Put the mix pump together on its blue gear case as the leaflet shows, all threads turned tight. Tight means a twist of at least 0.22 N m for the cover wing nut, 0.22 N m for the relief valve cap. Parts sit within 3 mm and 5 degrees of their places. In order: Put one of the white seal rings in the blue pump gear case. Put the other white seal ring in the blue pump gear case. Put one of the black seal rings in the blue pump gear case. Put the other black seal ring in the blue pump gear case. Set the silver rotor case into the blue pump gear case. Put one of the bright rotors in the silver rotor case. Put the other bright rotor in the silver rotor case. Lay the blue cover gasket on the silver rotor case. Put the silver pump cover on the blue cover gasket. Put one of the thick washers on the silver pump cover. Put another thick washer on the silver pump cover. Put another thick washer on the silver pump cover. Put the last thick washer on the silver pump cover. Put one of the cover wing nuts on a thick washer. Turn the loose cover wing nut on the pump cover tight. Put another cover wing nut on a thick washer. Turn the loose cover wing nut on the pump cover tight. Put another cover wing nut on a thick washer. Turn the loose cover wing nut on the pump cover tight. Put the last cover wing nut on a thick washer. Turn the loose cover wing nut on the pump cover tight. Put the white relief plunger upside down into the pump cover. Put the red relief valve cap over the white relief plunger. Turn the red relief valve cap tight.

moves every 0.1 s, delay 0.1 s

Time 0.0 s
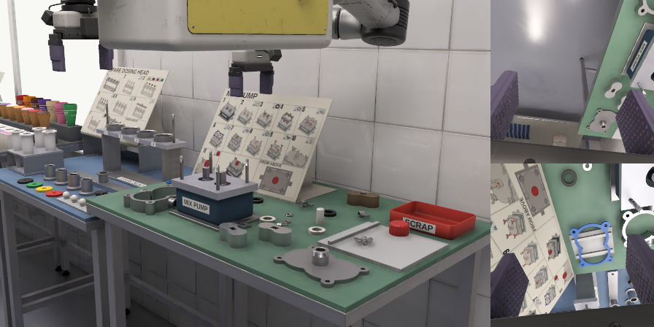C513 R504535610500600500428500430094e579489578 L417515540500600500572500569094e366474476

hold
R500498500 L500498500
R500493500e500493500 L500493500e500493500
R500485500e500485500 L500485500e500485500
R500478500e500479500 L500478501e500479500
R500474500e500477501 L500474500e500476500
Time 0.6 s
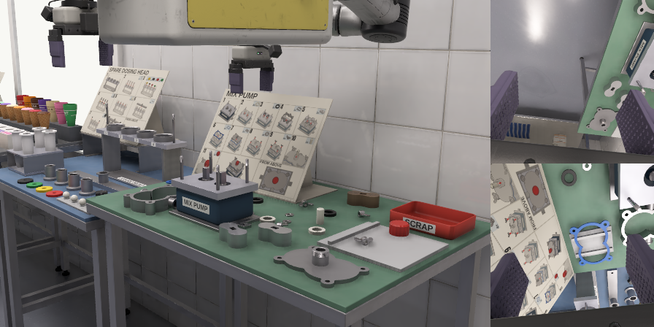C513 R504532610500600500428500430094e579486578 L417512540500600500572500569094e366471476

R500475500e500478501 L500475500e500477500
R500479500e500480500 L499480500e500480500
R500482500e500481500 L500482500e500481500
R500482500e500481500 L500482499e500481500
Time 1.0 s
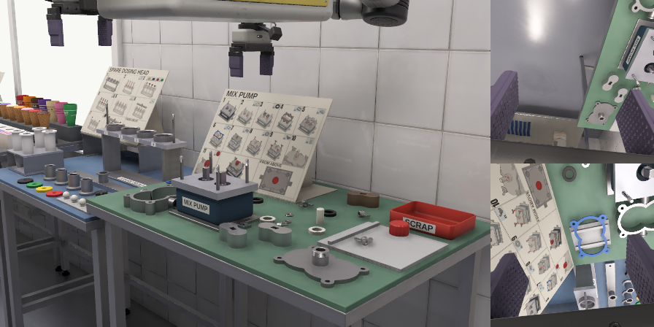C513 R503522610500600500428500430094e579477578 L417502540500600500572500569094e366462477

R500481500e500481500 L500480500e500481500
R500481500e500481500 L500481500e500481500
R500481500e500481500 L500481500e500481500
R500482500e500481500 L500482500e500482500
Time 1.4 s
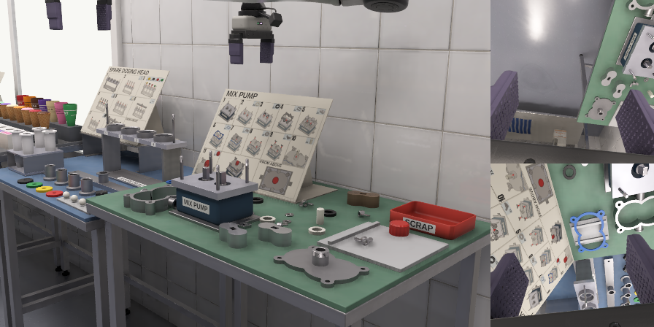C513 R503514610500600500428500430094e579469578 L417494540500600500572500569094e366454477

R500481500e500481500 L500481500e500481500
R500481500e500482500 L500482500e500481500
R500482500e500482500 L500482500e500482500
R500486500e500483499 L500486500e500484500
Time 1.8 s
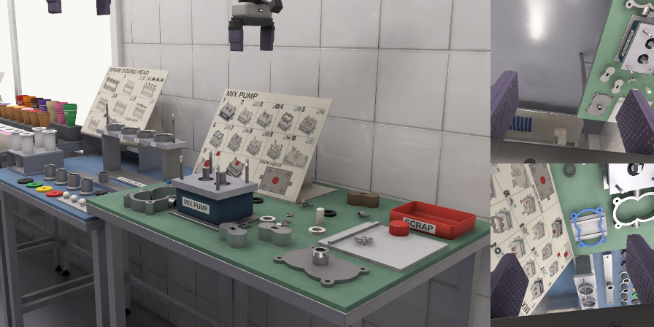C513 R504506610500600500428500430094e579461578 L417486540500600500572500569094e366446477

R500492500e499487499 L500492500e500489499
hold
hold
L500499500
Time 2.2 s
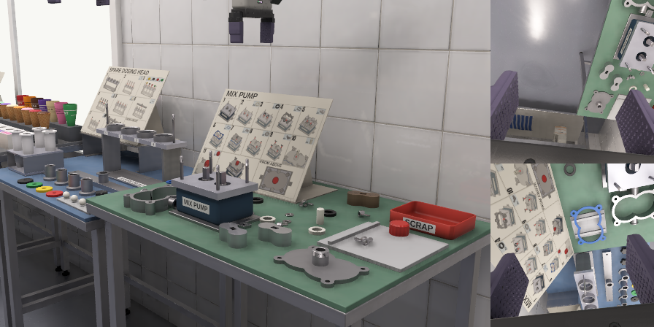C513 R503502610500600500428500430094e579456578 L417483540500600500572500569094e366442476

hold
hold
B503500497
B510500490
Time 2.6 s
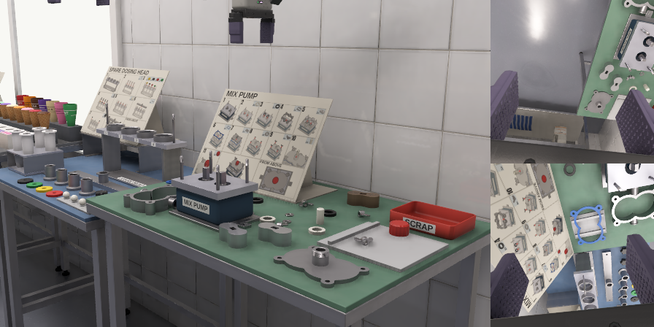C513 R503502610500600500428500430094e579456578 L417483540500600500572500569094e366442476

B520500480
B531500470
B541501460
B549503451
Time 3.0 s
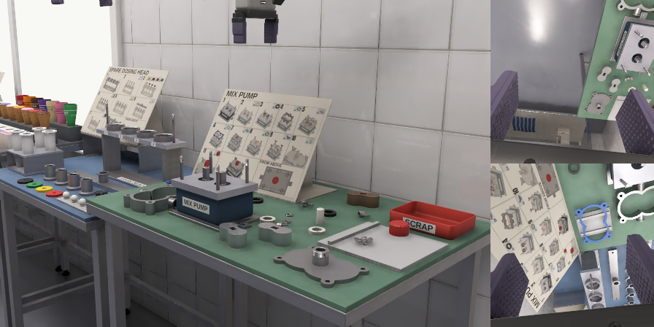C513 R506502614500600500425500434094e580456578 L416483549500600500575500566094e362442488

B556505444
B561507438
B565511433
B566514429
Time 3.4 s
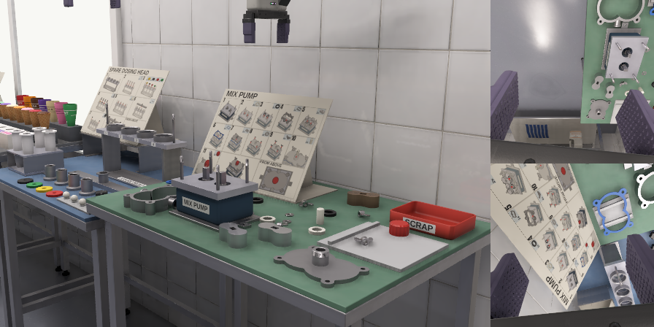C513 R514502625500600500416500446094e581456578 L415483575500600500585500553094e352442523

B566517428
B564520428
B560523430
B555524433
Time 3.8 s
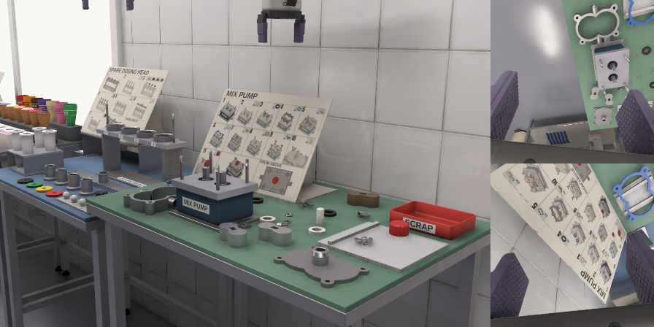C513 R524502634500600500406500465094e580456574 L417483604500600500594500535094e344442566

B549525437
B542524443
B535521450
B527518459
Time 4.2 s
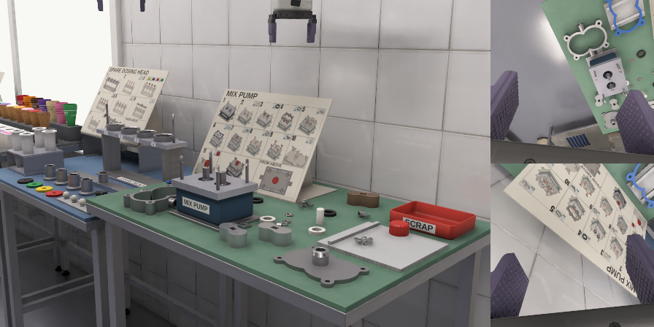C513 R531502634500600500402500483094e575456565 L420483625500600500599500517094e342442601

B519515469
B513511478
B507505489
hold
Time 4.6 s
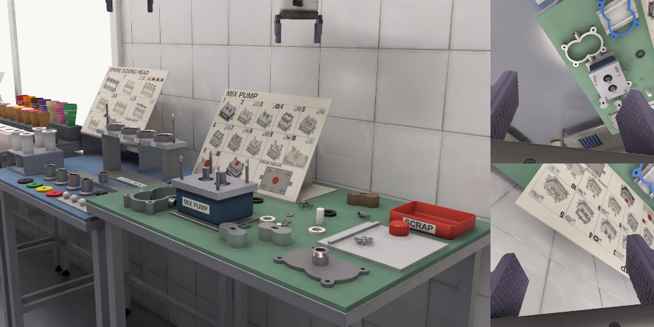C513 R534502632500600500400500492094e572456560 L423483634500600500600500508094e344442618

hold
hold
hold
hold
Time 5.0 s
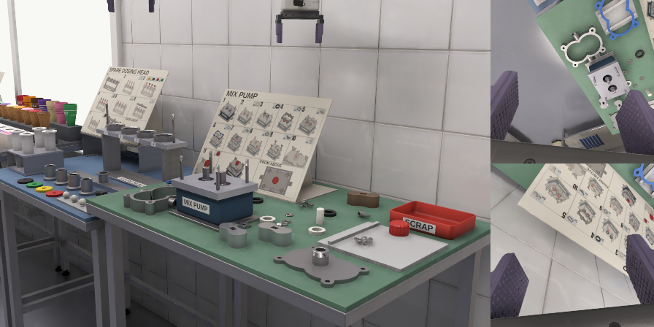C513 R535502632500600500400500493094e572456559 L424483635500600500600500507094e344442618

R499501499500499500460
R496506492501495501460
R493513482503490502460
R489522469505484504461
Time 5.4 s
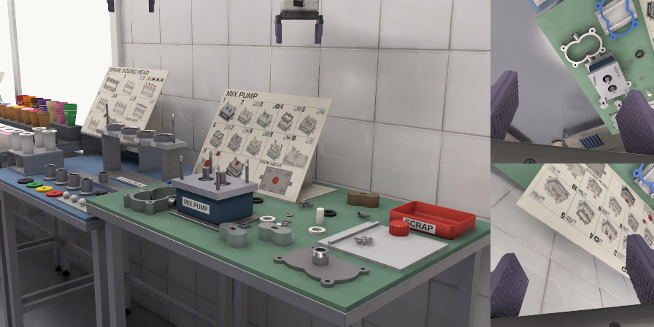C513 R534503631500600501400500490091e572456558 L424482635500600500600500507094e344442618

R485529460507478506500
R481533453508474507500
R480534451508473507500
R479535450508473507500
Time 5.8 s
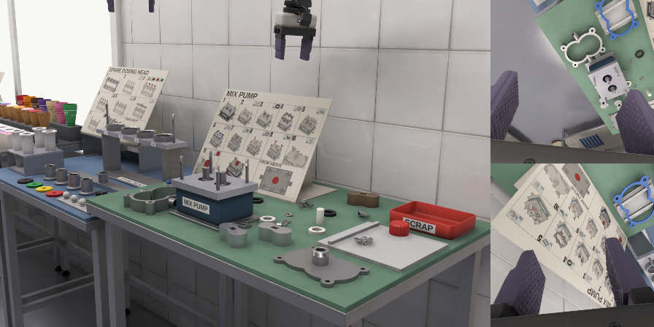C513 R528514616491599508408495462055e577439550 L424483635500600500600500507094e344442619

R479535449508472507500
R479535448508472507500
R480535450508473507500
R480536450508473507500
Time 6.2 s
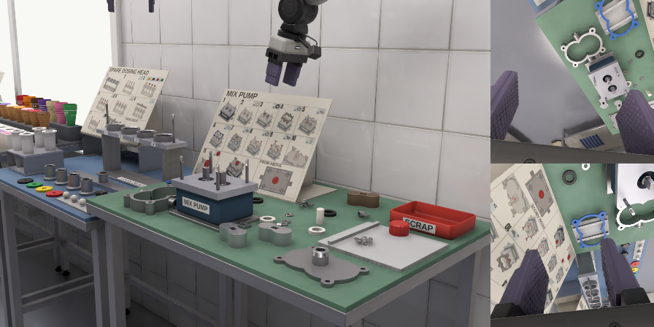C513 R520528595478596514430494429052e578430550 L424483635500600500600500507094e344442619

R480537452507474506500
R484537460506479505500
R488536470505484504500
R493534479503489503500
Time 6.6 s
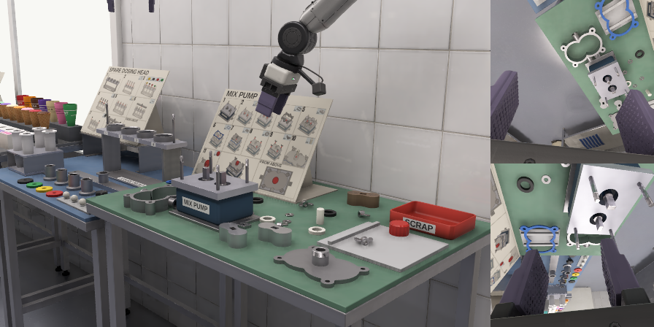C513 R512544576464592513460497409052e577440545 L424483635500600500600500507094e344442619

R495532486502493502500
R497532492501496501500
R498532495500497500500
R499533498
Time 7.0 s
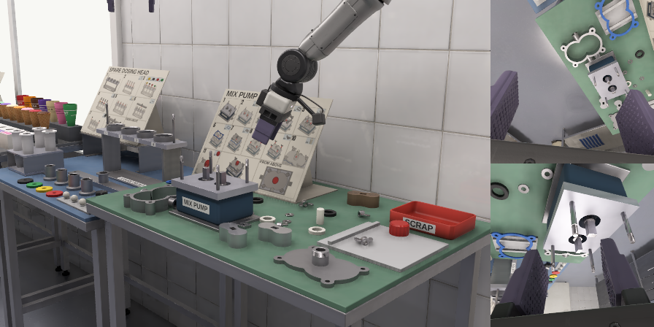C513 R510558569459591512471500404052e575453540 L424483635500600500600500507094e344442619

R500533500
R500533500
R501533500
R501533500
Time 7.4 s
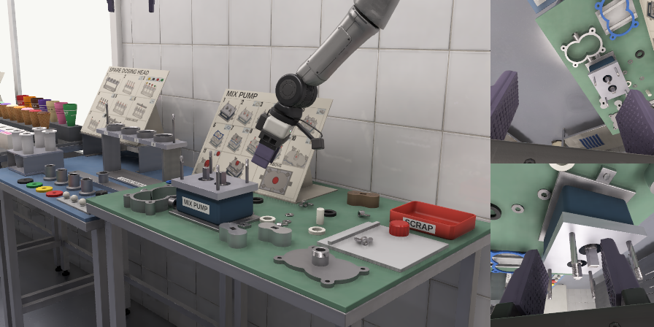C513 R509571569459591511473499404052e572465538 L424483635500600500600500507094e344442619

R501532501
R500533500
R500532500
R500530500
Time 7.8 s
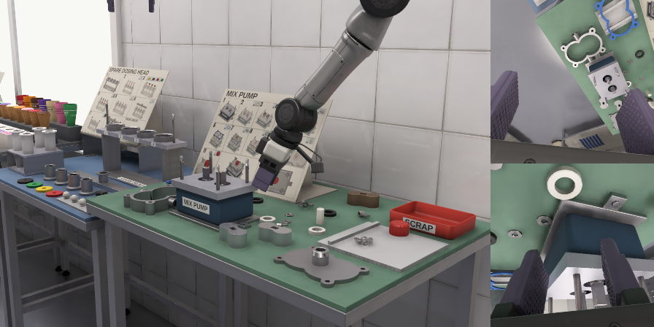C513 R509585569459591511473500404052e567475539 L424483635500600500600500507094e344442619

R501525501
R500515501
hold
hold
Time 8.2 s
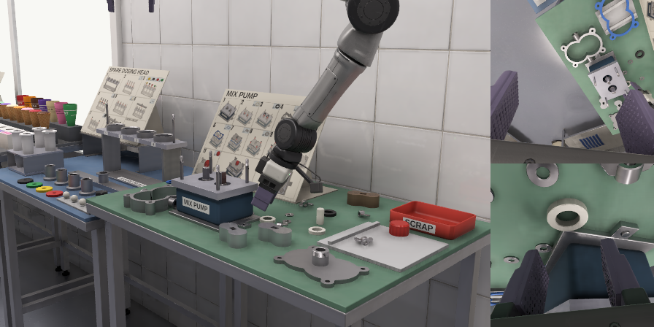C513 R509595569459591511472500404052e562482542 L424483635500600500600500507094e344442619

hold
R501500500501500500500
R500501499
R500506499
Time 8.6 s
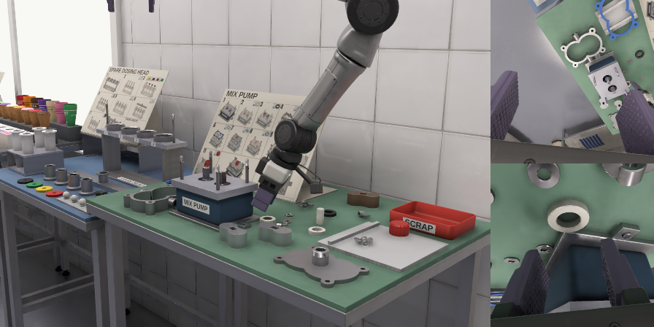C513 R509595569459591512473500404052e562482542 L424483635500600500600500507094e344442619

R499513499
R500516500
R500516499500500500479
R500511500
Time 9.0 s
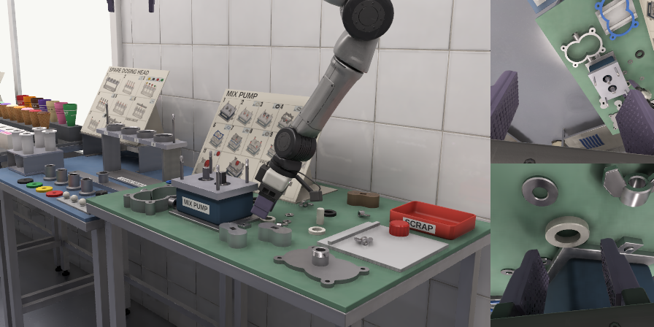C513 R509600569459591512472500404052e560485543 L424483635500600500600500507094e344442619

R500506500
hold
hold
hold
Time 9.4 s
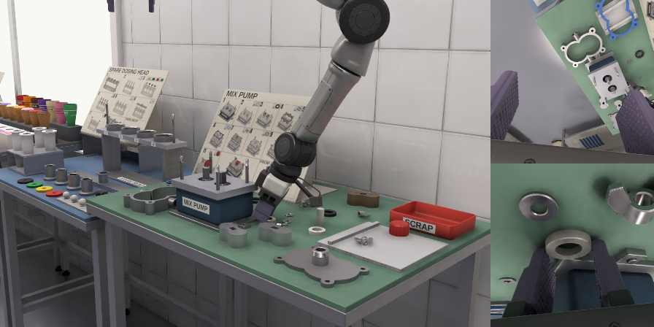C513 R509603569459591512472500404037e559487545 L424483635500600500600500507094e344442619

hold
R500500500500500500493
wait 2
R500489500499500500504
R500476500
R500459500500500500500
R500447500
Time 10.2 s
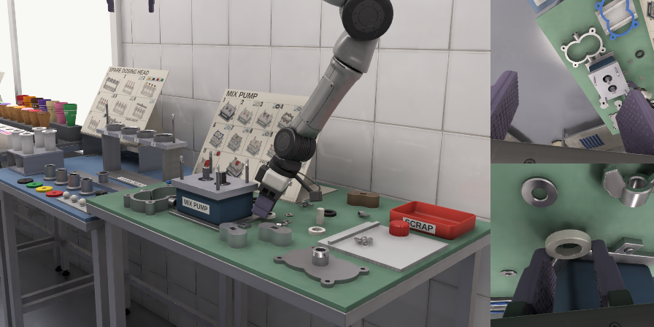C513 R509598569460591511472500404037e561484543 L424483635500600500600500507094e344442619

R500439500
R497438501
R485444501
R472454503
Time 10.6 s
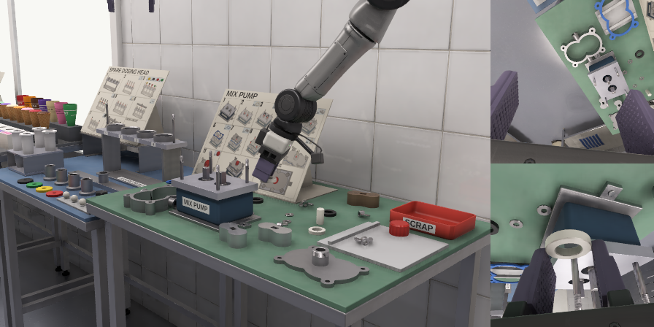C513 R509575569460591512472500404037e570468537 L424483635500600500600500507094e344442619

R456472504
R447488505
R452502505
R466510504
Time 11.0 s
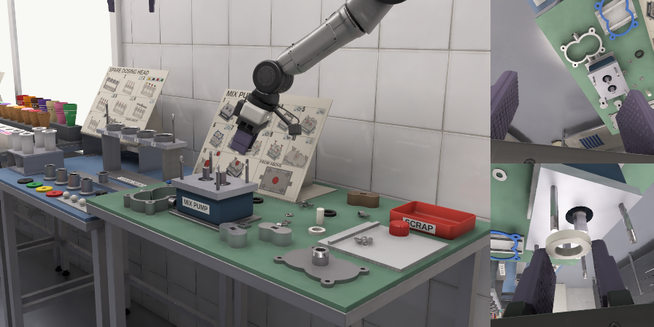C513 R494562570460591511473500404037e570470535 L424483635500600500600500507094e344442619

R481516503
R488518501
R494519500
R498517500
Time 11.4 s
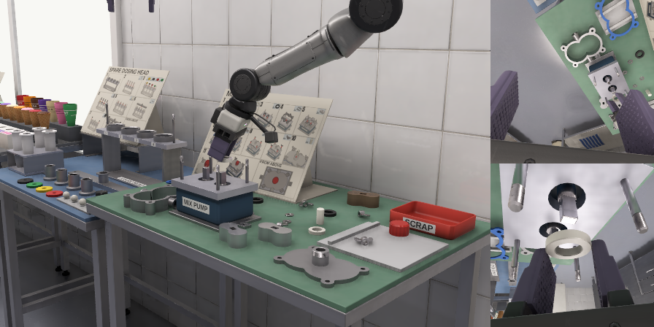C513 R483567572459591512472500404037e563482534 L424483635500600500600500507094e344442619

R500511500
hold
hold
hold
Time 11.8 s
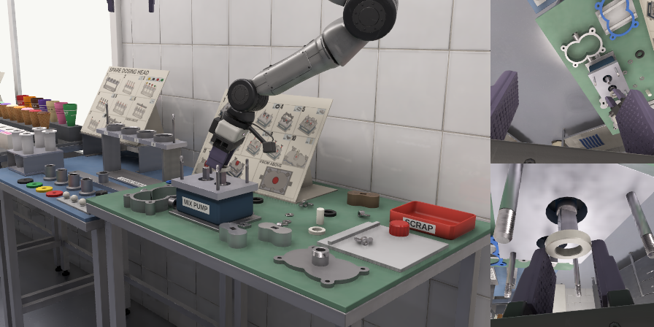C513 R483572572459591512472500404037e561485533 L424483635500600500600500507094e344442619

hold
R500502499
R500504499
R500506499501500500500
R500506500
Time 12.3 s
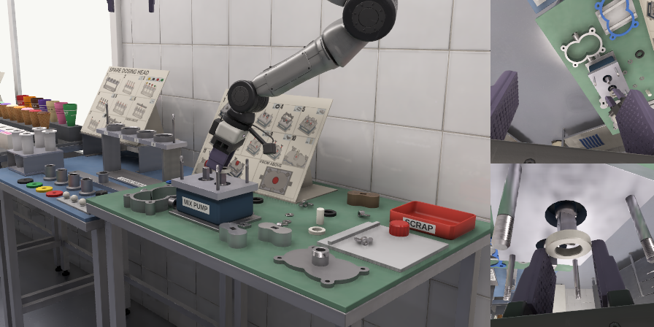C513 R483573571459591512472500404037e561485533 L424483635500600500600500507094e344442619

R500506500
R500506501
R500506500
R500506500
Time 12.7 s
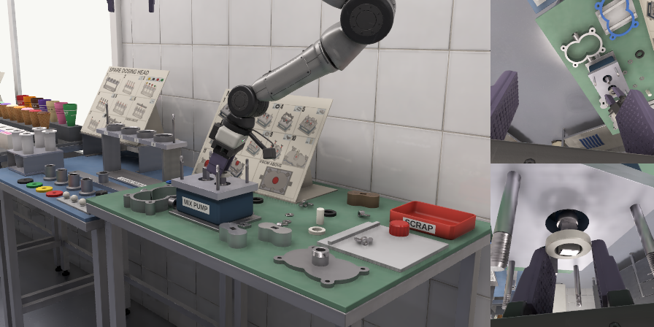C513 R483576572459591512472501404037e560487533 L424483635500600500600500507094e344442619

R500506500
R500506500
R500506500
R500505500
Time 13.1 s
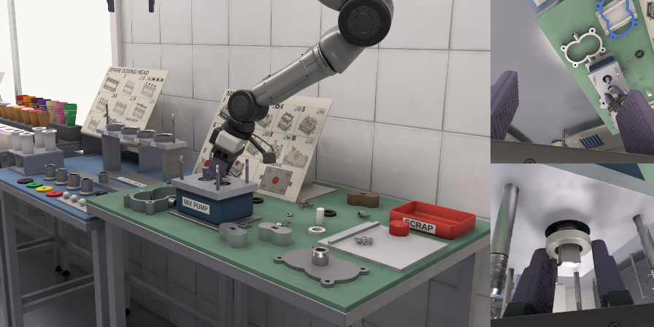C513 R483578571459591512472501404037e559488533 L424483635500600500600500507094e344442619

R500505501
R500505500
R500504500
hold
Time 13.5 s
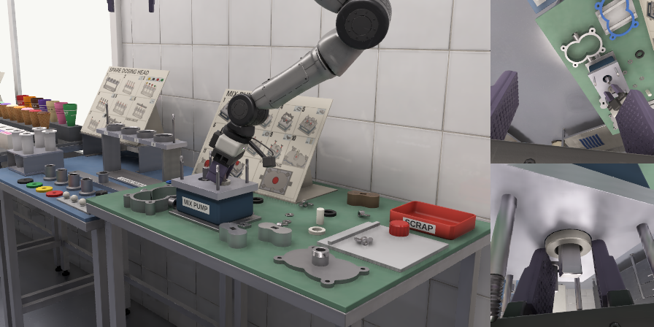C513 R482581571459591512472501404037e558489533 L424483635500600500600500507094e344442619

hold
hold
R500500500500500500510
R500500500500500500509
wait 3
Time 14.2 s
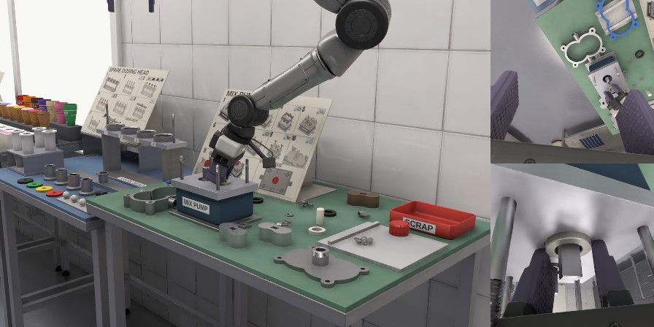C513 R482581571459591512472501404040e557489533 L424483635500600500600500507094e344442619

hold
hold
hold
R500489500
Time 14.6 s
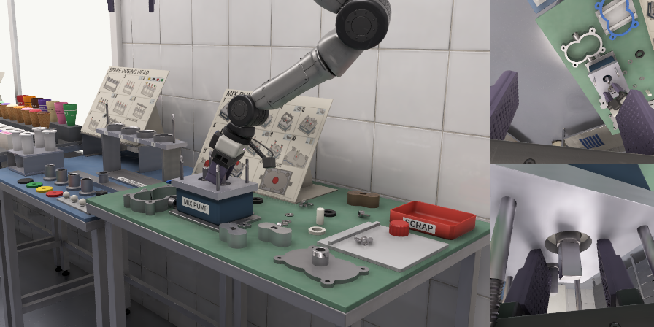C513 R482581571459591512472501404046e557489533 L424483635500600500600500507094e344442619

R500477500
R502461500
R504452499499500499506
R515455494499500497500
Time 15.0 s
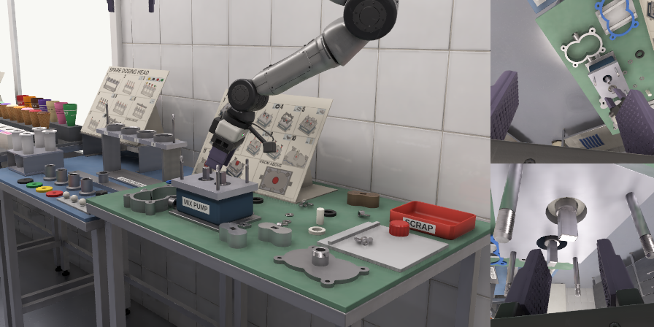C513 R483569571460591512472501404046e561485533 L424483635500600500600500507094e344442619

R529466489498500494500
R545485482497500491500
R554502479496500489500
R555520478496500489500
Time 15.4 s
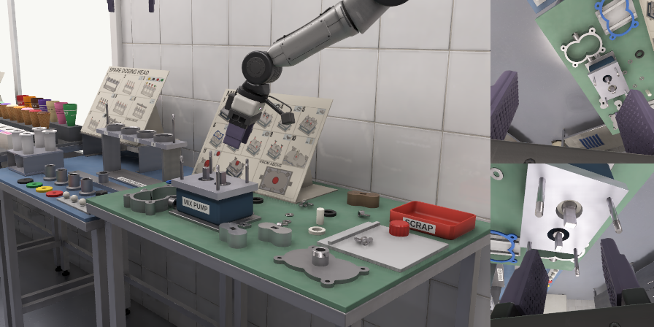C513 R496558566469595509473500404052e570468534 L424483635500600500600500507094e344442619

R552532480497500489500
R548540481497500490500
R546542482497500490500
R546543482497500490500
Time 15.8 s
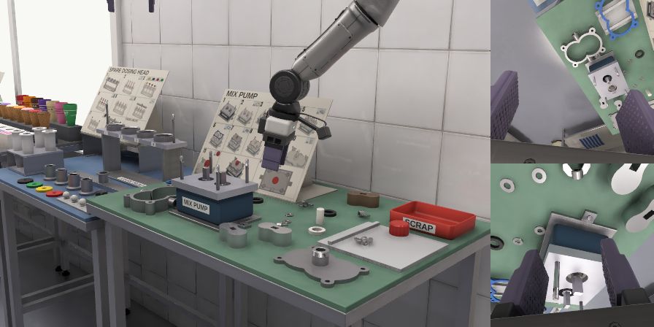C513 R518572558483598505472500404052e573462534 L424483635500600500600500507094e344442619

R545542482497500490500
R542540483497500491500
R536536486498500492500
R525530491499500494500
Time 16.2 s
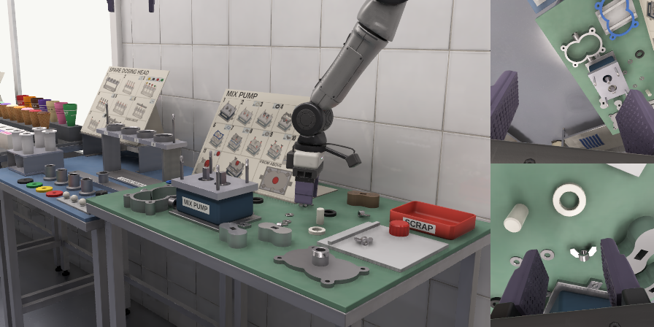C513 R536589551496600501473500404052e570469531 L424483635500600500600500507094e344442619

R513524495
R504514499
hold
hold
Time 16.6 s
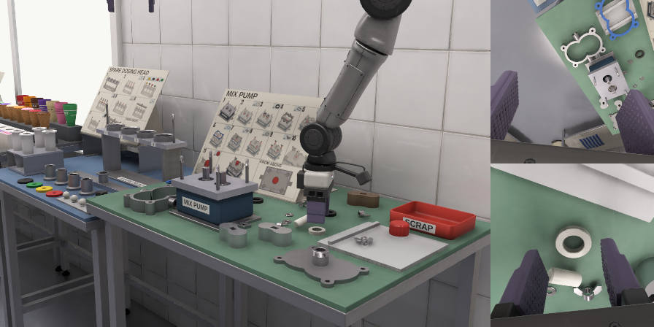C513 R540597549500600500472500404052e566476529 L424483635500600500600500507094e344442619

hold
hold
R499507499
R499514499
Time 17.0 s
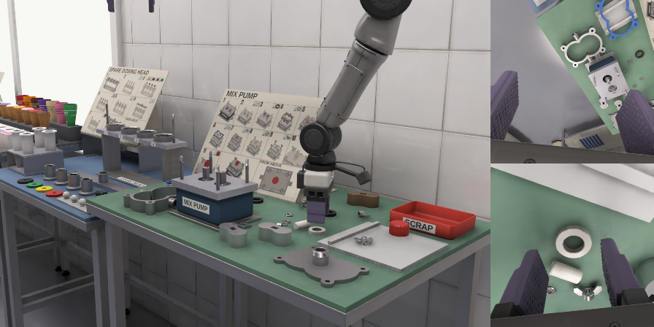C513 R540597549500600500472500404052e566476529 L424483635500600500600500507094e344442619

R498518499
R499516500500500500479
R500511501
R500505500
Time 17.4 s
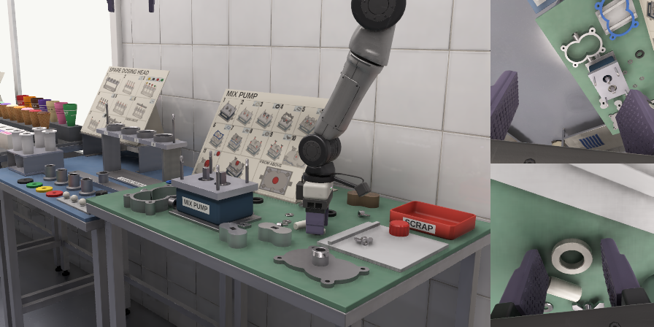C513 R540604549500600500473500404052e563481529 L424483635500600500600500507094e344442619

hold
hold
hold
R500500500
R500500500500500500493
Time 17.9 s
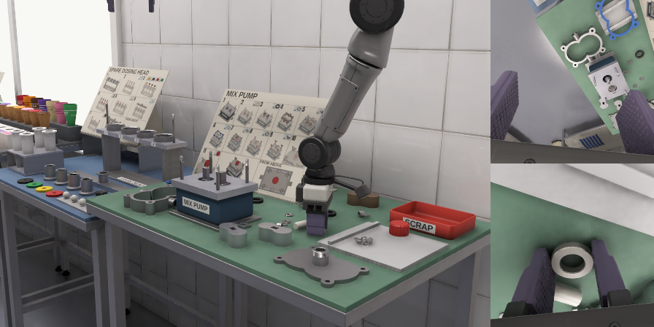C513 R540605549500600500473500404037e562482529 L424483635500600500600500507094e344442619

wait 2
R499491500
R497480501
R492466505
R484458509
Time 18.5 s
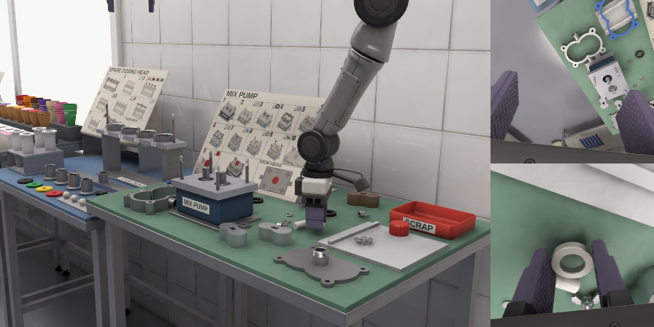C513 R539599549500600500473500404037e564479529 L424483635500600500600500507094e344442619

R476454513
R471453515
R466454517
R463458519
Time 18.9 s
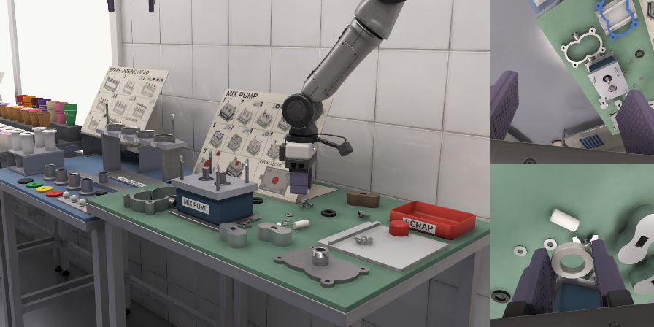C513 R529580554500600500473500404037e570468531 L424483635500600500600500507094e344442619

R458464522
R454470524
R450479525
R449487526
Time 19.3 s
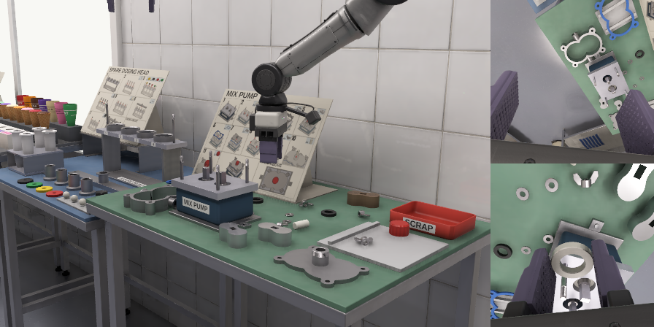C513 R512566563500600500473500404037e570468534 L424483635500600500600500507094e344442619

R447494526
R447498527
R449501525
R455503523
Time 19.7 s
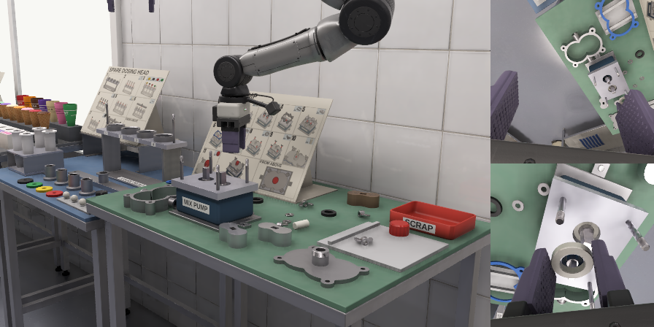C513 R490563574500600500472500404037e560486537 L424483635500600500600500507094e344442619

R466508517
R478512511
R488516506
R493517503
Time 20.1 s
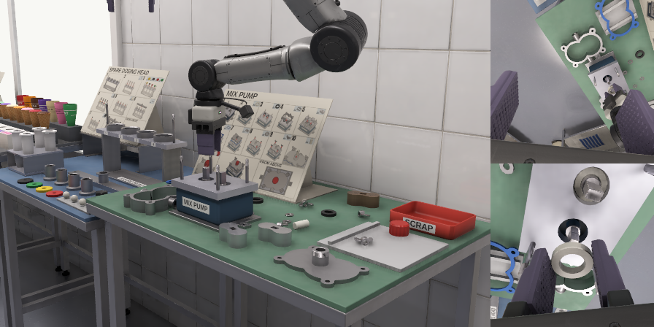C513 R477567581500600500473500404037e547500541 L424483635500600500600500507094e344442619

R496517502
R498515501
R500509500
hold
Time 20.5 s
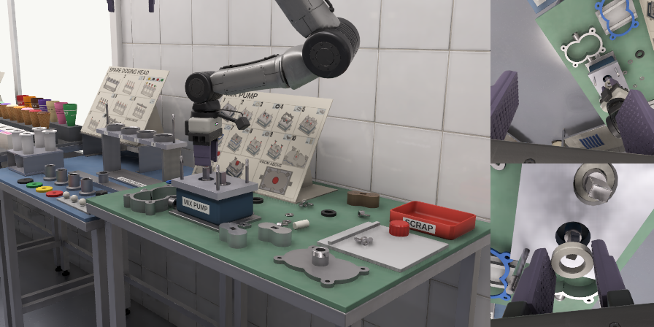C513 R476574581500600500473500404037e543503542 L424483635500600500600500507094e344442619

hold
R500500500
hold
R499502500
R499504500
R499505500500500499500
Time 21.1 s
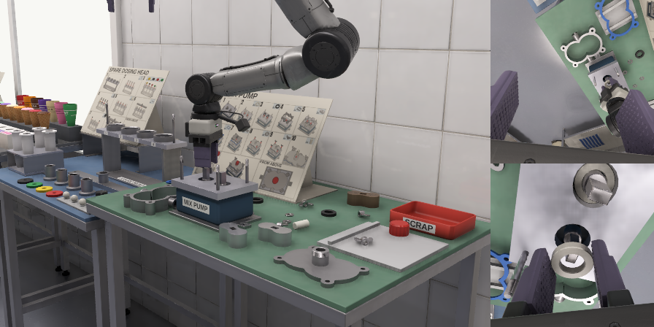C513 R476574581500600500473500404037e543503541 L424483635500600500600500507094e344442619

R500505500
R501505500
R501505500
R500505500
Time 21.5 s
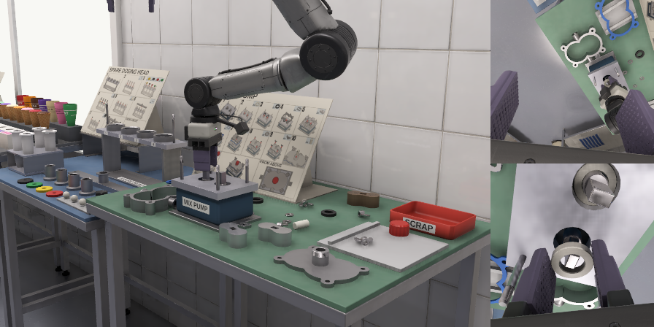C513 R476576581501600500473500404037e542504541 L424483635500600500600500507094e344442619

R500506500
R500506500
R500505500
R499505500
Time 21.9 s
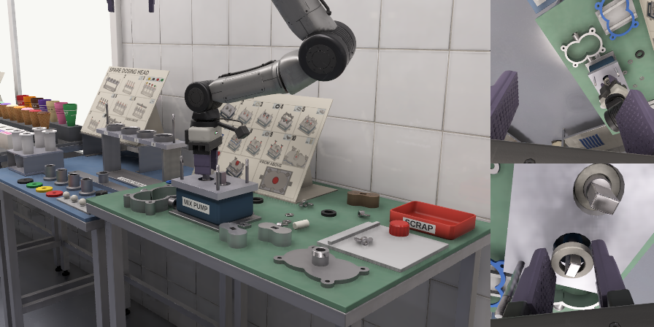C513 R476579581501600500473500404037e541505541 L424483635500600500600500507094e344442619

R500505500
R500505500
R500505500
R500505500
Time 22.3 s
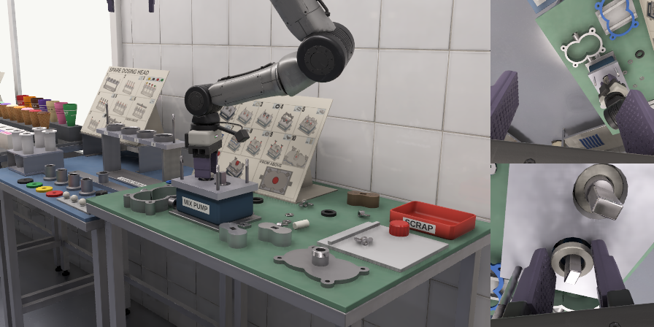C513 R476581581501600500473500404037e541505541 L424483635500600500600500507094e344442619

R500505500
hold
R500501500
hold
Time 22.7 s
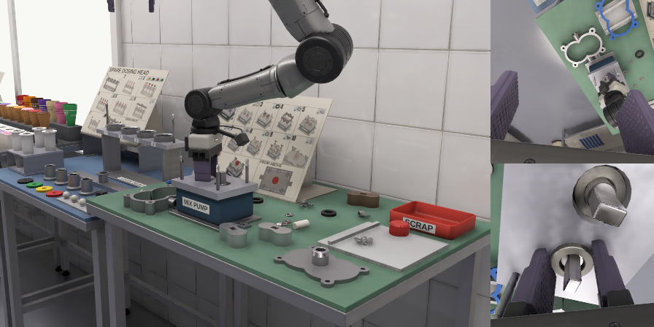C513 R476583581501600500473500404037e540506541 L424483635500600500600500507094e344442619

hold
R500500500500500500510
R500500500500500500509
hold
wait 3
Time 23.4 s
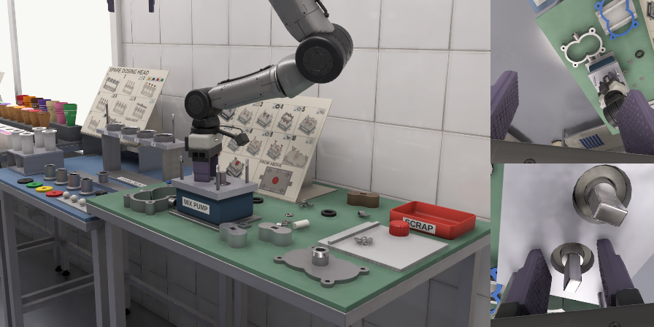C513 R476583581501600500473500404046e540506541 L424483635500600500600500507094e344442619

hold
hold
R500491500
R500480500
R501465501
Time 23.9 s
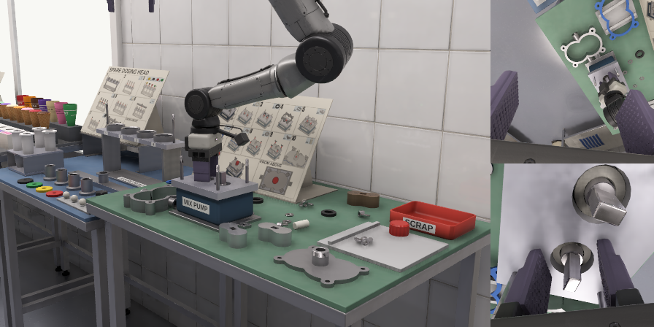C513 R476582581501600500473500404046e540506541 L424483635500600500600500507094e344442619

R501456501500501500506
R505455504500505500500
R510463509499510500500
R520478517499518500500
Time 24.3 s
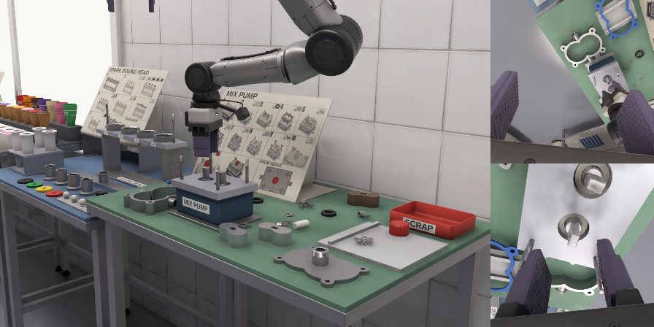C513 R476565582500600500470500405046e546501542 L424483635500600500600500507094e344442619

R527493524500526500500e508493495
R531511526500529500500
R530526525500529500500
R529537525501528500500
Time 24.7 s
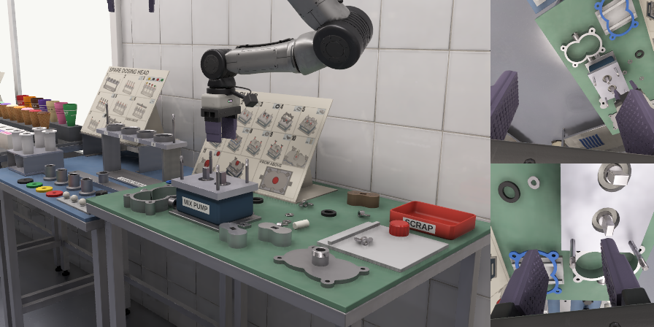C513 R486561590500600499441500419052e549498541 L424483635500600500600500507094e344442619

R528543524501527500500
R528546524501527500500
R527545524500526500500
R525541521500524500500
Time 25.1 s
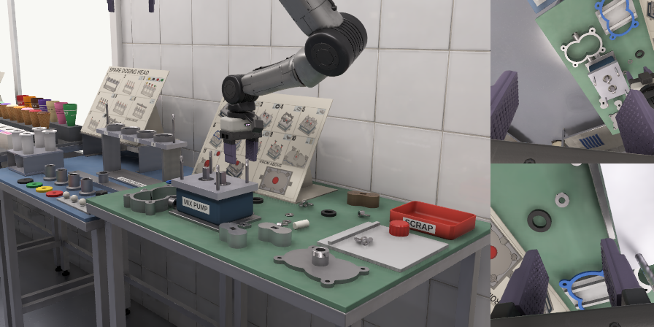C513 R498578600500600499415500448052e544502540 L424483635500600500600500507094e344442619

R521537518501520499500
R513531511501513499500
R506523506501506500500
R502513502500502500500
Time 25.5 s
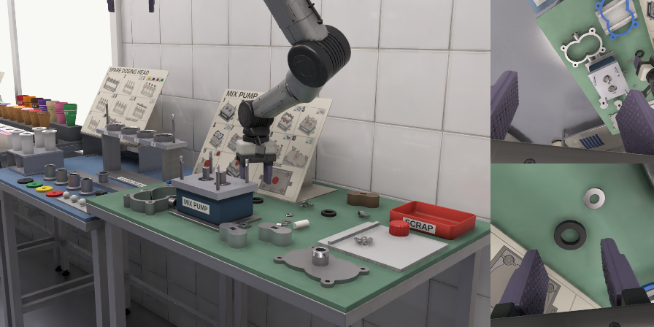C513 R507594608500600500403500474052e537508543 L424483635500600500600500507094e344442619

hold
hold
hold
R500507499
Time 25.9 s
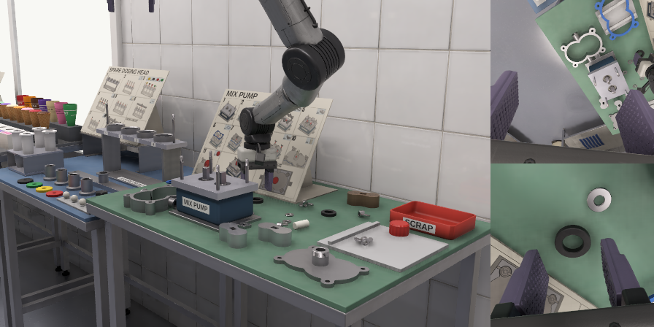C513 R507597608500600500403500476052e535509543 L424483635500600500600500507094e344442619

R500513499
R499516500
R499515500500500500479
R500511500
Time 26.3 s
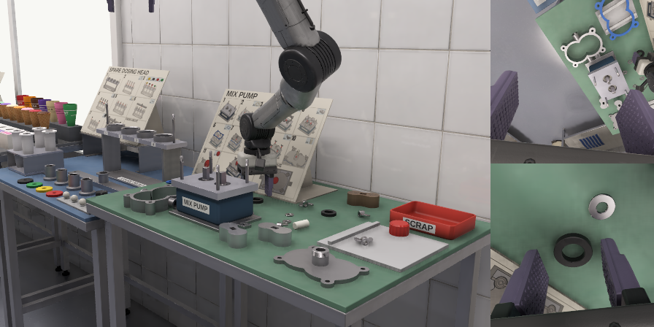C513 R507601608500600500403500476052e532511544 L424483635500600500600500507094e344442619

R500506500
hold
hold
R500500500
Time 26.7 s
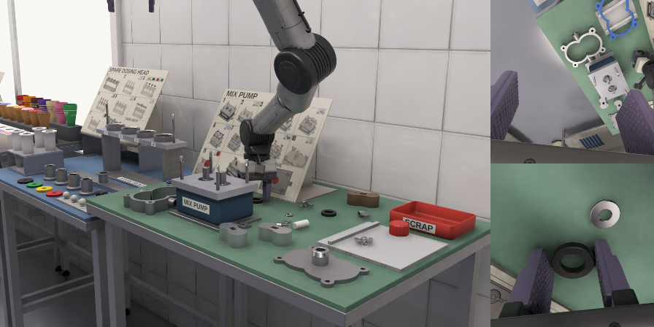C513 R507605608500600500403500476037e531512545 L424483635500600500600500507094e344442619

hold
R500500500500500500494
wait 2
R500490500
R500479500
R500464499
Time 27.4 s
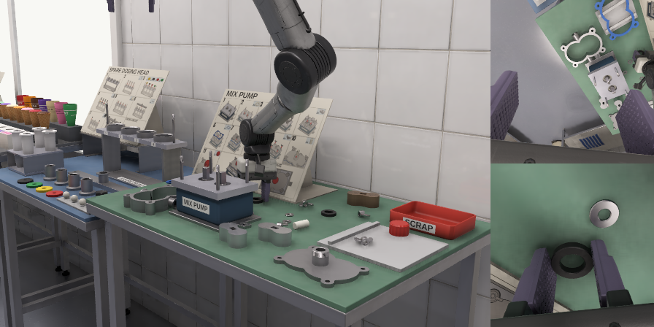C513 R507603608500600500403500476036e531511545 L424483635500600500600500507094e344442619

R497454497
R490448491
R483448485
R474453477
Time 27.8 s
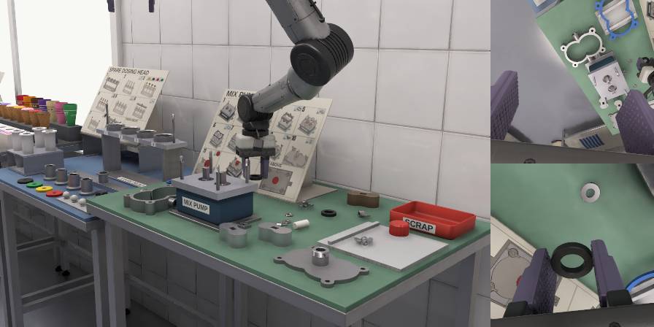C513 R505586607500600500403500476036e540506540 L424483635500600500600500507094e344442619

R467460472
R462467468
R460473466
R460483466
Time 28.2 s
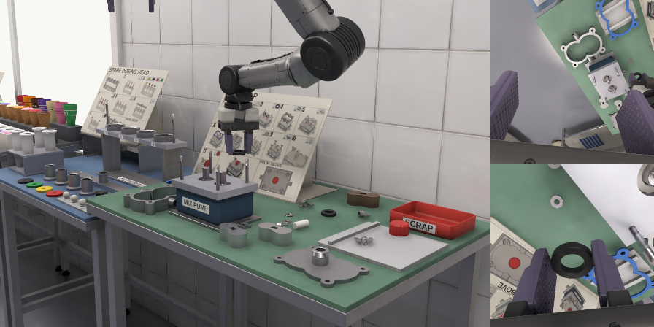C513 R493568596500600500403500476036e543504534 L424483635500600500600500507094e344442619

R463493469
R472504476
R482511484
R491516492
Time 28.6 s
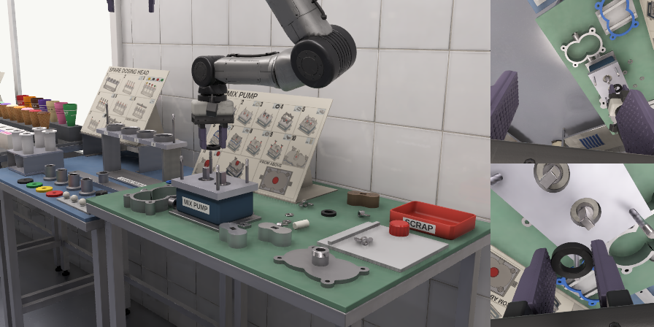C513 R479565584500600500403500476036e537508528 L424483635500600500600500507094e344442619

R495518496
R498518499
R500516499
R500509500
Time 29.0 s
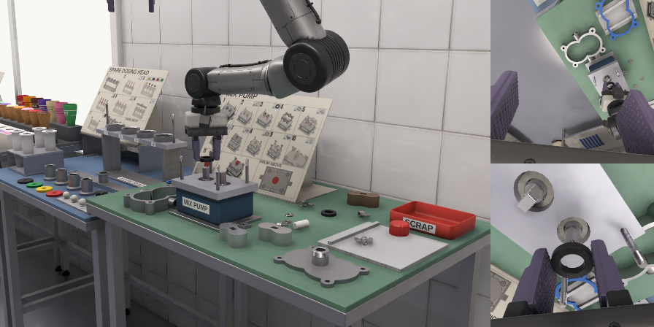C513 R476572581500600499403500476036e534509526 L424483635500600500600500507094e344442619

R500503500
hold
hold
R500501500
R500503500
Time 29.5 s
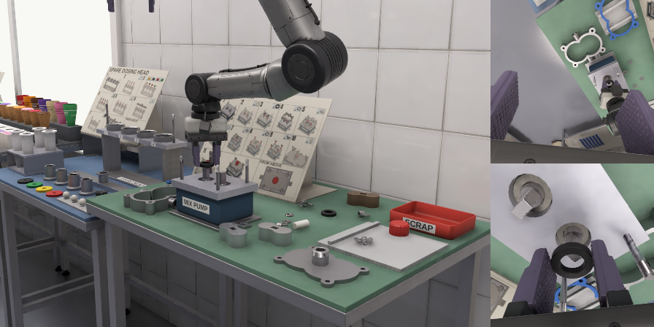C513 R476574581500600500403500476036e533510526 L424483635500600500600500507094e344442619

R499505500
R499506499
R500505499
R500505500
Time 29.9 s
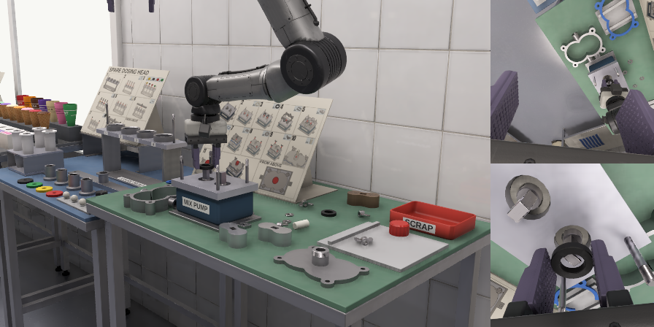C513 R476576581500600500403500476036e533510526 L424483635500600500600500507094e344442619

R500505500
R500505500
R500505500
R500506500
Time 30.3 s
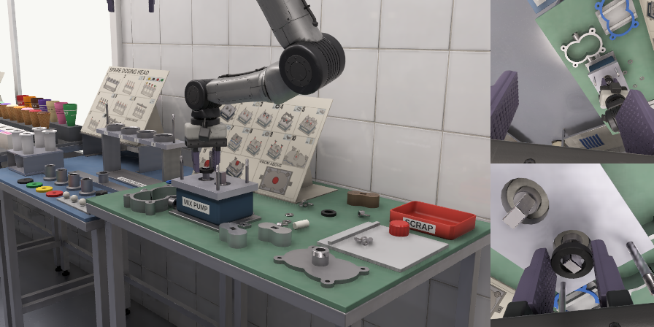C513 R476578581500600500403500476036e532510526 L424483635500600500600500507094e344442619

R500505500
R500505500
R500505500
R500505500
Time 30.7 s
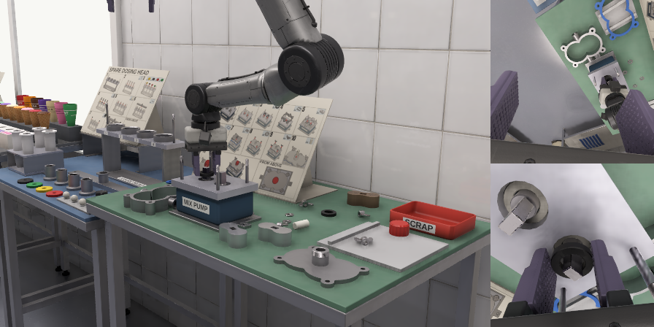C513 R476580581500600500403500476036e531511526 L424483635500600500600500507094e344442619

R500505500
R500506500
hold
R500502500
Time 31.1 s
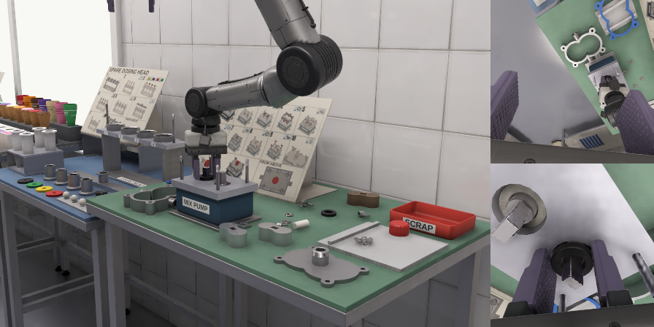C513 R476582581500600500403500476036e531511526 L424483635500600500600500507094e344442619

hold
hold
R500500500500500500510
hold
hold
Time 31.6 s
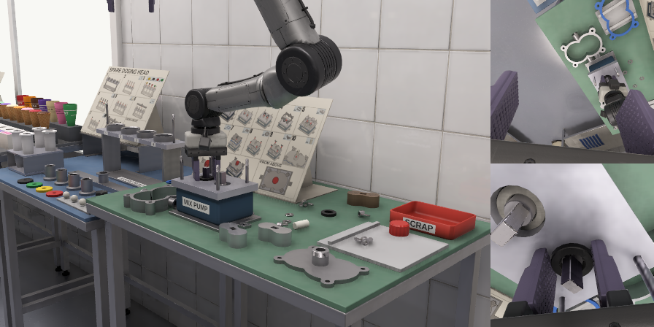C513 R476583581500600500403500476037e530511526 L424483635500600500600500507094e344442619

hold
hold
hold
R500490500
R501478500
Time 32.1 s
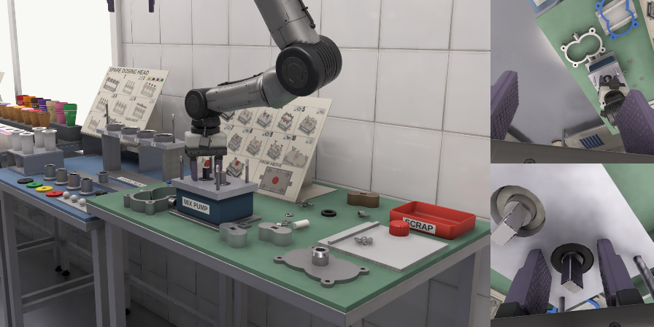C513 R476583581500600500403500476046e530511526 L424483635500600500600500507094e344442619

R503462501
R506453500500500500506
R519455500
R534465500
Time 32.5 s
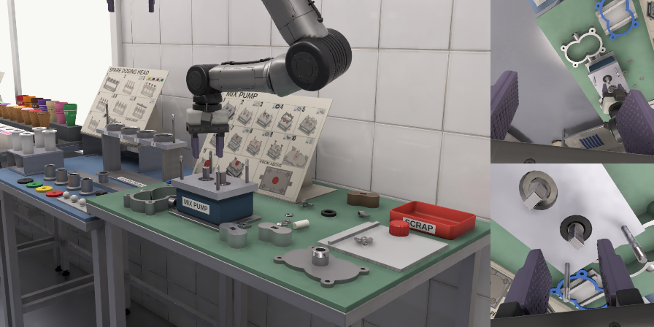C513 R477566581500600500403500476046e535509526 L424483635500600500600500507094e344442619

R550481500
R558496500
R560510500
R558519501
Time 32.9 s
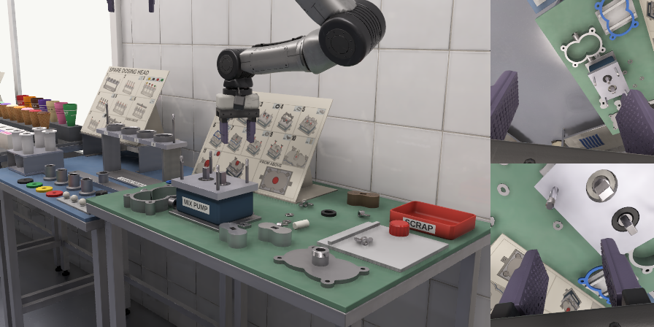C513 R498560581500600500403500476052e550496524 L424483635500600500600500507094e344442619

R555527501
R554532500
R552535500
R551535500
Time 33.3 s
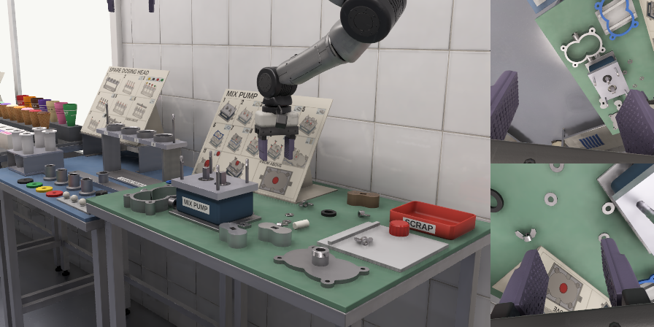C513 R521572581500600500403500476052e560485523 L424483635500600500600500507094e344442619

R550535500
R550534500
R547532500
R541530500
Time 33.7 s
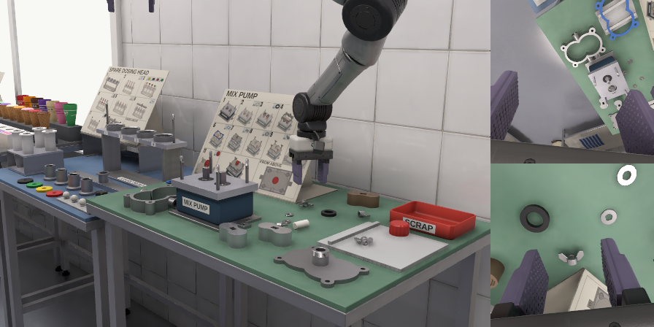C513 R542586581500600500403500476052e561484525 L424483635500600500600500507094e344442619

R528527500
R514522500
R504513500
hold
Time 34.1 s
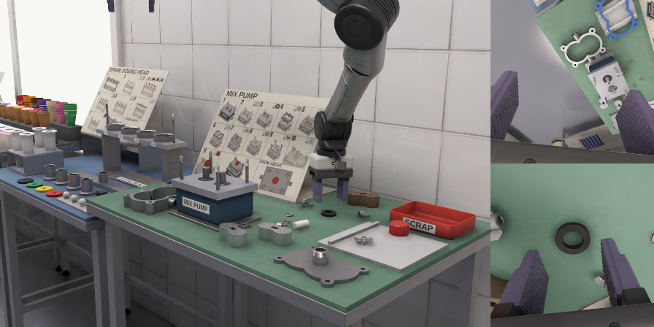C513 R552597581500600500403500476052e558488528 L424483635500600500600500507094e344442619

hold
hold
R499507499
R499513499
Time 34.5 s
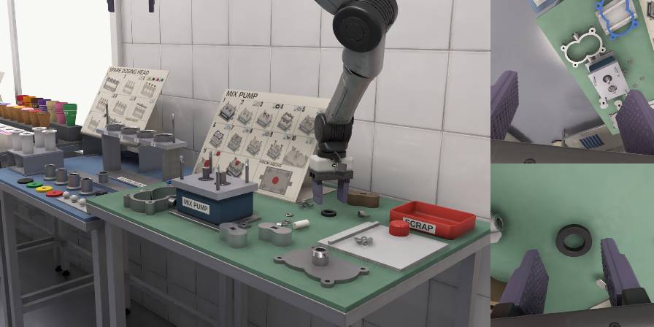C513 R552597581500600500403500476052e557489528 L424483635500600500600500507094e344442619

R498517499
R499516500500500500479
R500511500
R500505500
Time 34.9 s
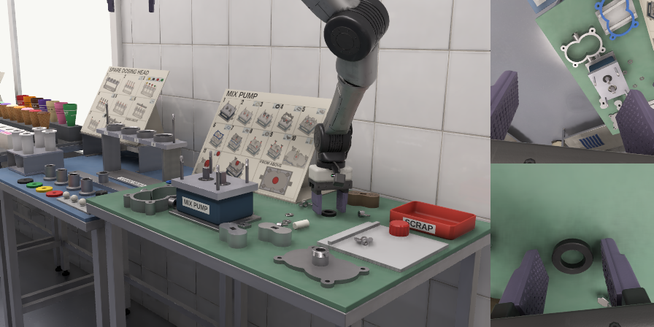C513 R551604581500600500403500476052e553494530 L424483635500600500600500507094e344442619

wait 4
R500500500500500500493
R500500500500500500504
hold
hold
R499491499
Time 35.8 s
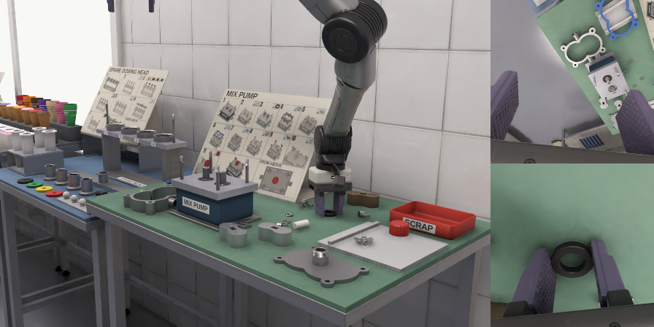C513 R551605581500600500403500476037e553495530 L424483635500600500600500507094e344442619

R496480499
R486468498
R474462496
R461461494
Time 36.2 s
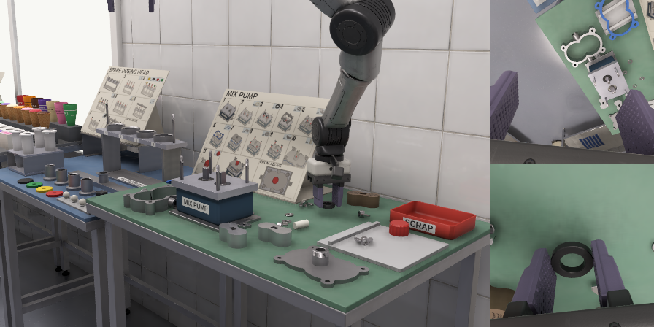C513 R549597581500600500403500476037e557490527 L424483635500600500600500507094e344442619

R455462493
R452463493
R452463492
R452464492
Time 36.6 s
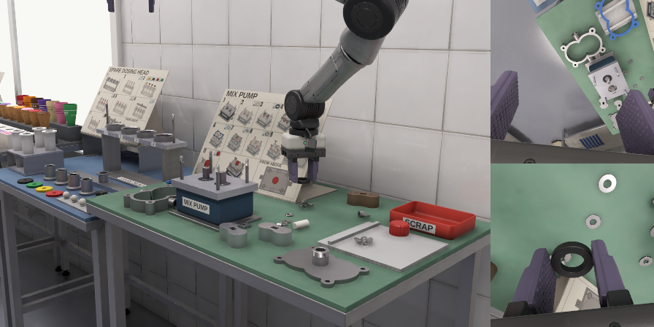C513 R532581578500600500403500476037e561483522 L424483635500600500600500507094e344442619

R450465492
R447470492
R445478491500500500500
R445489491
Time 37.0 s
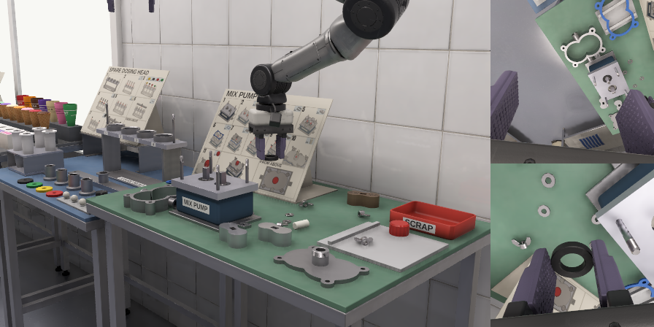C513 R512567575500600500403500476037e559484519 L424483635500600500600500507094e344442619

R448497492
R459505494
R472511496
R485516498
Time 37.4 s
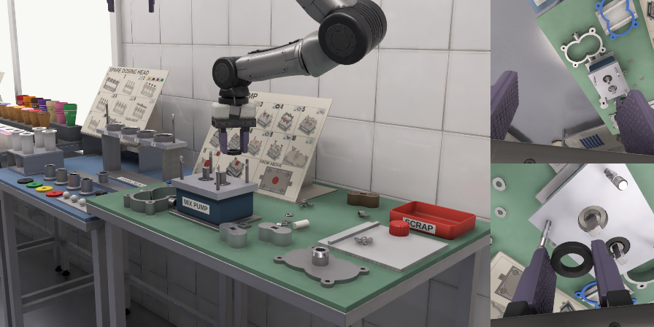C513 R491565571500600500403500476037e548496517 L424483635500600500600500507094e344442619

R491518498
R496518499
R498516500
R500509500
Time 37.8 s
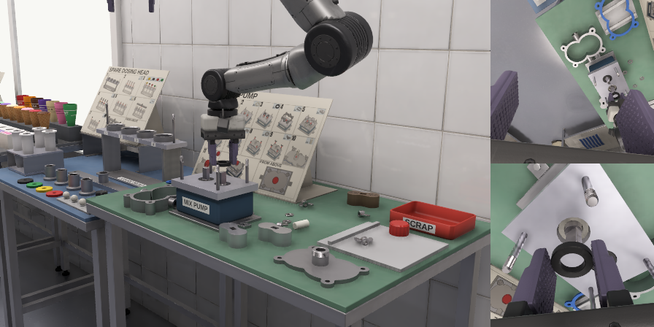C513 R486572570500600500403500476037e543501516 L424483635500600500600500507094e344442619

hold
hold
hold
R500500500
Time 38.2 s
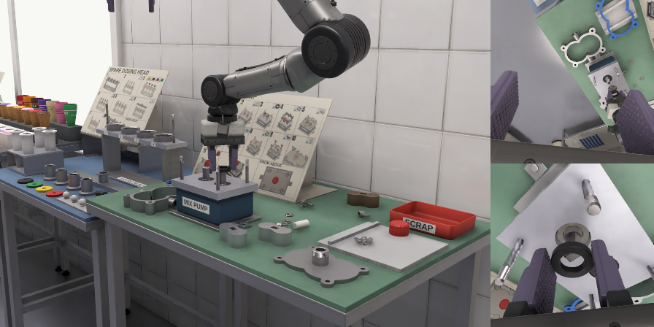C513 R486574570500600500403500476037e542502516 L424483635500600500600500507094e344442619

R500502500
R499504500
R499505500
R500506500
R500506500
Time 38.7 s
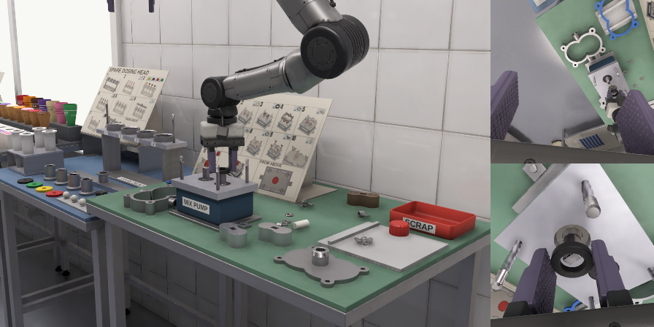C513 R486575570500600500403500476037e541502516 L424483635500600500600500507094e344442619

R500505500
R500505500
R500505500
R500505500
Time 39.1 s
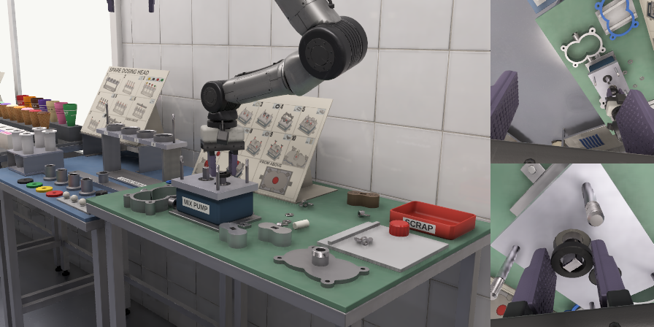C513 R486578571500600500403500476037e540503516 L424483635500600500600500507094e344442619

R500505500
R500505500
R500505500
R500505500
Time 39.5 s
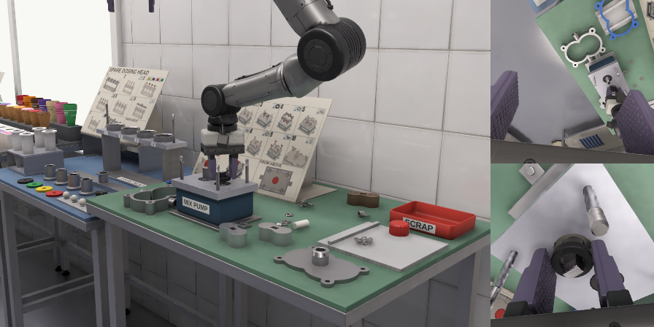C513 R486580570500600500403500476037e540504516 L424483635500600500600500507094e344442619

R500505500
R500506500
R500505500
R500503500
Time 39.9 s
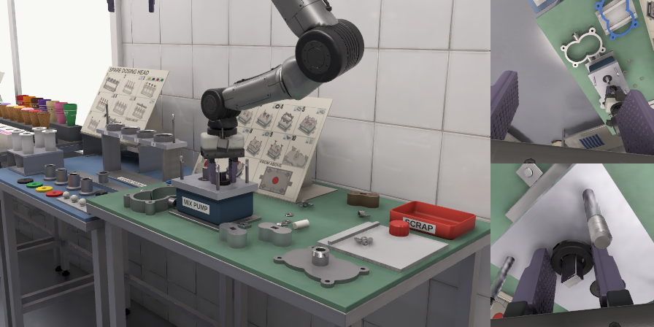C513 R486582570500600500403500476037e539504517 L424483635500600500600500507094e344442619

hold
hold
R500500500500500500510
hold
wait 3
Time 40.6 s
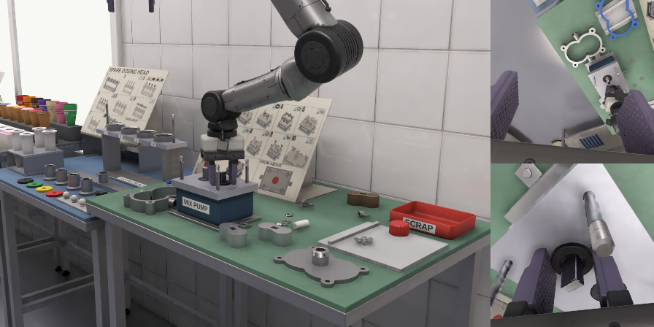C513 R486583570500600500403500476037e539504517 L424483635500600500600500507094e344442619

hold
hold
hold
R500490500
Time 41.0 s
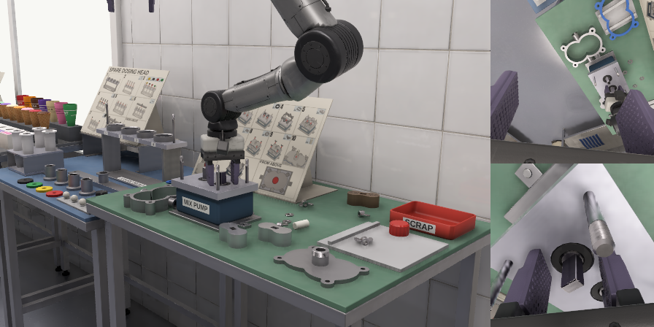C513 R486583570500600500403500476047e539504517 L424483635500600500600500507094e344442619

R500477501
R500461501
R496452503500502500505
R486454510500508500500
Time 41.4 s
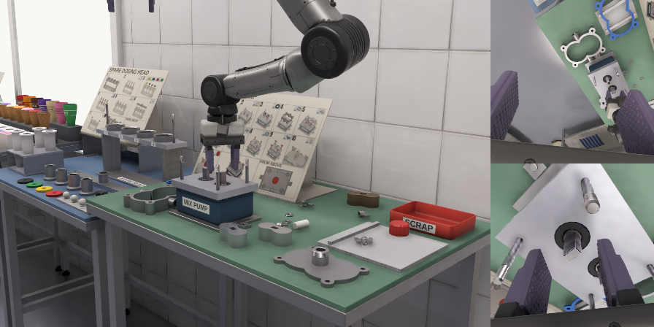C513 R486571571500600500403500476047e541502516 L424483635500600500600500507094e344442619

R474466520500515500500
R460484529500521500500
R453501535500525500500
R452516536500526500500
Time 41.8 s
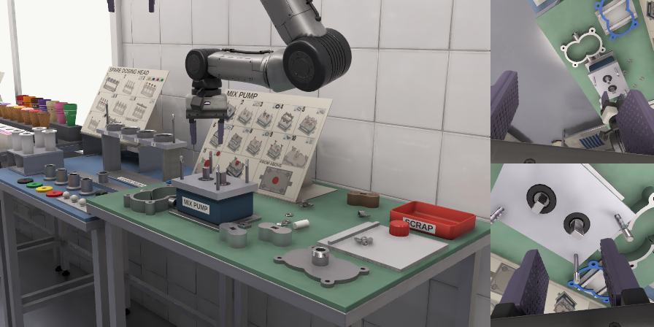C513 R474560580500600500400500499052e533508519 L424483635500600500600500507094e344442619

R454526534500526500500
R457533532500524500500
R459536531500523500500
R460537531501522500500
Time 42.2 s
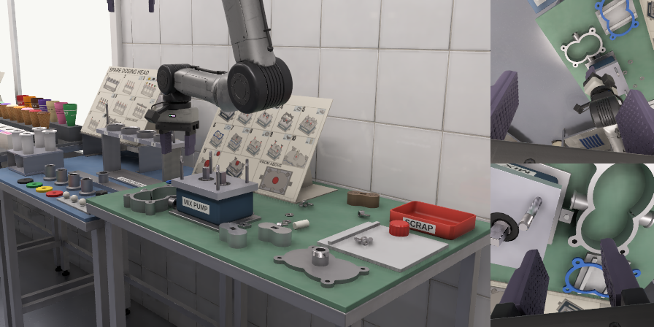C513 R456571594500600499406500535052e507521527 L424483635500600500600500507094e344442619

R461538530501522500500
R463536528501521500500
R467533525500519500500
R478528517500513500500
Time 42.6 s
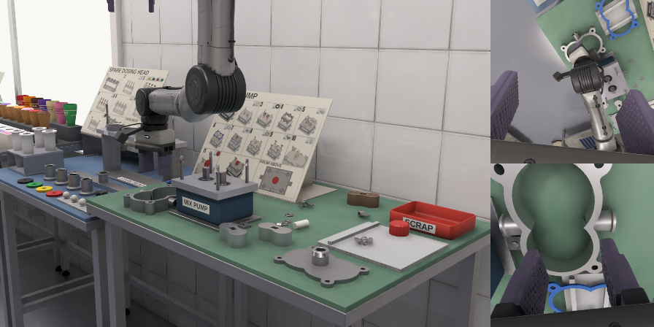C513 R440586606500600500421501561052e484524537 L424483635500600500600500507094e344442619

R489523508501506500500
R498514502501502500500
hold
hold
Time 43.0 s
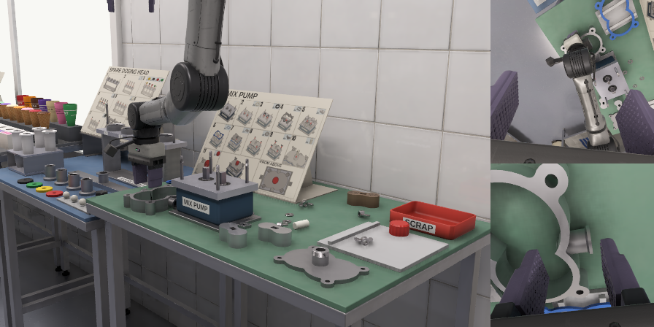C513 R435594609501600500427501568052e476524543 L424483635500600500600500507094e344442619

hold
R501501499
hold
R500503500
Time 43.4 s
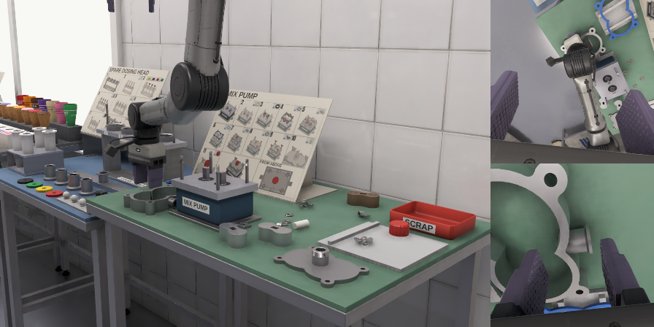C513 R435594609500600500427500568052e476524543 L424483635500600500600500507094e344442619

R500509500
R499514500
R499516500
R499516500500500501500
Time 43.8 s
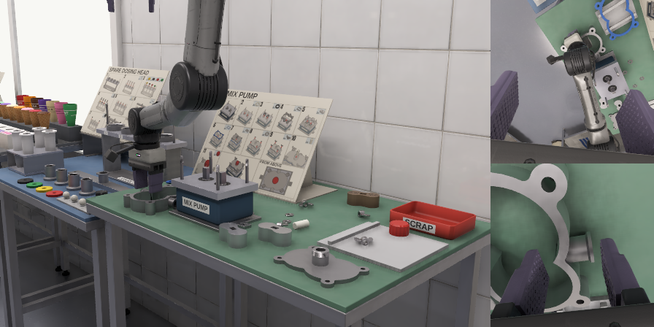C513 R435598609501600500427500568052e475523544 L424483635500600500600500507094e344442619

R500515500
R500512500500500500474
R500507500
R500504500
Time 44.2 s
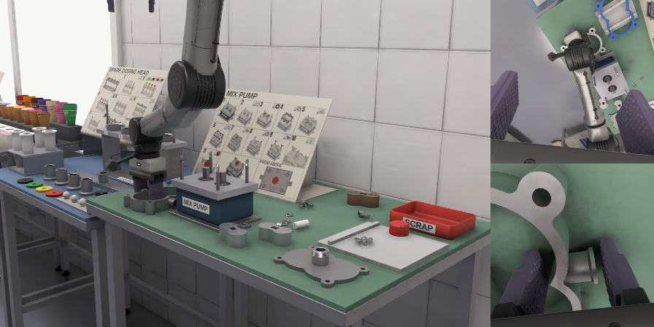C513 R435604609500600500427500568052e474523546 L424483635500600500600500507094e344442619

hold
hold
hold
hold
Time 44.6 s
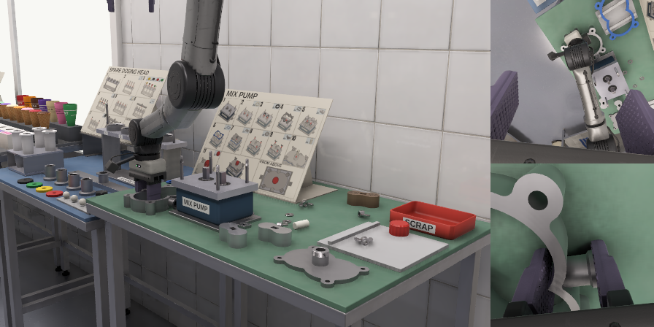C513 R435605609500600500427500568037e474523546 L424483635500600500600500507094e344442619

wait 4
R500500499
hold
hold
R500489499e506501496
R500476499
R501457501
R500440503
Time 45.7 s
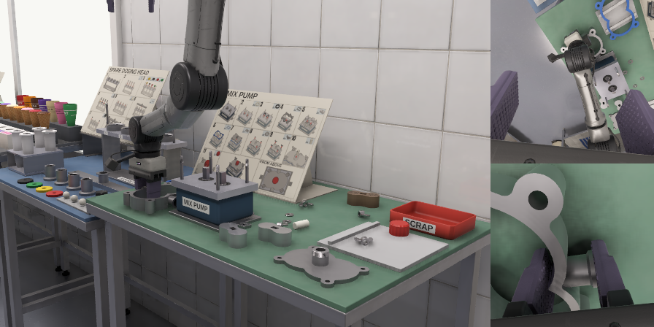C513 R435601608499600501427499568037e476524544 L424483634500600500600500507094e344442619

R500432502
R501432499499498499500
R508438492499490499500e516501494
R516445484499481499500
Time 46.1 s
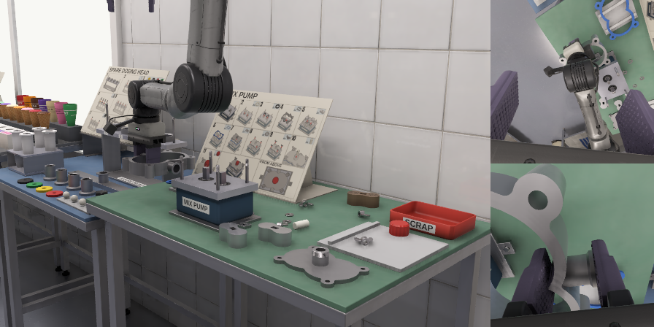C513 R435577608499600501426499568037e478524538 L424482635500600500600500507094e344442619

R524462476499473498500
R527477471499469499500
R529488470499468499500
R530493469499467498500
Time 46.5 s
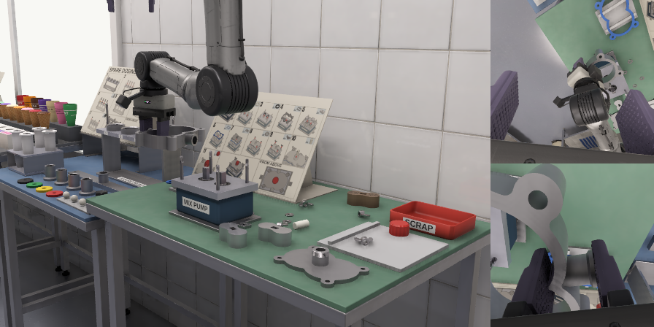C513 R443562599498600500408498539037e493524534 L424483635500600500600500507094e344442619

R529496469500467498500
R528497469500468498500
R529497469500468498500
R530497470500468497500
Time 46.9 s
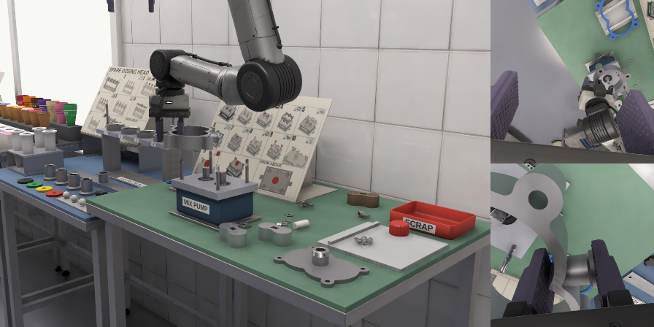C513 R455561586498600500400498492037e514519528 L424483635500600500600500507094e344442619

R530497470501468498500e549475499
R528497470501468498500e547473500
R525500474501473498500e537476500
R519504480501479498500e526482500
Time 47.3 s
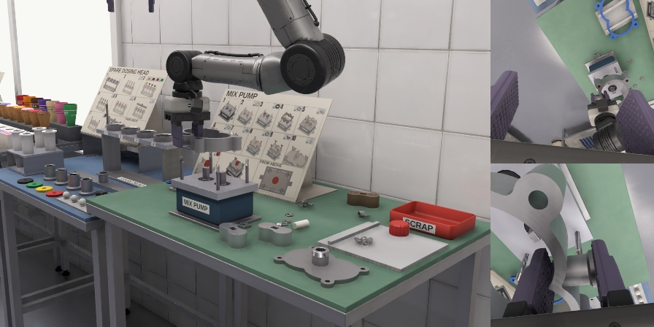C513 R467561573498600499415498448037e535509527 L424483635500600500600500507094e344442619

R512509489501487498500
R506511495501494497500
R502507499
R501500501502500498500
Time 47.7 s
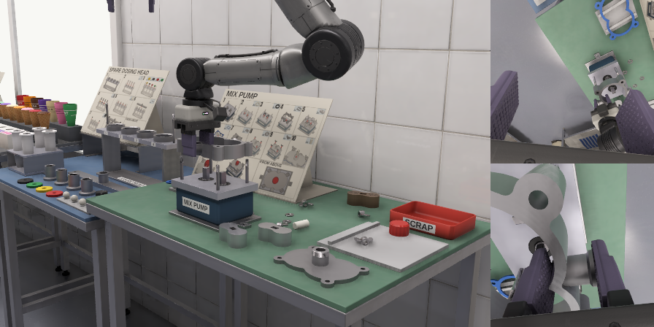C513 R472565567499600499428498430037e542504527 L424483635500600500600500507094e344442619

hold
hold
R500496500502500498500
hold
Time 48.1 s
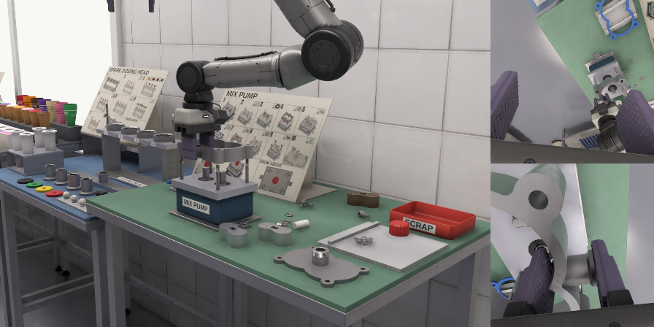C513 R472566567500600499428499430037e542504527 L424483635500600500600500507094e344442619

R500498501502500498500
R500500502503500498500
R499501502
R500501501503500498500
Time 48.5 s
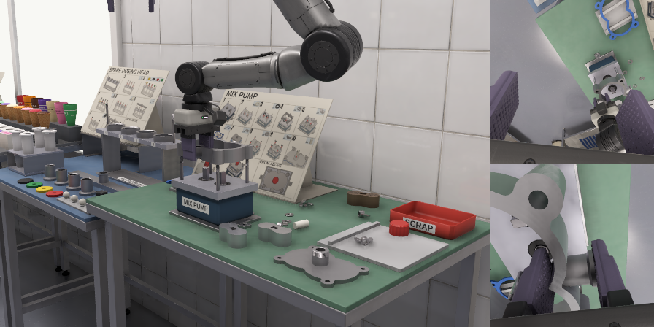C513 R472567567500600500428500430037e541504527 L424483635500600500600500507094e344442619

R501502501
R501502500
R500502500
R500502501
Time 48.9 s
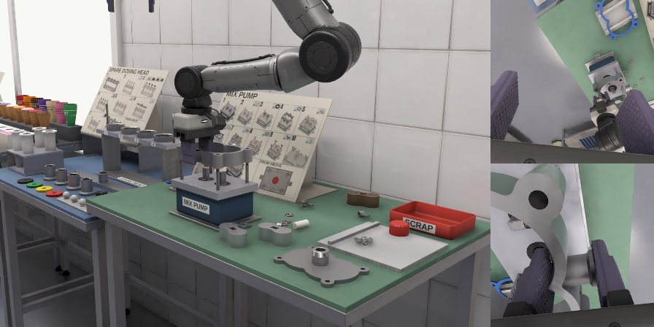C513 R472569567501600502428502430037e541505526 L424483635500600500600500507094e344442619

R501502501
R501502501
R501501501
R500501501
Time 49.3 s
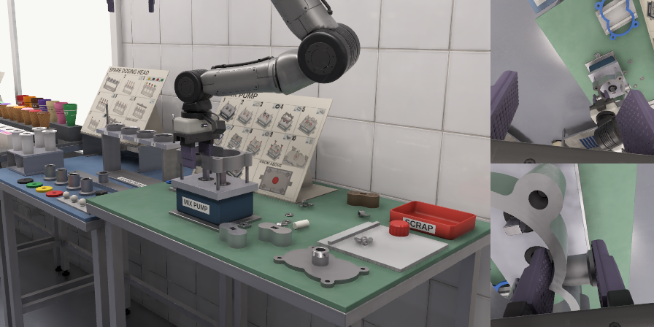C513 R472572567501600502428502430037e540505526 L424483635500600500600500507094e344442619

R500502501
R501502500
R501502500
R501502500
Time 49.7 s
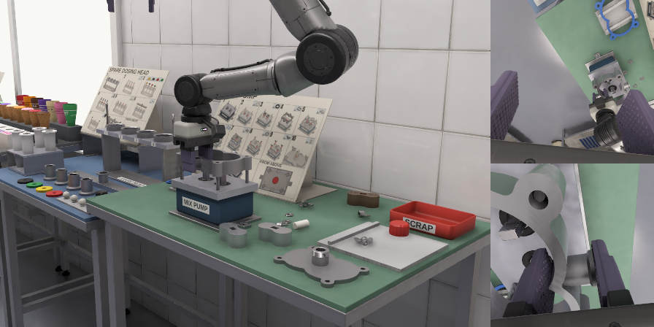C513 R472574567501600502428502430037e539506526 L424483635500600500600500507094e344442619

R501502501
R501502501
R501502501
R500502501
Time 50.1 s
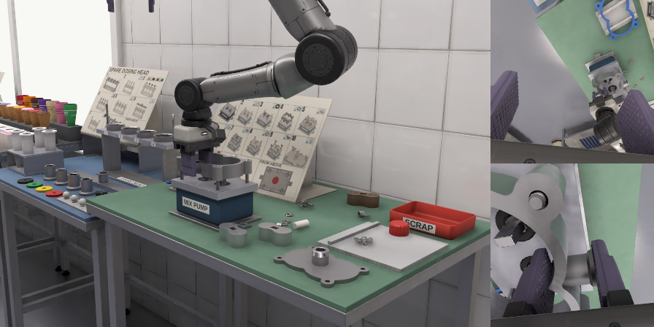C513 R472576567501600502428502430037e539506526 L424483635500600500600500507094e344442619

R500502501
R501502500
R501501500
R501501500
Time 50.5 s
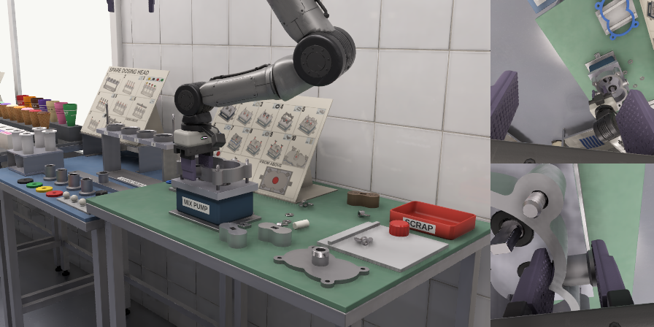C513 R472579567501600502428502430037e538507526 L424483635500600500600500507094e344442619

R500502501
R500502501
R501502501
R501502500
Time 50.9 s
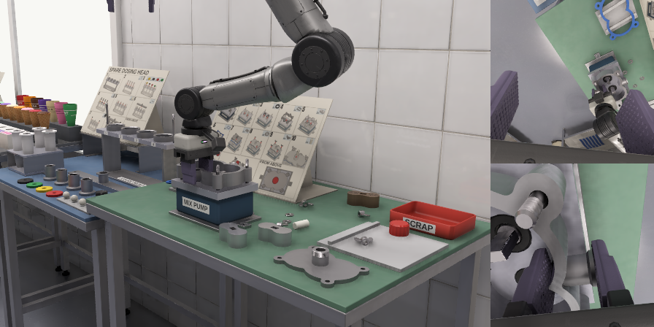C513 R472581567501600502428502430037e537507526 L424483635500600500600500507094e344442619

R501501501
hold
hold
R500496500
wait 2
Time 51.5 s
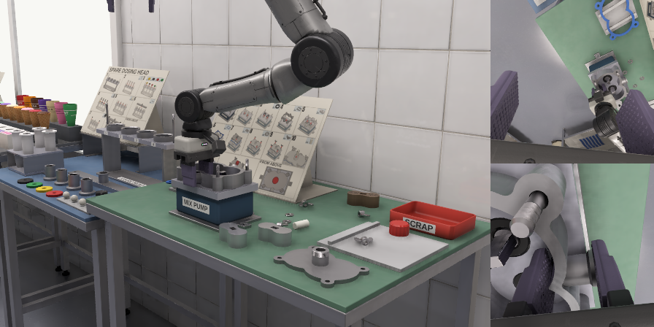C513 R472582567501600502428502430037e537508526 L424483635500600500600500507094e344442619

hold
R500500500500500500510
R500500500500500500509
hold
hold
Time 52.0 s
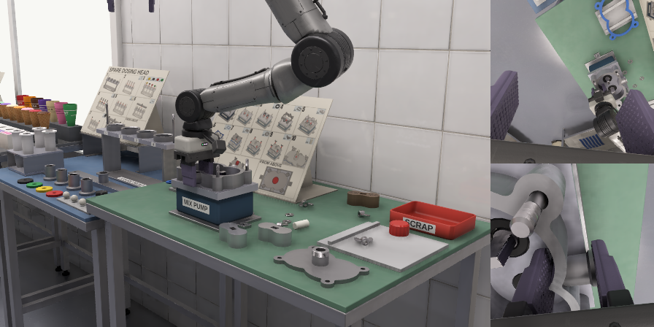C513 R472582567500600501428500430040e537507526 L424483635500600500600500507094e344442619

hold
hold
hold
hold
R501491500
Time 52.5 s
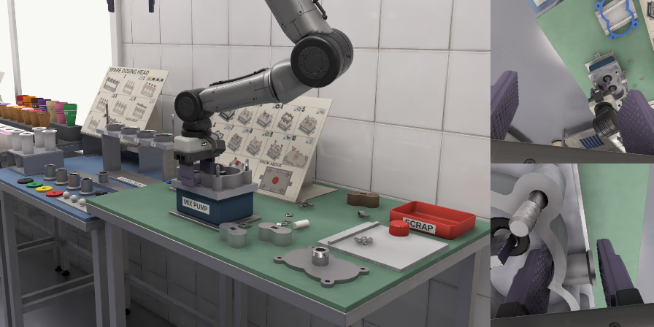C513 R472582567501600502428502430046e537508526 L424483635500600500600500507094e344442619

R501479500
R501462500
R501452499500500500508
R506455492500502500500
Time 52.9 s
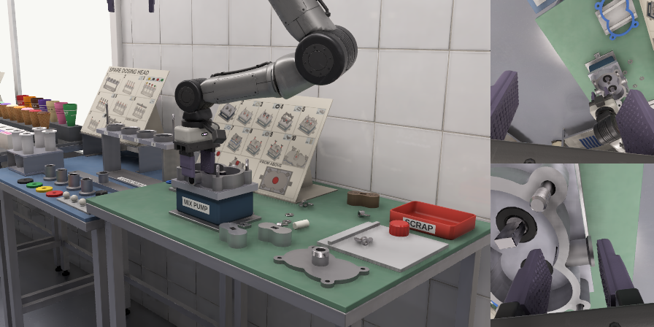C513 R472574567501600502428502430046e540506526 L424483635500600500600500507094e344442619

R512466482499504500500
R521485467499508500500
R528502456499511500500
R531518451500512500500
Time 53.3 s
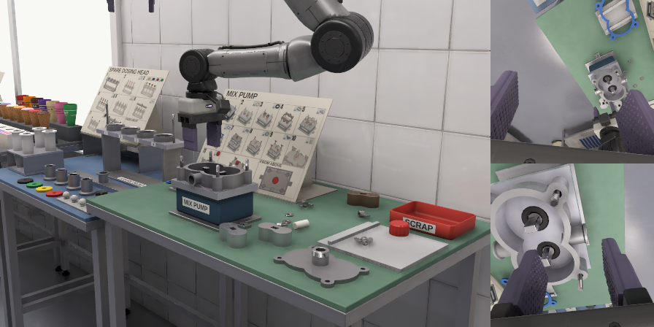C513 R477560560501600501424501435054e547499521 L424483635500600500600500507094e344442619

R530528454500511500500
R526534460499509500500
R521535467499508501500
R515533477500506500500
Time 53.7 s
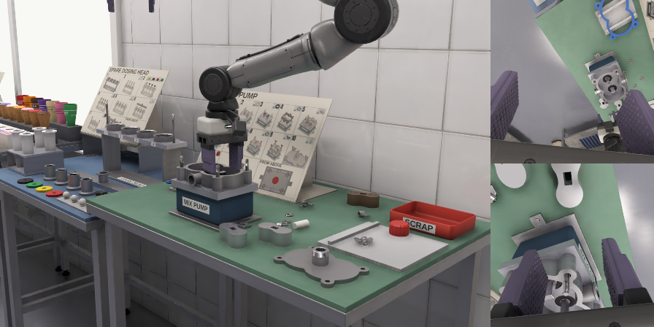C513 R489570541501600500415501447054e554487510 L424483635500600500600500507094e344442619

R509531485500504500500
R505531492
R503531495
R502529498
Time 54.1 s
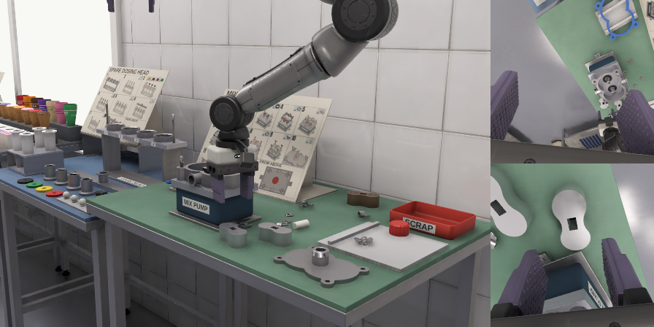C513 R493583534500600500412500453054e552488505 L424483635500600500600500507094e344442619

R500524499
R500514500
hold
hold
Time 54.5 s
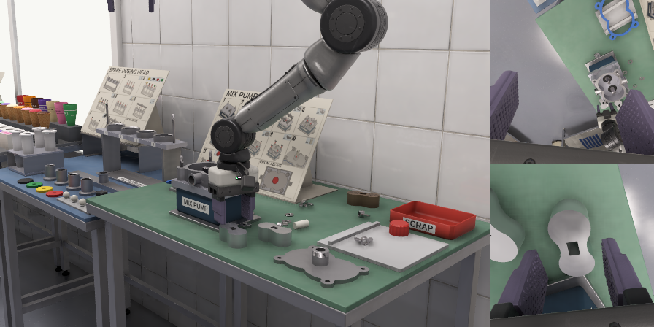C513 R494593533500600500412500453054e548492505 L424483635500600500600500507094e344442619

hold
R500507500
R499513500500501500500
R498517500
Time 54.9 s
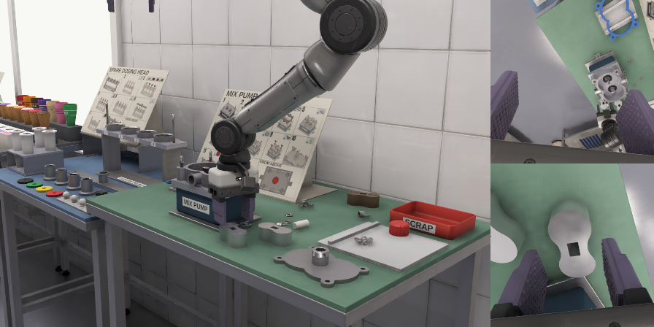C513 R494594533500600500412500452054e547493505 L424483635500600500600500507094e344442619

R499515500500500500474
R501511501
R500505500
hold
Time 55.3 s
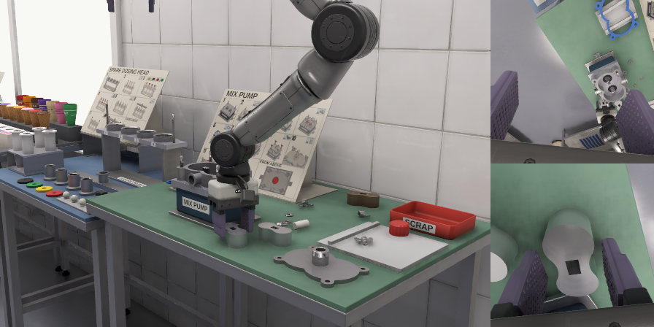C513 R494600534500600500412500453054e544496506 L424483635500600500600500507094e344442619

hold
hold
hold
hold
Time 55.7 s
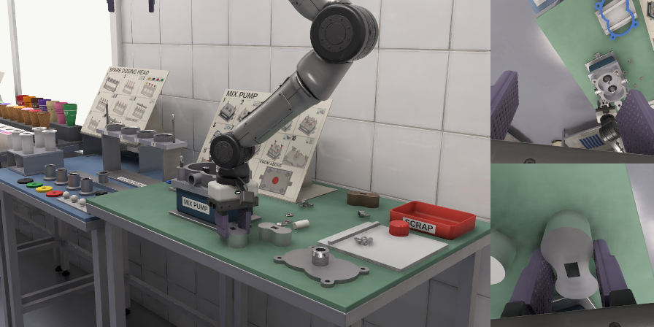C513 R493601533500600500412500453039e544496506 L424483635500600500600500507094e344442619

hold
R500490501
R500477501e513488502
R501460500
R500446502500502500500
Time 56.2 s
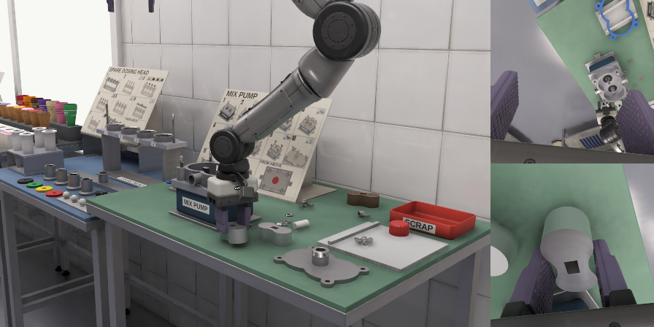C513 R493597534500600500412500453039e546494506 L424483635500600500600500507094e344442619

R498439508500508500500
R497440516500516500500
R496449525500524500500
R495458530500529500500
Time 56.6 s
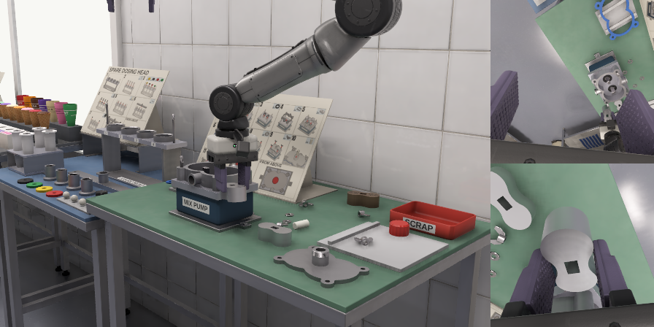C513 R493574537500600500407500463039e554484505 L424483635500600500600500507094e344442619

R493469532501532500500
R493478532501532500500
R493488533501532500500e480521496
R494494534500532500500e476525499
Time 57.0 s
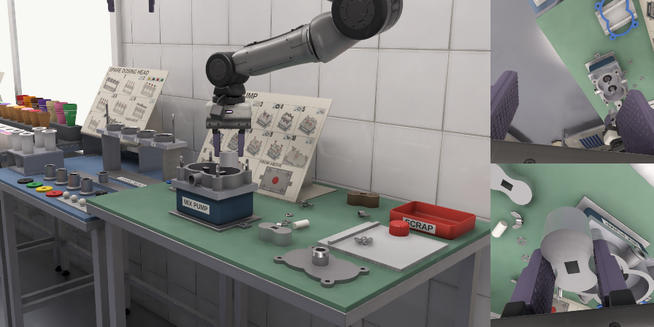C513 R490560549500600500400500506039e552486503 L424483635500600500600500507094e344442619

R494498534500533500500e472528499
R494500531500532500500
R495504528501528500500
R495509523501523500500
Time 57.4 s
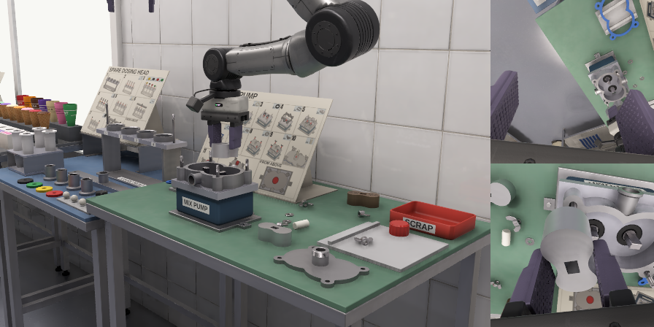C513 R488559563500600499414501550039e540497502 L424483635500600500600500507094e344442619

R497514516500516500500
R498517510500510500500
R500516505
R500514502500502500500
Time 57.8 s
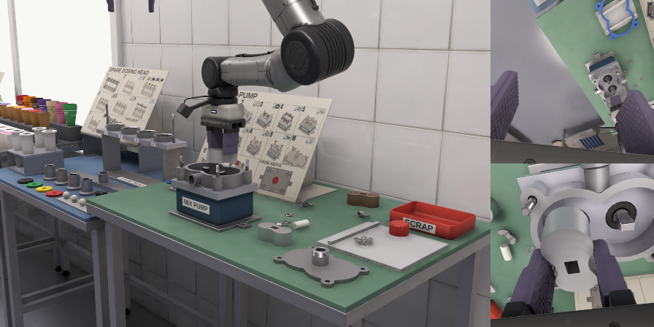C513 R487565570500600500429500571039e531505503 L424482635500600500600500507094e344442619

R500508500
hold
hold
hold
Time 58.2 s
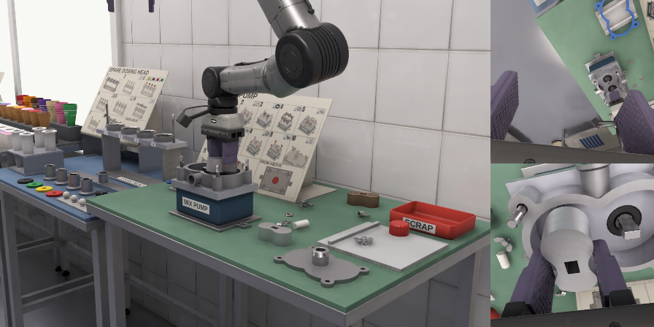C513 R486569570500600500431500572039e529506503 L424483635500600500600500507094e344442619

hold
hold
R500498501
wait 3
R500495500502500498500
R500493501504500497500
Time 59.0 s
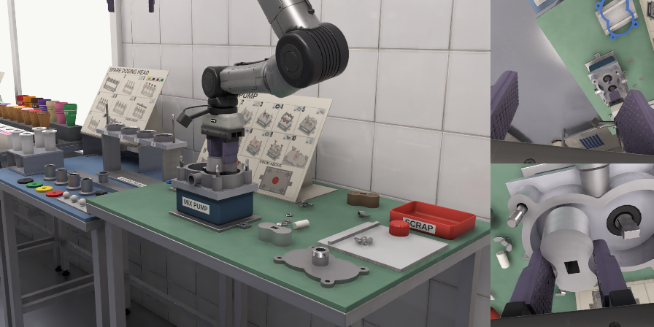C513 R486569571500600500430500572039e529506503 L424483635500600500600500507094e344442619

R499495500506500494500
R500500500507500493500
R499501500505500495500
hold
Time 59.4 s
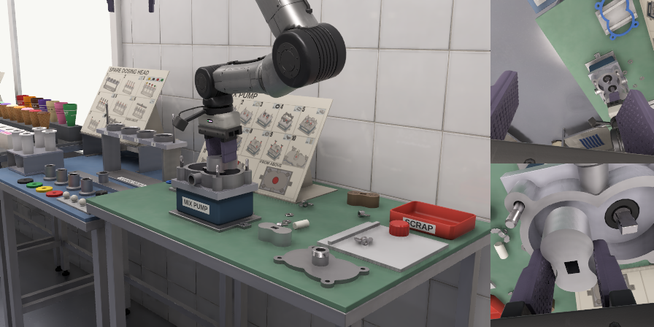C513 R486569571508599509430500572039e528506501 L424483635500600500600500507094e344442619

hold
hold
hold
R501500499
R501503499500500499500
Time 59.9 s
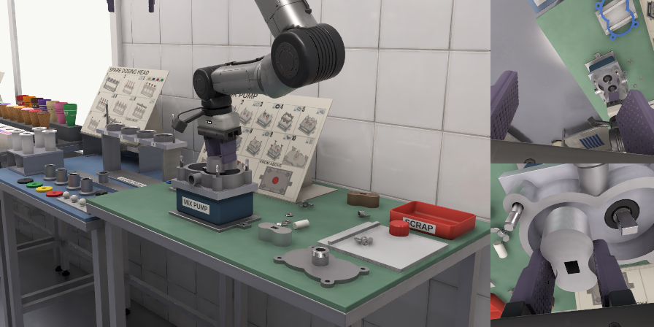C513 R486569571509599509430500572039e527506500 L424483635500600500600500507094e344442619

R501504499
R500504500
R500503501
R500504500
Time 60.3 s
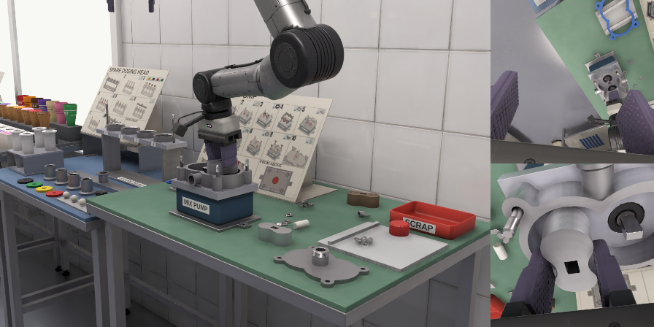C513 R486571570510599509430500572039e527506500 L424483635500600500600500507094e344442619

R500504500
R500503500
R500503500
R500504500
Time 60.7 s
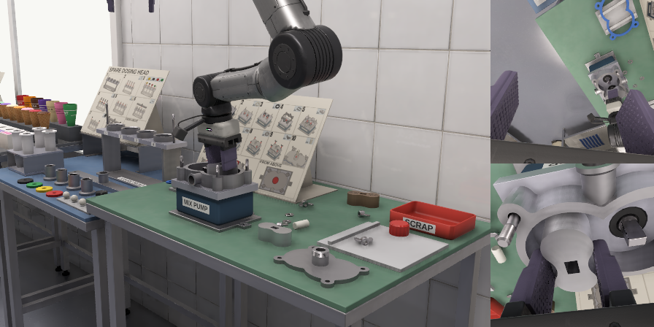C513 R486573570510599509430500572039e526507501 L424483635500600500600500507094e344442619

R500504500
R501503500
R501503500
R500504500e502501504
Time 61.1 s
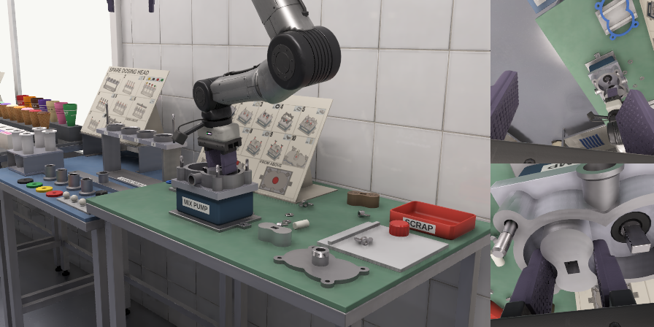C513 R486575570510599509430500572039e525507501 L424483635500600500600500507094e344442619

R500504500e502501504
R501503501e501501502
hold
R500499500
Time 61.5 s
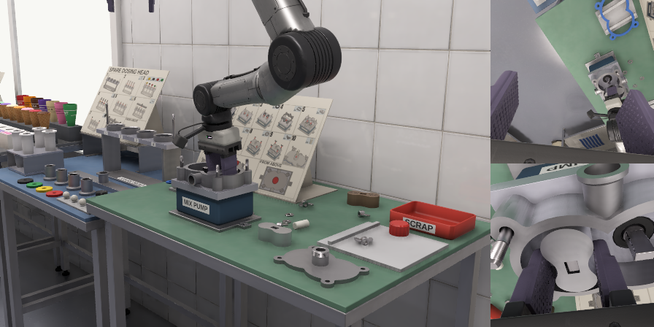C513 R486577571510599509430500572039e526507502 L424483635500600500600500507094e344442619

hold
hold
R500501500500500500510
R500501500500500500506
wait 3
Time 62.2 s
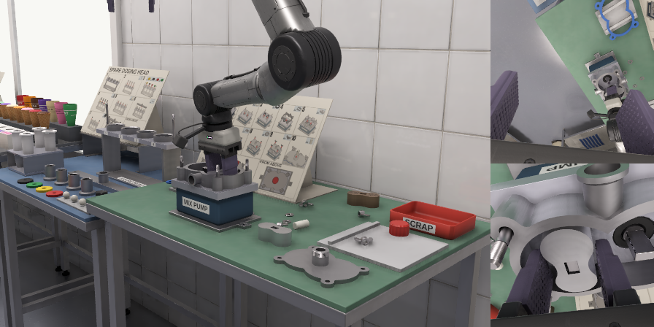C513 R486578571510599509430500572048e526507502 L424483635500600500600500507094e344442619

hold
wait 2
R500489500
R501477499500499500509
R504465495499493500500
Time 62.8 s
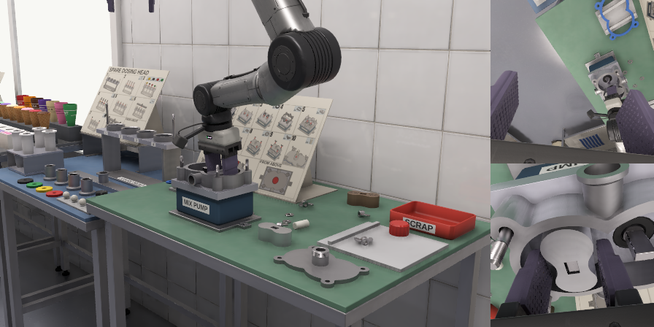C513 R486576571510599509430500572045e526507501 L424483635500600500600500507094e344442619

R508462490499487501500
R514472483498478501500
R519486478498471501500e549464505
R522499475497467501500
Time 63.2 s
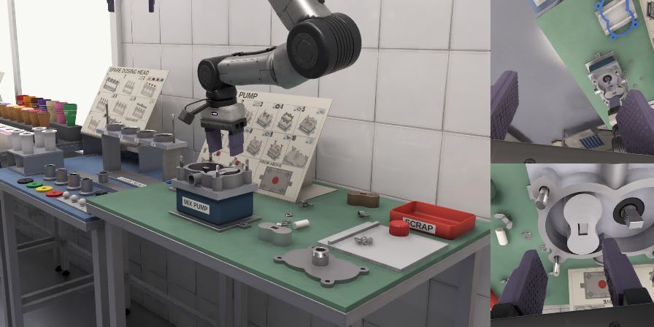C513 R489563567507599509419501559054e536500500 L424483635500600500600500507094e344442619

R522508474497467501500
R521517474497467501500
R521522474497467500500
R522527475497467499500
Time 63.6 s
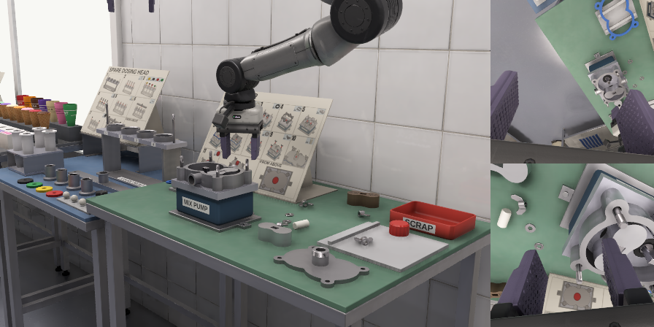C513 R498565556502600508401501515054e554485505 L424483635500600500600500507094e344442619

R522530474497467499500
R522531474497467500500
R523531474497467500500
R522531475497468499500
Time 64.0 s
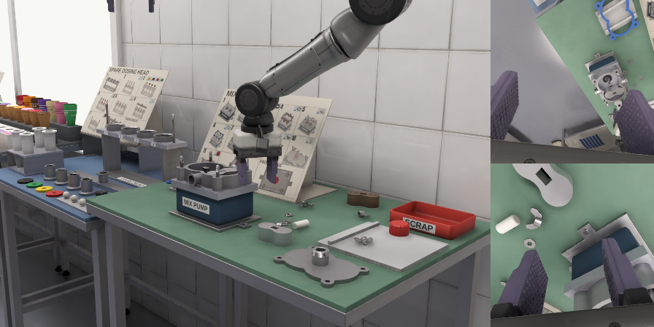C513 R507577545500600504405501468054e561479511 L424483635500600500600500507094e344442619

R520531477497470499500
R514528483498479499500
R508523491499488500500
R502513497
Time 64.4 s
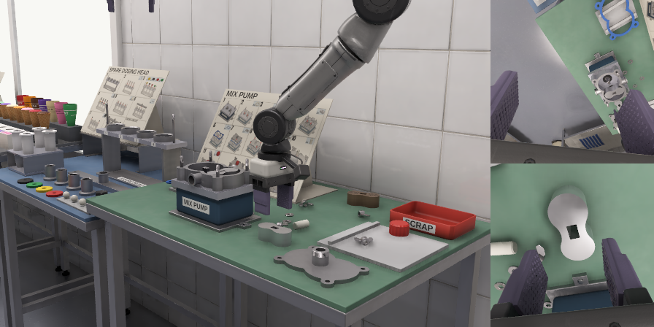C513 R515590536500600501426501433054e562480515 L424483635500600500600500507094e344442619

hold
R500500500
R500500500500500500500
R500501500
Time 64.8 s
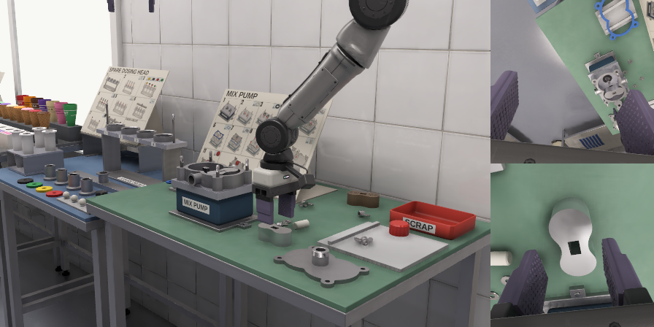C513 R516593536500600500429500430054e560481515 L424483635500600500600500507094e344442619

R500507500
R498513499
R498516499
R500515499500500500474
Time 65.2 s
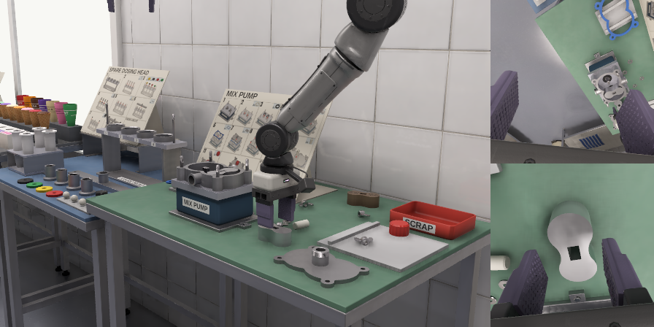C513 R516596535500600500429500430054e559483514 L424483635500600500600500507094e344442619

R500511500
R499506500
hold
hold
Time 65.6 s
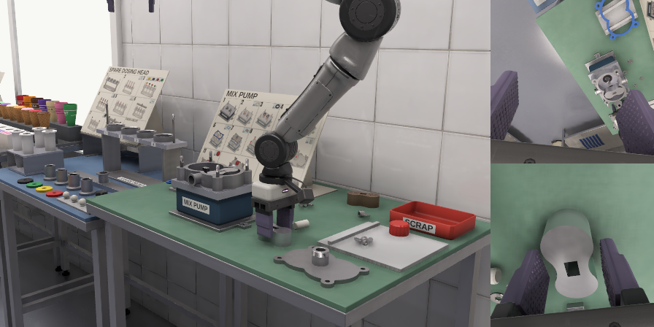C513 R515601535500600500429500430046e556487514 L424483635500600500600500507094e344442619

hold
hold
hold
R501489500
R500477500
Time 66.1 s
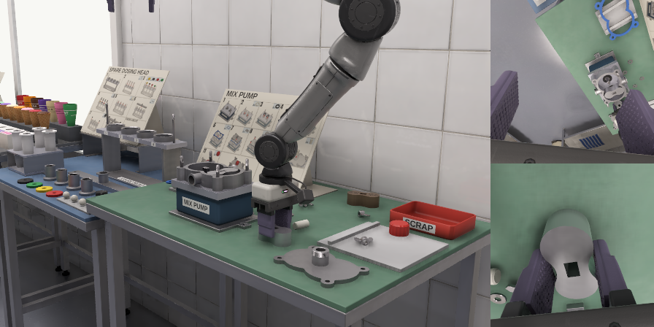C513 R515601535500600500429500430039e556487514 L424483635500600500600500507094e344442619

R500461502
R497449504
R490444513
R482447522
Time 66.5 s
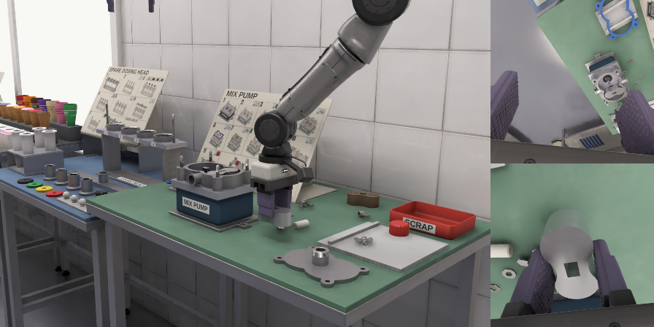C513 R515587536500600500429500430039e563477515 L424483635500600500600500507094e344442619

R473456532500500500500
R468465538
R463475542e488525515
R461483544e481535516
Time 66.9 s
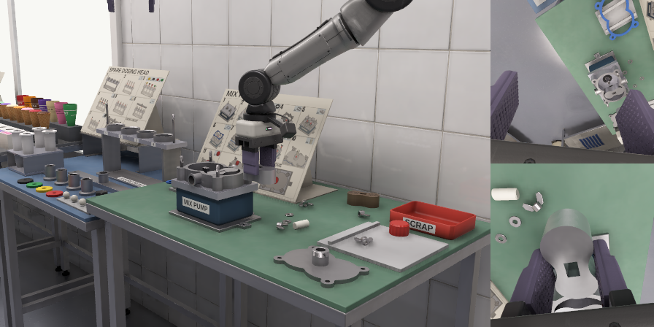C513 R505568547500600500429500430039e566474521 L424483635500600500600500507094e344442619

R460491546e474542517
R460496547
R461498546
R464499542
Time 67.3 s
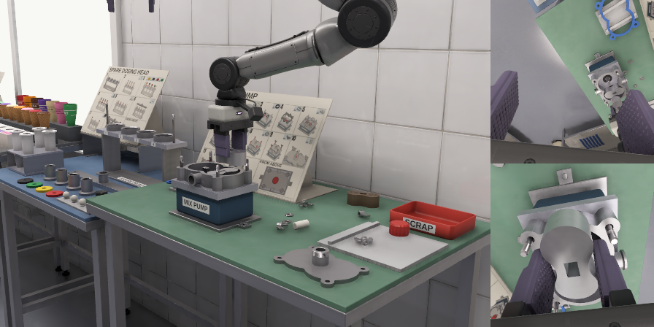C513 R489564566500600500429500430039e556490528 L424483635500600500600500507094e344442619

R471503533
R481507522
R490511512
R496512505
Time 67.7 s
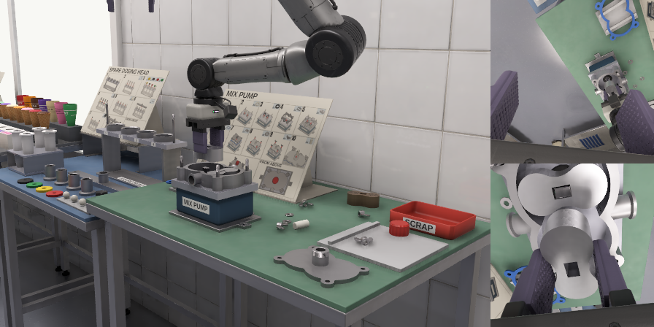C513 R477566580500600500429500430039e544503536 L424482635500600500600500507094e344442619

R500508501
hold
hold
hold
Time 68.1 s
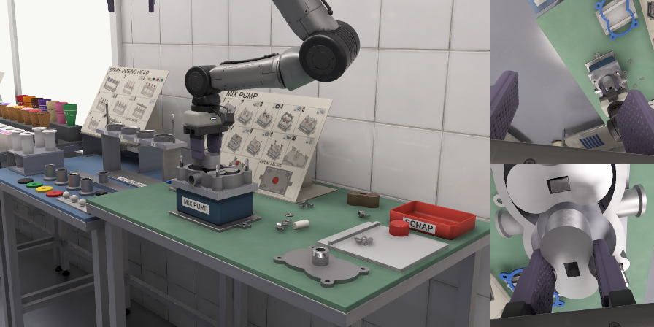C513 R476570581500600500429500430039e542505537 L424483635500600500600500507094e344442619

hold
R499500500
R499502500501501500500
R499503500
R500504500
R500504501
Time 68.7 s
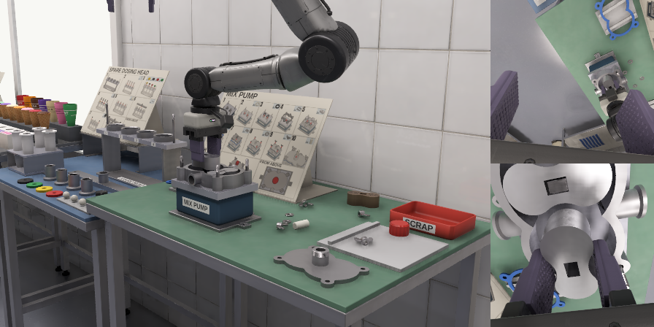C513 R476571581500600501428501430039e541505536 L424483635500600500600500507094e344442619

R500503501
R500503500
R500504500
R500504500
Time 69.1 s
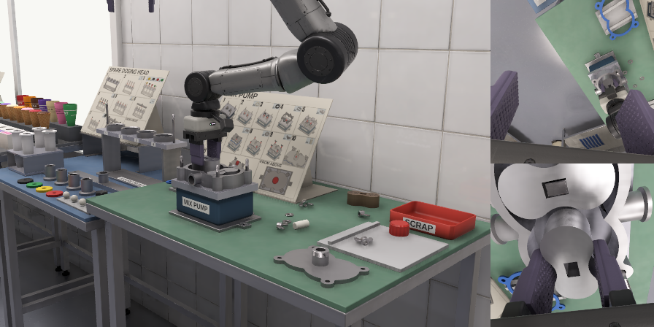C513 R476573581500600501428501431039e541506536 L424483635500600500600500507094e344442619

R500503500
R500503500
R500504500
R500504501
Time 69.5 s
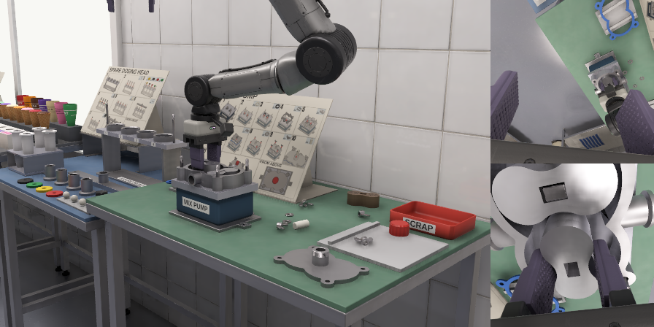C513 R476575581500600501428501431039e540506536 L424483635500600500600500507094e344442619

R500503501
R500503500
R500503500
hold
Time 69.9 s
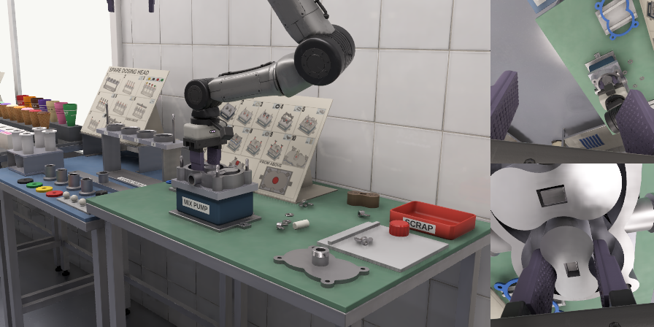C513 R476577581500600501428501430039e539507536 L424483635500600500600500507094e344442619

hold
hold
R501500500500500500510
R501500500500500500506
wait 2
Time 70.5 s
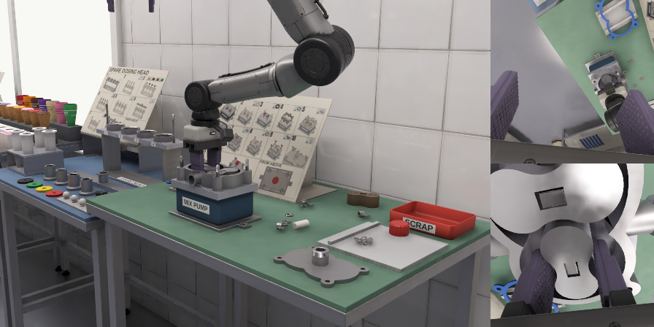C513 R476578581500600501428500430041e539507536 L424483635500600500600500507094e344442619

hold
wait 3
R500490500
R499479501500500500488
R498468505
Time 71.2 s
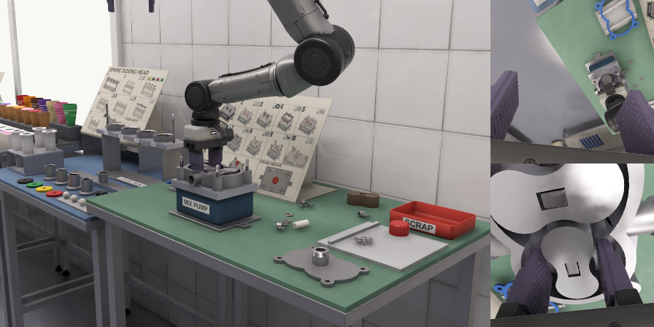C513 R476577581500600501428501430045e540506536 L424483635500600500600500507094e344442619

R496463512
R491471526499499500500
R486485540
R482503550500498500500
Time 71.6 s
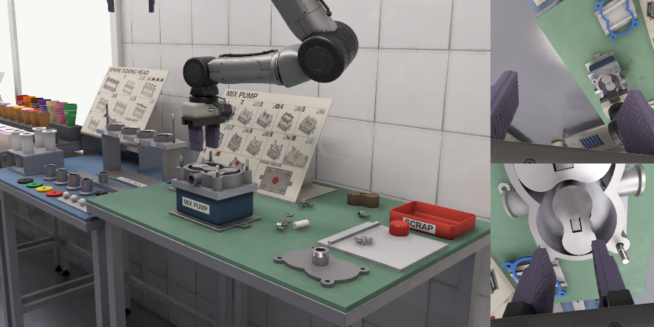C513 R474564586500600501428500430033e541506540 L424483635500600500600500507094e344442619

R482517552
R483528549500499500500
R484534546500499500500
R485538544
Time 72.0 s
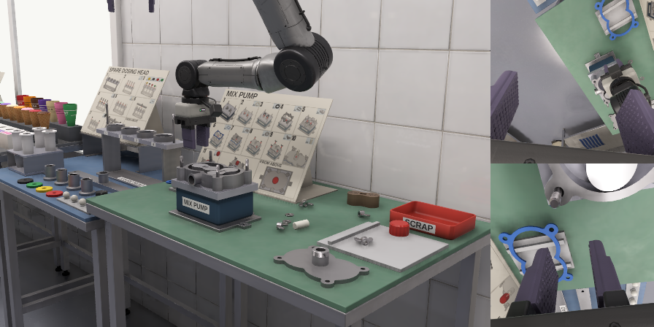C513 R467569607500600500430500429033e529511554 L424483635500600500600500507094e344442619

R485539544500499500500
R486536541500499500500
R488532535
R493528523501499500500
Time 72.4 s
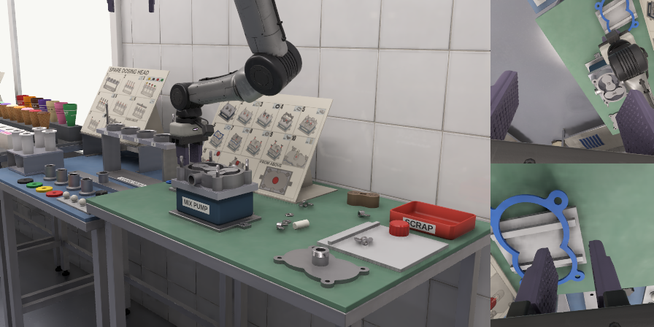C513 R461585625500600499431500428033e513515567 L424483635500600500600500507094e344442619

R496523511
R499514503
R500505500500500500500
hold
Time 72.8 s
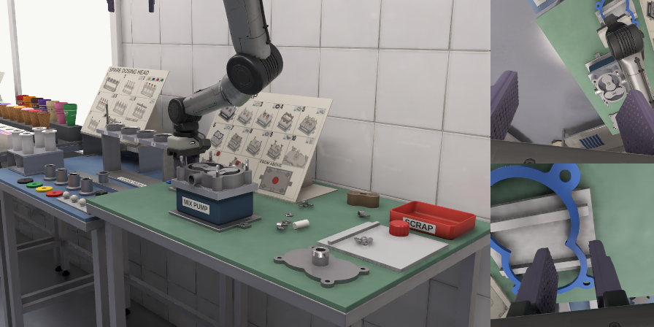C513 R458594631500600500432500427033e505515572 L424483635500600500600500507094e344442619

hold
R500507500
R500514500
R499517500
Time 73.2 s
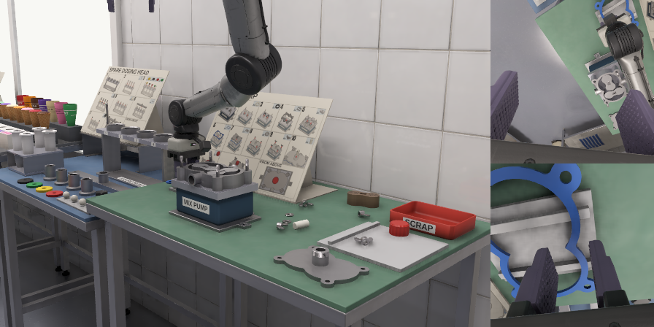C513 R459596631500600500432500427033e504515572 L424483635500600500600500507094e344442619

R499515500500500500477
R499510500
R500505500
hold
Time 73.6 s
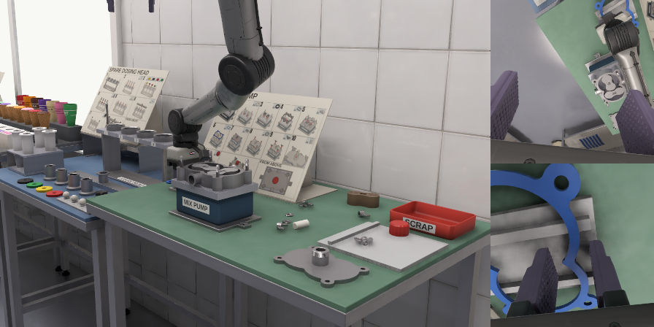C513 R458601631500600500432500427029e500515573 L424483635500600500600500507094e344442619

hold
hold
hold
hold
R500489500
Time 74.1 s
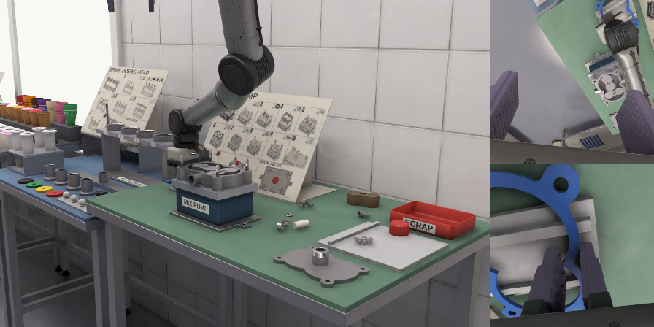C513 R458601631500600500432500427017e500515573 L424483635500600500600500507094e344442619

R500476499
R501460498
R502449495
R504443485
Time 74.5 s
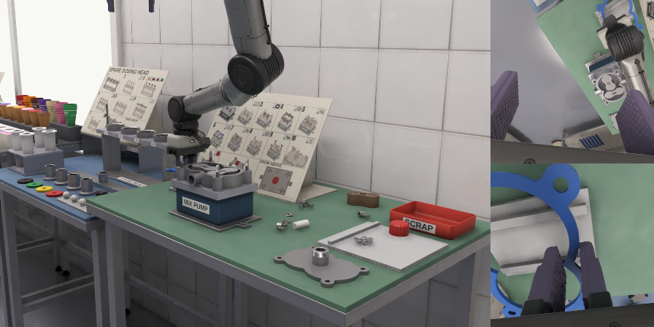C513 R458589631500600500431500427017e506515572 L424483635500600500600500507094e344442619

R507446472
R510454459500501500500
R512463451e536494471
R514473444499501500500
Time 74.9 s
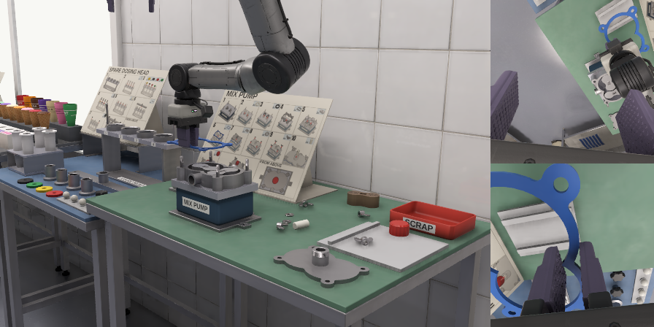C513 R462568618500600501431501428017e519513564 L424483635500600500600500507094e344442619

R515481440499501500500
R515491437499502500500
R515497437
R516500439500501500500
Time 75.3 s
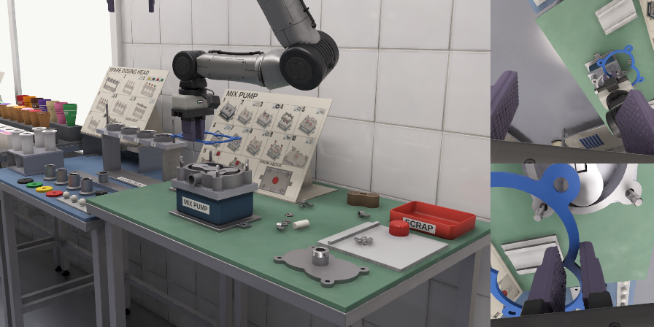C513 R468561594500600500429500429017e533510549 L424483635500600500600500507094e344442619

R515501442500501500500
R512504454
R507508467
R504513483
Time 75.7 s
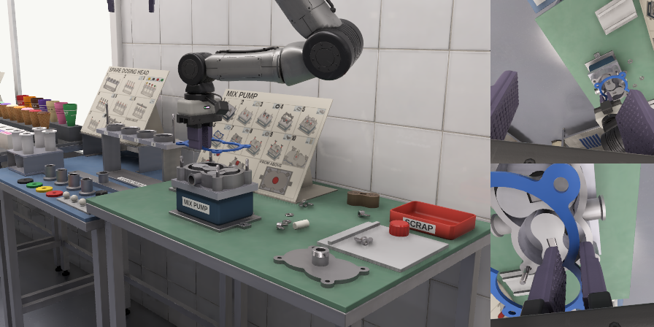C513 R473562572500600500429500430017e543504533 L424483635500600500600500507094e344442619

R502515492
R501510498
R500504499500501500500
R500500500
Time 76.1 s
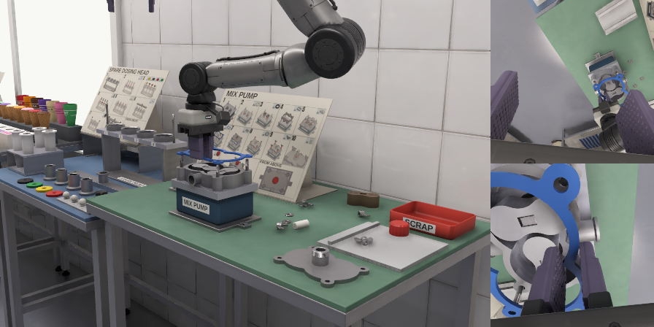C513 R474567569500600500429500430017e544503530 L424483635500600500600500507094e344442619

hold
hold
hold
R500501500
R499503500
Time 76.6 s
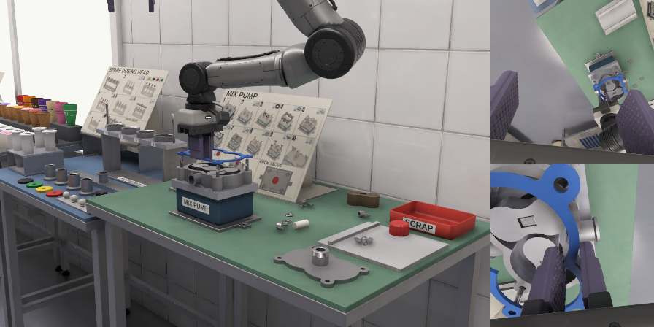C513 R474567569500600500428500431017e544503530 L424483635500600500600500507094e344442619

R499505499
R499505499
R500505500
R500505500
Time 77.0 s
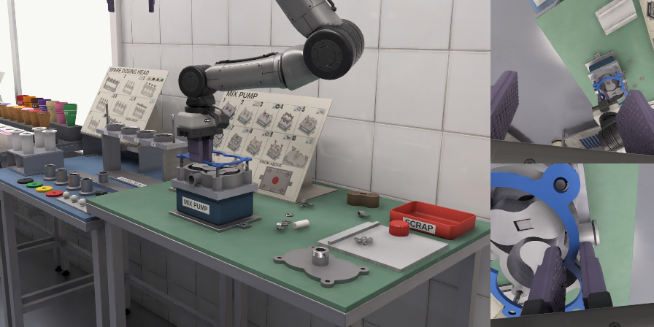C513 R474569569500600500428500431017e543504530 L424483635500600500600500507094e344442619

R500506500
R500506500
R500505500
R500505500
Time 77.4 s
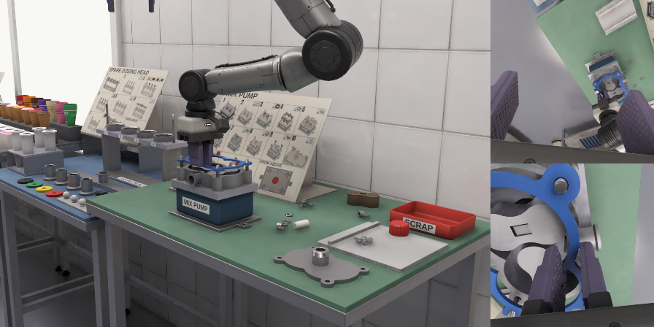C513 R474571569500600500428500430017e542504529 L424483635500600500600500507094e344442619

R500505500
R500506500
R500506500
R500505500
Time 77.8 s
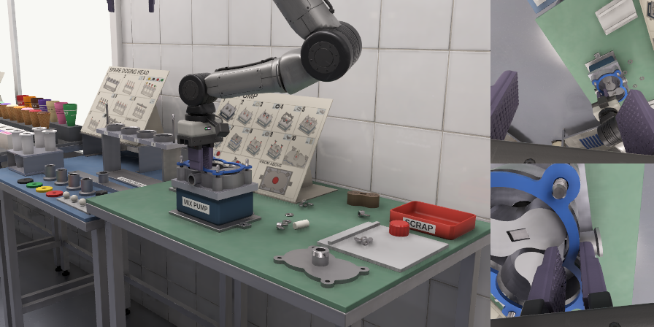C513 R474574569500600500428500431017e542505529 L424483635500600500600500507094e344442619

R500504500
hold
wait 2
R500500500500499500510
hold
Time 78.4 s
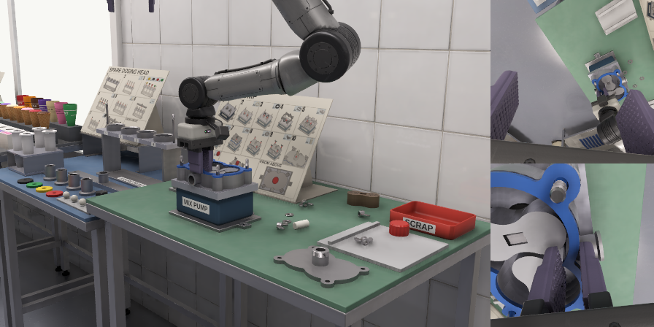C513 R474575569500600500428500430017e541505529 L424483635500600500600500507094e344442619

hold
hold
hold
hold
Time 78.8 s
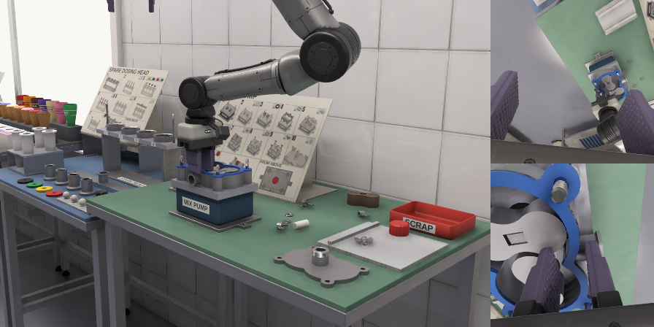C513 R474575569500600500429500430027e541505529 L424483635500600500600500507094e344442619

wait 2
R501490499
R504480497500500500519
R512475488500499500500
R520478478500498500500
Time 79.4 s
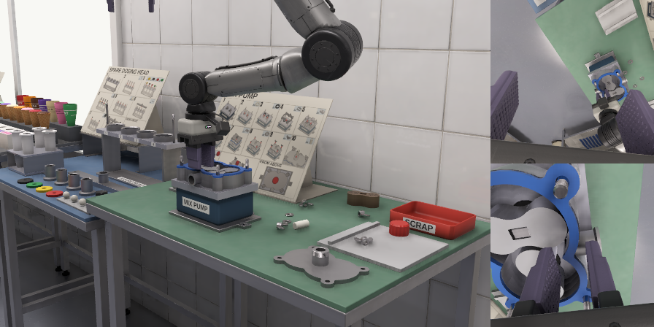C513 R474571568500600500429500430027e543504529 L424483635500600500600500507094e344442619

R531487466500497500500
R538496459500495500500
R541503455500495500500
R541507455500495500500
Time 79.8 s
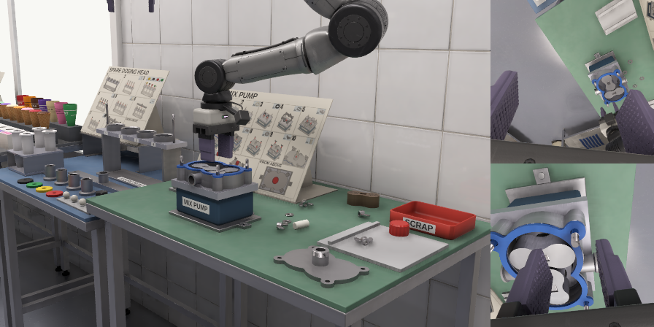C513 R486565556500600500432500427046e555491524 L424483635500600500600500507094e344442619

R540512456500495500500
R540515457500495500500
R539519457500495500500
R539521457499496500500
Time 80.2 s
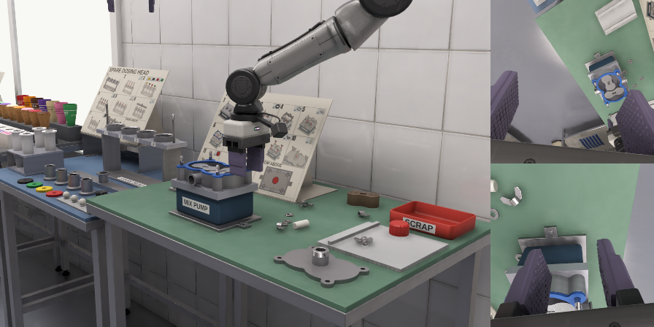C513 R502570537500600500437500422046e566475519 L424483635500600500600500507094e344442619

R539523458499496500500
R539523459500495500500
R538523458500495500500
R537522458500496499500
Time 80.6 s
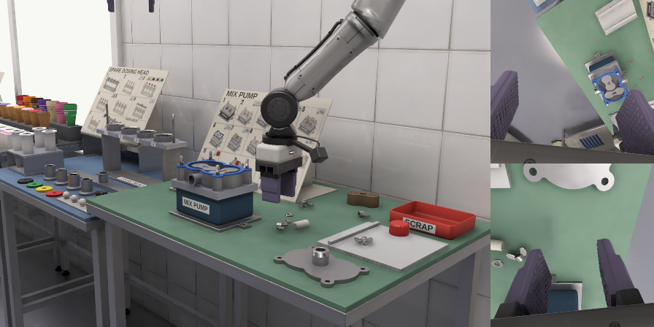C513 R519579520500600500443500418046e568468516 L424483635500600500600500507094e344442619

R535521461500496499500
R532520466500496500500
R522520477
R512519487500499500500
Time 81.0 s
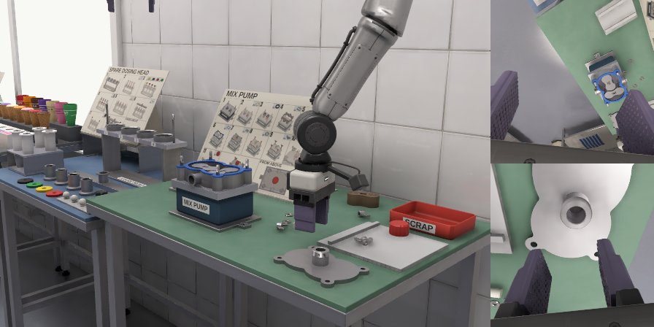C513 R533588504500600500448500415046e566467509 L424483635500600500600500507094e344442619

R503512496
hold
hold
R500500500
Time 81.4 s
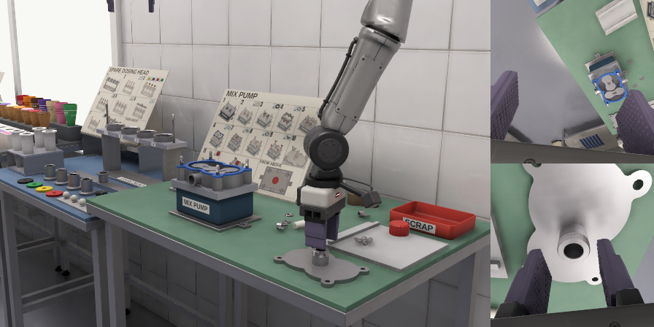C513 R536593501500600500449500414046e564470506 L424483635500600500600500507094e344442619

R499502500
R499509500
R499517499
R499521499
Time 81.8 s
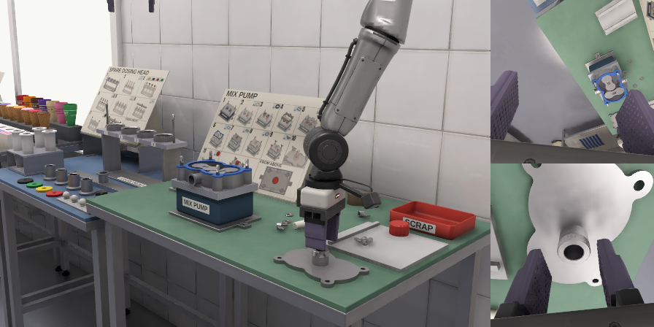C513 R536594501500600500449500414046e563471505 L424483635500600500600500507094e344442619

R499520500500500500474
R500514501
R500507500
hold
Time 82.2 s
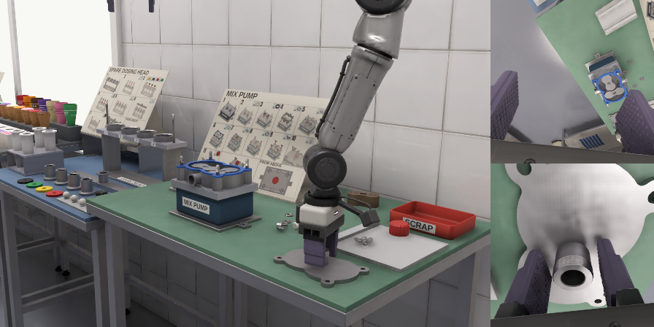C513 R536602501500600500449500414046e559477504 L424483635500600500600500507094e344442619

hold
hold
hold
hold
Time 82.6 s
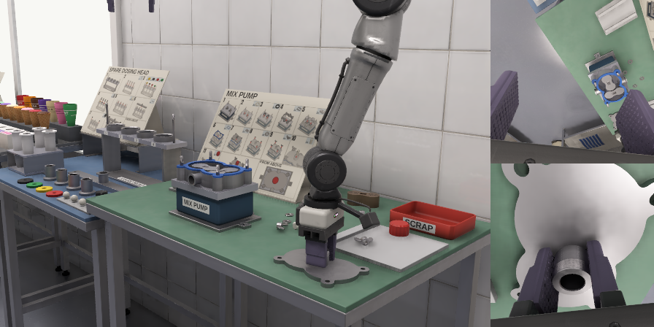C513 R536603500500600500449500414030e559478504 L424483635500600500600500507094e344442619

hold
R499490501
R497479504e513485509
R491468514500499500500
R484460525500498500500
R475460536
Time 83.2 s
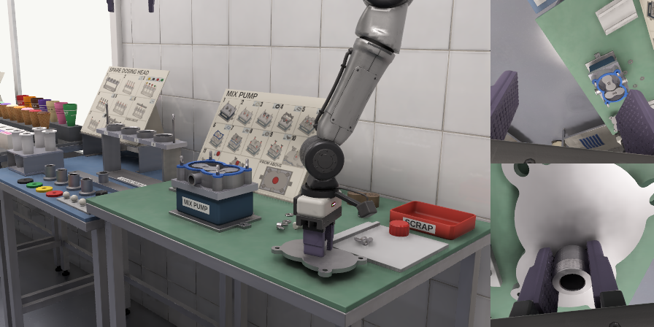C513 R534596503500600500449500414030e563473507 L424483635500600500600500507094e344442619

R471463541500498500500
R469467543500498500500
R469467542500498501500
R469468543501498501500
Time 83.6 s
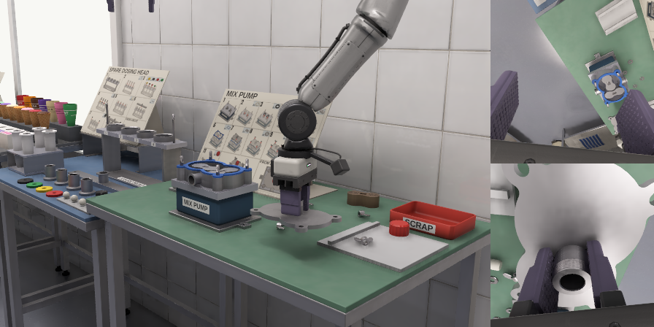C513 R523581518501600500451500413030e569467518 L424482635500600500600500507094e344442619

R470467543501497500500
R469468543
R469469544500498501500
R467473546500498501500
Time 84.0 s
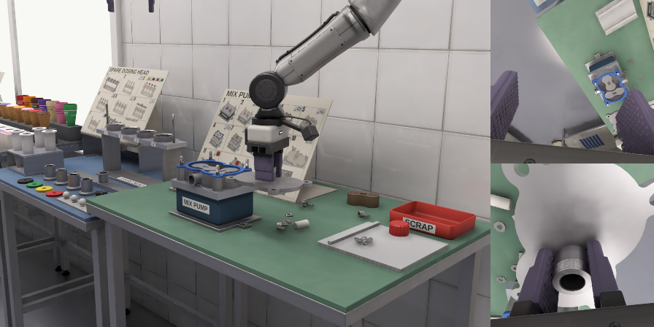C513 R510569536501600500454500411030e570468525 L424483635500600500600500507094e344442619

R467477547501498500500
R465483548501498500500
R465489549501498500500
R465493549500497501500
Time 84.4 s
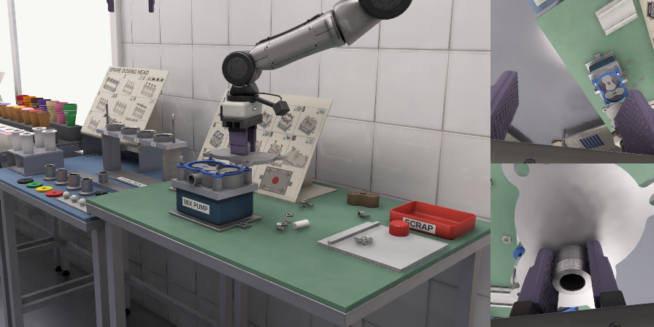C513 R497560555501600500457500410030e566478530 L424483635500600500600500507094e344442619

R468497545
R475501535501499500500
R483506523501499500500
R492510512
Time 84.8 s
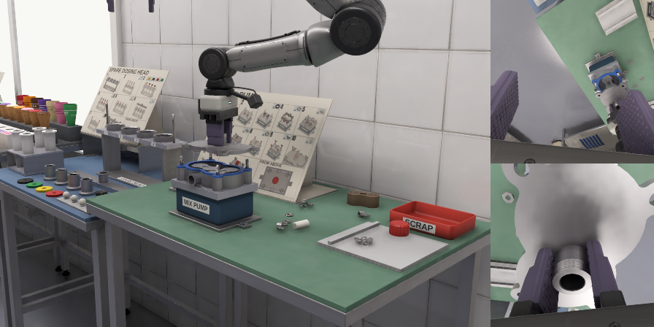C513 R483559573500600500460500409030e555493538 L424482635500600500600500507094e344442619

R497511505
R500506502
hold
hold
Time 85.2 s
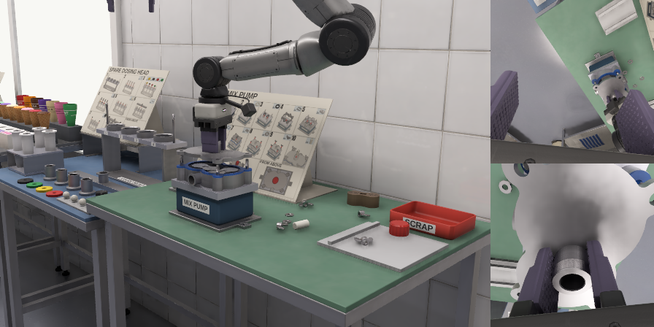C513 R481564576500600500461500408030e551497540 L424483635500600500600500507094e344442619

hold
R500497500
R500498500
R500500499
R500502499
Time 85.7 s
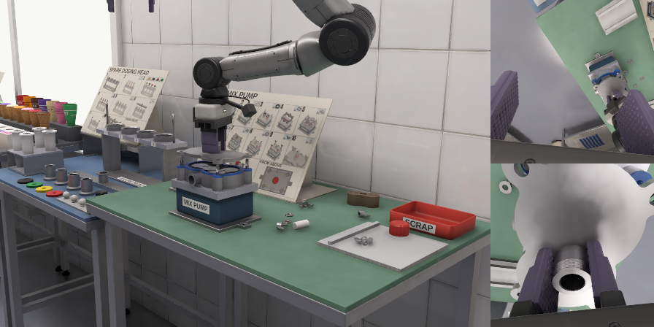C513 R481565576500600500460500408030e551497540 L424483635500600500600500507094e344442619

R500503499
R500503500
R500503501
R500503501
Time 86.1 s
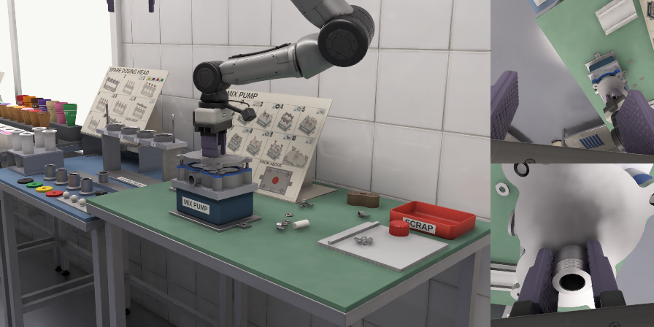C513 R481567576500600500460500408030e551497539 L424483635500600500600500507094e344442619

R500502501
R501502500
R501502500
R501503500
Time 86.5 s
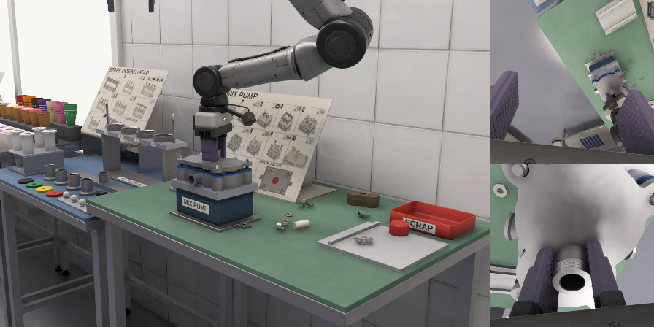C513 R481570576500600500460500408030e550498539 L424483635500600500600500507094e344442619

R500503500
R500501500
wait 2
R500501501500500500510
hold
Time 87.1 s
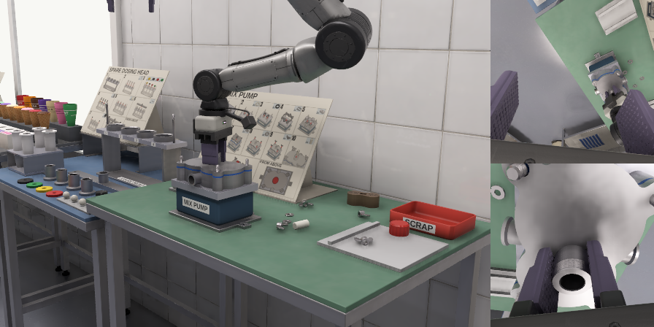C513 R481571576500600500460500408030e549499539 L424483635500600500600500507094e344442619

hold
hold
hold
hold
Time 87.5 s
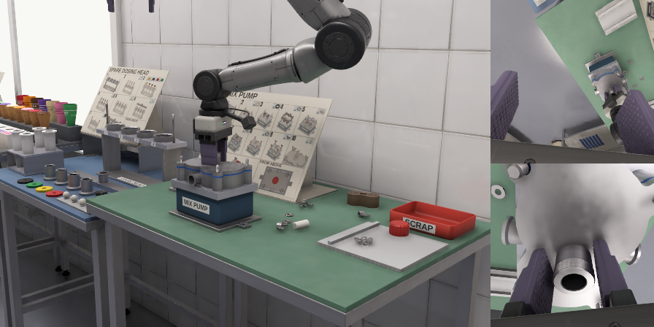C513 R481572576500600500460500408040e549499539 L424483635500600500600500507094e344442619

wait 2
R500490499
R501478500500500500496
R502466501500501500500
R504462504500502500500
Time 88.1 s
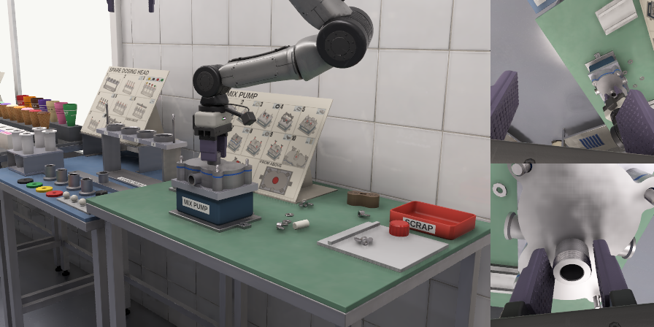C513 R481567576500600500461500408040e550497539 L424483635500600500600500507094e344442619

R513472513500507500500
R523489524500512500500
R530511531500516500500
R531528532500517500500
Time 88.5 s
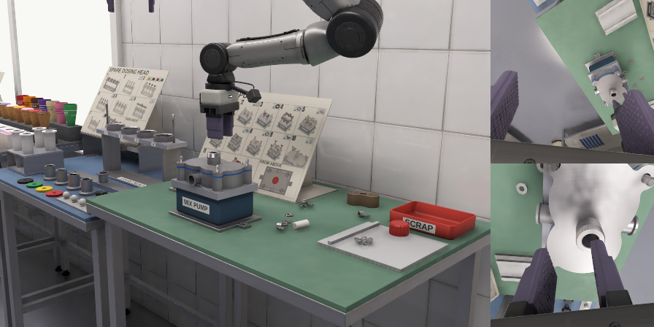C513 R486557581500600500452500412036e555492541 L424483635500600500600500507094e344442619

R530540529500516500500
R526542526500514500500
R519539519500511500500
R511534512500507500500
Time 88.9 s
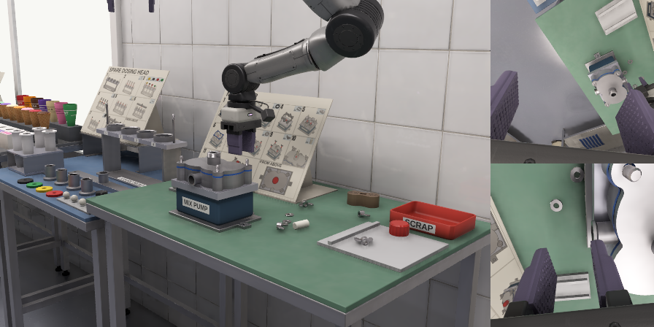C513 R498571593500600500434500425036e554493542 L424483635500600500600500507094e344442619

R507532506500504499500
R504532504
R502532502501501500500
R501531501
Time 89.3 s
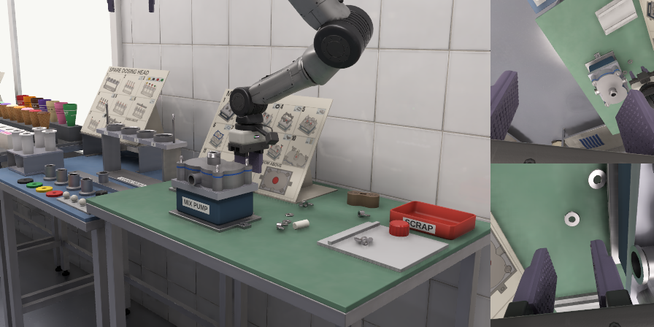C513 R502585597500600499428500430036e549499543 L424483635500600500600500507094e344442619

R500528500
R500524500
R500514500
hold
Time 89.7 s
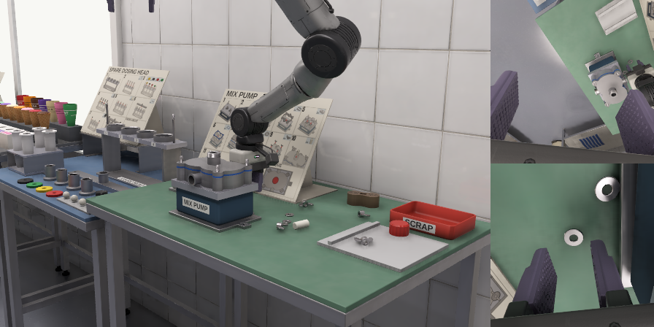C513 R502597597500600500428500431036e543504544 L424483635500600500600500507094e344442619

hold
hold
R499506499
R499513499
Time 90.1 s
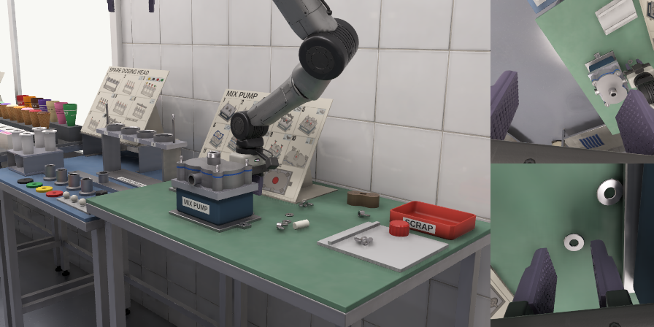C513 R502598597500600500428500431036e542504544 L424483635500600500600500507094e344442619

R499517499
R499516500500500500480
R501510500
R500505500
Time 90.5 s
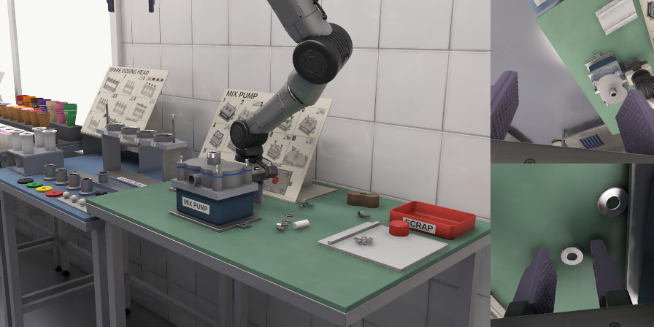C513 R502604597500600500428500431036e539507545 L424483635500600500600500507094e344442619

hold
hold
hold
hold
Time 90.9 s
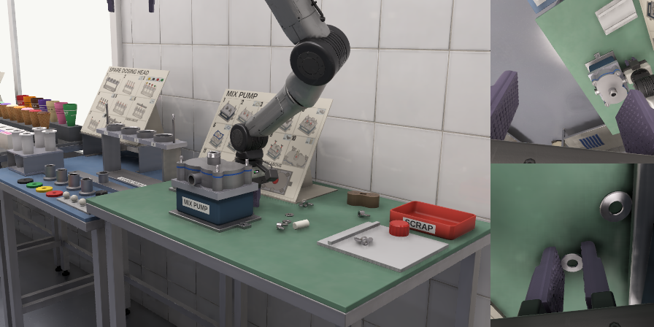C513 R502605596500600500428500431020e538507545 L424483635500600500600500507094e344442619

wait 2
R500490500
R500478500
R500463501
R499452500
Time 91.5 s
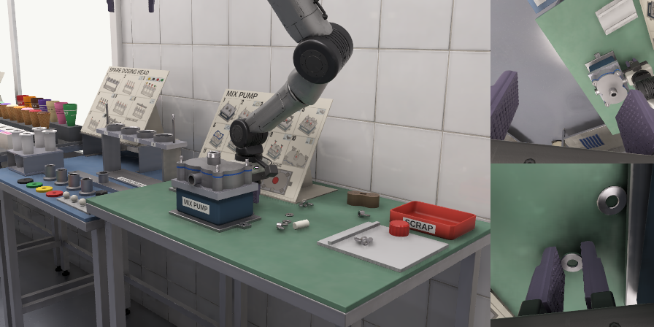C513 R502601597500600500428500431020e541505544 L424483635500600500600500507094e344442619

R493445499
R486443499
R475447499
R467452499
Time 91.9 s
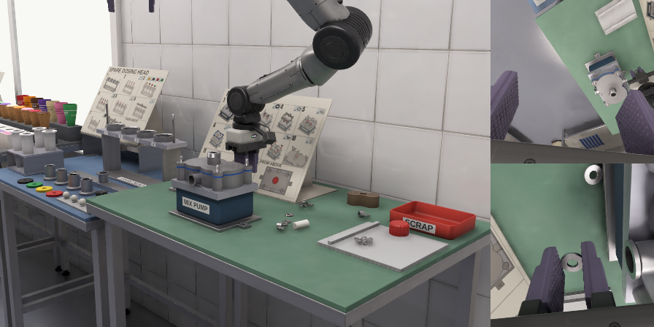C513 R499580597500600501428501431020e550498543 L424483635500600500600500507094e344442619

R461461499
R460472499
R466489499
R475503499
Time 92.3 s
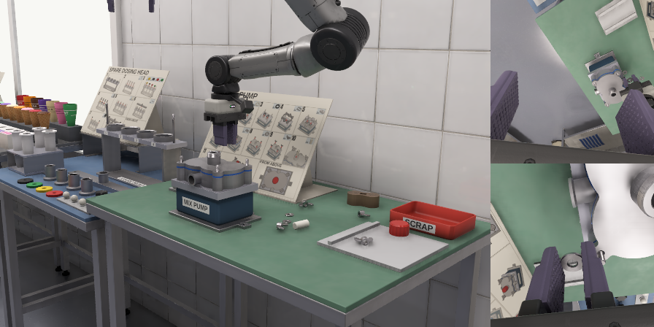C513 R485563596500600501428500431020e547500546 L424483635500600500600500507094e344442619

R486512500
R494514499
R499510500
R500504500
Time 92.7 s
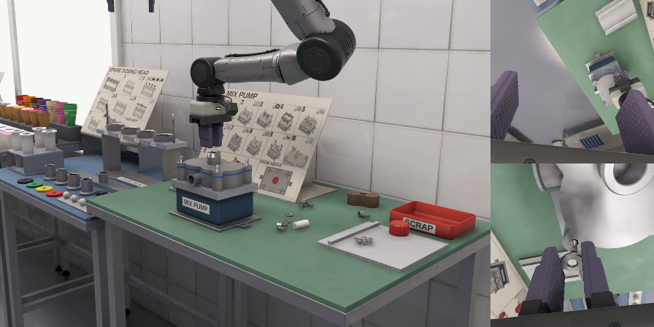C513 R478566596500600500428500431020e541505547 L424483635500600500600500507094e344442619

hold
hold
hold
R500502499
R500504499
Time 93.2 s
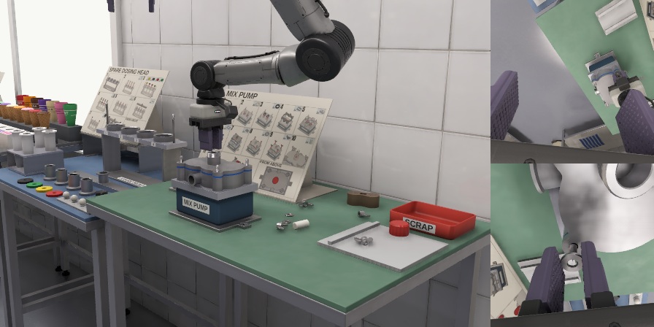C513 R478567596500600500428500431020e541505546 L424483635500600500600500507094e344442619

R500505499499500500500
R500504499
R500504500
R500505500
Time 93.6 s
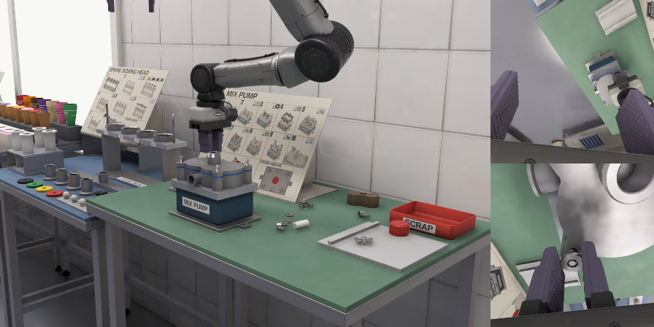C513 R478569595500600499428500431020e541505546 L424483635500600500600500507094e344442619

R500505500
R500505500
R500505500
R500504500
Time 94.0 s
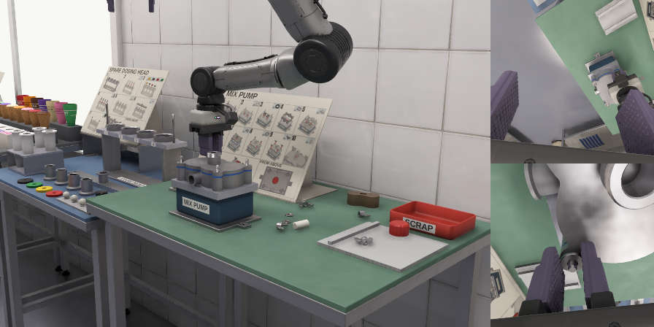C513 R478571596500600499428500431020e540506546 L424483635500600500600500507094e344442619

R500503500
hold
hold
R500501500500500500510
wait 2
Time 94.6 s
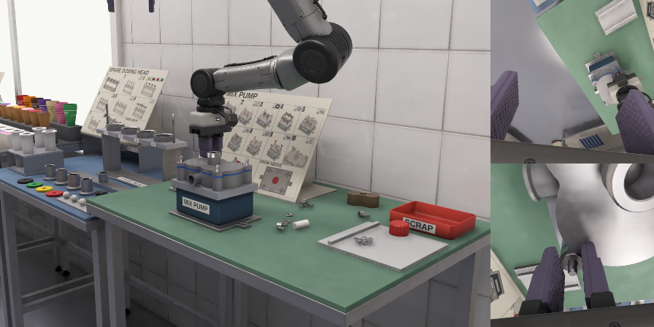C513 R478572596500600499428500431020e540506546 L424483635500600500600500507094e344442619

hold
hold
hold
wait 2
R501490498
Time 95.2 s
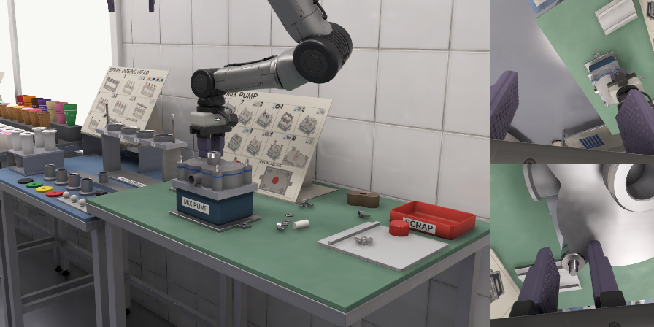C513 R478572596500600500428500431030e540506546 L424483635500600500600500507094e344442619

R504480496500501500506
R516475490500503500500
R529478483500505500500e531474488
R543487474500506500500
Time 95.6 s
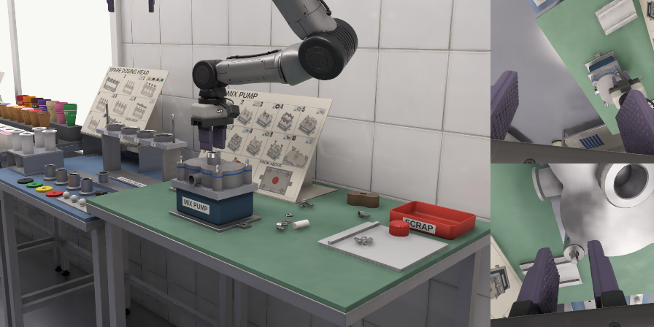C513 R480566594500600500427500432035e544503545 L424482635500600500600500507094e344442619

R551496470500508500500
R554504467500508500500
R553509467500508500500
R551519469500508500500
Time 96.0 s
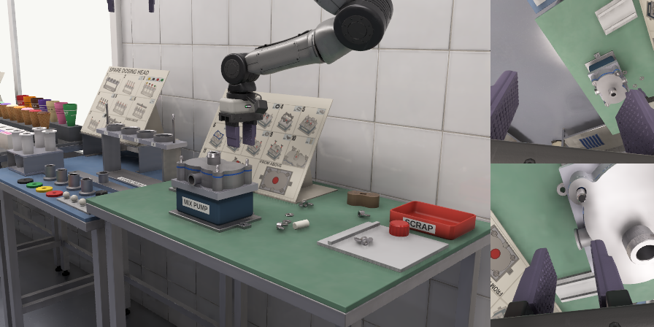C513 R500563582500600500420500440036e560486536 L424483635500600500600500507094e344442619

R547529471500508500500
R538535476500506500500
R528537483500505500500
R518536489
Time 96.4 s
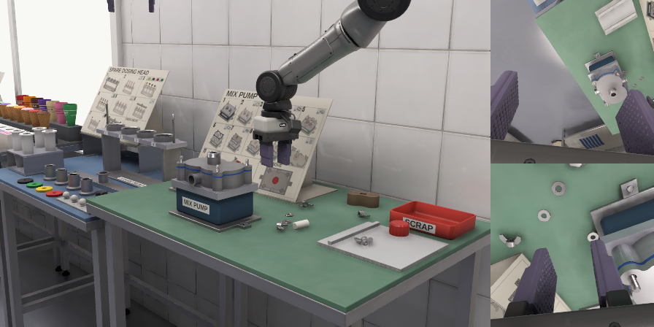C513 R519573570500600500414500449036e567475529 L424483635500600500600500507094e344442619

R511534493500502499500
R506532496
R502532498
R500529500
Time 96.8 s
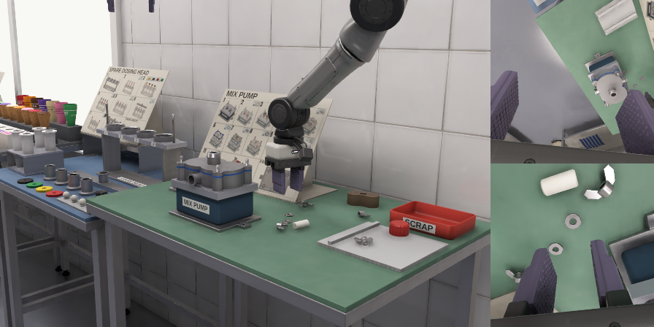C513 R525588567500600500412500452036e563481527 L424483635500600500600500507094e344442619

R500525500
R500514500
R500505500
hold
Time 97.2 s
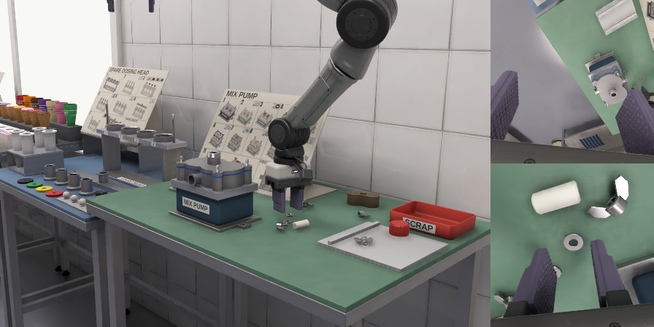C513 R525598566500600500413500451036e558489526 L424483635500600500600500507094e344442619

hold
R500506500
R500513500
R499517499
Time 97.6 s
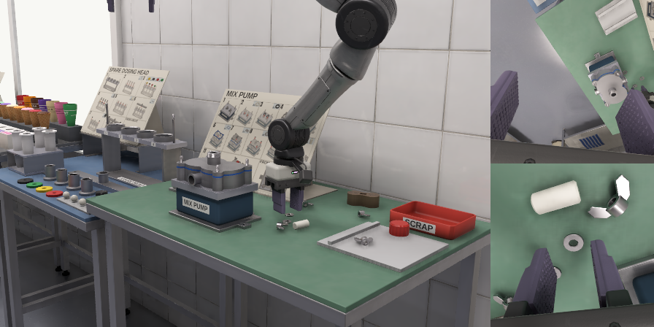C513 R525599567500600500413500451036e557489526 L424483635500600500600500507094e344442619

R499516499500500501480
R500511500
R500505500
R500502500
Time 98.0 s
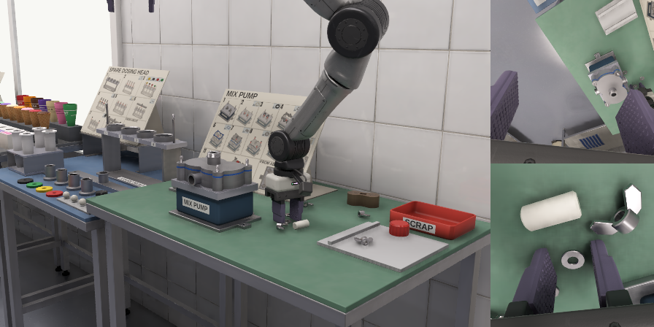C513 R525605567500600500413500451036e554493527 L424483635500600500600500507094e344442619

hold
hold
hold
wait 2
R499490500
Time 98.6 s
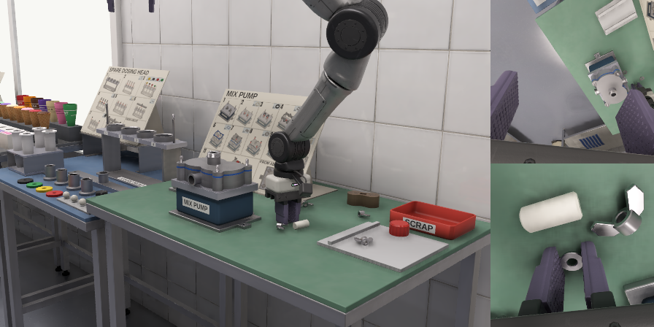C513 R525605567500600500413500451020e553493527 L424483635500600500600500507094e344442619

R498479500
R494464502
R488454503
R481447505
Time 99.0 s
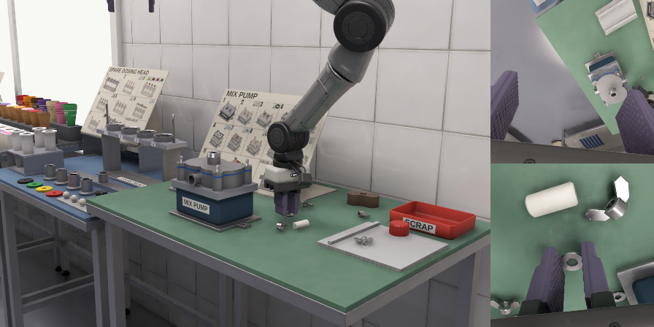C513 R523597567500600500413500451020e557489526 L424483635500600500600500507094e344442619

R478446505500500500500
R476445506
R476447506
R474457507
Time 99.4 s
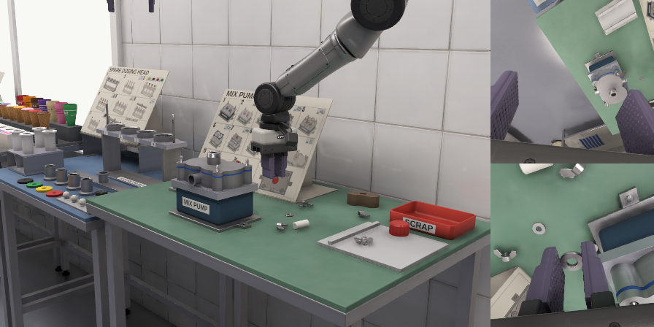C513 R515575569500600500413500451020e564479527 L424483635500600500600500507094e344442619

R472471506
R473489506
R478503505
R487513503
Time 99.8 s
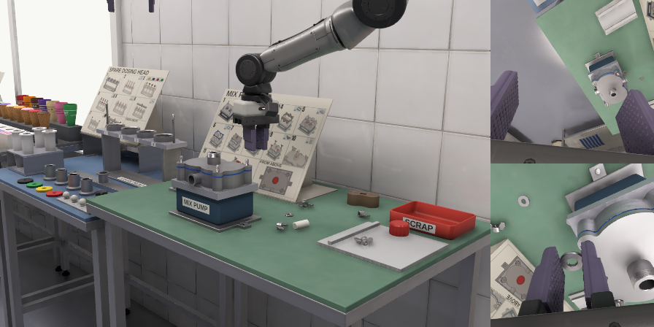C513 R504562571500600500413500451020e564480529 L424483635500600500600500507094e344442619

R494515501
R499510501
hold
R500500500
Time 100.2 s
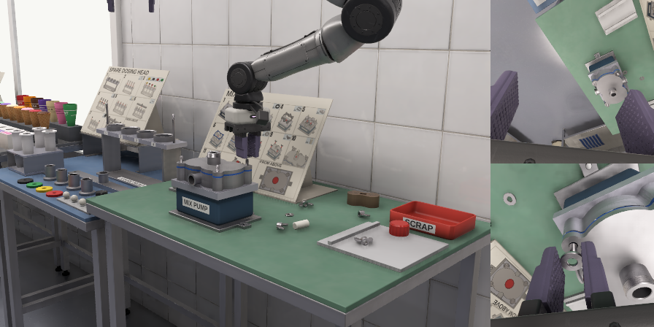C513 R501567572500600500413500451020e560486528 L424483635500600500600500507094e344442619

hold
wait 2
R500501499
R499503499
R499504499
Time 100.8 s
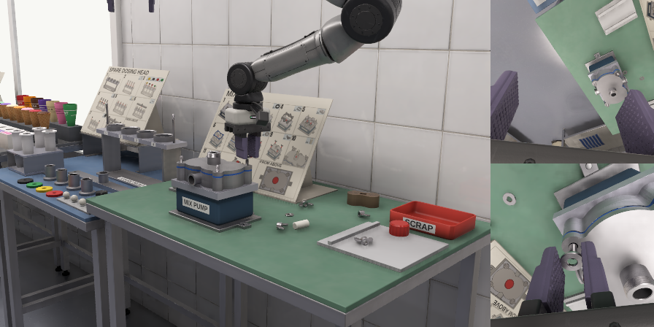C513 R501567572500600500413500451020e560486528 L424483635500600500600500507094e344442619

R499504500
R500504500
R500505500
R500505500
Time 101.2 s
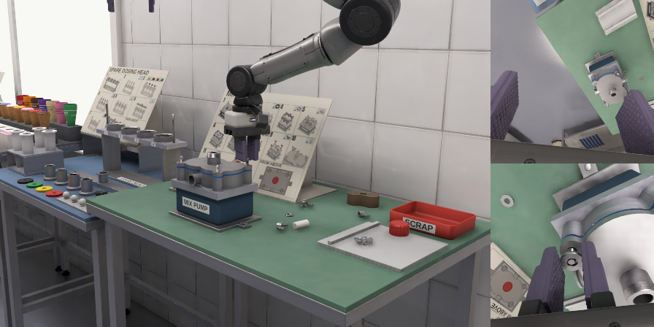C513 R501569572500600500413500452020e559487528 L424483635500600500600500507094e344442619

R500505500
R500505500
R500505500
R500504500
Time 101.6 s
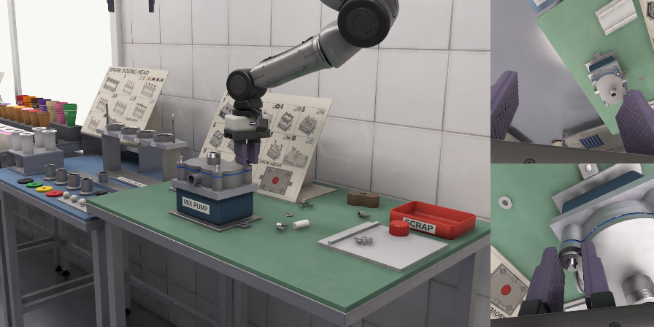C513 R501571572500600500413500452020e558488527 L424483635500600500600500507094e344442619

hold
hold
R500500500501500500510
hold
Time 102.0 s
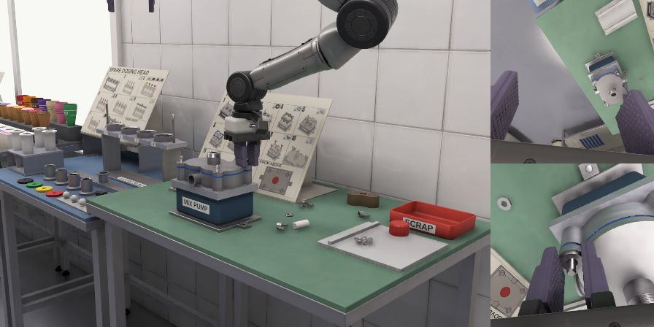C513 R501572572500600500413500451020e558488527 L424483635500600500600500507094e344442619

hold
hold
hold
hold
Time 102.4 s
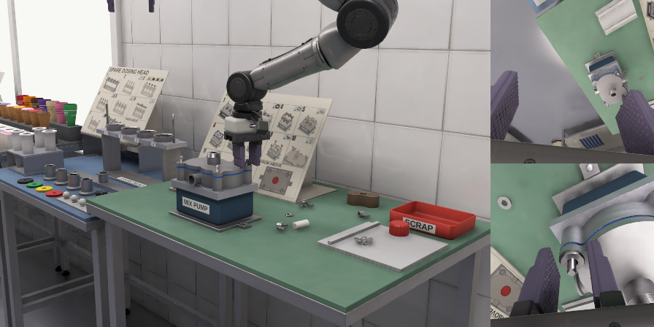C513 R501572572500600501413500451030e558488527 L424483635500600500600500507094e344442619

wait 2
R500491500
R501482500500500500506
R507476502
R514478504
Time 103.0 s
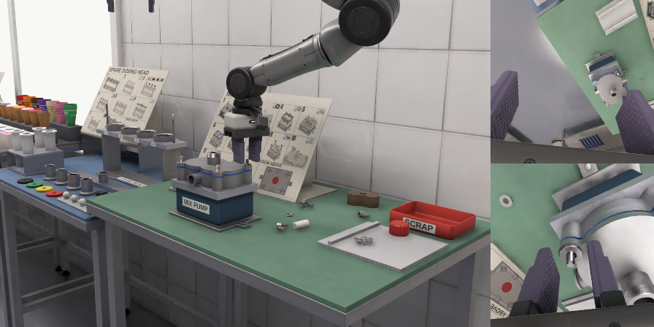C513 R501568572500600501413500451030e560486527 L424483635500600500600500507094e344442619

R524491507
R532507509
R532527509499500500500
R529540509
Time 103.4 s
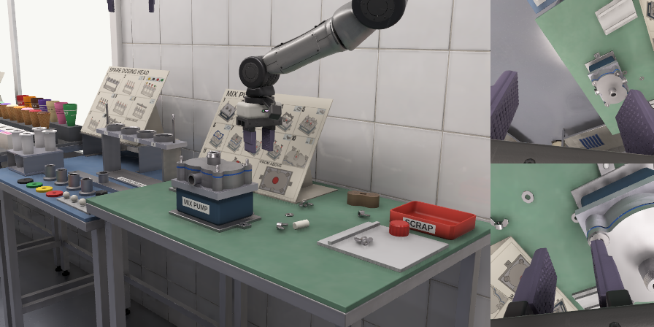C513 R509565574500600501413500451036e565478530 L424483635500600500600500507094e344442619

R526549508
R527549508
R525545507
R521539506
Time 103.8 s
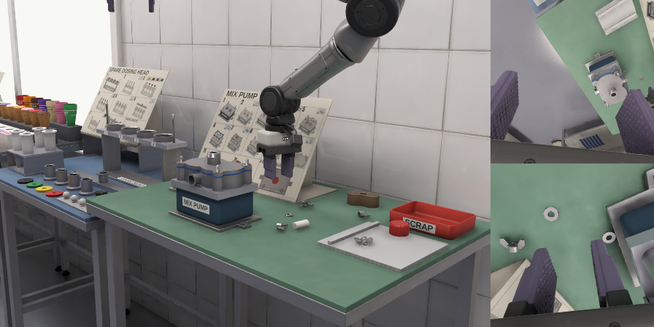C513 R521583578500600500413499451036e562484531 L424483635500600500600500507094e344442619

R513531503
R506523502
R502513501
hold
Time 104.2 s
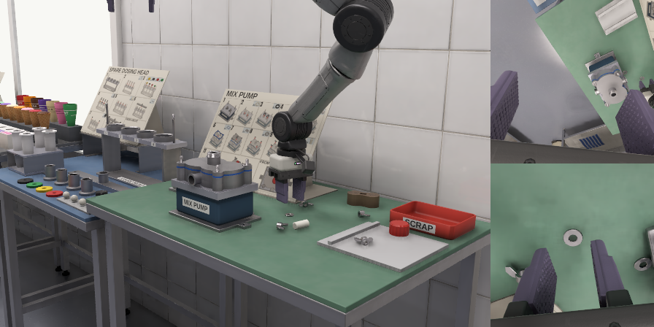C513 R527597580500600500413500452036e557490532 L424483635500600500600500507094e344442619

hold
hold
R499507499
R499513498
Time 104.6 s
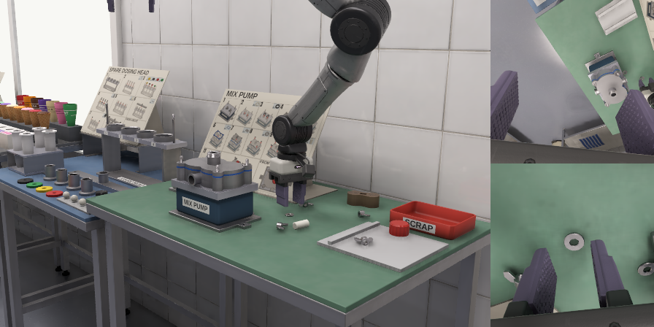C513 R527598580500600500413500451036e556491533 L424483635500600500600500507094e344442619

R498517498
R500516500500500500480
R500511501
R500505500
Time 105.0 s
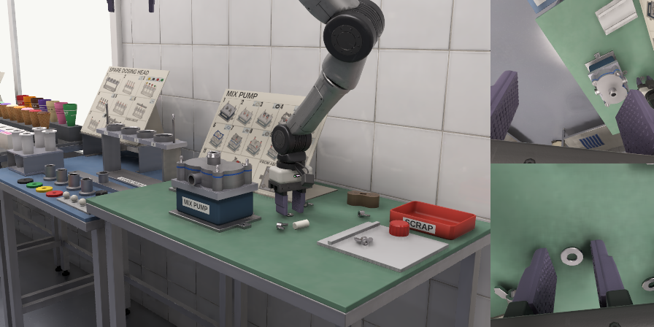C513 R527604579500600500413500451036e552495533 L424483635500600500600500507094e344442619

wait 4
R500500500500500500494
hold
hold
R499490500
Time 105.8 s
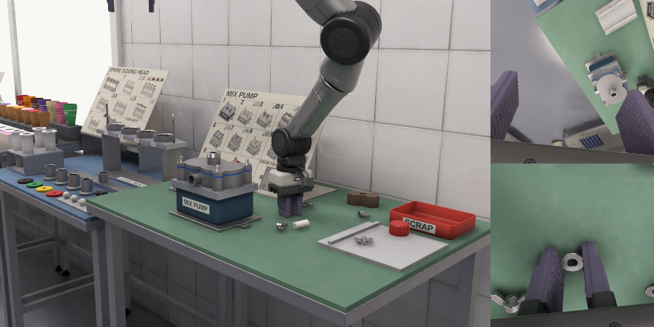C513 R527605579500600500413500451021e552496533 L424483635500600500600500507094e344442619

R498477499
R494461496
R487451493
R480445490
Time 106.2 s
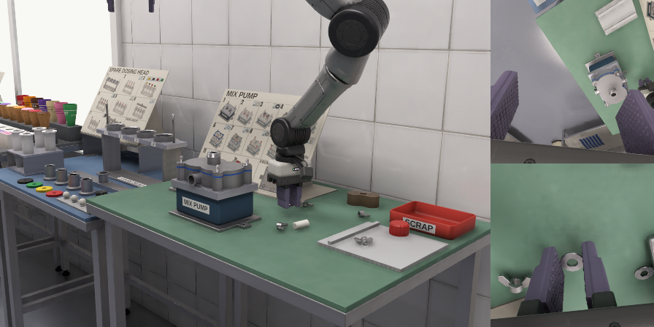C513 R526597579500600500413500452021e556491532 L424483635500600500600500507094e344442619

R476444488500500500500
R472445485
R467450482
R459462477
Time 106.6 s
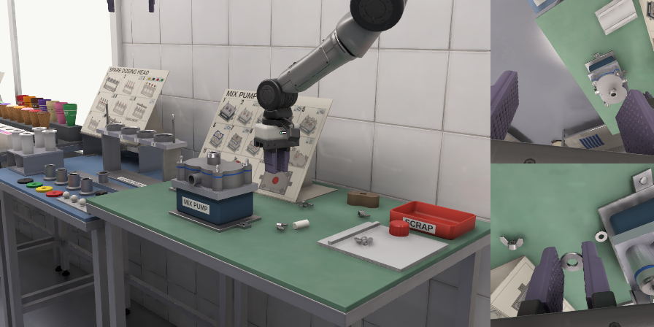C513 R517574574500600500413500451021e565479529 L424483635500600500600500507094e344442619

R451475473
R446487471
R448496472
R459504478
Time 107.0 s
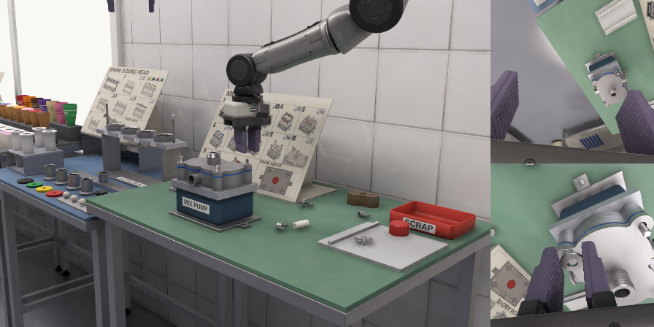C513 R498562563500600500413500451021e561483524 L424483635500600500600500507094e344442619

R471509484
R484513492
R493514496
R498510499
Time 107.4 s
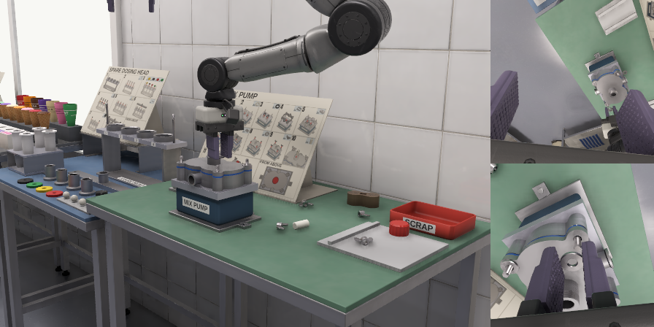C513 R485565556500600500413500452021e552493518 L424483635500600500600500507094e344442619

hold
hold
hold
R500501500
R500503499
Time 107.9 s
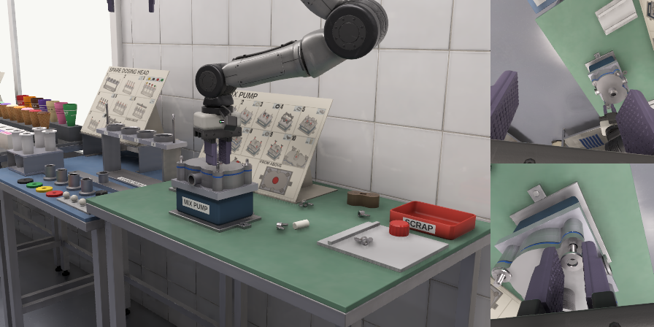C513 R484567556500600500413500451021e551494517 L424483635500600500600500507094e344442619

R500505499
R500506500
R500506500
R500506500
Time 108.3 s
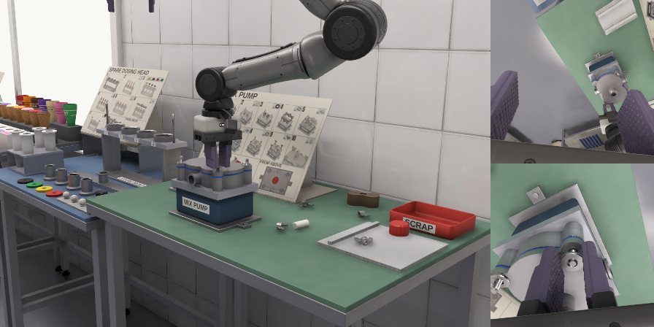C513 R484569556500600500413500451021e551494517 L424483635500600500600500507094e344442619

R500506500
R500505500
R500504500
hold
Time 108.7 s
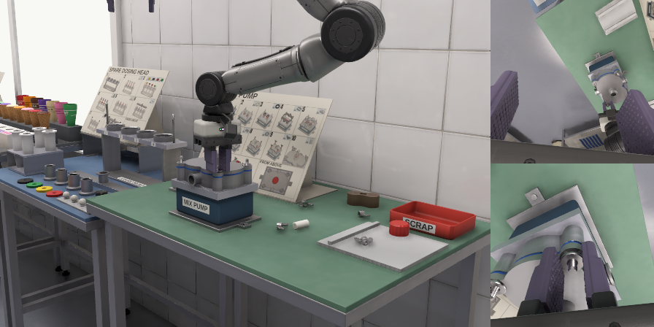C513 R484572556500600500413500452021e550495517 L424483635500600500600500507094e344442619

hold
hold
R500500500500500500510
R500500500500500500509
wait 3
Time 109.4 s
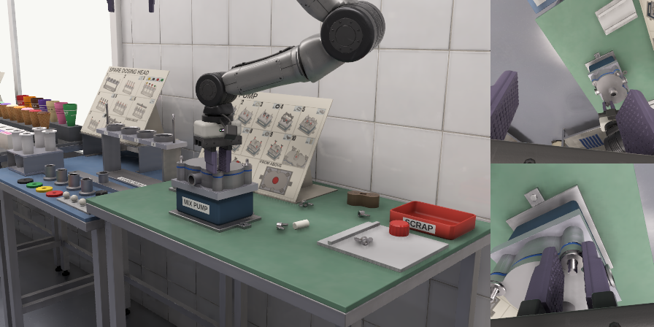C513 R484572556500600500413500452025e550495517 L424483635500600500600500507094e344442619

hold
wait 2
R501491501499500500500
R502481503498499501470
R508476512496497505500
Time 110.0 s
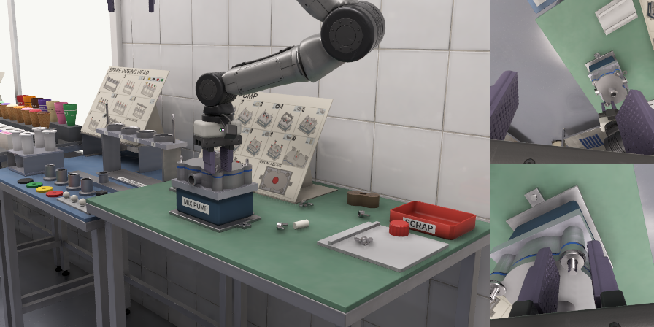C513 R484571556500600500413500452030e550495517 L424483635500600500600500507094e344442619

R515478521492495510500
R524485533488492516500
R529494540485489520500
R531502543485489522500
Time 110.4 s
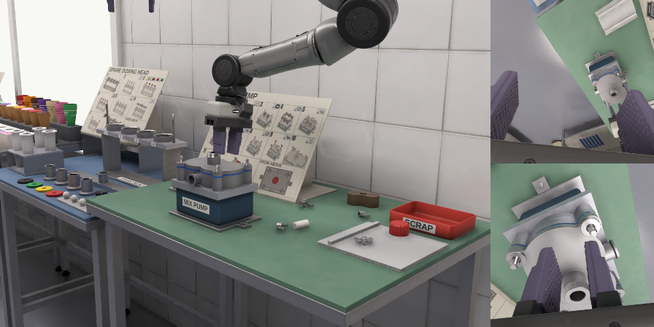C513 R490562563488599489417483446021e559487527 L424483635500600500600500507094e344442619

R529507541486491521500
R521514531489493516500
R514519521492495512500
R508525511495496507500
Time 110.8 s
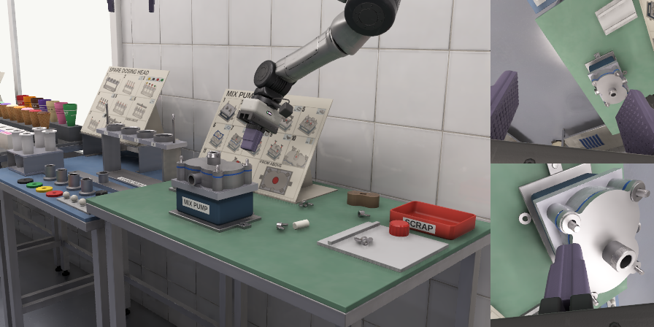C513 R502565580465588467434452442000e563482541 L424482635500600500600500507094e344442619

R506528507497497504500
R503530504498499502500
R501531502499500501500
R500531500
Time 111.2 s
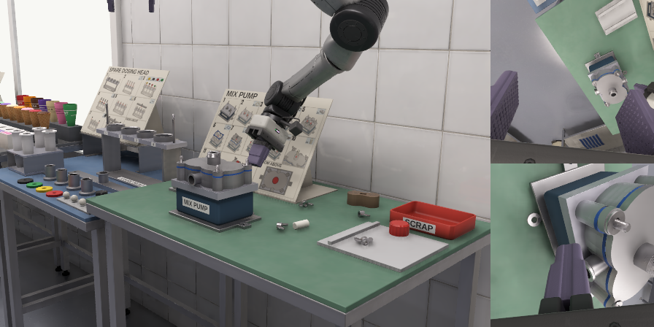C513 R505576584459583461441444443000e557490544 L424483635500600500600500507094e344442619

R500531500
R500531500
R500530499
R500527499
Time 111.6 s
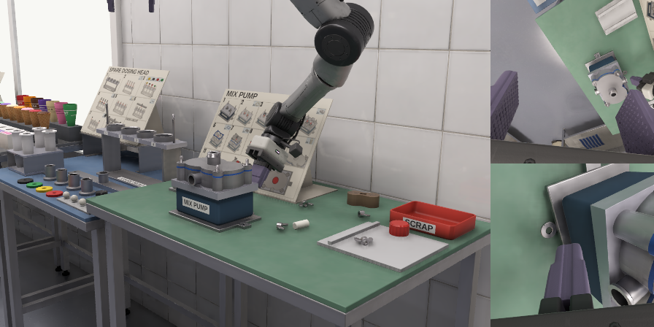C513 R505589584459582461441443443000e549498546 L424483635500600500600500507094e344442619

R500523500
R500514501
hold
hold
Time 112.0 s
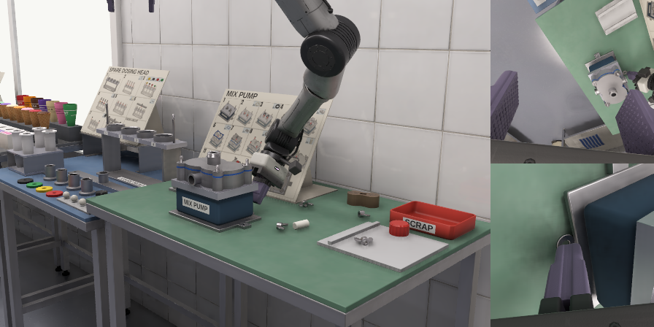C513 R504598583459582461441443443000e543503547 L424483635500600500600500507094e344442619

hold
R498503498
R497507496
R495509495
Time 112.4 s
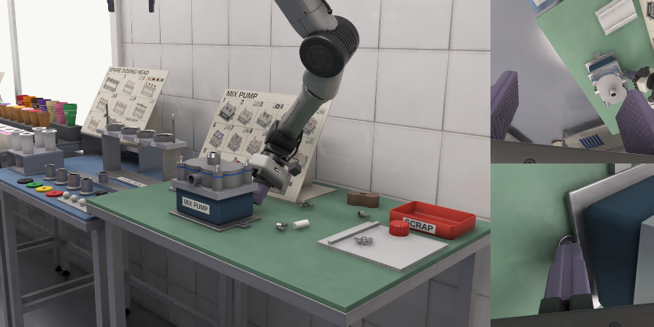C513 R504599583459583461440443443000e543503547 L424483635500600500600500507094e344442619

R495509495
R495509495
R496508496
R502505499
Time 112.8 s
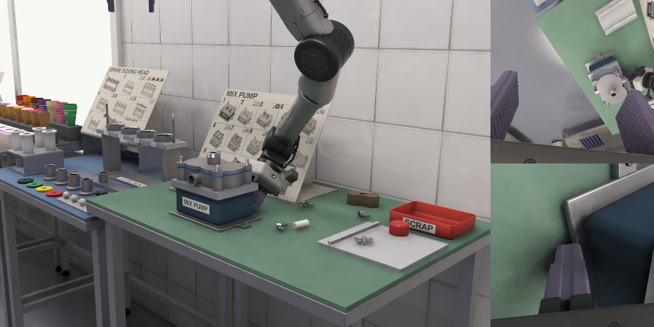C513 R502603581459582461440443443000e541505547 L424483635500600500600500507094e344442619

R508502503
R512502505
R513502506
R513502506
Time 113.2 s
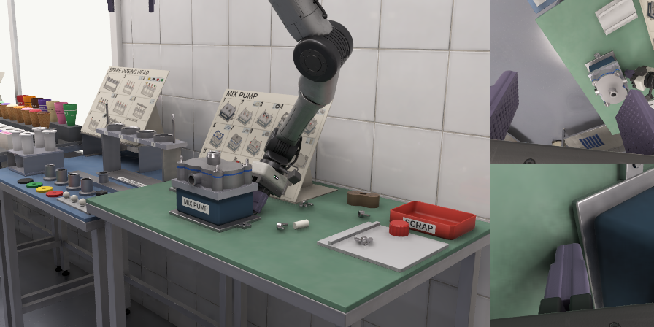C513 R504603582459582460441443443000e540505548 L424483635500600500600500507094e344442619

R514502506
R514502506
R513502506
R512502506
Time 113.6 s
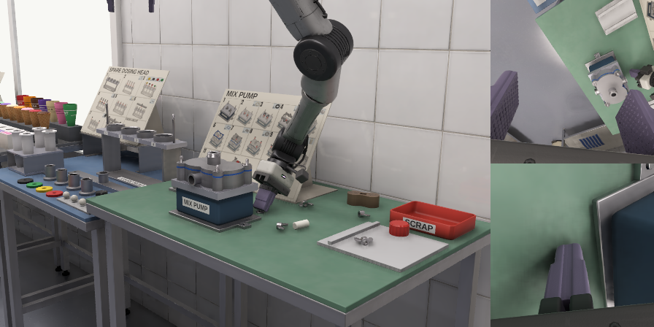C513 R509603585459582460441443443000e541505549 L424483635500600500600500507094e344442619

R512501505
R509496504
R504492501
R500492500
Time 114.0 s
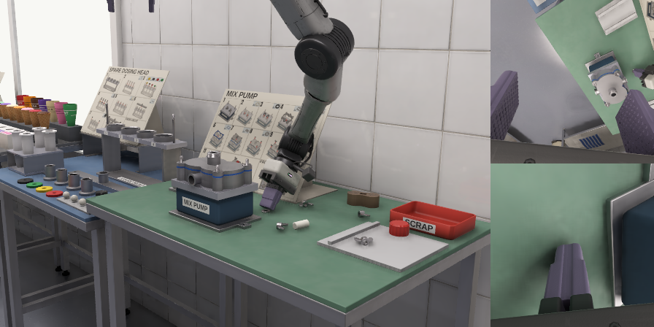C513 R513602586459582461440443443000e541504550 L424483635500600500600500507094e344442619

hold
hold
hold
R500499500504500496536
R500499500509500491500
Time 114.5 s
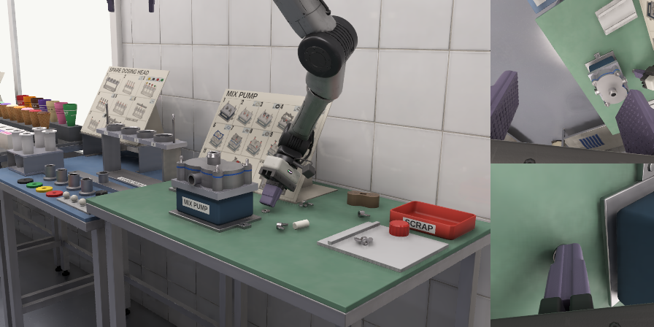C513 R513601586459583461440443443000e543503550 L424482635500600500600500507094e344442619

R501498500514500485500
R500497500517500482500
R500495501518500481500
R500495501518500482500
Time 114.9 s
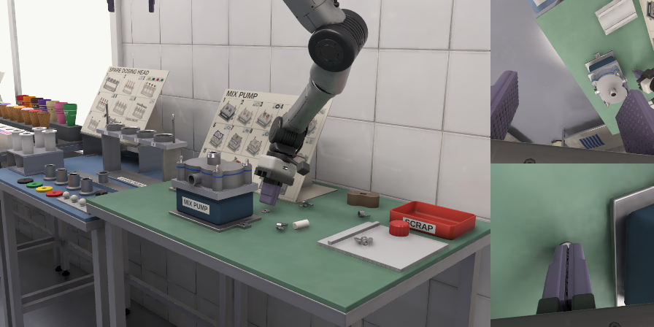C513 R513600587476594476432466435005e548499544 L424483635500600500600500507094e344442619

R499495501516500485500
R500496501512500488500
R501498501507500493500
hold
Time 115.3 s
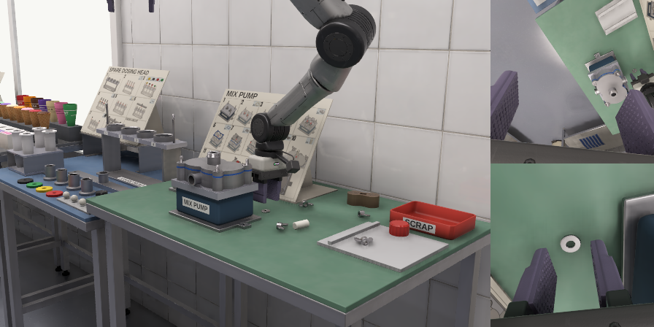C513 R513598587497600498428497431036e550498538 L424483635500600500600500507094e344442619

hold
hold
R499507500
R499514500
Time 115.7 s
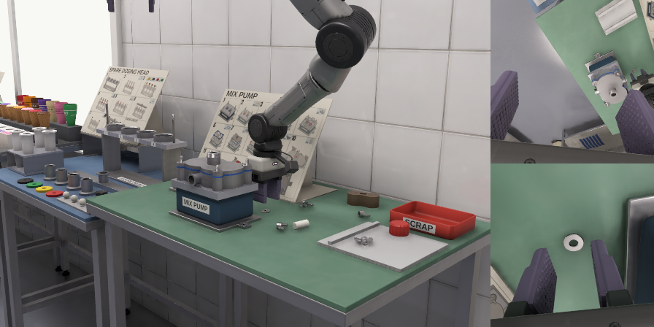C513 R513598587500600500428500431036e550498537 L424483635500600500600500507094e344442619

R499517499
R500516500500500499480
R501511500
R499506500
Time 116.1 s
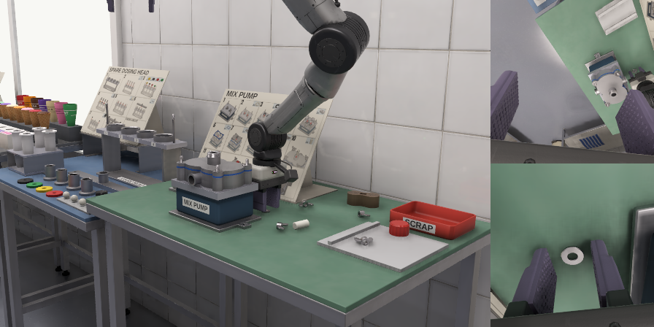C513 R513604587500600500428500431036e546501538 L424483635500600500600500507094e344442619

hold
hold
hold
hold
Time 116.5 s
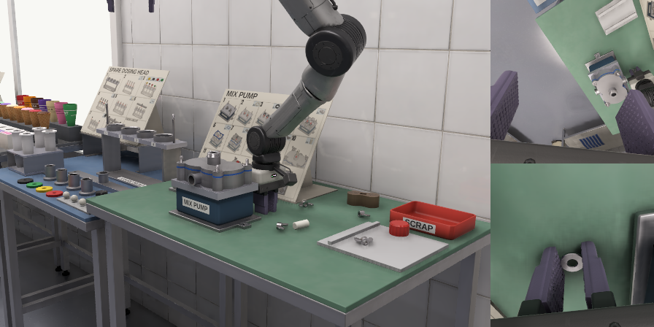C513 R513605587500600500428500431020e545502538 L424483635500600500600500507094e344442619

hold
R500500500500500500495
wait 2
R500490500
R500479500
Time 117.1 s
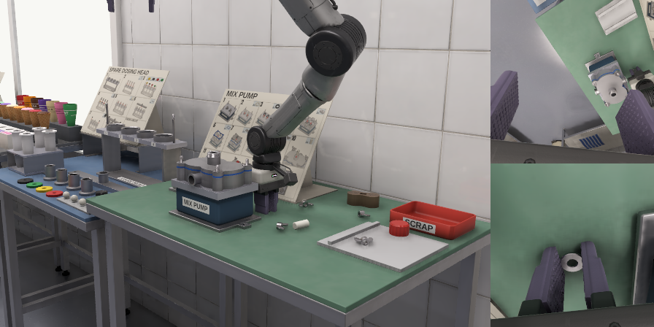C513 R513605587501600500428500431020e545502538 L424483635500600500600500507094e344442619

R501463500
R498452500
R492445499
R484445498
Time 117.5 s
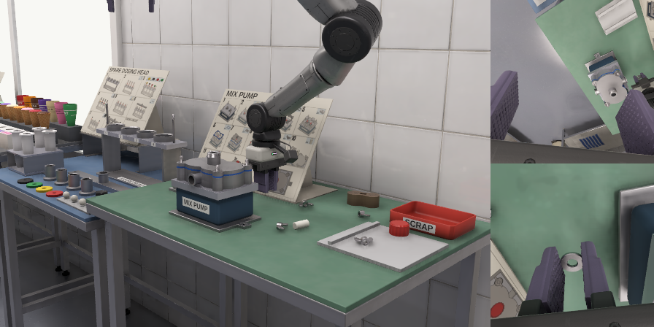C513 R512589587501600500428501431020e553495537 L424483635500600500600500507094e344442619

R474448496
R464454495
R454462494
R448472493
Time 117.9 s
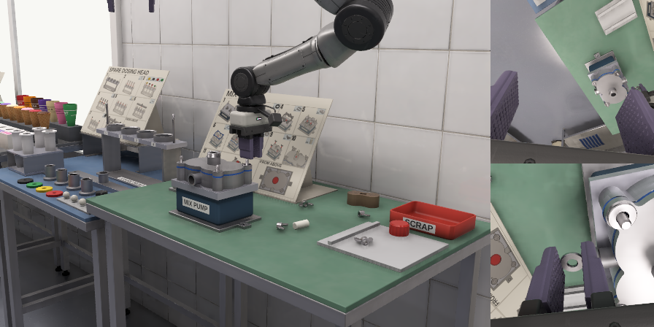C513 R501568585501600500428501431020e558489536 L424483635500600500600500507094e344442619

R443483492
R440491492
R442497492
R447500493500500501500
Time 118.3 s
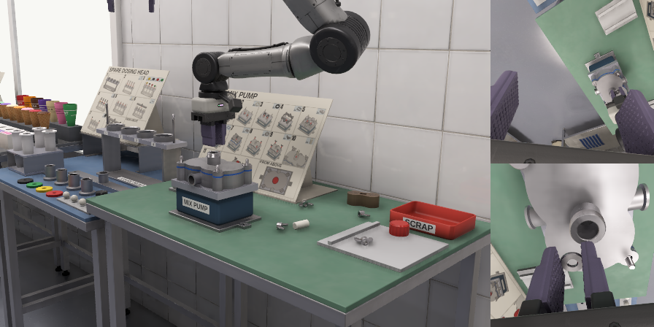C513 R477562582501600500428501431020e547500537 L424483635500600500600500507094e344442619

R459505494
R472509496
R486513498
R494514499
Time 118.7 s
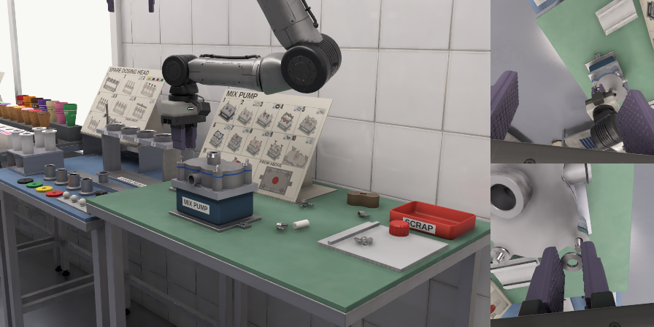C513 R462564580500600500428500431020e533511538 L424483635500600500600500507094e344442619

R498509500
hold
R501500500
hold
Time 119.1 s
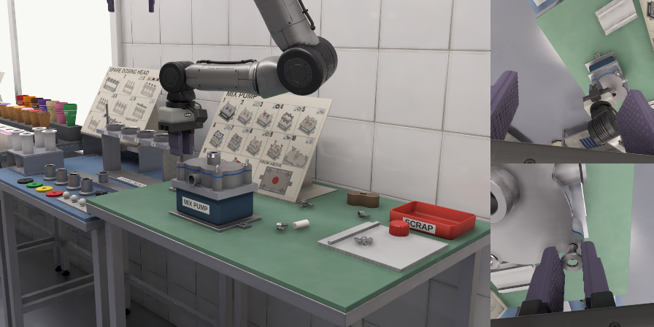C513 R461567580500600500428500431020e531512538 L424483635500600500600500507094e344442619

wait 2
R499501500
R499503499
R499504499
R500505499
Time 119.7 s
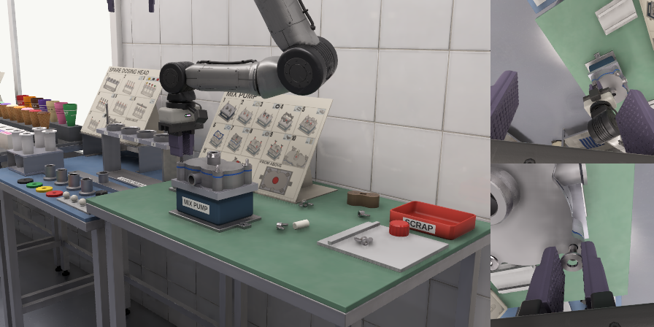C513 R461568580500600500428500431020e531512538 L424483635500600500600500507094e344442619

R501505500
R500505500
R500505500
R500505500
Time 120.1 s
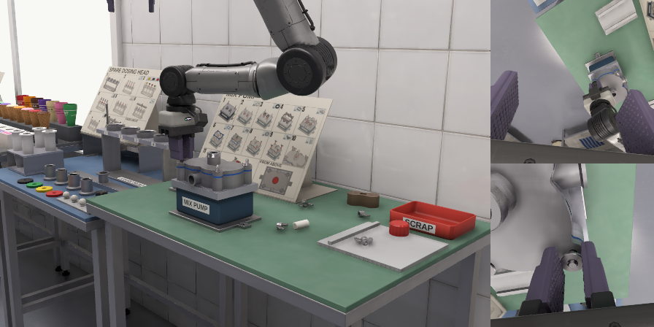C513 R461570579500600500428500431020e531512538 L424483635500600500600500507094e344442619

R500505500
R500505500
hold
R500501500
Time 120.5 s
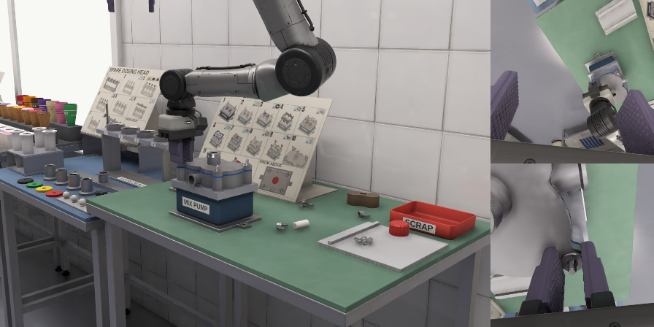C513 R461572579500600500428500431020e530512537 L424483635500600500600500507094e344442619

R500501500
hold
hold
R500501500500500500510
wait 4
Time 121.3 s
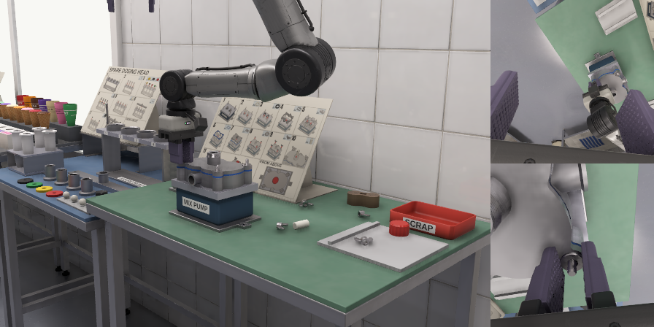C513 R461572579500600500428500431025e530512537 L424483635500600500600500507094e344442619

hold
hold
hold
R502490501
R504479500501499500524
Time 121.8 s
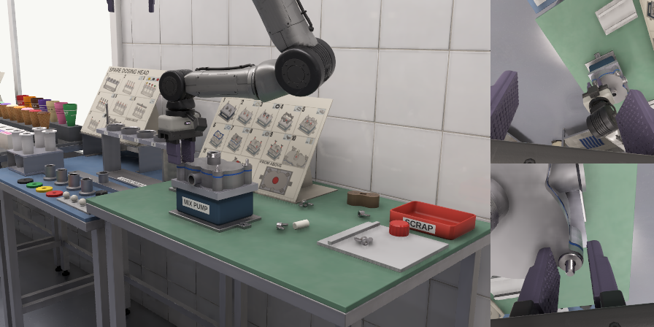C513 R461572579500600500428500431030e530513537 L424483635500600500600500507094e344442619

R511467496501497501500
R522463490502495502500
R538471484503492504500
R550484479504489505500
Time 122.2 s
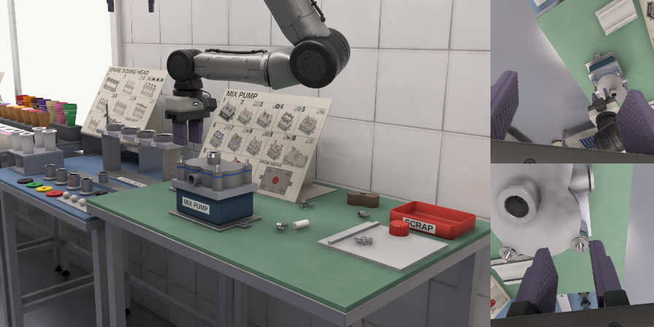C513 R467559577498600503432500427038e537508537 L424482635500600500600500507094e344442619

R556496475504488505500
R556503475504487506500
R554513476504487506500
R552522478503488506500
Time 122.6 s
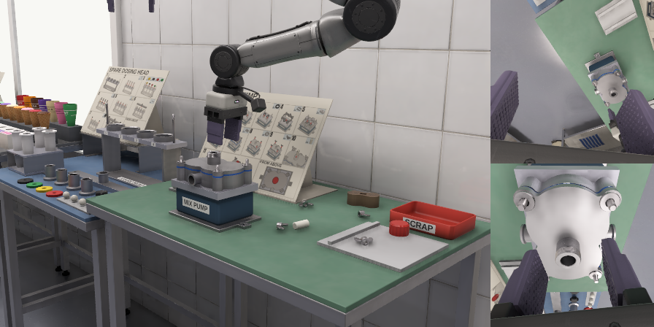C513 R490558567489599507445500416053e561485531 L424483635500600500600500507094e344442619

R547533479503490505500
R542540482503491505500
R535547483502492505500
R532550486502492504500
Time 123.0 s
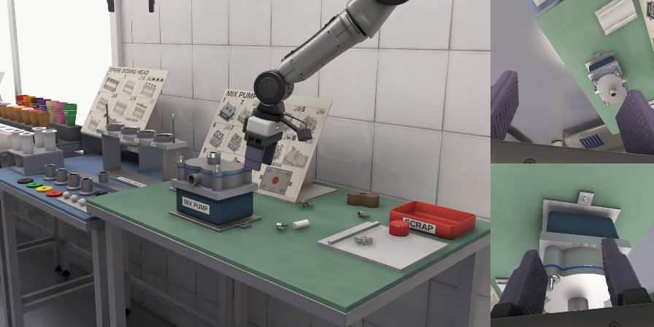C513 R509572559481598509458500409053e570469530 L424483635500600500600500507094e344442619

R527549487501493503500
R524544489501495503500
R516536493501497502500
R508526497
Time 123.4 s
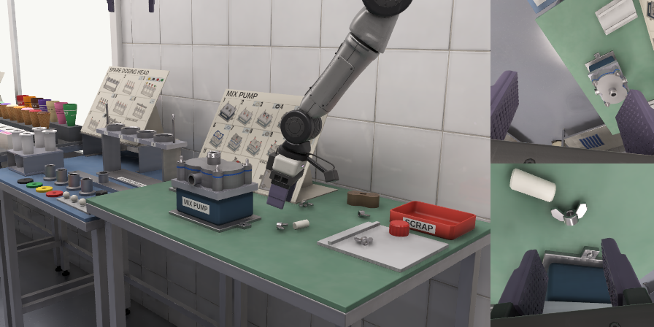C513 R520591554475596509466500406053e567475530 L424483635500600500600500507094e344442619

R502514499500499500500
R500505500
hold
hold
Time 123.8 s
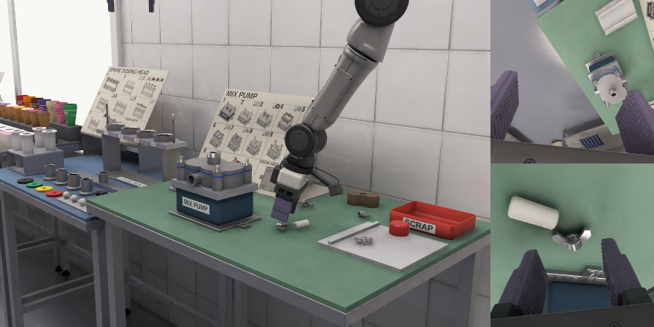C513 R521597553475596509467500405053e565479531 L424483635500600500600500507094e344442619

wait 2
R498506500499500499500
R495513501
R493517501499500499500
R495516501500500499497
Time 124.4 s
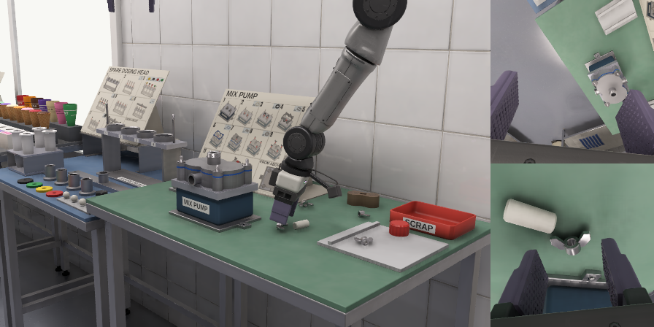C513 R520599553475597508468500405053e563481531 L424483635500600500600500507094e344442619

R498511501
R499505501
R500501500500500500497
hold
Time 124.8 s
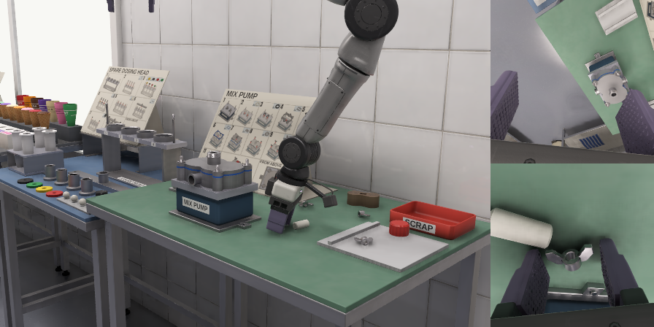C513 R518604554476597508468500405050e560486532 L424483635500600500600500507094e344442619

R500500499500500500497
R500500500
R500500500500500500497
hold
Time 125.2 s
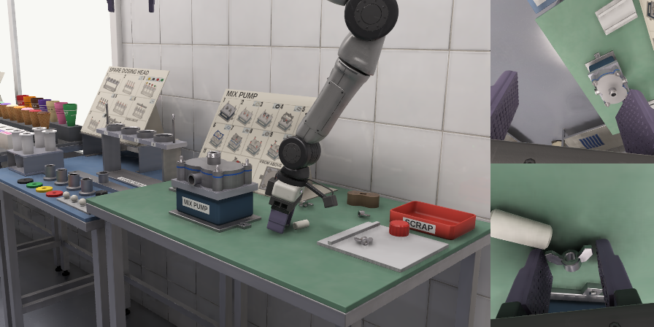C513 R518604554476597508468500405044e560486532 L424483635500600500600500507094e344442619

R500500500500500500497
hold
R500500500500500500497
hold
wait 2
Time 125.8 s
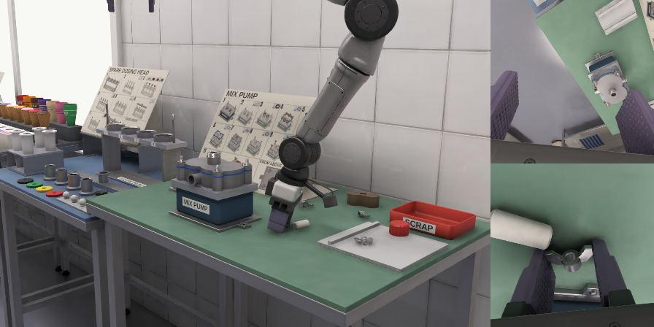C513 R518604554476597508468500405038e560486532 L424483635500600500600500507094e344442619

hold
R499490500500499499500
R498477500499498498500
R495463499499493492500
R491454500499487485500
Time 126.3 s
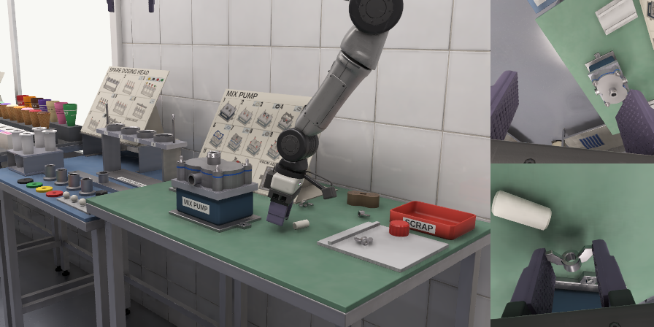C513 R518598554479597507470500405038e562483531 L424483635500600500600500507094e344442619

R485450499499482480500
R484452500499479477500
R484457500500478475500
R483462500502478474500
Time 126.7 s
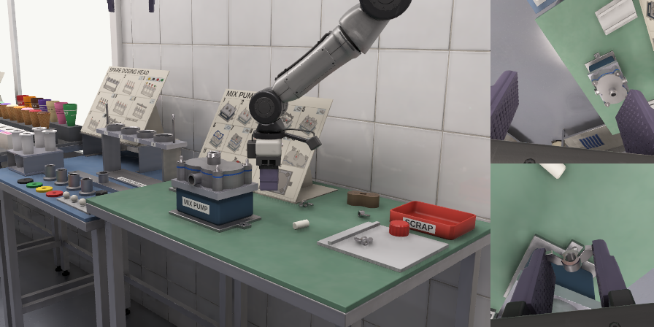C513 R512578553506600503496504400038e566476531 L424483635500600500600500507094e344442619

R482470501505479475500
R482477502508479475500
R481484503511479476500
R481489503513480477500
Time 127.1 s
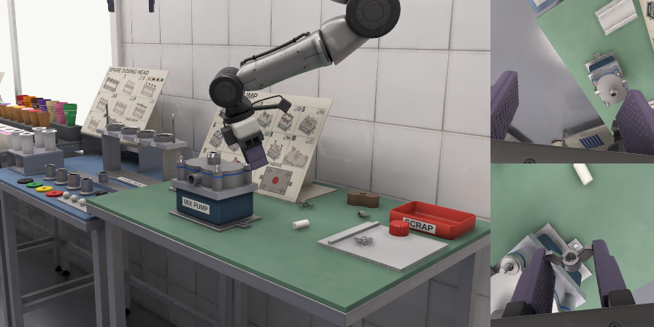C513 R506566554538591518528508404038e561485530 L424483635500600500600500507094e344442619

R480494503514480477500
R480496503515480477500
R479497503515480478500e471525489
R479496504515479479500e472520479
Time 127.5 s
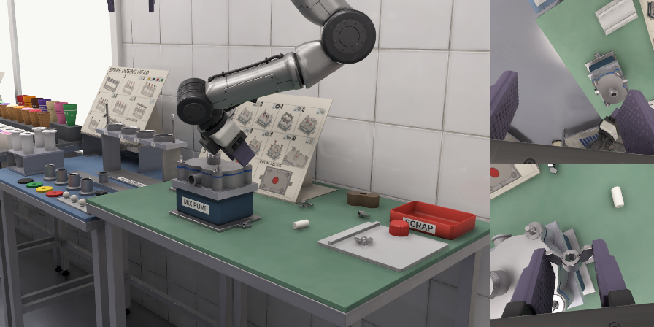C513 R497563555554569548557512419038e549498527 L424483635500600500600500507094e344442619

R479496503515479479500e473516471
R479496502515480479500e475513470
R480500502513482481500e476510474
R483504502511485484500e479508478
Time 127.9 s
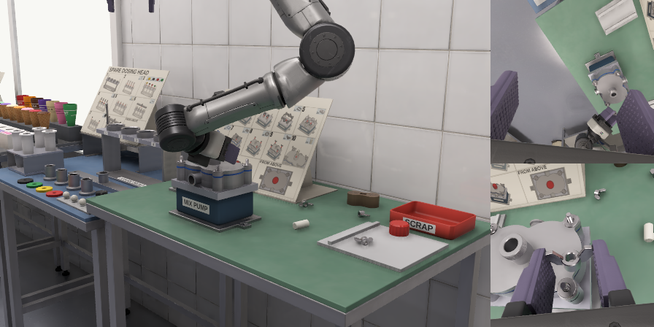C513 R489562556553539575580506441038e538505517 L424483635500600500600500507094e344442619

R489510501507490490500e483505483
R495513500504495495500e488504491
R499509500
hold
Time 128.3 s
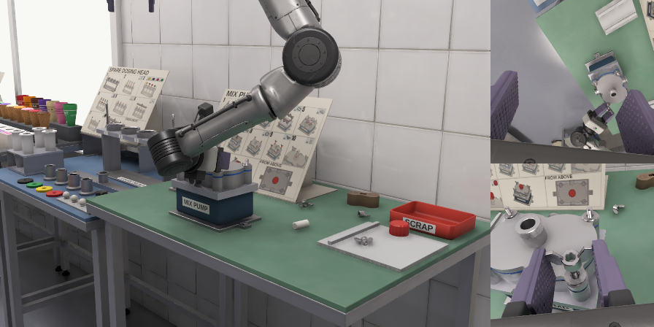C513 R485566556547526584587500451038e530508510 L424483635500600500600500507094e344441619

hold
R500500500
hold
R499501500501500499500
R499503500502500498500e494502493
R499505500e493501490
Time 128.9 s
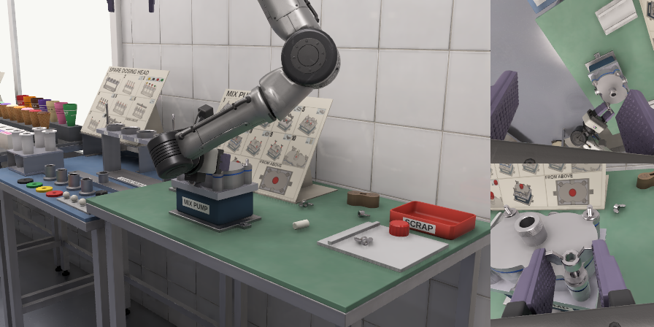C513 R485566557547525584587500451038e530508510 L424483635500600500600500507094e344442619

R500506499e494500491
R500505500
R500505500
hold
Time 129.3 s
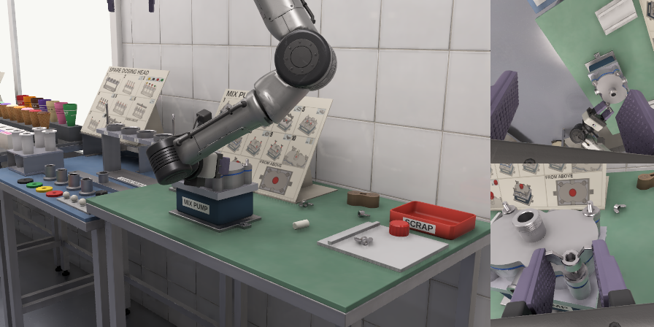C513 R484569557548523585587499451038e527509507 L424482635500600500600500507094e344442619

hold
R500500500
hold
R500500500500500500509
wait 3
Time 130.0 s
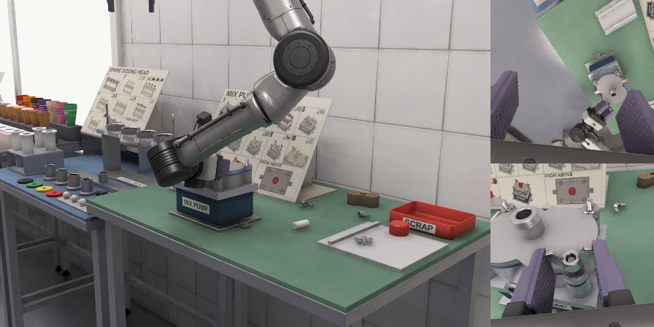C513 R484569556548523585587499451038e527509507 L424483635500600500600500507094e344442619

hold
hold
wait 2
R500490500
R500479500500500500460
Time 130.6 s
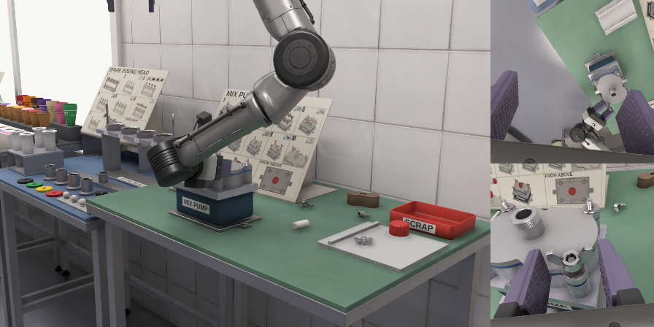C513 R484569556548523585587499451047e527509507 L424483635500600500600500507094e344442619

R500472500498500501460
R500473499495500503460
R499484499490500506500
R498496498485500508460
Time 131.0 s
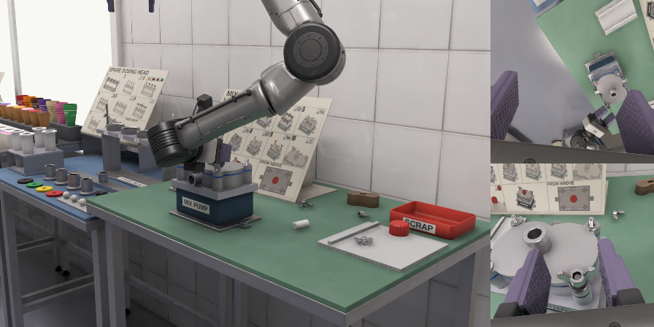C513 R484560556547527584587499451046e532505506 L424483635500600500600500507094e344442619

R498503498483500509463
R498504498483500510500
R498504498483500510500
R497504497482500510500
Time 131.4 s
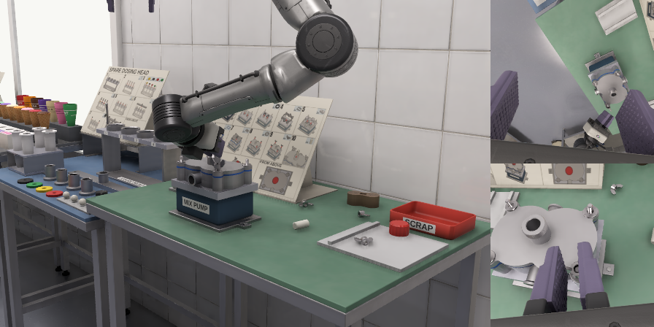C513 R484559556542551575587499451010e537502505 L424483635500600500600500507094e344442619

R498504496482500510500
R498504497483500510500
R498503497483500510500
R497503497482500510500
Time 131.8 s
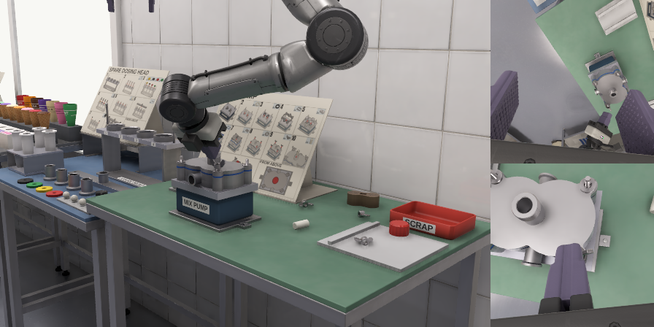C513 R483561554533573559587499451000e542499507 L424483635500600500600500507094e344442619

R497503496482500510500
R497503496483501510500
R497502496483501510500
R497501496482500510500
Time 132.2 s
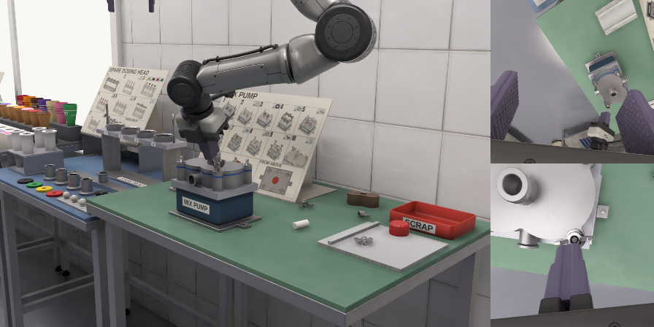C513 R482562553522590538587500451000e546497511 L424483635500600500600500507094e344442619

R498502496482500510500
R497502496482500510500
R497503496483500509500
R497505496485500508500
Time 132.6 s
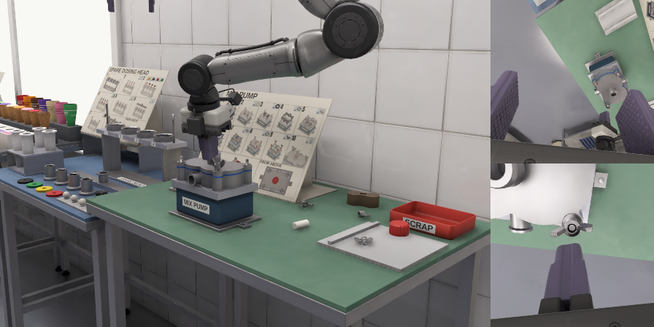C513 R480563551508599514587500451000e550495517 L424483635500600500600500507094e344442619

R499510498491500505500
R499513500496500503500
R495509509
R494503519
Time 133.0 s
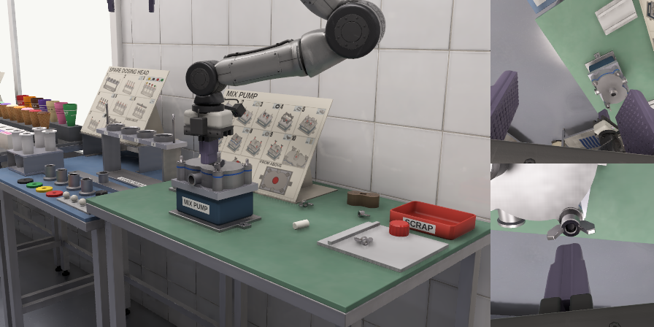C513 R480566550500600500587500451000e551494521 L424483635500600500600500507094e344442619

R502500529
R513500531
R520500527
R521499514
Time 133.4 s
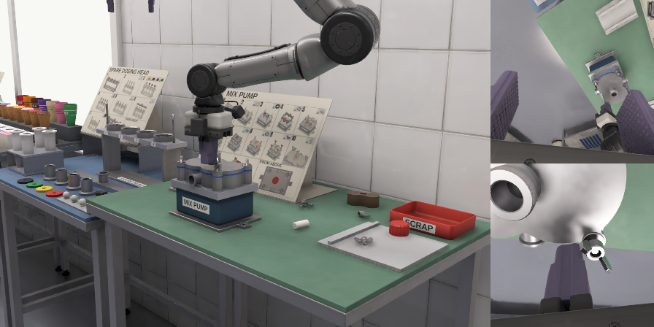C513 R480567560500600500587500451000e551496526 L424483635500600500600500507094e344442619

R521500499
R522500492
R518500485
R508500479500500499500
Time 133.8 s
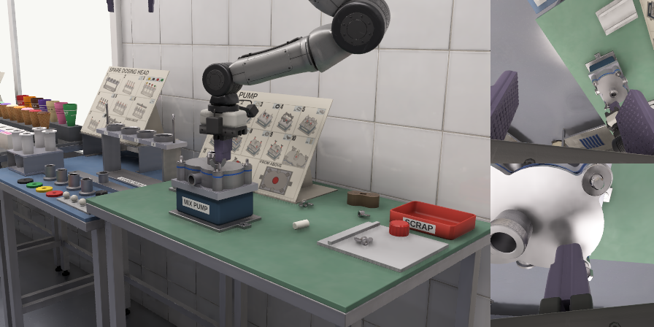C513 R488567562499600500587501451000e556490528 L424482635500600500600500507094e344442619

R494501472
R485501469
R480500473
R479500486
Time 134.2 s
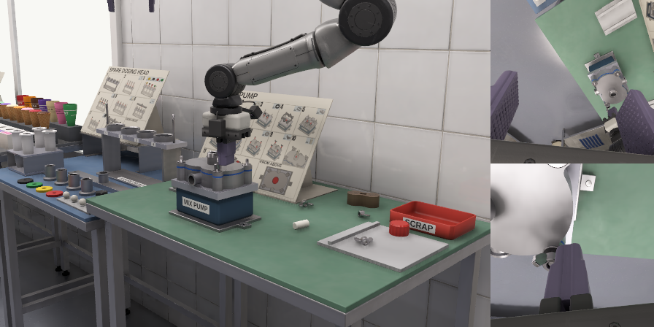C513 R488567552500600500587500451000e557488523 L424482635500600500600500507094e344442619

R479500501
R478500508
R481500514
R492500521
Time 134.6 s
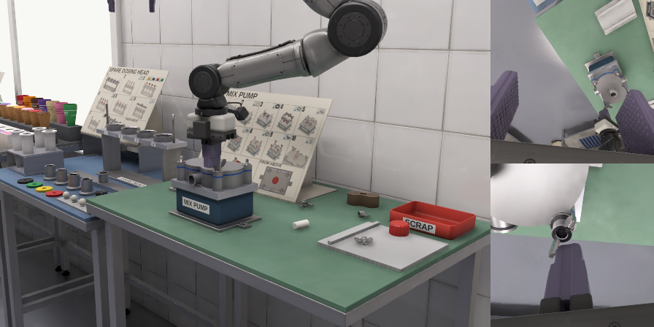C513 R480567550501600500587499451000e551495521 L424483635500600500600500507094e344442619

R507500528
R516500531
R520500528
R519500516
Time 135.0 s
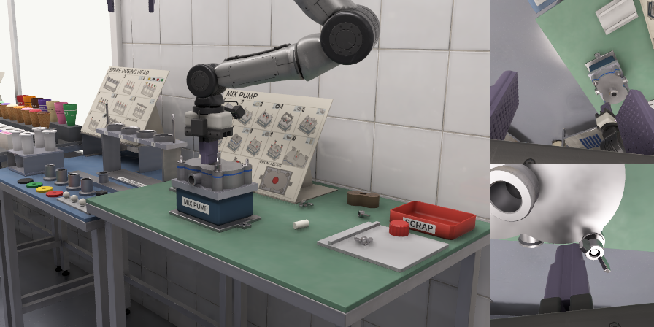C513 R480567560500600500587500451000e551496527 L424483635500600500600500507094e344442619

R511501504
hold
R501500501
hold
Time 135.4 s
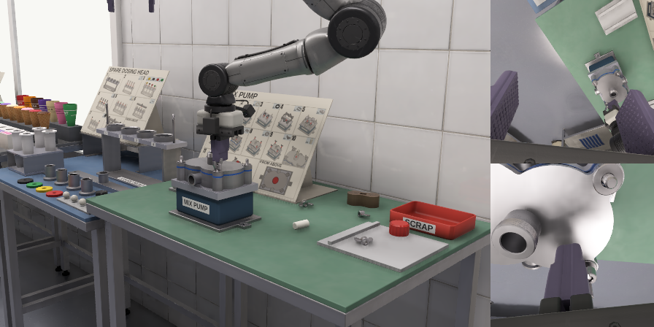C513 R485568564500600500587500451000e554493529 L424483635500600500600500507094e344442619

R502500499
R509500495
R517500489
R517500483e512485490
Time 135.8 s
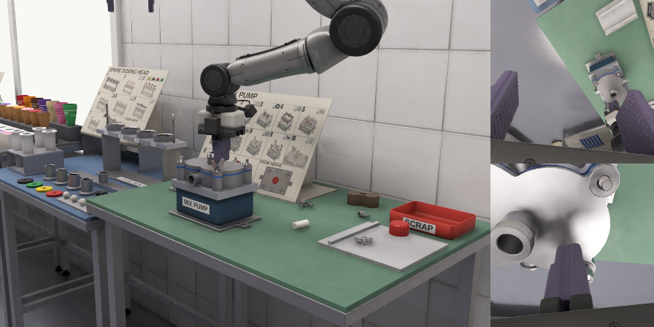C513 R487568563500600500587500451000e555492529 L423482635500600500600500507094e344442619

R509500479e506490487
R494500473
R485500469
R480501472
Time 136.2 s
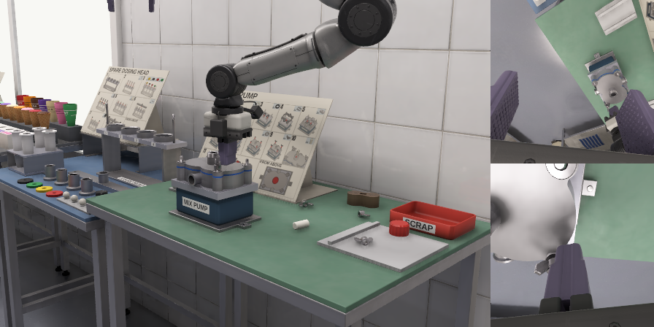C513 R489567554500600500587500451000e558488524 L424482635500600500600500507094e344441619

R480501485
R479500501
R478500510
R482500515
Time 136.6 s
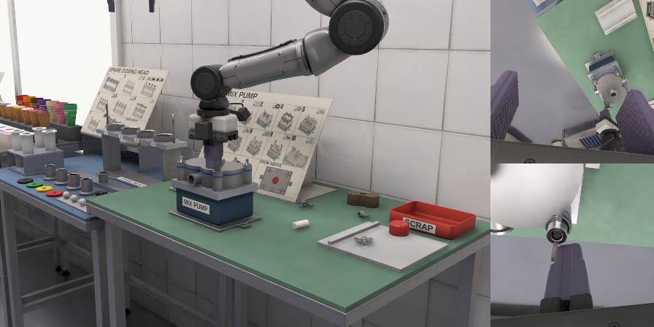C513 R481568549501600500587499451000e553493520 L424483635500600500600500507094e344442619

R492500520
R507500527
R515500532
R520500528
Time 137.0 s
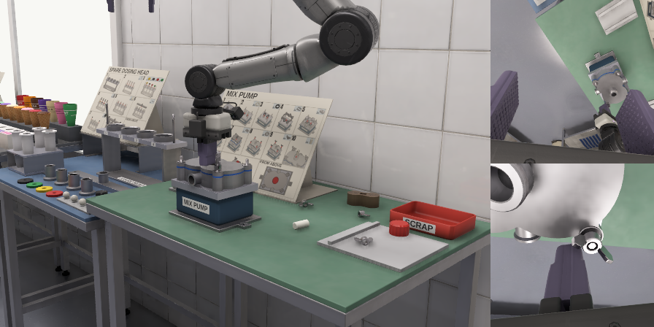C513 R479568558500600499587500451000e549497524 L424483634500600500600500507094e344442619

R521500515
R521500499
R522500491e515483494
R518500485
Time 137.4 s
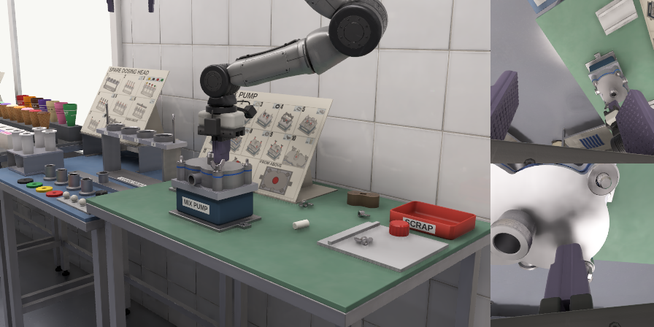C513 R487568563500600500587500451000e554492528 L424483635500600500600500507094e344442619

R508500479
R494500473
R485500469
R480500471
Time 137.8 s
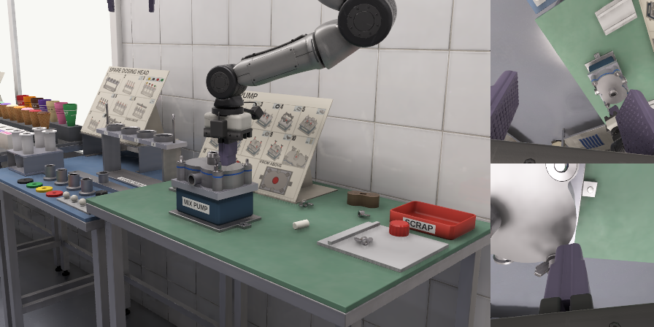C513 R489568555500600501587500451000e557488524 L424482635500600500600500507094e344442619

R479501485
R479500501
R478500509
R482500515
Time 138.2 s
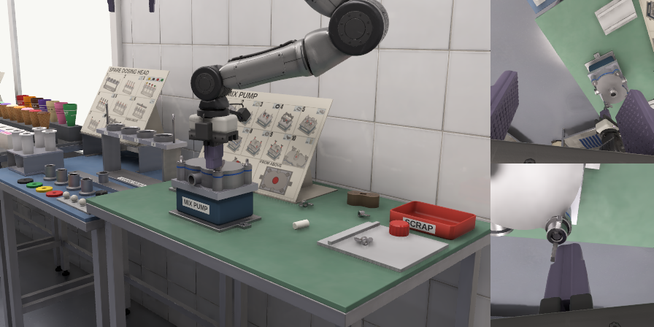C513 R481568549501600500587499451000e553493520 L424483635500600500600500507094e344442619

R491500521
R506500527
R515500531
R520500528e510492512
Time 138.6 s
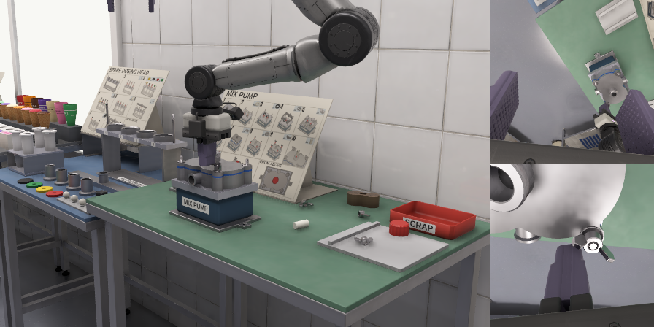C513 R479568557500600499587500451000e549497523 L424483634500600500600500507094e344442619

R521500516
R521501499
R522500491
R518500485
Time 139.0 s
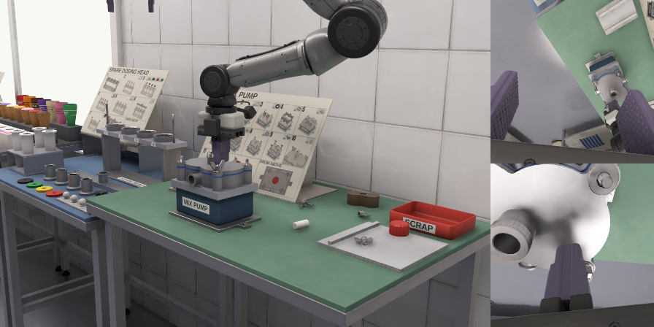C513 R487568563500600500587500451000e554493527 L423483635500600500600500507094e344442619

R508500479
R494501473
R485500469
R480500472
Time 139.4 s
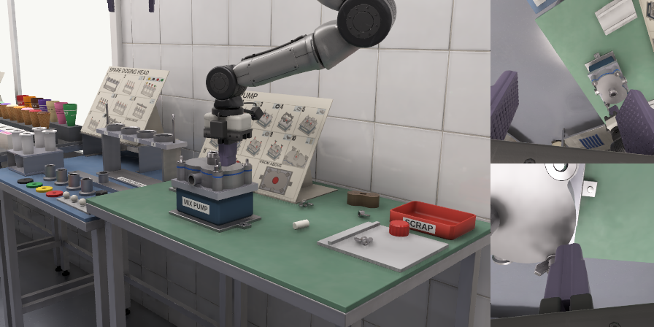C513 R489568554500600500587500451000e557489523 L424482635500600500600500507094e344442619

R481500484
R489496496
R495492500500500500513
R500490507
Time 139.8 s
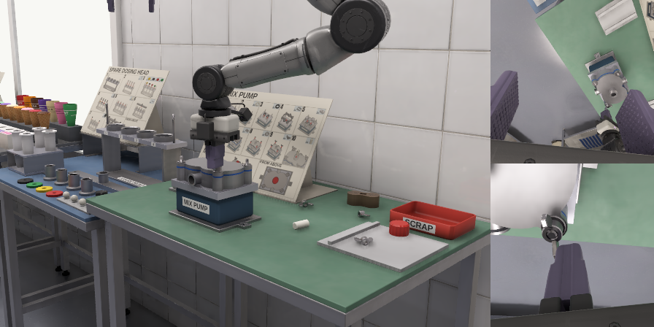C513 R483567548500600500587500451000e553492519 L424483635500600500600500507094e344442619

R503492516
R503496520
R502499518
R501500511
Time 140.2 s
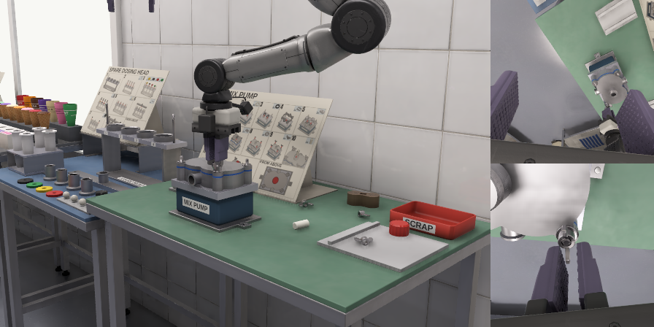C513 R484565554500600500587500451013e554492522 L424483635500600500600500507094e344442619

R501500504
hold
hold
R500503500500503500500
R500507499500506500500
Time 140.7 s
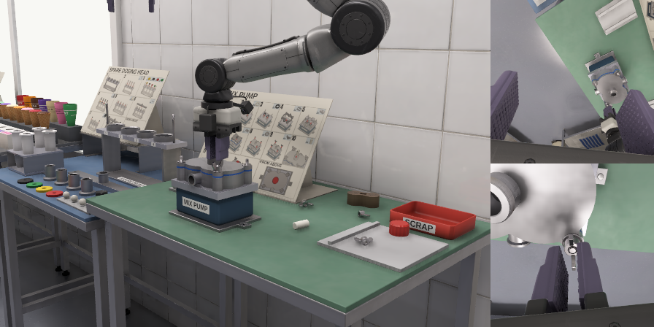C513 R484565556500600500587500451013e554492524 L424483635500600500600500507094e344442619

R500509499500507500500e495503492
R500508499500510500500e494504490
R500505500500524500500e492505483
R500502500500540500500e487506474
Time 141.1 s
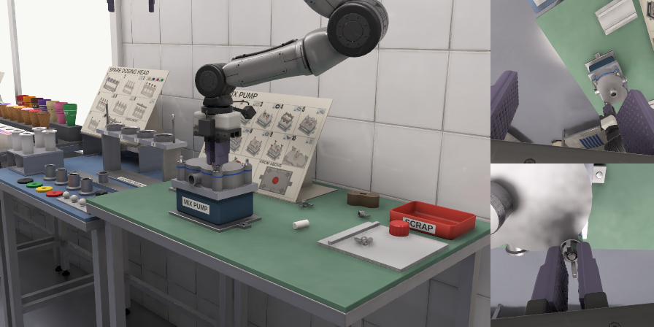C513 R484568556500600500581500442013e552493521 L424482635500600500600500507094e344441619

R500500500500549500500
R500500500500551500500
R500500500500551500497
R500500500500551500509e470508461
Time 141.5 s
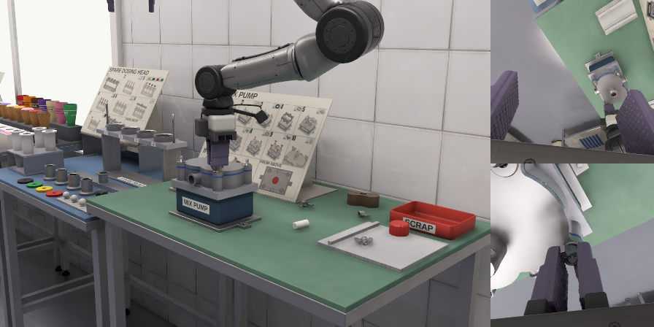C513 R484568556500600500531500405013e546496509 L424483635500600500600500507094e344442619

R499500500501551500500
R499500500501551500500
R500500500500551500500
R500500500500549500500
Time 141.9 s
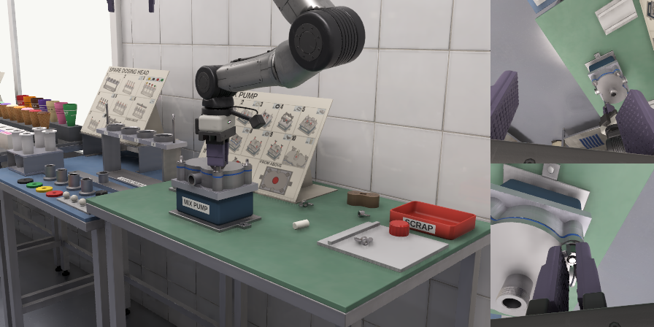C513 R484568556500600500460500408013e532499494 L424483635500600500600500507094e344442619

R500500500500543500500e454506473
R500500500500537500500
R500500500500533500500
R500500500500530500500
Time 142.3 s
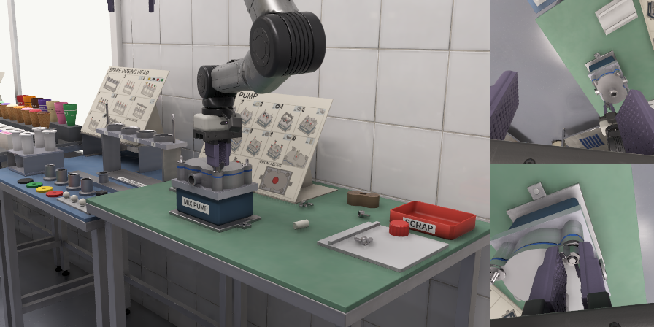C513 R484568556500600500414500448016e515501483 L424483635500600500600500507094e344442619

R500500500500520500500
R500500501500510500505
R500500501500504500505
hold
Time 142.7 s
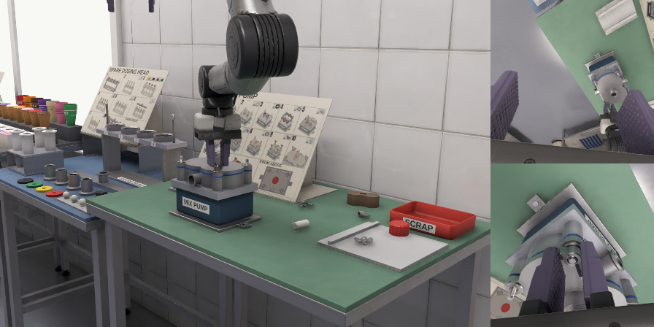C513 R484568556500600500404500473019e506502480 L424483635500600500600500507094e344442619

hold
hold
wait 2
R500500501500501500510
R500500501500501500506
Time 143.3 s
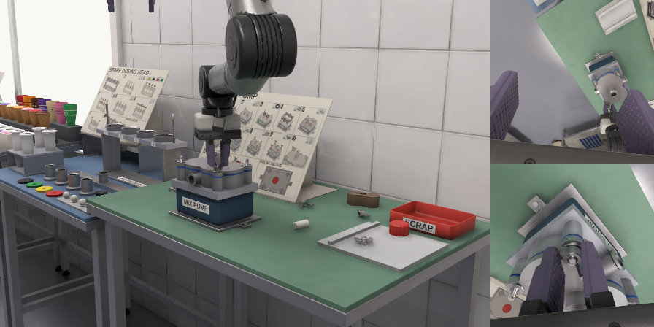C513 R484568556500600500403500474024e506502479 L424483635500600500600500507094e344442619

hold
hold
hold
hold
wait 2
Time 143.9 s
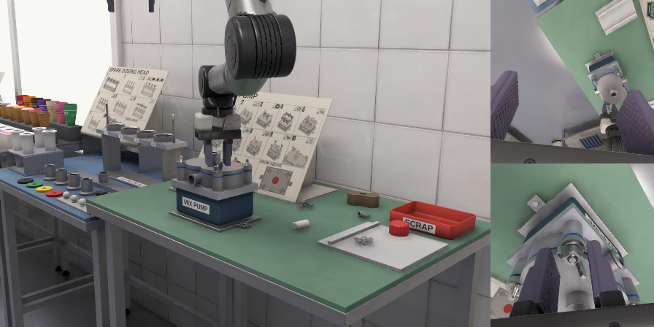C513 R484568556500600500403500475029e505502480 L424483635500600500600500507094e344442619

hold
hold
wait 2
R501490500
R503480503501500500528
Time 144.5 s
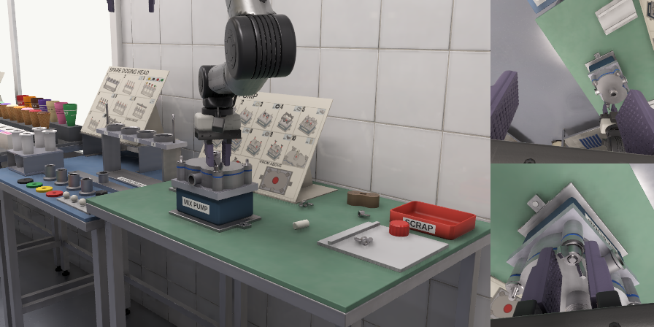C513 R484568556500600500403500475025e505502480 L424483635500600500600500507094e344442619

R513475510504500501500
R524478519507501501500
R537486528510501502500
R544495535512501503500
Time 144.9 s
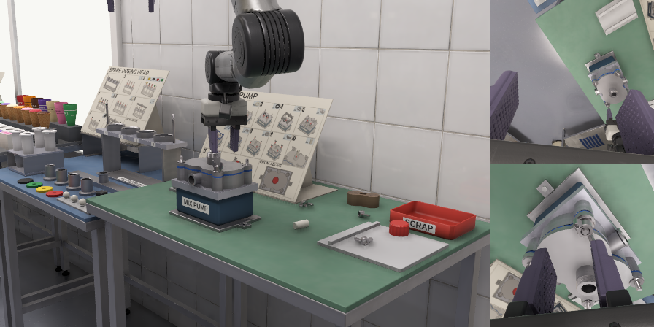C513 R489559560499600505403500475040e510500479 L424483635500600500600500507094e344442619

R549501538513501503500
R549504538514501503500
R547512537514501503500
R545520536513501503500e518503518
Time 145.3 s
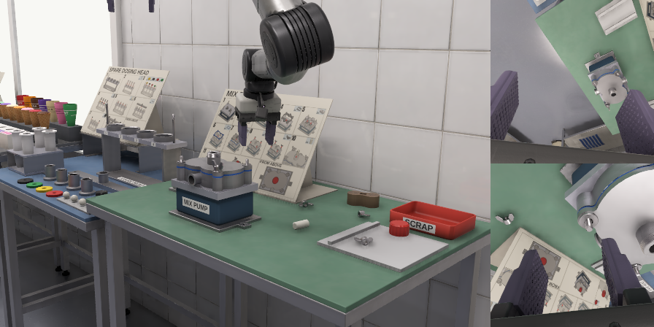C513 R508559575495597523403500477053e522499485 L424483635500600500600500507094e344442619

R541529532512500502500e513507521
R537537529511500502500e510509523
R533544525509501502500
R529547522508501502500
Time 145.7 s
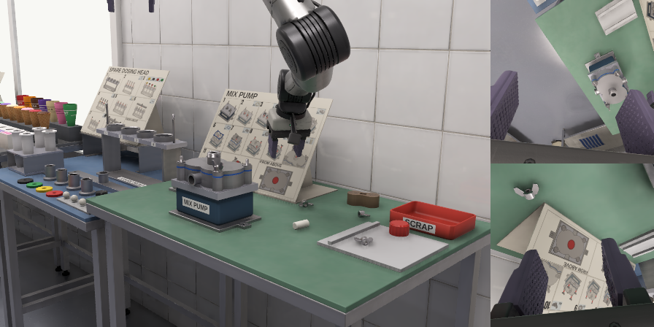C513 R526570589491592539403500477053e529501493 L424483635500600500600500507094e344442619

R525546519507501501500
R521542516506500501500
R513534510504500500500
R507525505
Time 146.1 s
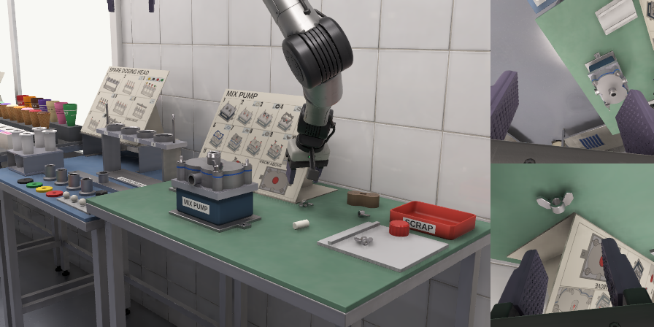C513 R536588597489587549402500478053e532505506 L424483635500600500600500507094e344442619

R501514500
R500505500500500500500
hold
hold
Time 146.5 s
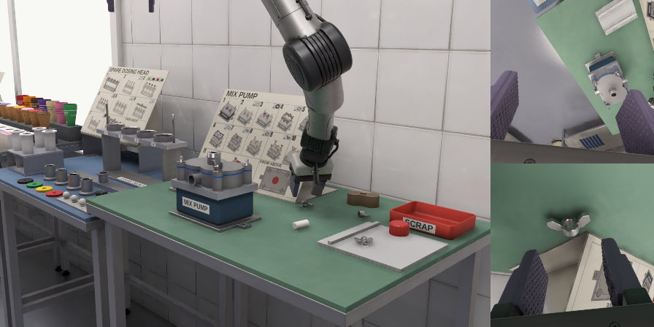C513 R538595598490586550402501479053e532507510 L424483635500600500600500507094e344442619

hold
hold
R499507499
R499514499499500501500
R499518500
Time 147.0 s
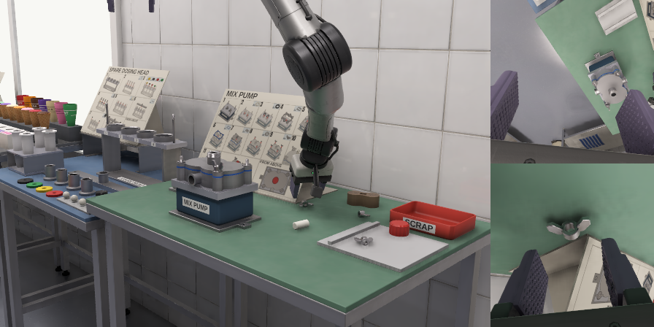C513 R538597598490586550402501478053e532507511 L424483635500600500600500507094e344442619

R500516501499500500497
R500511500
R499506499
R500502499500500500497
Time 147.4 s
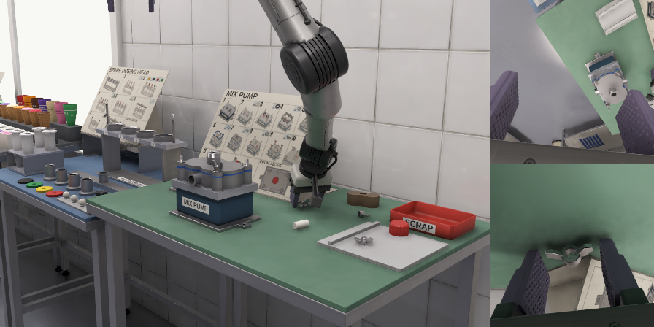C513 R538603598489587549402500478050e532509515 L424483635500600500600500507094e344442619

hold
R500500500500500500497
hold
R500500500500500500497
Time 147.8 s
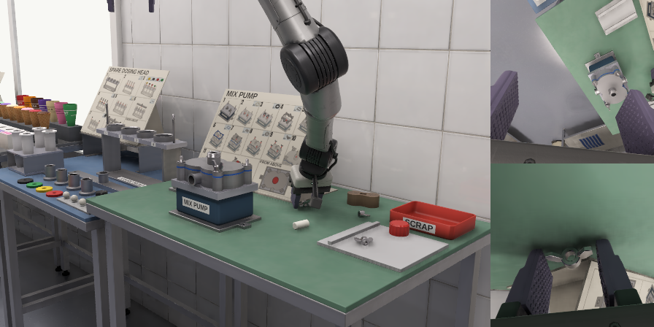C513 R538603598489586549402500478044e532509515 L424483635500600500600500507094e344442619

hold
R500500500500500500497
hold
R500500500500500500497
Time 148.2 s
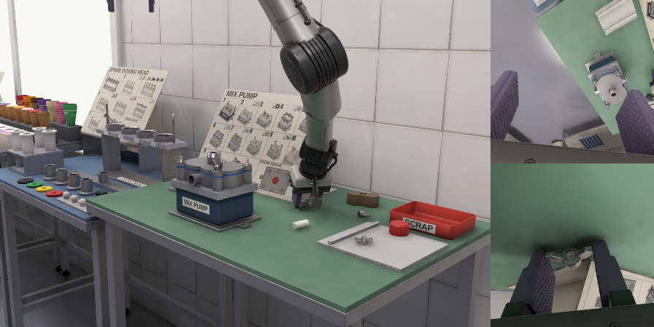C513 R538603598489586549402500478038e532509515 L424483635500600500600500507094e344442619

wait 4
R500490500
R498480498498502502500
R493474494492507507500
R488473490486513511500
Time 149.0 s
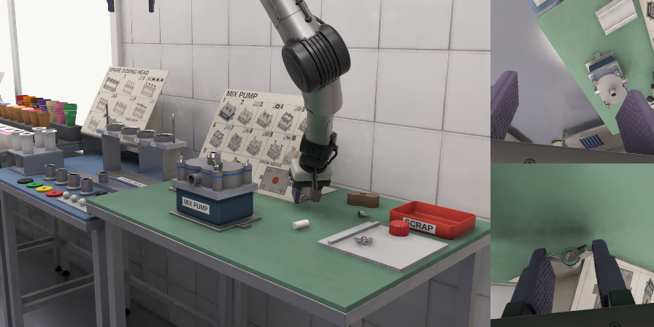C513 R537598597488587547402498480038e532508512 L424483635500600500600500507094e344442619

R484477488482517513500e491501489
R483482486481519514500
R482485487480519515500
R483485487480519516500
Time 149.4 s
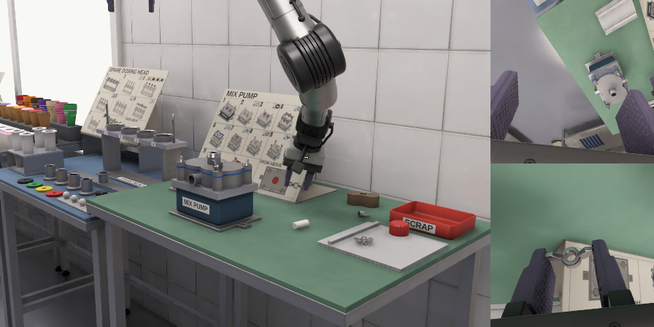C513 R531589592480594528403477508038e529508507 L424483635500600500600500507094e344442619

R483485487480519516500
R481484486481519515500
R481484486481519515500
R481484487480519515500
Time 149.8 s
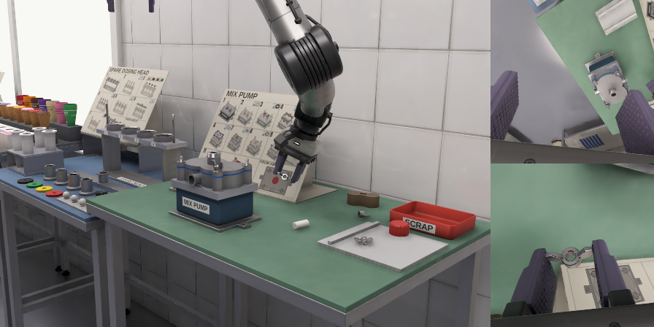C513 R523582586465593509416464542038e528508508 L424483635500600500600500507094e344442619

R482484488480519516500
R481483488480518516500
R482483487480518515500
R481482487480519515500
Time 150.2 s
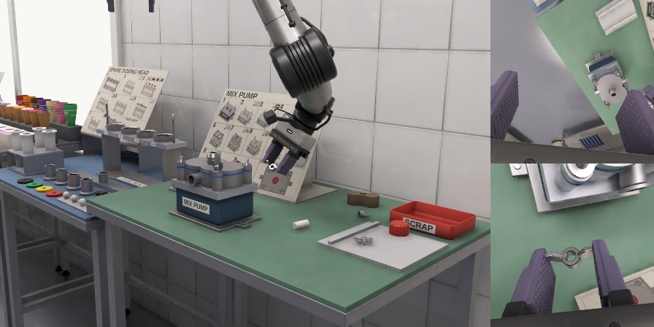C513 R516575581445584496440465572038e526510508 L424483635500600500600500507094e344442619

R482482488480519515500
R482483488481519515500
R482482489481519515500
R482483489481519515500
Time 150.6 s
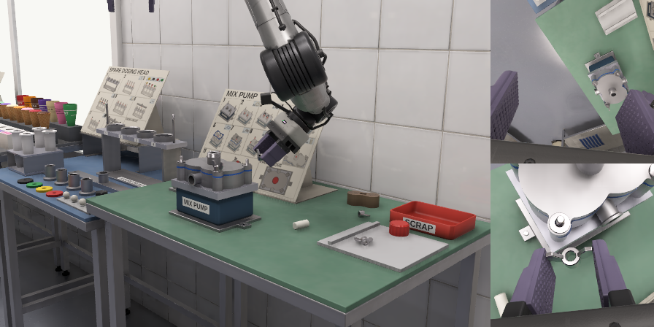C513 R508568576427568492469478593038e521511506 L424483635500600500600500507094e344442619

R484487491482517514500e494499492
R486494493485514512500e499498493
R492503495490509508500
R496510497495505504500
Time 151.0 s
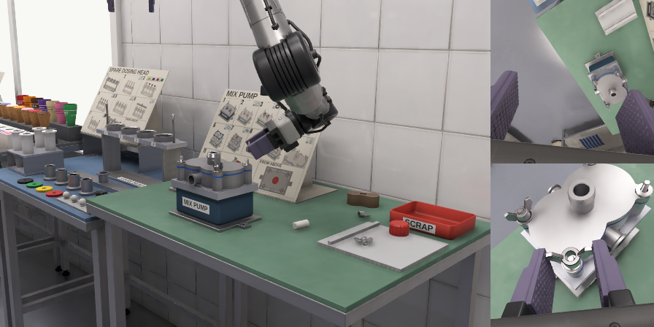C513 R502564573415552495493498600038e518511502 L424483635500600500600500507094e344442619

R498509500
hold
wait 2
R500501499
R499502499
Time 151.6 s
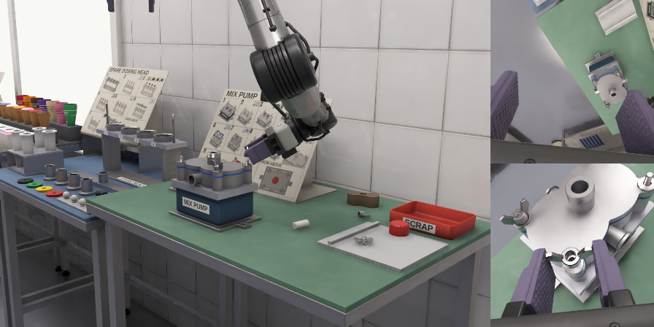C513 R501566572414550496496500600038e517512503 L424483635500600500600500507094e344442619

R499504498
R499505499
R500506500
R500505500
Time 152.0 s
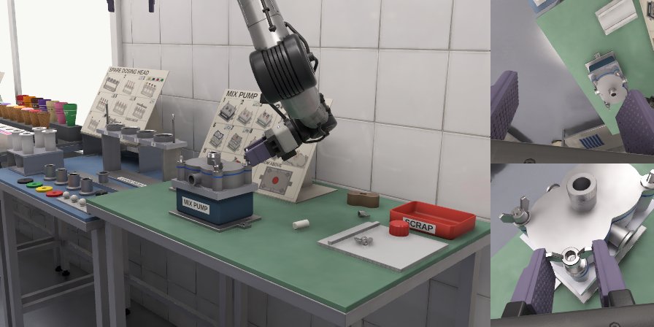C513 R501568572414550496496500600038e517512503 L424483635500600500600500507094e344442619

R500504500
hold
R500501500
hold
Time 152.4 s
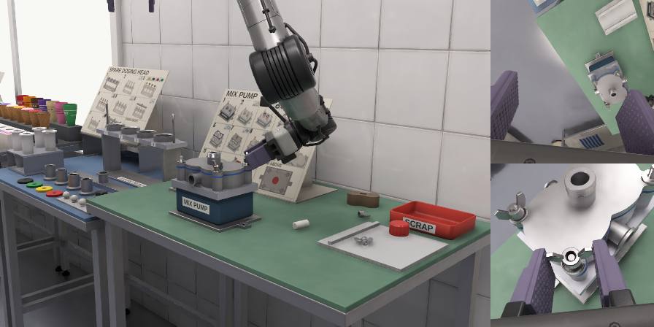C513 R501569572414550496496500600038e516512503 L424483635500600500600500507094e344442619

hold
R500501499500500500509
hold
hold
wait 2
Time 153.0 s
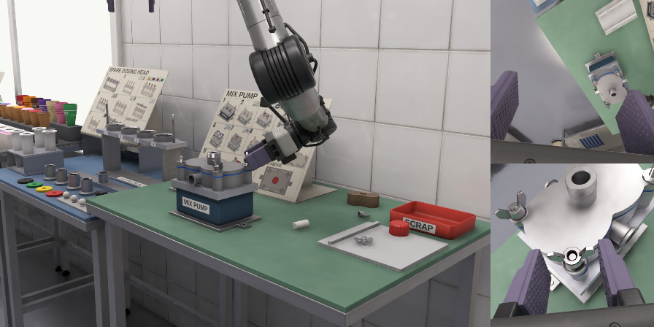C513 R501570572413550496496500600047e516512503 L424483635500600500600500507094e344442619

hold
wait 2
R500489501
R500478500
R501470500500498499500
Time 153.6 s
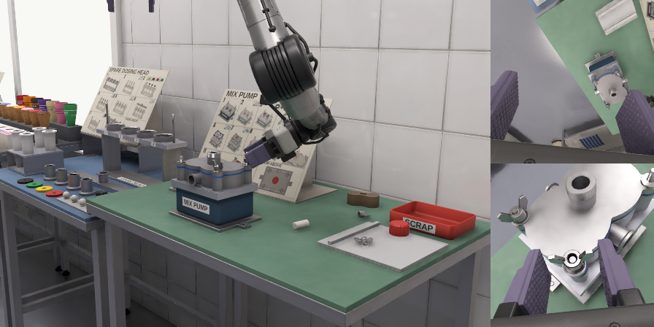C513 R501567572414550497496500600047e516512503 L424483635500600500600500507094e344442619

R500470499500496499500e515489492
R501479499502490498500e525487499
R501491497503485496500e526490506
R502499498504482495500
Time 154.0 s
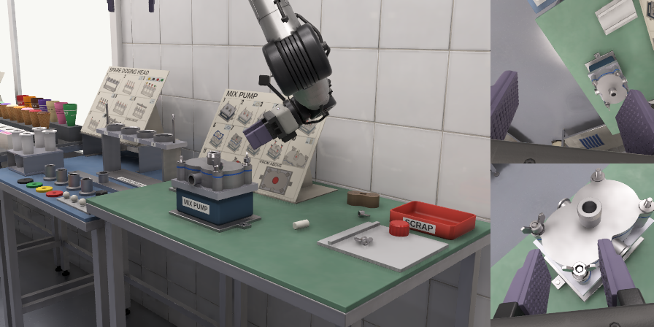C513 R501557571416553489486499599047e522508500 L424483635500600500600500507094e344441619

R501501498504481495500e524493514
R502501498503481495500e529489516
R503501497503481494500
R503501497503482494500
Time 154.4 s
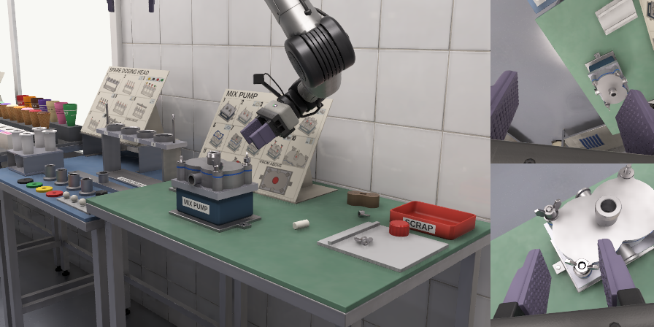C513 R502557570426560470460496592047e533505506 L424483635500600500600500507094e344442619

R502501498504482495500e520491517
R503501498504481495500e525487519
R504501498504481495500
R502501499504482495500
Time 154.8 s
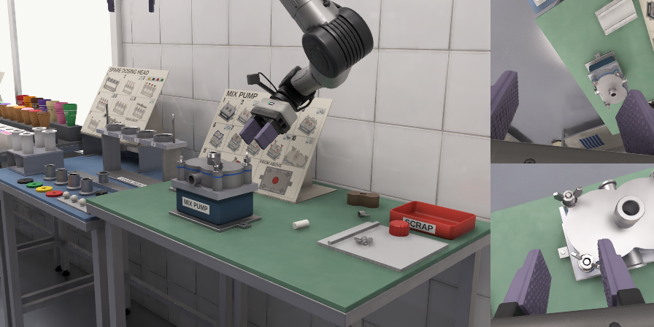C513 R503558569441567456437496578047e542501512 L424482635500600500600500507094e344441619

R502502499504482496500
R503501499504481496500e512494516
R504501499505481496500e518488520
R503501499506481497500e517489519
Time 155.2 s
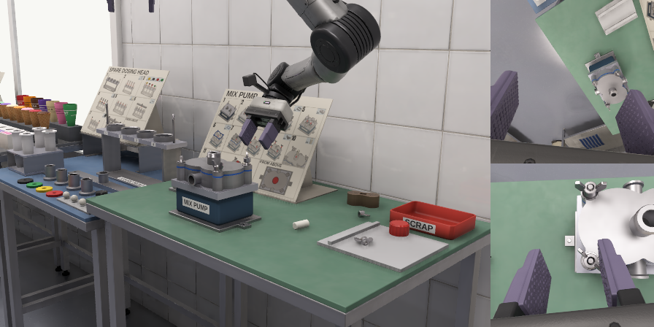C513 R504558569458573446418496558047e546499519 L424483635500600500600500507094e344442619

R504501499505481497500
R502501500505481498500
R502501500506482498500
R503501500506482498500
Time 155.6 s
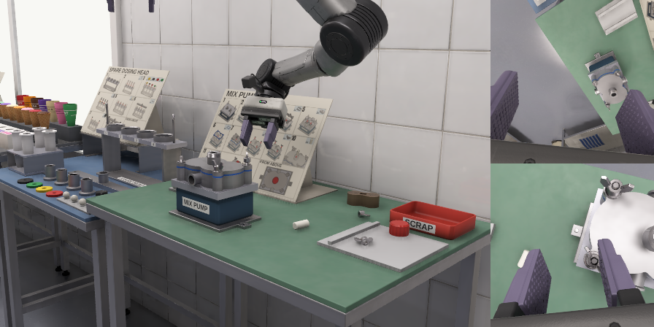C513 R505559569476579443406495533047e551495525 L424483635500600500600500507094e344442619

R503501500506481499500
R503501501507481499500
R503501501507482499500
R502501500506482500500
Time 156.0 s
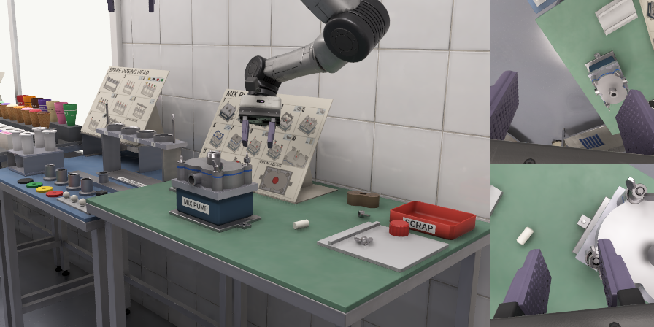C513 R507559569493585447400496507047e553494529 L424482635500600500600500507094e344442619

R502501501506481501500
R502501502506481501500
R502501501506482501500
R502501501506482501500
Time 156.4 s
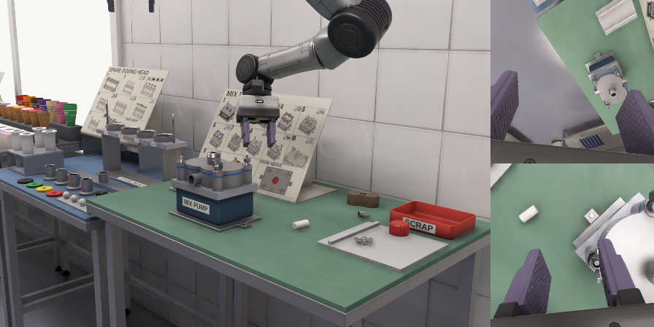C513 R508560569505589454402495480047e555492531 L424483635500600500600500507094e344442619

R502501501506481502500
R502501501506481502500
R501501501506481503460
R501501501505481503460
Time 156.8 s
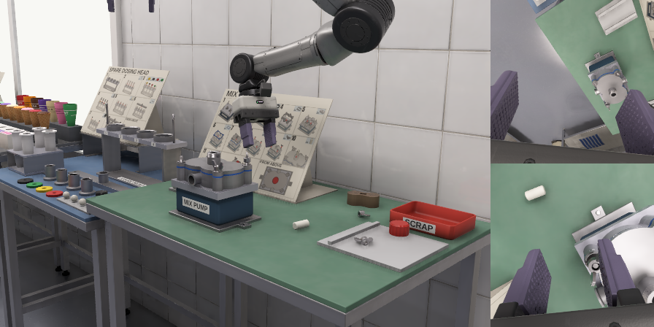C513 R508560569514593465411496454047e557490533 L424483635500600500600500507094e344442619

R501501502505482504460
R500502502505482504500
R501502501505481504460
R500502501504481505466
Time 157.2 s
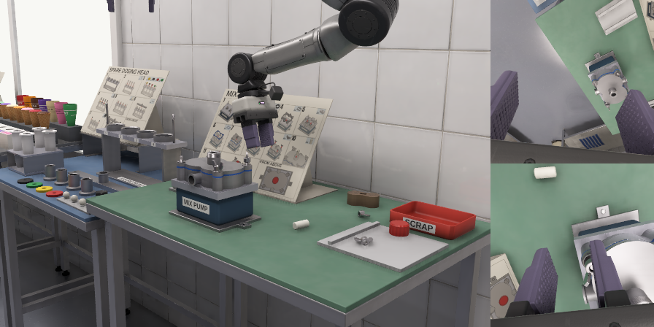C513 R509561570517596476427496432030e560487534 L424483635500600500600500507094e344442619

R500501501504482505500
R500501501504482505500
R500502501504482506500
R500502501503481506500
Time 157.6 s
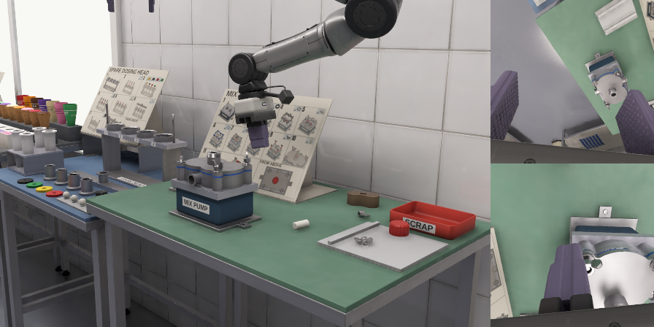C513 R508561570515598486448495415000e562483534 L424483635500600500600500507094e344442619

R500502501503481506500
R499501501503481506500
R500501501503482506500
R500501501503482506500
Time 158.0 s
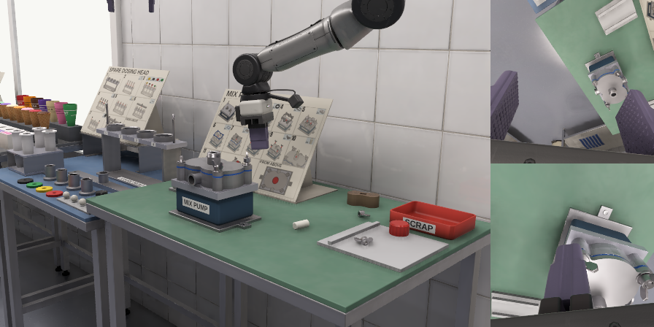C513 R508562571509599493473496404000e565479535 L424483635500600500600500507094e344442619

R500502501503483506500
R500501500502489504500
hold
R499500500500499500500
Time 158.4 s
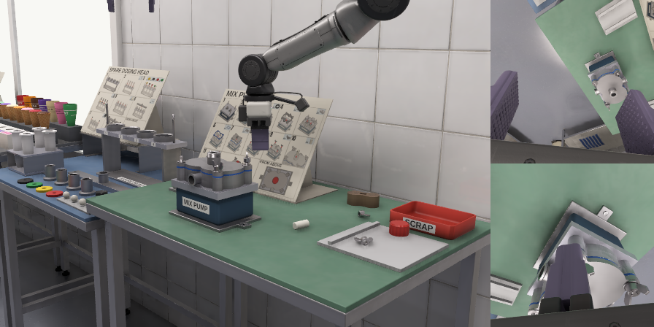C513 R508563571503600498493498400000e567475536 L424483635500600500600500507094e344442619

hold
hold
R500503500501494502500
R500506500502489503500
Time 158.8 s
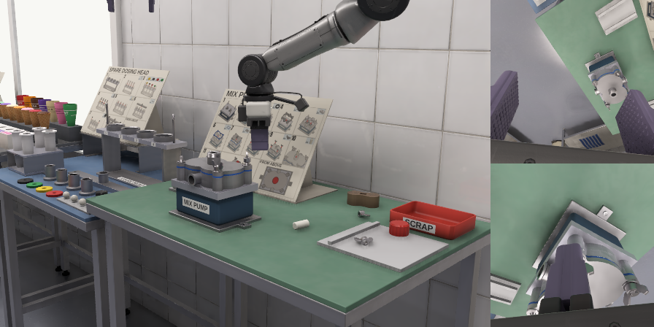C513 R508563571503600498494498400000e567475536 L424483635500600500600500507094e344442619

R500510500501491503500
R499512499
R494509492500499500500
R486504485
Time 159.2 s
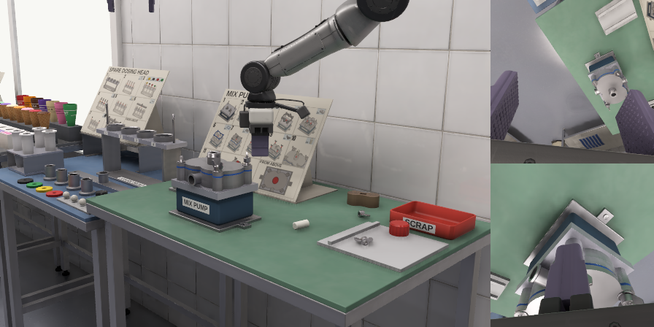C513 R508567571500600500504500400000e567475536 L424483635500600500600500507094e344442619

R475501486
R466500493
R466500501500500501500
R477500510
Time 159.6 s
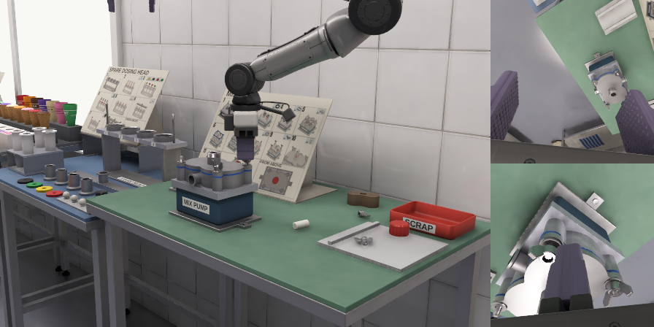C513 R497567567500600500505500400000e563482534 L424483635500600500600500507094e344442619

R491499518
R496500523
R503500523
R513500519
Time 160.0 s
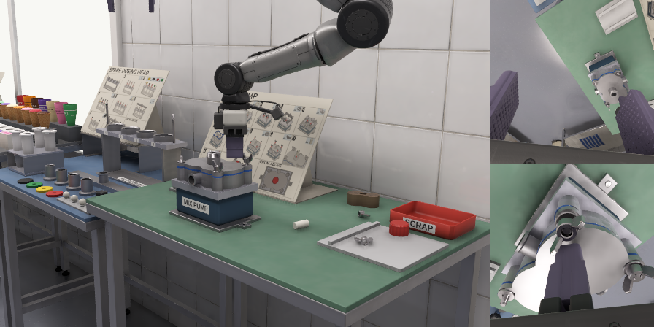C513 R493567573500600500504500400000e559488536 L424483634500600500600500507094e344442619

R527500510
R535500504
R534499498
R523500490
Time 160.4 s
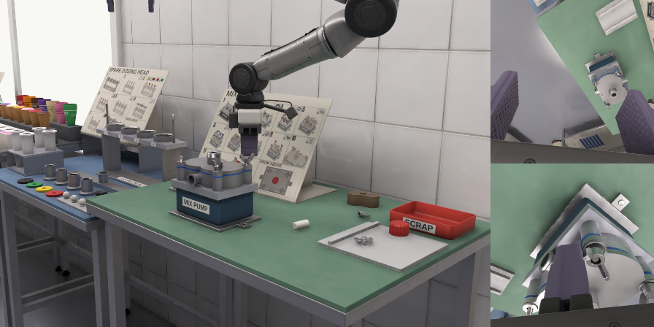C513 R504567577500600500505500400000e563483538 L424482635500600500600500507094e344442619

R510501482
R504500477
R497500477
R487500481
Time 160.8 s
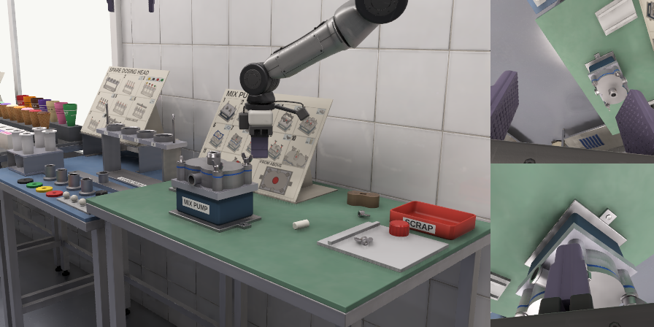C513 R508567570500600500504500400000e567476536 L424482635500600500600500507094e344442619

R474501490e488519490
R466500496
R466501501
R477500510
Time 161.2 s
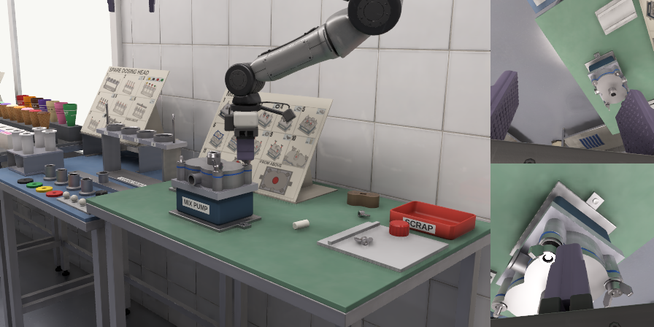C513 R497567567500600500504500400000e563482533 L424483634500600500600500507094e344442619

R490500518
R496500523
R503500524
R513500519
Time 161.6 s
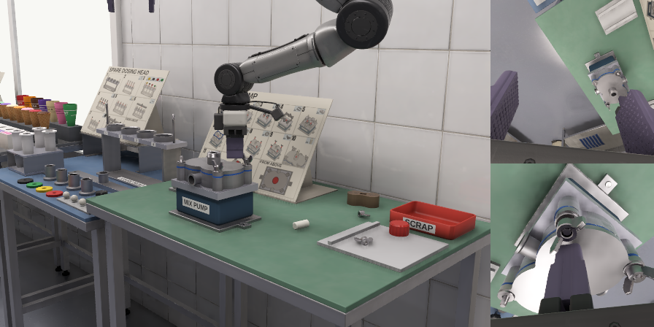C513 R493568573500600500504500400000e558488535 L424483634500600500600500507094e344442619

R527500509
R535500503
R534500498
R523500491
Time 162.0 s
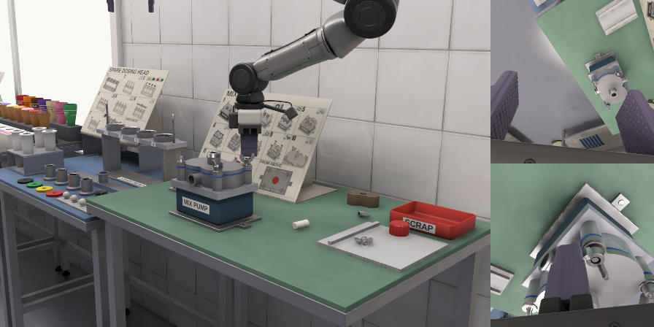C513 R504568577500600500505500400000e562483538 L424483635500600500600500507094e344442619

R510501482
R504500477
R497500476
R487500481
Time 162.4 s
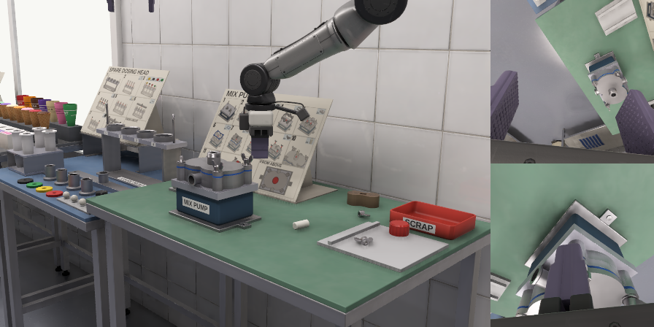C513 R508568570500600500504500400000e566477535 L424482635500600500600500507094e344442619

R473501490
R465501496
R466500502
R477500510
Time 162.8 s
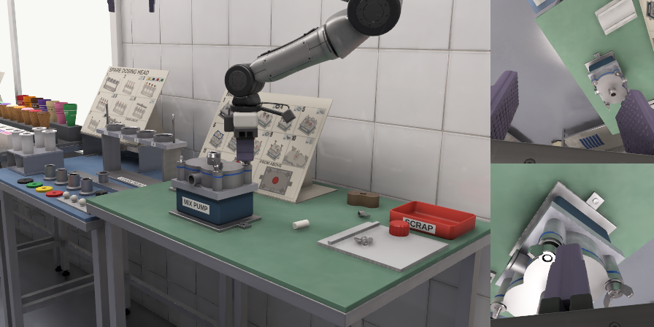C513 R497568566500600500504500400000e563482533 L424483635500600500600500507094e344442619

R490500519
R496500523
R504500523
R514500519
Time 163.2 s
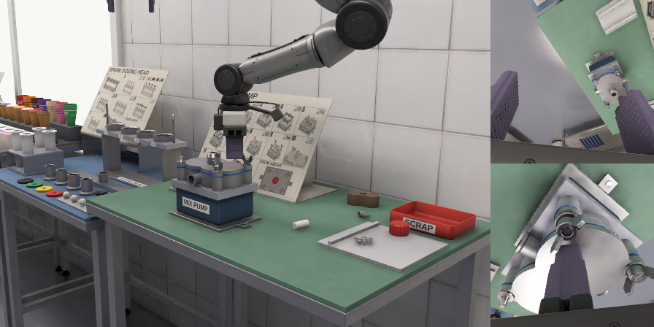C513 R493568573500600500504500400000e558489535 L424483635500600500600500507094e344442619

R527500510
R533500505
R527499503
R512500500
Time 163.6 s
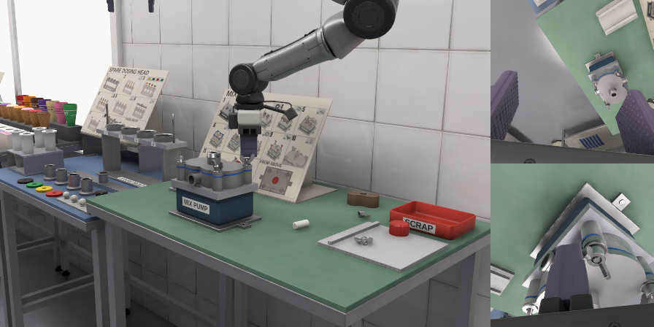C513 R504568578500600500505500400000e562483538 L424483635500600500600500507094e344442619

hold
hold
R507499495
R512500490
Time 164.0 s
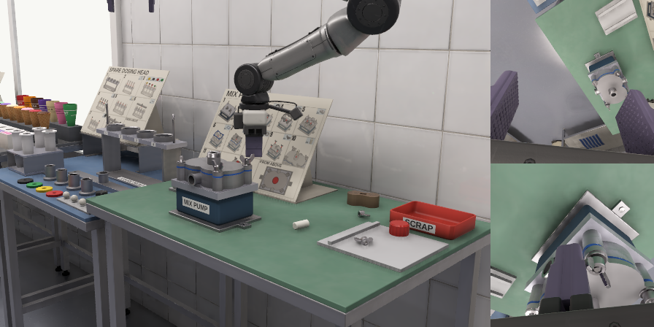C513 R505568577500600500505500400000e563481538 L424483635500600500600500507094e344442619

R511500482
R504500477
R495500477
R487501481
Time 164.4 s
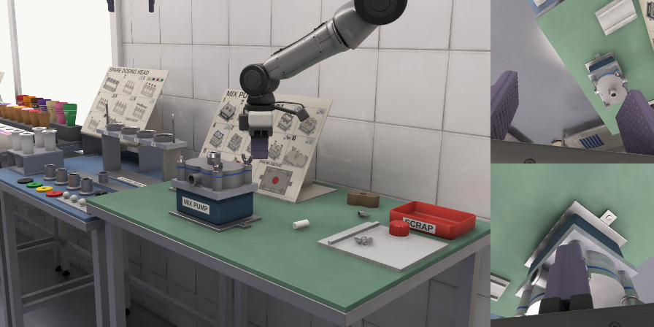C513 R508568570500600500504500400000e566477535 L424482635500600500600500507094e344442619

R475501490
R466500496
R466500502
R477500510
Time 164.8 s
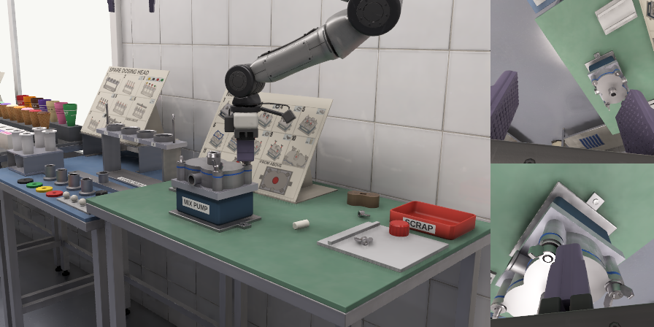C513 R497568567500600500504500400000e563482533 L424483635500600500600500507094e344442619

R490500519
R496500524
R503500523
R513500518
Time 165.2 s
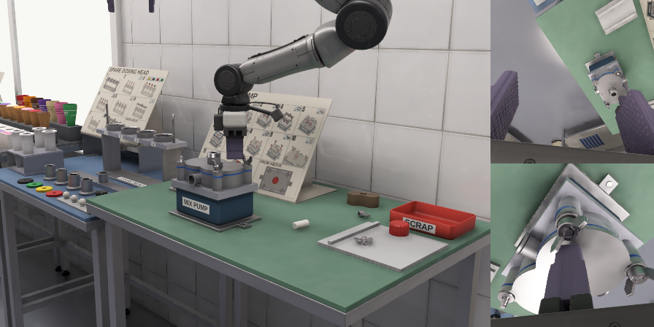C513 R493568574500600500504500400000e558489535 L424483635500600500600500507094e344442619

R527500509
R534500504
R534500498
R523499492
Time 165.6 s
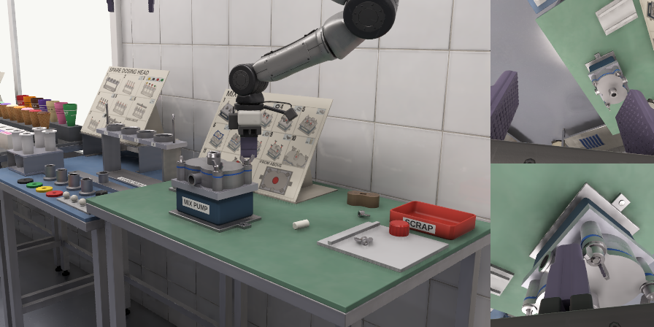C513 R504568577500600500505500400000e562483538 L424482635500600500600500507094e344442619

R510496492
R503492496500500500513
R494491497e500500496
R485492494
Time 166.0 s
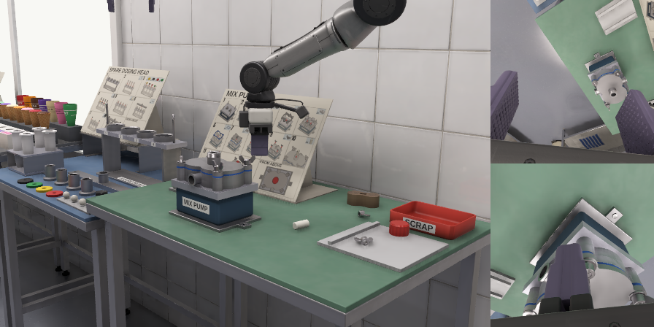C513 R508566575500600500504500400000e566477537 L424483635500600500600500507094e344442619

R481496492
R484498493
R490500496
hold
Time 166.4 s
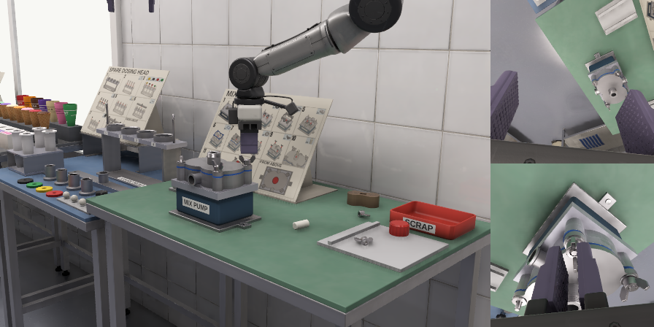C513 R501564572500600500505500400013e564480535 L424483635500600500600500507094e344442619

hold
hold
R501503500500503500500
R501507500500506500500
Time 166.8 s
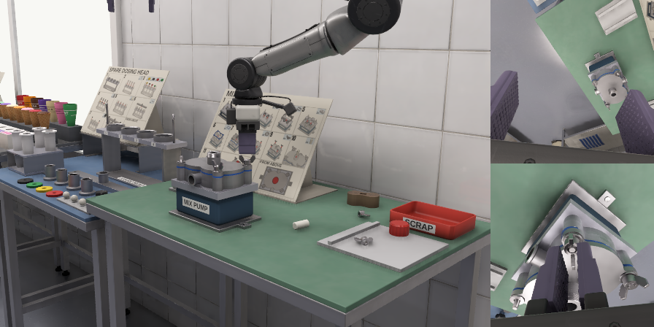C513 R501565572500600500504500400013e563481535 L424483635500600500600500507094e344442619

R500509500500507500500
R500508500500510500500
R500505500500525500500
R500502500500541500500
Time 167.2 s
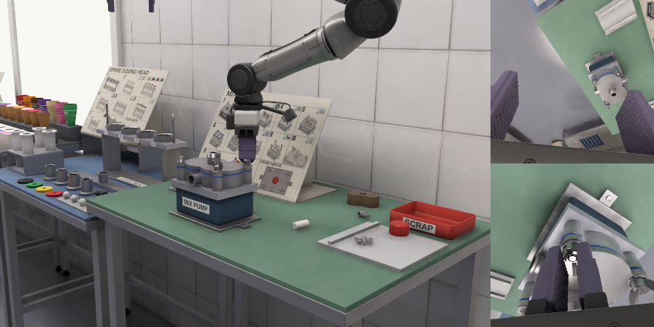C513 R501568572500600500491500400013e562483533 L424483635500600500600500507094e344442619

R500500499500549500500
R500500500500550500500
R500500500500551500497
R500500500500551500500e481516469
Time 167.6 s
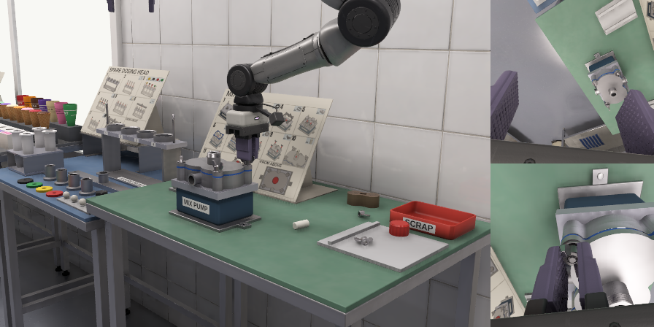C513 R501568572500600500430500429013e558487525 L424483635500600500600500507094e344442619

R500500500500551500496
R500500500500551500509
R500500501500551500500
R500500500500549499500
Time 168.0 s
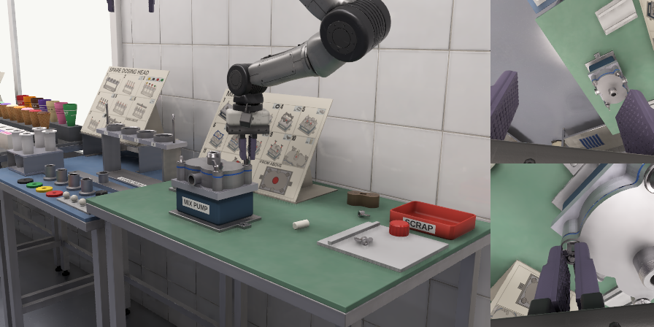C513 R501568572500600500400499494010e550494513 L424482635500600500600500507094e344442619

R500501500500543499500
R500501500500537500500
R500501500500533500500
R500501500500530500500
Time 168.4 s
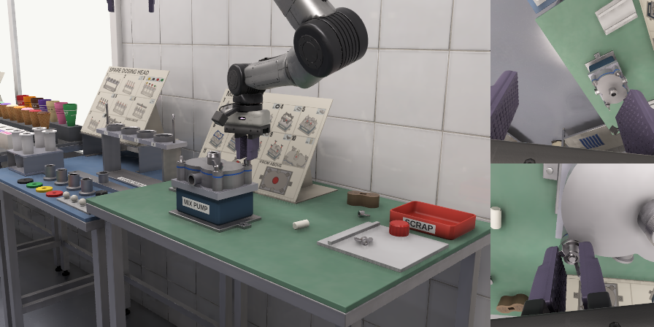C513 R501568572500600500414500550017e537500502 L424483635500600500600500507094e344442619

R500501500500520500500
hold
R501500500500502500505
hold
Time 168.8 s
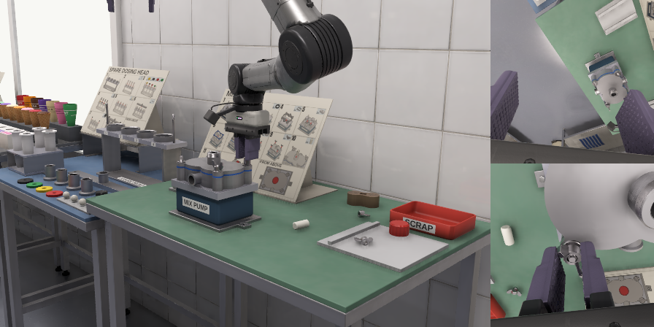C513 R501568572500600500427500568019e530503498 L424483635500600500600500507094e344442619

hold
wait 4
R500500500500501500510
R501500500500501500506
hold
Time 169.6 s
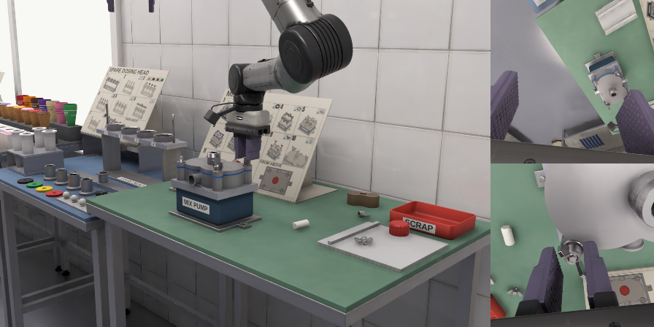C513 R501568572500600500427500568028e530503498 L424483635500600500600500507094e344442619

hold
hold
hold
hold
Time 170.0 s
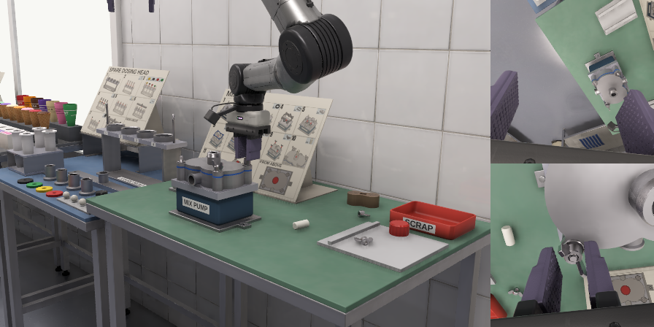C513 R501568572500600500427500569025e530503498 L424483635500600500600500507094e344442619

hold
R502492500500497500528
R506485501500493500500
R516486502501485500500
R524493502501476500500
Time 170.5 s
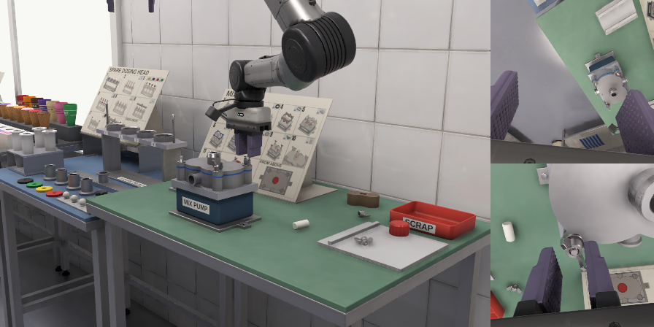C513 R502565572500600500424500565026e532502498 L424483635500600500600500507094e344442619

R529497502500471500500
R531499503500469500500
R531501503500468500500
R531502502500468500500
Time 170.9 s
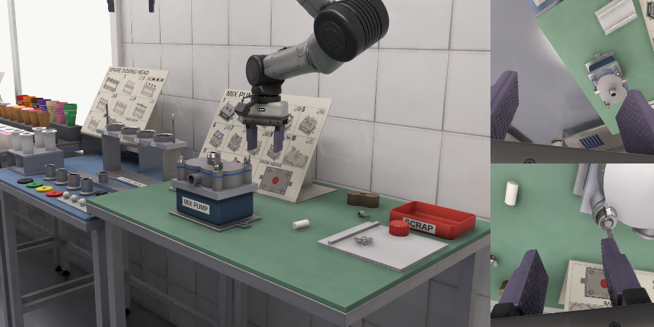C513 R513563573500600500405500533053e548491503 L424483635500600500600500507094e344442619

R531505502500468500500
R531507502500468500500
R531510502500469500500
R531513503500469500500
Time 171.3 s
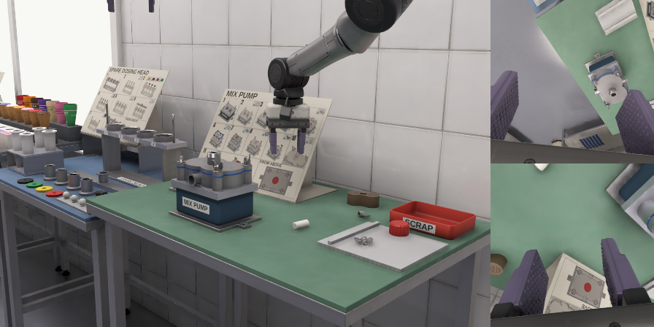C513 R526565574500600500401500487053e561479512 L424483635500600500600500507094e344442619

R531516503500468500500
R531517503500468500500
R531519502500468501500
R531520502500468501500
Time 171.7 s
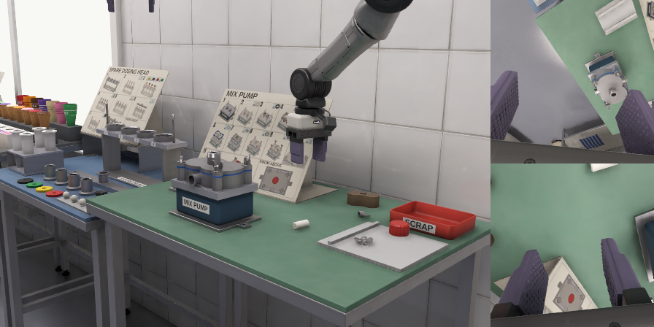C513 R538571575499600500417499445053e568471521 L424483635500600500600500507094e344442619

R531520502500468500500
R531519503500468500500
R531519502500468500500
R531520502500468500500
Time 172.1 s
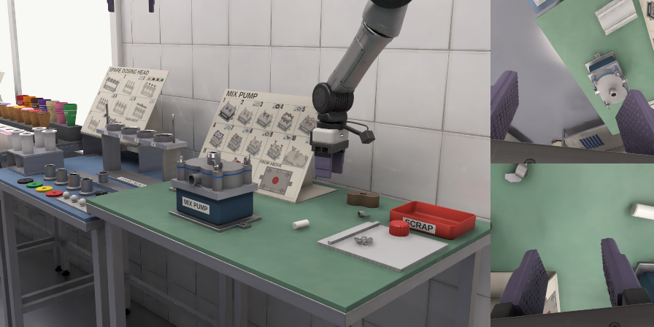C513 R551580576499600499449499414053e570469529 L424483635500600500600500507094e344442619

R531520502500468500500
R531520503500468500500
R531520503500468500500
R529521502500470500500
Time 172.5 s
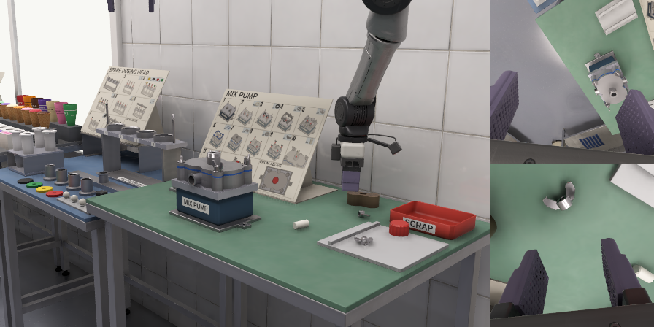C513 R564588577499600499492499400053e569472534 L424483635500600500600500507094e344442619

R521521501500478499500
R511520500500487499500
R503513500500494500500
hold
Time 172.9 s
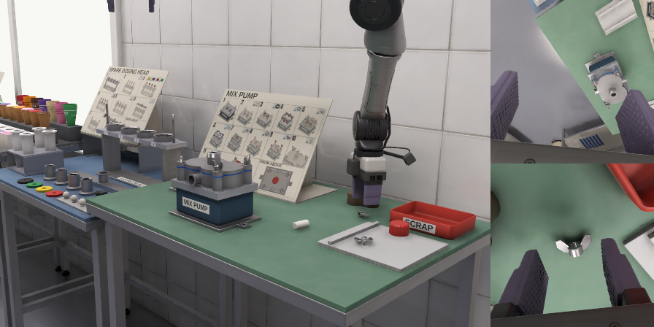C513 R573597577499600498524499403053e564480537 L424483635500600500600500507094e344442619

hold
hold
R500507499
R500513499500500499500
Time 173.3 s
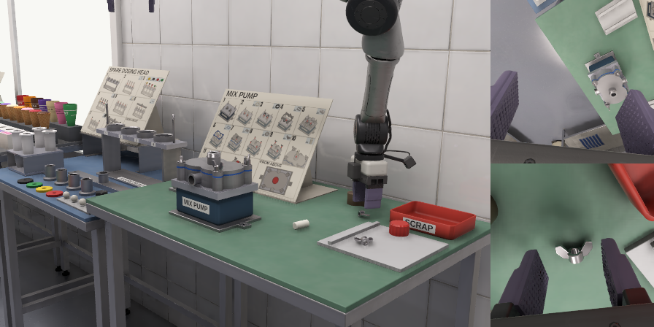C513 R573598578499600498526499403053e563481537 L424483635500600500600500507094e344442619

R499517499
R499516499500500500497
R500511499
R501505500
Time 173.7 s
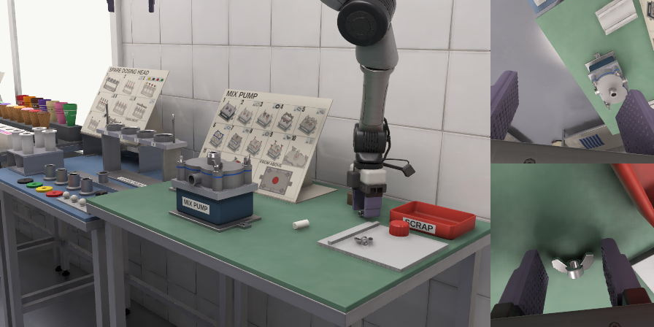C513 R573604577500600498526498403053e559487538 L424483635500600500600500507094e344442619

hold
R501500500500500499497
hold
R500500500500500500497
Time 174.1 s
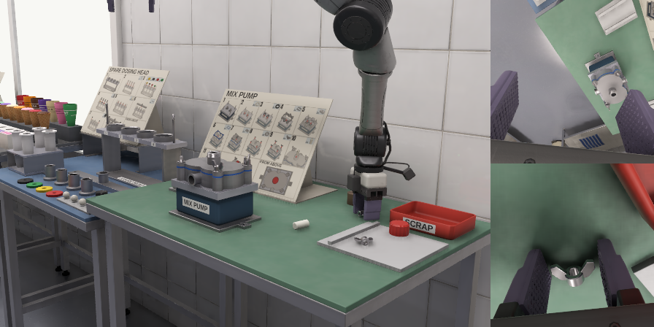C513 R574605577500600498526498403047e558489539 L424483635500600500600500507094e344442619

hold
R500500500500501500497
hold
R500500500500500500497
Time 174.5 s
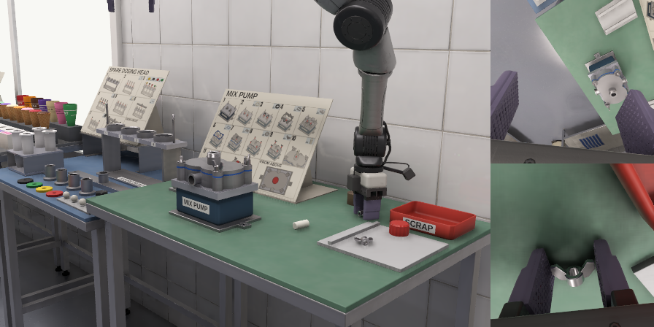C513 R574605577500600498525498403041e558489539 L424483635500600500600500507094e344442619

R500500500
R500498500501500500497
R498489500
R496479500501499498500
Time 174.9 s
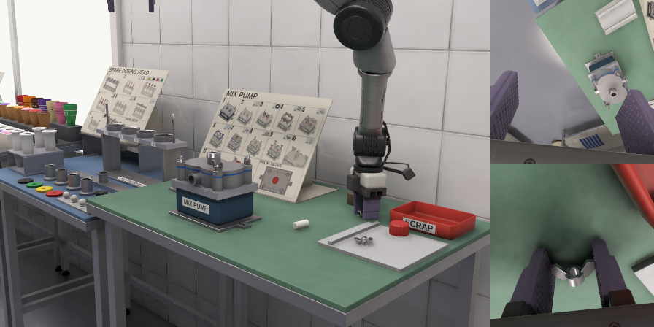C513 R573605577500600499525499403038e558488538 L424483635500600500600500507094e344442619

R486472501502497494500
R473471500505495490500e517473486
R463473500507494488500e510482481
R460475501508493486500e503493478
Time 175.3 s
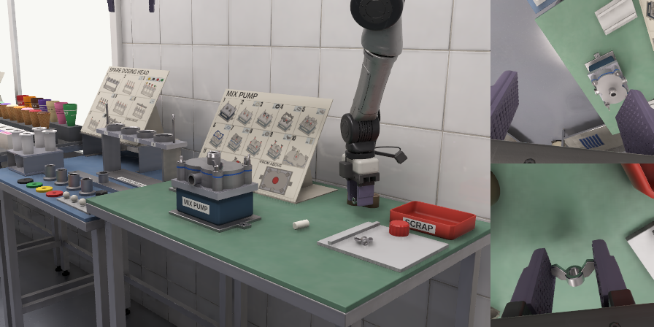C513 R568595577508600503529500404038e565478535 L424482635500600500600500507094e344442619

R459475503508493485500e497502478
R454473503509492483500e492510477
R449471502511492481500e487516478
R446469503512491480500e482523480
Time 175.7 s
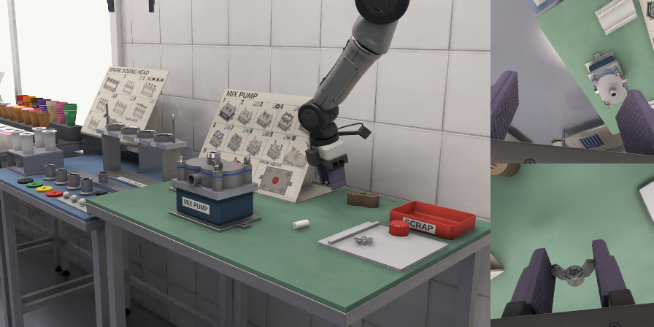C513 R551584578528595516540504408038e565477526 L424483635500600500600500507094e344442619

R446468503511491479500
R446469502510491479500
R445469502511491479500
R444470503512491480500
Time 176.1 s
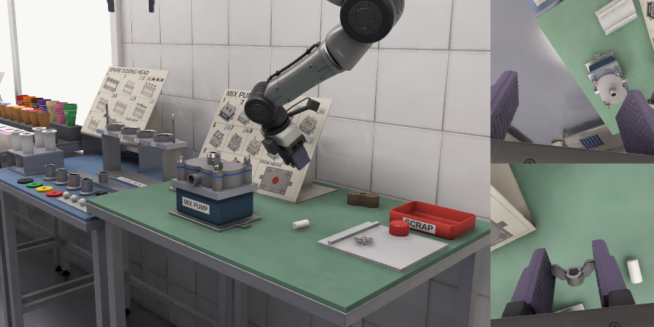C513 R529570579550580535552505415038e557487519 L424483635500600500600500507094e344442619

R443472503512491480500
R441476502513490480500
R438480502514490480500
R436485502516490480500e443535491
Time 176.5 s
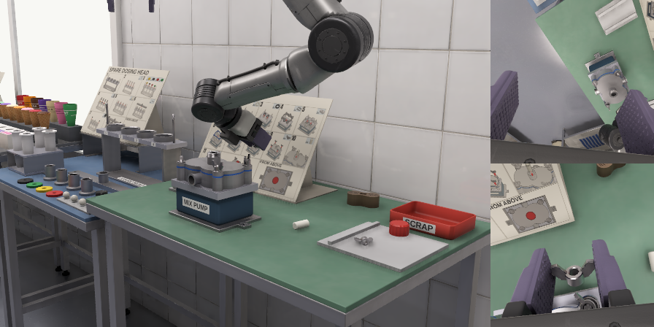C513 R506558580562556555564503423038e542502516 L424483635500600500600500507094e344442619

R435489503518490481500e436531483
R436494501518489482500e439525487
R440496501517489483500e444519492
R453501502514491487500e457514499
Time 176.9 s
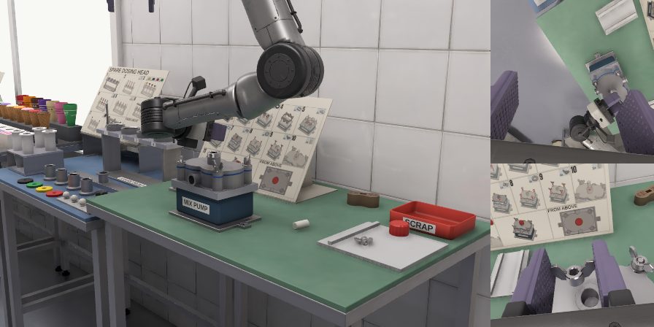C513 R479554581564523573575502434038e518514511 L424483635500600500600500507094e344442619

R466508501510494491500
R481514501506496495500
R489517501503498497500
R495518500
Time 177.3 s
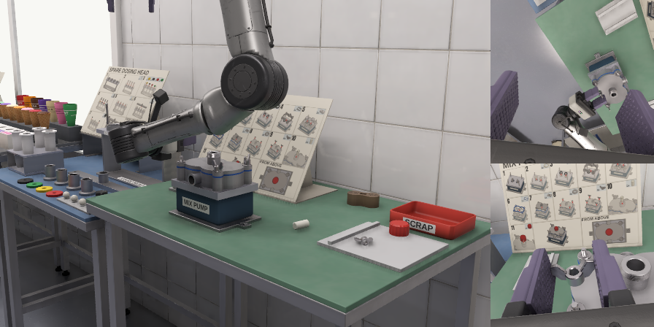C513 R464556581558502581581500442038e504519512 L424483635500600500600500507094e344442619

R498517500
R500511500500500500500
R500504500
hold
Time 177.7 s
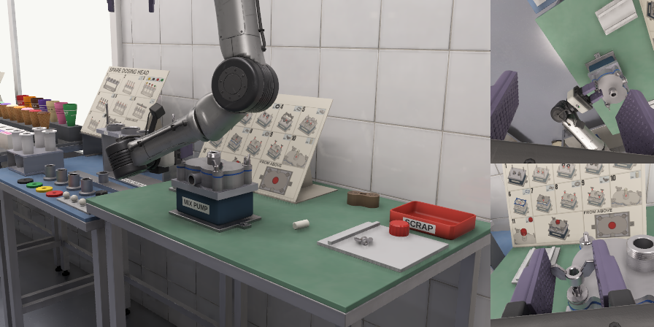C513 R463563581558500582582500442038e500520514 L424483635500600500600500507094e344442619

hold
hold
R500501500500500501500
R499503499501500501500
R499504499501500501500
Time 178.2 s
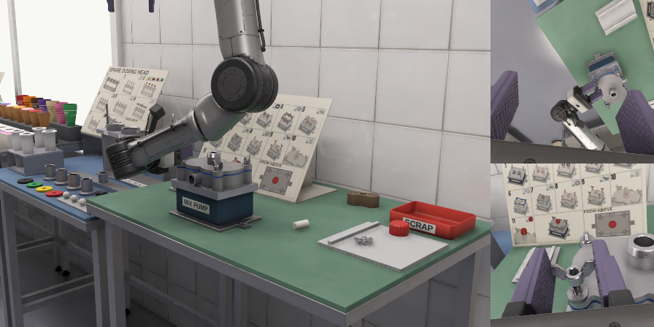C513 R462563581558500582582501442038e500520514 L424483635500600500600500507094e344442619

R499505500
R500505501
R501505500
hold
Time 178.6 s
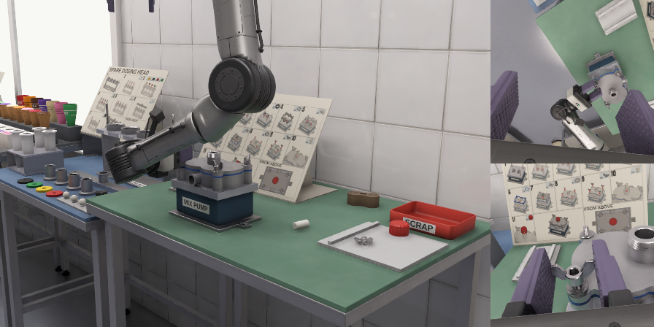C513 R462565581558500582582501442038e498521515 L424483635500600500600500507094e344442619

R500501500
hold
hold
R501500500500500500509
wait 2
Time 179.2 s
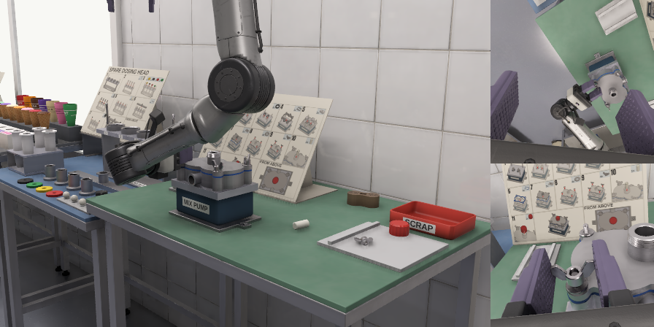C513 R462565581558500582582502442038e498521515 L424483635500600500600500507094e344442619

hold
hold
hold
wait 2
R499489500
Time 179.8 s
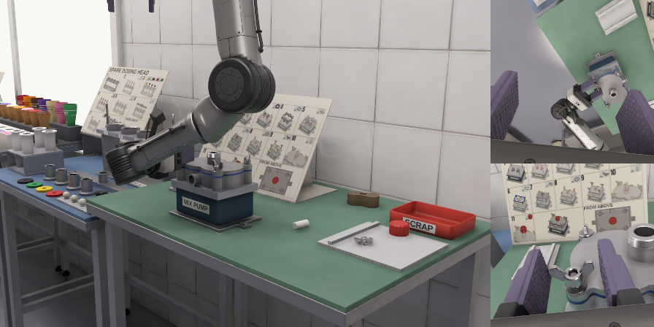C513 R462565581558500582582502442047e498521515 L424483635500600500600500507094e344442619

R499479500499500501460
R500479499495500504460
R500486499490500507460
R498495499486500510500
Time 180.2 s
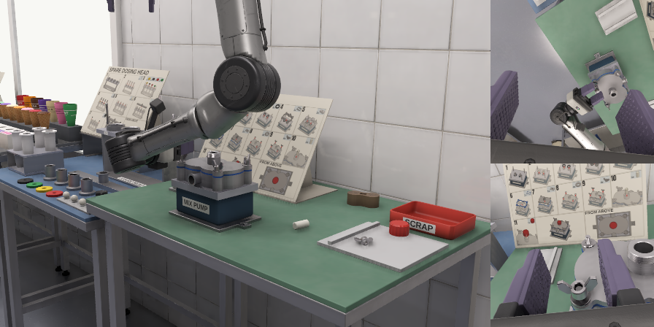C513 R462559581558504581581502442047e501520513 L424483635500600500600500507094e344442619

R498501499484500511462
R498504498483499511500
R498504498483499511500
R498504497483500512500
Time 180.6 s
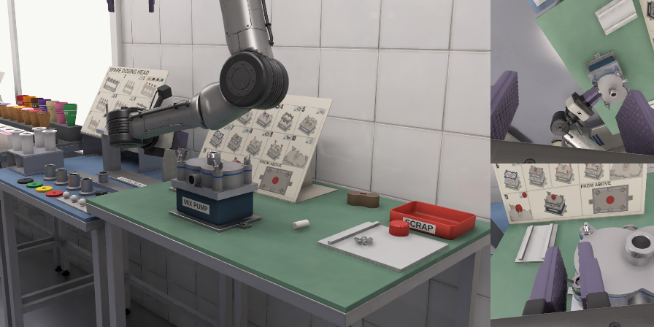C513 R462559580555530578581501442011e504518508 L424483635500600500600500507094e344442619

R497504498484500512500e506497497
R497503497484500512500
R498503498483500511500
R498503496483500511500
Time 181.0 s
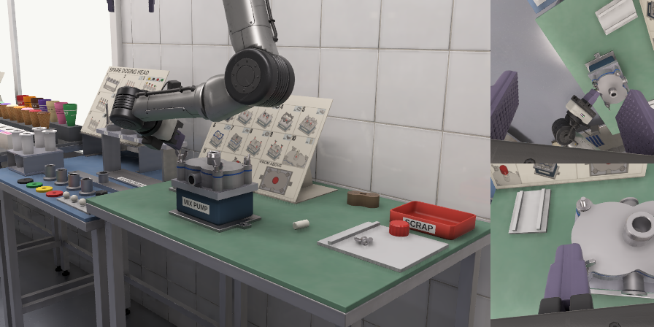C513 R461560579547556568582501442000e507516506 L424482635500600500600500507094e344442619

R497503496483500512500
R497503497484500512500
R497503497484500512500
R497502496483500511500
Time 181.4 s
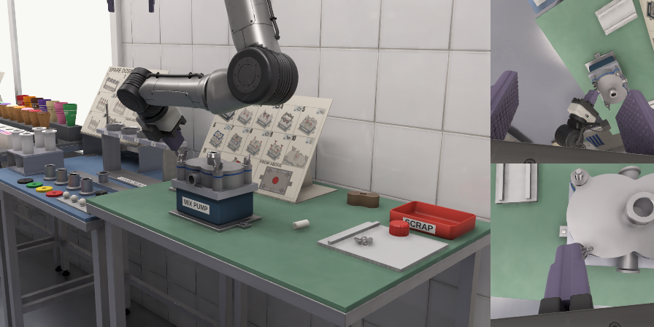C513 R459561578536578552581501442000e508516505 L424483635500600500600500507094e344442619

R497502496483500511500
R496502497483500512500
R496502496483500512500
R496501496483500512500
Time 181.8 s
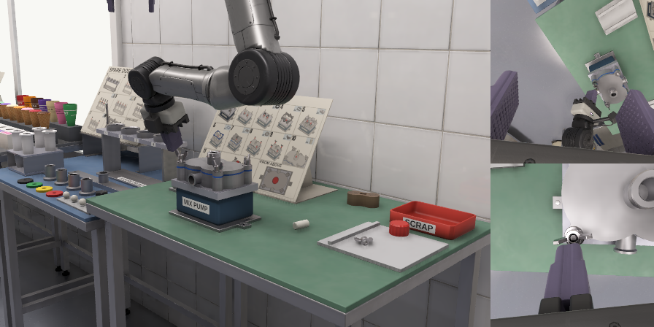C513 R458562576522593531581500442000e508516507 L424483635500600500600500507094e344442619

R496501495483500512500
R497502496484499511500
R497505496486499510500
R498510498491500506500
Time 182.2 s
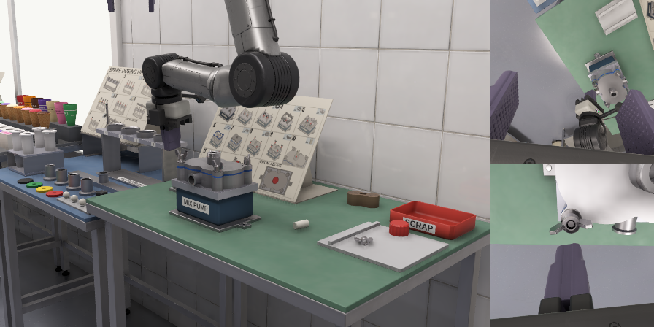C513 R457563575506600508582500442000e508517510 L424483635500600500600500507094e344442619

R499512500
R497509509
R496504520500500500500
R504500529e496506521
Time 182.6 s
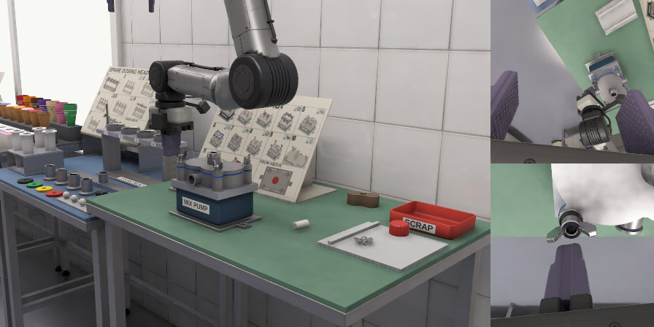C513 R456567575500600500582500442000e508518512 L424483635500600500600500507094e344442619

R516500530e503504520
R523499525e510501514
R523500513e513498505
R521500497
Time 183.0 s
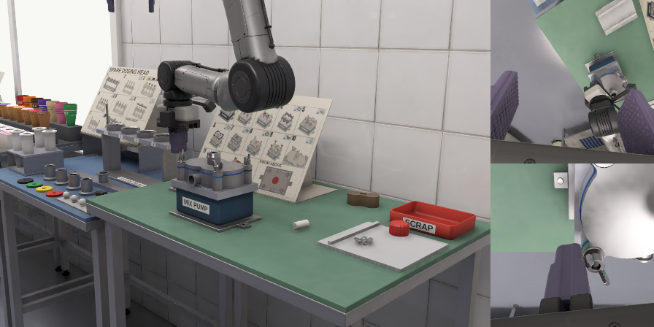C513 R460567586500600500582500442000e508520520 L424483635500600500600500507094e344442619

R521500488
R516500483
R506501479
R491501474
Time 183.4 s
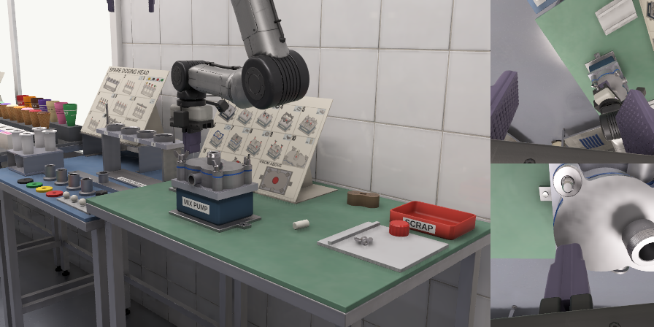C513 R468567583500600500582500442000e514517516 L424482635500600500600500507094e344442619

R481500470
R477500475e487499483
R478500488e484503492
R479500503e482506503
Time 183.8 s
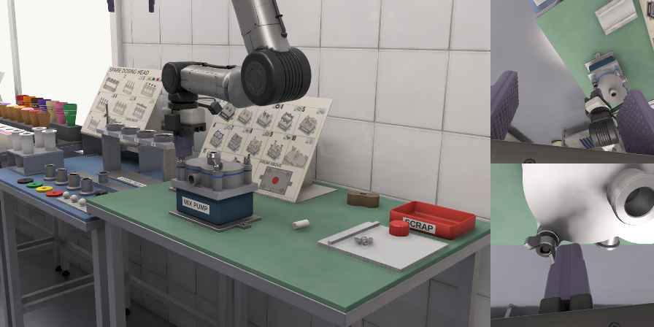C513 R462567573500600500582500442000e513516509 L424483634500600500600500507094e344442619

R479500511
R484500516
R494500522
R509500527
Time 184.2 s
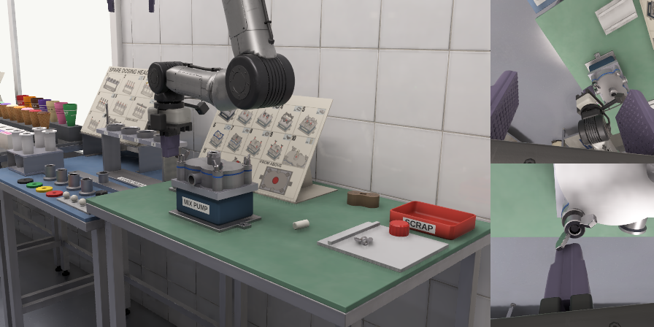C513 R455567576500600500582500442000e506518512 L424483635500600500600500507094e344442619

R518500530
R522500525
R521500513e510499505
R512501502
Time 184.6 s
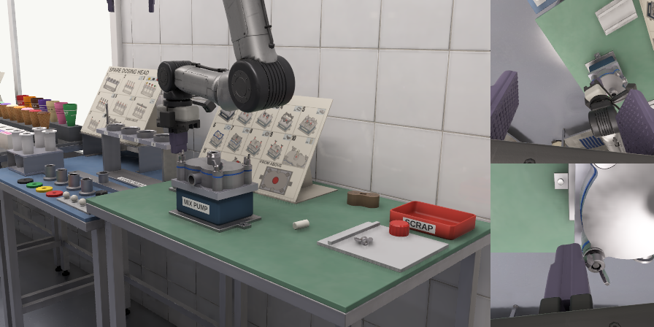C513 R460567587500600500582500442000e508520520 L424482635500600500600500507094e344442619

hold
hold
R501500500
R502500499
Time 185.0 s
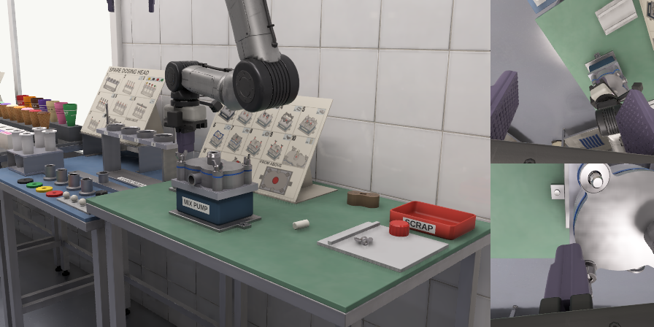C513 R463567587500600500582500442000e509519520 L424482635500600500600500507094e344442619

R509500494
R516500487
R515500481
R507500479
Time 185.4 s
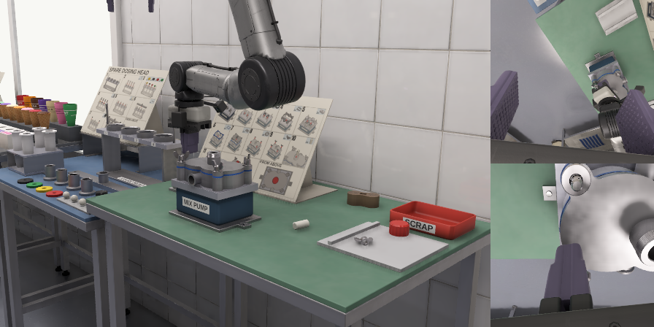C513 R467567584500600500582500442000e512518518 L424482635500600500600500507094e344442619

R492500475
R482500471e491496478
R477501475
R477501487
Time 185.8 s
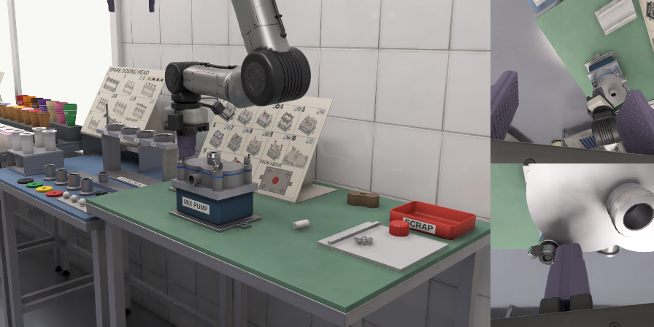C513 R464567574500600500582500442000e513516510 L424482635500600500600500507094e344442619

R480500504
R479500511
R484500517
R493499521
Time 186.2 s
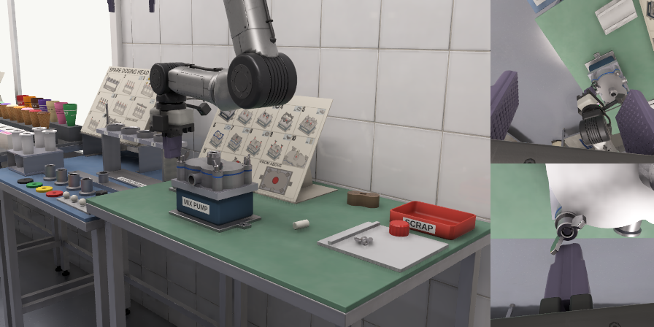C513 R455568575500600500582500442000e507518510 L424483634500600500600500507094e344442619

R509500527
R519500529e505503519
R523500525e509501513
R522500512
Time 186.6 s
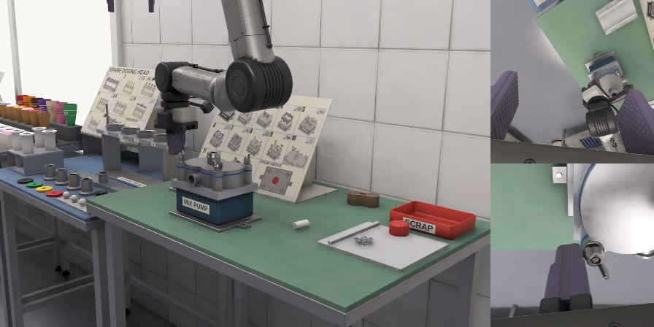C513 R459568585500600500582500442000e506520518 L424483635500600500600500507094e344442619

R521500497
R521500489
R516500484
R506501479
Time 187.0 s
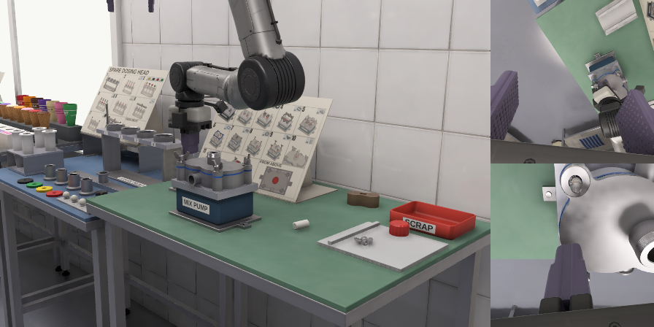C513 R467568584500600500582500442000e512518517 L424482635500600500600500507094e344442619

R491501473e498495478
R482500470e491496477
R477500474e487499483
R478500488
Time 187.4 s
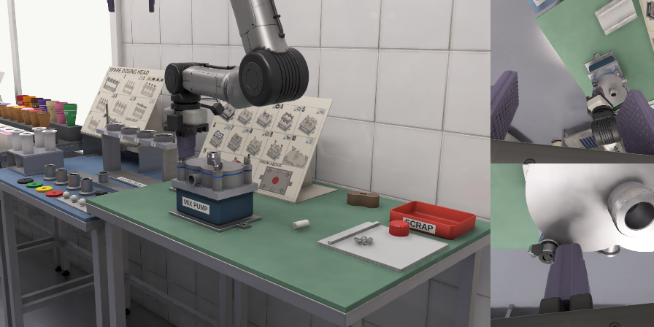C513 R464568574500600500582500442000e512516509 L424483635500600500600500507094e344442619

R479500504
R479500512
R484500517
R494500521
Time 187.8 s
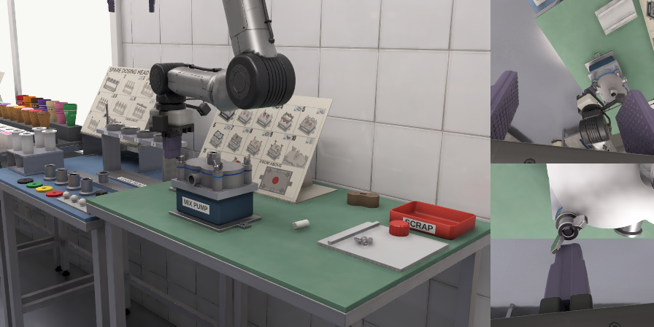C513 R455568575501600500582499442000e506518510 L424483635500600500600500507094e344442619

R509500526
R519500529e505503519
R523500525
R521500512
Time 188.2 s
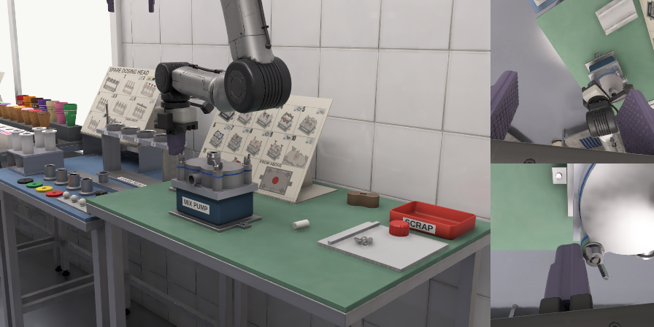C513 R459568585500600500582500442000e505520518 L424482635500600500600500507094e344442619

R521500497
R521500489
R517500484
R506501479
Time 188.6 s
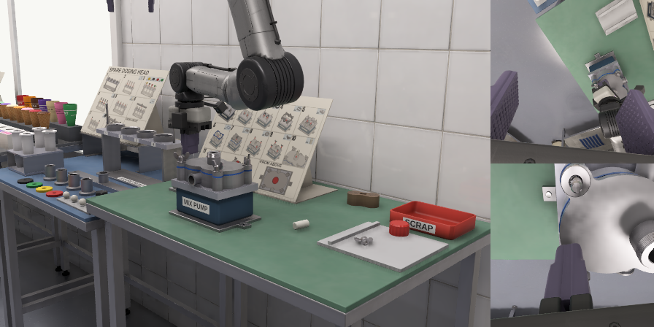C513 R467568584500600500582500442000e511518517 L424482635500600500600500507094e344442619

R491501473e497495478
R482501470
R477501474
R478500488
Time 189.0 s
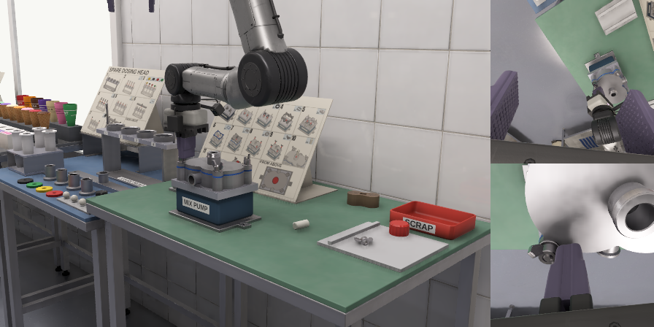C513 R464568574500600500582500442000e512516509 L424483635500600500600500507094e344442619

R479499504
R479500511
R484500517
R494500521e490507516
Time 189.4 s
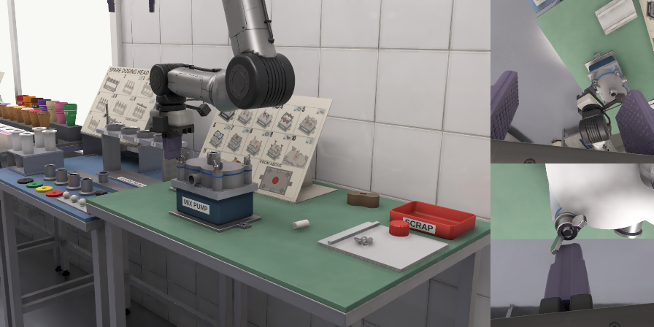C513 R455568575501600500582499442000e506518510 L424483635500600500600500507094e344442619

R509500526e498505518
R518500531e506503520
R526499532e512501517
R532498531
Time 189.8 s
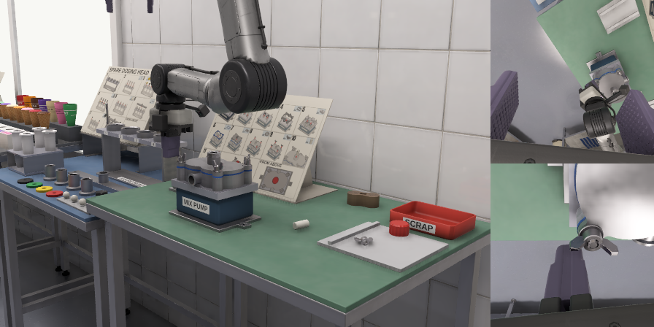C513 R455569580498600496582500443000e504520516 L423483633500600500600500507094e344442619

R532498527
hold
hold
hold
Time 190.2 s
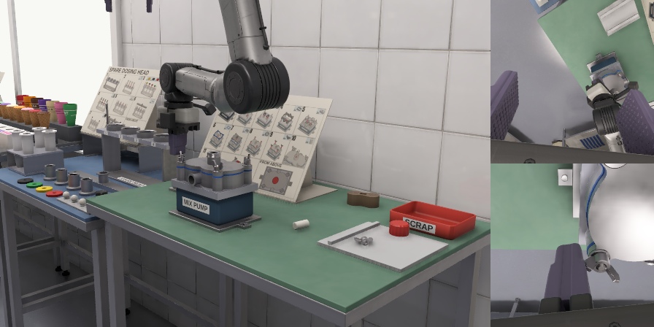C513 R459568587496600499582502443000e506520519 L423482635500600500600500507094e344442619

R517496501
R515492500501500496513
R513489493
R511487485
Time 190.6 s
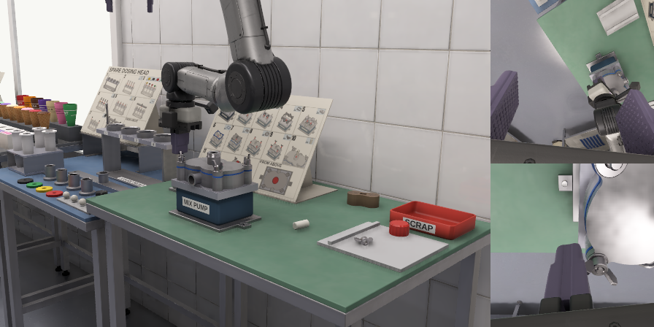C513 R459568587497600501581503442000e507520519 L423482635500600500600500507094e344442619

R509489477
R507492472
R502500483
hold
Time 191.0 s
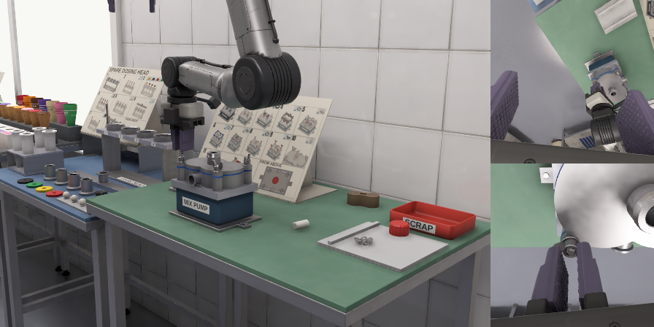C513 R462565579500600500581500442013e509518513 L424483634500600500600500507094e344442619

hold
hold
R500500500499493500500e503500503
R500500500500485500500
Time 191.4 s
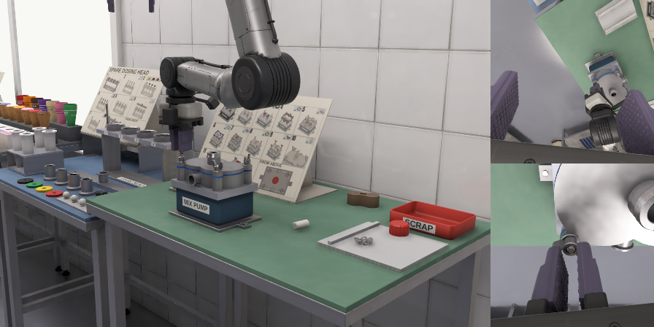C513 R461565579500600500582500443013e509518513 L424483635500600500600500507094e344442619

R500500500500478500500
R500500500500473500500
R500500501500471500500e520497518
R500500500500471500500
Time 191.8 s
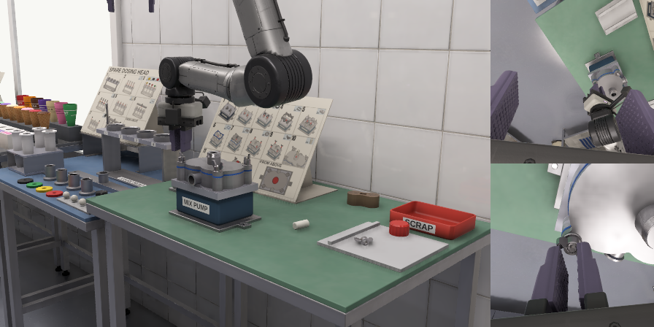C513 R461565580500600500596500473013e515517518 L424483635500600500600500507094e344442619

R500500499500471500500
R500500500500472500500
R501500501500476500500e513496515
R500502500499482501500
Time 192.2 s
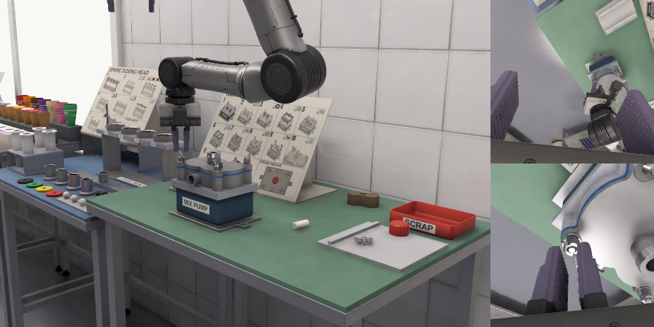C513 R461565580501600501599499513013e523515526 L424483635500600500600500507094e344442619

R500507499499490501500
R500511500500500500500
R499509500500522500500
R499503500500543500500e473508471
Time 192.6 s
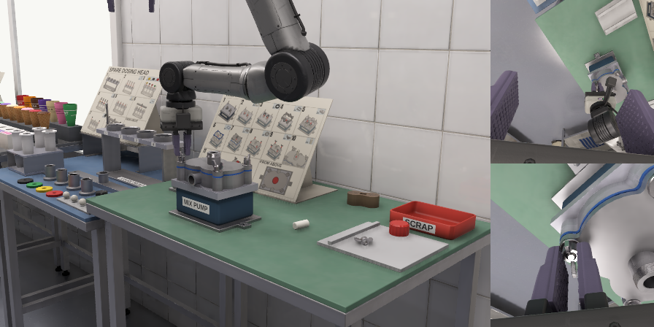C513 R461568580500600500598500521013e525515529 L424483635500600500600500507094e344442619

R500500500500554500500
R500500499500556500500e460507463
R500500500500557500496
R500500500500558500496e450503466
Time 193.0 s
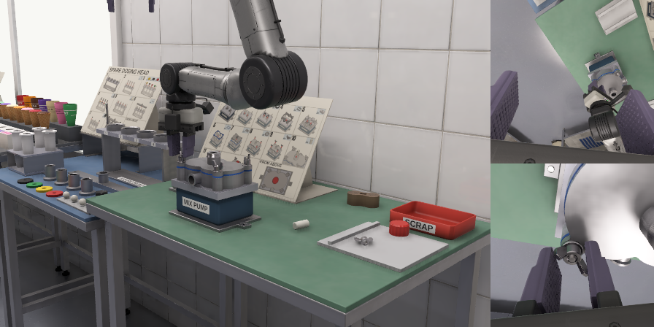C513 R461568580500600500587500451029e513518516 L424483635500600500600500507094e344442619

R500500500500559499496
R499500499500559499496
R500501500500559500496e441495477
R500501500501558500500
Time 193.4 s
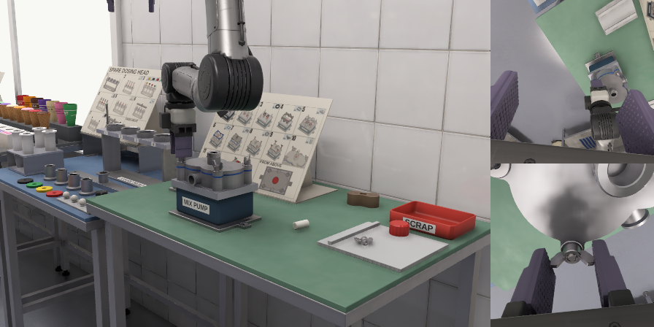C513 R461568580500600500525500403039e493518504 L424482635500600500600500507094e344442619

R500501499500557499500
R500501499500556499500e466495494
R500500499500556500500e485498498
R501500499500554500496e498500500
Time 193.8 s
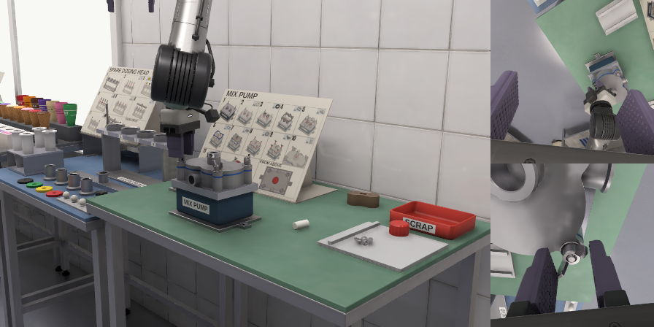C513 R461568580500600500447500415033e472515499 L424483635500600500600500507094e344442619

R500499501500547500500e499500501
R499500501500538500496e505501502
R500500500500533500496e503501501
R500500500500530500496e504501501
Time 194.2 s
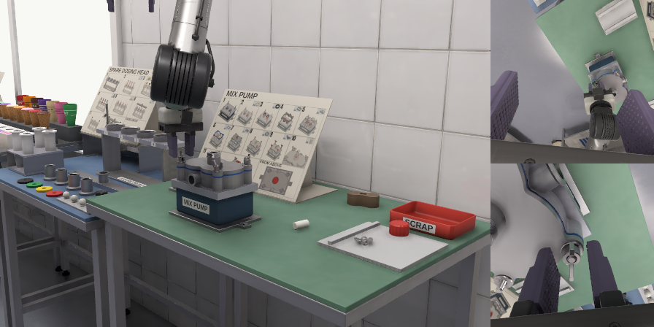C513 R461568579500600500407500463027e471515499 L424482635500600500600500507094e344442619

R499500500500519500496
R500500501500507500496
R500500500500501500496
R500500500500500500496
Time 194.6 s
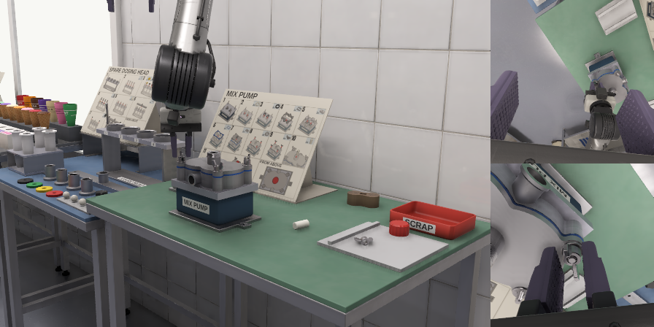C513 R461568580500600500401500485019e472516499 L424483635500600500600500507094e344442619

R500500500500500500496
R500500500500503500495
R500500500500522500500e499499500
R500500500500539500500e497499500
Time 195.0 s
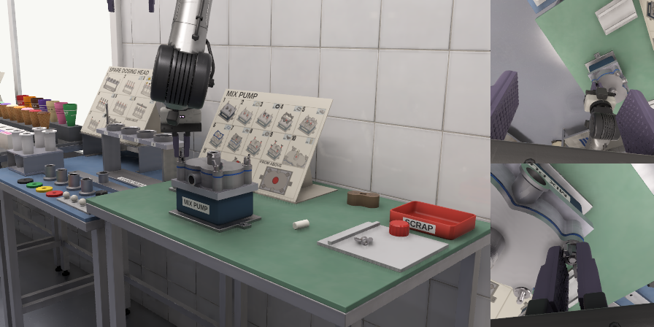C513 R461568580500600500401500489012e471515499 L424483635500600500600500507094e344442619

R500500500500532500500
hold
R500500500500504500496
hold
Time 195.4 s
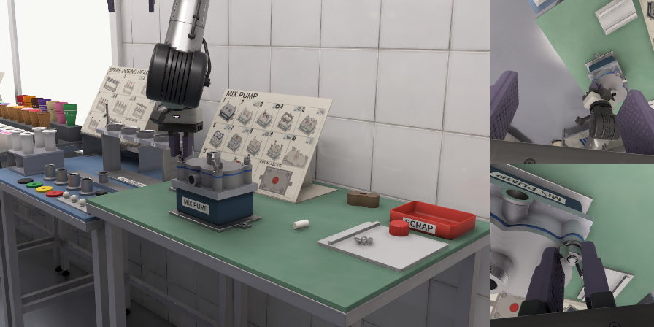C513 R461568580500600500403500523020e470515499 L424483635500600500600500507094e344442619

hold
hold
hold
R500500500500501500500
hold
hold
R500500500500501500510
R500500500500501500506
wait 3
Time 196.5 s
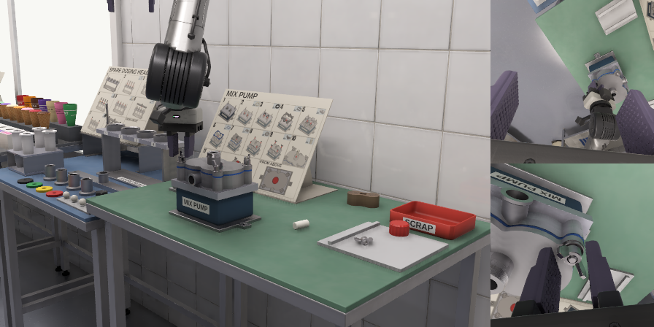C513 R461568580500600500403500524030e470515499 L424483635500600500600500507094e344442619

hold
hold
hold
R501490499e512502500
R504481498499500500527e521503500
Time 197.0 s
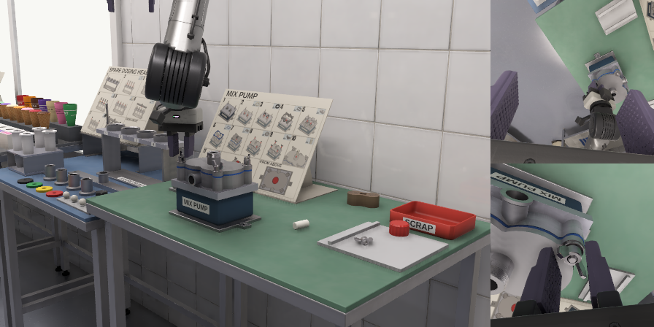C513 R461568580500600500403500524026e469515499 L424483635500600500600500507094e344442619

R515476493498499500500e523501496
R525477486496498501500e521498492
R539485478494497501500
R549495474493496501500
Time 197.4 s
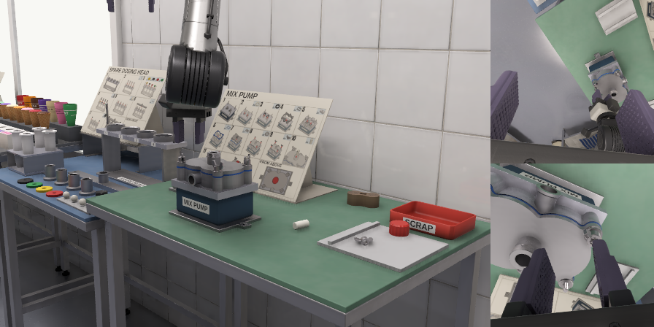C513 R468558575499600496403500522043e478515497 L424483635500600500600500507094e344442619

R554501471492496501500
R554504470492496501500
R553507471492496501500
R553511471492496501500
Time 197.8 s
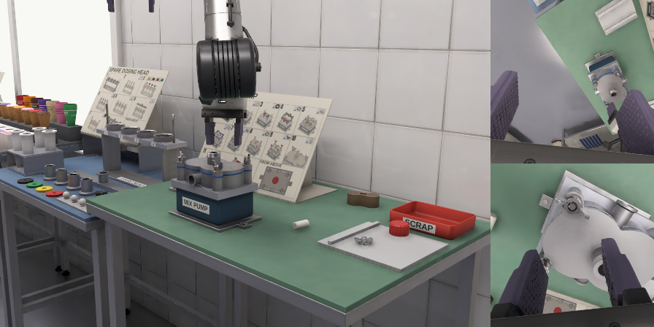C513 R490559564498599485401501517053e492511490 L424483635500600500600500507094e344442619

R552514472492497501500
R551518472492497500500
R551521473492496500500
R550522473492496500500
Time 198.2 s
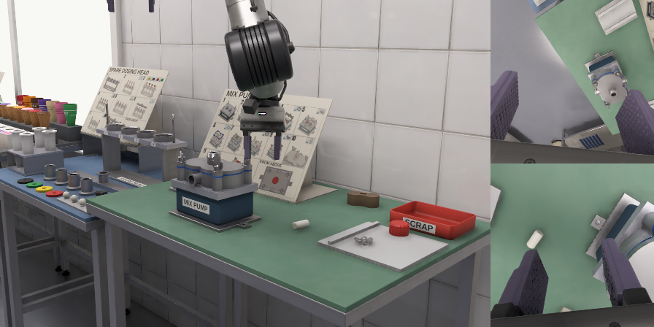C513 R512565552498597474401501512053e505506484 L424483635500600500600500507094e344442619

R550523473492496500500
R549523473493496500500
R549523473493496500500
R550523473493497500500
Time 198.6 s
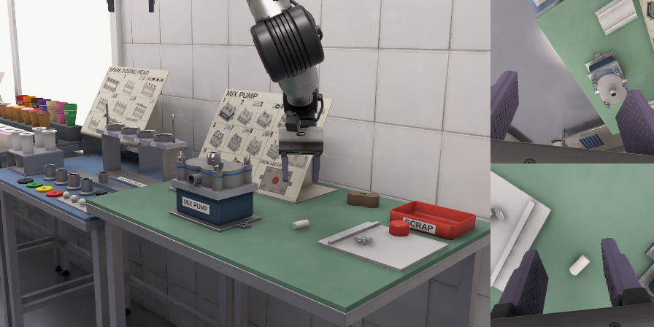C513 R532575541499593464400501506053e517501484 L424483635500600500600500507094e344442619

R550523474492497500500e520496509
R549523474492496500500
R545522476493496500500
R540520479495497500500
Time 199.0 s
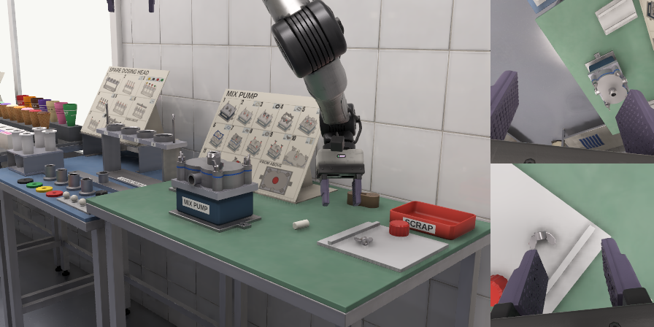C513 R552585530501588453400501500053e526499487 L424483635500600500600500507094e344442619

R527519486496498499500
R514518492
R503513498
hold
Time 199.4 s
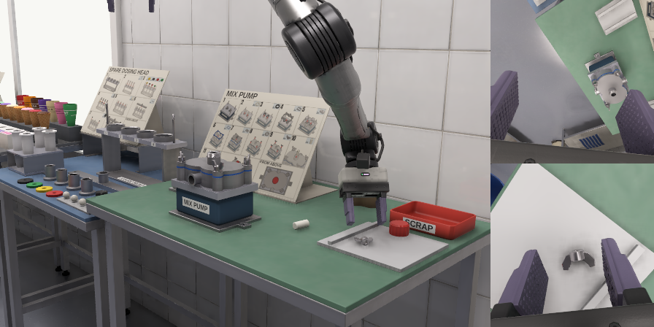C513 R562593524502586449400501498053e531500493 L424483635500600500600500507094e344442619

hold
hold
R499507500501500500500
R499514500502501500500
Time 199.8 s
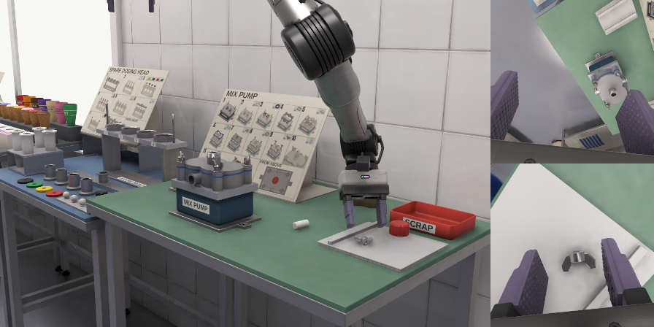C513 R562593524503586449400502498053e530500494 L424483635500600500600500507094e344442619

R499517500502501500500
R499516500502501500497
R500511500501500500500
R500506500
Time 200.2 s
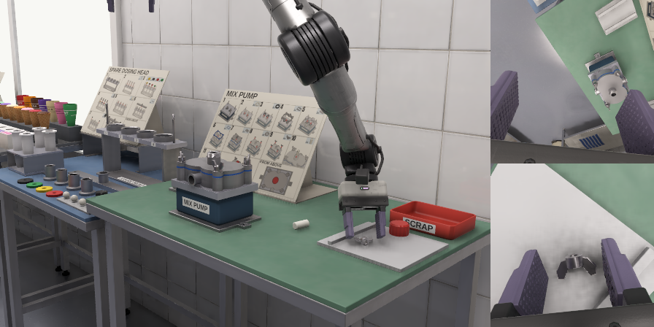C513 R562600524502588452400502500053e529503497 L424483635500600500600500507094e344442619

R500502500
R500500500500500500497
hold
R500500500500500500497
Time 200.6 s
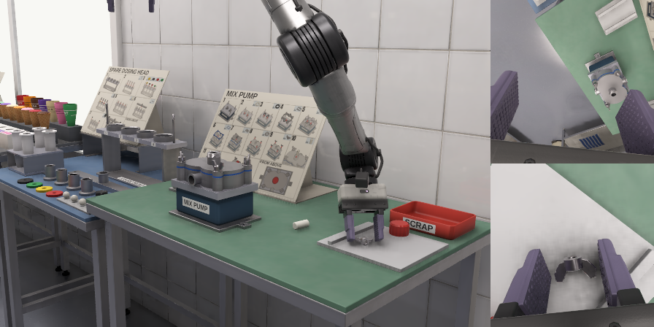C513 R562601524502588452400502499047e529503498 L424483635500600500600500507094e344442619

hold
R500500500500500500497
hold
R500500500500500500497
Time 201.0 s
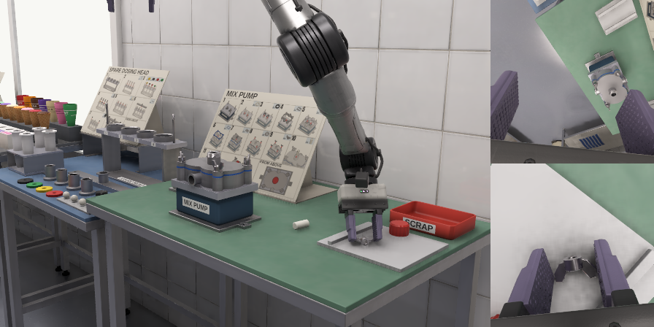C513 R562601524502588452400502499041e529503498 L424483635500600500600500507094e344442619

hold
R500500500500500500497
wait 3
R499489501501499500500
R496478504502496501500
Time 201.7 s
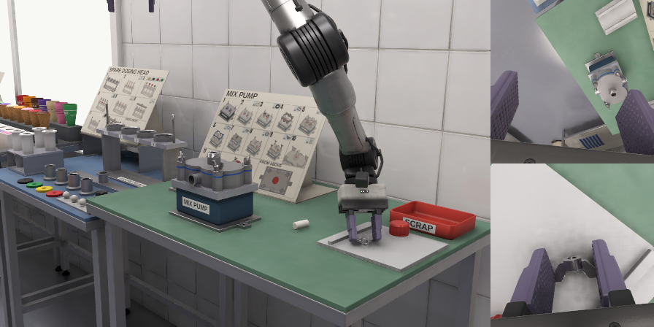C513 R562601524502588452400502499038e529503498 L424483635500600500600500507094e344442619

R488471513506488503500
R478470523511480505500
R471473530514475507500
R468477532516473508500
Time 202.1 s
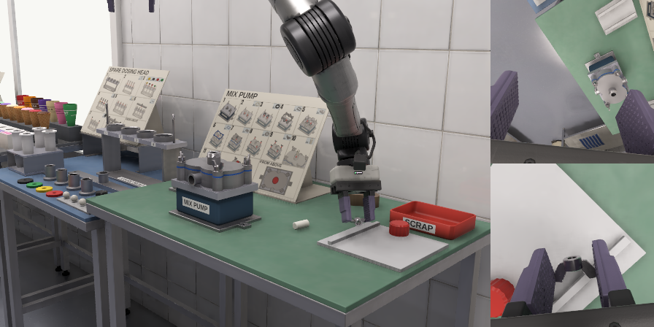C513 R557590530506591460401499484038e530497489 L424483635500600500600500507094e344442619

R467479534516471509500
R466480534516471509500e506487490
R466479534515471511500
R465479533514471512500
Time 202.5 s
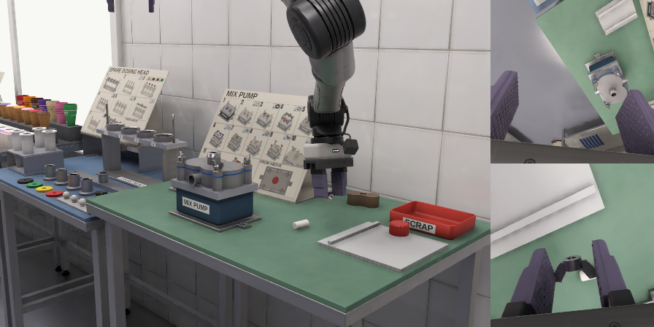C513 R544581543506598484416496446038e532491483 L424483635500600500600500507094e344442619

R465478533513471514500
R463478533512472515500
R463478532510472517500
R463478531508472518500e526495525
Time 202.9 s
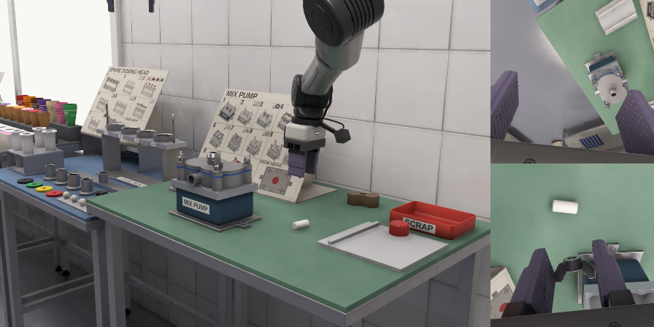C513 R529572556490599502445496416038e540486485 L424483635500600500600500507094e344442619

R464479531506472518500e525498532
R463480530504471519500e523502539
R464483529502472519500
R464485529500472519500
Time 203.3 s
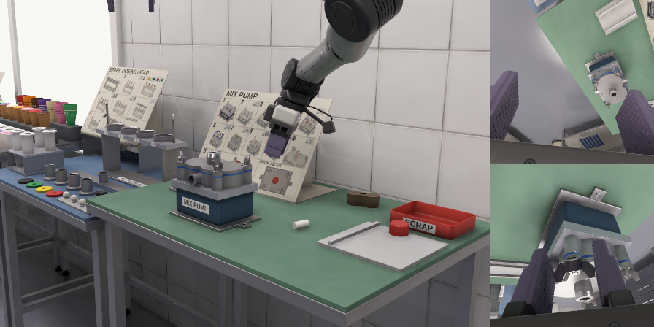C513 R514563569465593501484495401038e550484497 L424482635500600500600500507094e344441619

R464488528498472519500
R465490528496472519500
R465493527494472519500e487530556
R466495527493472518500e478533557
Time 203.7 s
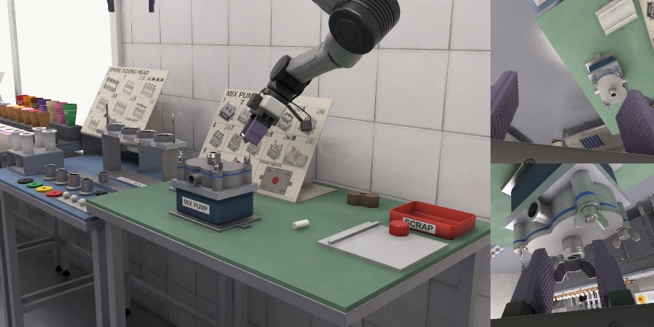C513 R499558580444581481525494403038e554491518 L424483635500600500600500507094e344442619

R466497526492472518500
R468498525491473517500
R473503522492476514500
R479508518494481511500
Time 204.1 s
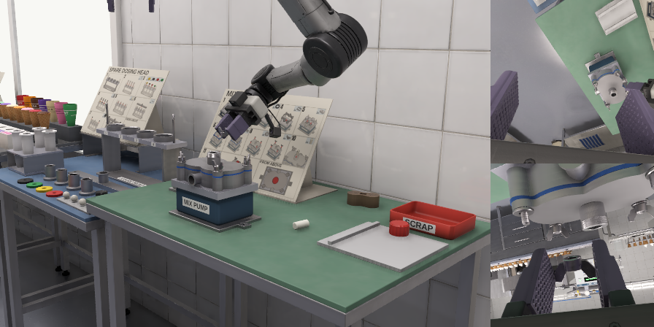C513 R485557590440561449562495422038e543504542 L424482635500600500600500507094e344442619

R486514511496487508500e479508532
R491517507498493505500e488502524
R497519503499497502500e492501515
R499517501
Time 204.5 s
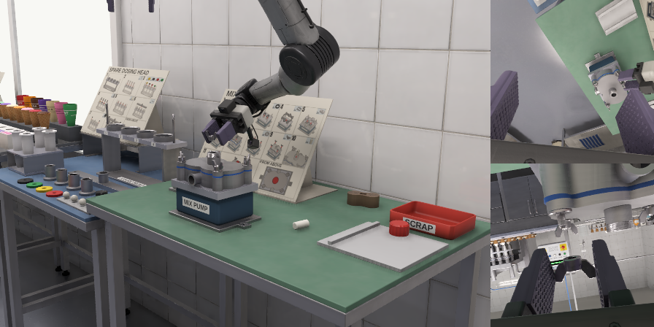C513 R479562596445550433577500436038e534508557 L424482635500600500600500507094e344442619

R500511500
hold
hold
hold
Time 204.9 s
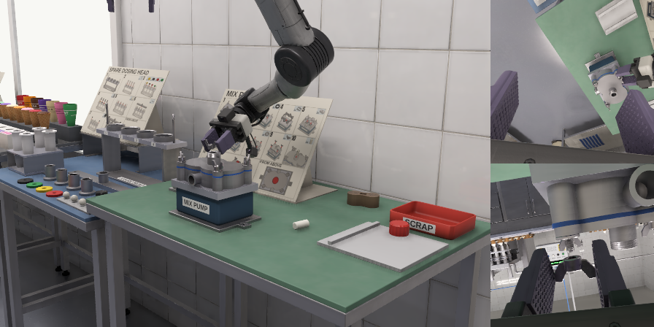C513 R478566596445550433578500437038e531509559 L424483635500600500600500507094e344442619

hold
R499502500
R499504500
R499505500
R500505500
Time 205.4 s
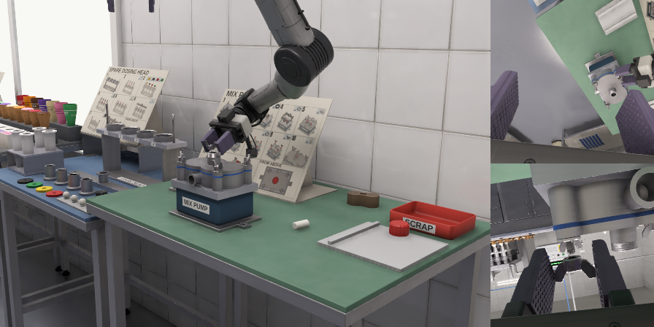C513 R478567596445550433578500437038e531509559 L424483635500600500600500507094e344442619

R500505500
R500504500
R500503500
hold
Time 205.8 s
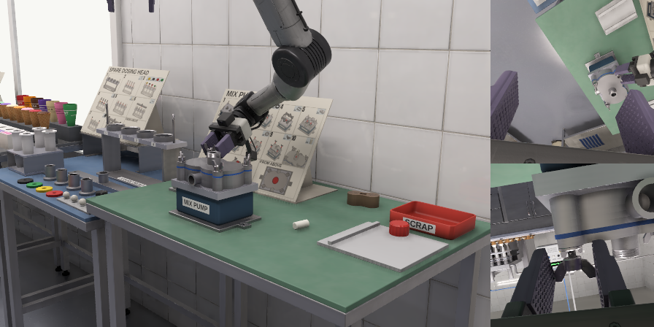C513 R478569596445550433578500437038e530509559 L424483635500600500600500507094e344442619

hold
hold
R500500500500500499509
hold
hold
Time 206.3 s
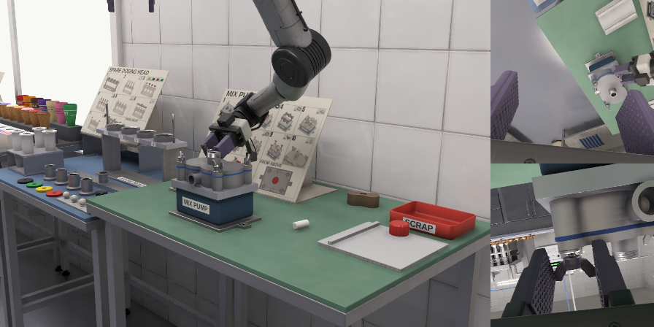C513 R478569596446550433578500437038e530509559 L424483635500600500600500507094e344442619

hold
hold
hold
hold
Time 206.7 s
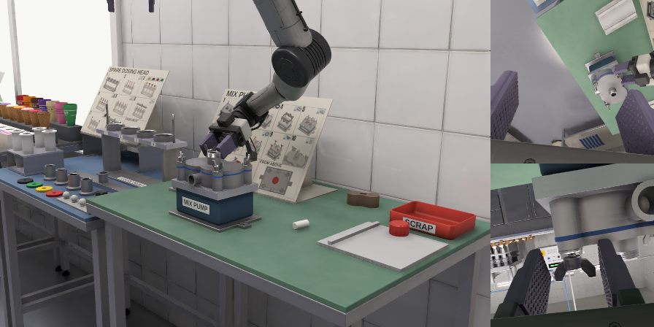C513 R478569596446550433578499437047e530509559 L424483635500600500600500507094e344442619

hold
R500489500
R500479500501500500460
R501474501503500498460
R501478501506500496460
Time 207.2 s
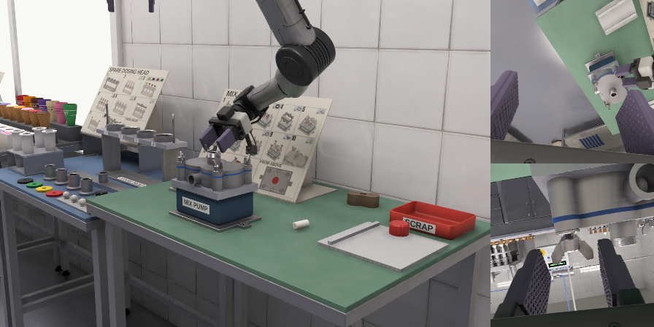C513 R478564596446551433578500437047e532508558 L424483635500600500600500507094e344442619

R502487502510500492500
R503497502513500489461
R503503502515500488500
R502504502515500488500
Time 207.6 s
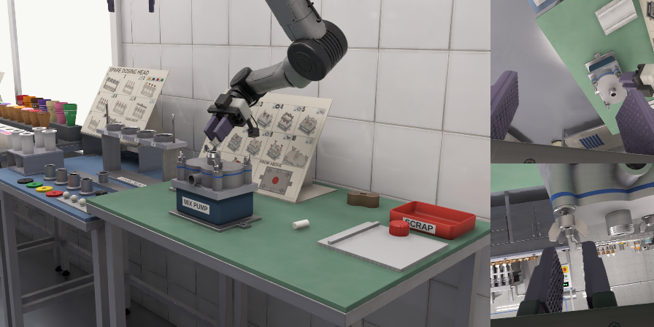C513 R479560597453567442578500437017e538505556 L424483635500600500600500507094e344442619

R503504503515500488500
R503504503515500487500
R504504503515500487500
R504503503516500488500
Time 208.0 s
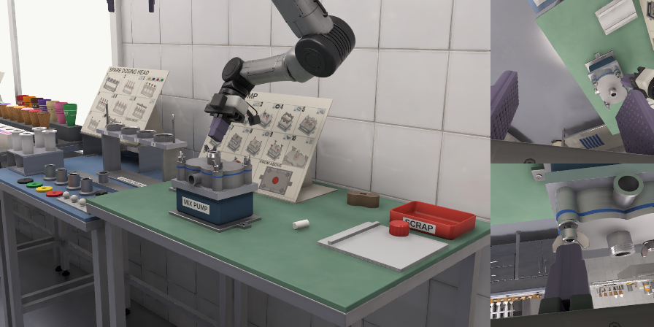C513 R480561598467585459577499437000e542503553 L424483635500600500600500507094e344442619

R503503503516500488500
R503502503515500488500
R503502503515500487500
R504502503515500487500
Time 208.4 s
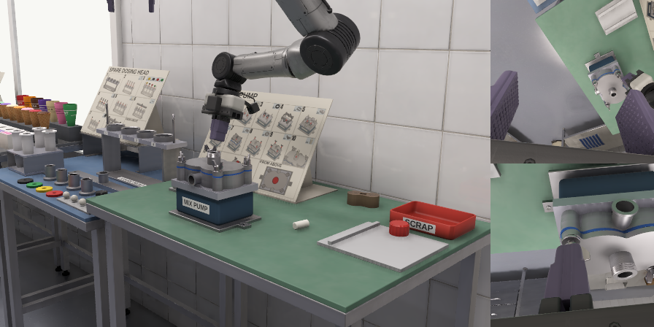C513 R482562599483596479577500437000e544502550 L424483635500600500600500507094e344442619

R504504503515500488500
R503506503513500490500
R502510502508500494500
R501512499
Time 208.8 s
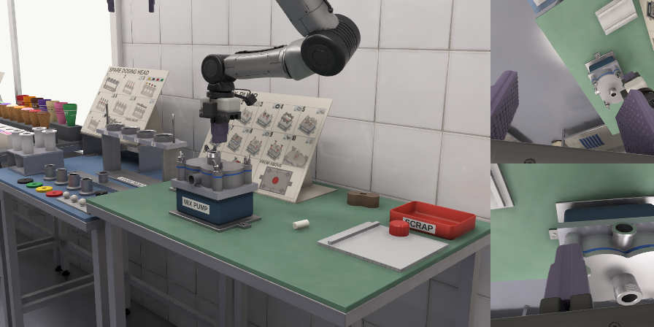C513 R483564601499600499577500437000e544502548 L424483635500600500600500507094e344442619

R503509490e500502490
R502504480
R493501472
R482500471
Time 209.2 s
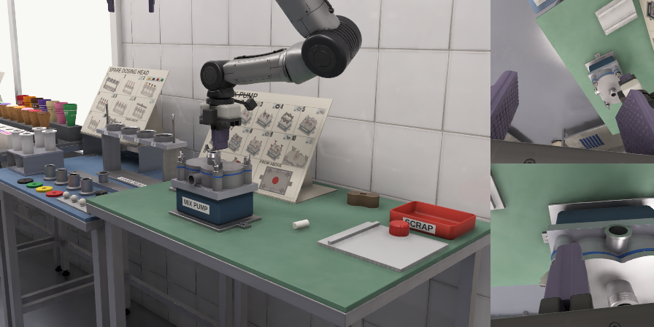C513 R484567596500600500577500436000e544503544 L424483635500600500600500507094e344442619

R475500476
R477500489
R480499505
R480500513
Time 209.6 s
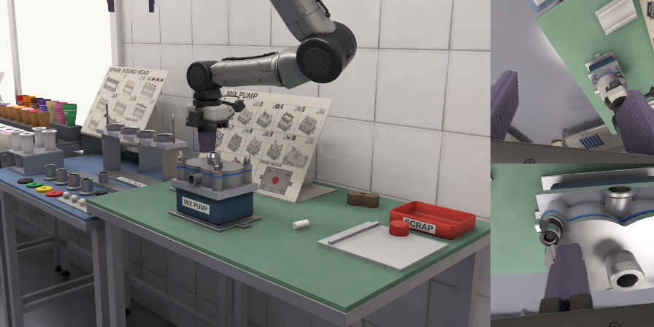C513 R475567589500600500577500436000e541506541 L424483635500600500600500507094e344442619

R485500518
R496500522
R511500525
R521500528
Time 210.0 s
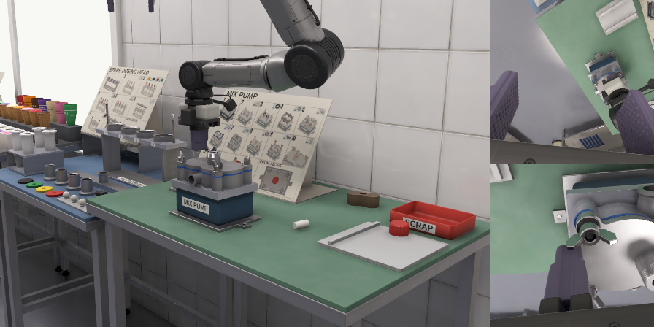C513 R471567596500600500577500437000e535509546 L424483635500600500600500507094e344442619

R525500523
R523500510e511492499
R520501495
R519500487
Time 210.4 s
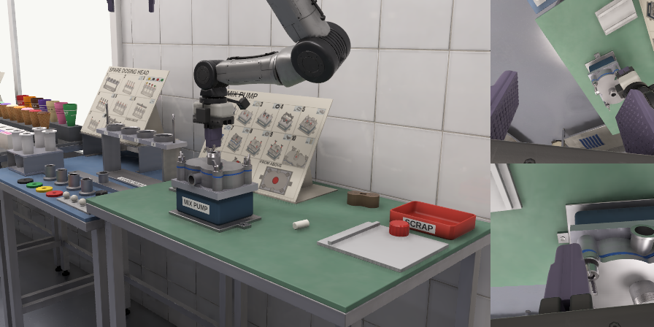C513 R480567603499600500577500437000e539506549 L424483635500600500600500507094e344442619

R515500482
R505500478500500499500
R490501474
R480501472
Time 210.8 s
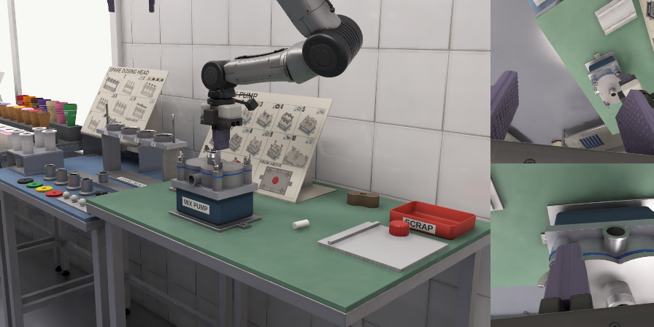C513 R484567596500600501577500436000e544502544 L424483635500600500600500507094e344442619

R476501477
R477501489
R479499505
R480500512
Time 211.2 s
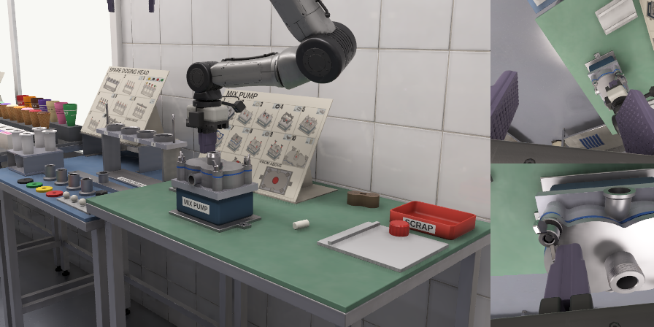C513 R476568588500600500577500436000e541506541 L424483635500600500600500507094e344442619

R484500510
hold
hold
R502500500
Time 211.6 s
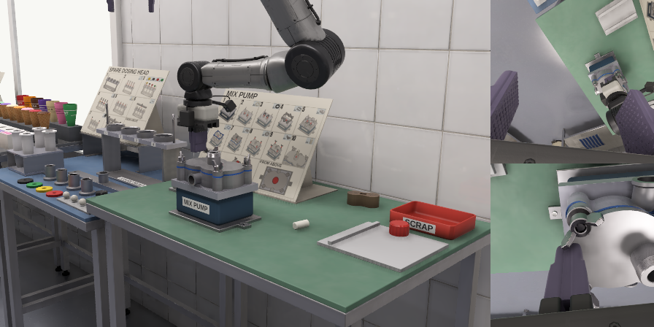C513 R471568592500600500577500436000e536509544 L424483635500600500600500507094e344442619

R500500502
R500500508
R502500516
R511500526e500498511
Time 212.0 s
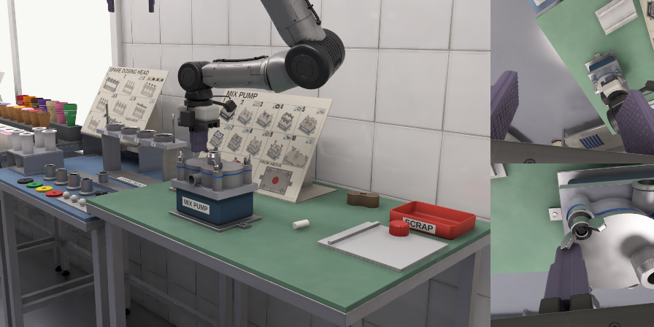C513 R471568593500600500577500437000e536509544 L424483634500600500600500507094e344442619

R520499529e505495511
R524499523
R523500511
R520501496
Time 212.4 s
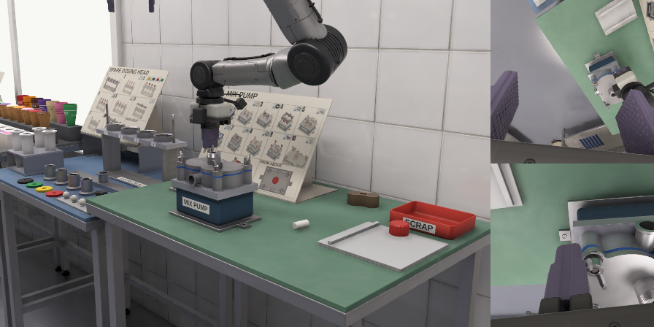C513 R478568603500600500577500436000e537507549 L424483635500600500600500507094e344442619

R520500487
R515500482
R505500478
R489501474
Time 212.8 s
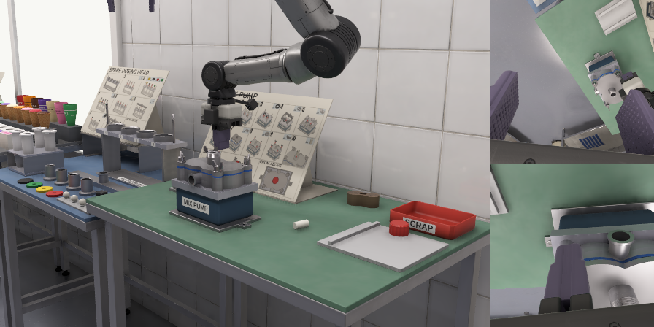C513 R485568598500600500577500436000e543503545 L424482635500600500600500507094e344442619

R479501472
R475501477
R477500489
R480499505
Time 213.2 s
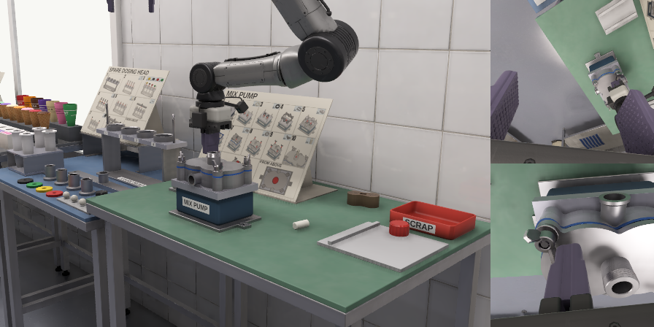C513 R477568588500600500577500436000e542505540 L424483634500600500600500507094e344442619

R480500513
R485500518e484510511
R495500522
R511500526
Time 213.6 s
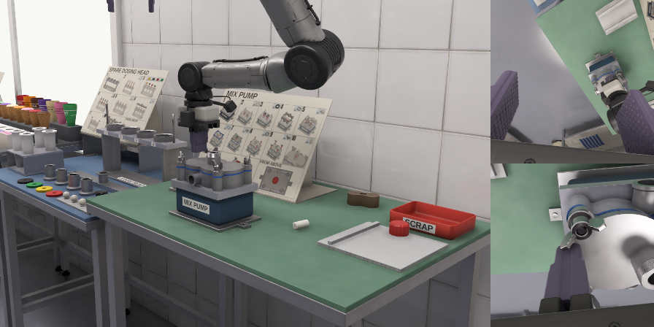C513 R471568593500600500577500436000e535509544 L424483635500600500600500507094e344442619

R521500529
R525500523
R523500511
R520501495
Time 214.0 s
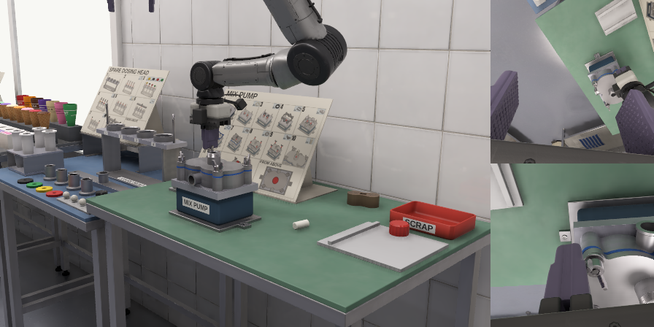C513 R478568603500600500577500436000e537507549 L424482635500600500600500507094e344442619

R520500487
R515500482
R505500478
R489501474
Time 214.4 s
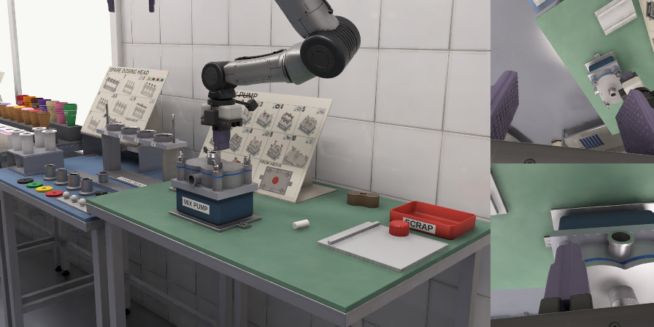C513 R485568598500600500577500436000e543503545 L424483635500600500600500507094e344442619

R479501472e492508484
R476501477e487511488
R477500489
R480499505
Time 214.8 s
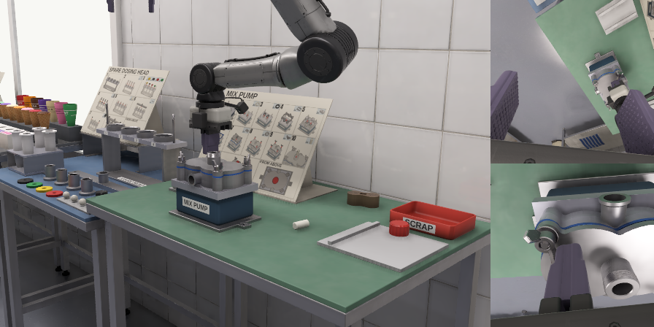C513 R477568588500600500577500436000e541505540 L424483634500600500600500507094e344442619

R480500513
R485500518
R495500522
R511500526
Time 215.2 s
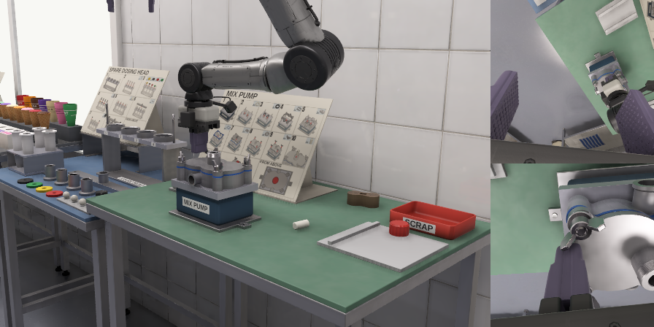C513 R471568593500600500577500436000e535509543 L424483635500600500600500507094e344442619

R520500528
R524499523
R522499512
R512497502
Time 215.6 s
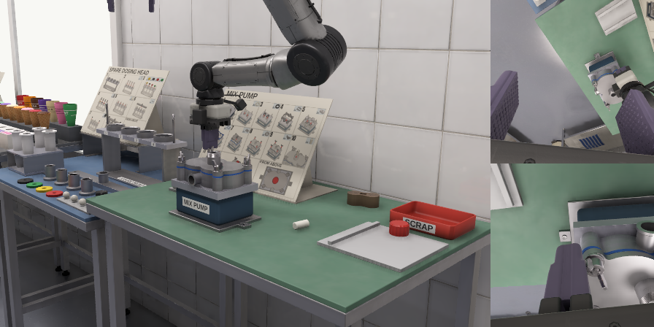C513 R478568603500600500577500436000e537507549 L424482635500600500600500507094e344442619

R505492499500500500513
R498490493
R495492485e501501490
R493496481
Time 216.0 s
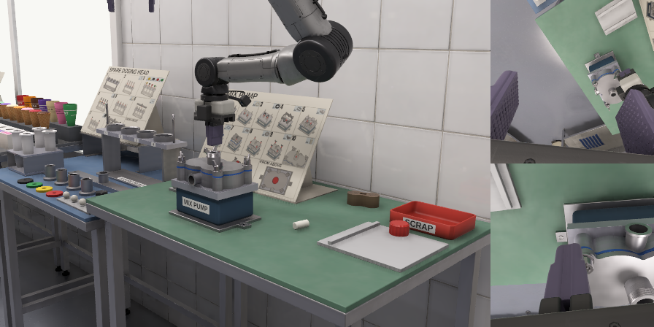C513 R480565601500600500577500436000e540505548 L424482635500600500600500507094e344442619

R494499483
R497500490
hold
R500500500
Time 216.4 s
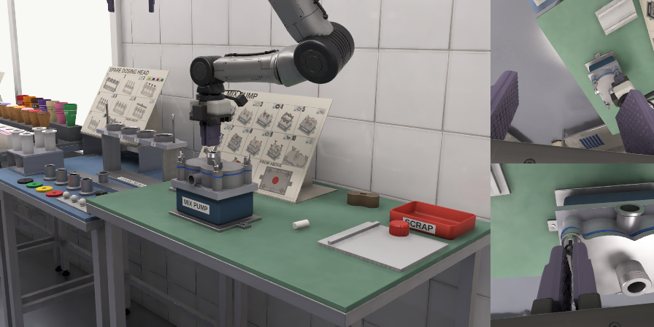C513 R478565595500600500577500436011e540506544 L424483635500600500600500507094e344442619

hold
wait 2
R500503500500503500500
R500507500500505500500
R500509500500506500500
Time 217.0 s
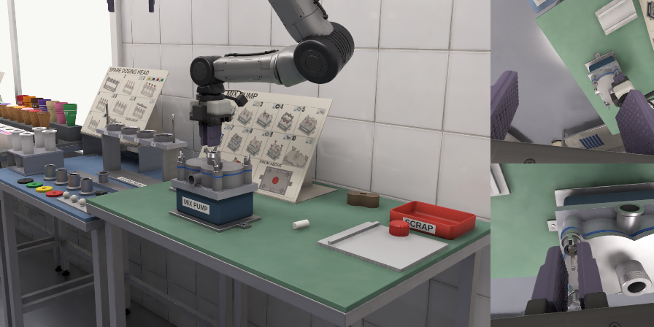C513 R478565596500600500576500435013e540506544 L424483635500600500600500507094e344442619

R500507500500509500500
R500504501500524500500
R499502500500540500500
R499501500500549500500e475515473
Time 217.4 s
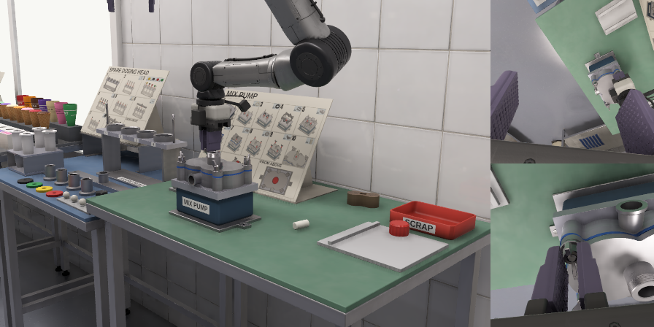C513 R478568596500600500563500423013e537508541 L424483635500600500600500507094e344442619

R500500500500551500500
R500500500500552500497
R500500500500552499496
R500500500500552499500e462515475
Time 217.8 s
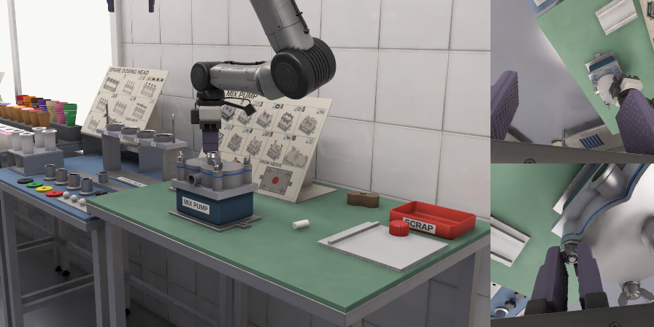C513 R478568596500600500497500400013e527514531 L424483635500600500600500507094e344442619

R499500500500551500509
R499500500500551500500
R500500500500550500500
R500500500500543500500
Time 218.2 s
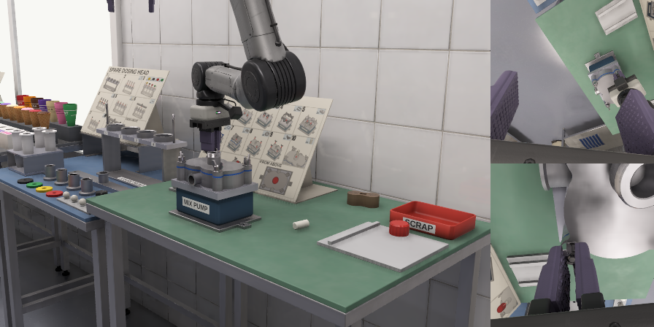C513 R478568596500600500431500428012e511519521 L424483635500600500600500507094e344442619

R500500500500536500500
R499500500500533500500
R499500500500530500500e467502492
R499500500500520500500
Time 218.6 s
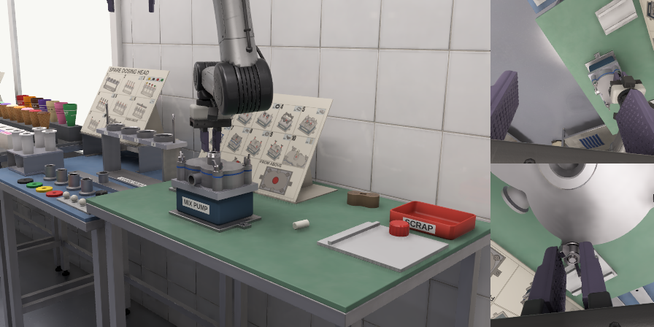C513 R478568596500600500403500475017e497521516 L424483635500600500600500507094e344442619

hold
R500500500500503500496
hold
hold
hold
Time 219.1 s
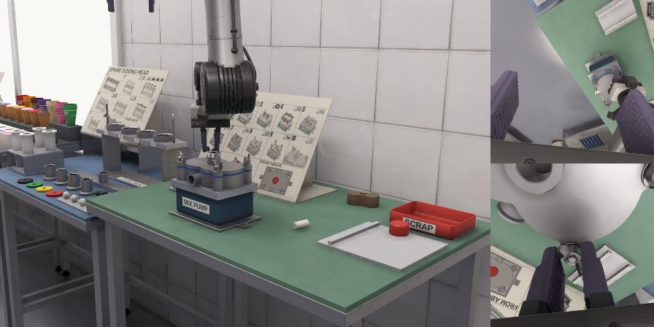C513 R478568596500600500400500491019e491521515 L424483635500600500600500507094e344442619

hold
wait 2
R500500500500501500510
R500500500500501500506
hold
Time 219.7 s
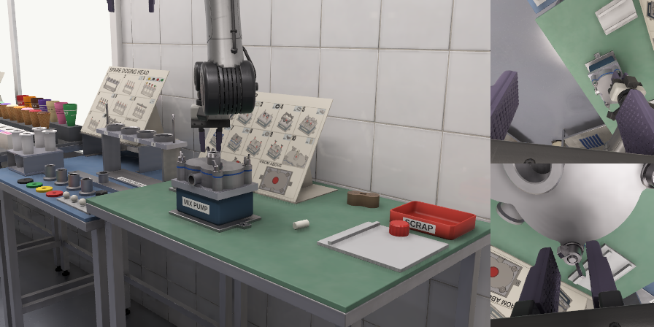C513 R478568596500600500400500492029e491522515 L424483635500600500600500507094e344442619

hold
hold
hold
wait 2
R500490499500499500500
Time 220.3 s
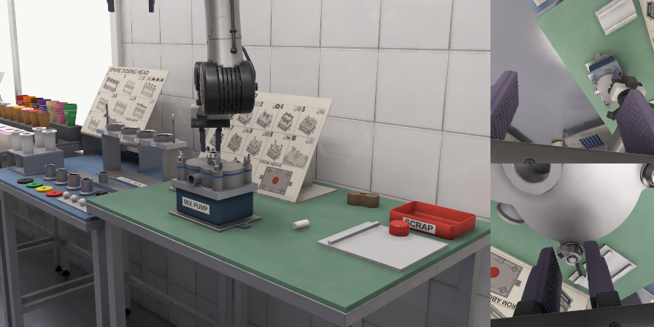C513 R478568596500600500400500492025e491522515 L424483635500600500600500507094e344442619

R502480498499497499507
R510476492496489498500
R518478485493480497500
R524486479491474496500
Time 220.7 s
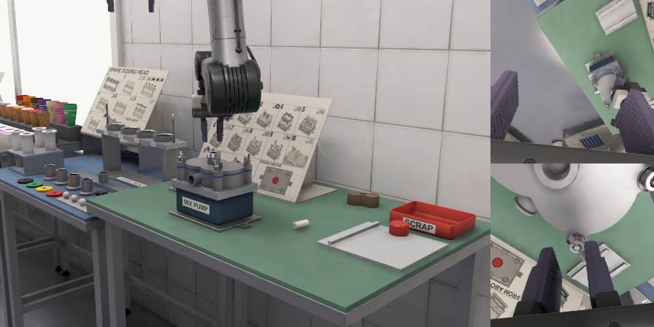C513 R480560593502600496402501482026e494521515 L424483635500600500600500507094e344442619

R526494478490471495500
R526499478490471495500
R527500478490471494500
R527500478491470493500
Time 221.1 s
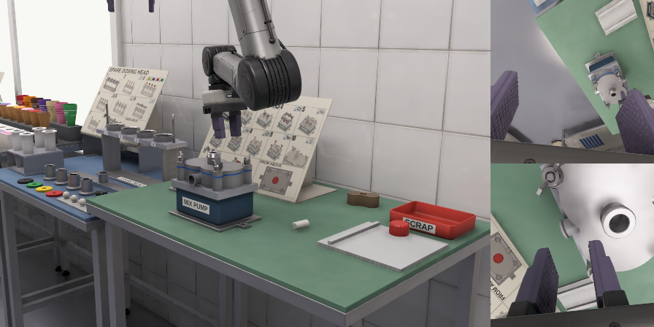C513 R491558584513598486417503444032e511518515 L424483635500600500600500507094e344442619

R527499479491470492500
R528499479492471492500
R528500480494471491500
R528502480495471490500
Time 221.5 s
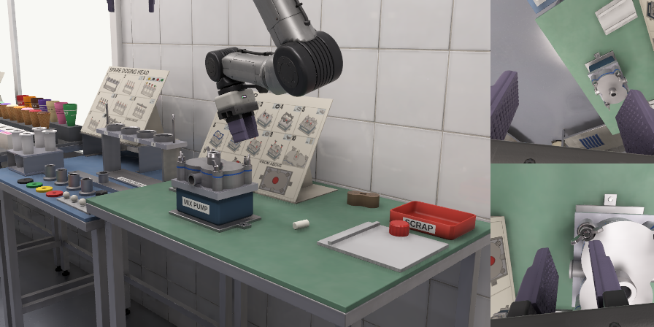C513 R502558576530594484448502414032e529510514 L424483635500600500600500507094e344442619

R527505481496471489500
R527512481497471489500
R527519482498470489500
R526529482499471489500
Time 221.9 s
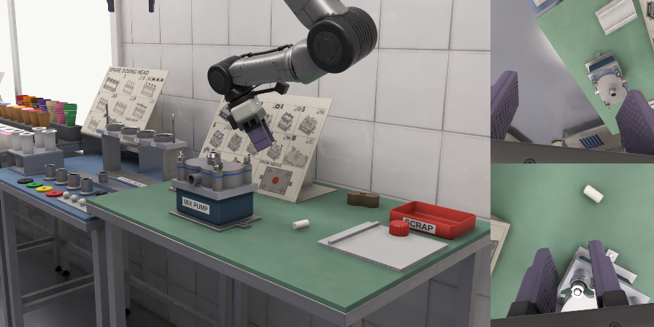C513 R513561568549587496488502401032e544499513 L424483635500600500600500507094e344442619

R526537483501471490500
R525543483502471490500
R525545483503471490500
R522543485503473490500
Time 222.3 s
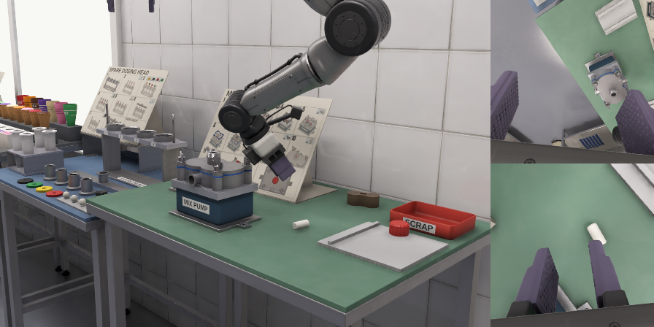C513 R524577561559578521531502405032e551492513 L424483635500600500600500507094e344442619

R519539486502476491500
R512531491502484494500
R506524495501492498500
R502513499500497500500
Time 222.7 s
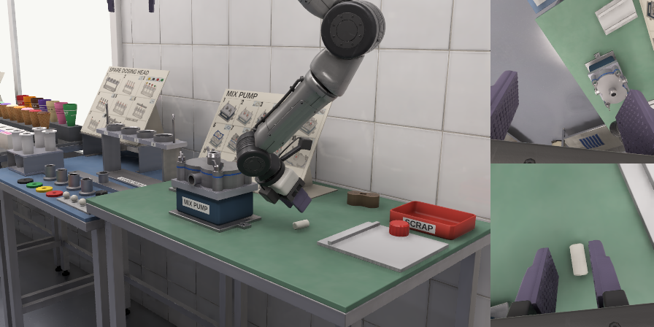C513 R531592556558571540557500418032e549494513 L424483635500600500600500507094e344442619

R500505500
R500500500
hold
R500501500
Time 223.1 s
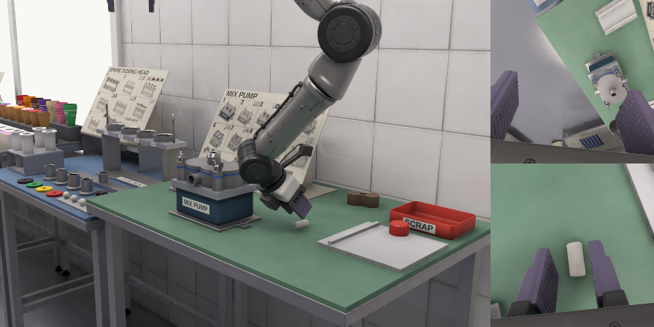C513 R531594556557571541558500419032e547496513 L424483635500600500600500507094e344442619

R500507500502501501500
R499513499503501502500
R499516499
R499516499501500501479
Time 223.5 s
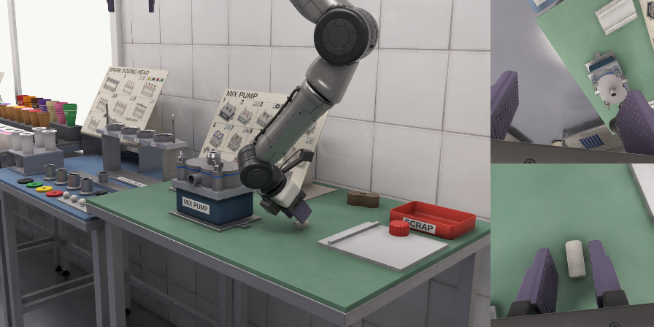C513 R531598555557571542558503418032e546497513 L424483635500600500600500507094e344442619

R499511500
R499505500
R500501500
hold
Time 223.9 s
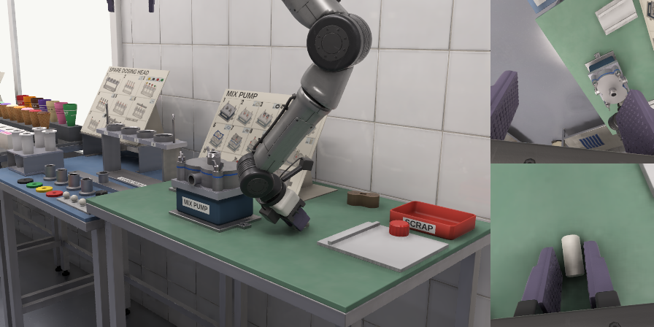C513 R531602555556571543558504418020e543500513 L424483635500600500600500507094e344442619

hold
hold
R500500500500500500494
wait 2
R500489500
R500476500
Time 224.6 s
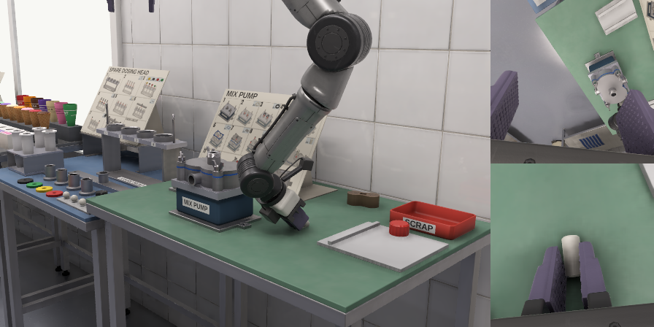C513 R531601555556571543558504418016e543500513 L424483635500600500600500507094e344442619

R500460500499500501500
R497448502498501503500
R489443506494502510500
R480445510490504517500
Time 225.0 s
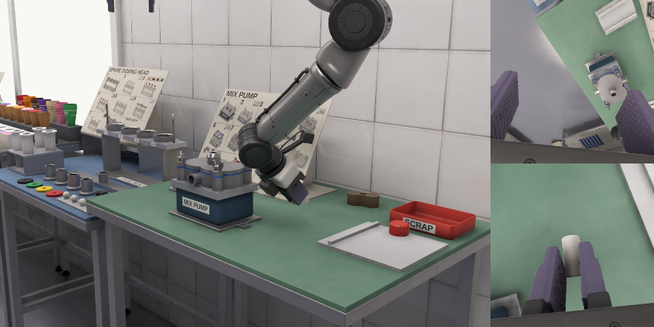C513 R530584556554574540557504418016e552491512 L424483635500600500600500507094e344442619

R473455514487505523500
R467464515485506527500
R464472515483506529500
R463476515483506529500
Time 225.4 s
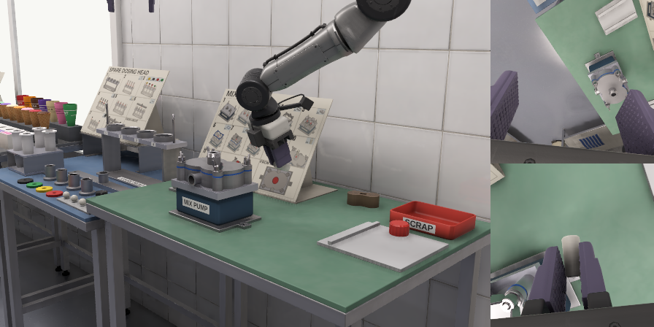C513 R518566561528594521549505413016e564477519 L424483635500600500600500507094e344442619

R463479516483506529500
R463480516483506530500
R463483516484506531500
R464486516486507531500
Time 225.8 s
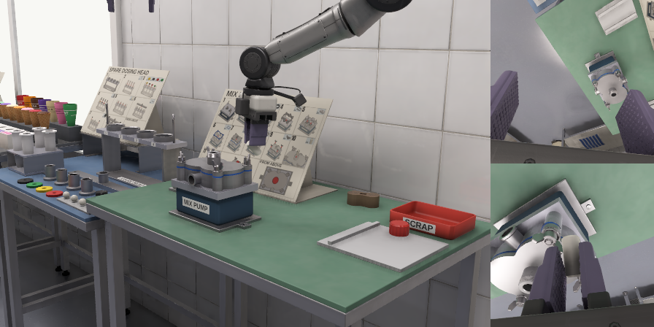C513 R503557567489599497540502408016e569471530 L424483635500600500600500507094e344442619

R463490517487507532500
R464494518488507531500
R468499517490507528500e489521503
R474504514493506524500
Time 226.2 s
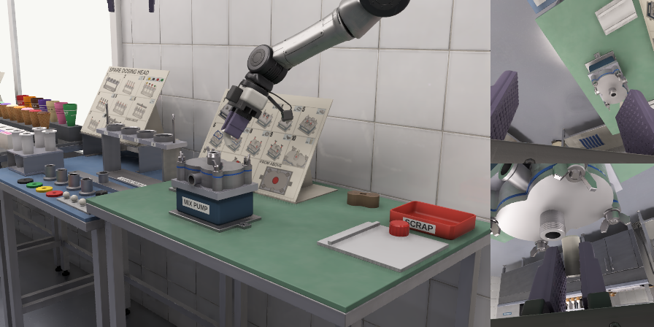C513 R489554573447583483531500405016e568473537 L424483635500600500600500507094e344442619

R484510509496504515500
R493514504498502507500
R497511501
hold
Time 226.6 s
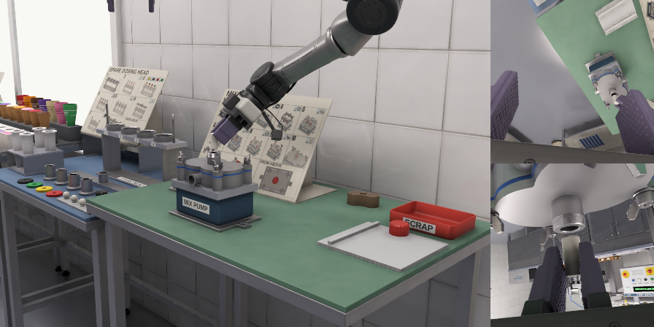C513 R483558576432571481527500404016e563481536 L424483635500600500600500507094e344442619

hold
hold
hold
R501502500
R501504499
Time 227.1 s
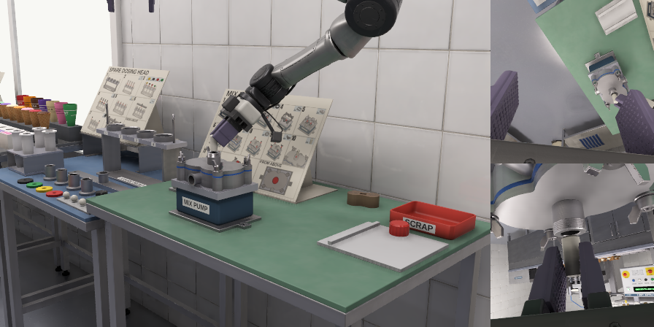C513 R483558576432571481527500404016e563482536 L424483635500600500600500507094e344442619

R500505499500500499500
R500506500
R500506501
R500505500
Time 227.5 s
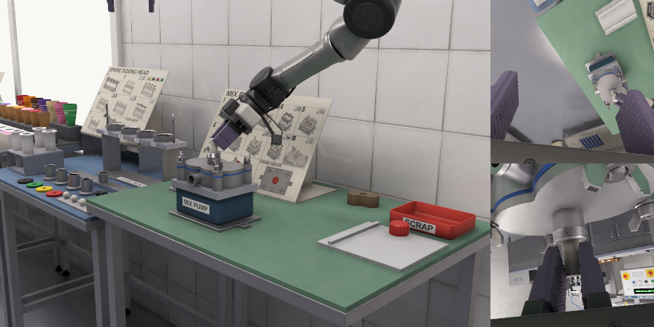C513 R483561576433572481527500404016e562483536 L424483635500600500600500507094e344442619

R500505500
R501505500
R500505500
R500505500
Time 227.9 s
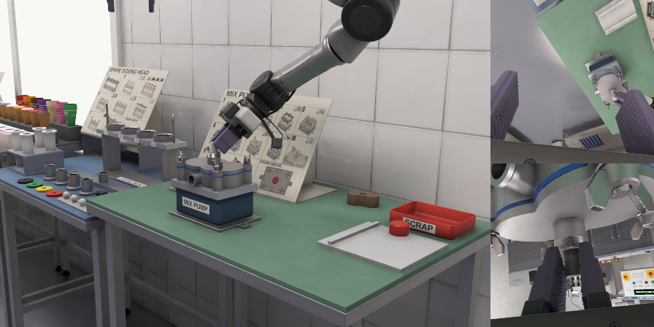C513 R483563576433572481527500404016e561484536 L424483635500600500600500507094e344442619

R500504500
hold
hold
R500501499500500500510
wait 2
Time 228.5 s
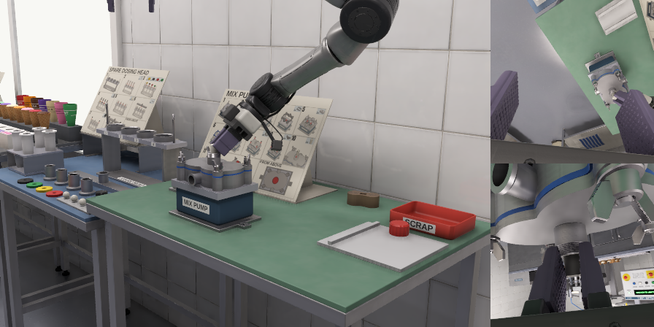C513 R483564576433571481527500404016e561485535 L424483635500600500600500507094e344442619

hold
hold
hold
hold
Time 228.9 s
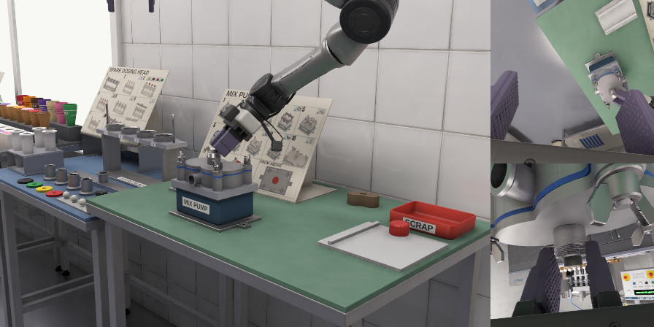C513 R483564576433571481527500404026e561485535 L424483635500600500600500507094e344442619

hold
hold
hold
R503491500500501499529
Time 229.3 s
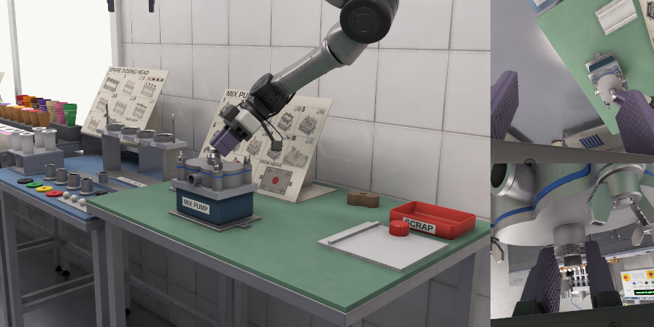C513 R483564576433571481527500404026e561485535 L424483635500600500600500507094e344442619

R508485498500504497500
R523487494500510492500
R536495490500516488500
R548500486500521484500
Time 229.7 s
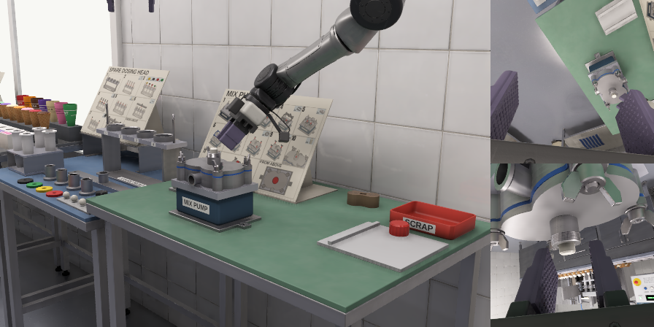C513 R489560574437576488517498402038e565479534 L424483635500600500600500507094e344442619

R554502485499523482500
R557504483498524481500
R558507483496525481500e511467491
R558511482494525482500e507476488
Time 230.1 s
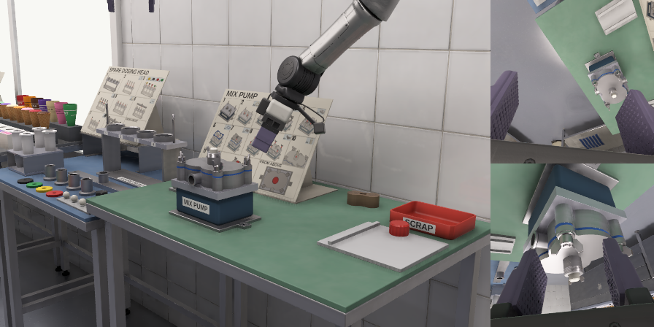C513 R511561568457590504484496401055e573461532 L424483635500600500600500507094e344442619

R559515481492525483500e503485486
R558518480489524484500
R557522479487524485500
R556524480486524485500
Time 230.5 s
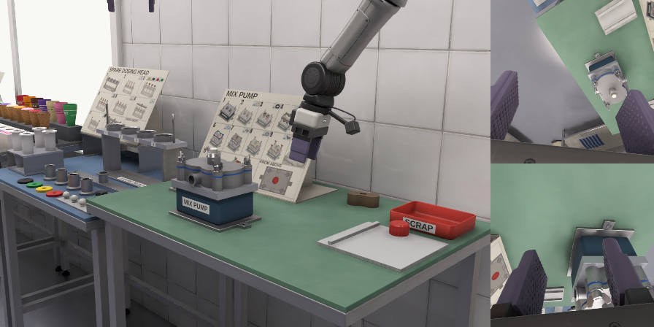C513 R535567560480598502450492414055e575453527 L424482635500600500600500507094e344441619

R556524479486524485500
R555523479485524486500
R555523479485524486500
R555522479486523486500
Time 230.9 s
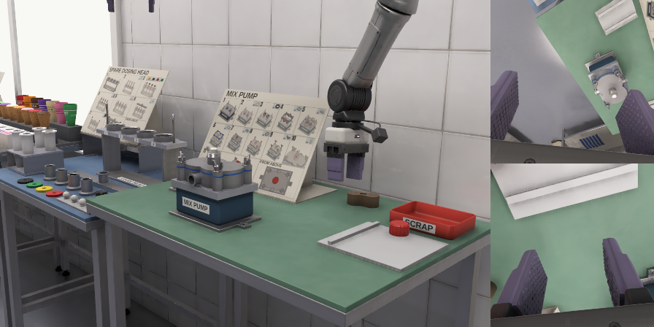C513 R558577552498599485422490438055e574457524 L424483635500600500600500507094e344442619

R554522479486523486500
R549521480487522487500
R543520483488519489500
R528520488492513493500
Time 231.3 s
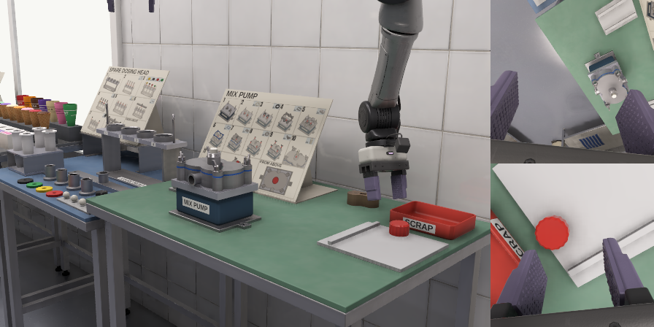C513 R579585543509593466406497467055e569468523 L424483635500600500600500507094e344442619

R515519494495507496500
R504512498
R501505500
hold
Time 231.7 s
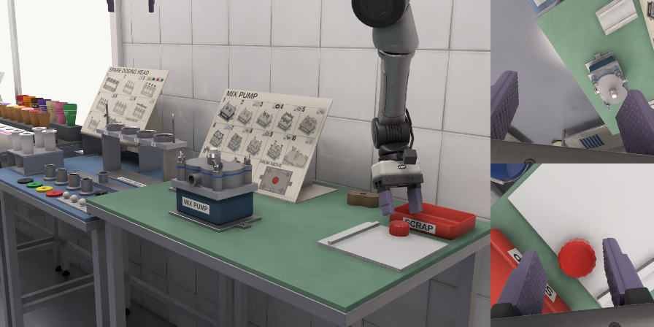C513 R585592541510591459403500476055e564478524 L424483635500600500600500507094e344442619

hold
hold
hold
R499508500
R498516499
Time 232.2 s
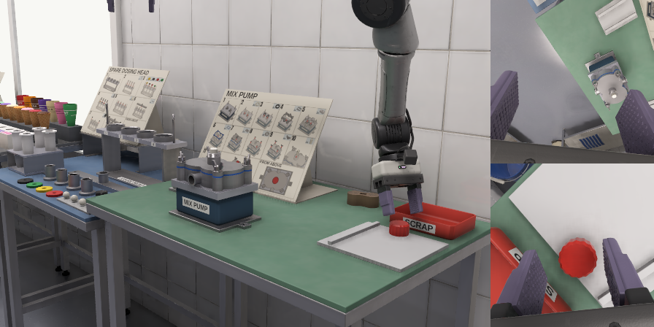C513 R586592541510591459403500476055e564478524 L424483635500600500600500507094e344442619

R497520499
R498518499500500500474
R500512500
R500507500
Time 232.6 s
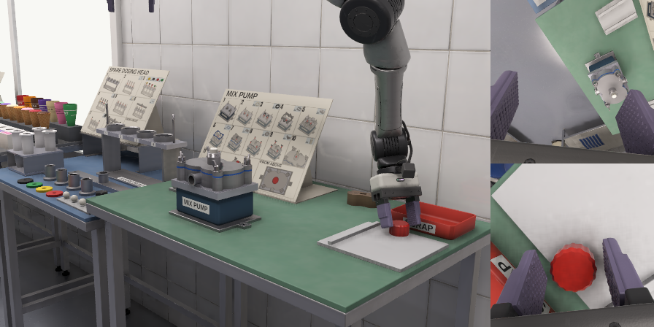C513 R585599540510591459403500476055e560485525 L424483635500600500600500507094e344442619

hold
hold
hold
hold
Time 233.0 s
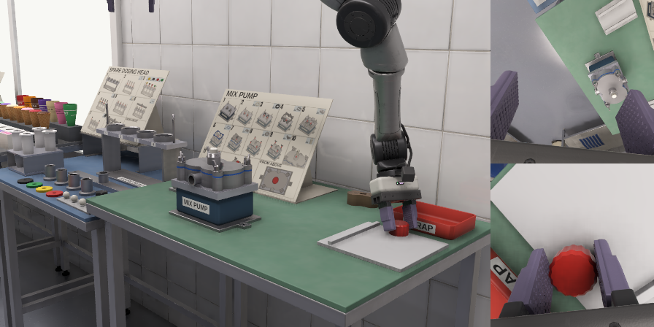C513 R585600540510591459403500476041e558487526 L424483635500600500600500507094e344441619

hold
R499490501
R496479502
R484468506
R469465510
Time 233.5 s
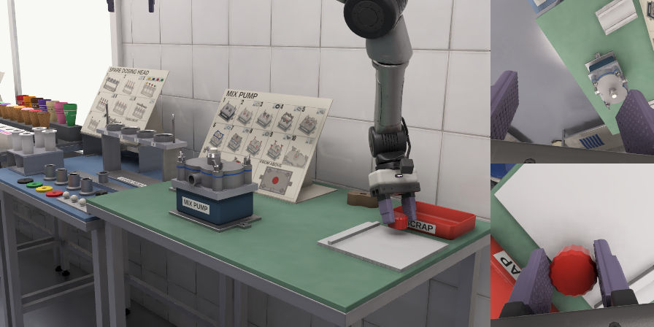C513 R584595541511591459403500476041e561483524 L424483635500600500600500507094e344441619

R456466513
R451468516
R448469517
R447470517
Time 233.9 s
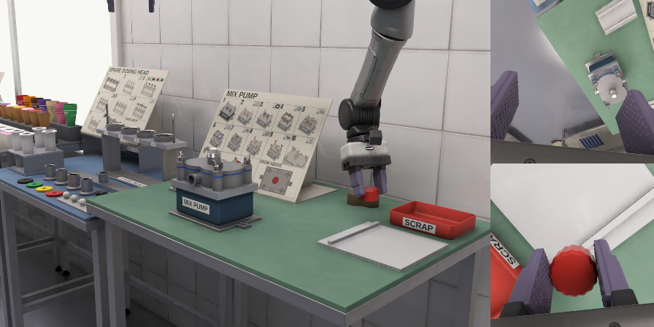C513 R566581547511591459403500476041e569470524 L424483635500600500600500507094e344442619

R447471517e503495503
R447470517e500501502
R447470517
R447470517
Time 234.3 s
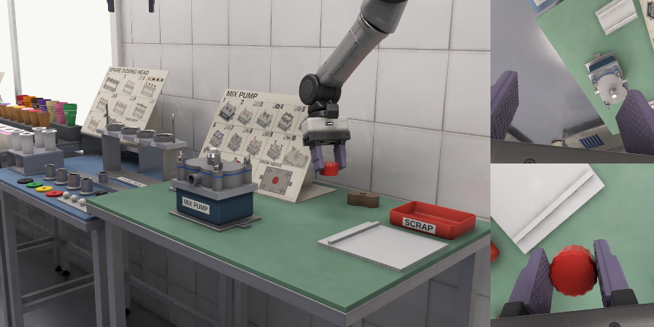C513 R544568554510591459403500476041e570467525 L424483635500600500600500507094e344442619

R447473517
R446475517
R444479518
R443484519
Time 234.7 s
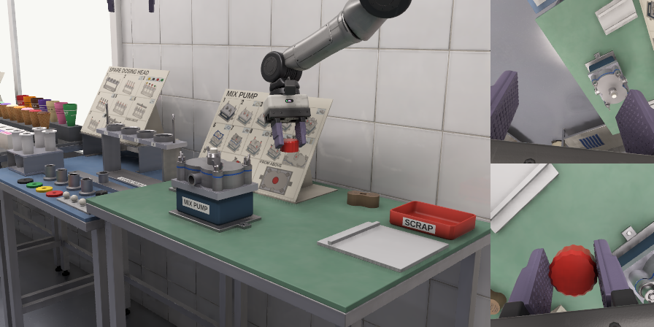C513 R522557561510591459403500476041e567473527 L424483635500600500600500507094e344442619

R441490519
R441494519
R442497519e465541528
R446500518e471529539
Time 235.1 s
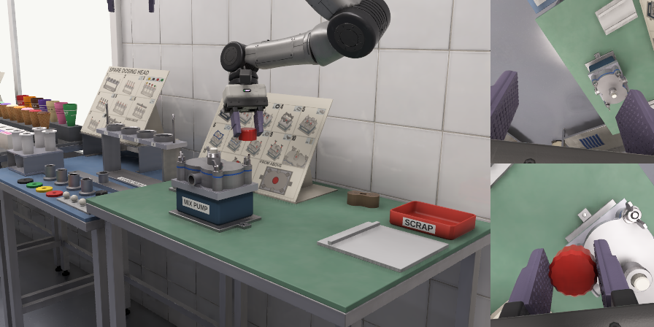C513 R498553568510591459403500476041e555492532 L424483635500600500600500507094e344442619

R459504514e479518537
R471509509e485511526
R484513504e490507513
R493514502
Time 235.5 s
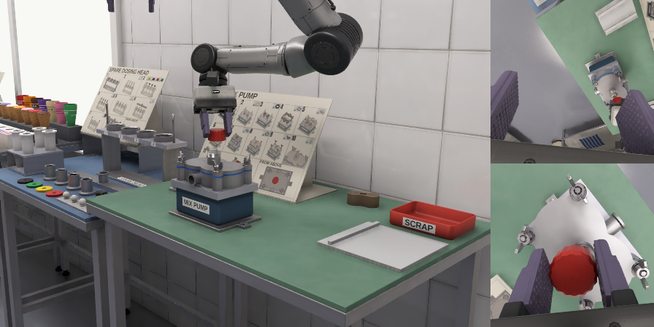C513 R482555574510591459403500476041e545501546 L424482635500600500600500507094e344442619

R499510500
hold
hold
hold
R500501500
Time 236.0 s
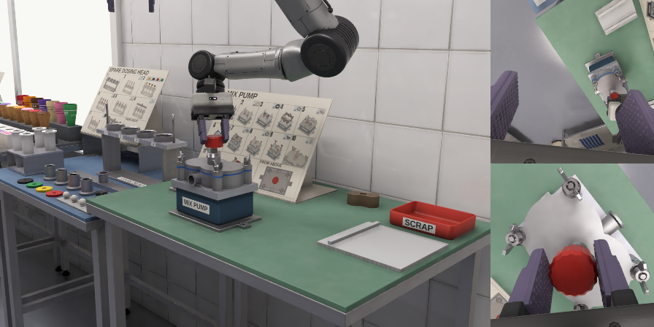C513 R482559574510591459403500476041e543503547 L424483635500600500600500507094e344442619

R499503500
R499505500
R499505500
R500505500
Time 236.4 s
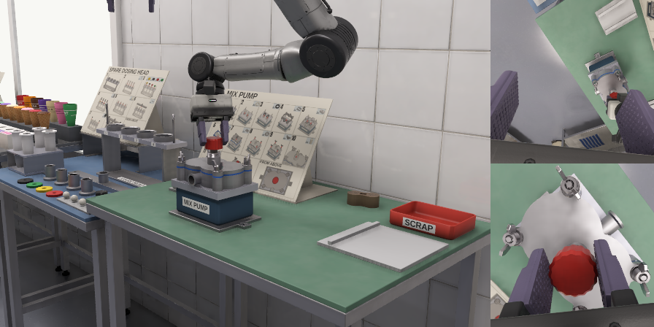C513 R481560574510591459403500476041e543503547 L424483635500600500600500507094e344442619

R500505500
R500506500
R501506500501500500500
R501506500
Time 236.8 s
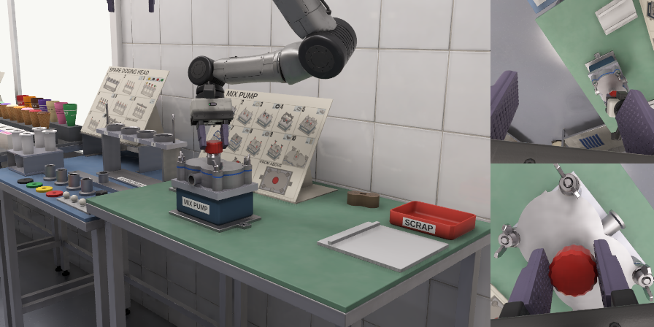C513 R481562574510591459403500476041e542504547 L424483635500600500600500507094e344442619

R501506500
R500500500500500500500
hold
hold
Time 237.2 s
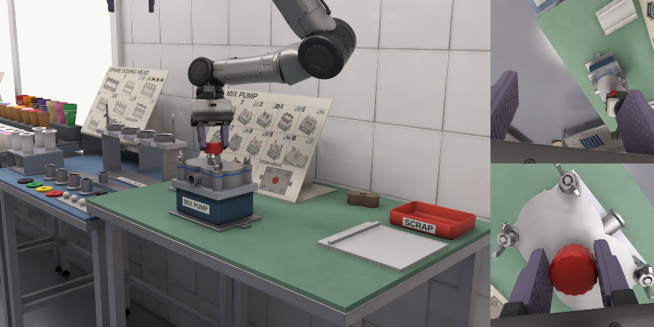C513 R481562574510591459403500476041e542504547 L424483635500600500600500507094e344442619

hold
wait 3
R500501500
R500502500
R500503500
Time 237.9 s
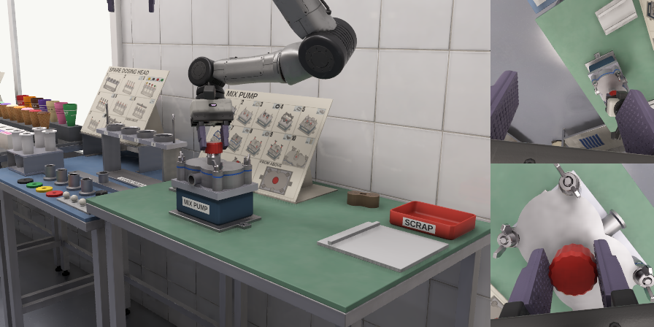C513 R481563574510591459403500476041e542504547 L424483635500600500600500507094e344442619

R500503500
R500503500
R500502499
R500503500
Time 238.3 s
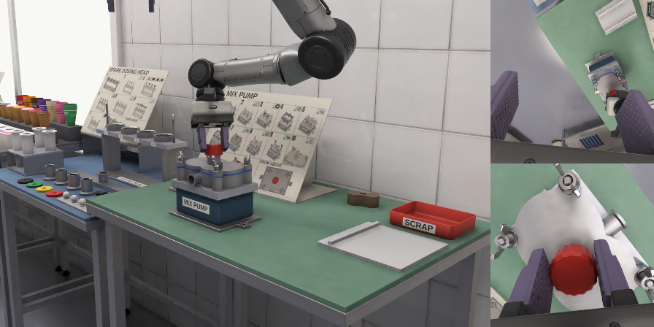C513 R481564574510591459403500476041e542504547 L424483635500600500600500507094e344442619

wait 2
R500502500
hold
R501502499
R500502499
R499502500
hold
R500502501
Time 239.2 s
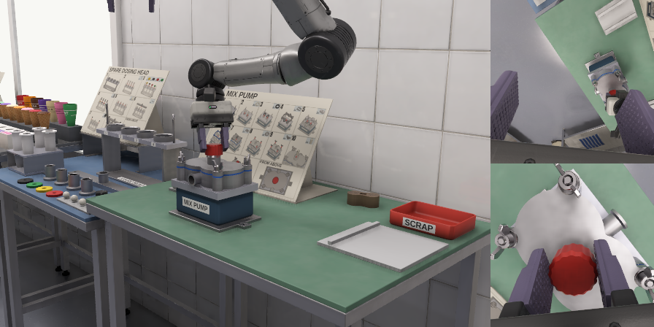C513 R481564574510591459403500476041e542504547 L424483635500600500600500507094e344442619

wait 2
R501502501
hold
R502502500
hold
R501502499
hold
R501502498
R500502498
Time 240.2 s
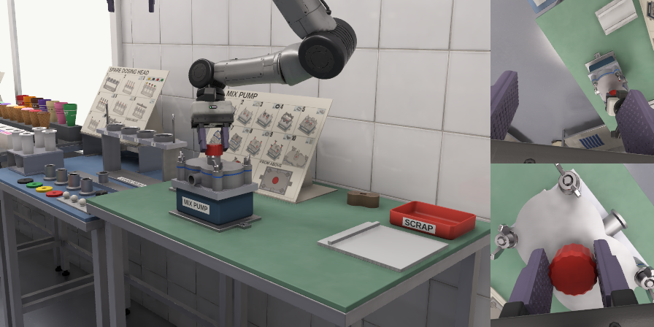C513 R481564574510591460403500476041e542504546 L424483635500600500600500507094e344442619

R499503498
hold
R498502498
R497502498
R497503499
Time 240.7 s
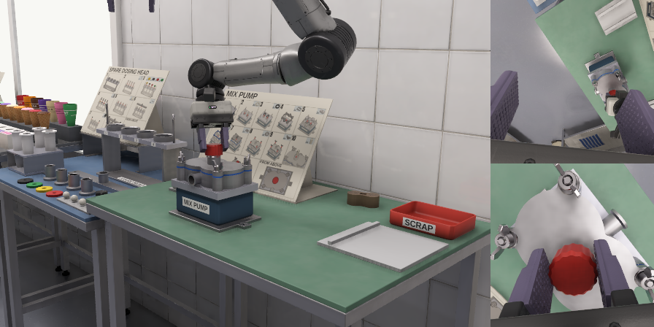C513 R481564574510591460403500476041e542504546 L424483635500600500600500507094e344442619

R498503500
R497502501
hold
R498502502
R498502503
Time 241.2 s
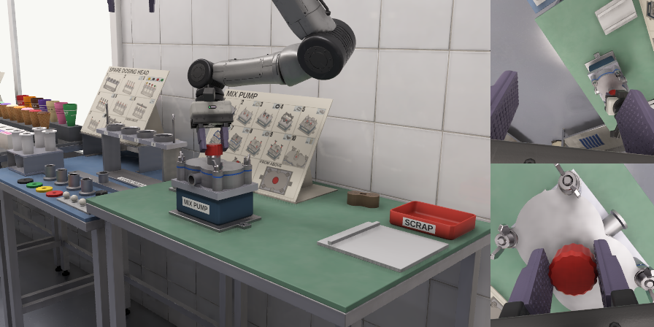C513 R481564574511591459403500476041e542504547 L424483635500600500600500507094e344442619

hold
R499502504
R500502504
R501502504
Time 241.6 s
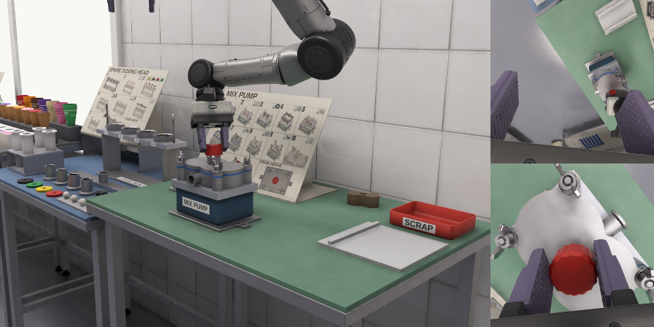C513 R481564574510590459403500476041e542504547 L424483634500600500600500507094e344442619

hold
R502502504
R503502504
R503501503
R504501502
hold
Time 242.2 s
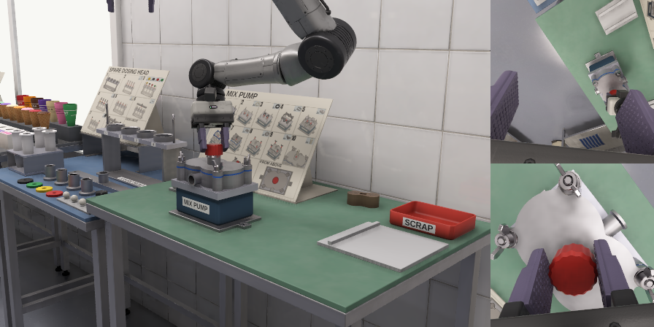C513 R481564574509591459403499476041e542504547 L424483634500600500600500507094e344442619

R503502501
R504502500
R503502499
hold
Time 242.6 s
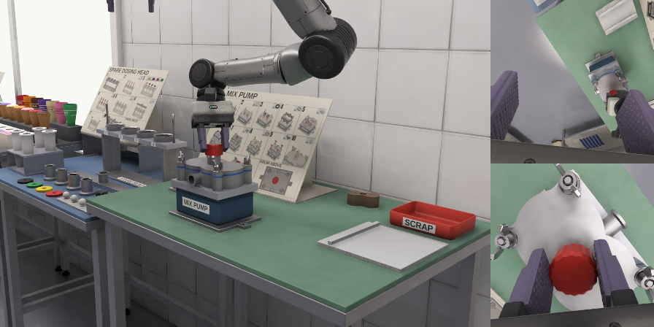C513 R482564574509591459403499476041e543503546 L424483635500600500600500507094e344442619

R502502498
R501502497
hold
R500503497
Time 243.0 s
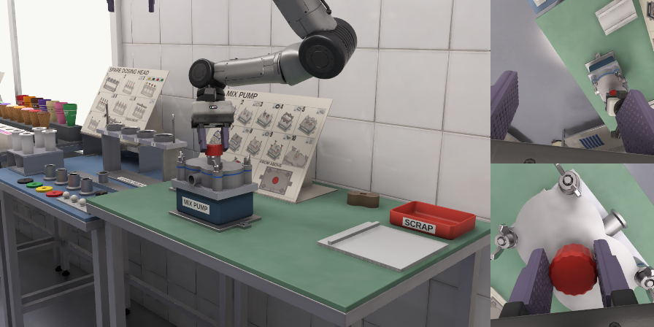C513 R481564574509591460403500476041e542504546 L424482635500600500600500507094e344442619

R499503497
R498503497
hold
R497502498
R497503499
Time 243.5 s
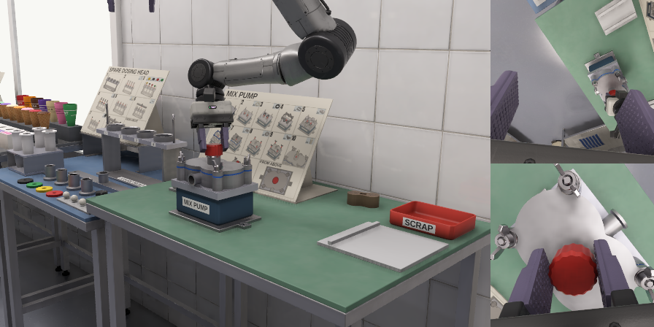C513 R481564574510591460403500476041e542504546 L424482635500600500600500507094e344442619

hold
R496503500
R496502501
R497502502
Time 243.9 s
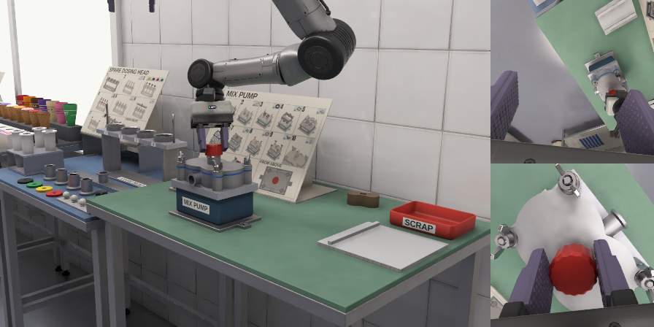C513 R481564574511591460403501476041e542504547 L424483635500600500600500507094e344442619

hold
R497502503
R498502504
R499502504
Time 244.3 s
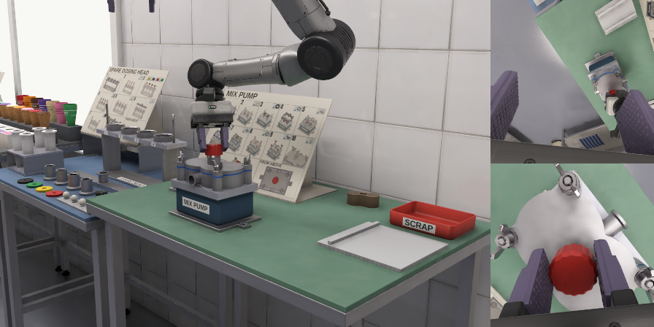C513 R481564574511590459403500476041e541504547 L424483634500600500600500507094e344442619

R500502505
hold
R501502504
R502502504
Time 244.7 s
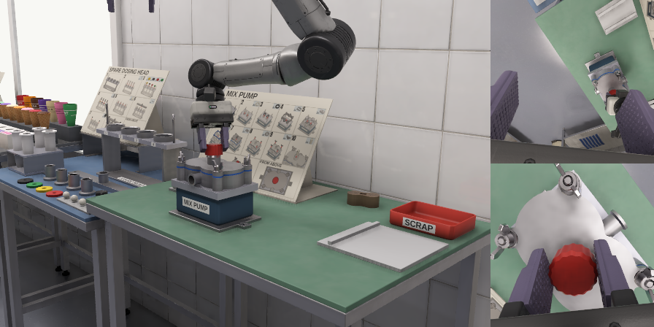C513 R481564574510590458403499476041e542504547 L424483634500600500600500507094e344442619

R502501504
R502501503
R502501502
R502502501
R501502500
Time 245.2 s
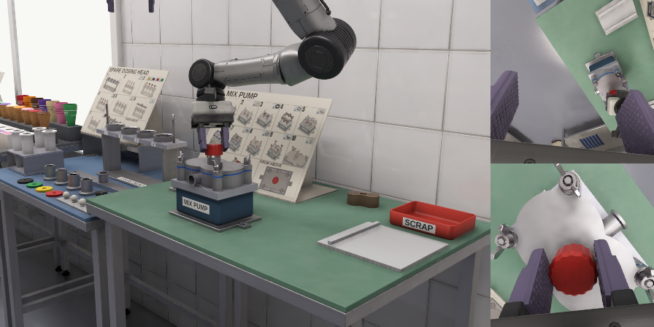C513 R481564574509591459403499476041e542504547 L424483635500600500600500507094e344442619

R501502499
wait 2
R500502499
R499502498
R498502498
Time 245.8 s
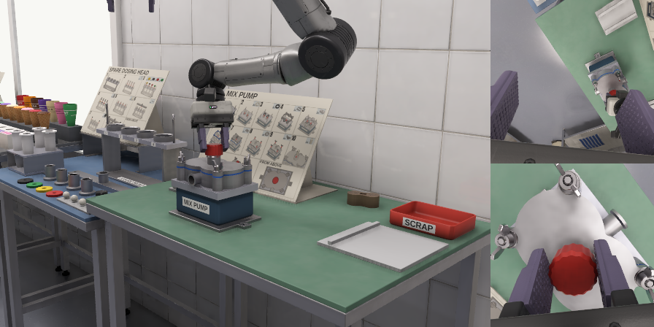C513 R481564574510591460403500476041e542504546 L424483635500600500600500507094e344442619

R497503498
R497503499
hold
R497502499500501501500
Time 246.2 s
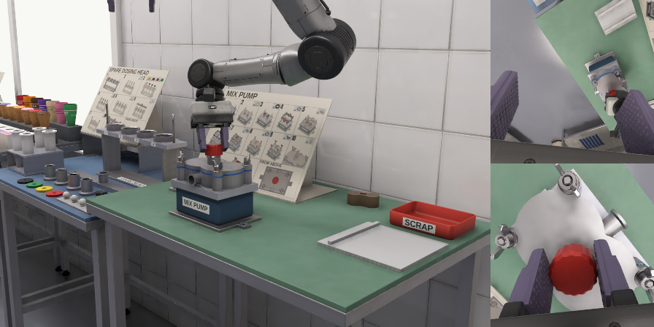C513 R481564574510591460403500476041e542504546 L424482635500600500600500507094e344442619

R496502499
R495502499499500501500
R495502499499497501500
R495502500
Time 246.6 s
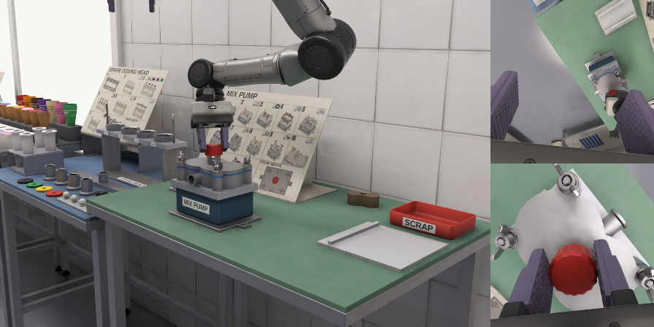C513 R481564574510591460403501476041e542504546 L424483635500600500600500507094e344442619

R495503500500500501500
R494502499500503501500
R493502500
R494502500
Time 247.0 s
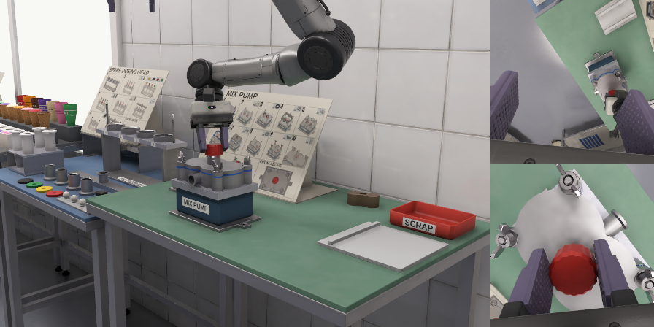C513 R481564574511591460403501476041e541504547 L424483635500600500600500507094e344442619

R494502500499498502500
R496502500
R497502500
R499502499
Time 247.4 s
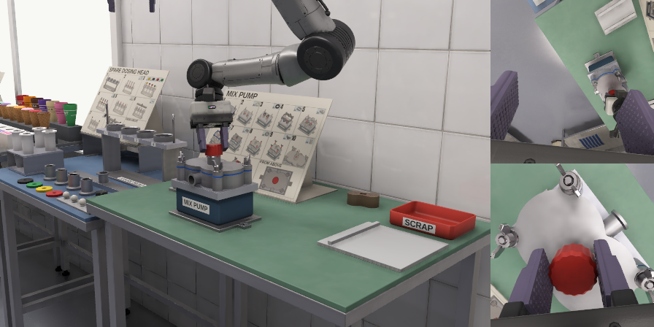C513 R481564574512591459403501475041e541504547 L424483635500600500600500507094e344442619

R500502499
R501502499
hold
R501503499
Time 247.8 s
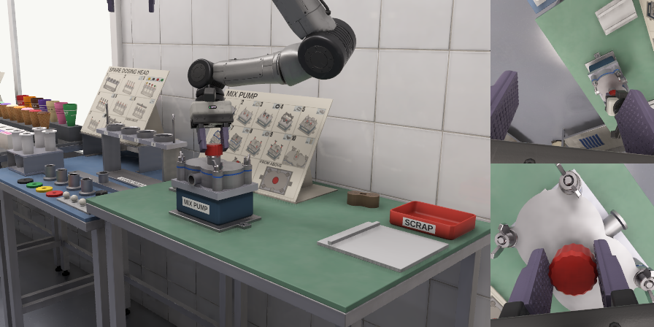C513 R481564574510591460403500475041e542504547 L424483635500600500600500507094e344442619

hold
R501502499500499500500
R501502498
R501502498500501499500
R500502499499504499500
R499503498
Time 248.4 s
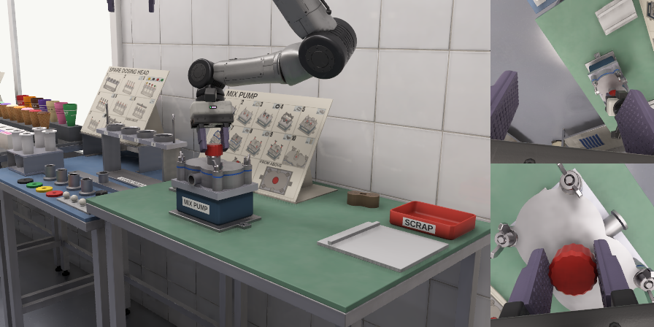C513 R481564574510591460403500474041e542504546 L424482635500600500600500507094e344442619

R500503498499499500500
R500502498500496500500
hold
R499502499499500500500
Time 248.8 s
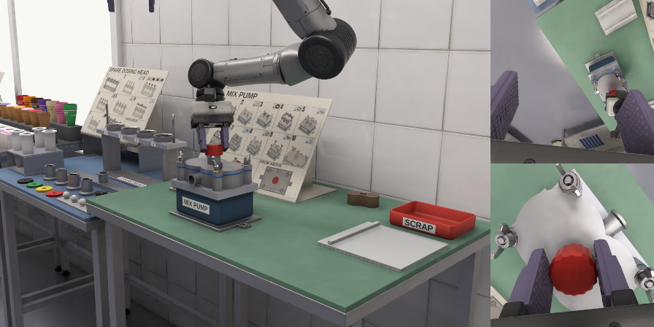C513 R481564574511591460403500474041e542504547 L424482635500600500600500507094e344442619

R498503499499503500500
R498503499499504500500
R499502500499501500500
R499502500499497500500
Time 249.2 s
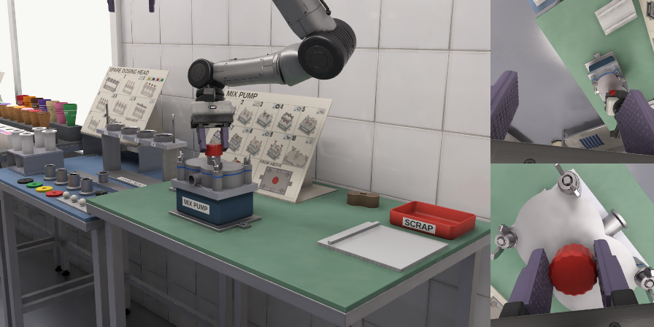C513 R481564574510591460403500476041e542504546 L424483635500600500600500507094e344442619

R499502500500496500500
R499503500500499501500
R499502500500503501500
R500502500500504501500
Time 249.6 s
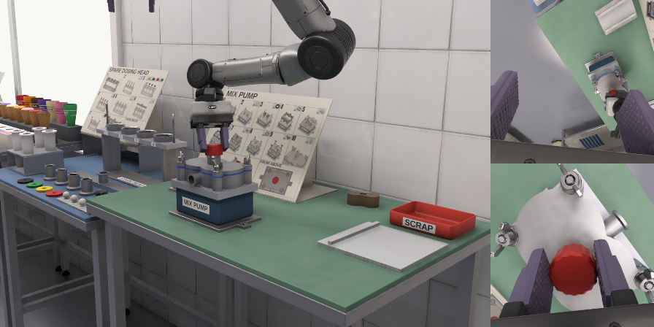C513 R481564574511591460404500473041e542504547 L424483635500600500600500507094e344442619

R500502500500502500500
R500502500500498500500
R500502499499496500500
R500502499499498500500
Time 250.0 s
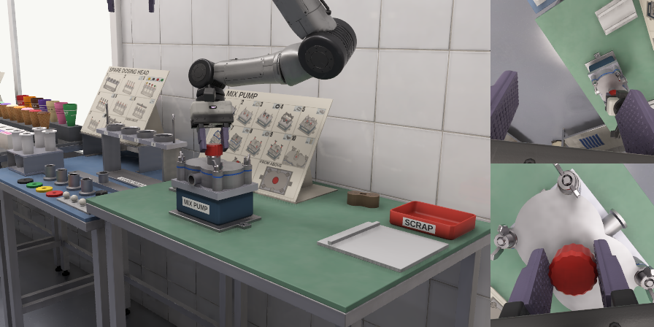C513 R481564574510591460403500476041e542504546 L424483635500600500600500507094e344442619

R499502498500502500500
R498503498500504500500
R498502498
R498502498499499500500
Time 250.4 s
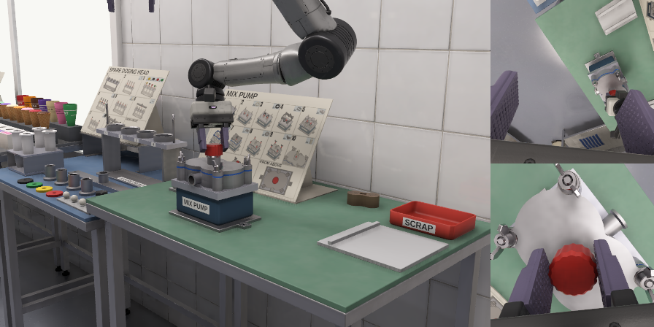C513 R481564574510591460403500476041e542504546 L424483635500600500600500507094e344442619

R498503498499496500500
R497503498
R496502499499500501500
R496502499499504501500
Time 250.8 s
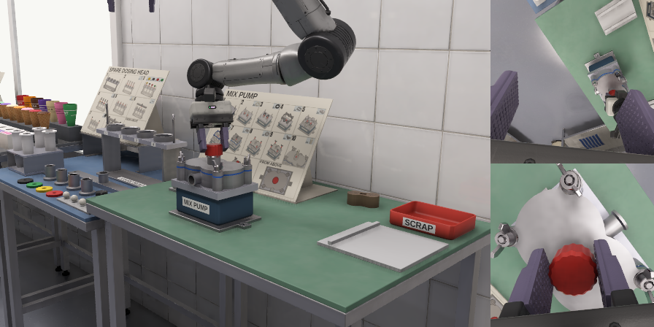C513 R481564574512591460404501473041e542504547 L424482635500600500600500507094e344442619

R496503500
R496503500500500501500
R496502501500497501500
R497502501500497501500
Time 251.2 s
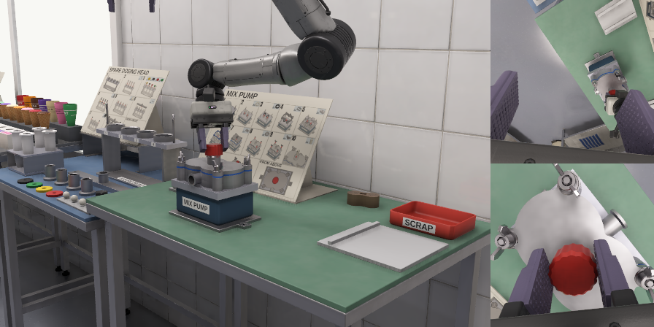C513 R481564574510591460403501476041e542504546 L424483635500600500600500507094e344442619

R497502502500499501500
R497502502500503501500
R497502502500504501500
R498502502500501501500
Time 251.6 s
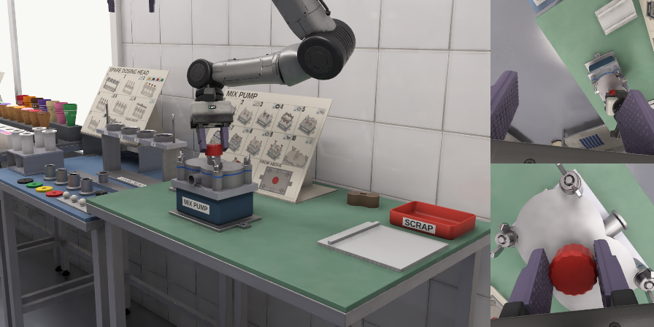C513 R481564574511591460403500475041e542504547 L424483635500600500600500507094e344442619

R499502503500497501500
R500502502
R499502501
R499502501501502500500
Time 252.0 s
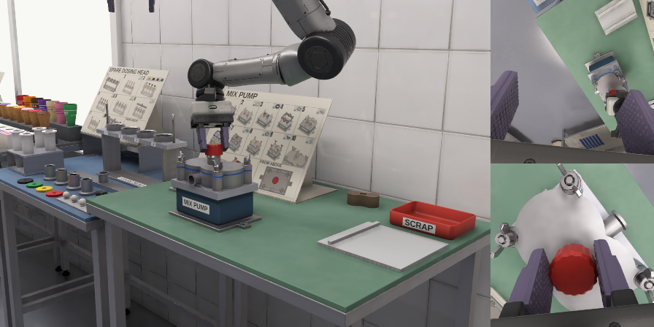C513 R481564574511591459404500474041e542504547 L424483635500600500600500507094e344442619

R500502501500504500500
R500502500500502500500
R500502499500498500500
R500502499500496500500
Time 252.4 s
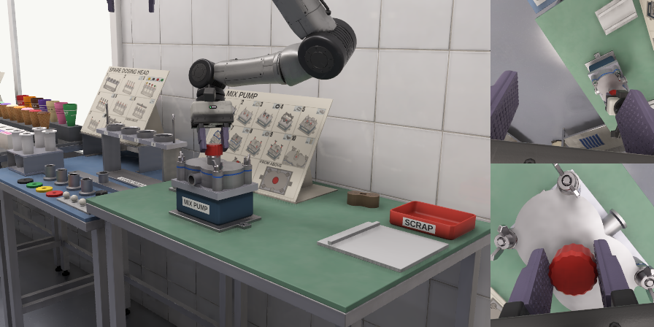C513 R481564574509591459403499477041e542504546 L424483635500600500600500507094e344442619

R499502498
R498502497500501500500
R498502497500504500500
R497502497499503500500
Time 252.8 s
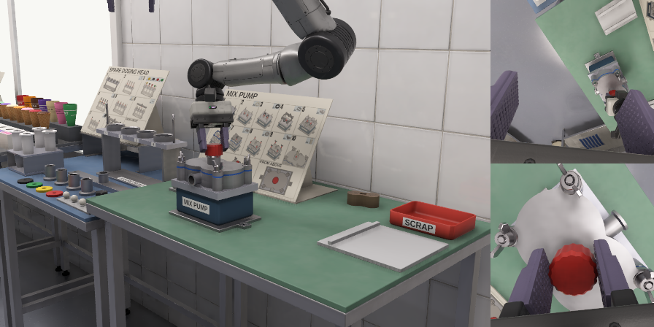C513 R481564574511591460403500474041e542504547 L424482635500600500600500507094e344442619

R497502497499500500500
R497503497499497500500
R496503497499497501500
R495503497499500501500
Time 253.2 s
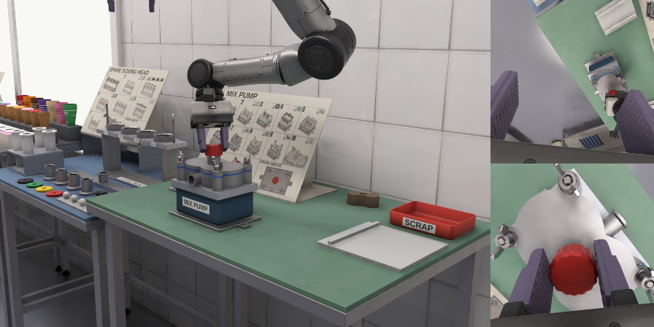C513 R481564574511591461403501475041e542504546 L424482635500600500600500507094e344442619

R494502498499503501500
hold
R494503499499500502500
R494503499499497502500
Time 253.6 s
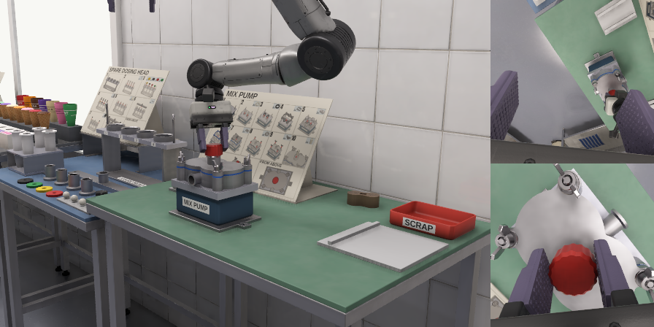C513 R481564574511591460403502476041e541504546 L424483635500600500600500507094e344442619

R493503500499497502500
R494502501
R495502501
R497502500
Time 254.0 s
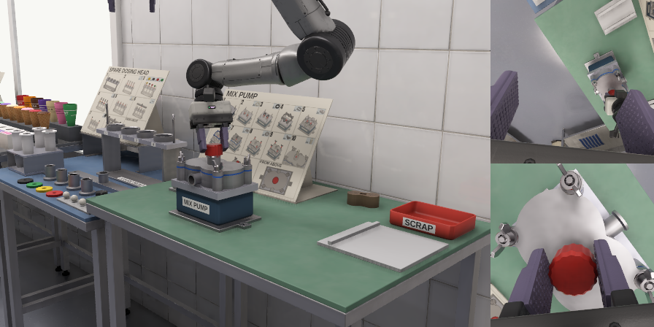C513 R481564574512591460404501473041e541505547 L424483635500600500600500507094e344442619

R499502500
R500502499
R501502499
hold
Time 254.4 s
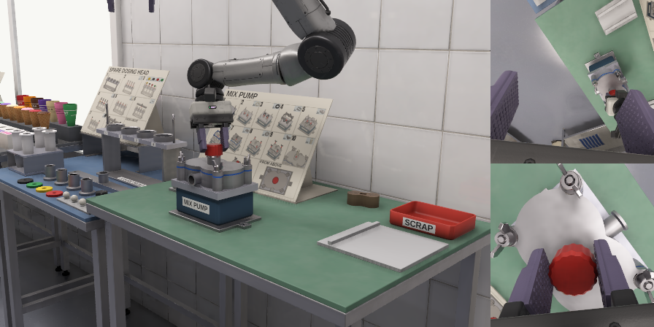C513 R481564574511591460404500473041e542504547 L424483635500600500600500507094e344442619

R502502499
hold
hold
R500500500500500500500
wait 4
R500500500500500500510
R500500500500500500505
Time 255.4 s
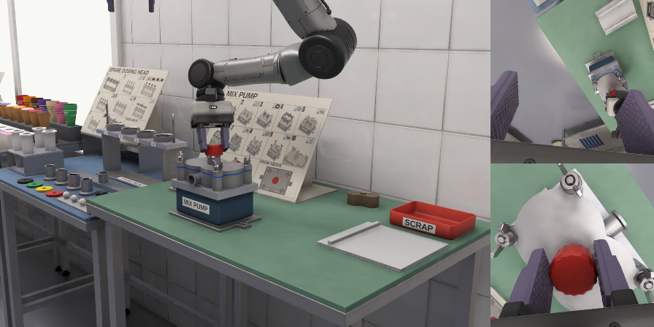C513 R482564574510591460404499473041e542504547 L424482635500600500600500507094e344442619

hold
hold
R500502500507502501500
R500505502524503505500
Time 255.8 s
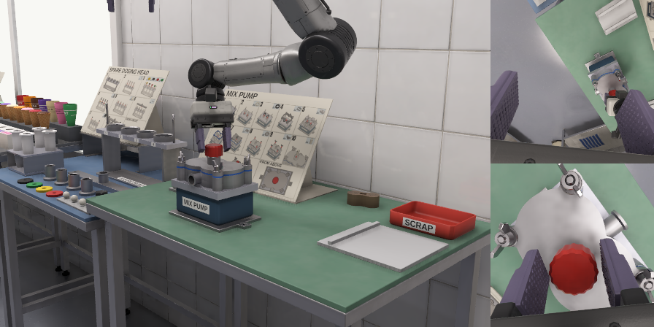C513 R482564574510591460404499473050e542504547 L424482635500600500600500507094e344442619

R501506503533501508500
R500503502527500507500
R499500508516500504500
R499500519
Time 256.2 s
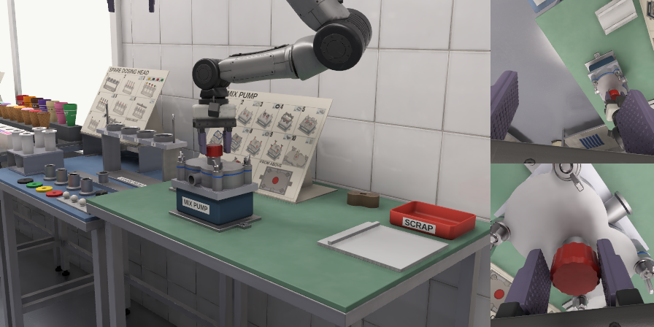C513 R482565575502600494403500475046e549499537 L424483634500600500600500507094e344442619

R497500521502499500500
R493500512500498500500
R495500491500498500500
R503501467
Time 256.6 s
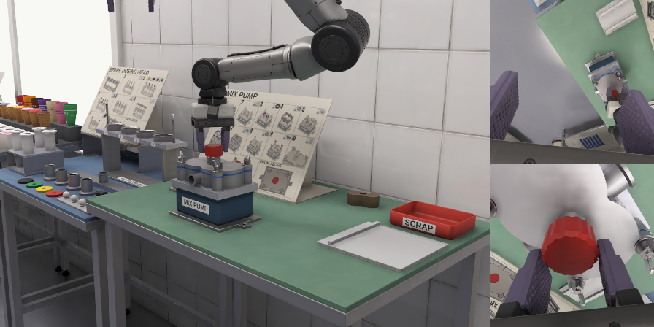C513 R480565581500600500403500474046e548500539 L424482635500600500600500507094e344442619

R511501461500499500500
R513500476499498500500
R508500506
R497500534500499500500
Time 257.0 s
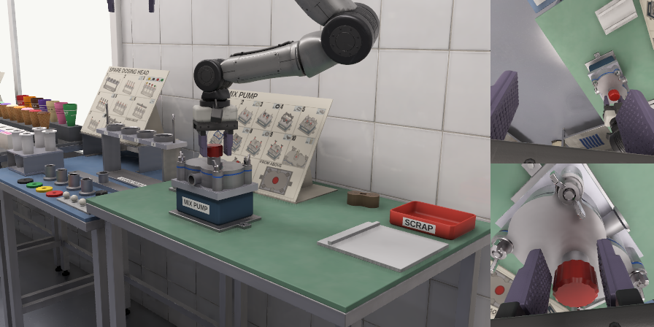C513 R483565569501600499404500472046e552496533 L424483634500600500600500507094e344442619

R489500540
R489500525501499500500
R494500496500498499500
R504500467
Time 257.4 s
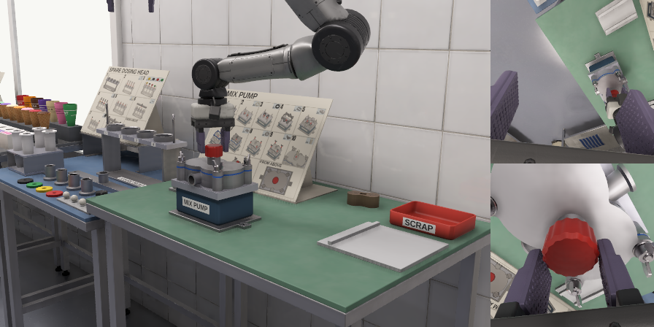C513 R480565581500600500405500470046e548500540 L424482635500600500600500507094e344442619

R512500462
R514500477500499501500
R507500506500498501500
R496500533
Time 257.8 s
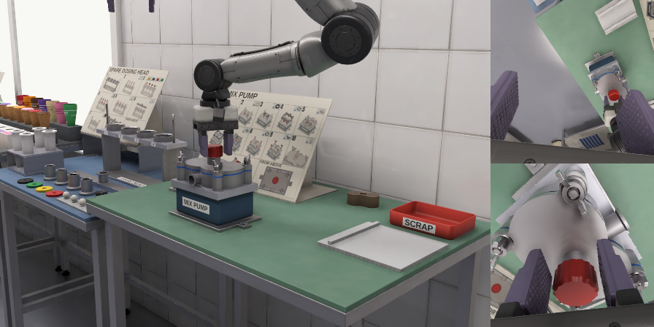C513 R483565569501600499405500468046e552495534 L424483634500600500600500507094e344442619

R488500539
R488500524500499499500
R494499496500498499500e497503502
R505500468e511490486
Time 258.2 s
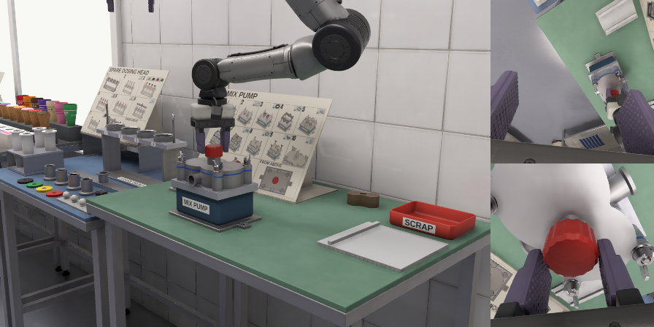C513 R480566580500600499406500466046e548500540 L424482635500600500600500507094e344442619

R514500462
R514500478500499500500
R506500507500498500500
R495500534
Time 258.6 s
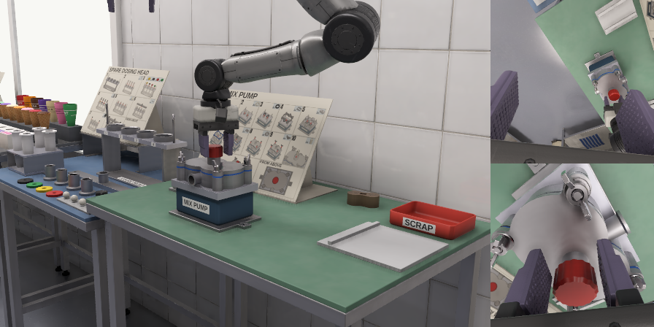C513 R483565569501600499407500464046e553495535 L424483634500600500600500507094e344442619

R486500538
R486499523501499500500
R494499495
R506500468500499500500
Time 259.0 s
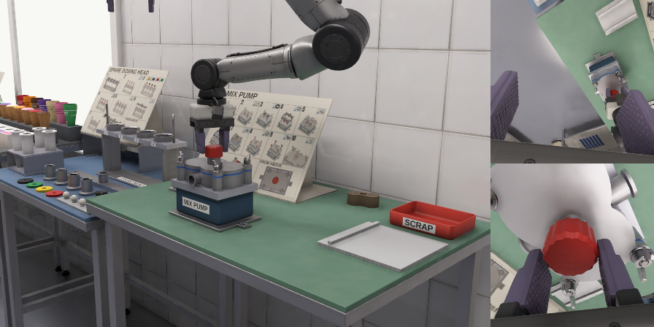C513 R479565580501600499407500462046e548499541 L424482635500600500600500507094e344442619

R515500463500499500500
R515500478499498500500
R507500506500498500500
R494500534500499500500
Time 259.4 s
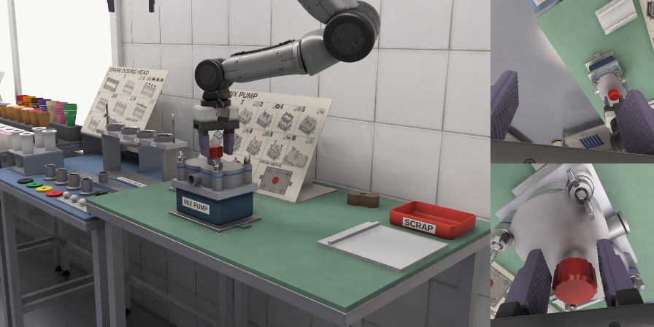C513 R484565569501600499408501460046e553495535 L424483634500600500600500507094e344442619

R484500538500499500500
R485500523501499500500
R495500495501499500500
R508500467500499500500
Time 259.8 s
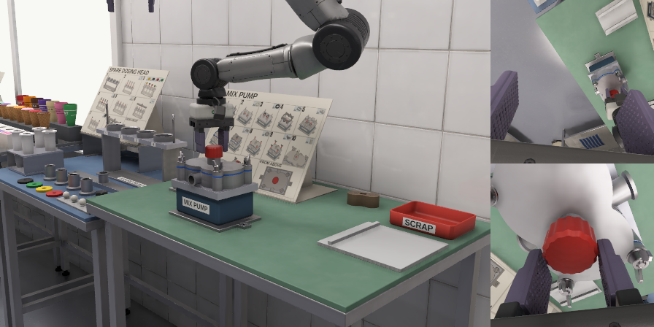C513 R479565581500600499409500458046e548499541 L424482635500600500600500507094e344442619

R517500464
R516500479499498500500
R507500502
R495500517
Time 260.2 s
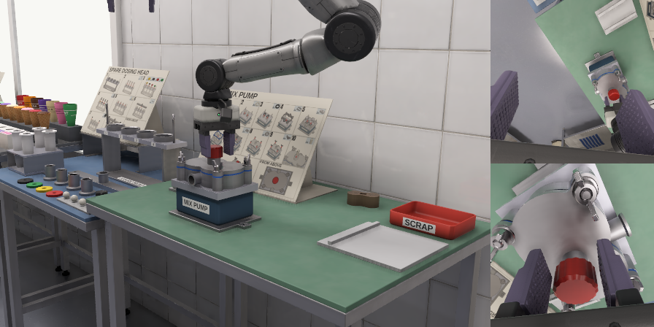C513 R484565569501600499410500457046e553494536 L424483634500600500600500507094e344442619

R489500517e491509513
R493499512e494506509
hold
hold
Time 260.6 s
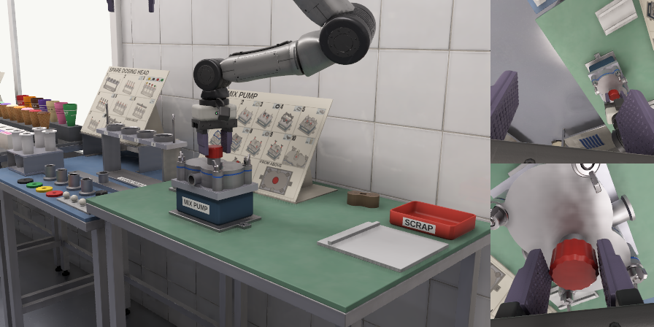C513 R481565575501600499410500456046e551496540 L424482635500600500600500507094e344442619

hold
R497500512
R494501520
R490500516
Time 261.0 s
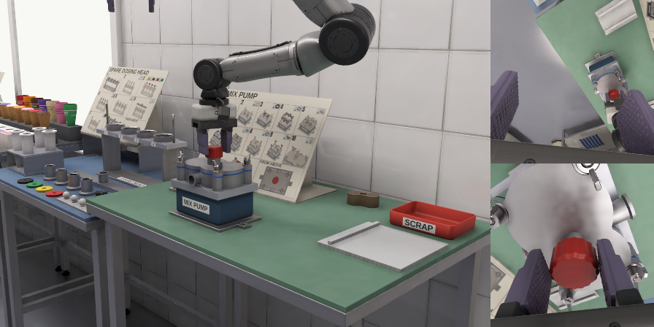C513 R481565576501600499410500456046e551497540 L424483635500600500600500507094e344442619

R492500500
R504500476
R515500462
R517500470
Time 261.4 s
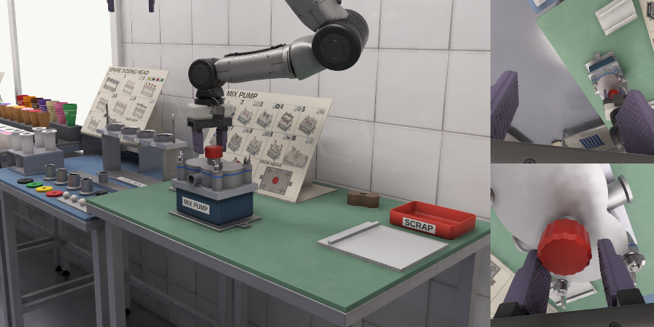C513 R479565577501600500410501456047e549498540 L424482635500600500600500507094e344442619

R512500492
R500500512
R490500518
R490500515
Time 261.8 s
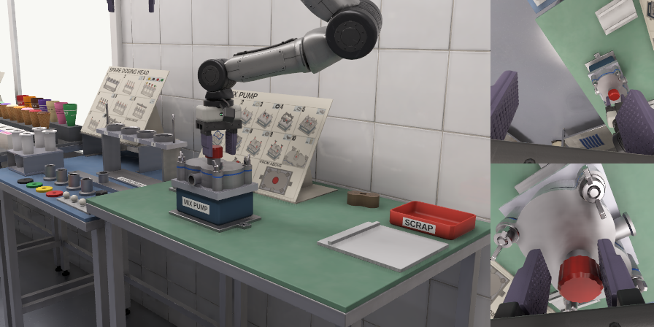C513 R484565571500600499410500456047e553494537 L424483635500600500600500507094e344442619

hold
hold
hold
hold
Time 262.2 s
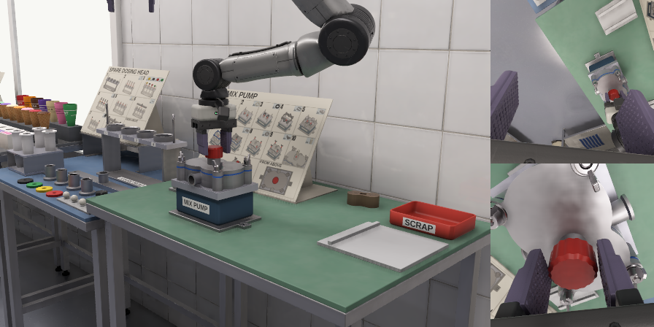C513 R481565575501600499410500456046e551497539 L424483635500600500600500507094e344442619

R500500501
hold
hold
hold
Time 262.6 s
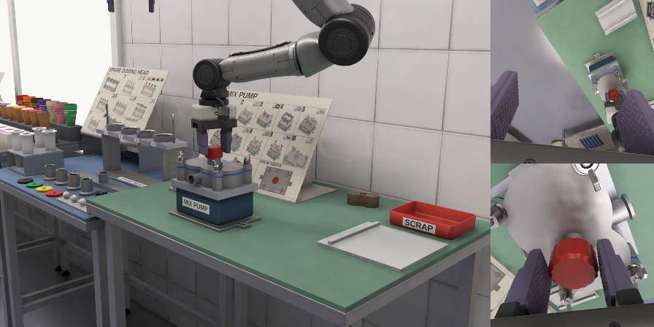C513 R481565575501600499410500456046e551497539 L424483635500600500600500507094e344442619

R500500500500499500474
hold
hold
hold
R501500500
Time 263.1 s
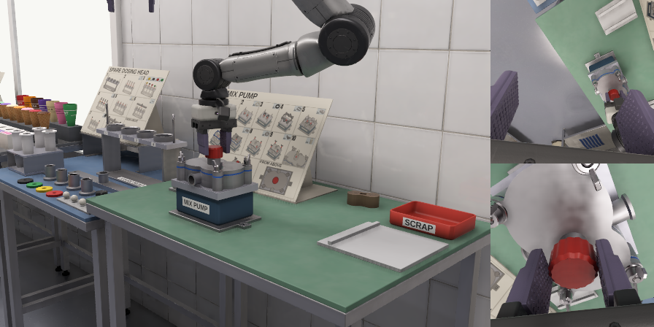C513 R481565575501600499411500455042e551497539 L424483635500600500600500507094e344442619

hold
R501500500500504500500
R501500500500521500500
R501500500501540500500
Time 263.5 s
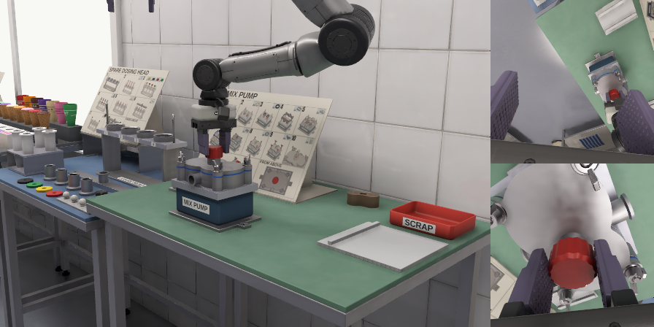C513 R481565575501600499410500457041e551497539 L424483635500600500600500507094e344442619

R501500500501551499500
R501500500500553499500e485511473
R502500500500553499500
R502500500500553499500
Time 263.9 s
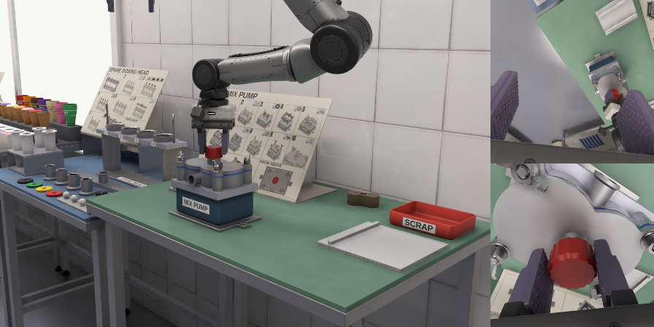C513 R481566575500600499402500520041e546501529 L424482635500600500600500507094e344442619

R502500500500553499500
R502500500500553499500
R503499500500554498500e467514467
R503499500500554498500
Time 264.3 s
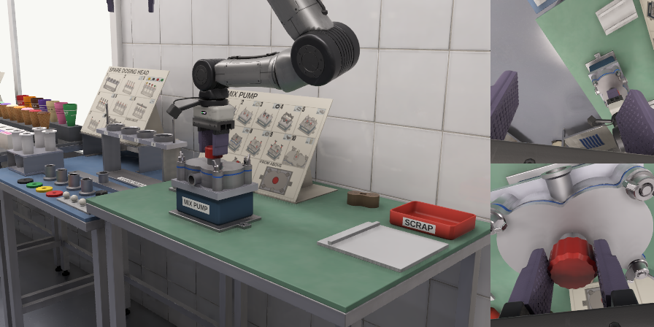C513 R481566575499600499442500581041e536506516 L424483635500600500600500507094e344441619

R503499499500553499500
R502500498500551499500e456510472
R500500499500483500500
hold
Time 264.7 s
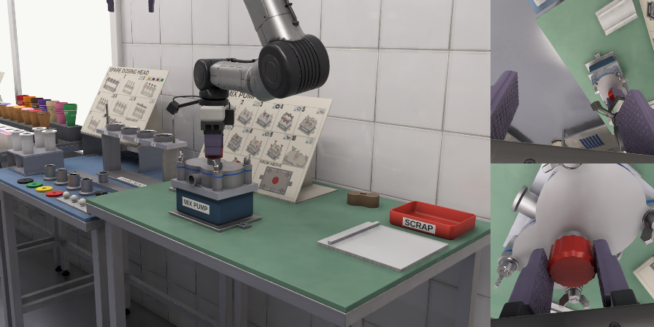C513 R481565576500600500511500599041e519511504 L424482635500600500600500507094e344442619

hold
hold
hold
R500500499500507500500
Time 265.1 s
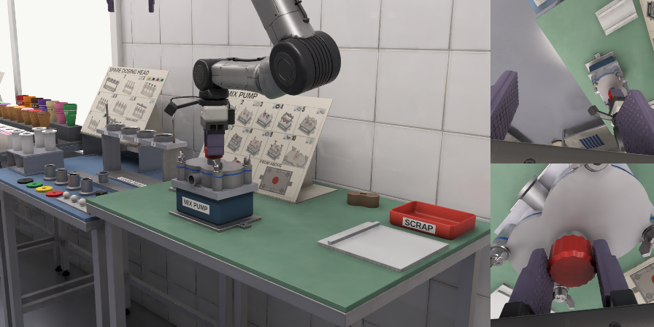C513 R481565576500600500480500598040e527509509 L424483635500600500600500507094e344442619

R501500499500513500500
R500500499500512500500
hold
hold
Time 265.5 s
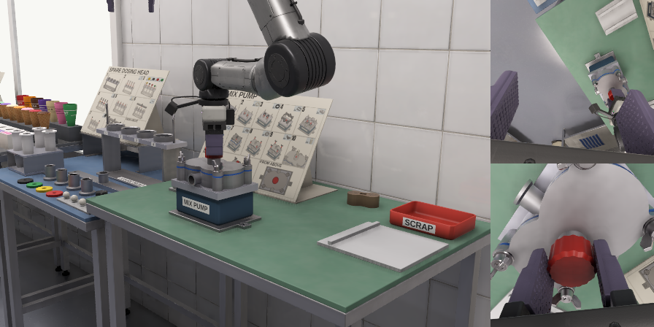C513 R481565576500600500491500600040e524510507 L424482635500600500600500507094e344442619

hold
R501500499500501500512
hold
hold
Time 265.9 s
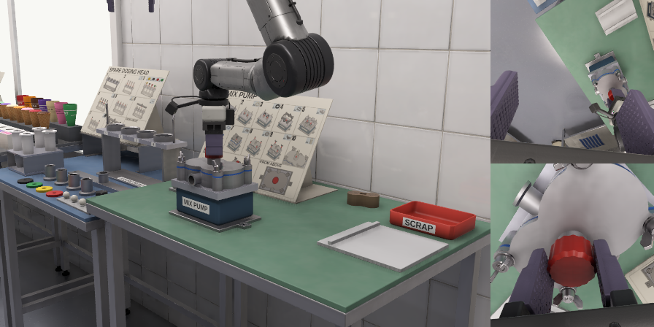C513 R481565576500600500493500600040e523510506 L424482635500600500600500507094e344442619

hold
R499500500
hold
hold
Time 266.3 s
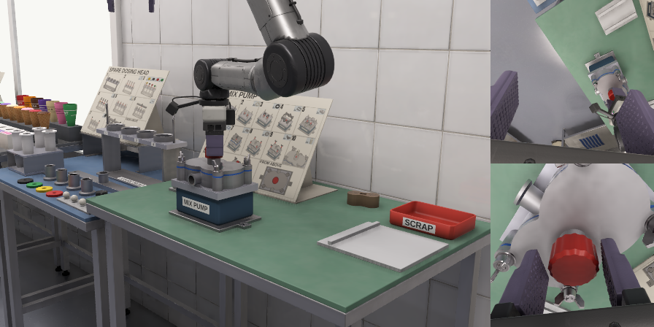C513 R481566575500600500494500600052e523510506 L424483635500600500600500507094e344442619

hold
R500490500500500500540
R500478500500500500540e506498503
R500465501500499500540
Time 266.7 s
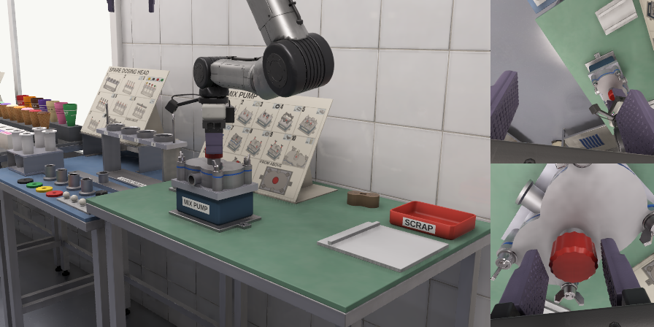C513 R481563575500600500494500600052e523510506 L424483635500600500600500507094e344442619

R500458501500499500540
R499461500500500500538
R500471500
R500485500
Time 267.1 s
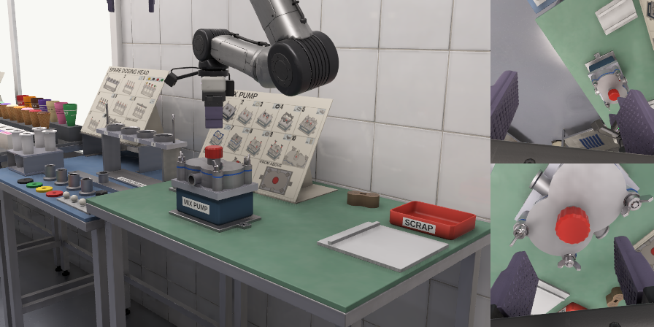C513 R481547575500600500493500600078e526510507 L424483635500600500600500507094e344442619

R500494500
hold
hold
hold
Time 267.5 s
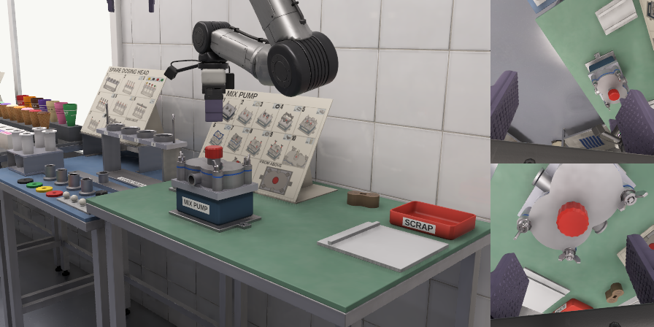C513 R481545576500600500493500600094e525510508 L424483635500600500600500507094e344442619

hold
hold
hold
hold
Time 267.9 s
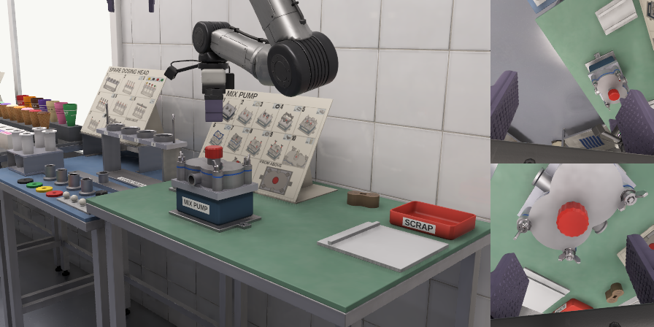C513 R481545576500600500493500600094e525510508 L424483635500600500600500507094e344442619

hold
hold
hold
hold
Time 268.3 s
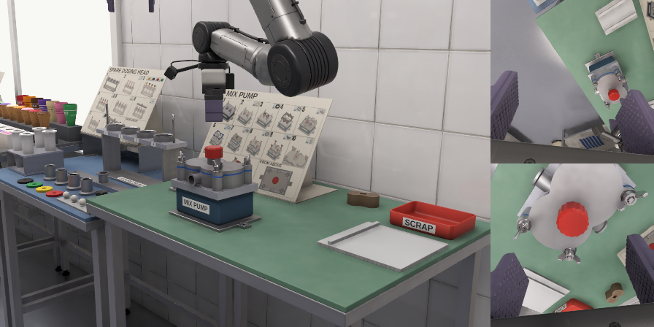C513 R481545576500600500493500600094e525510508 L424483635500600500600500507094e344442619

done
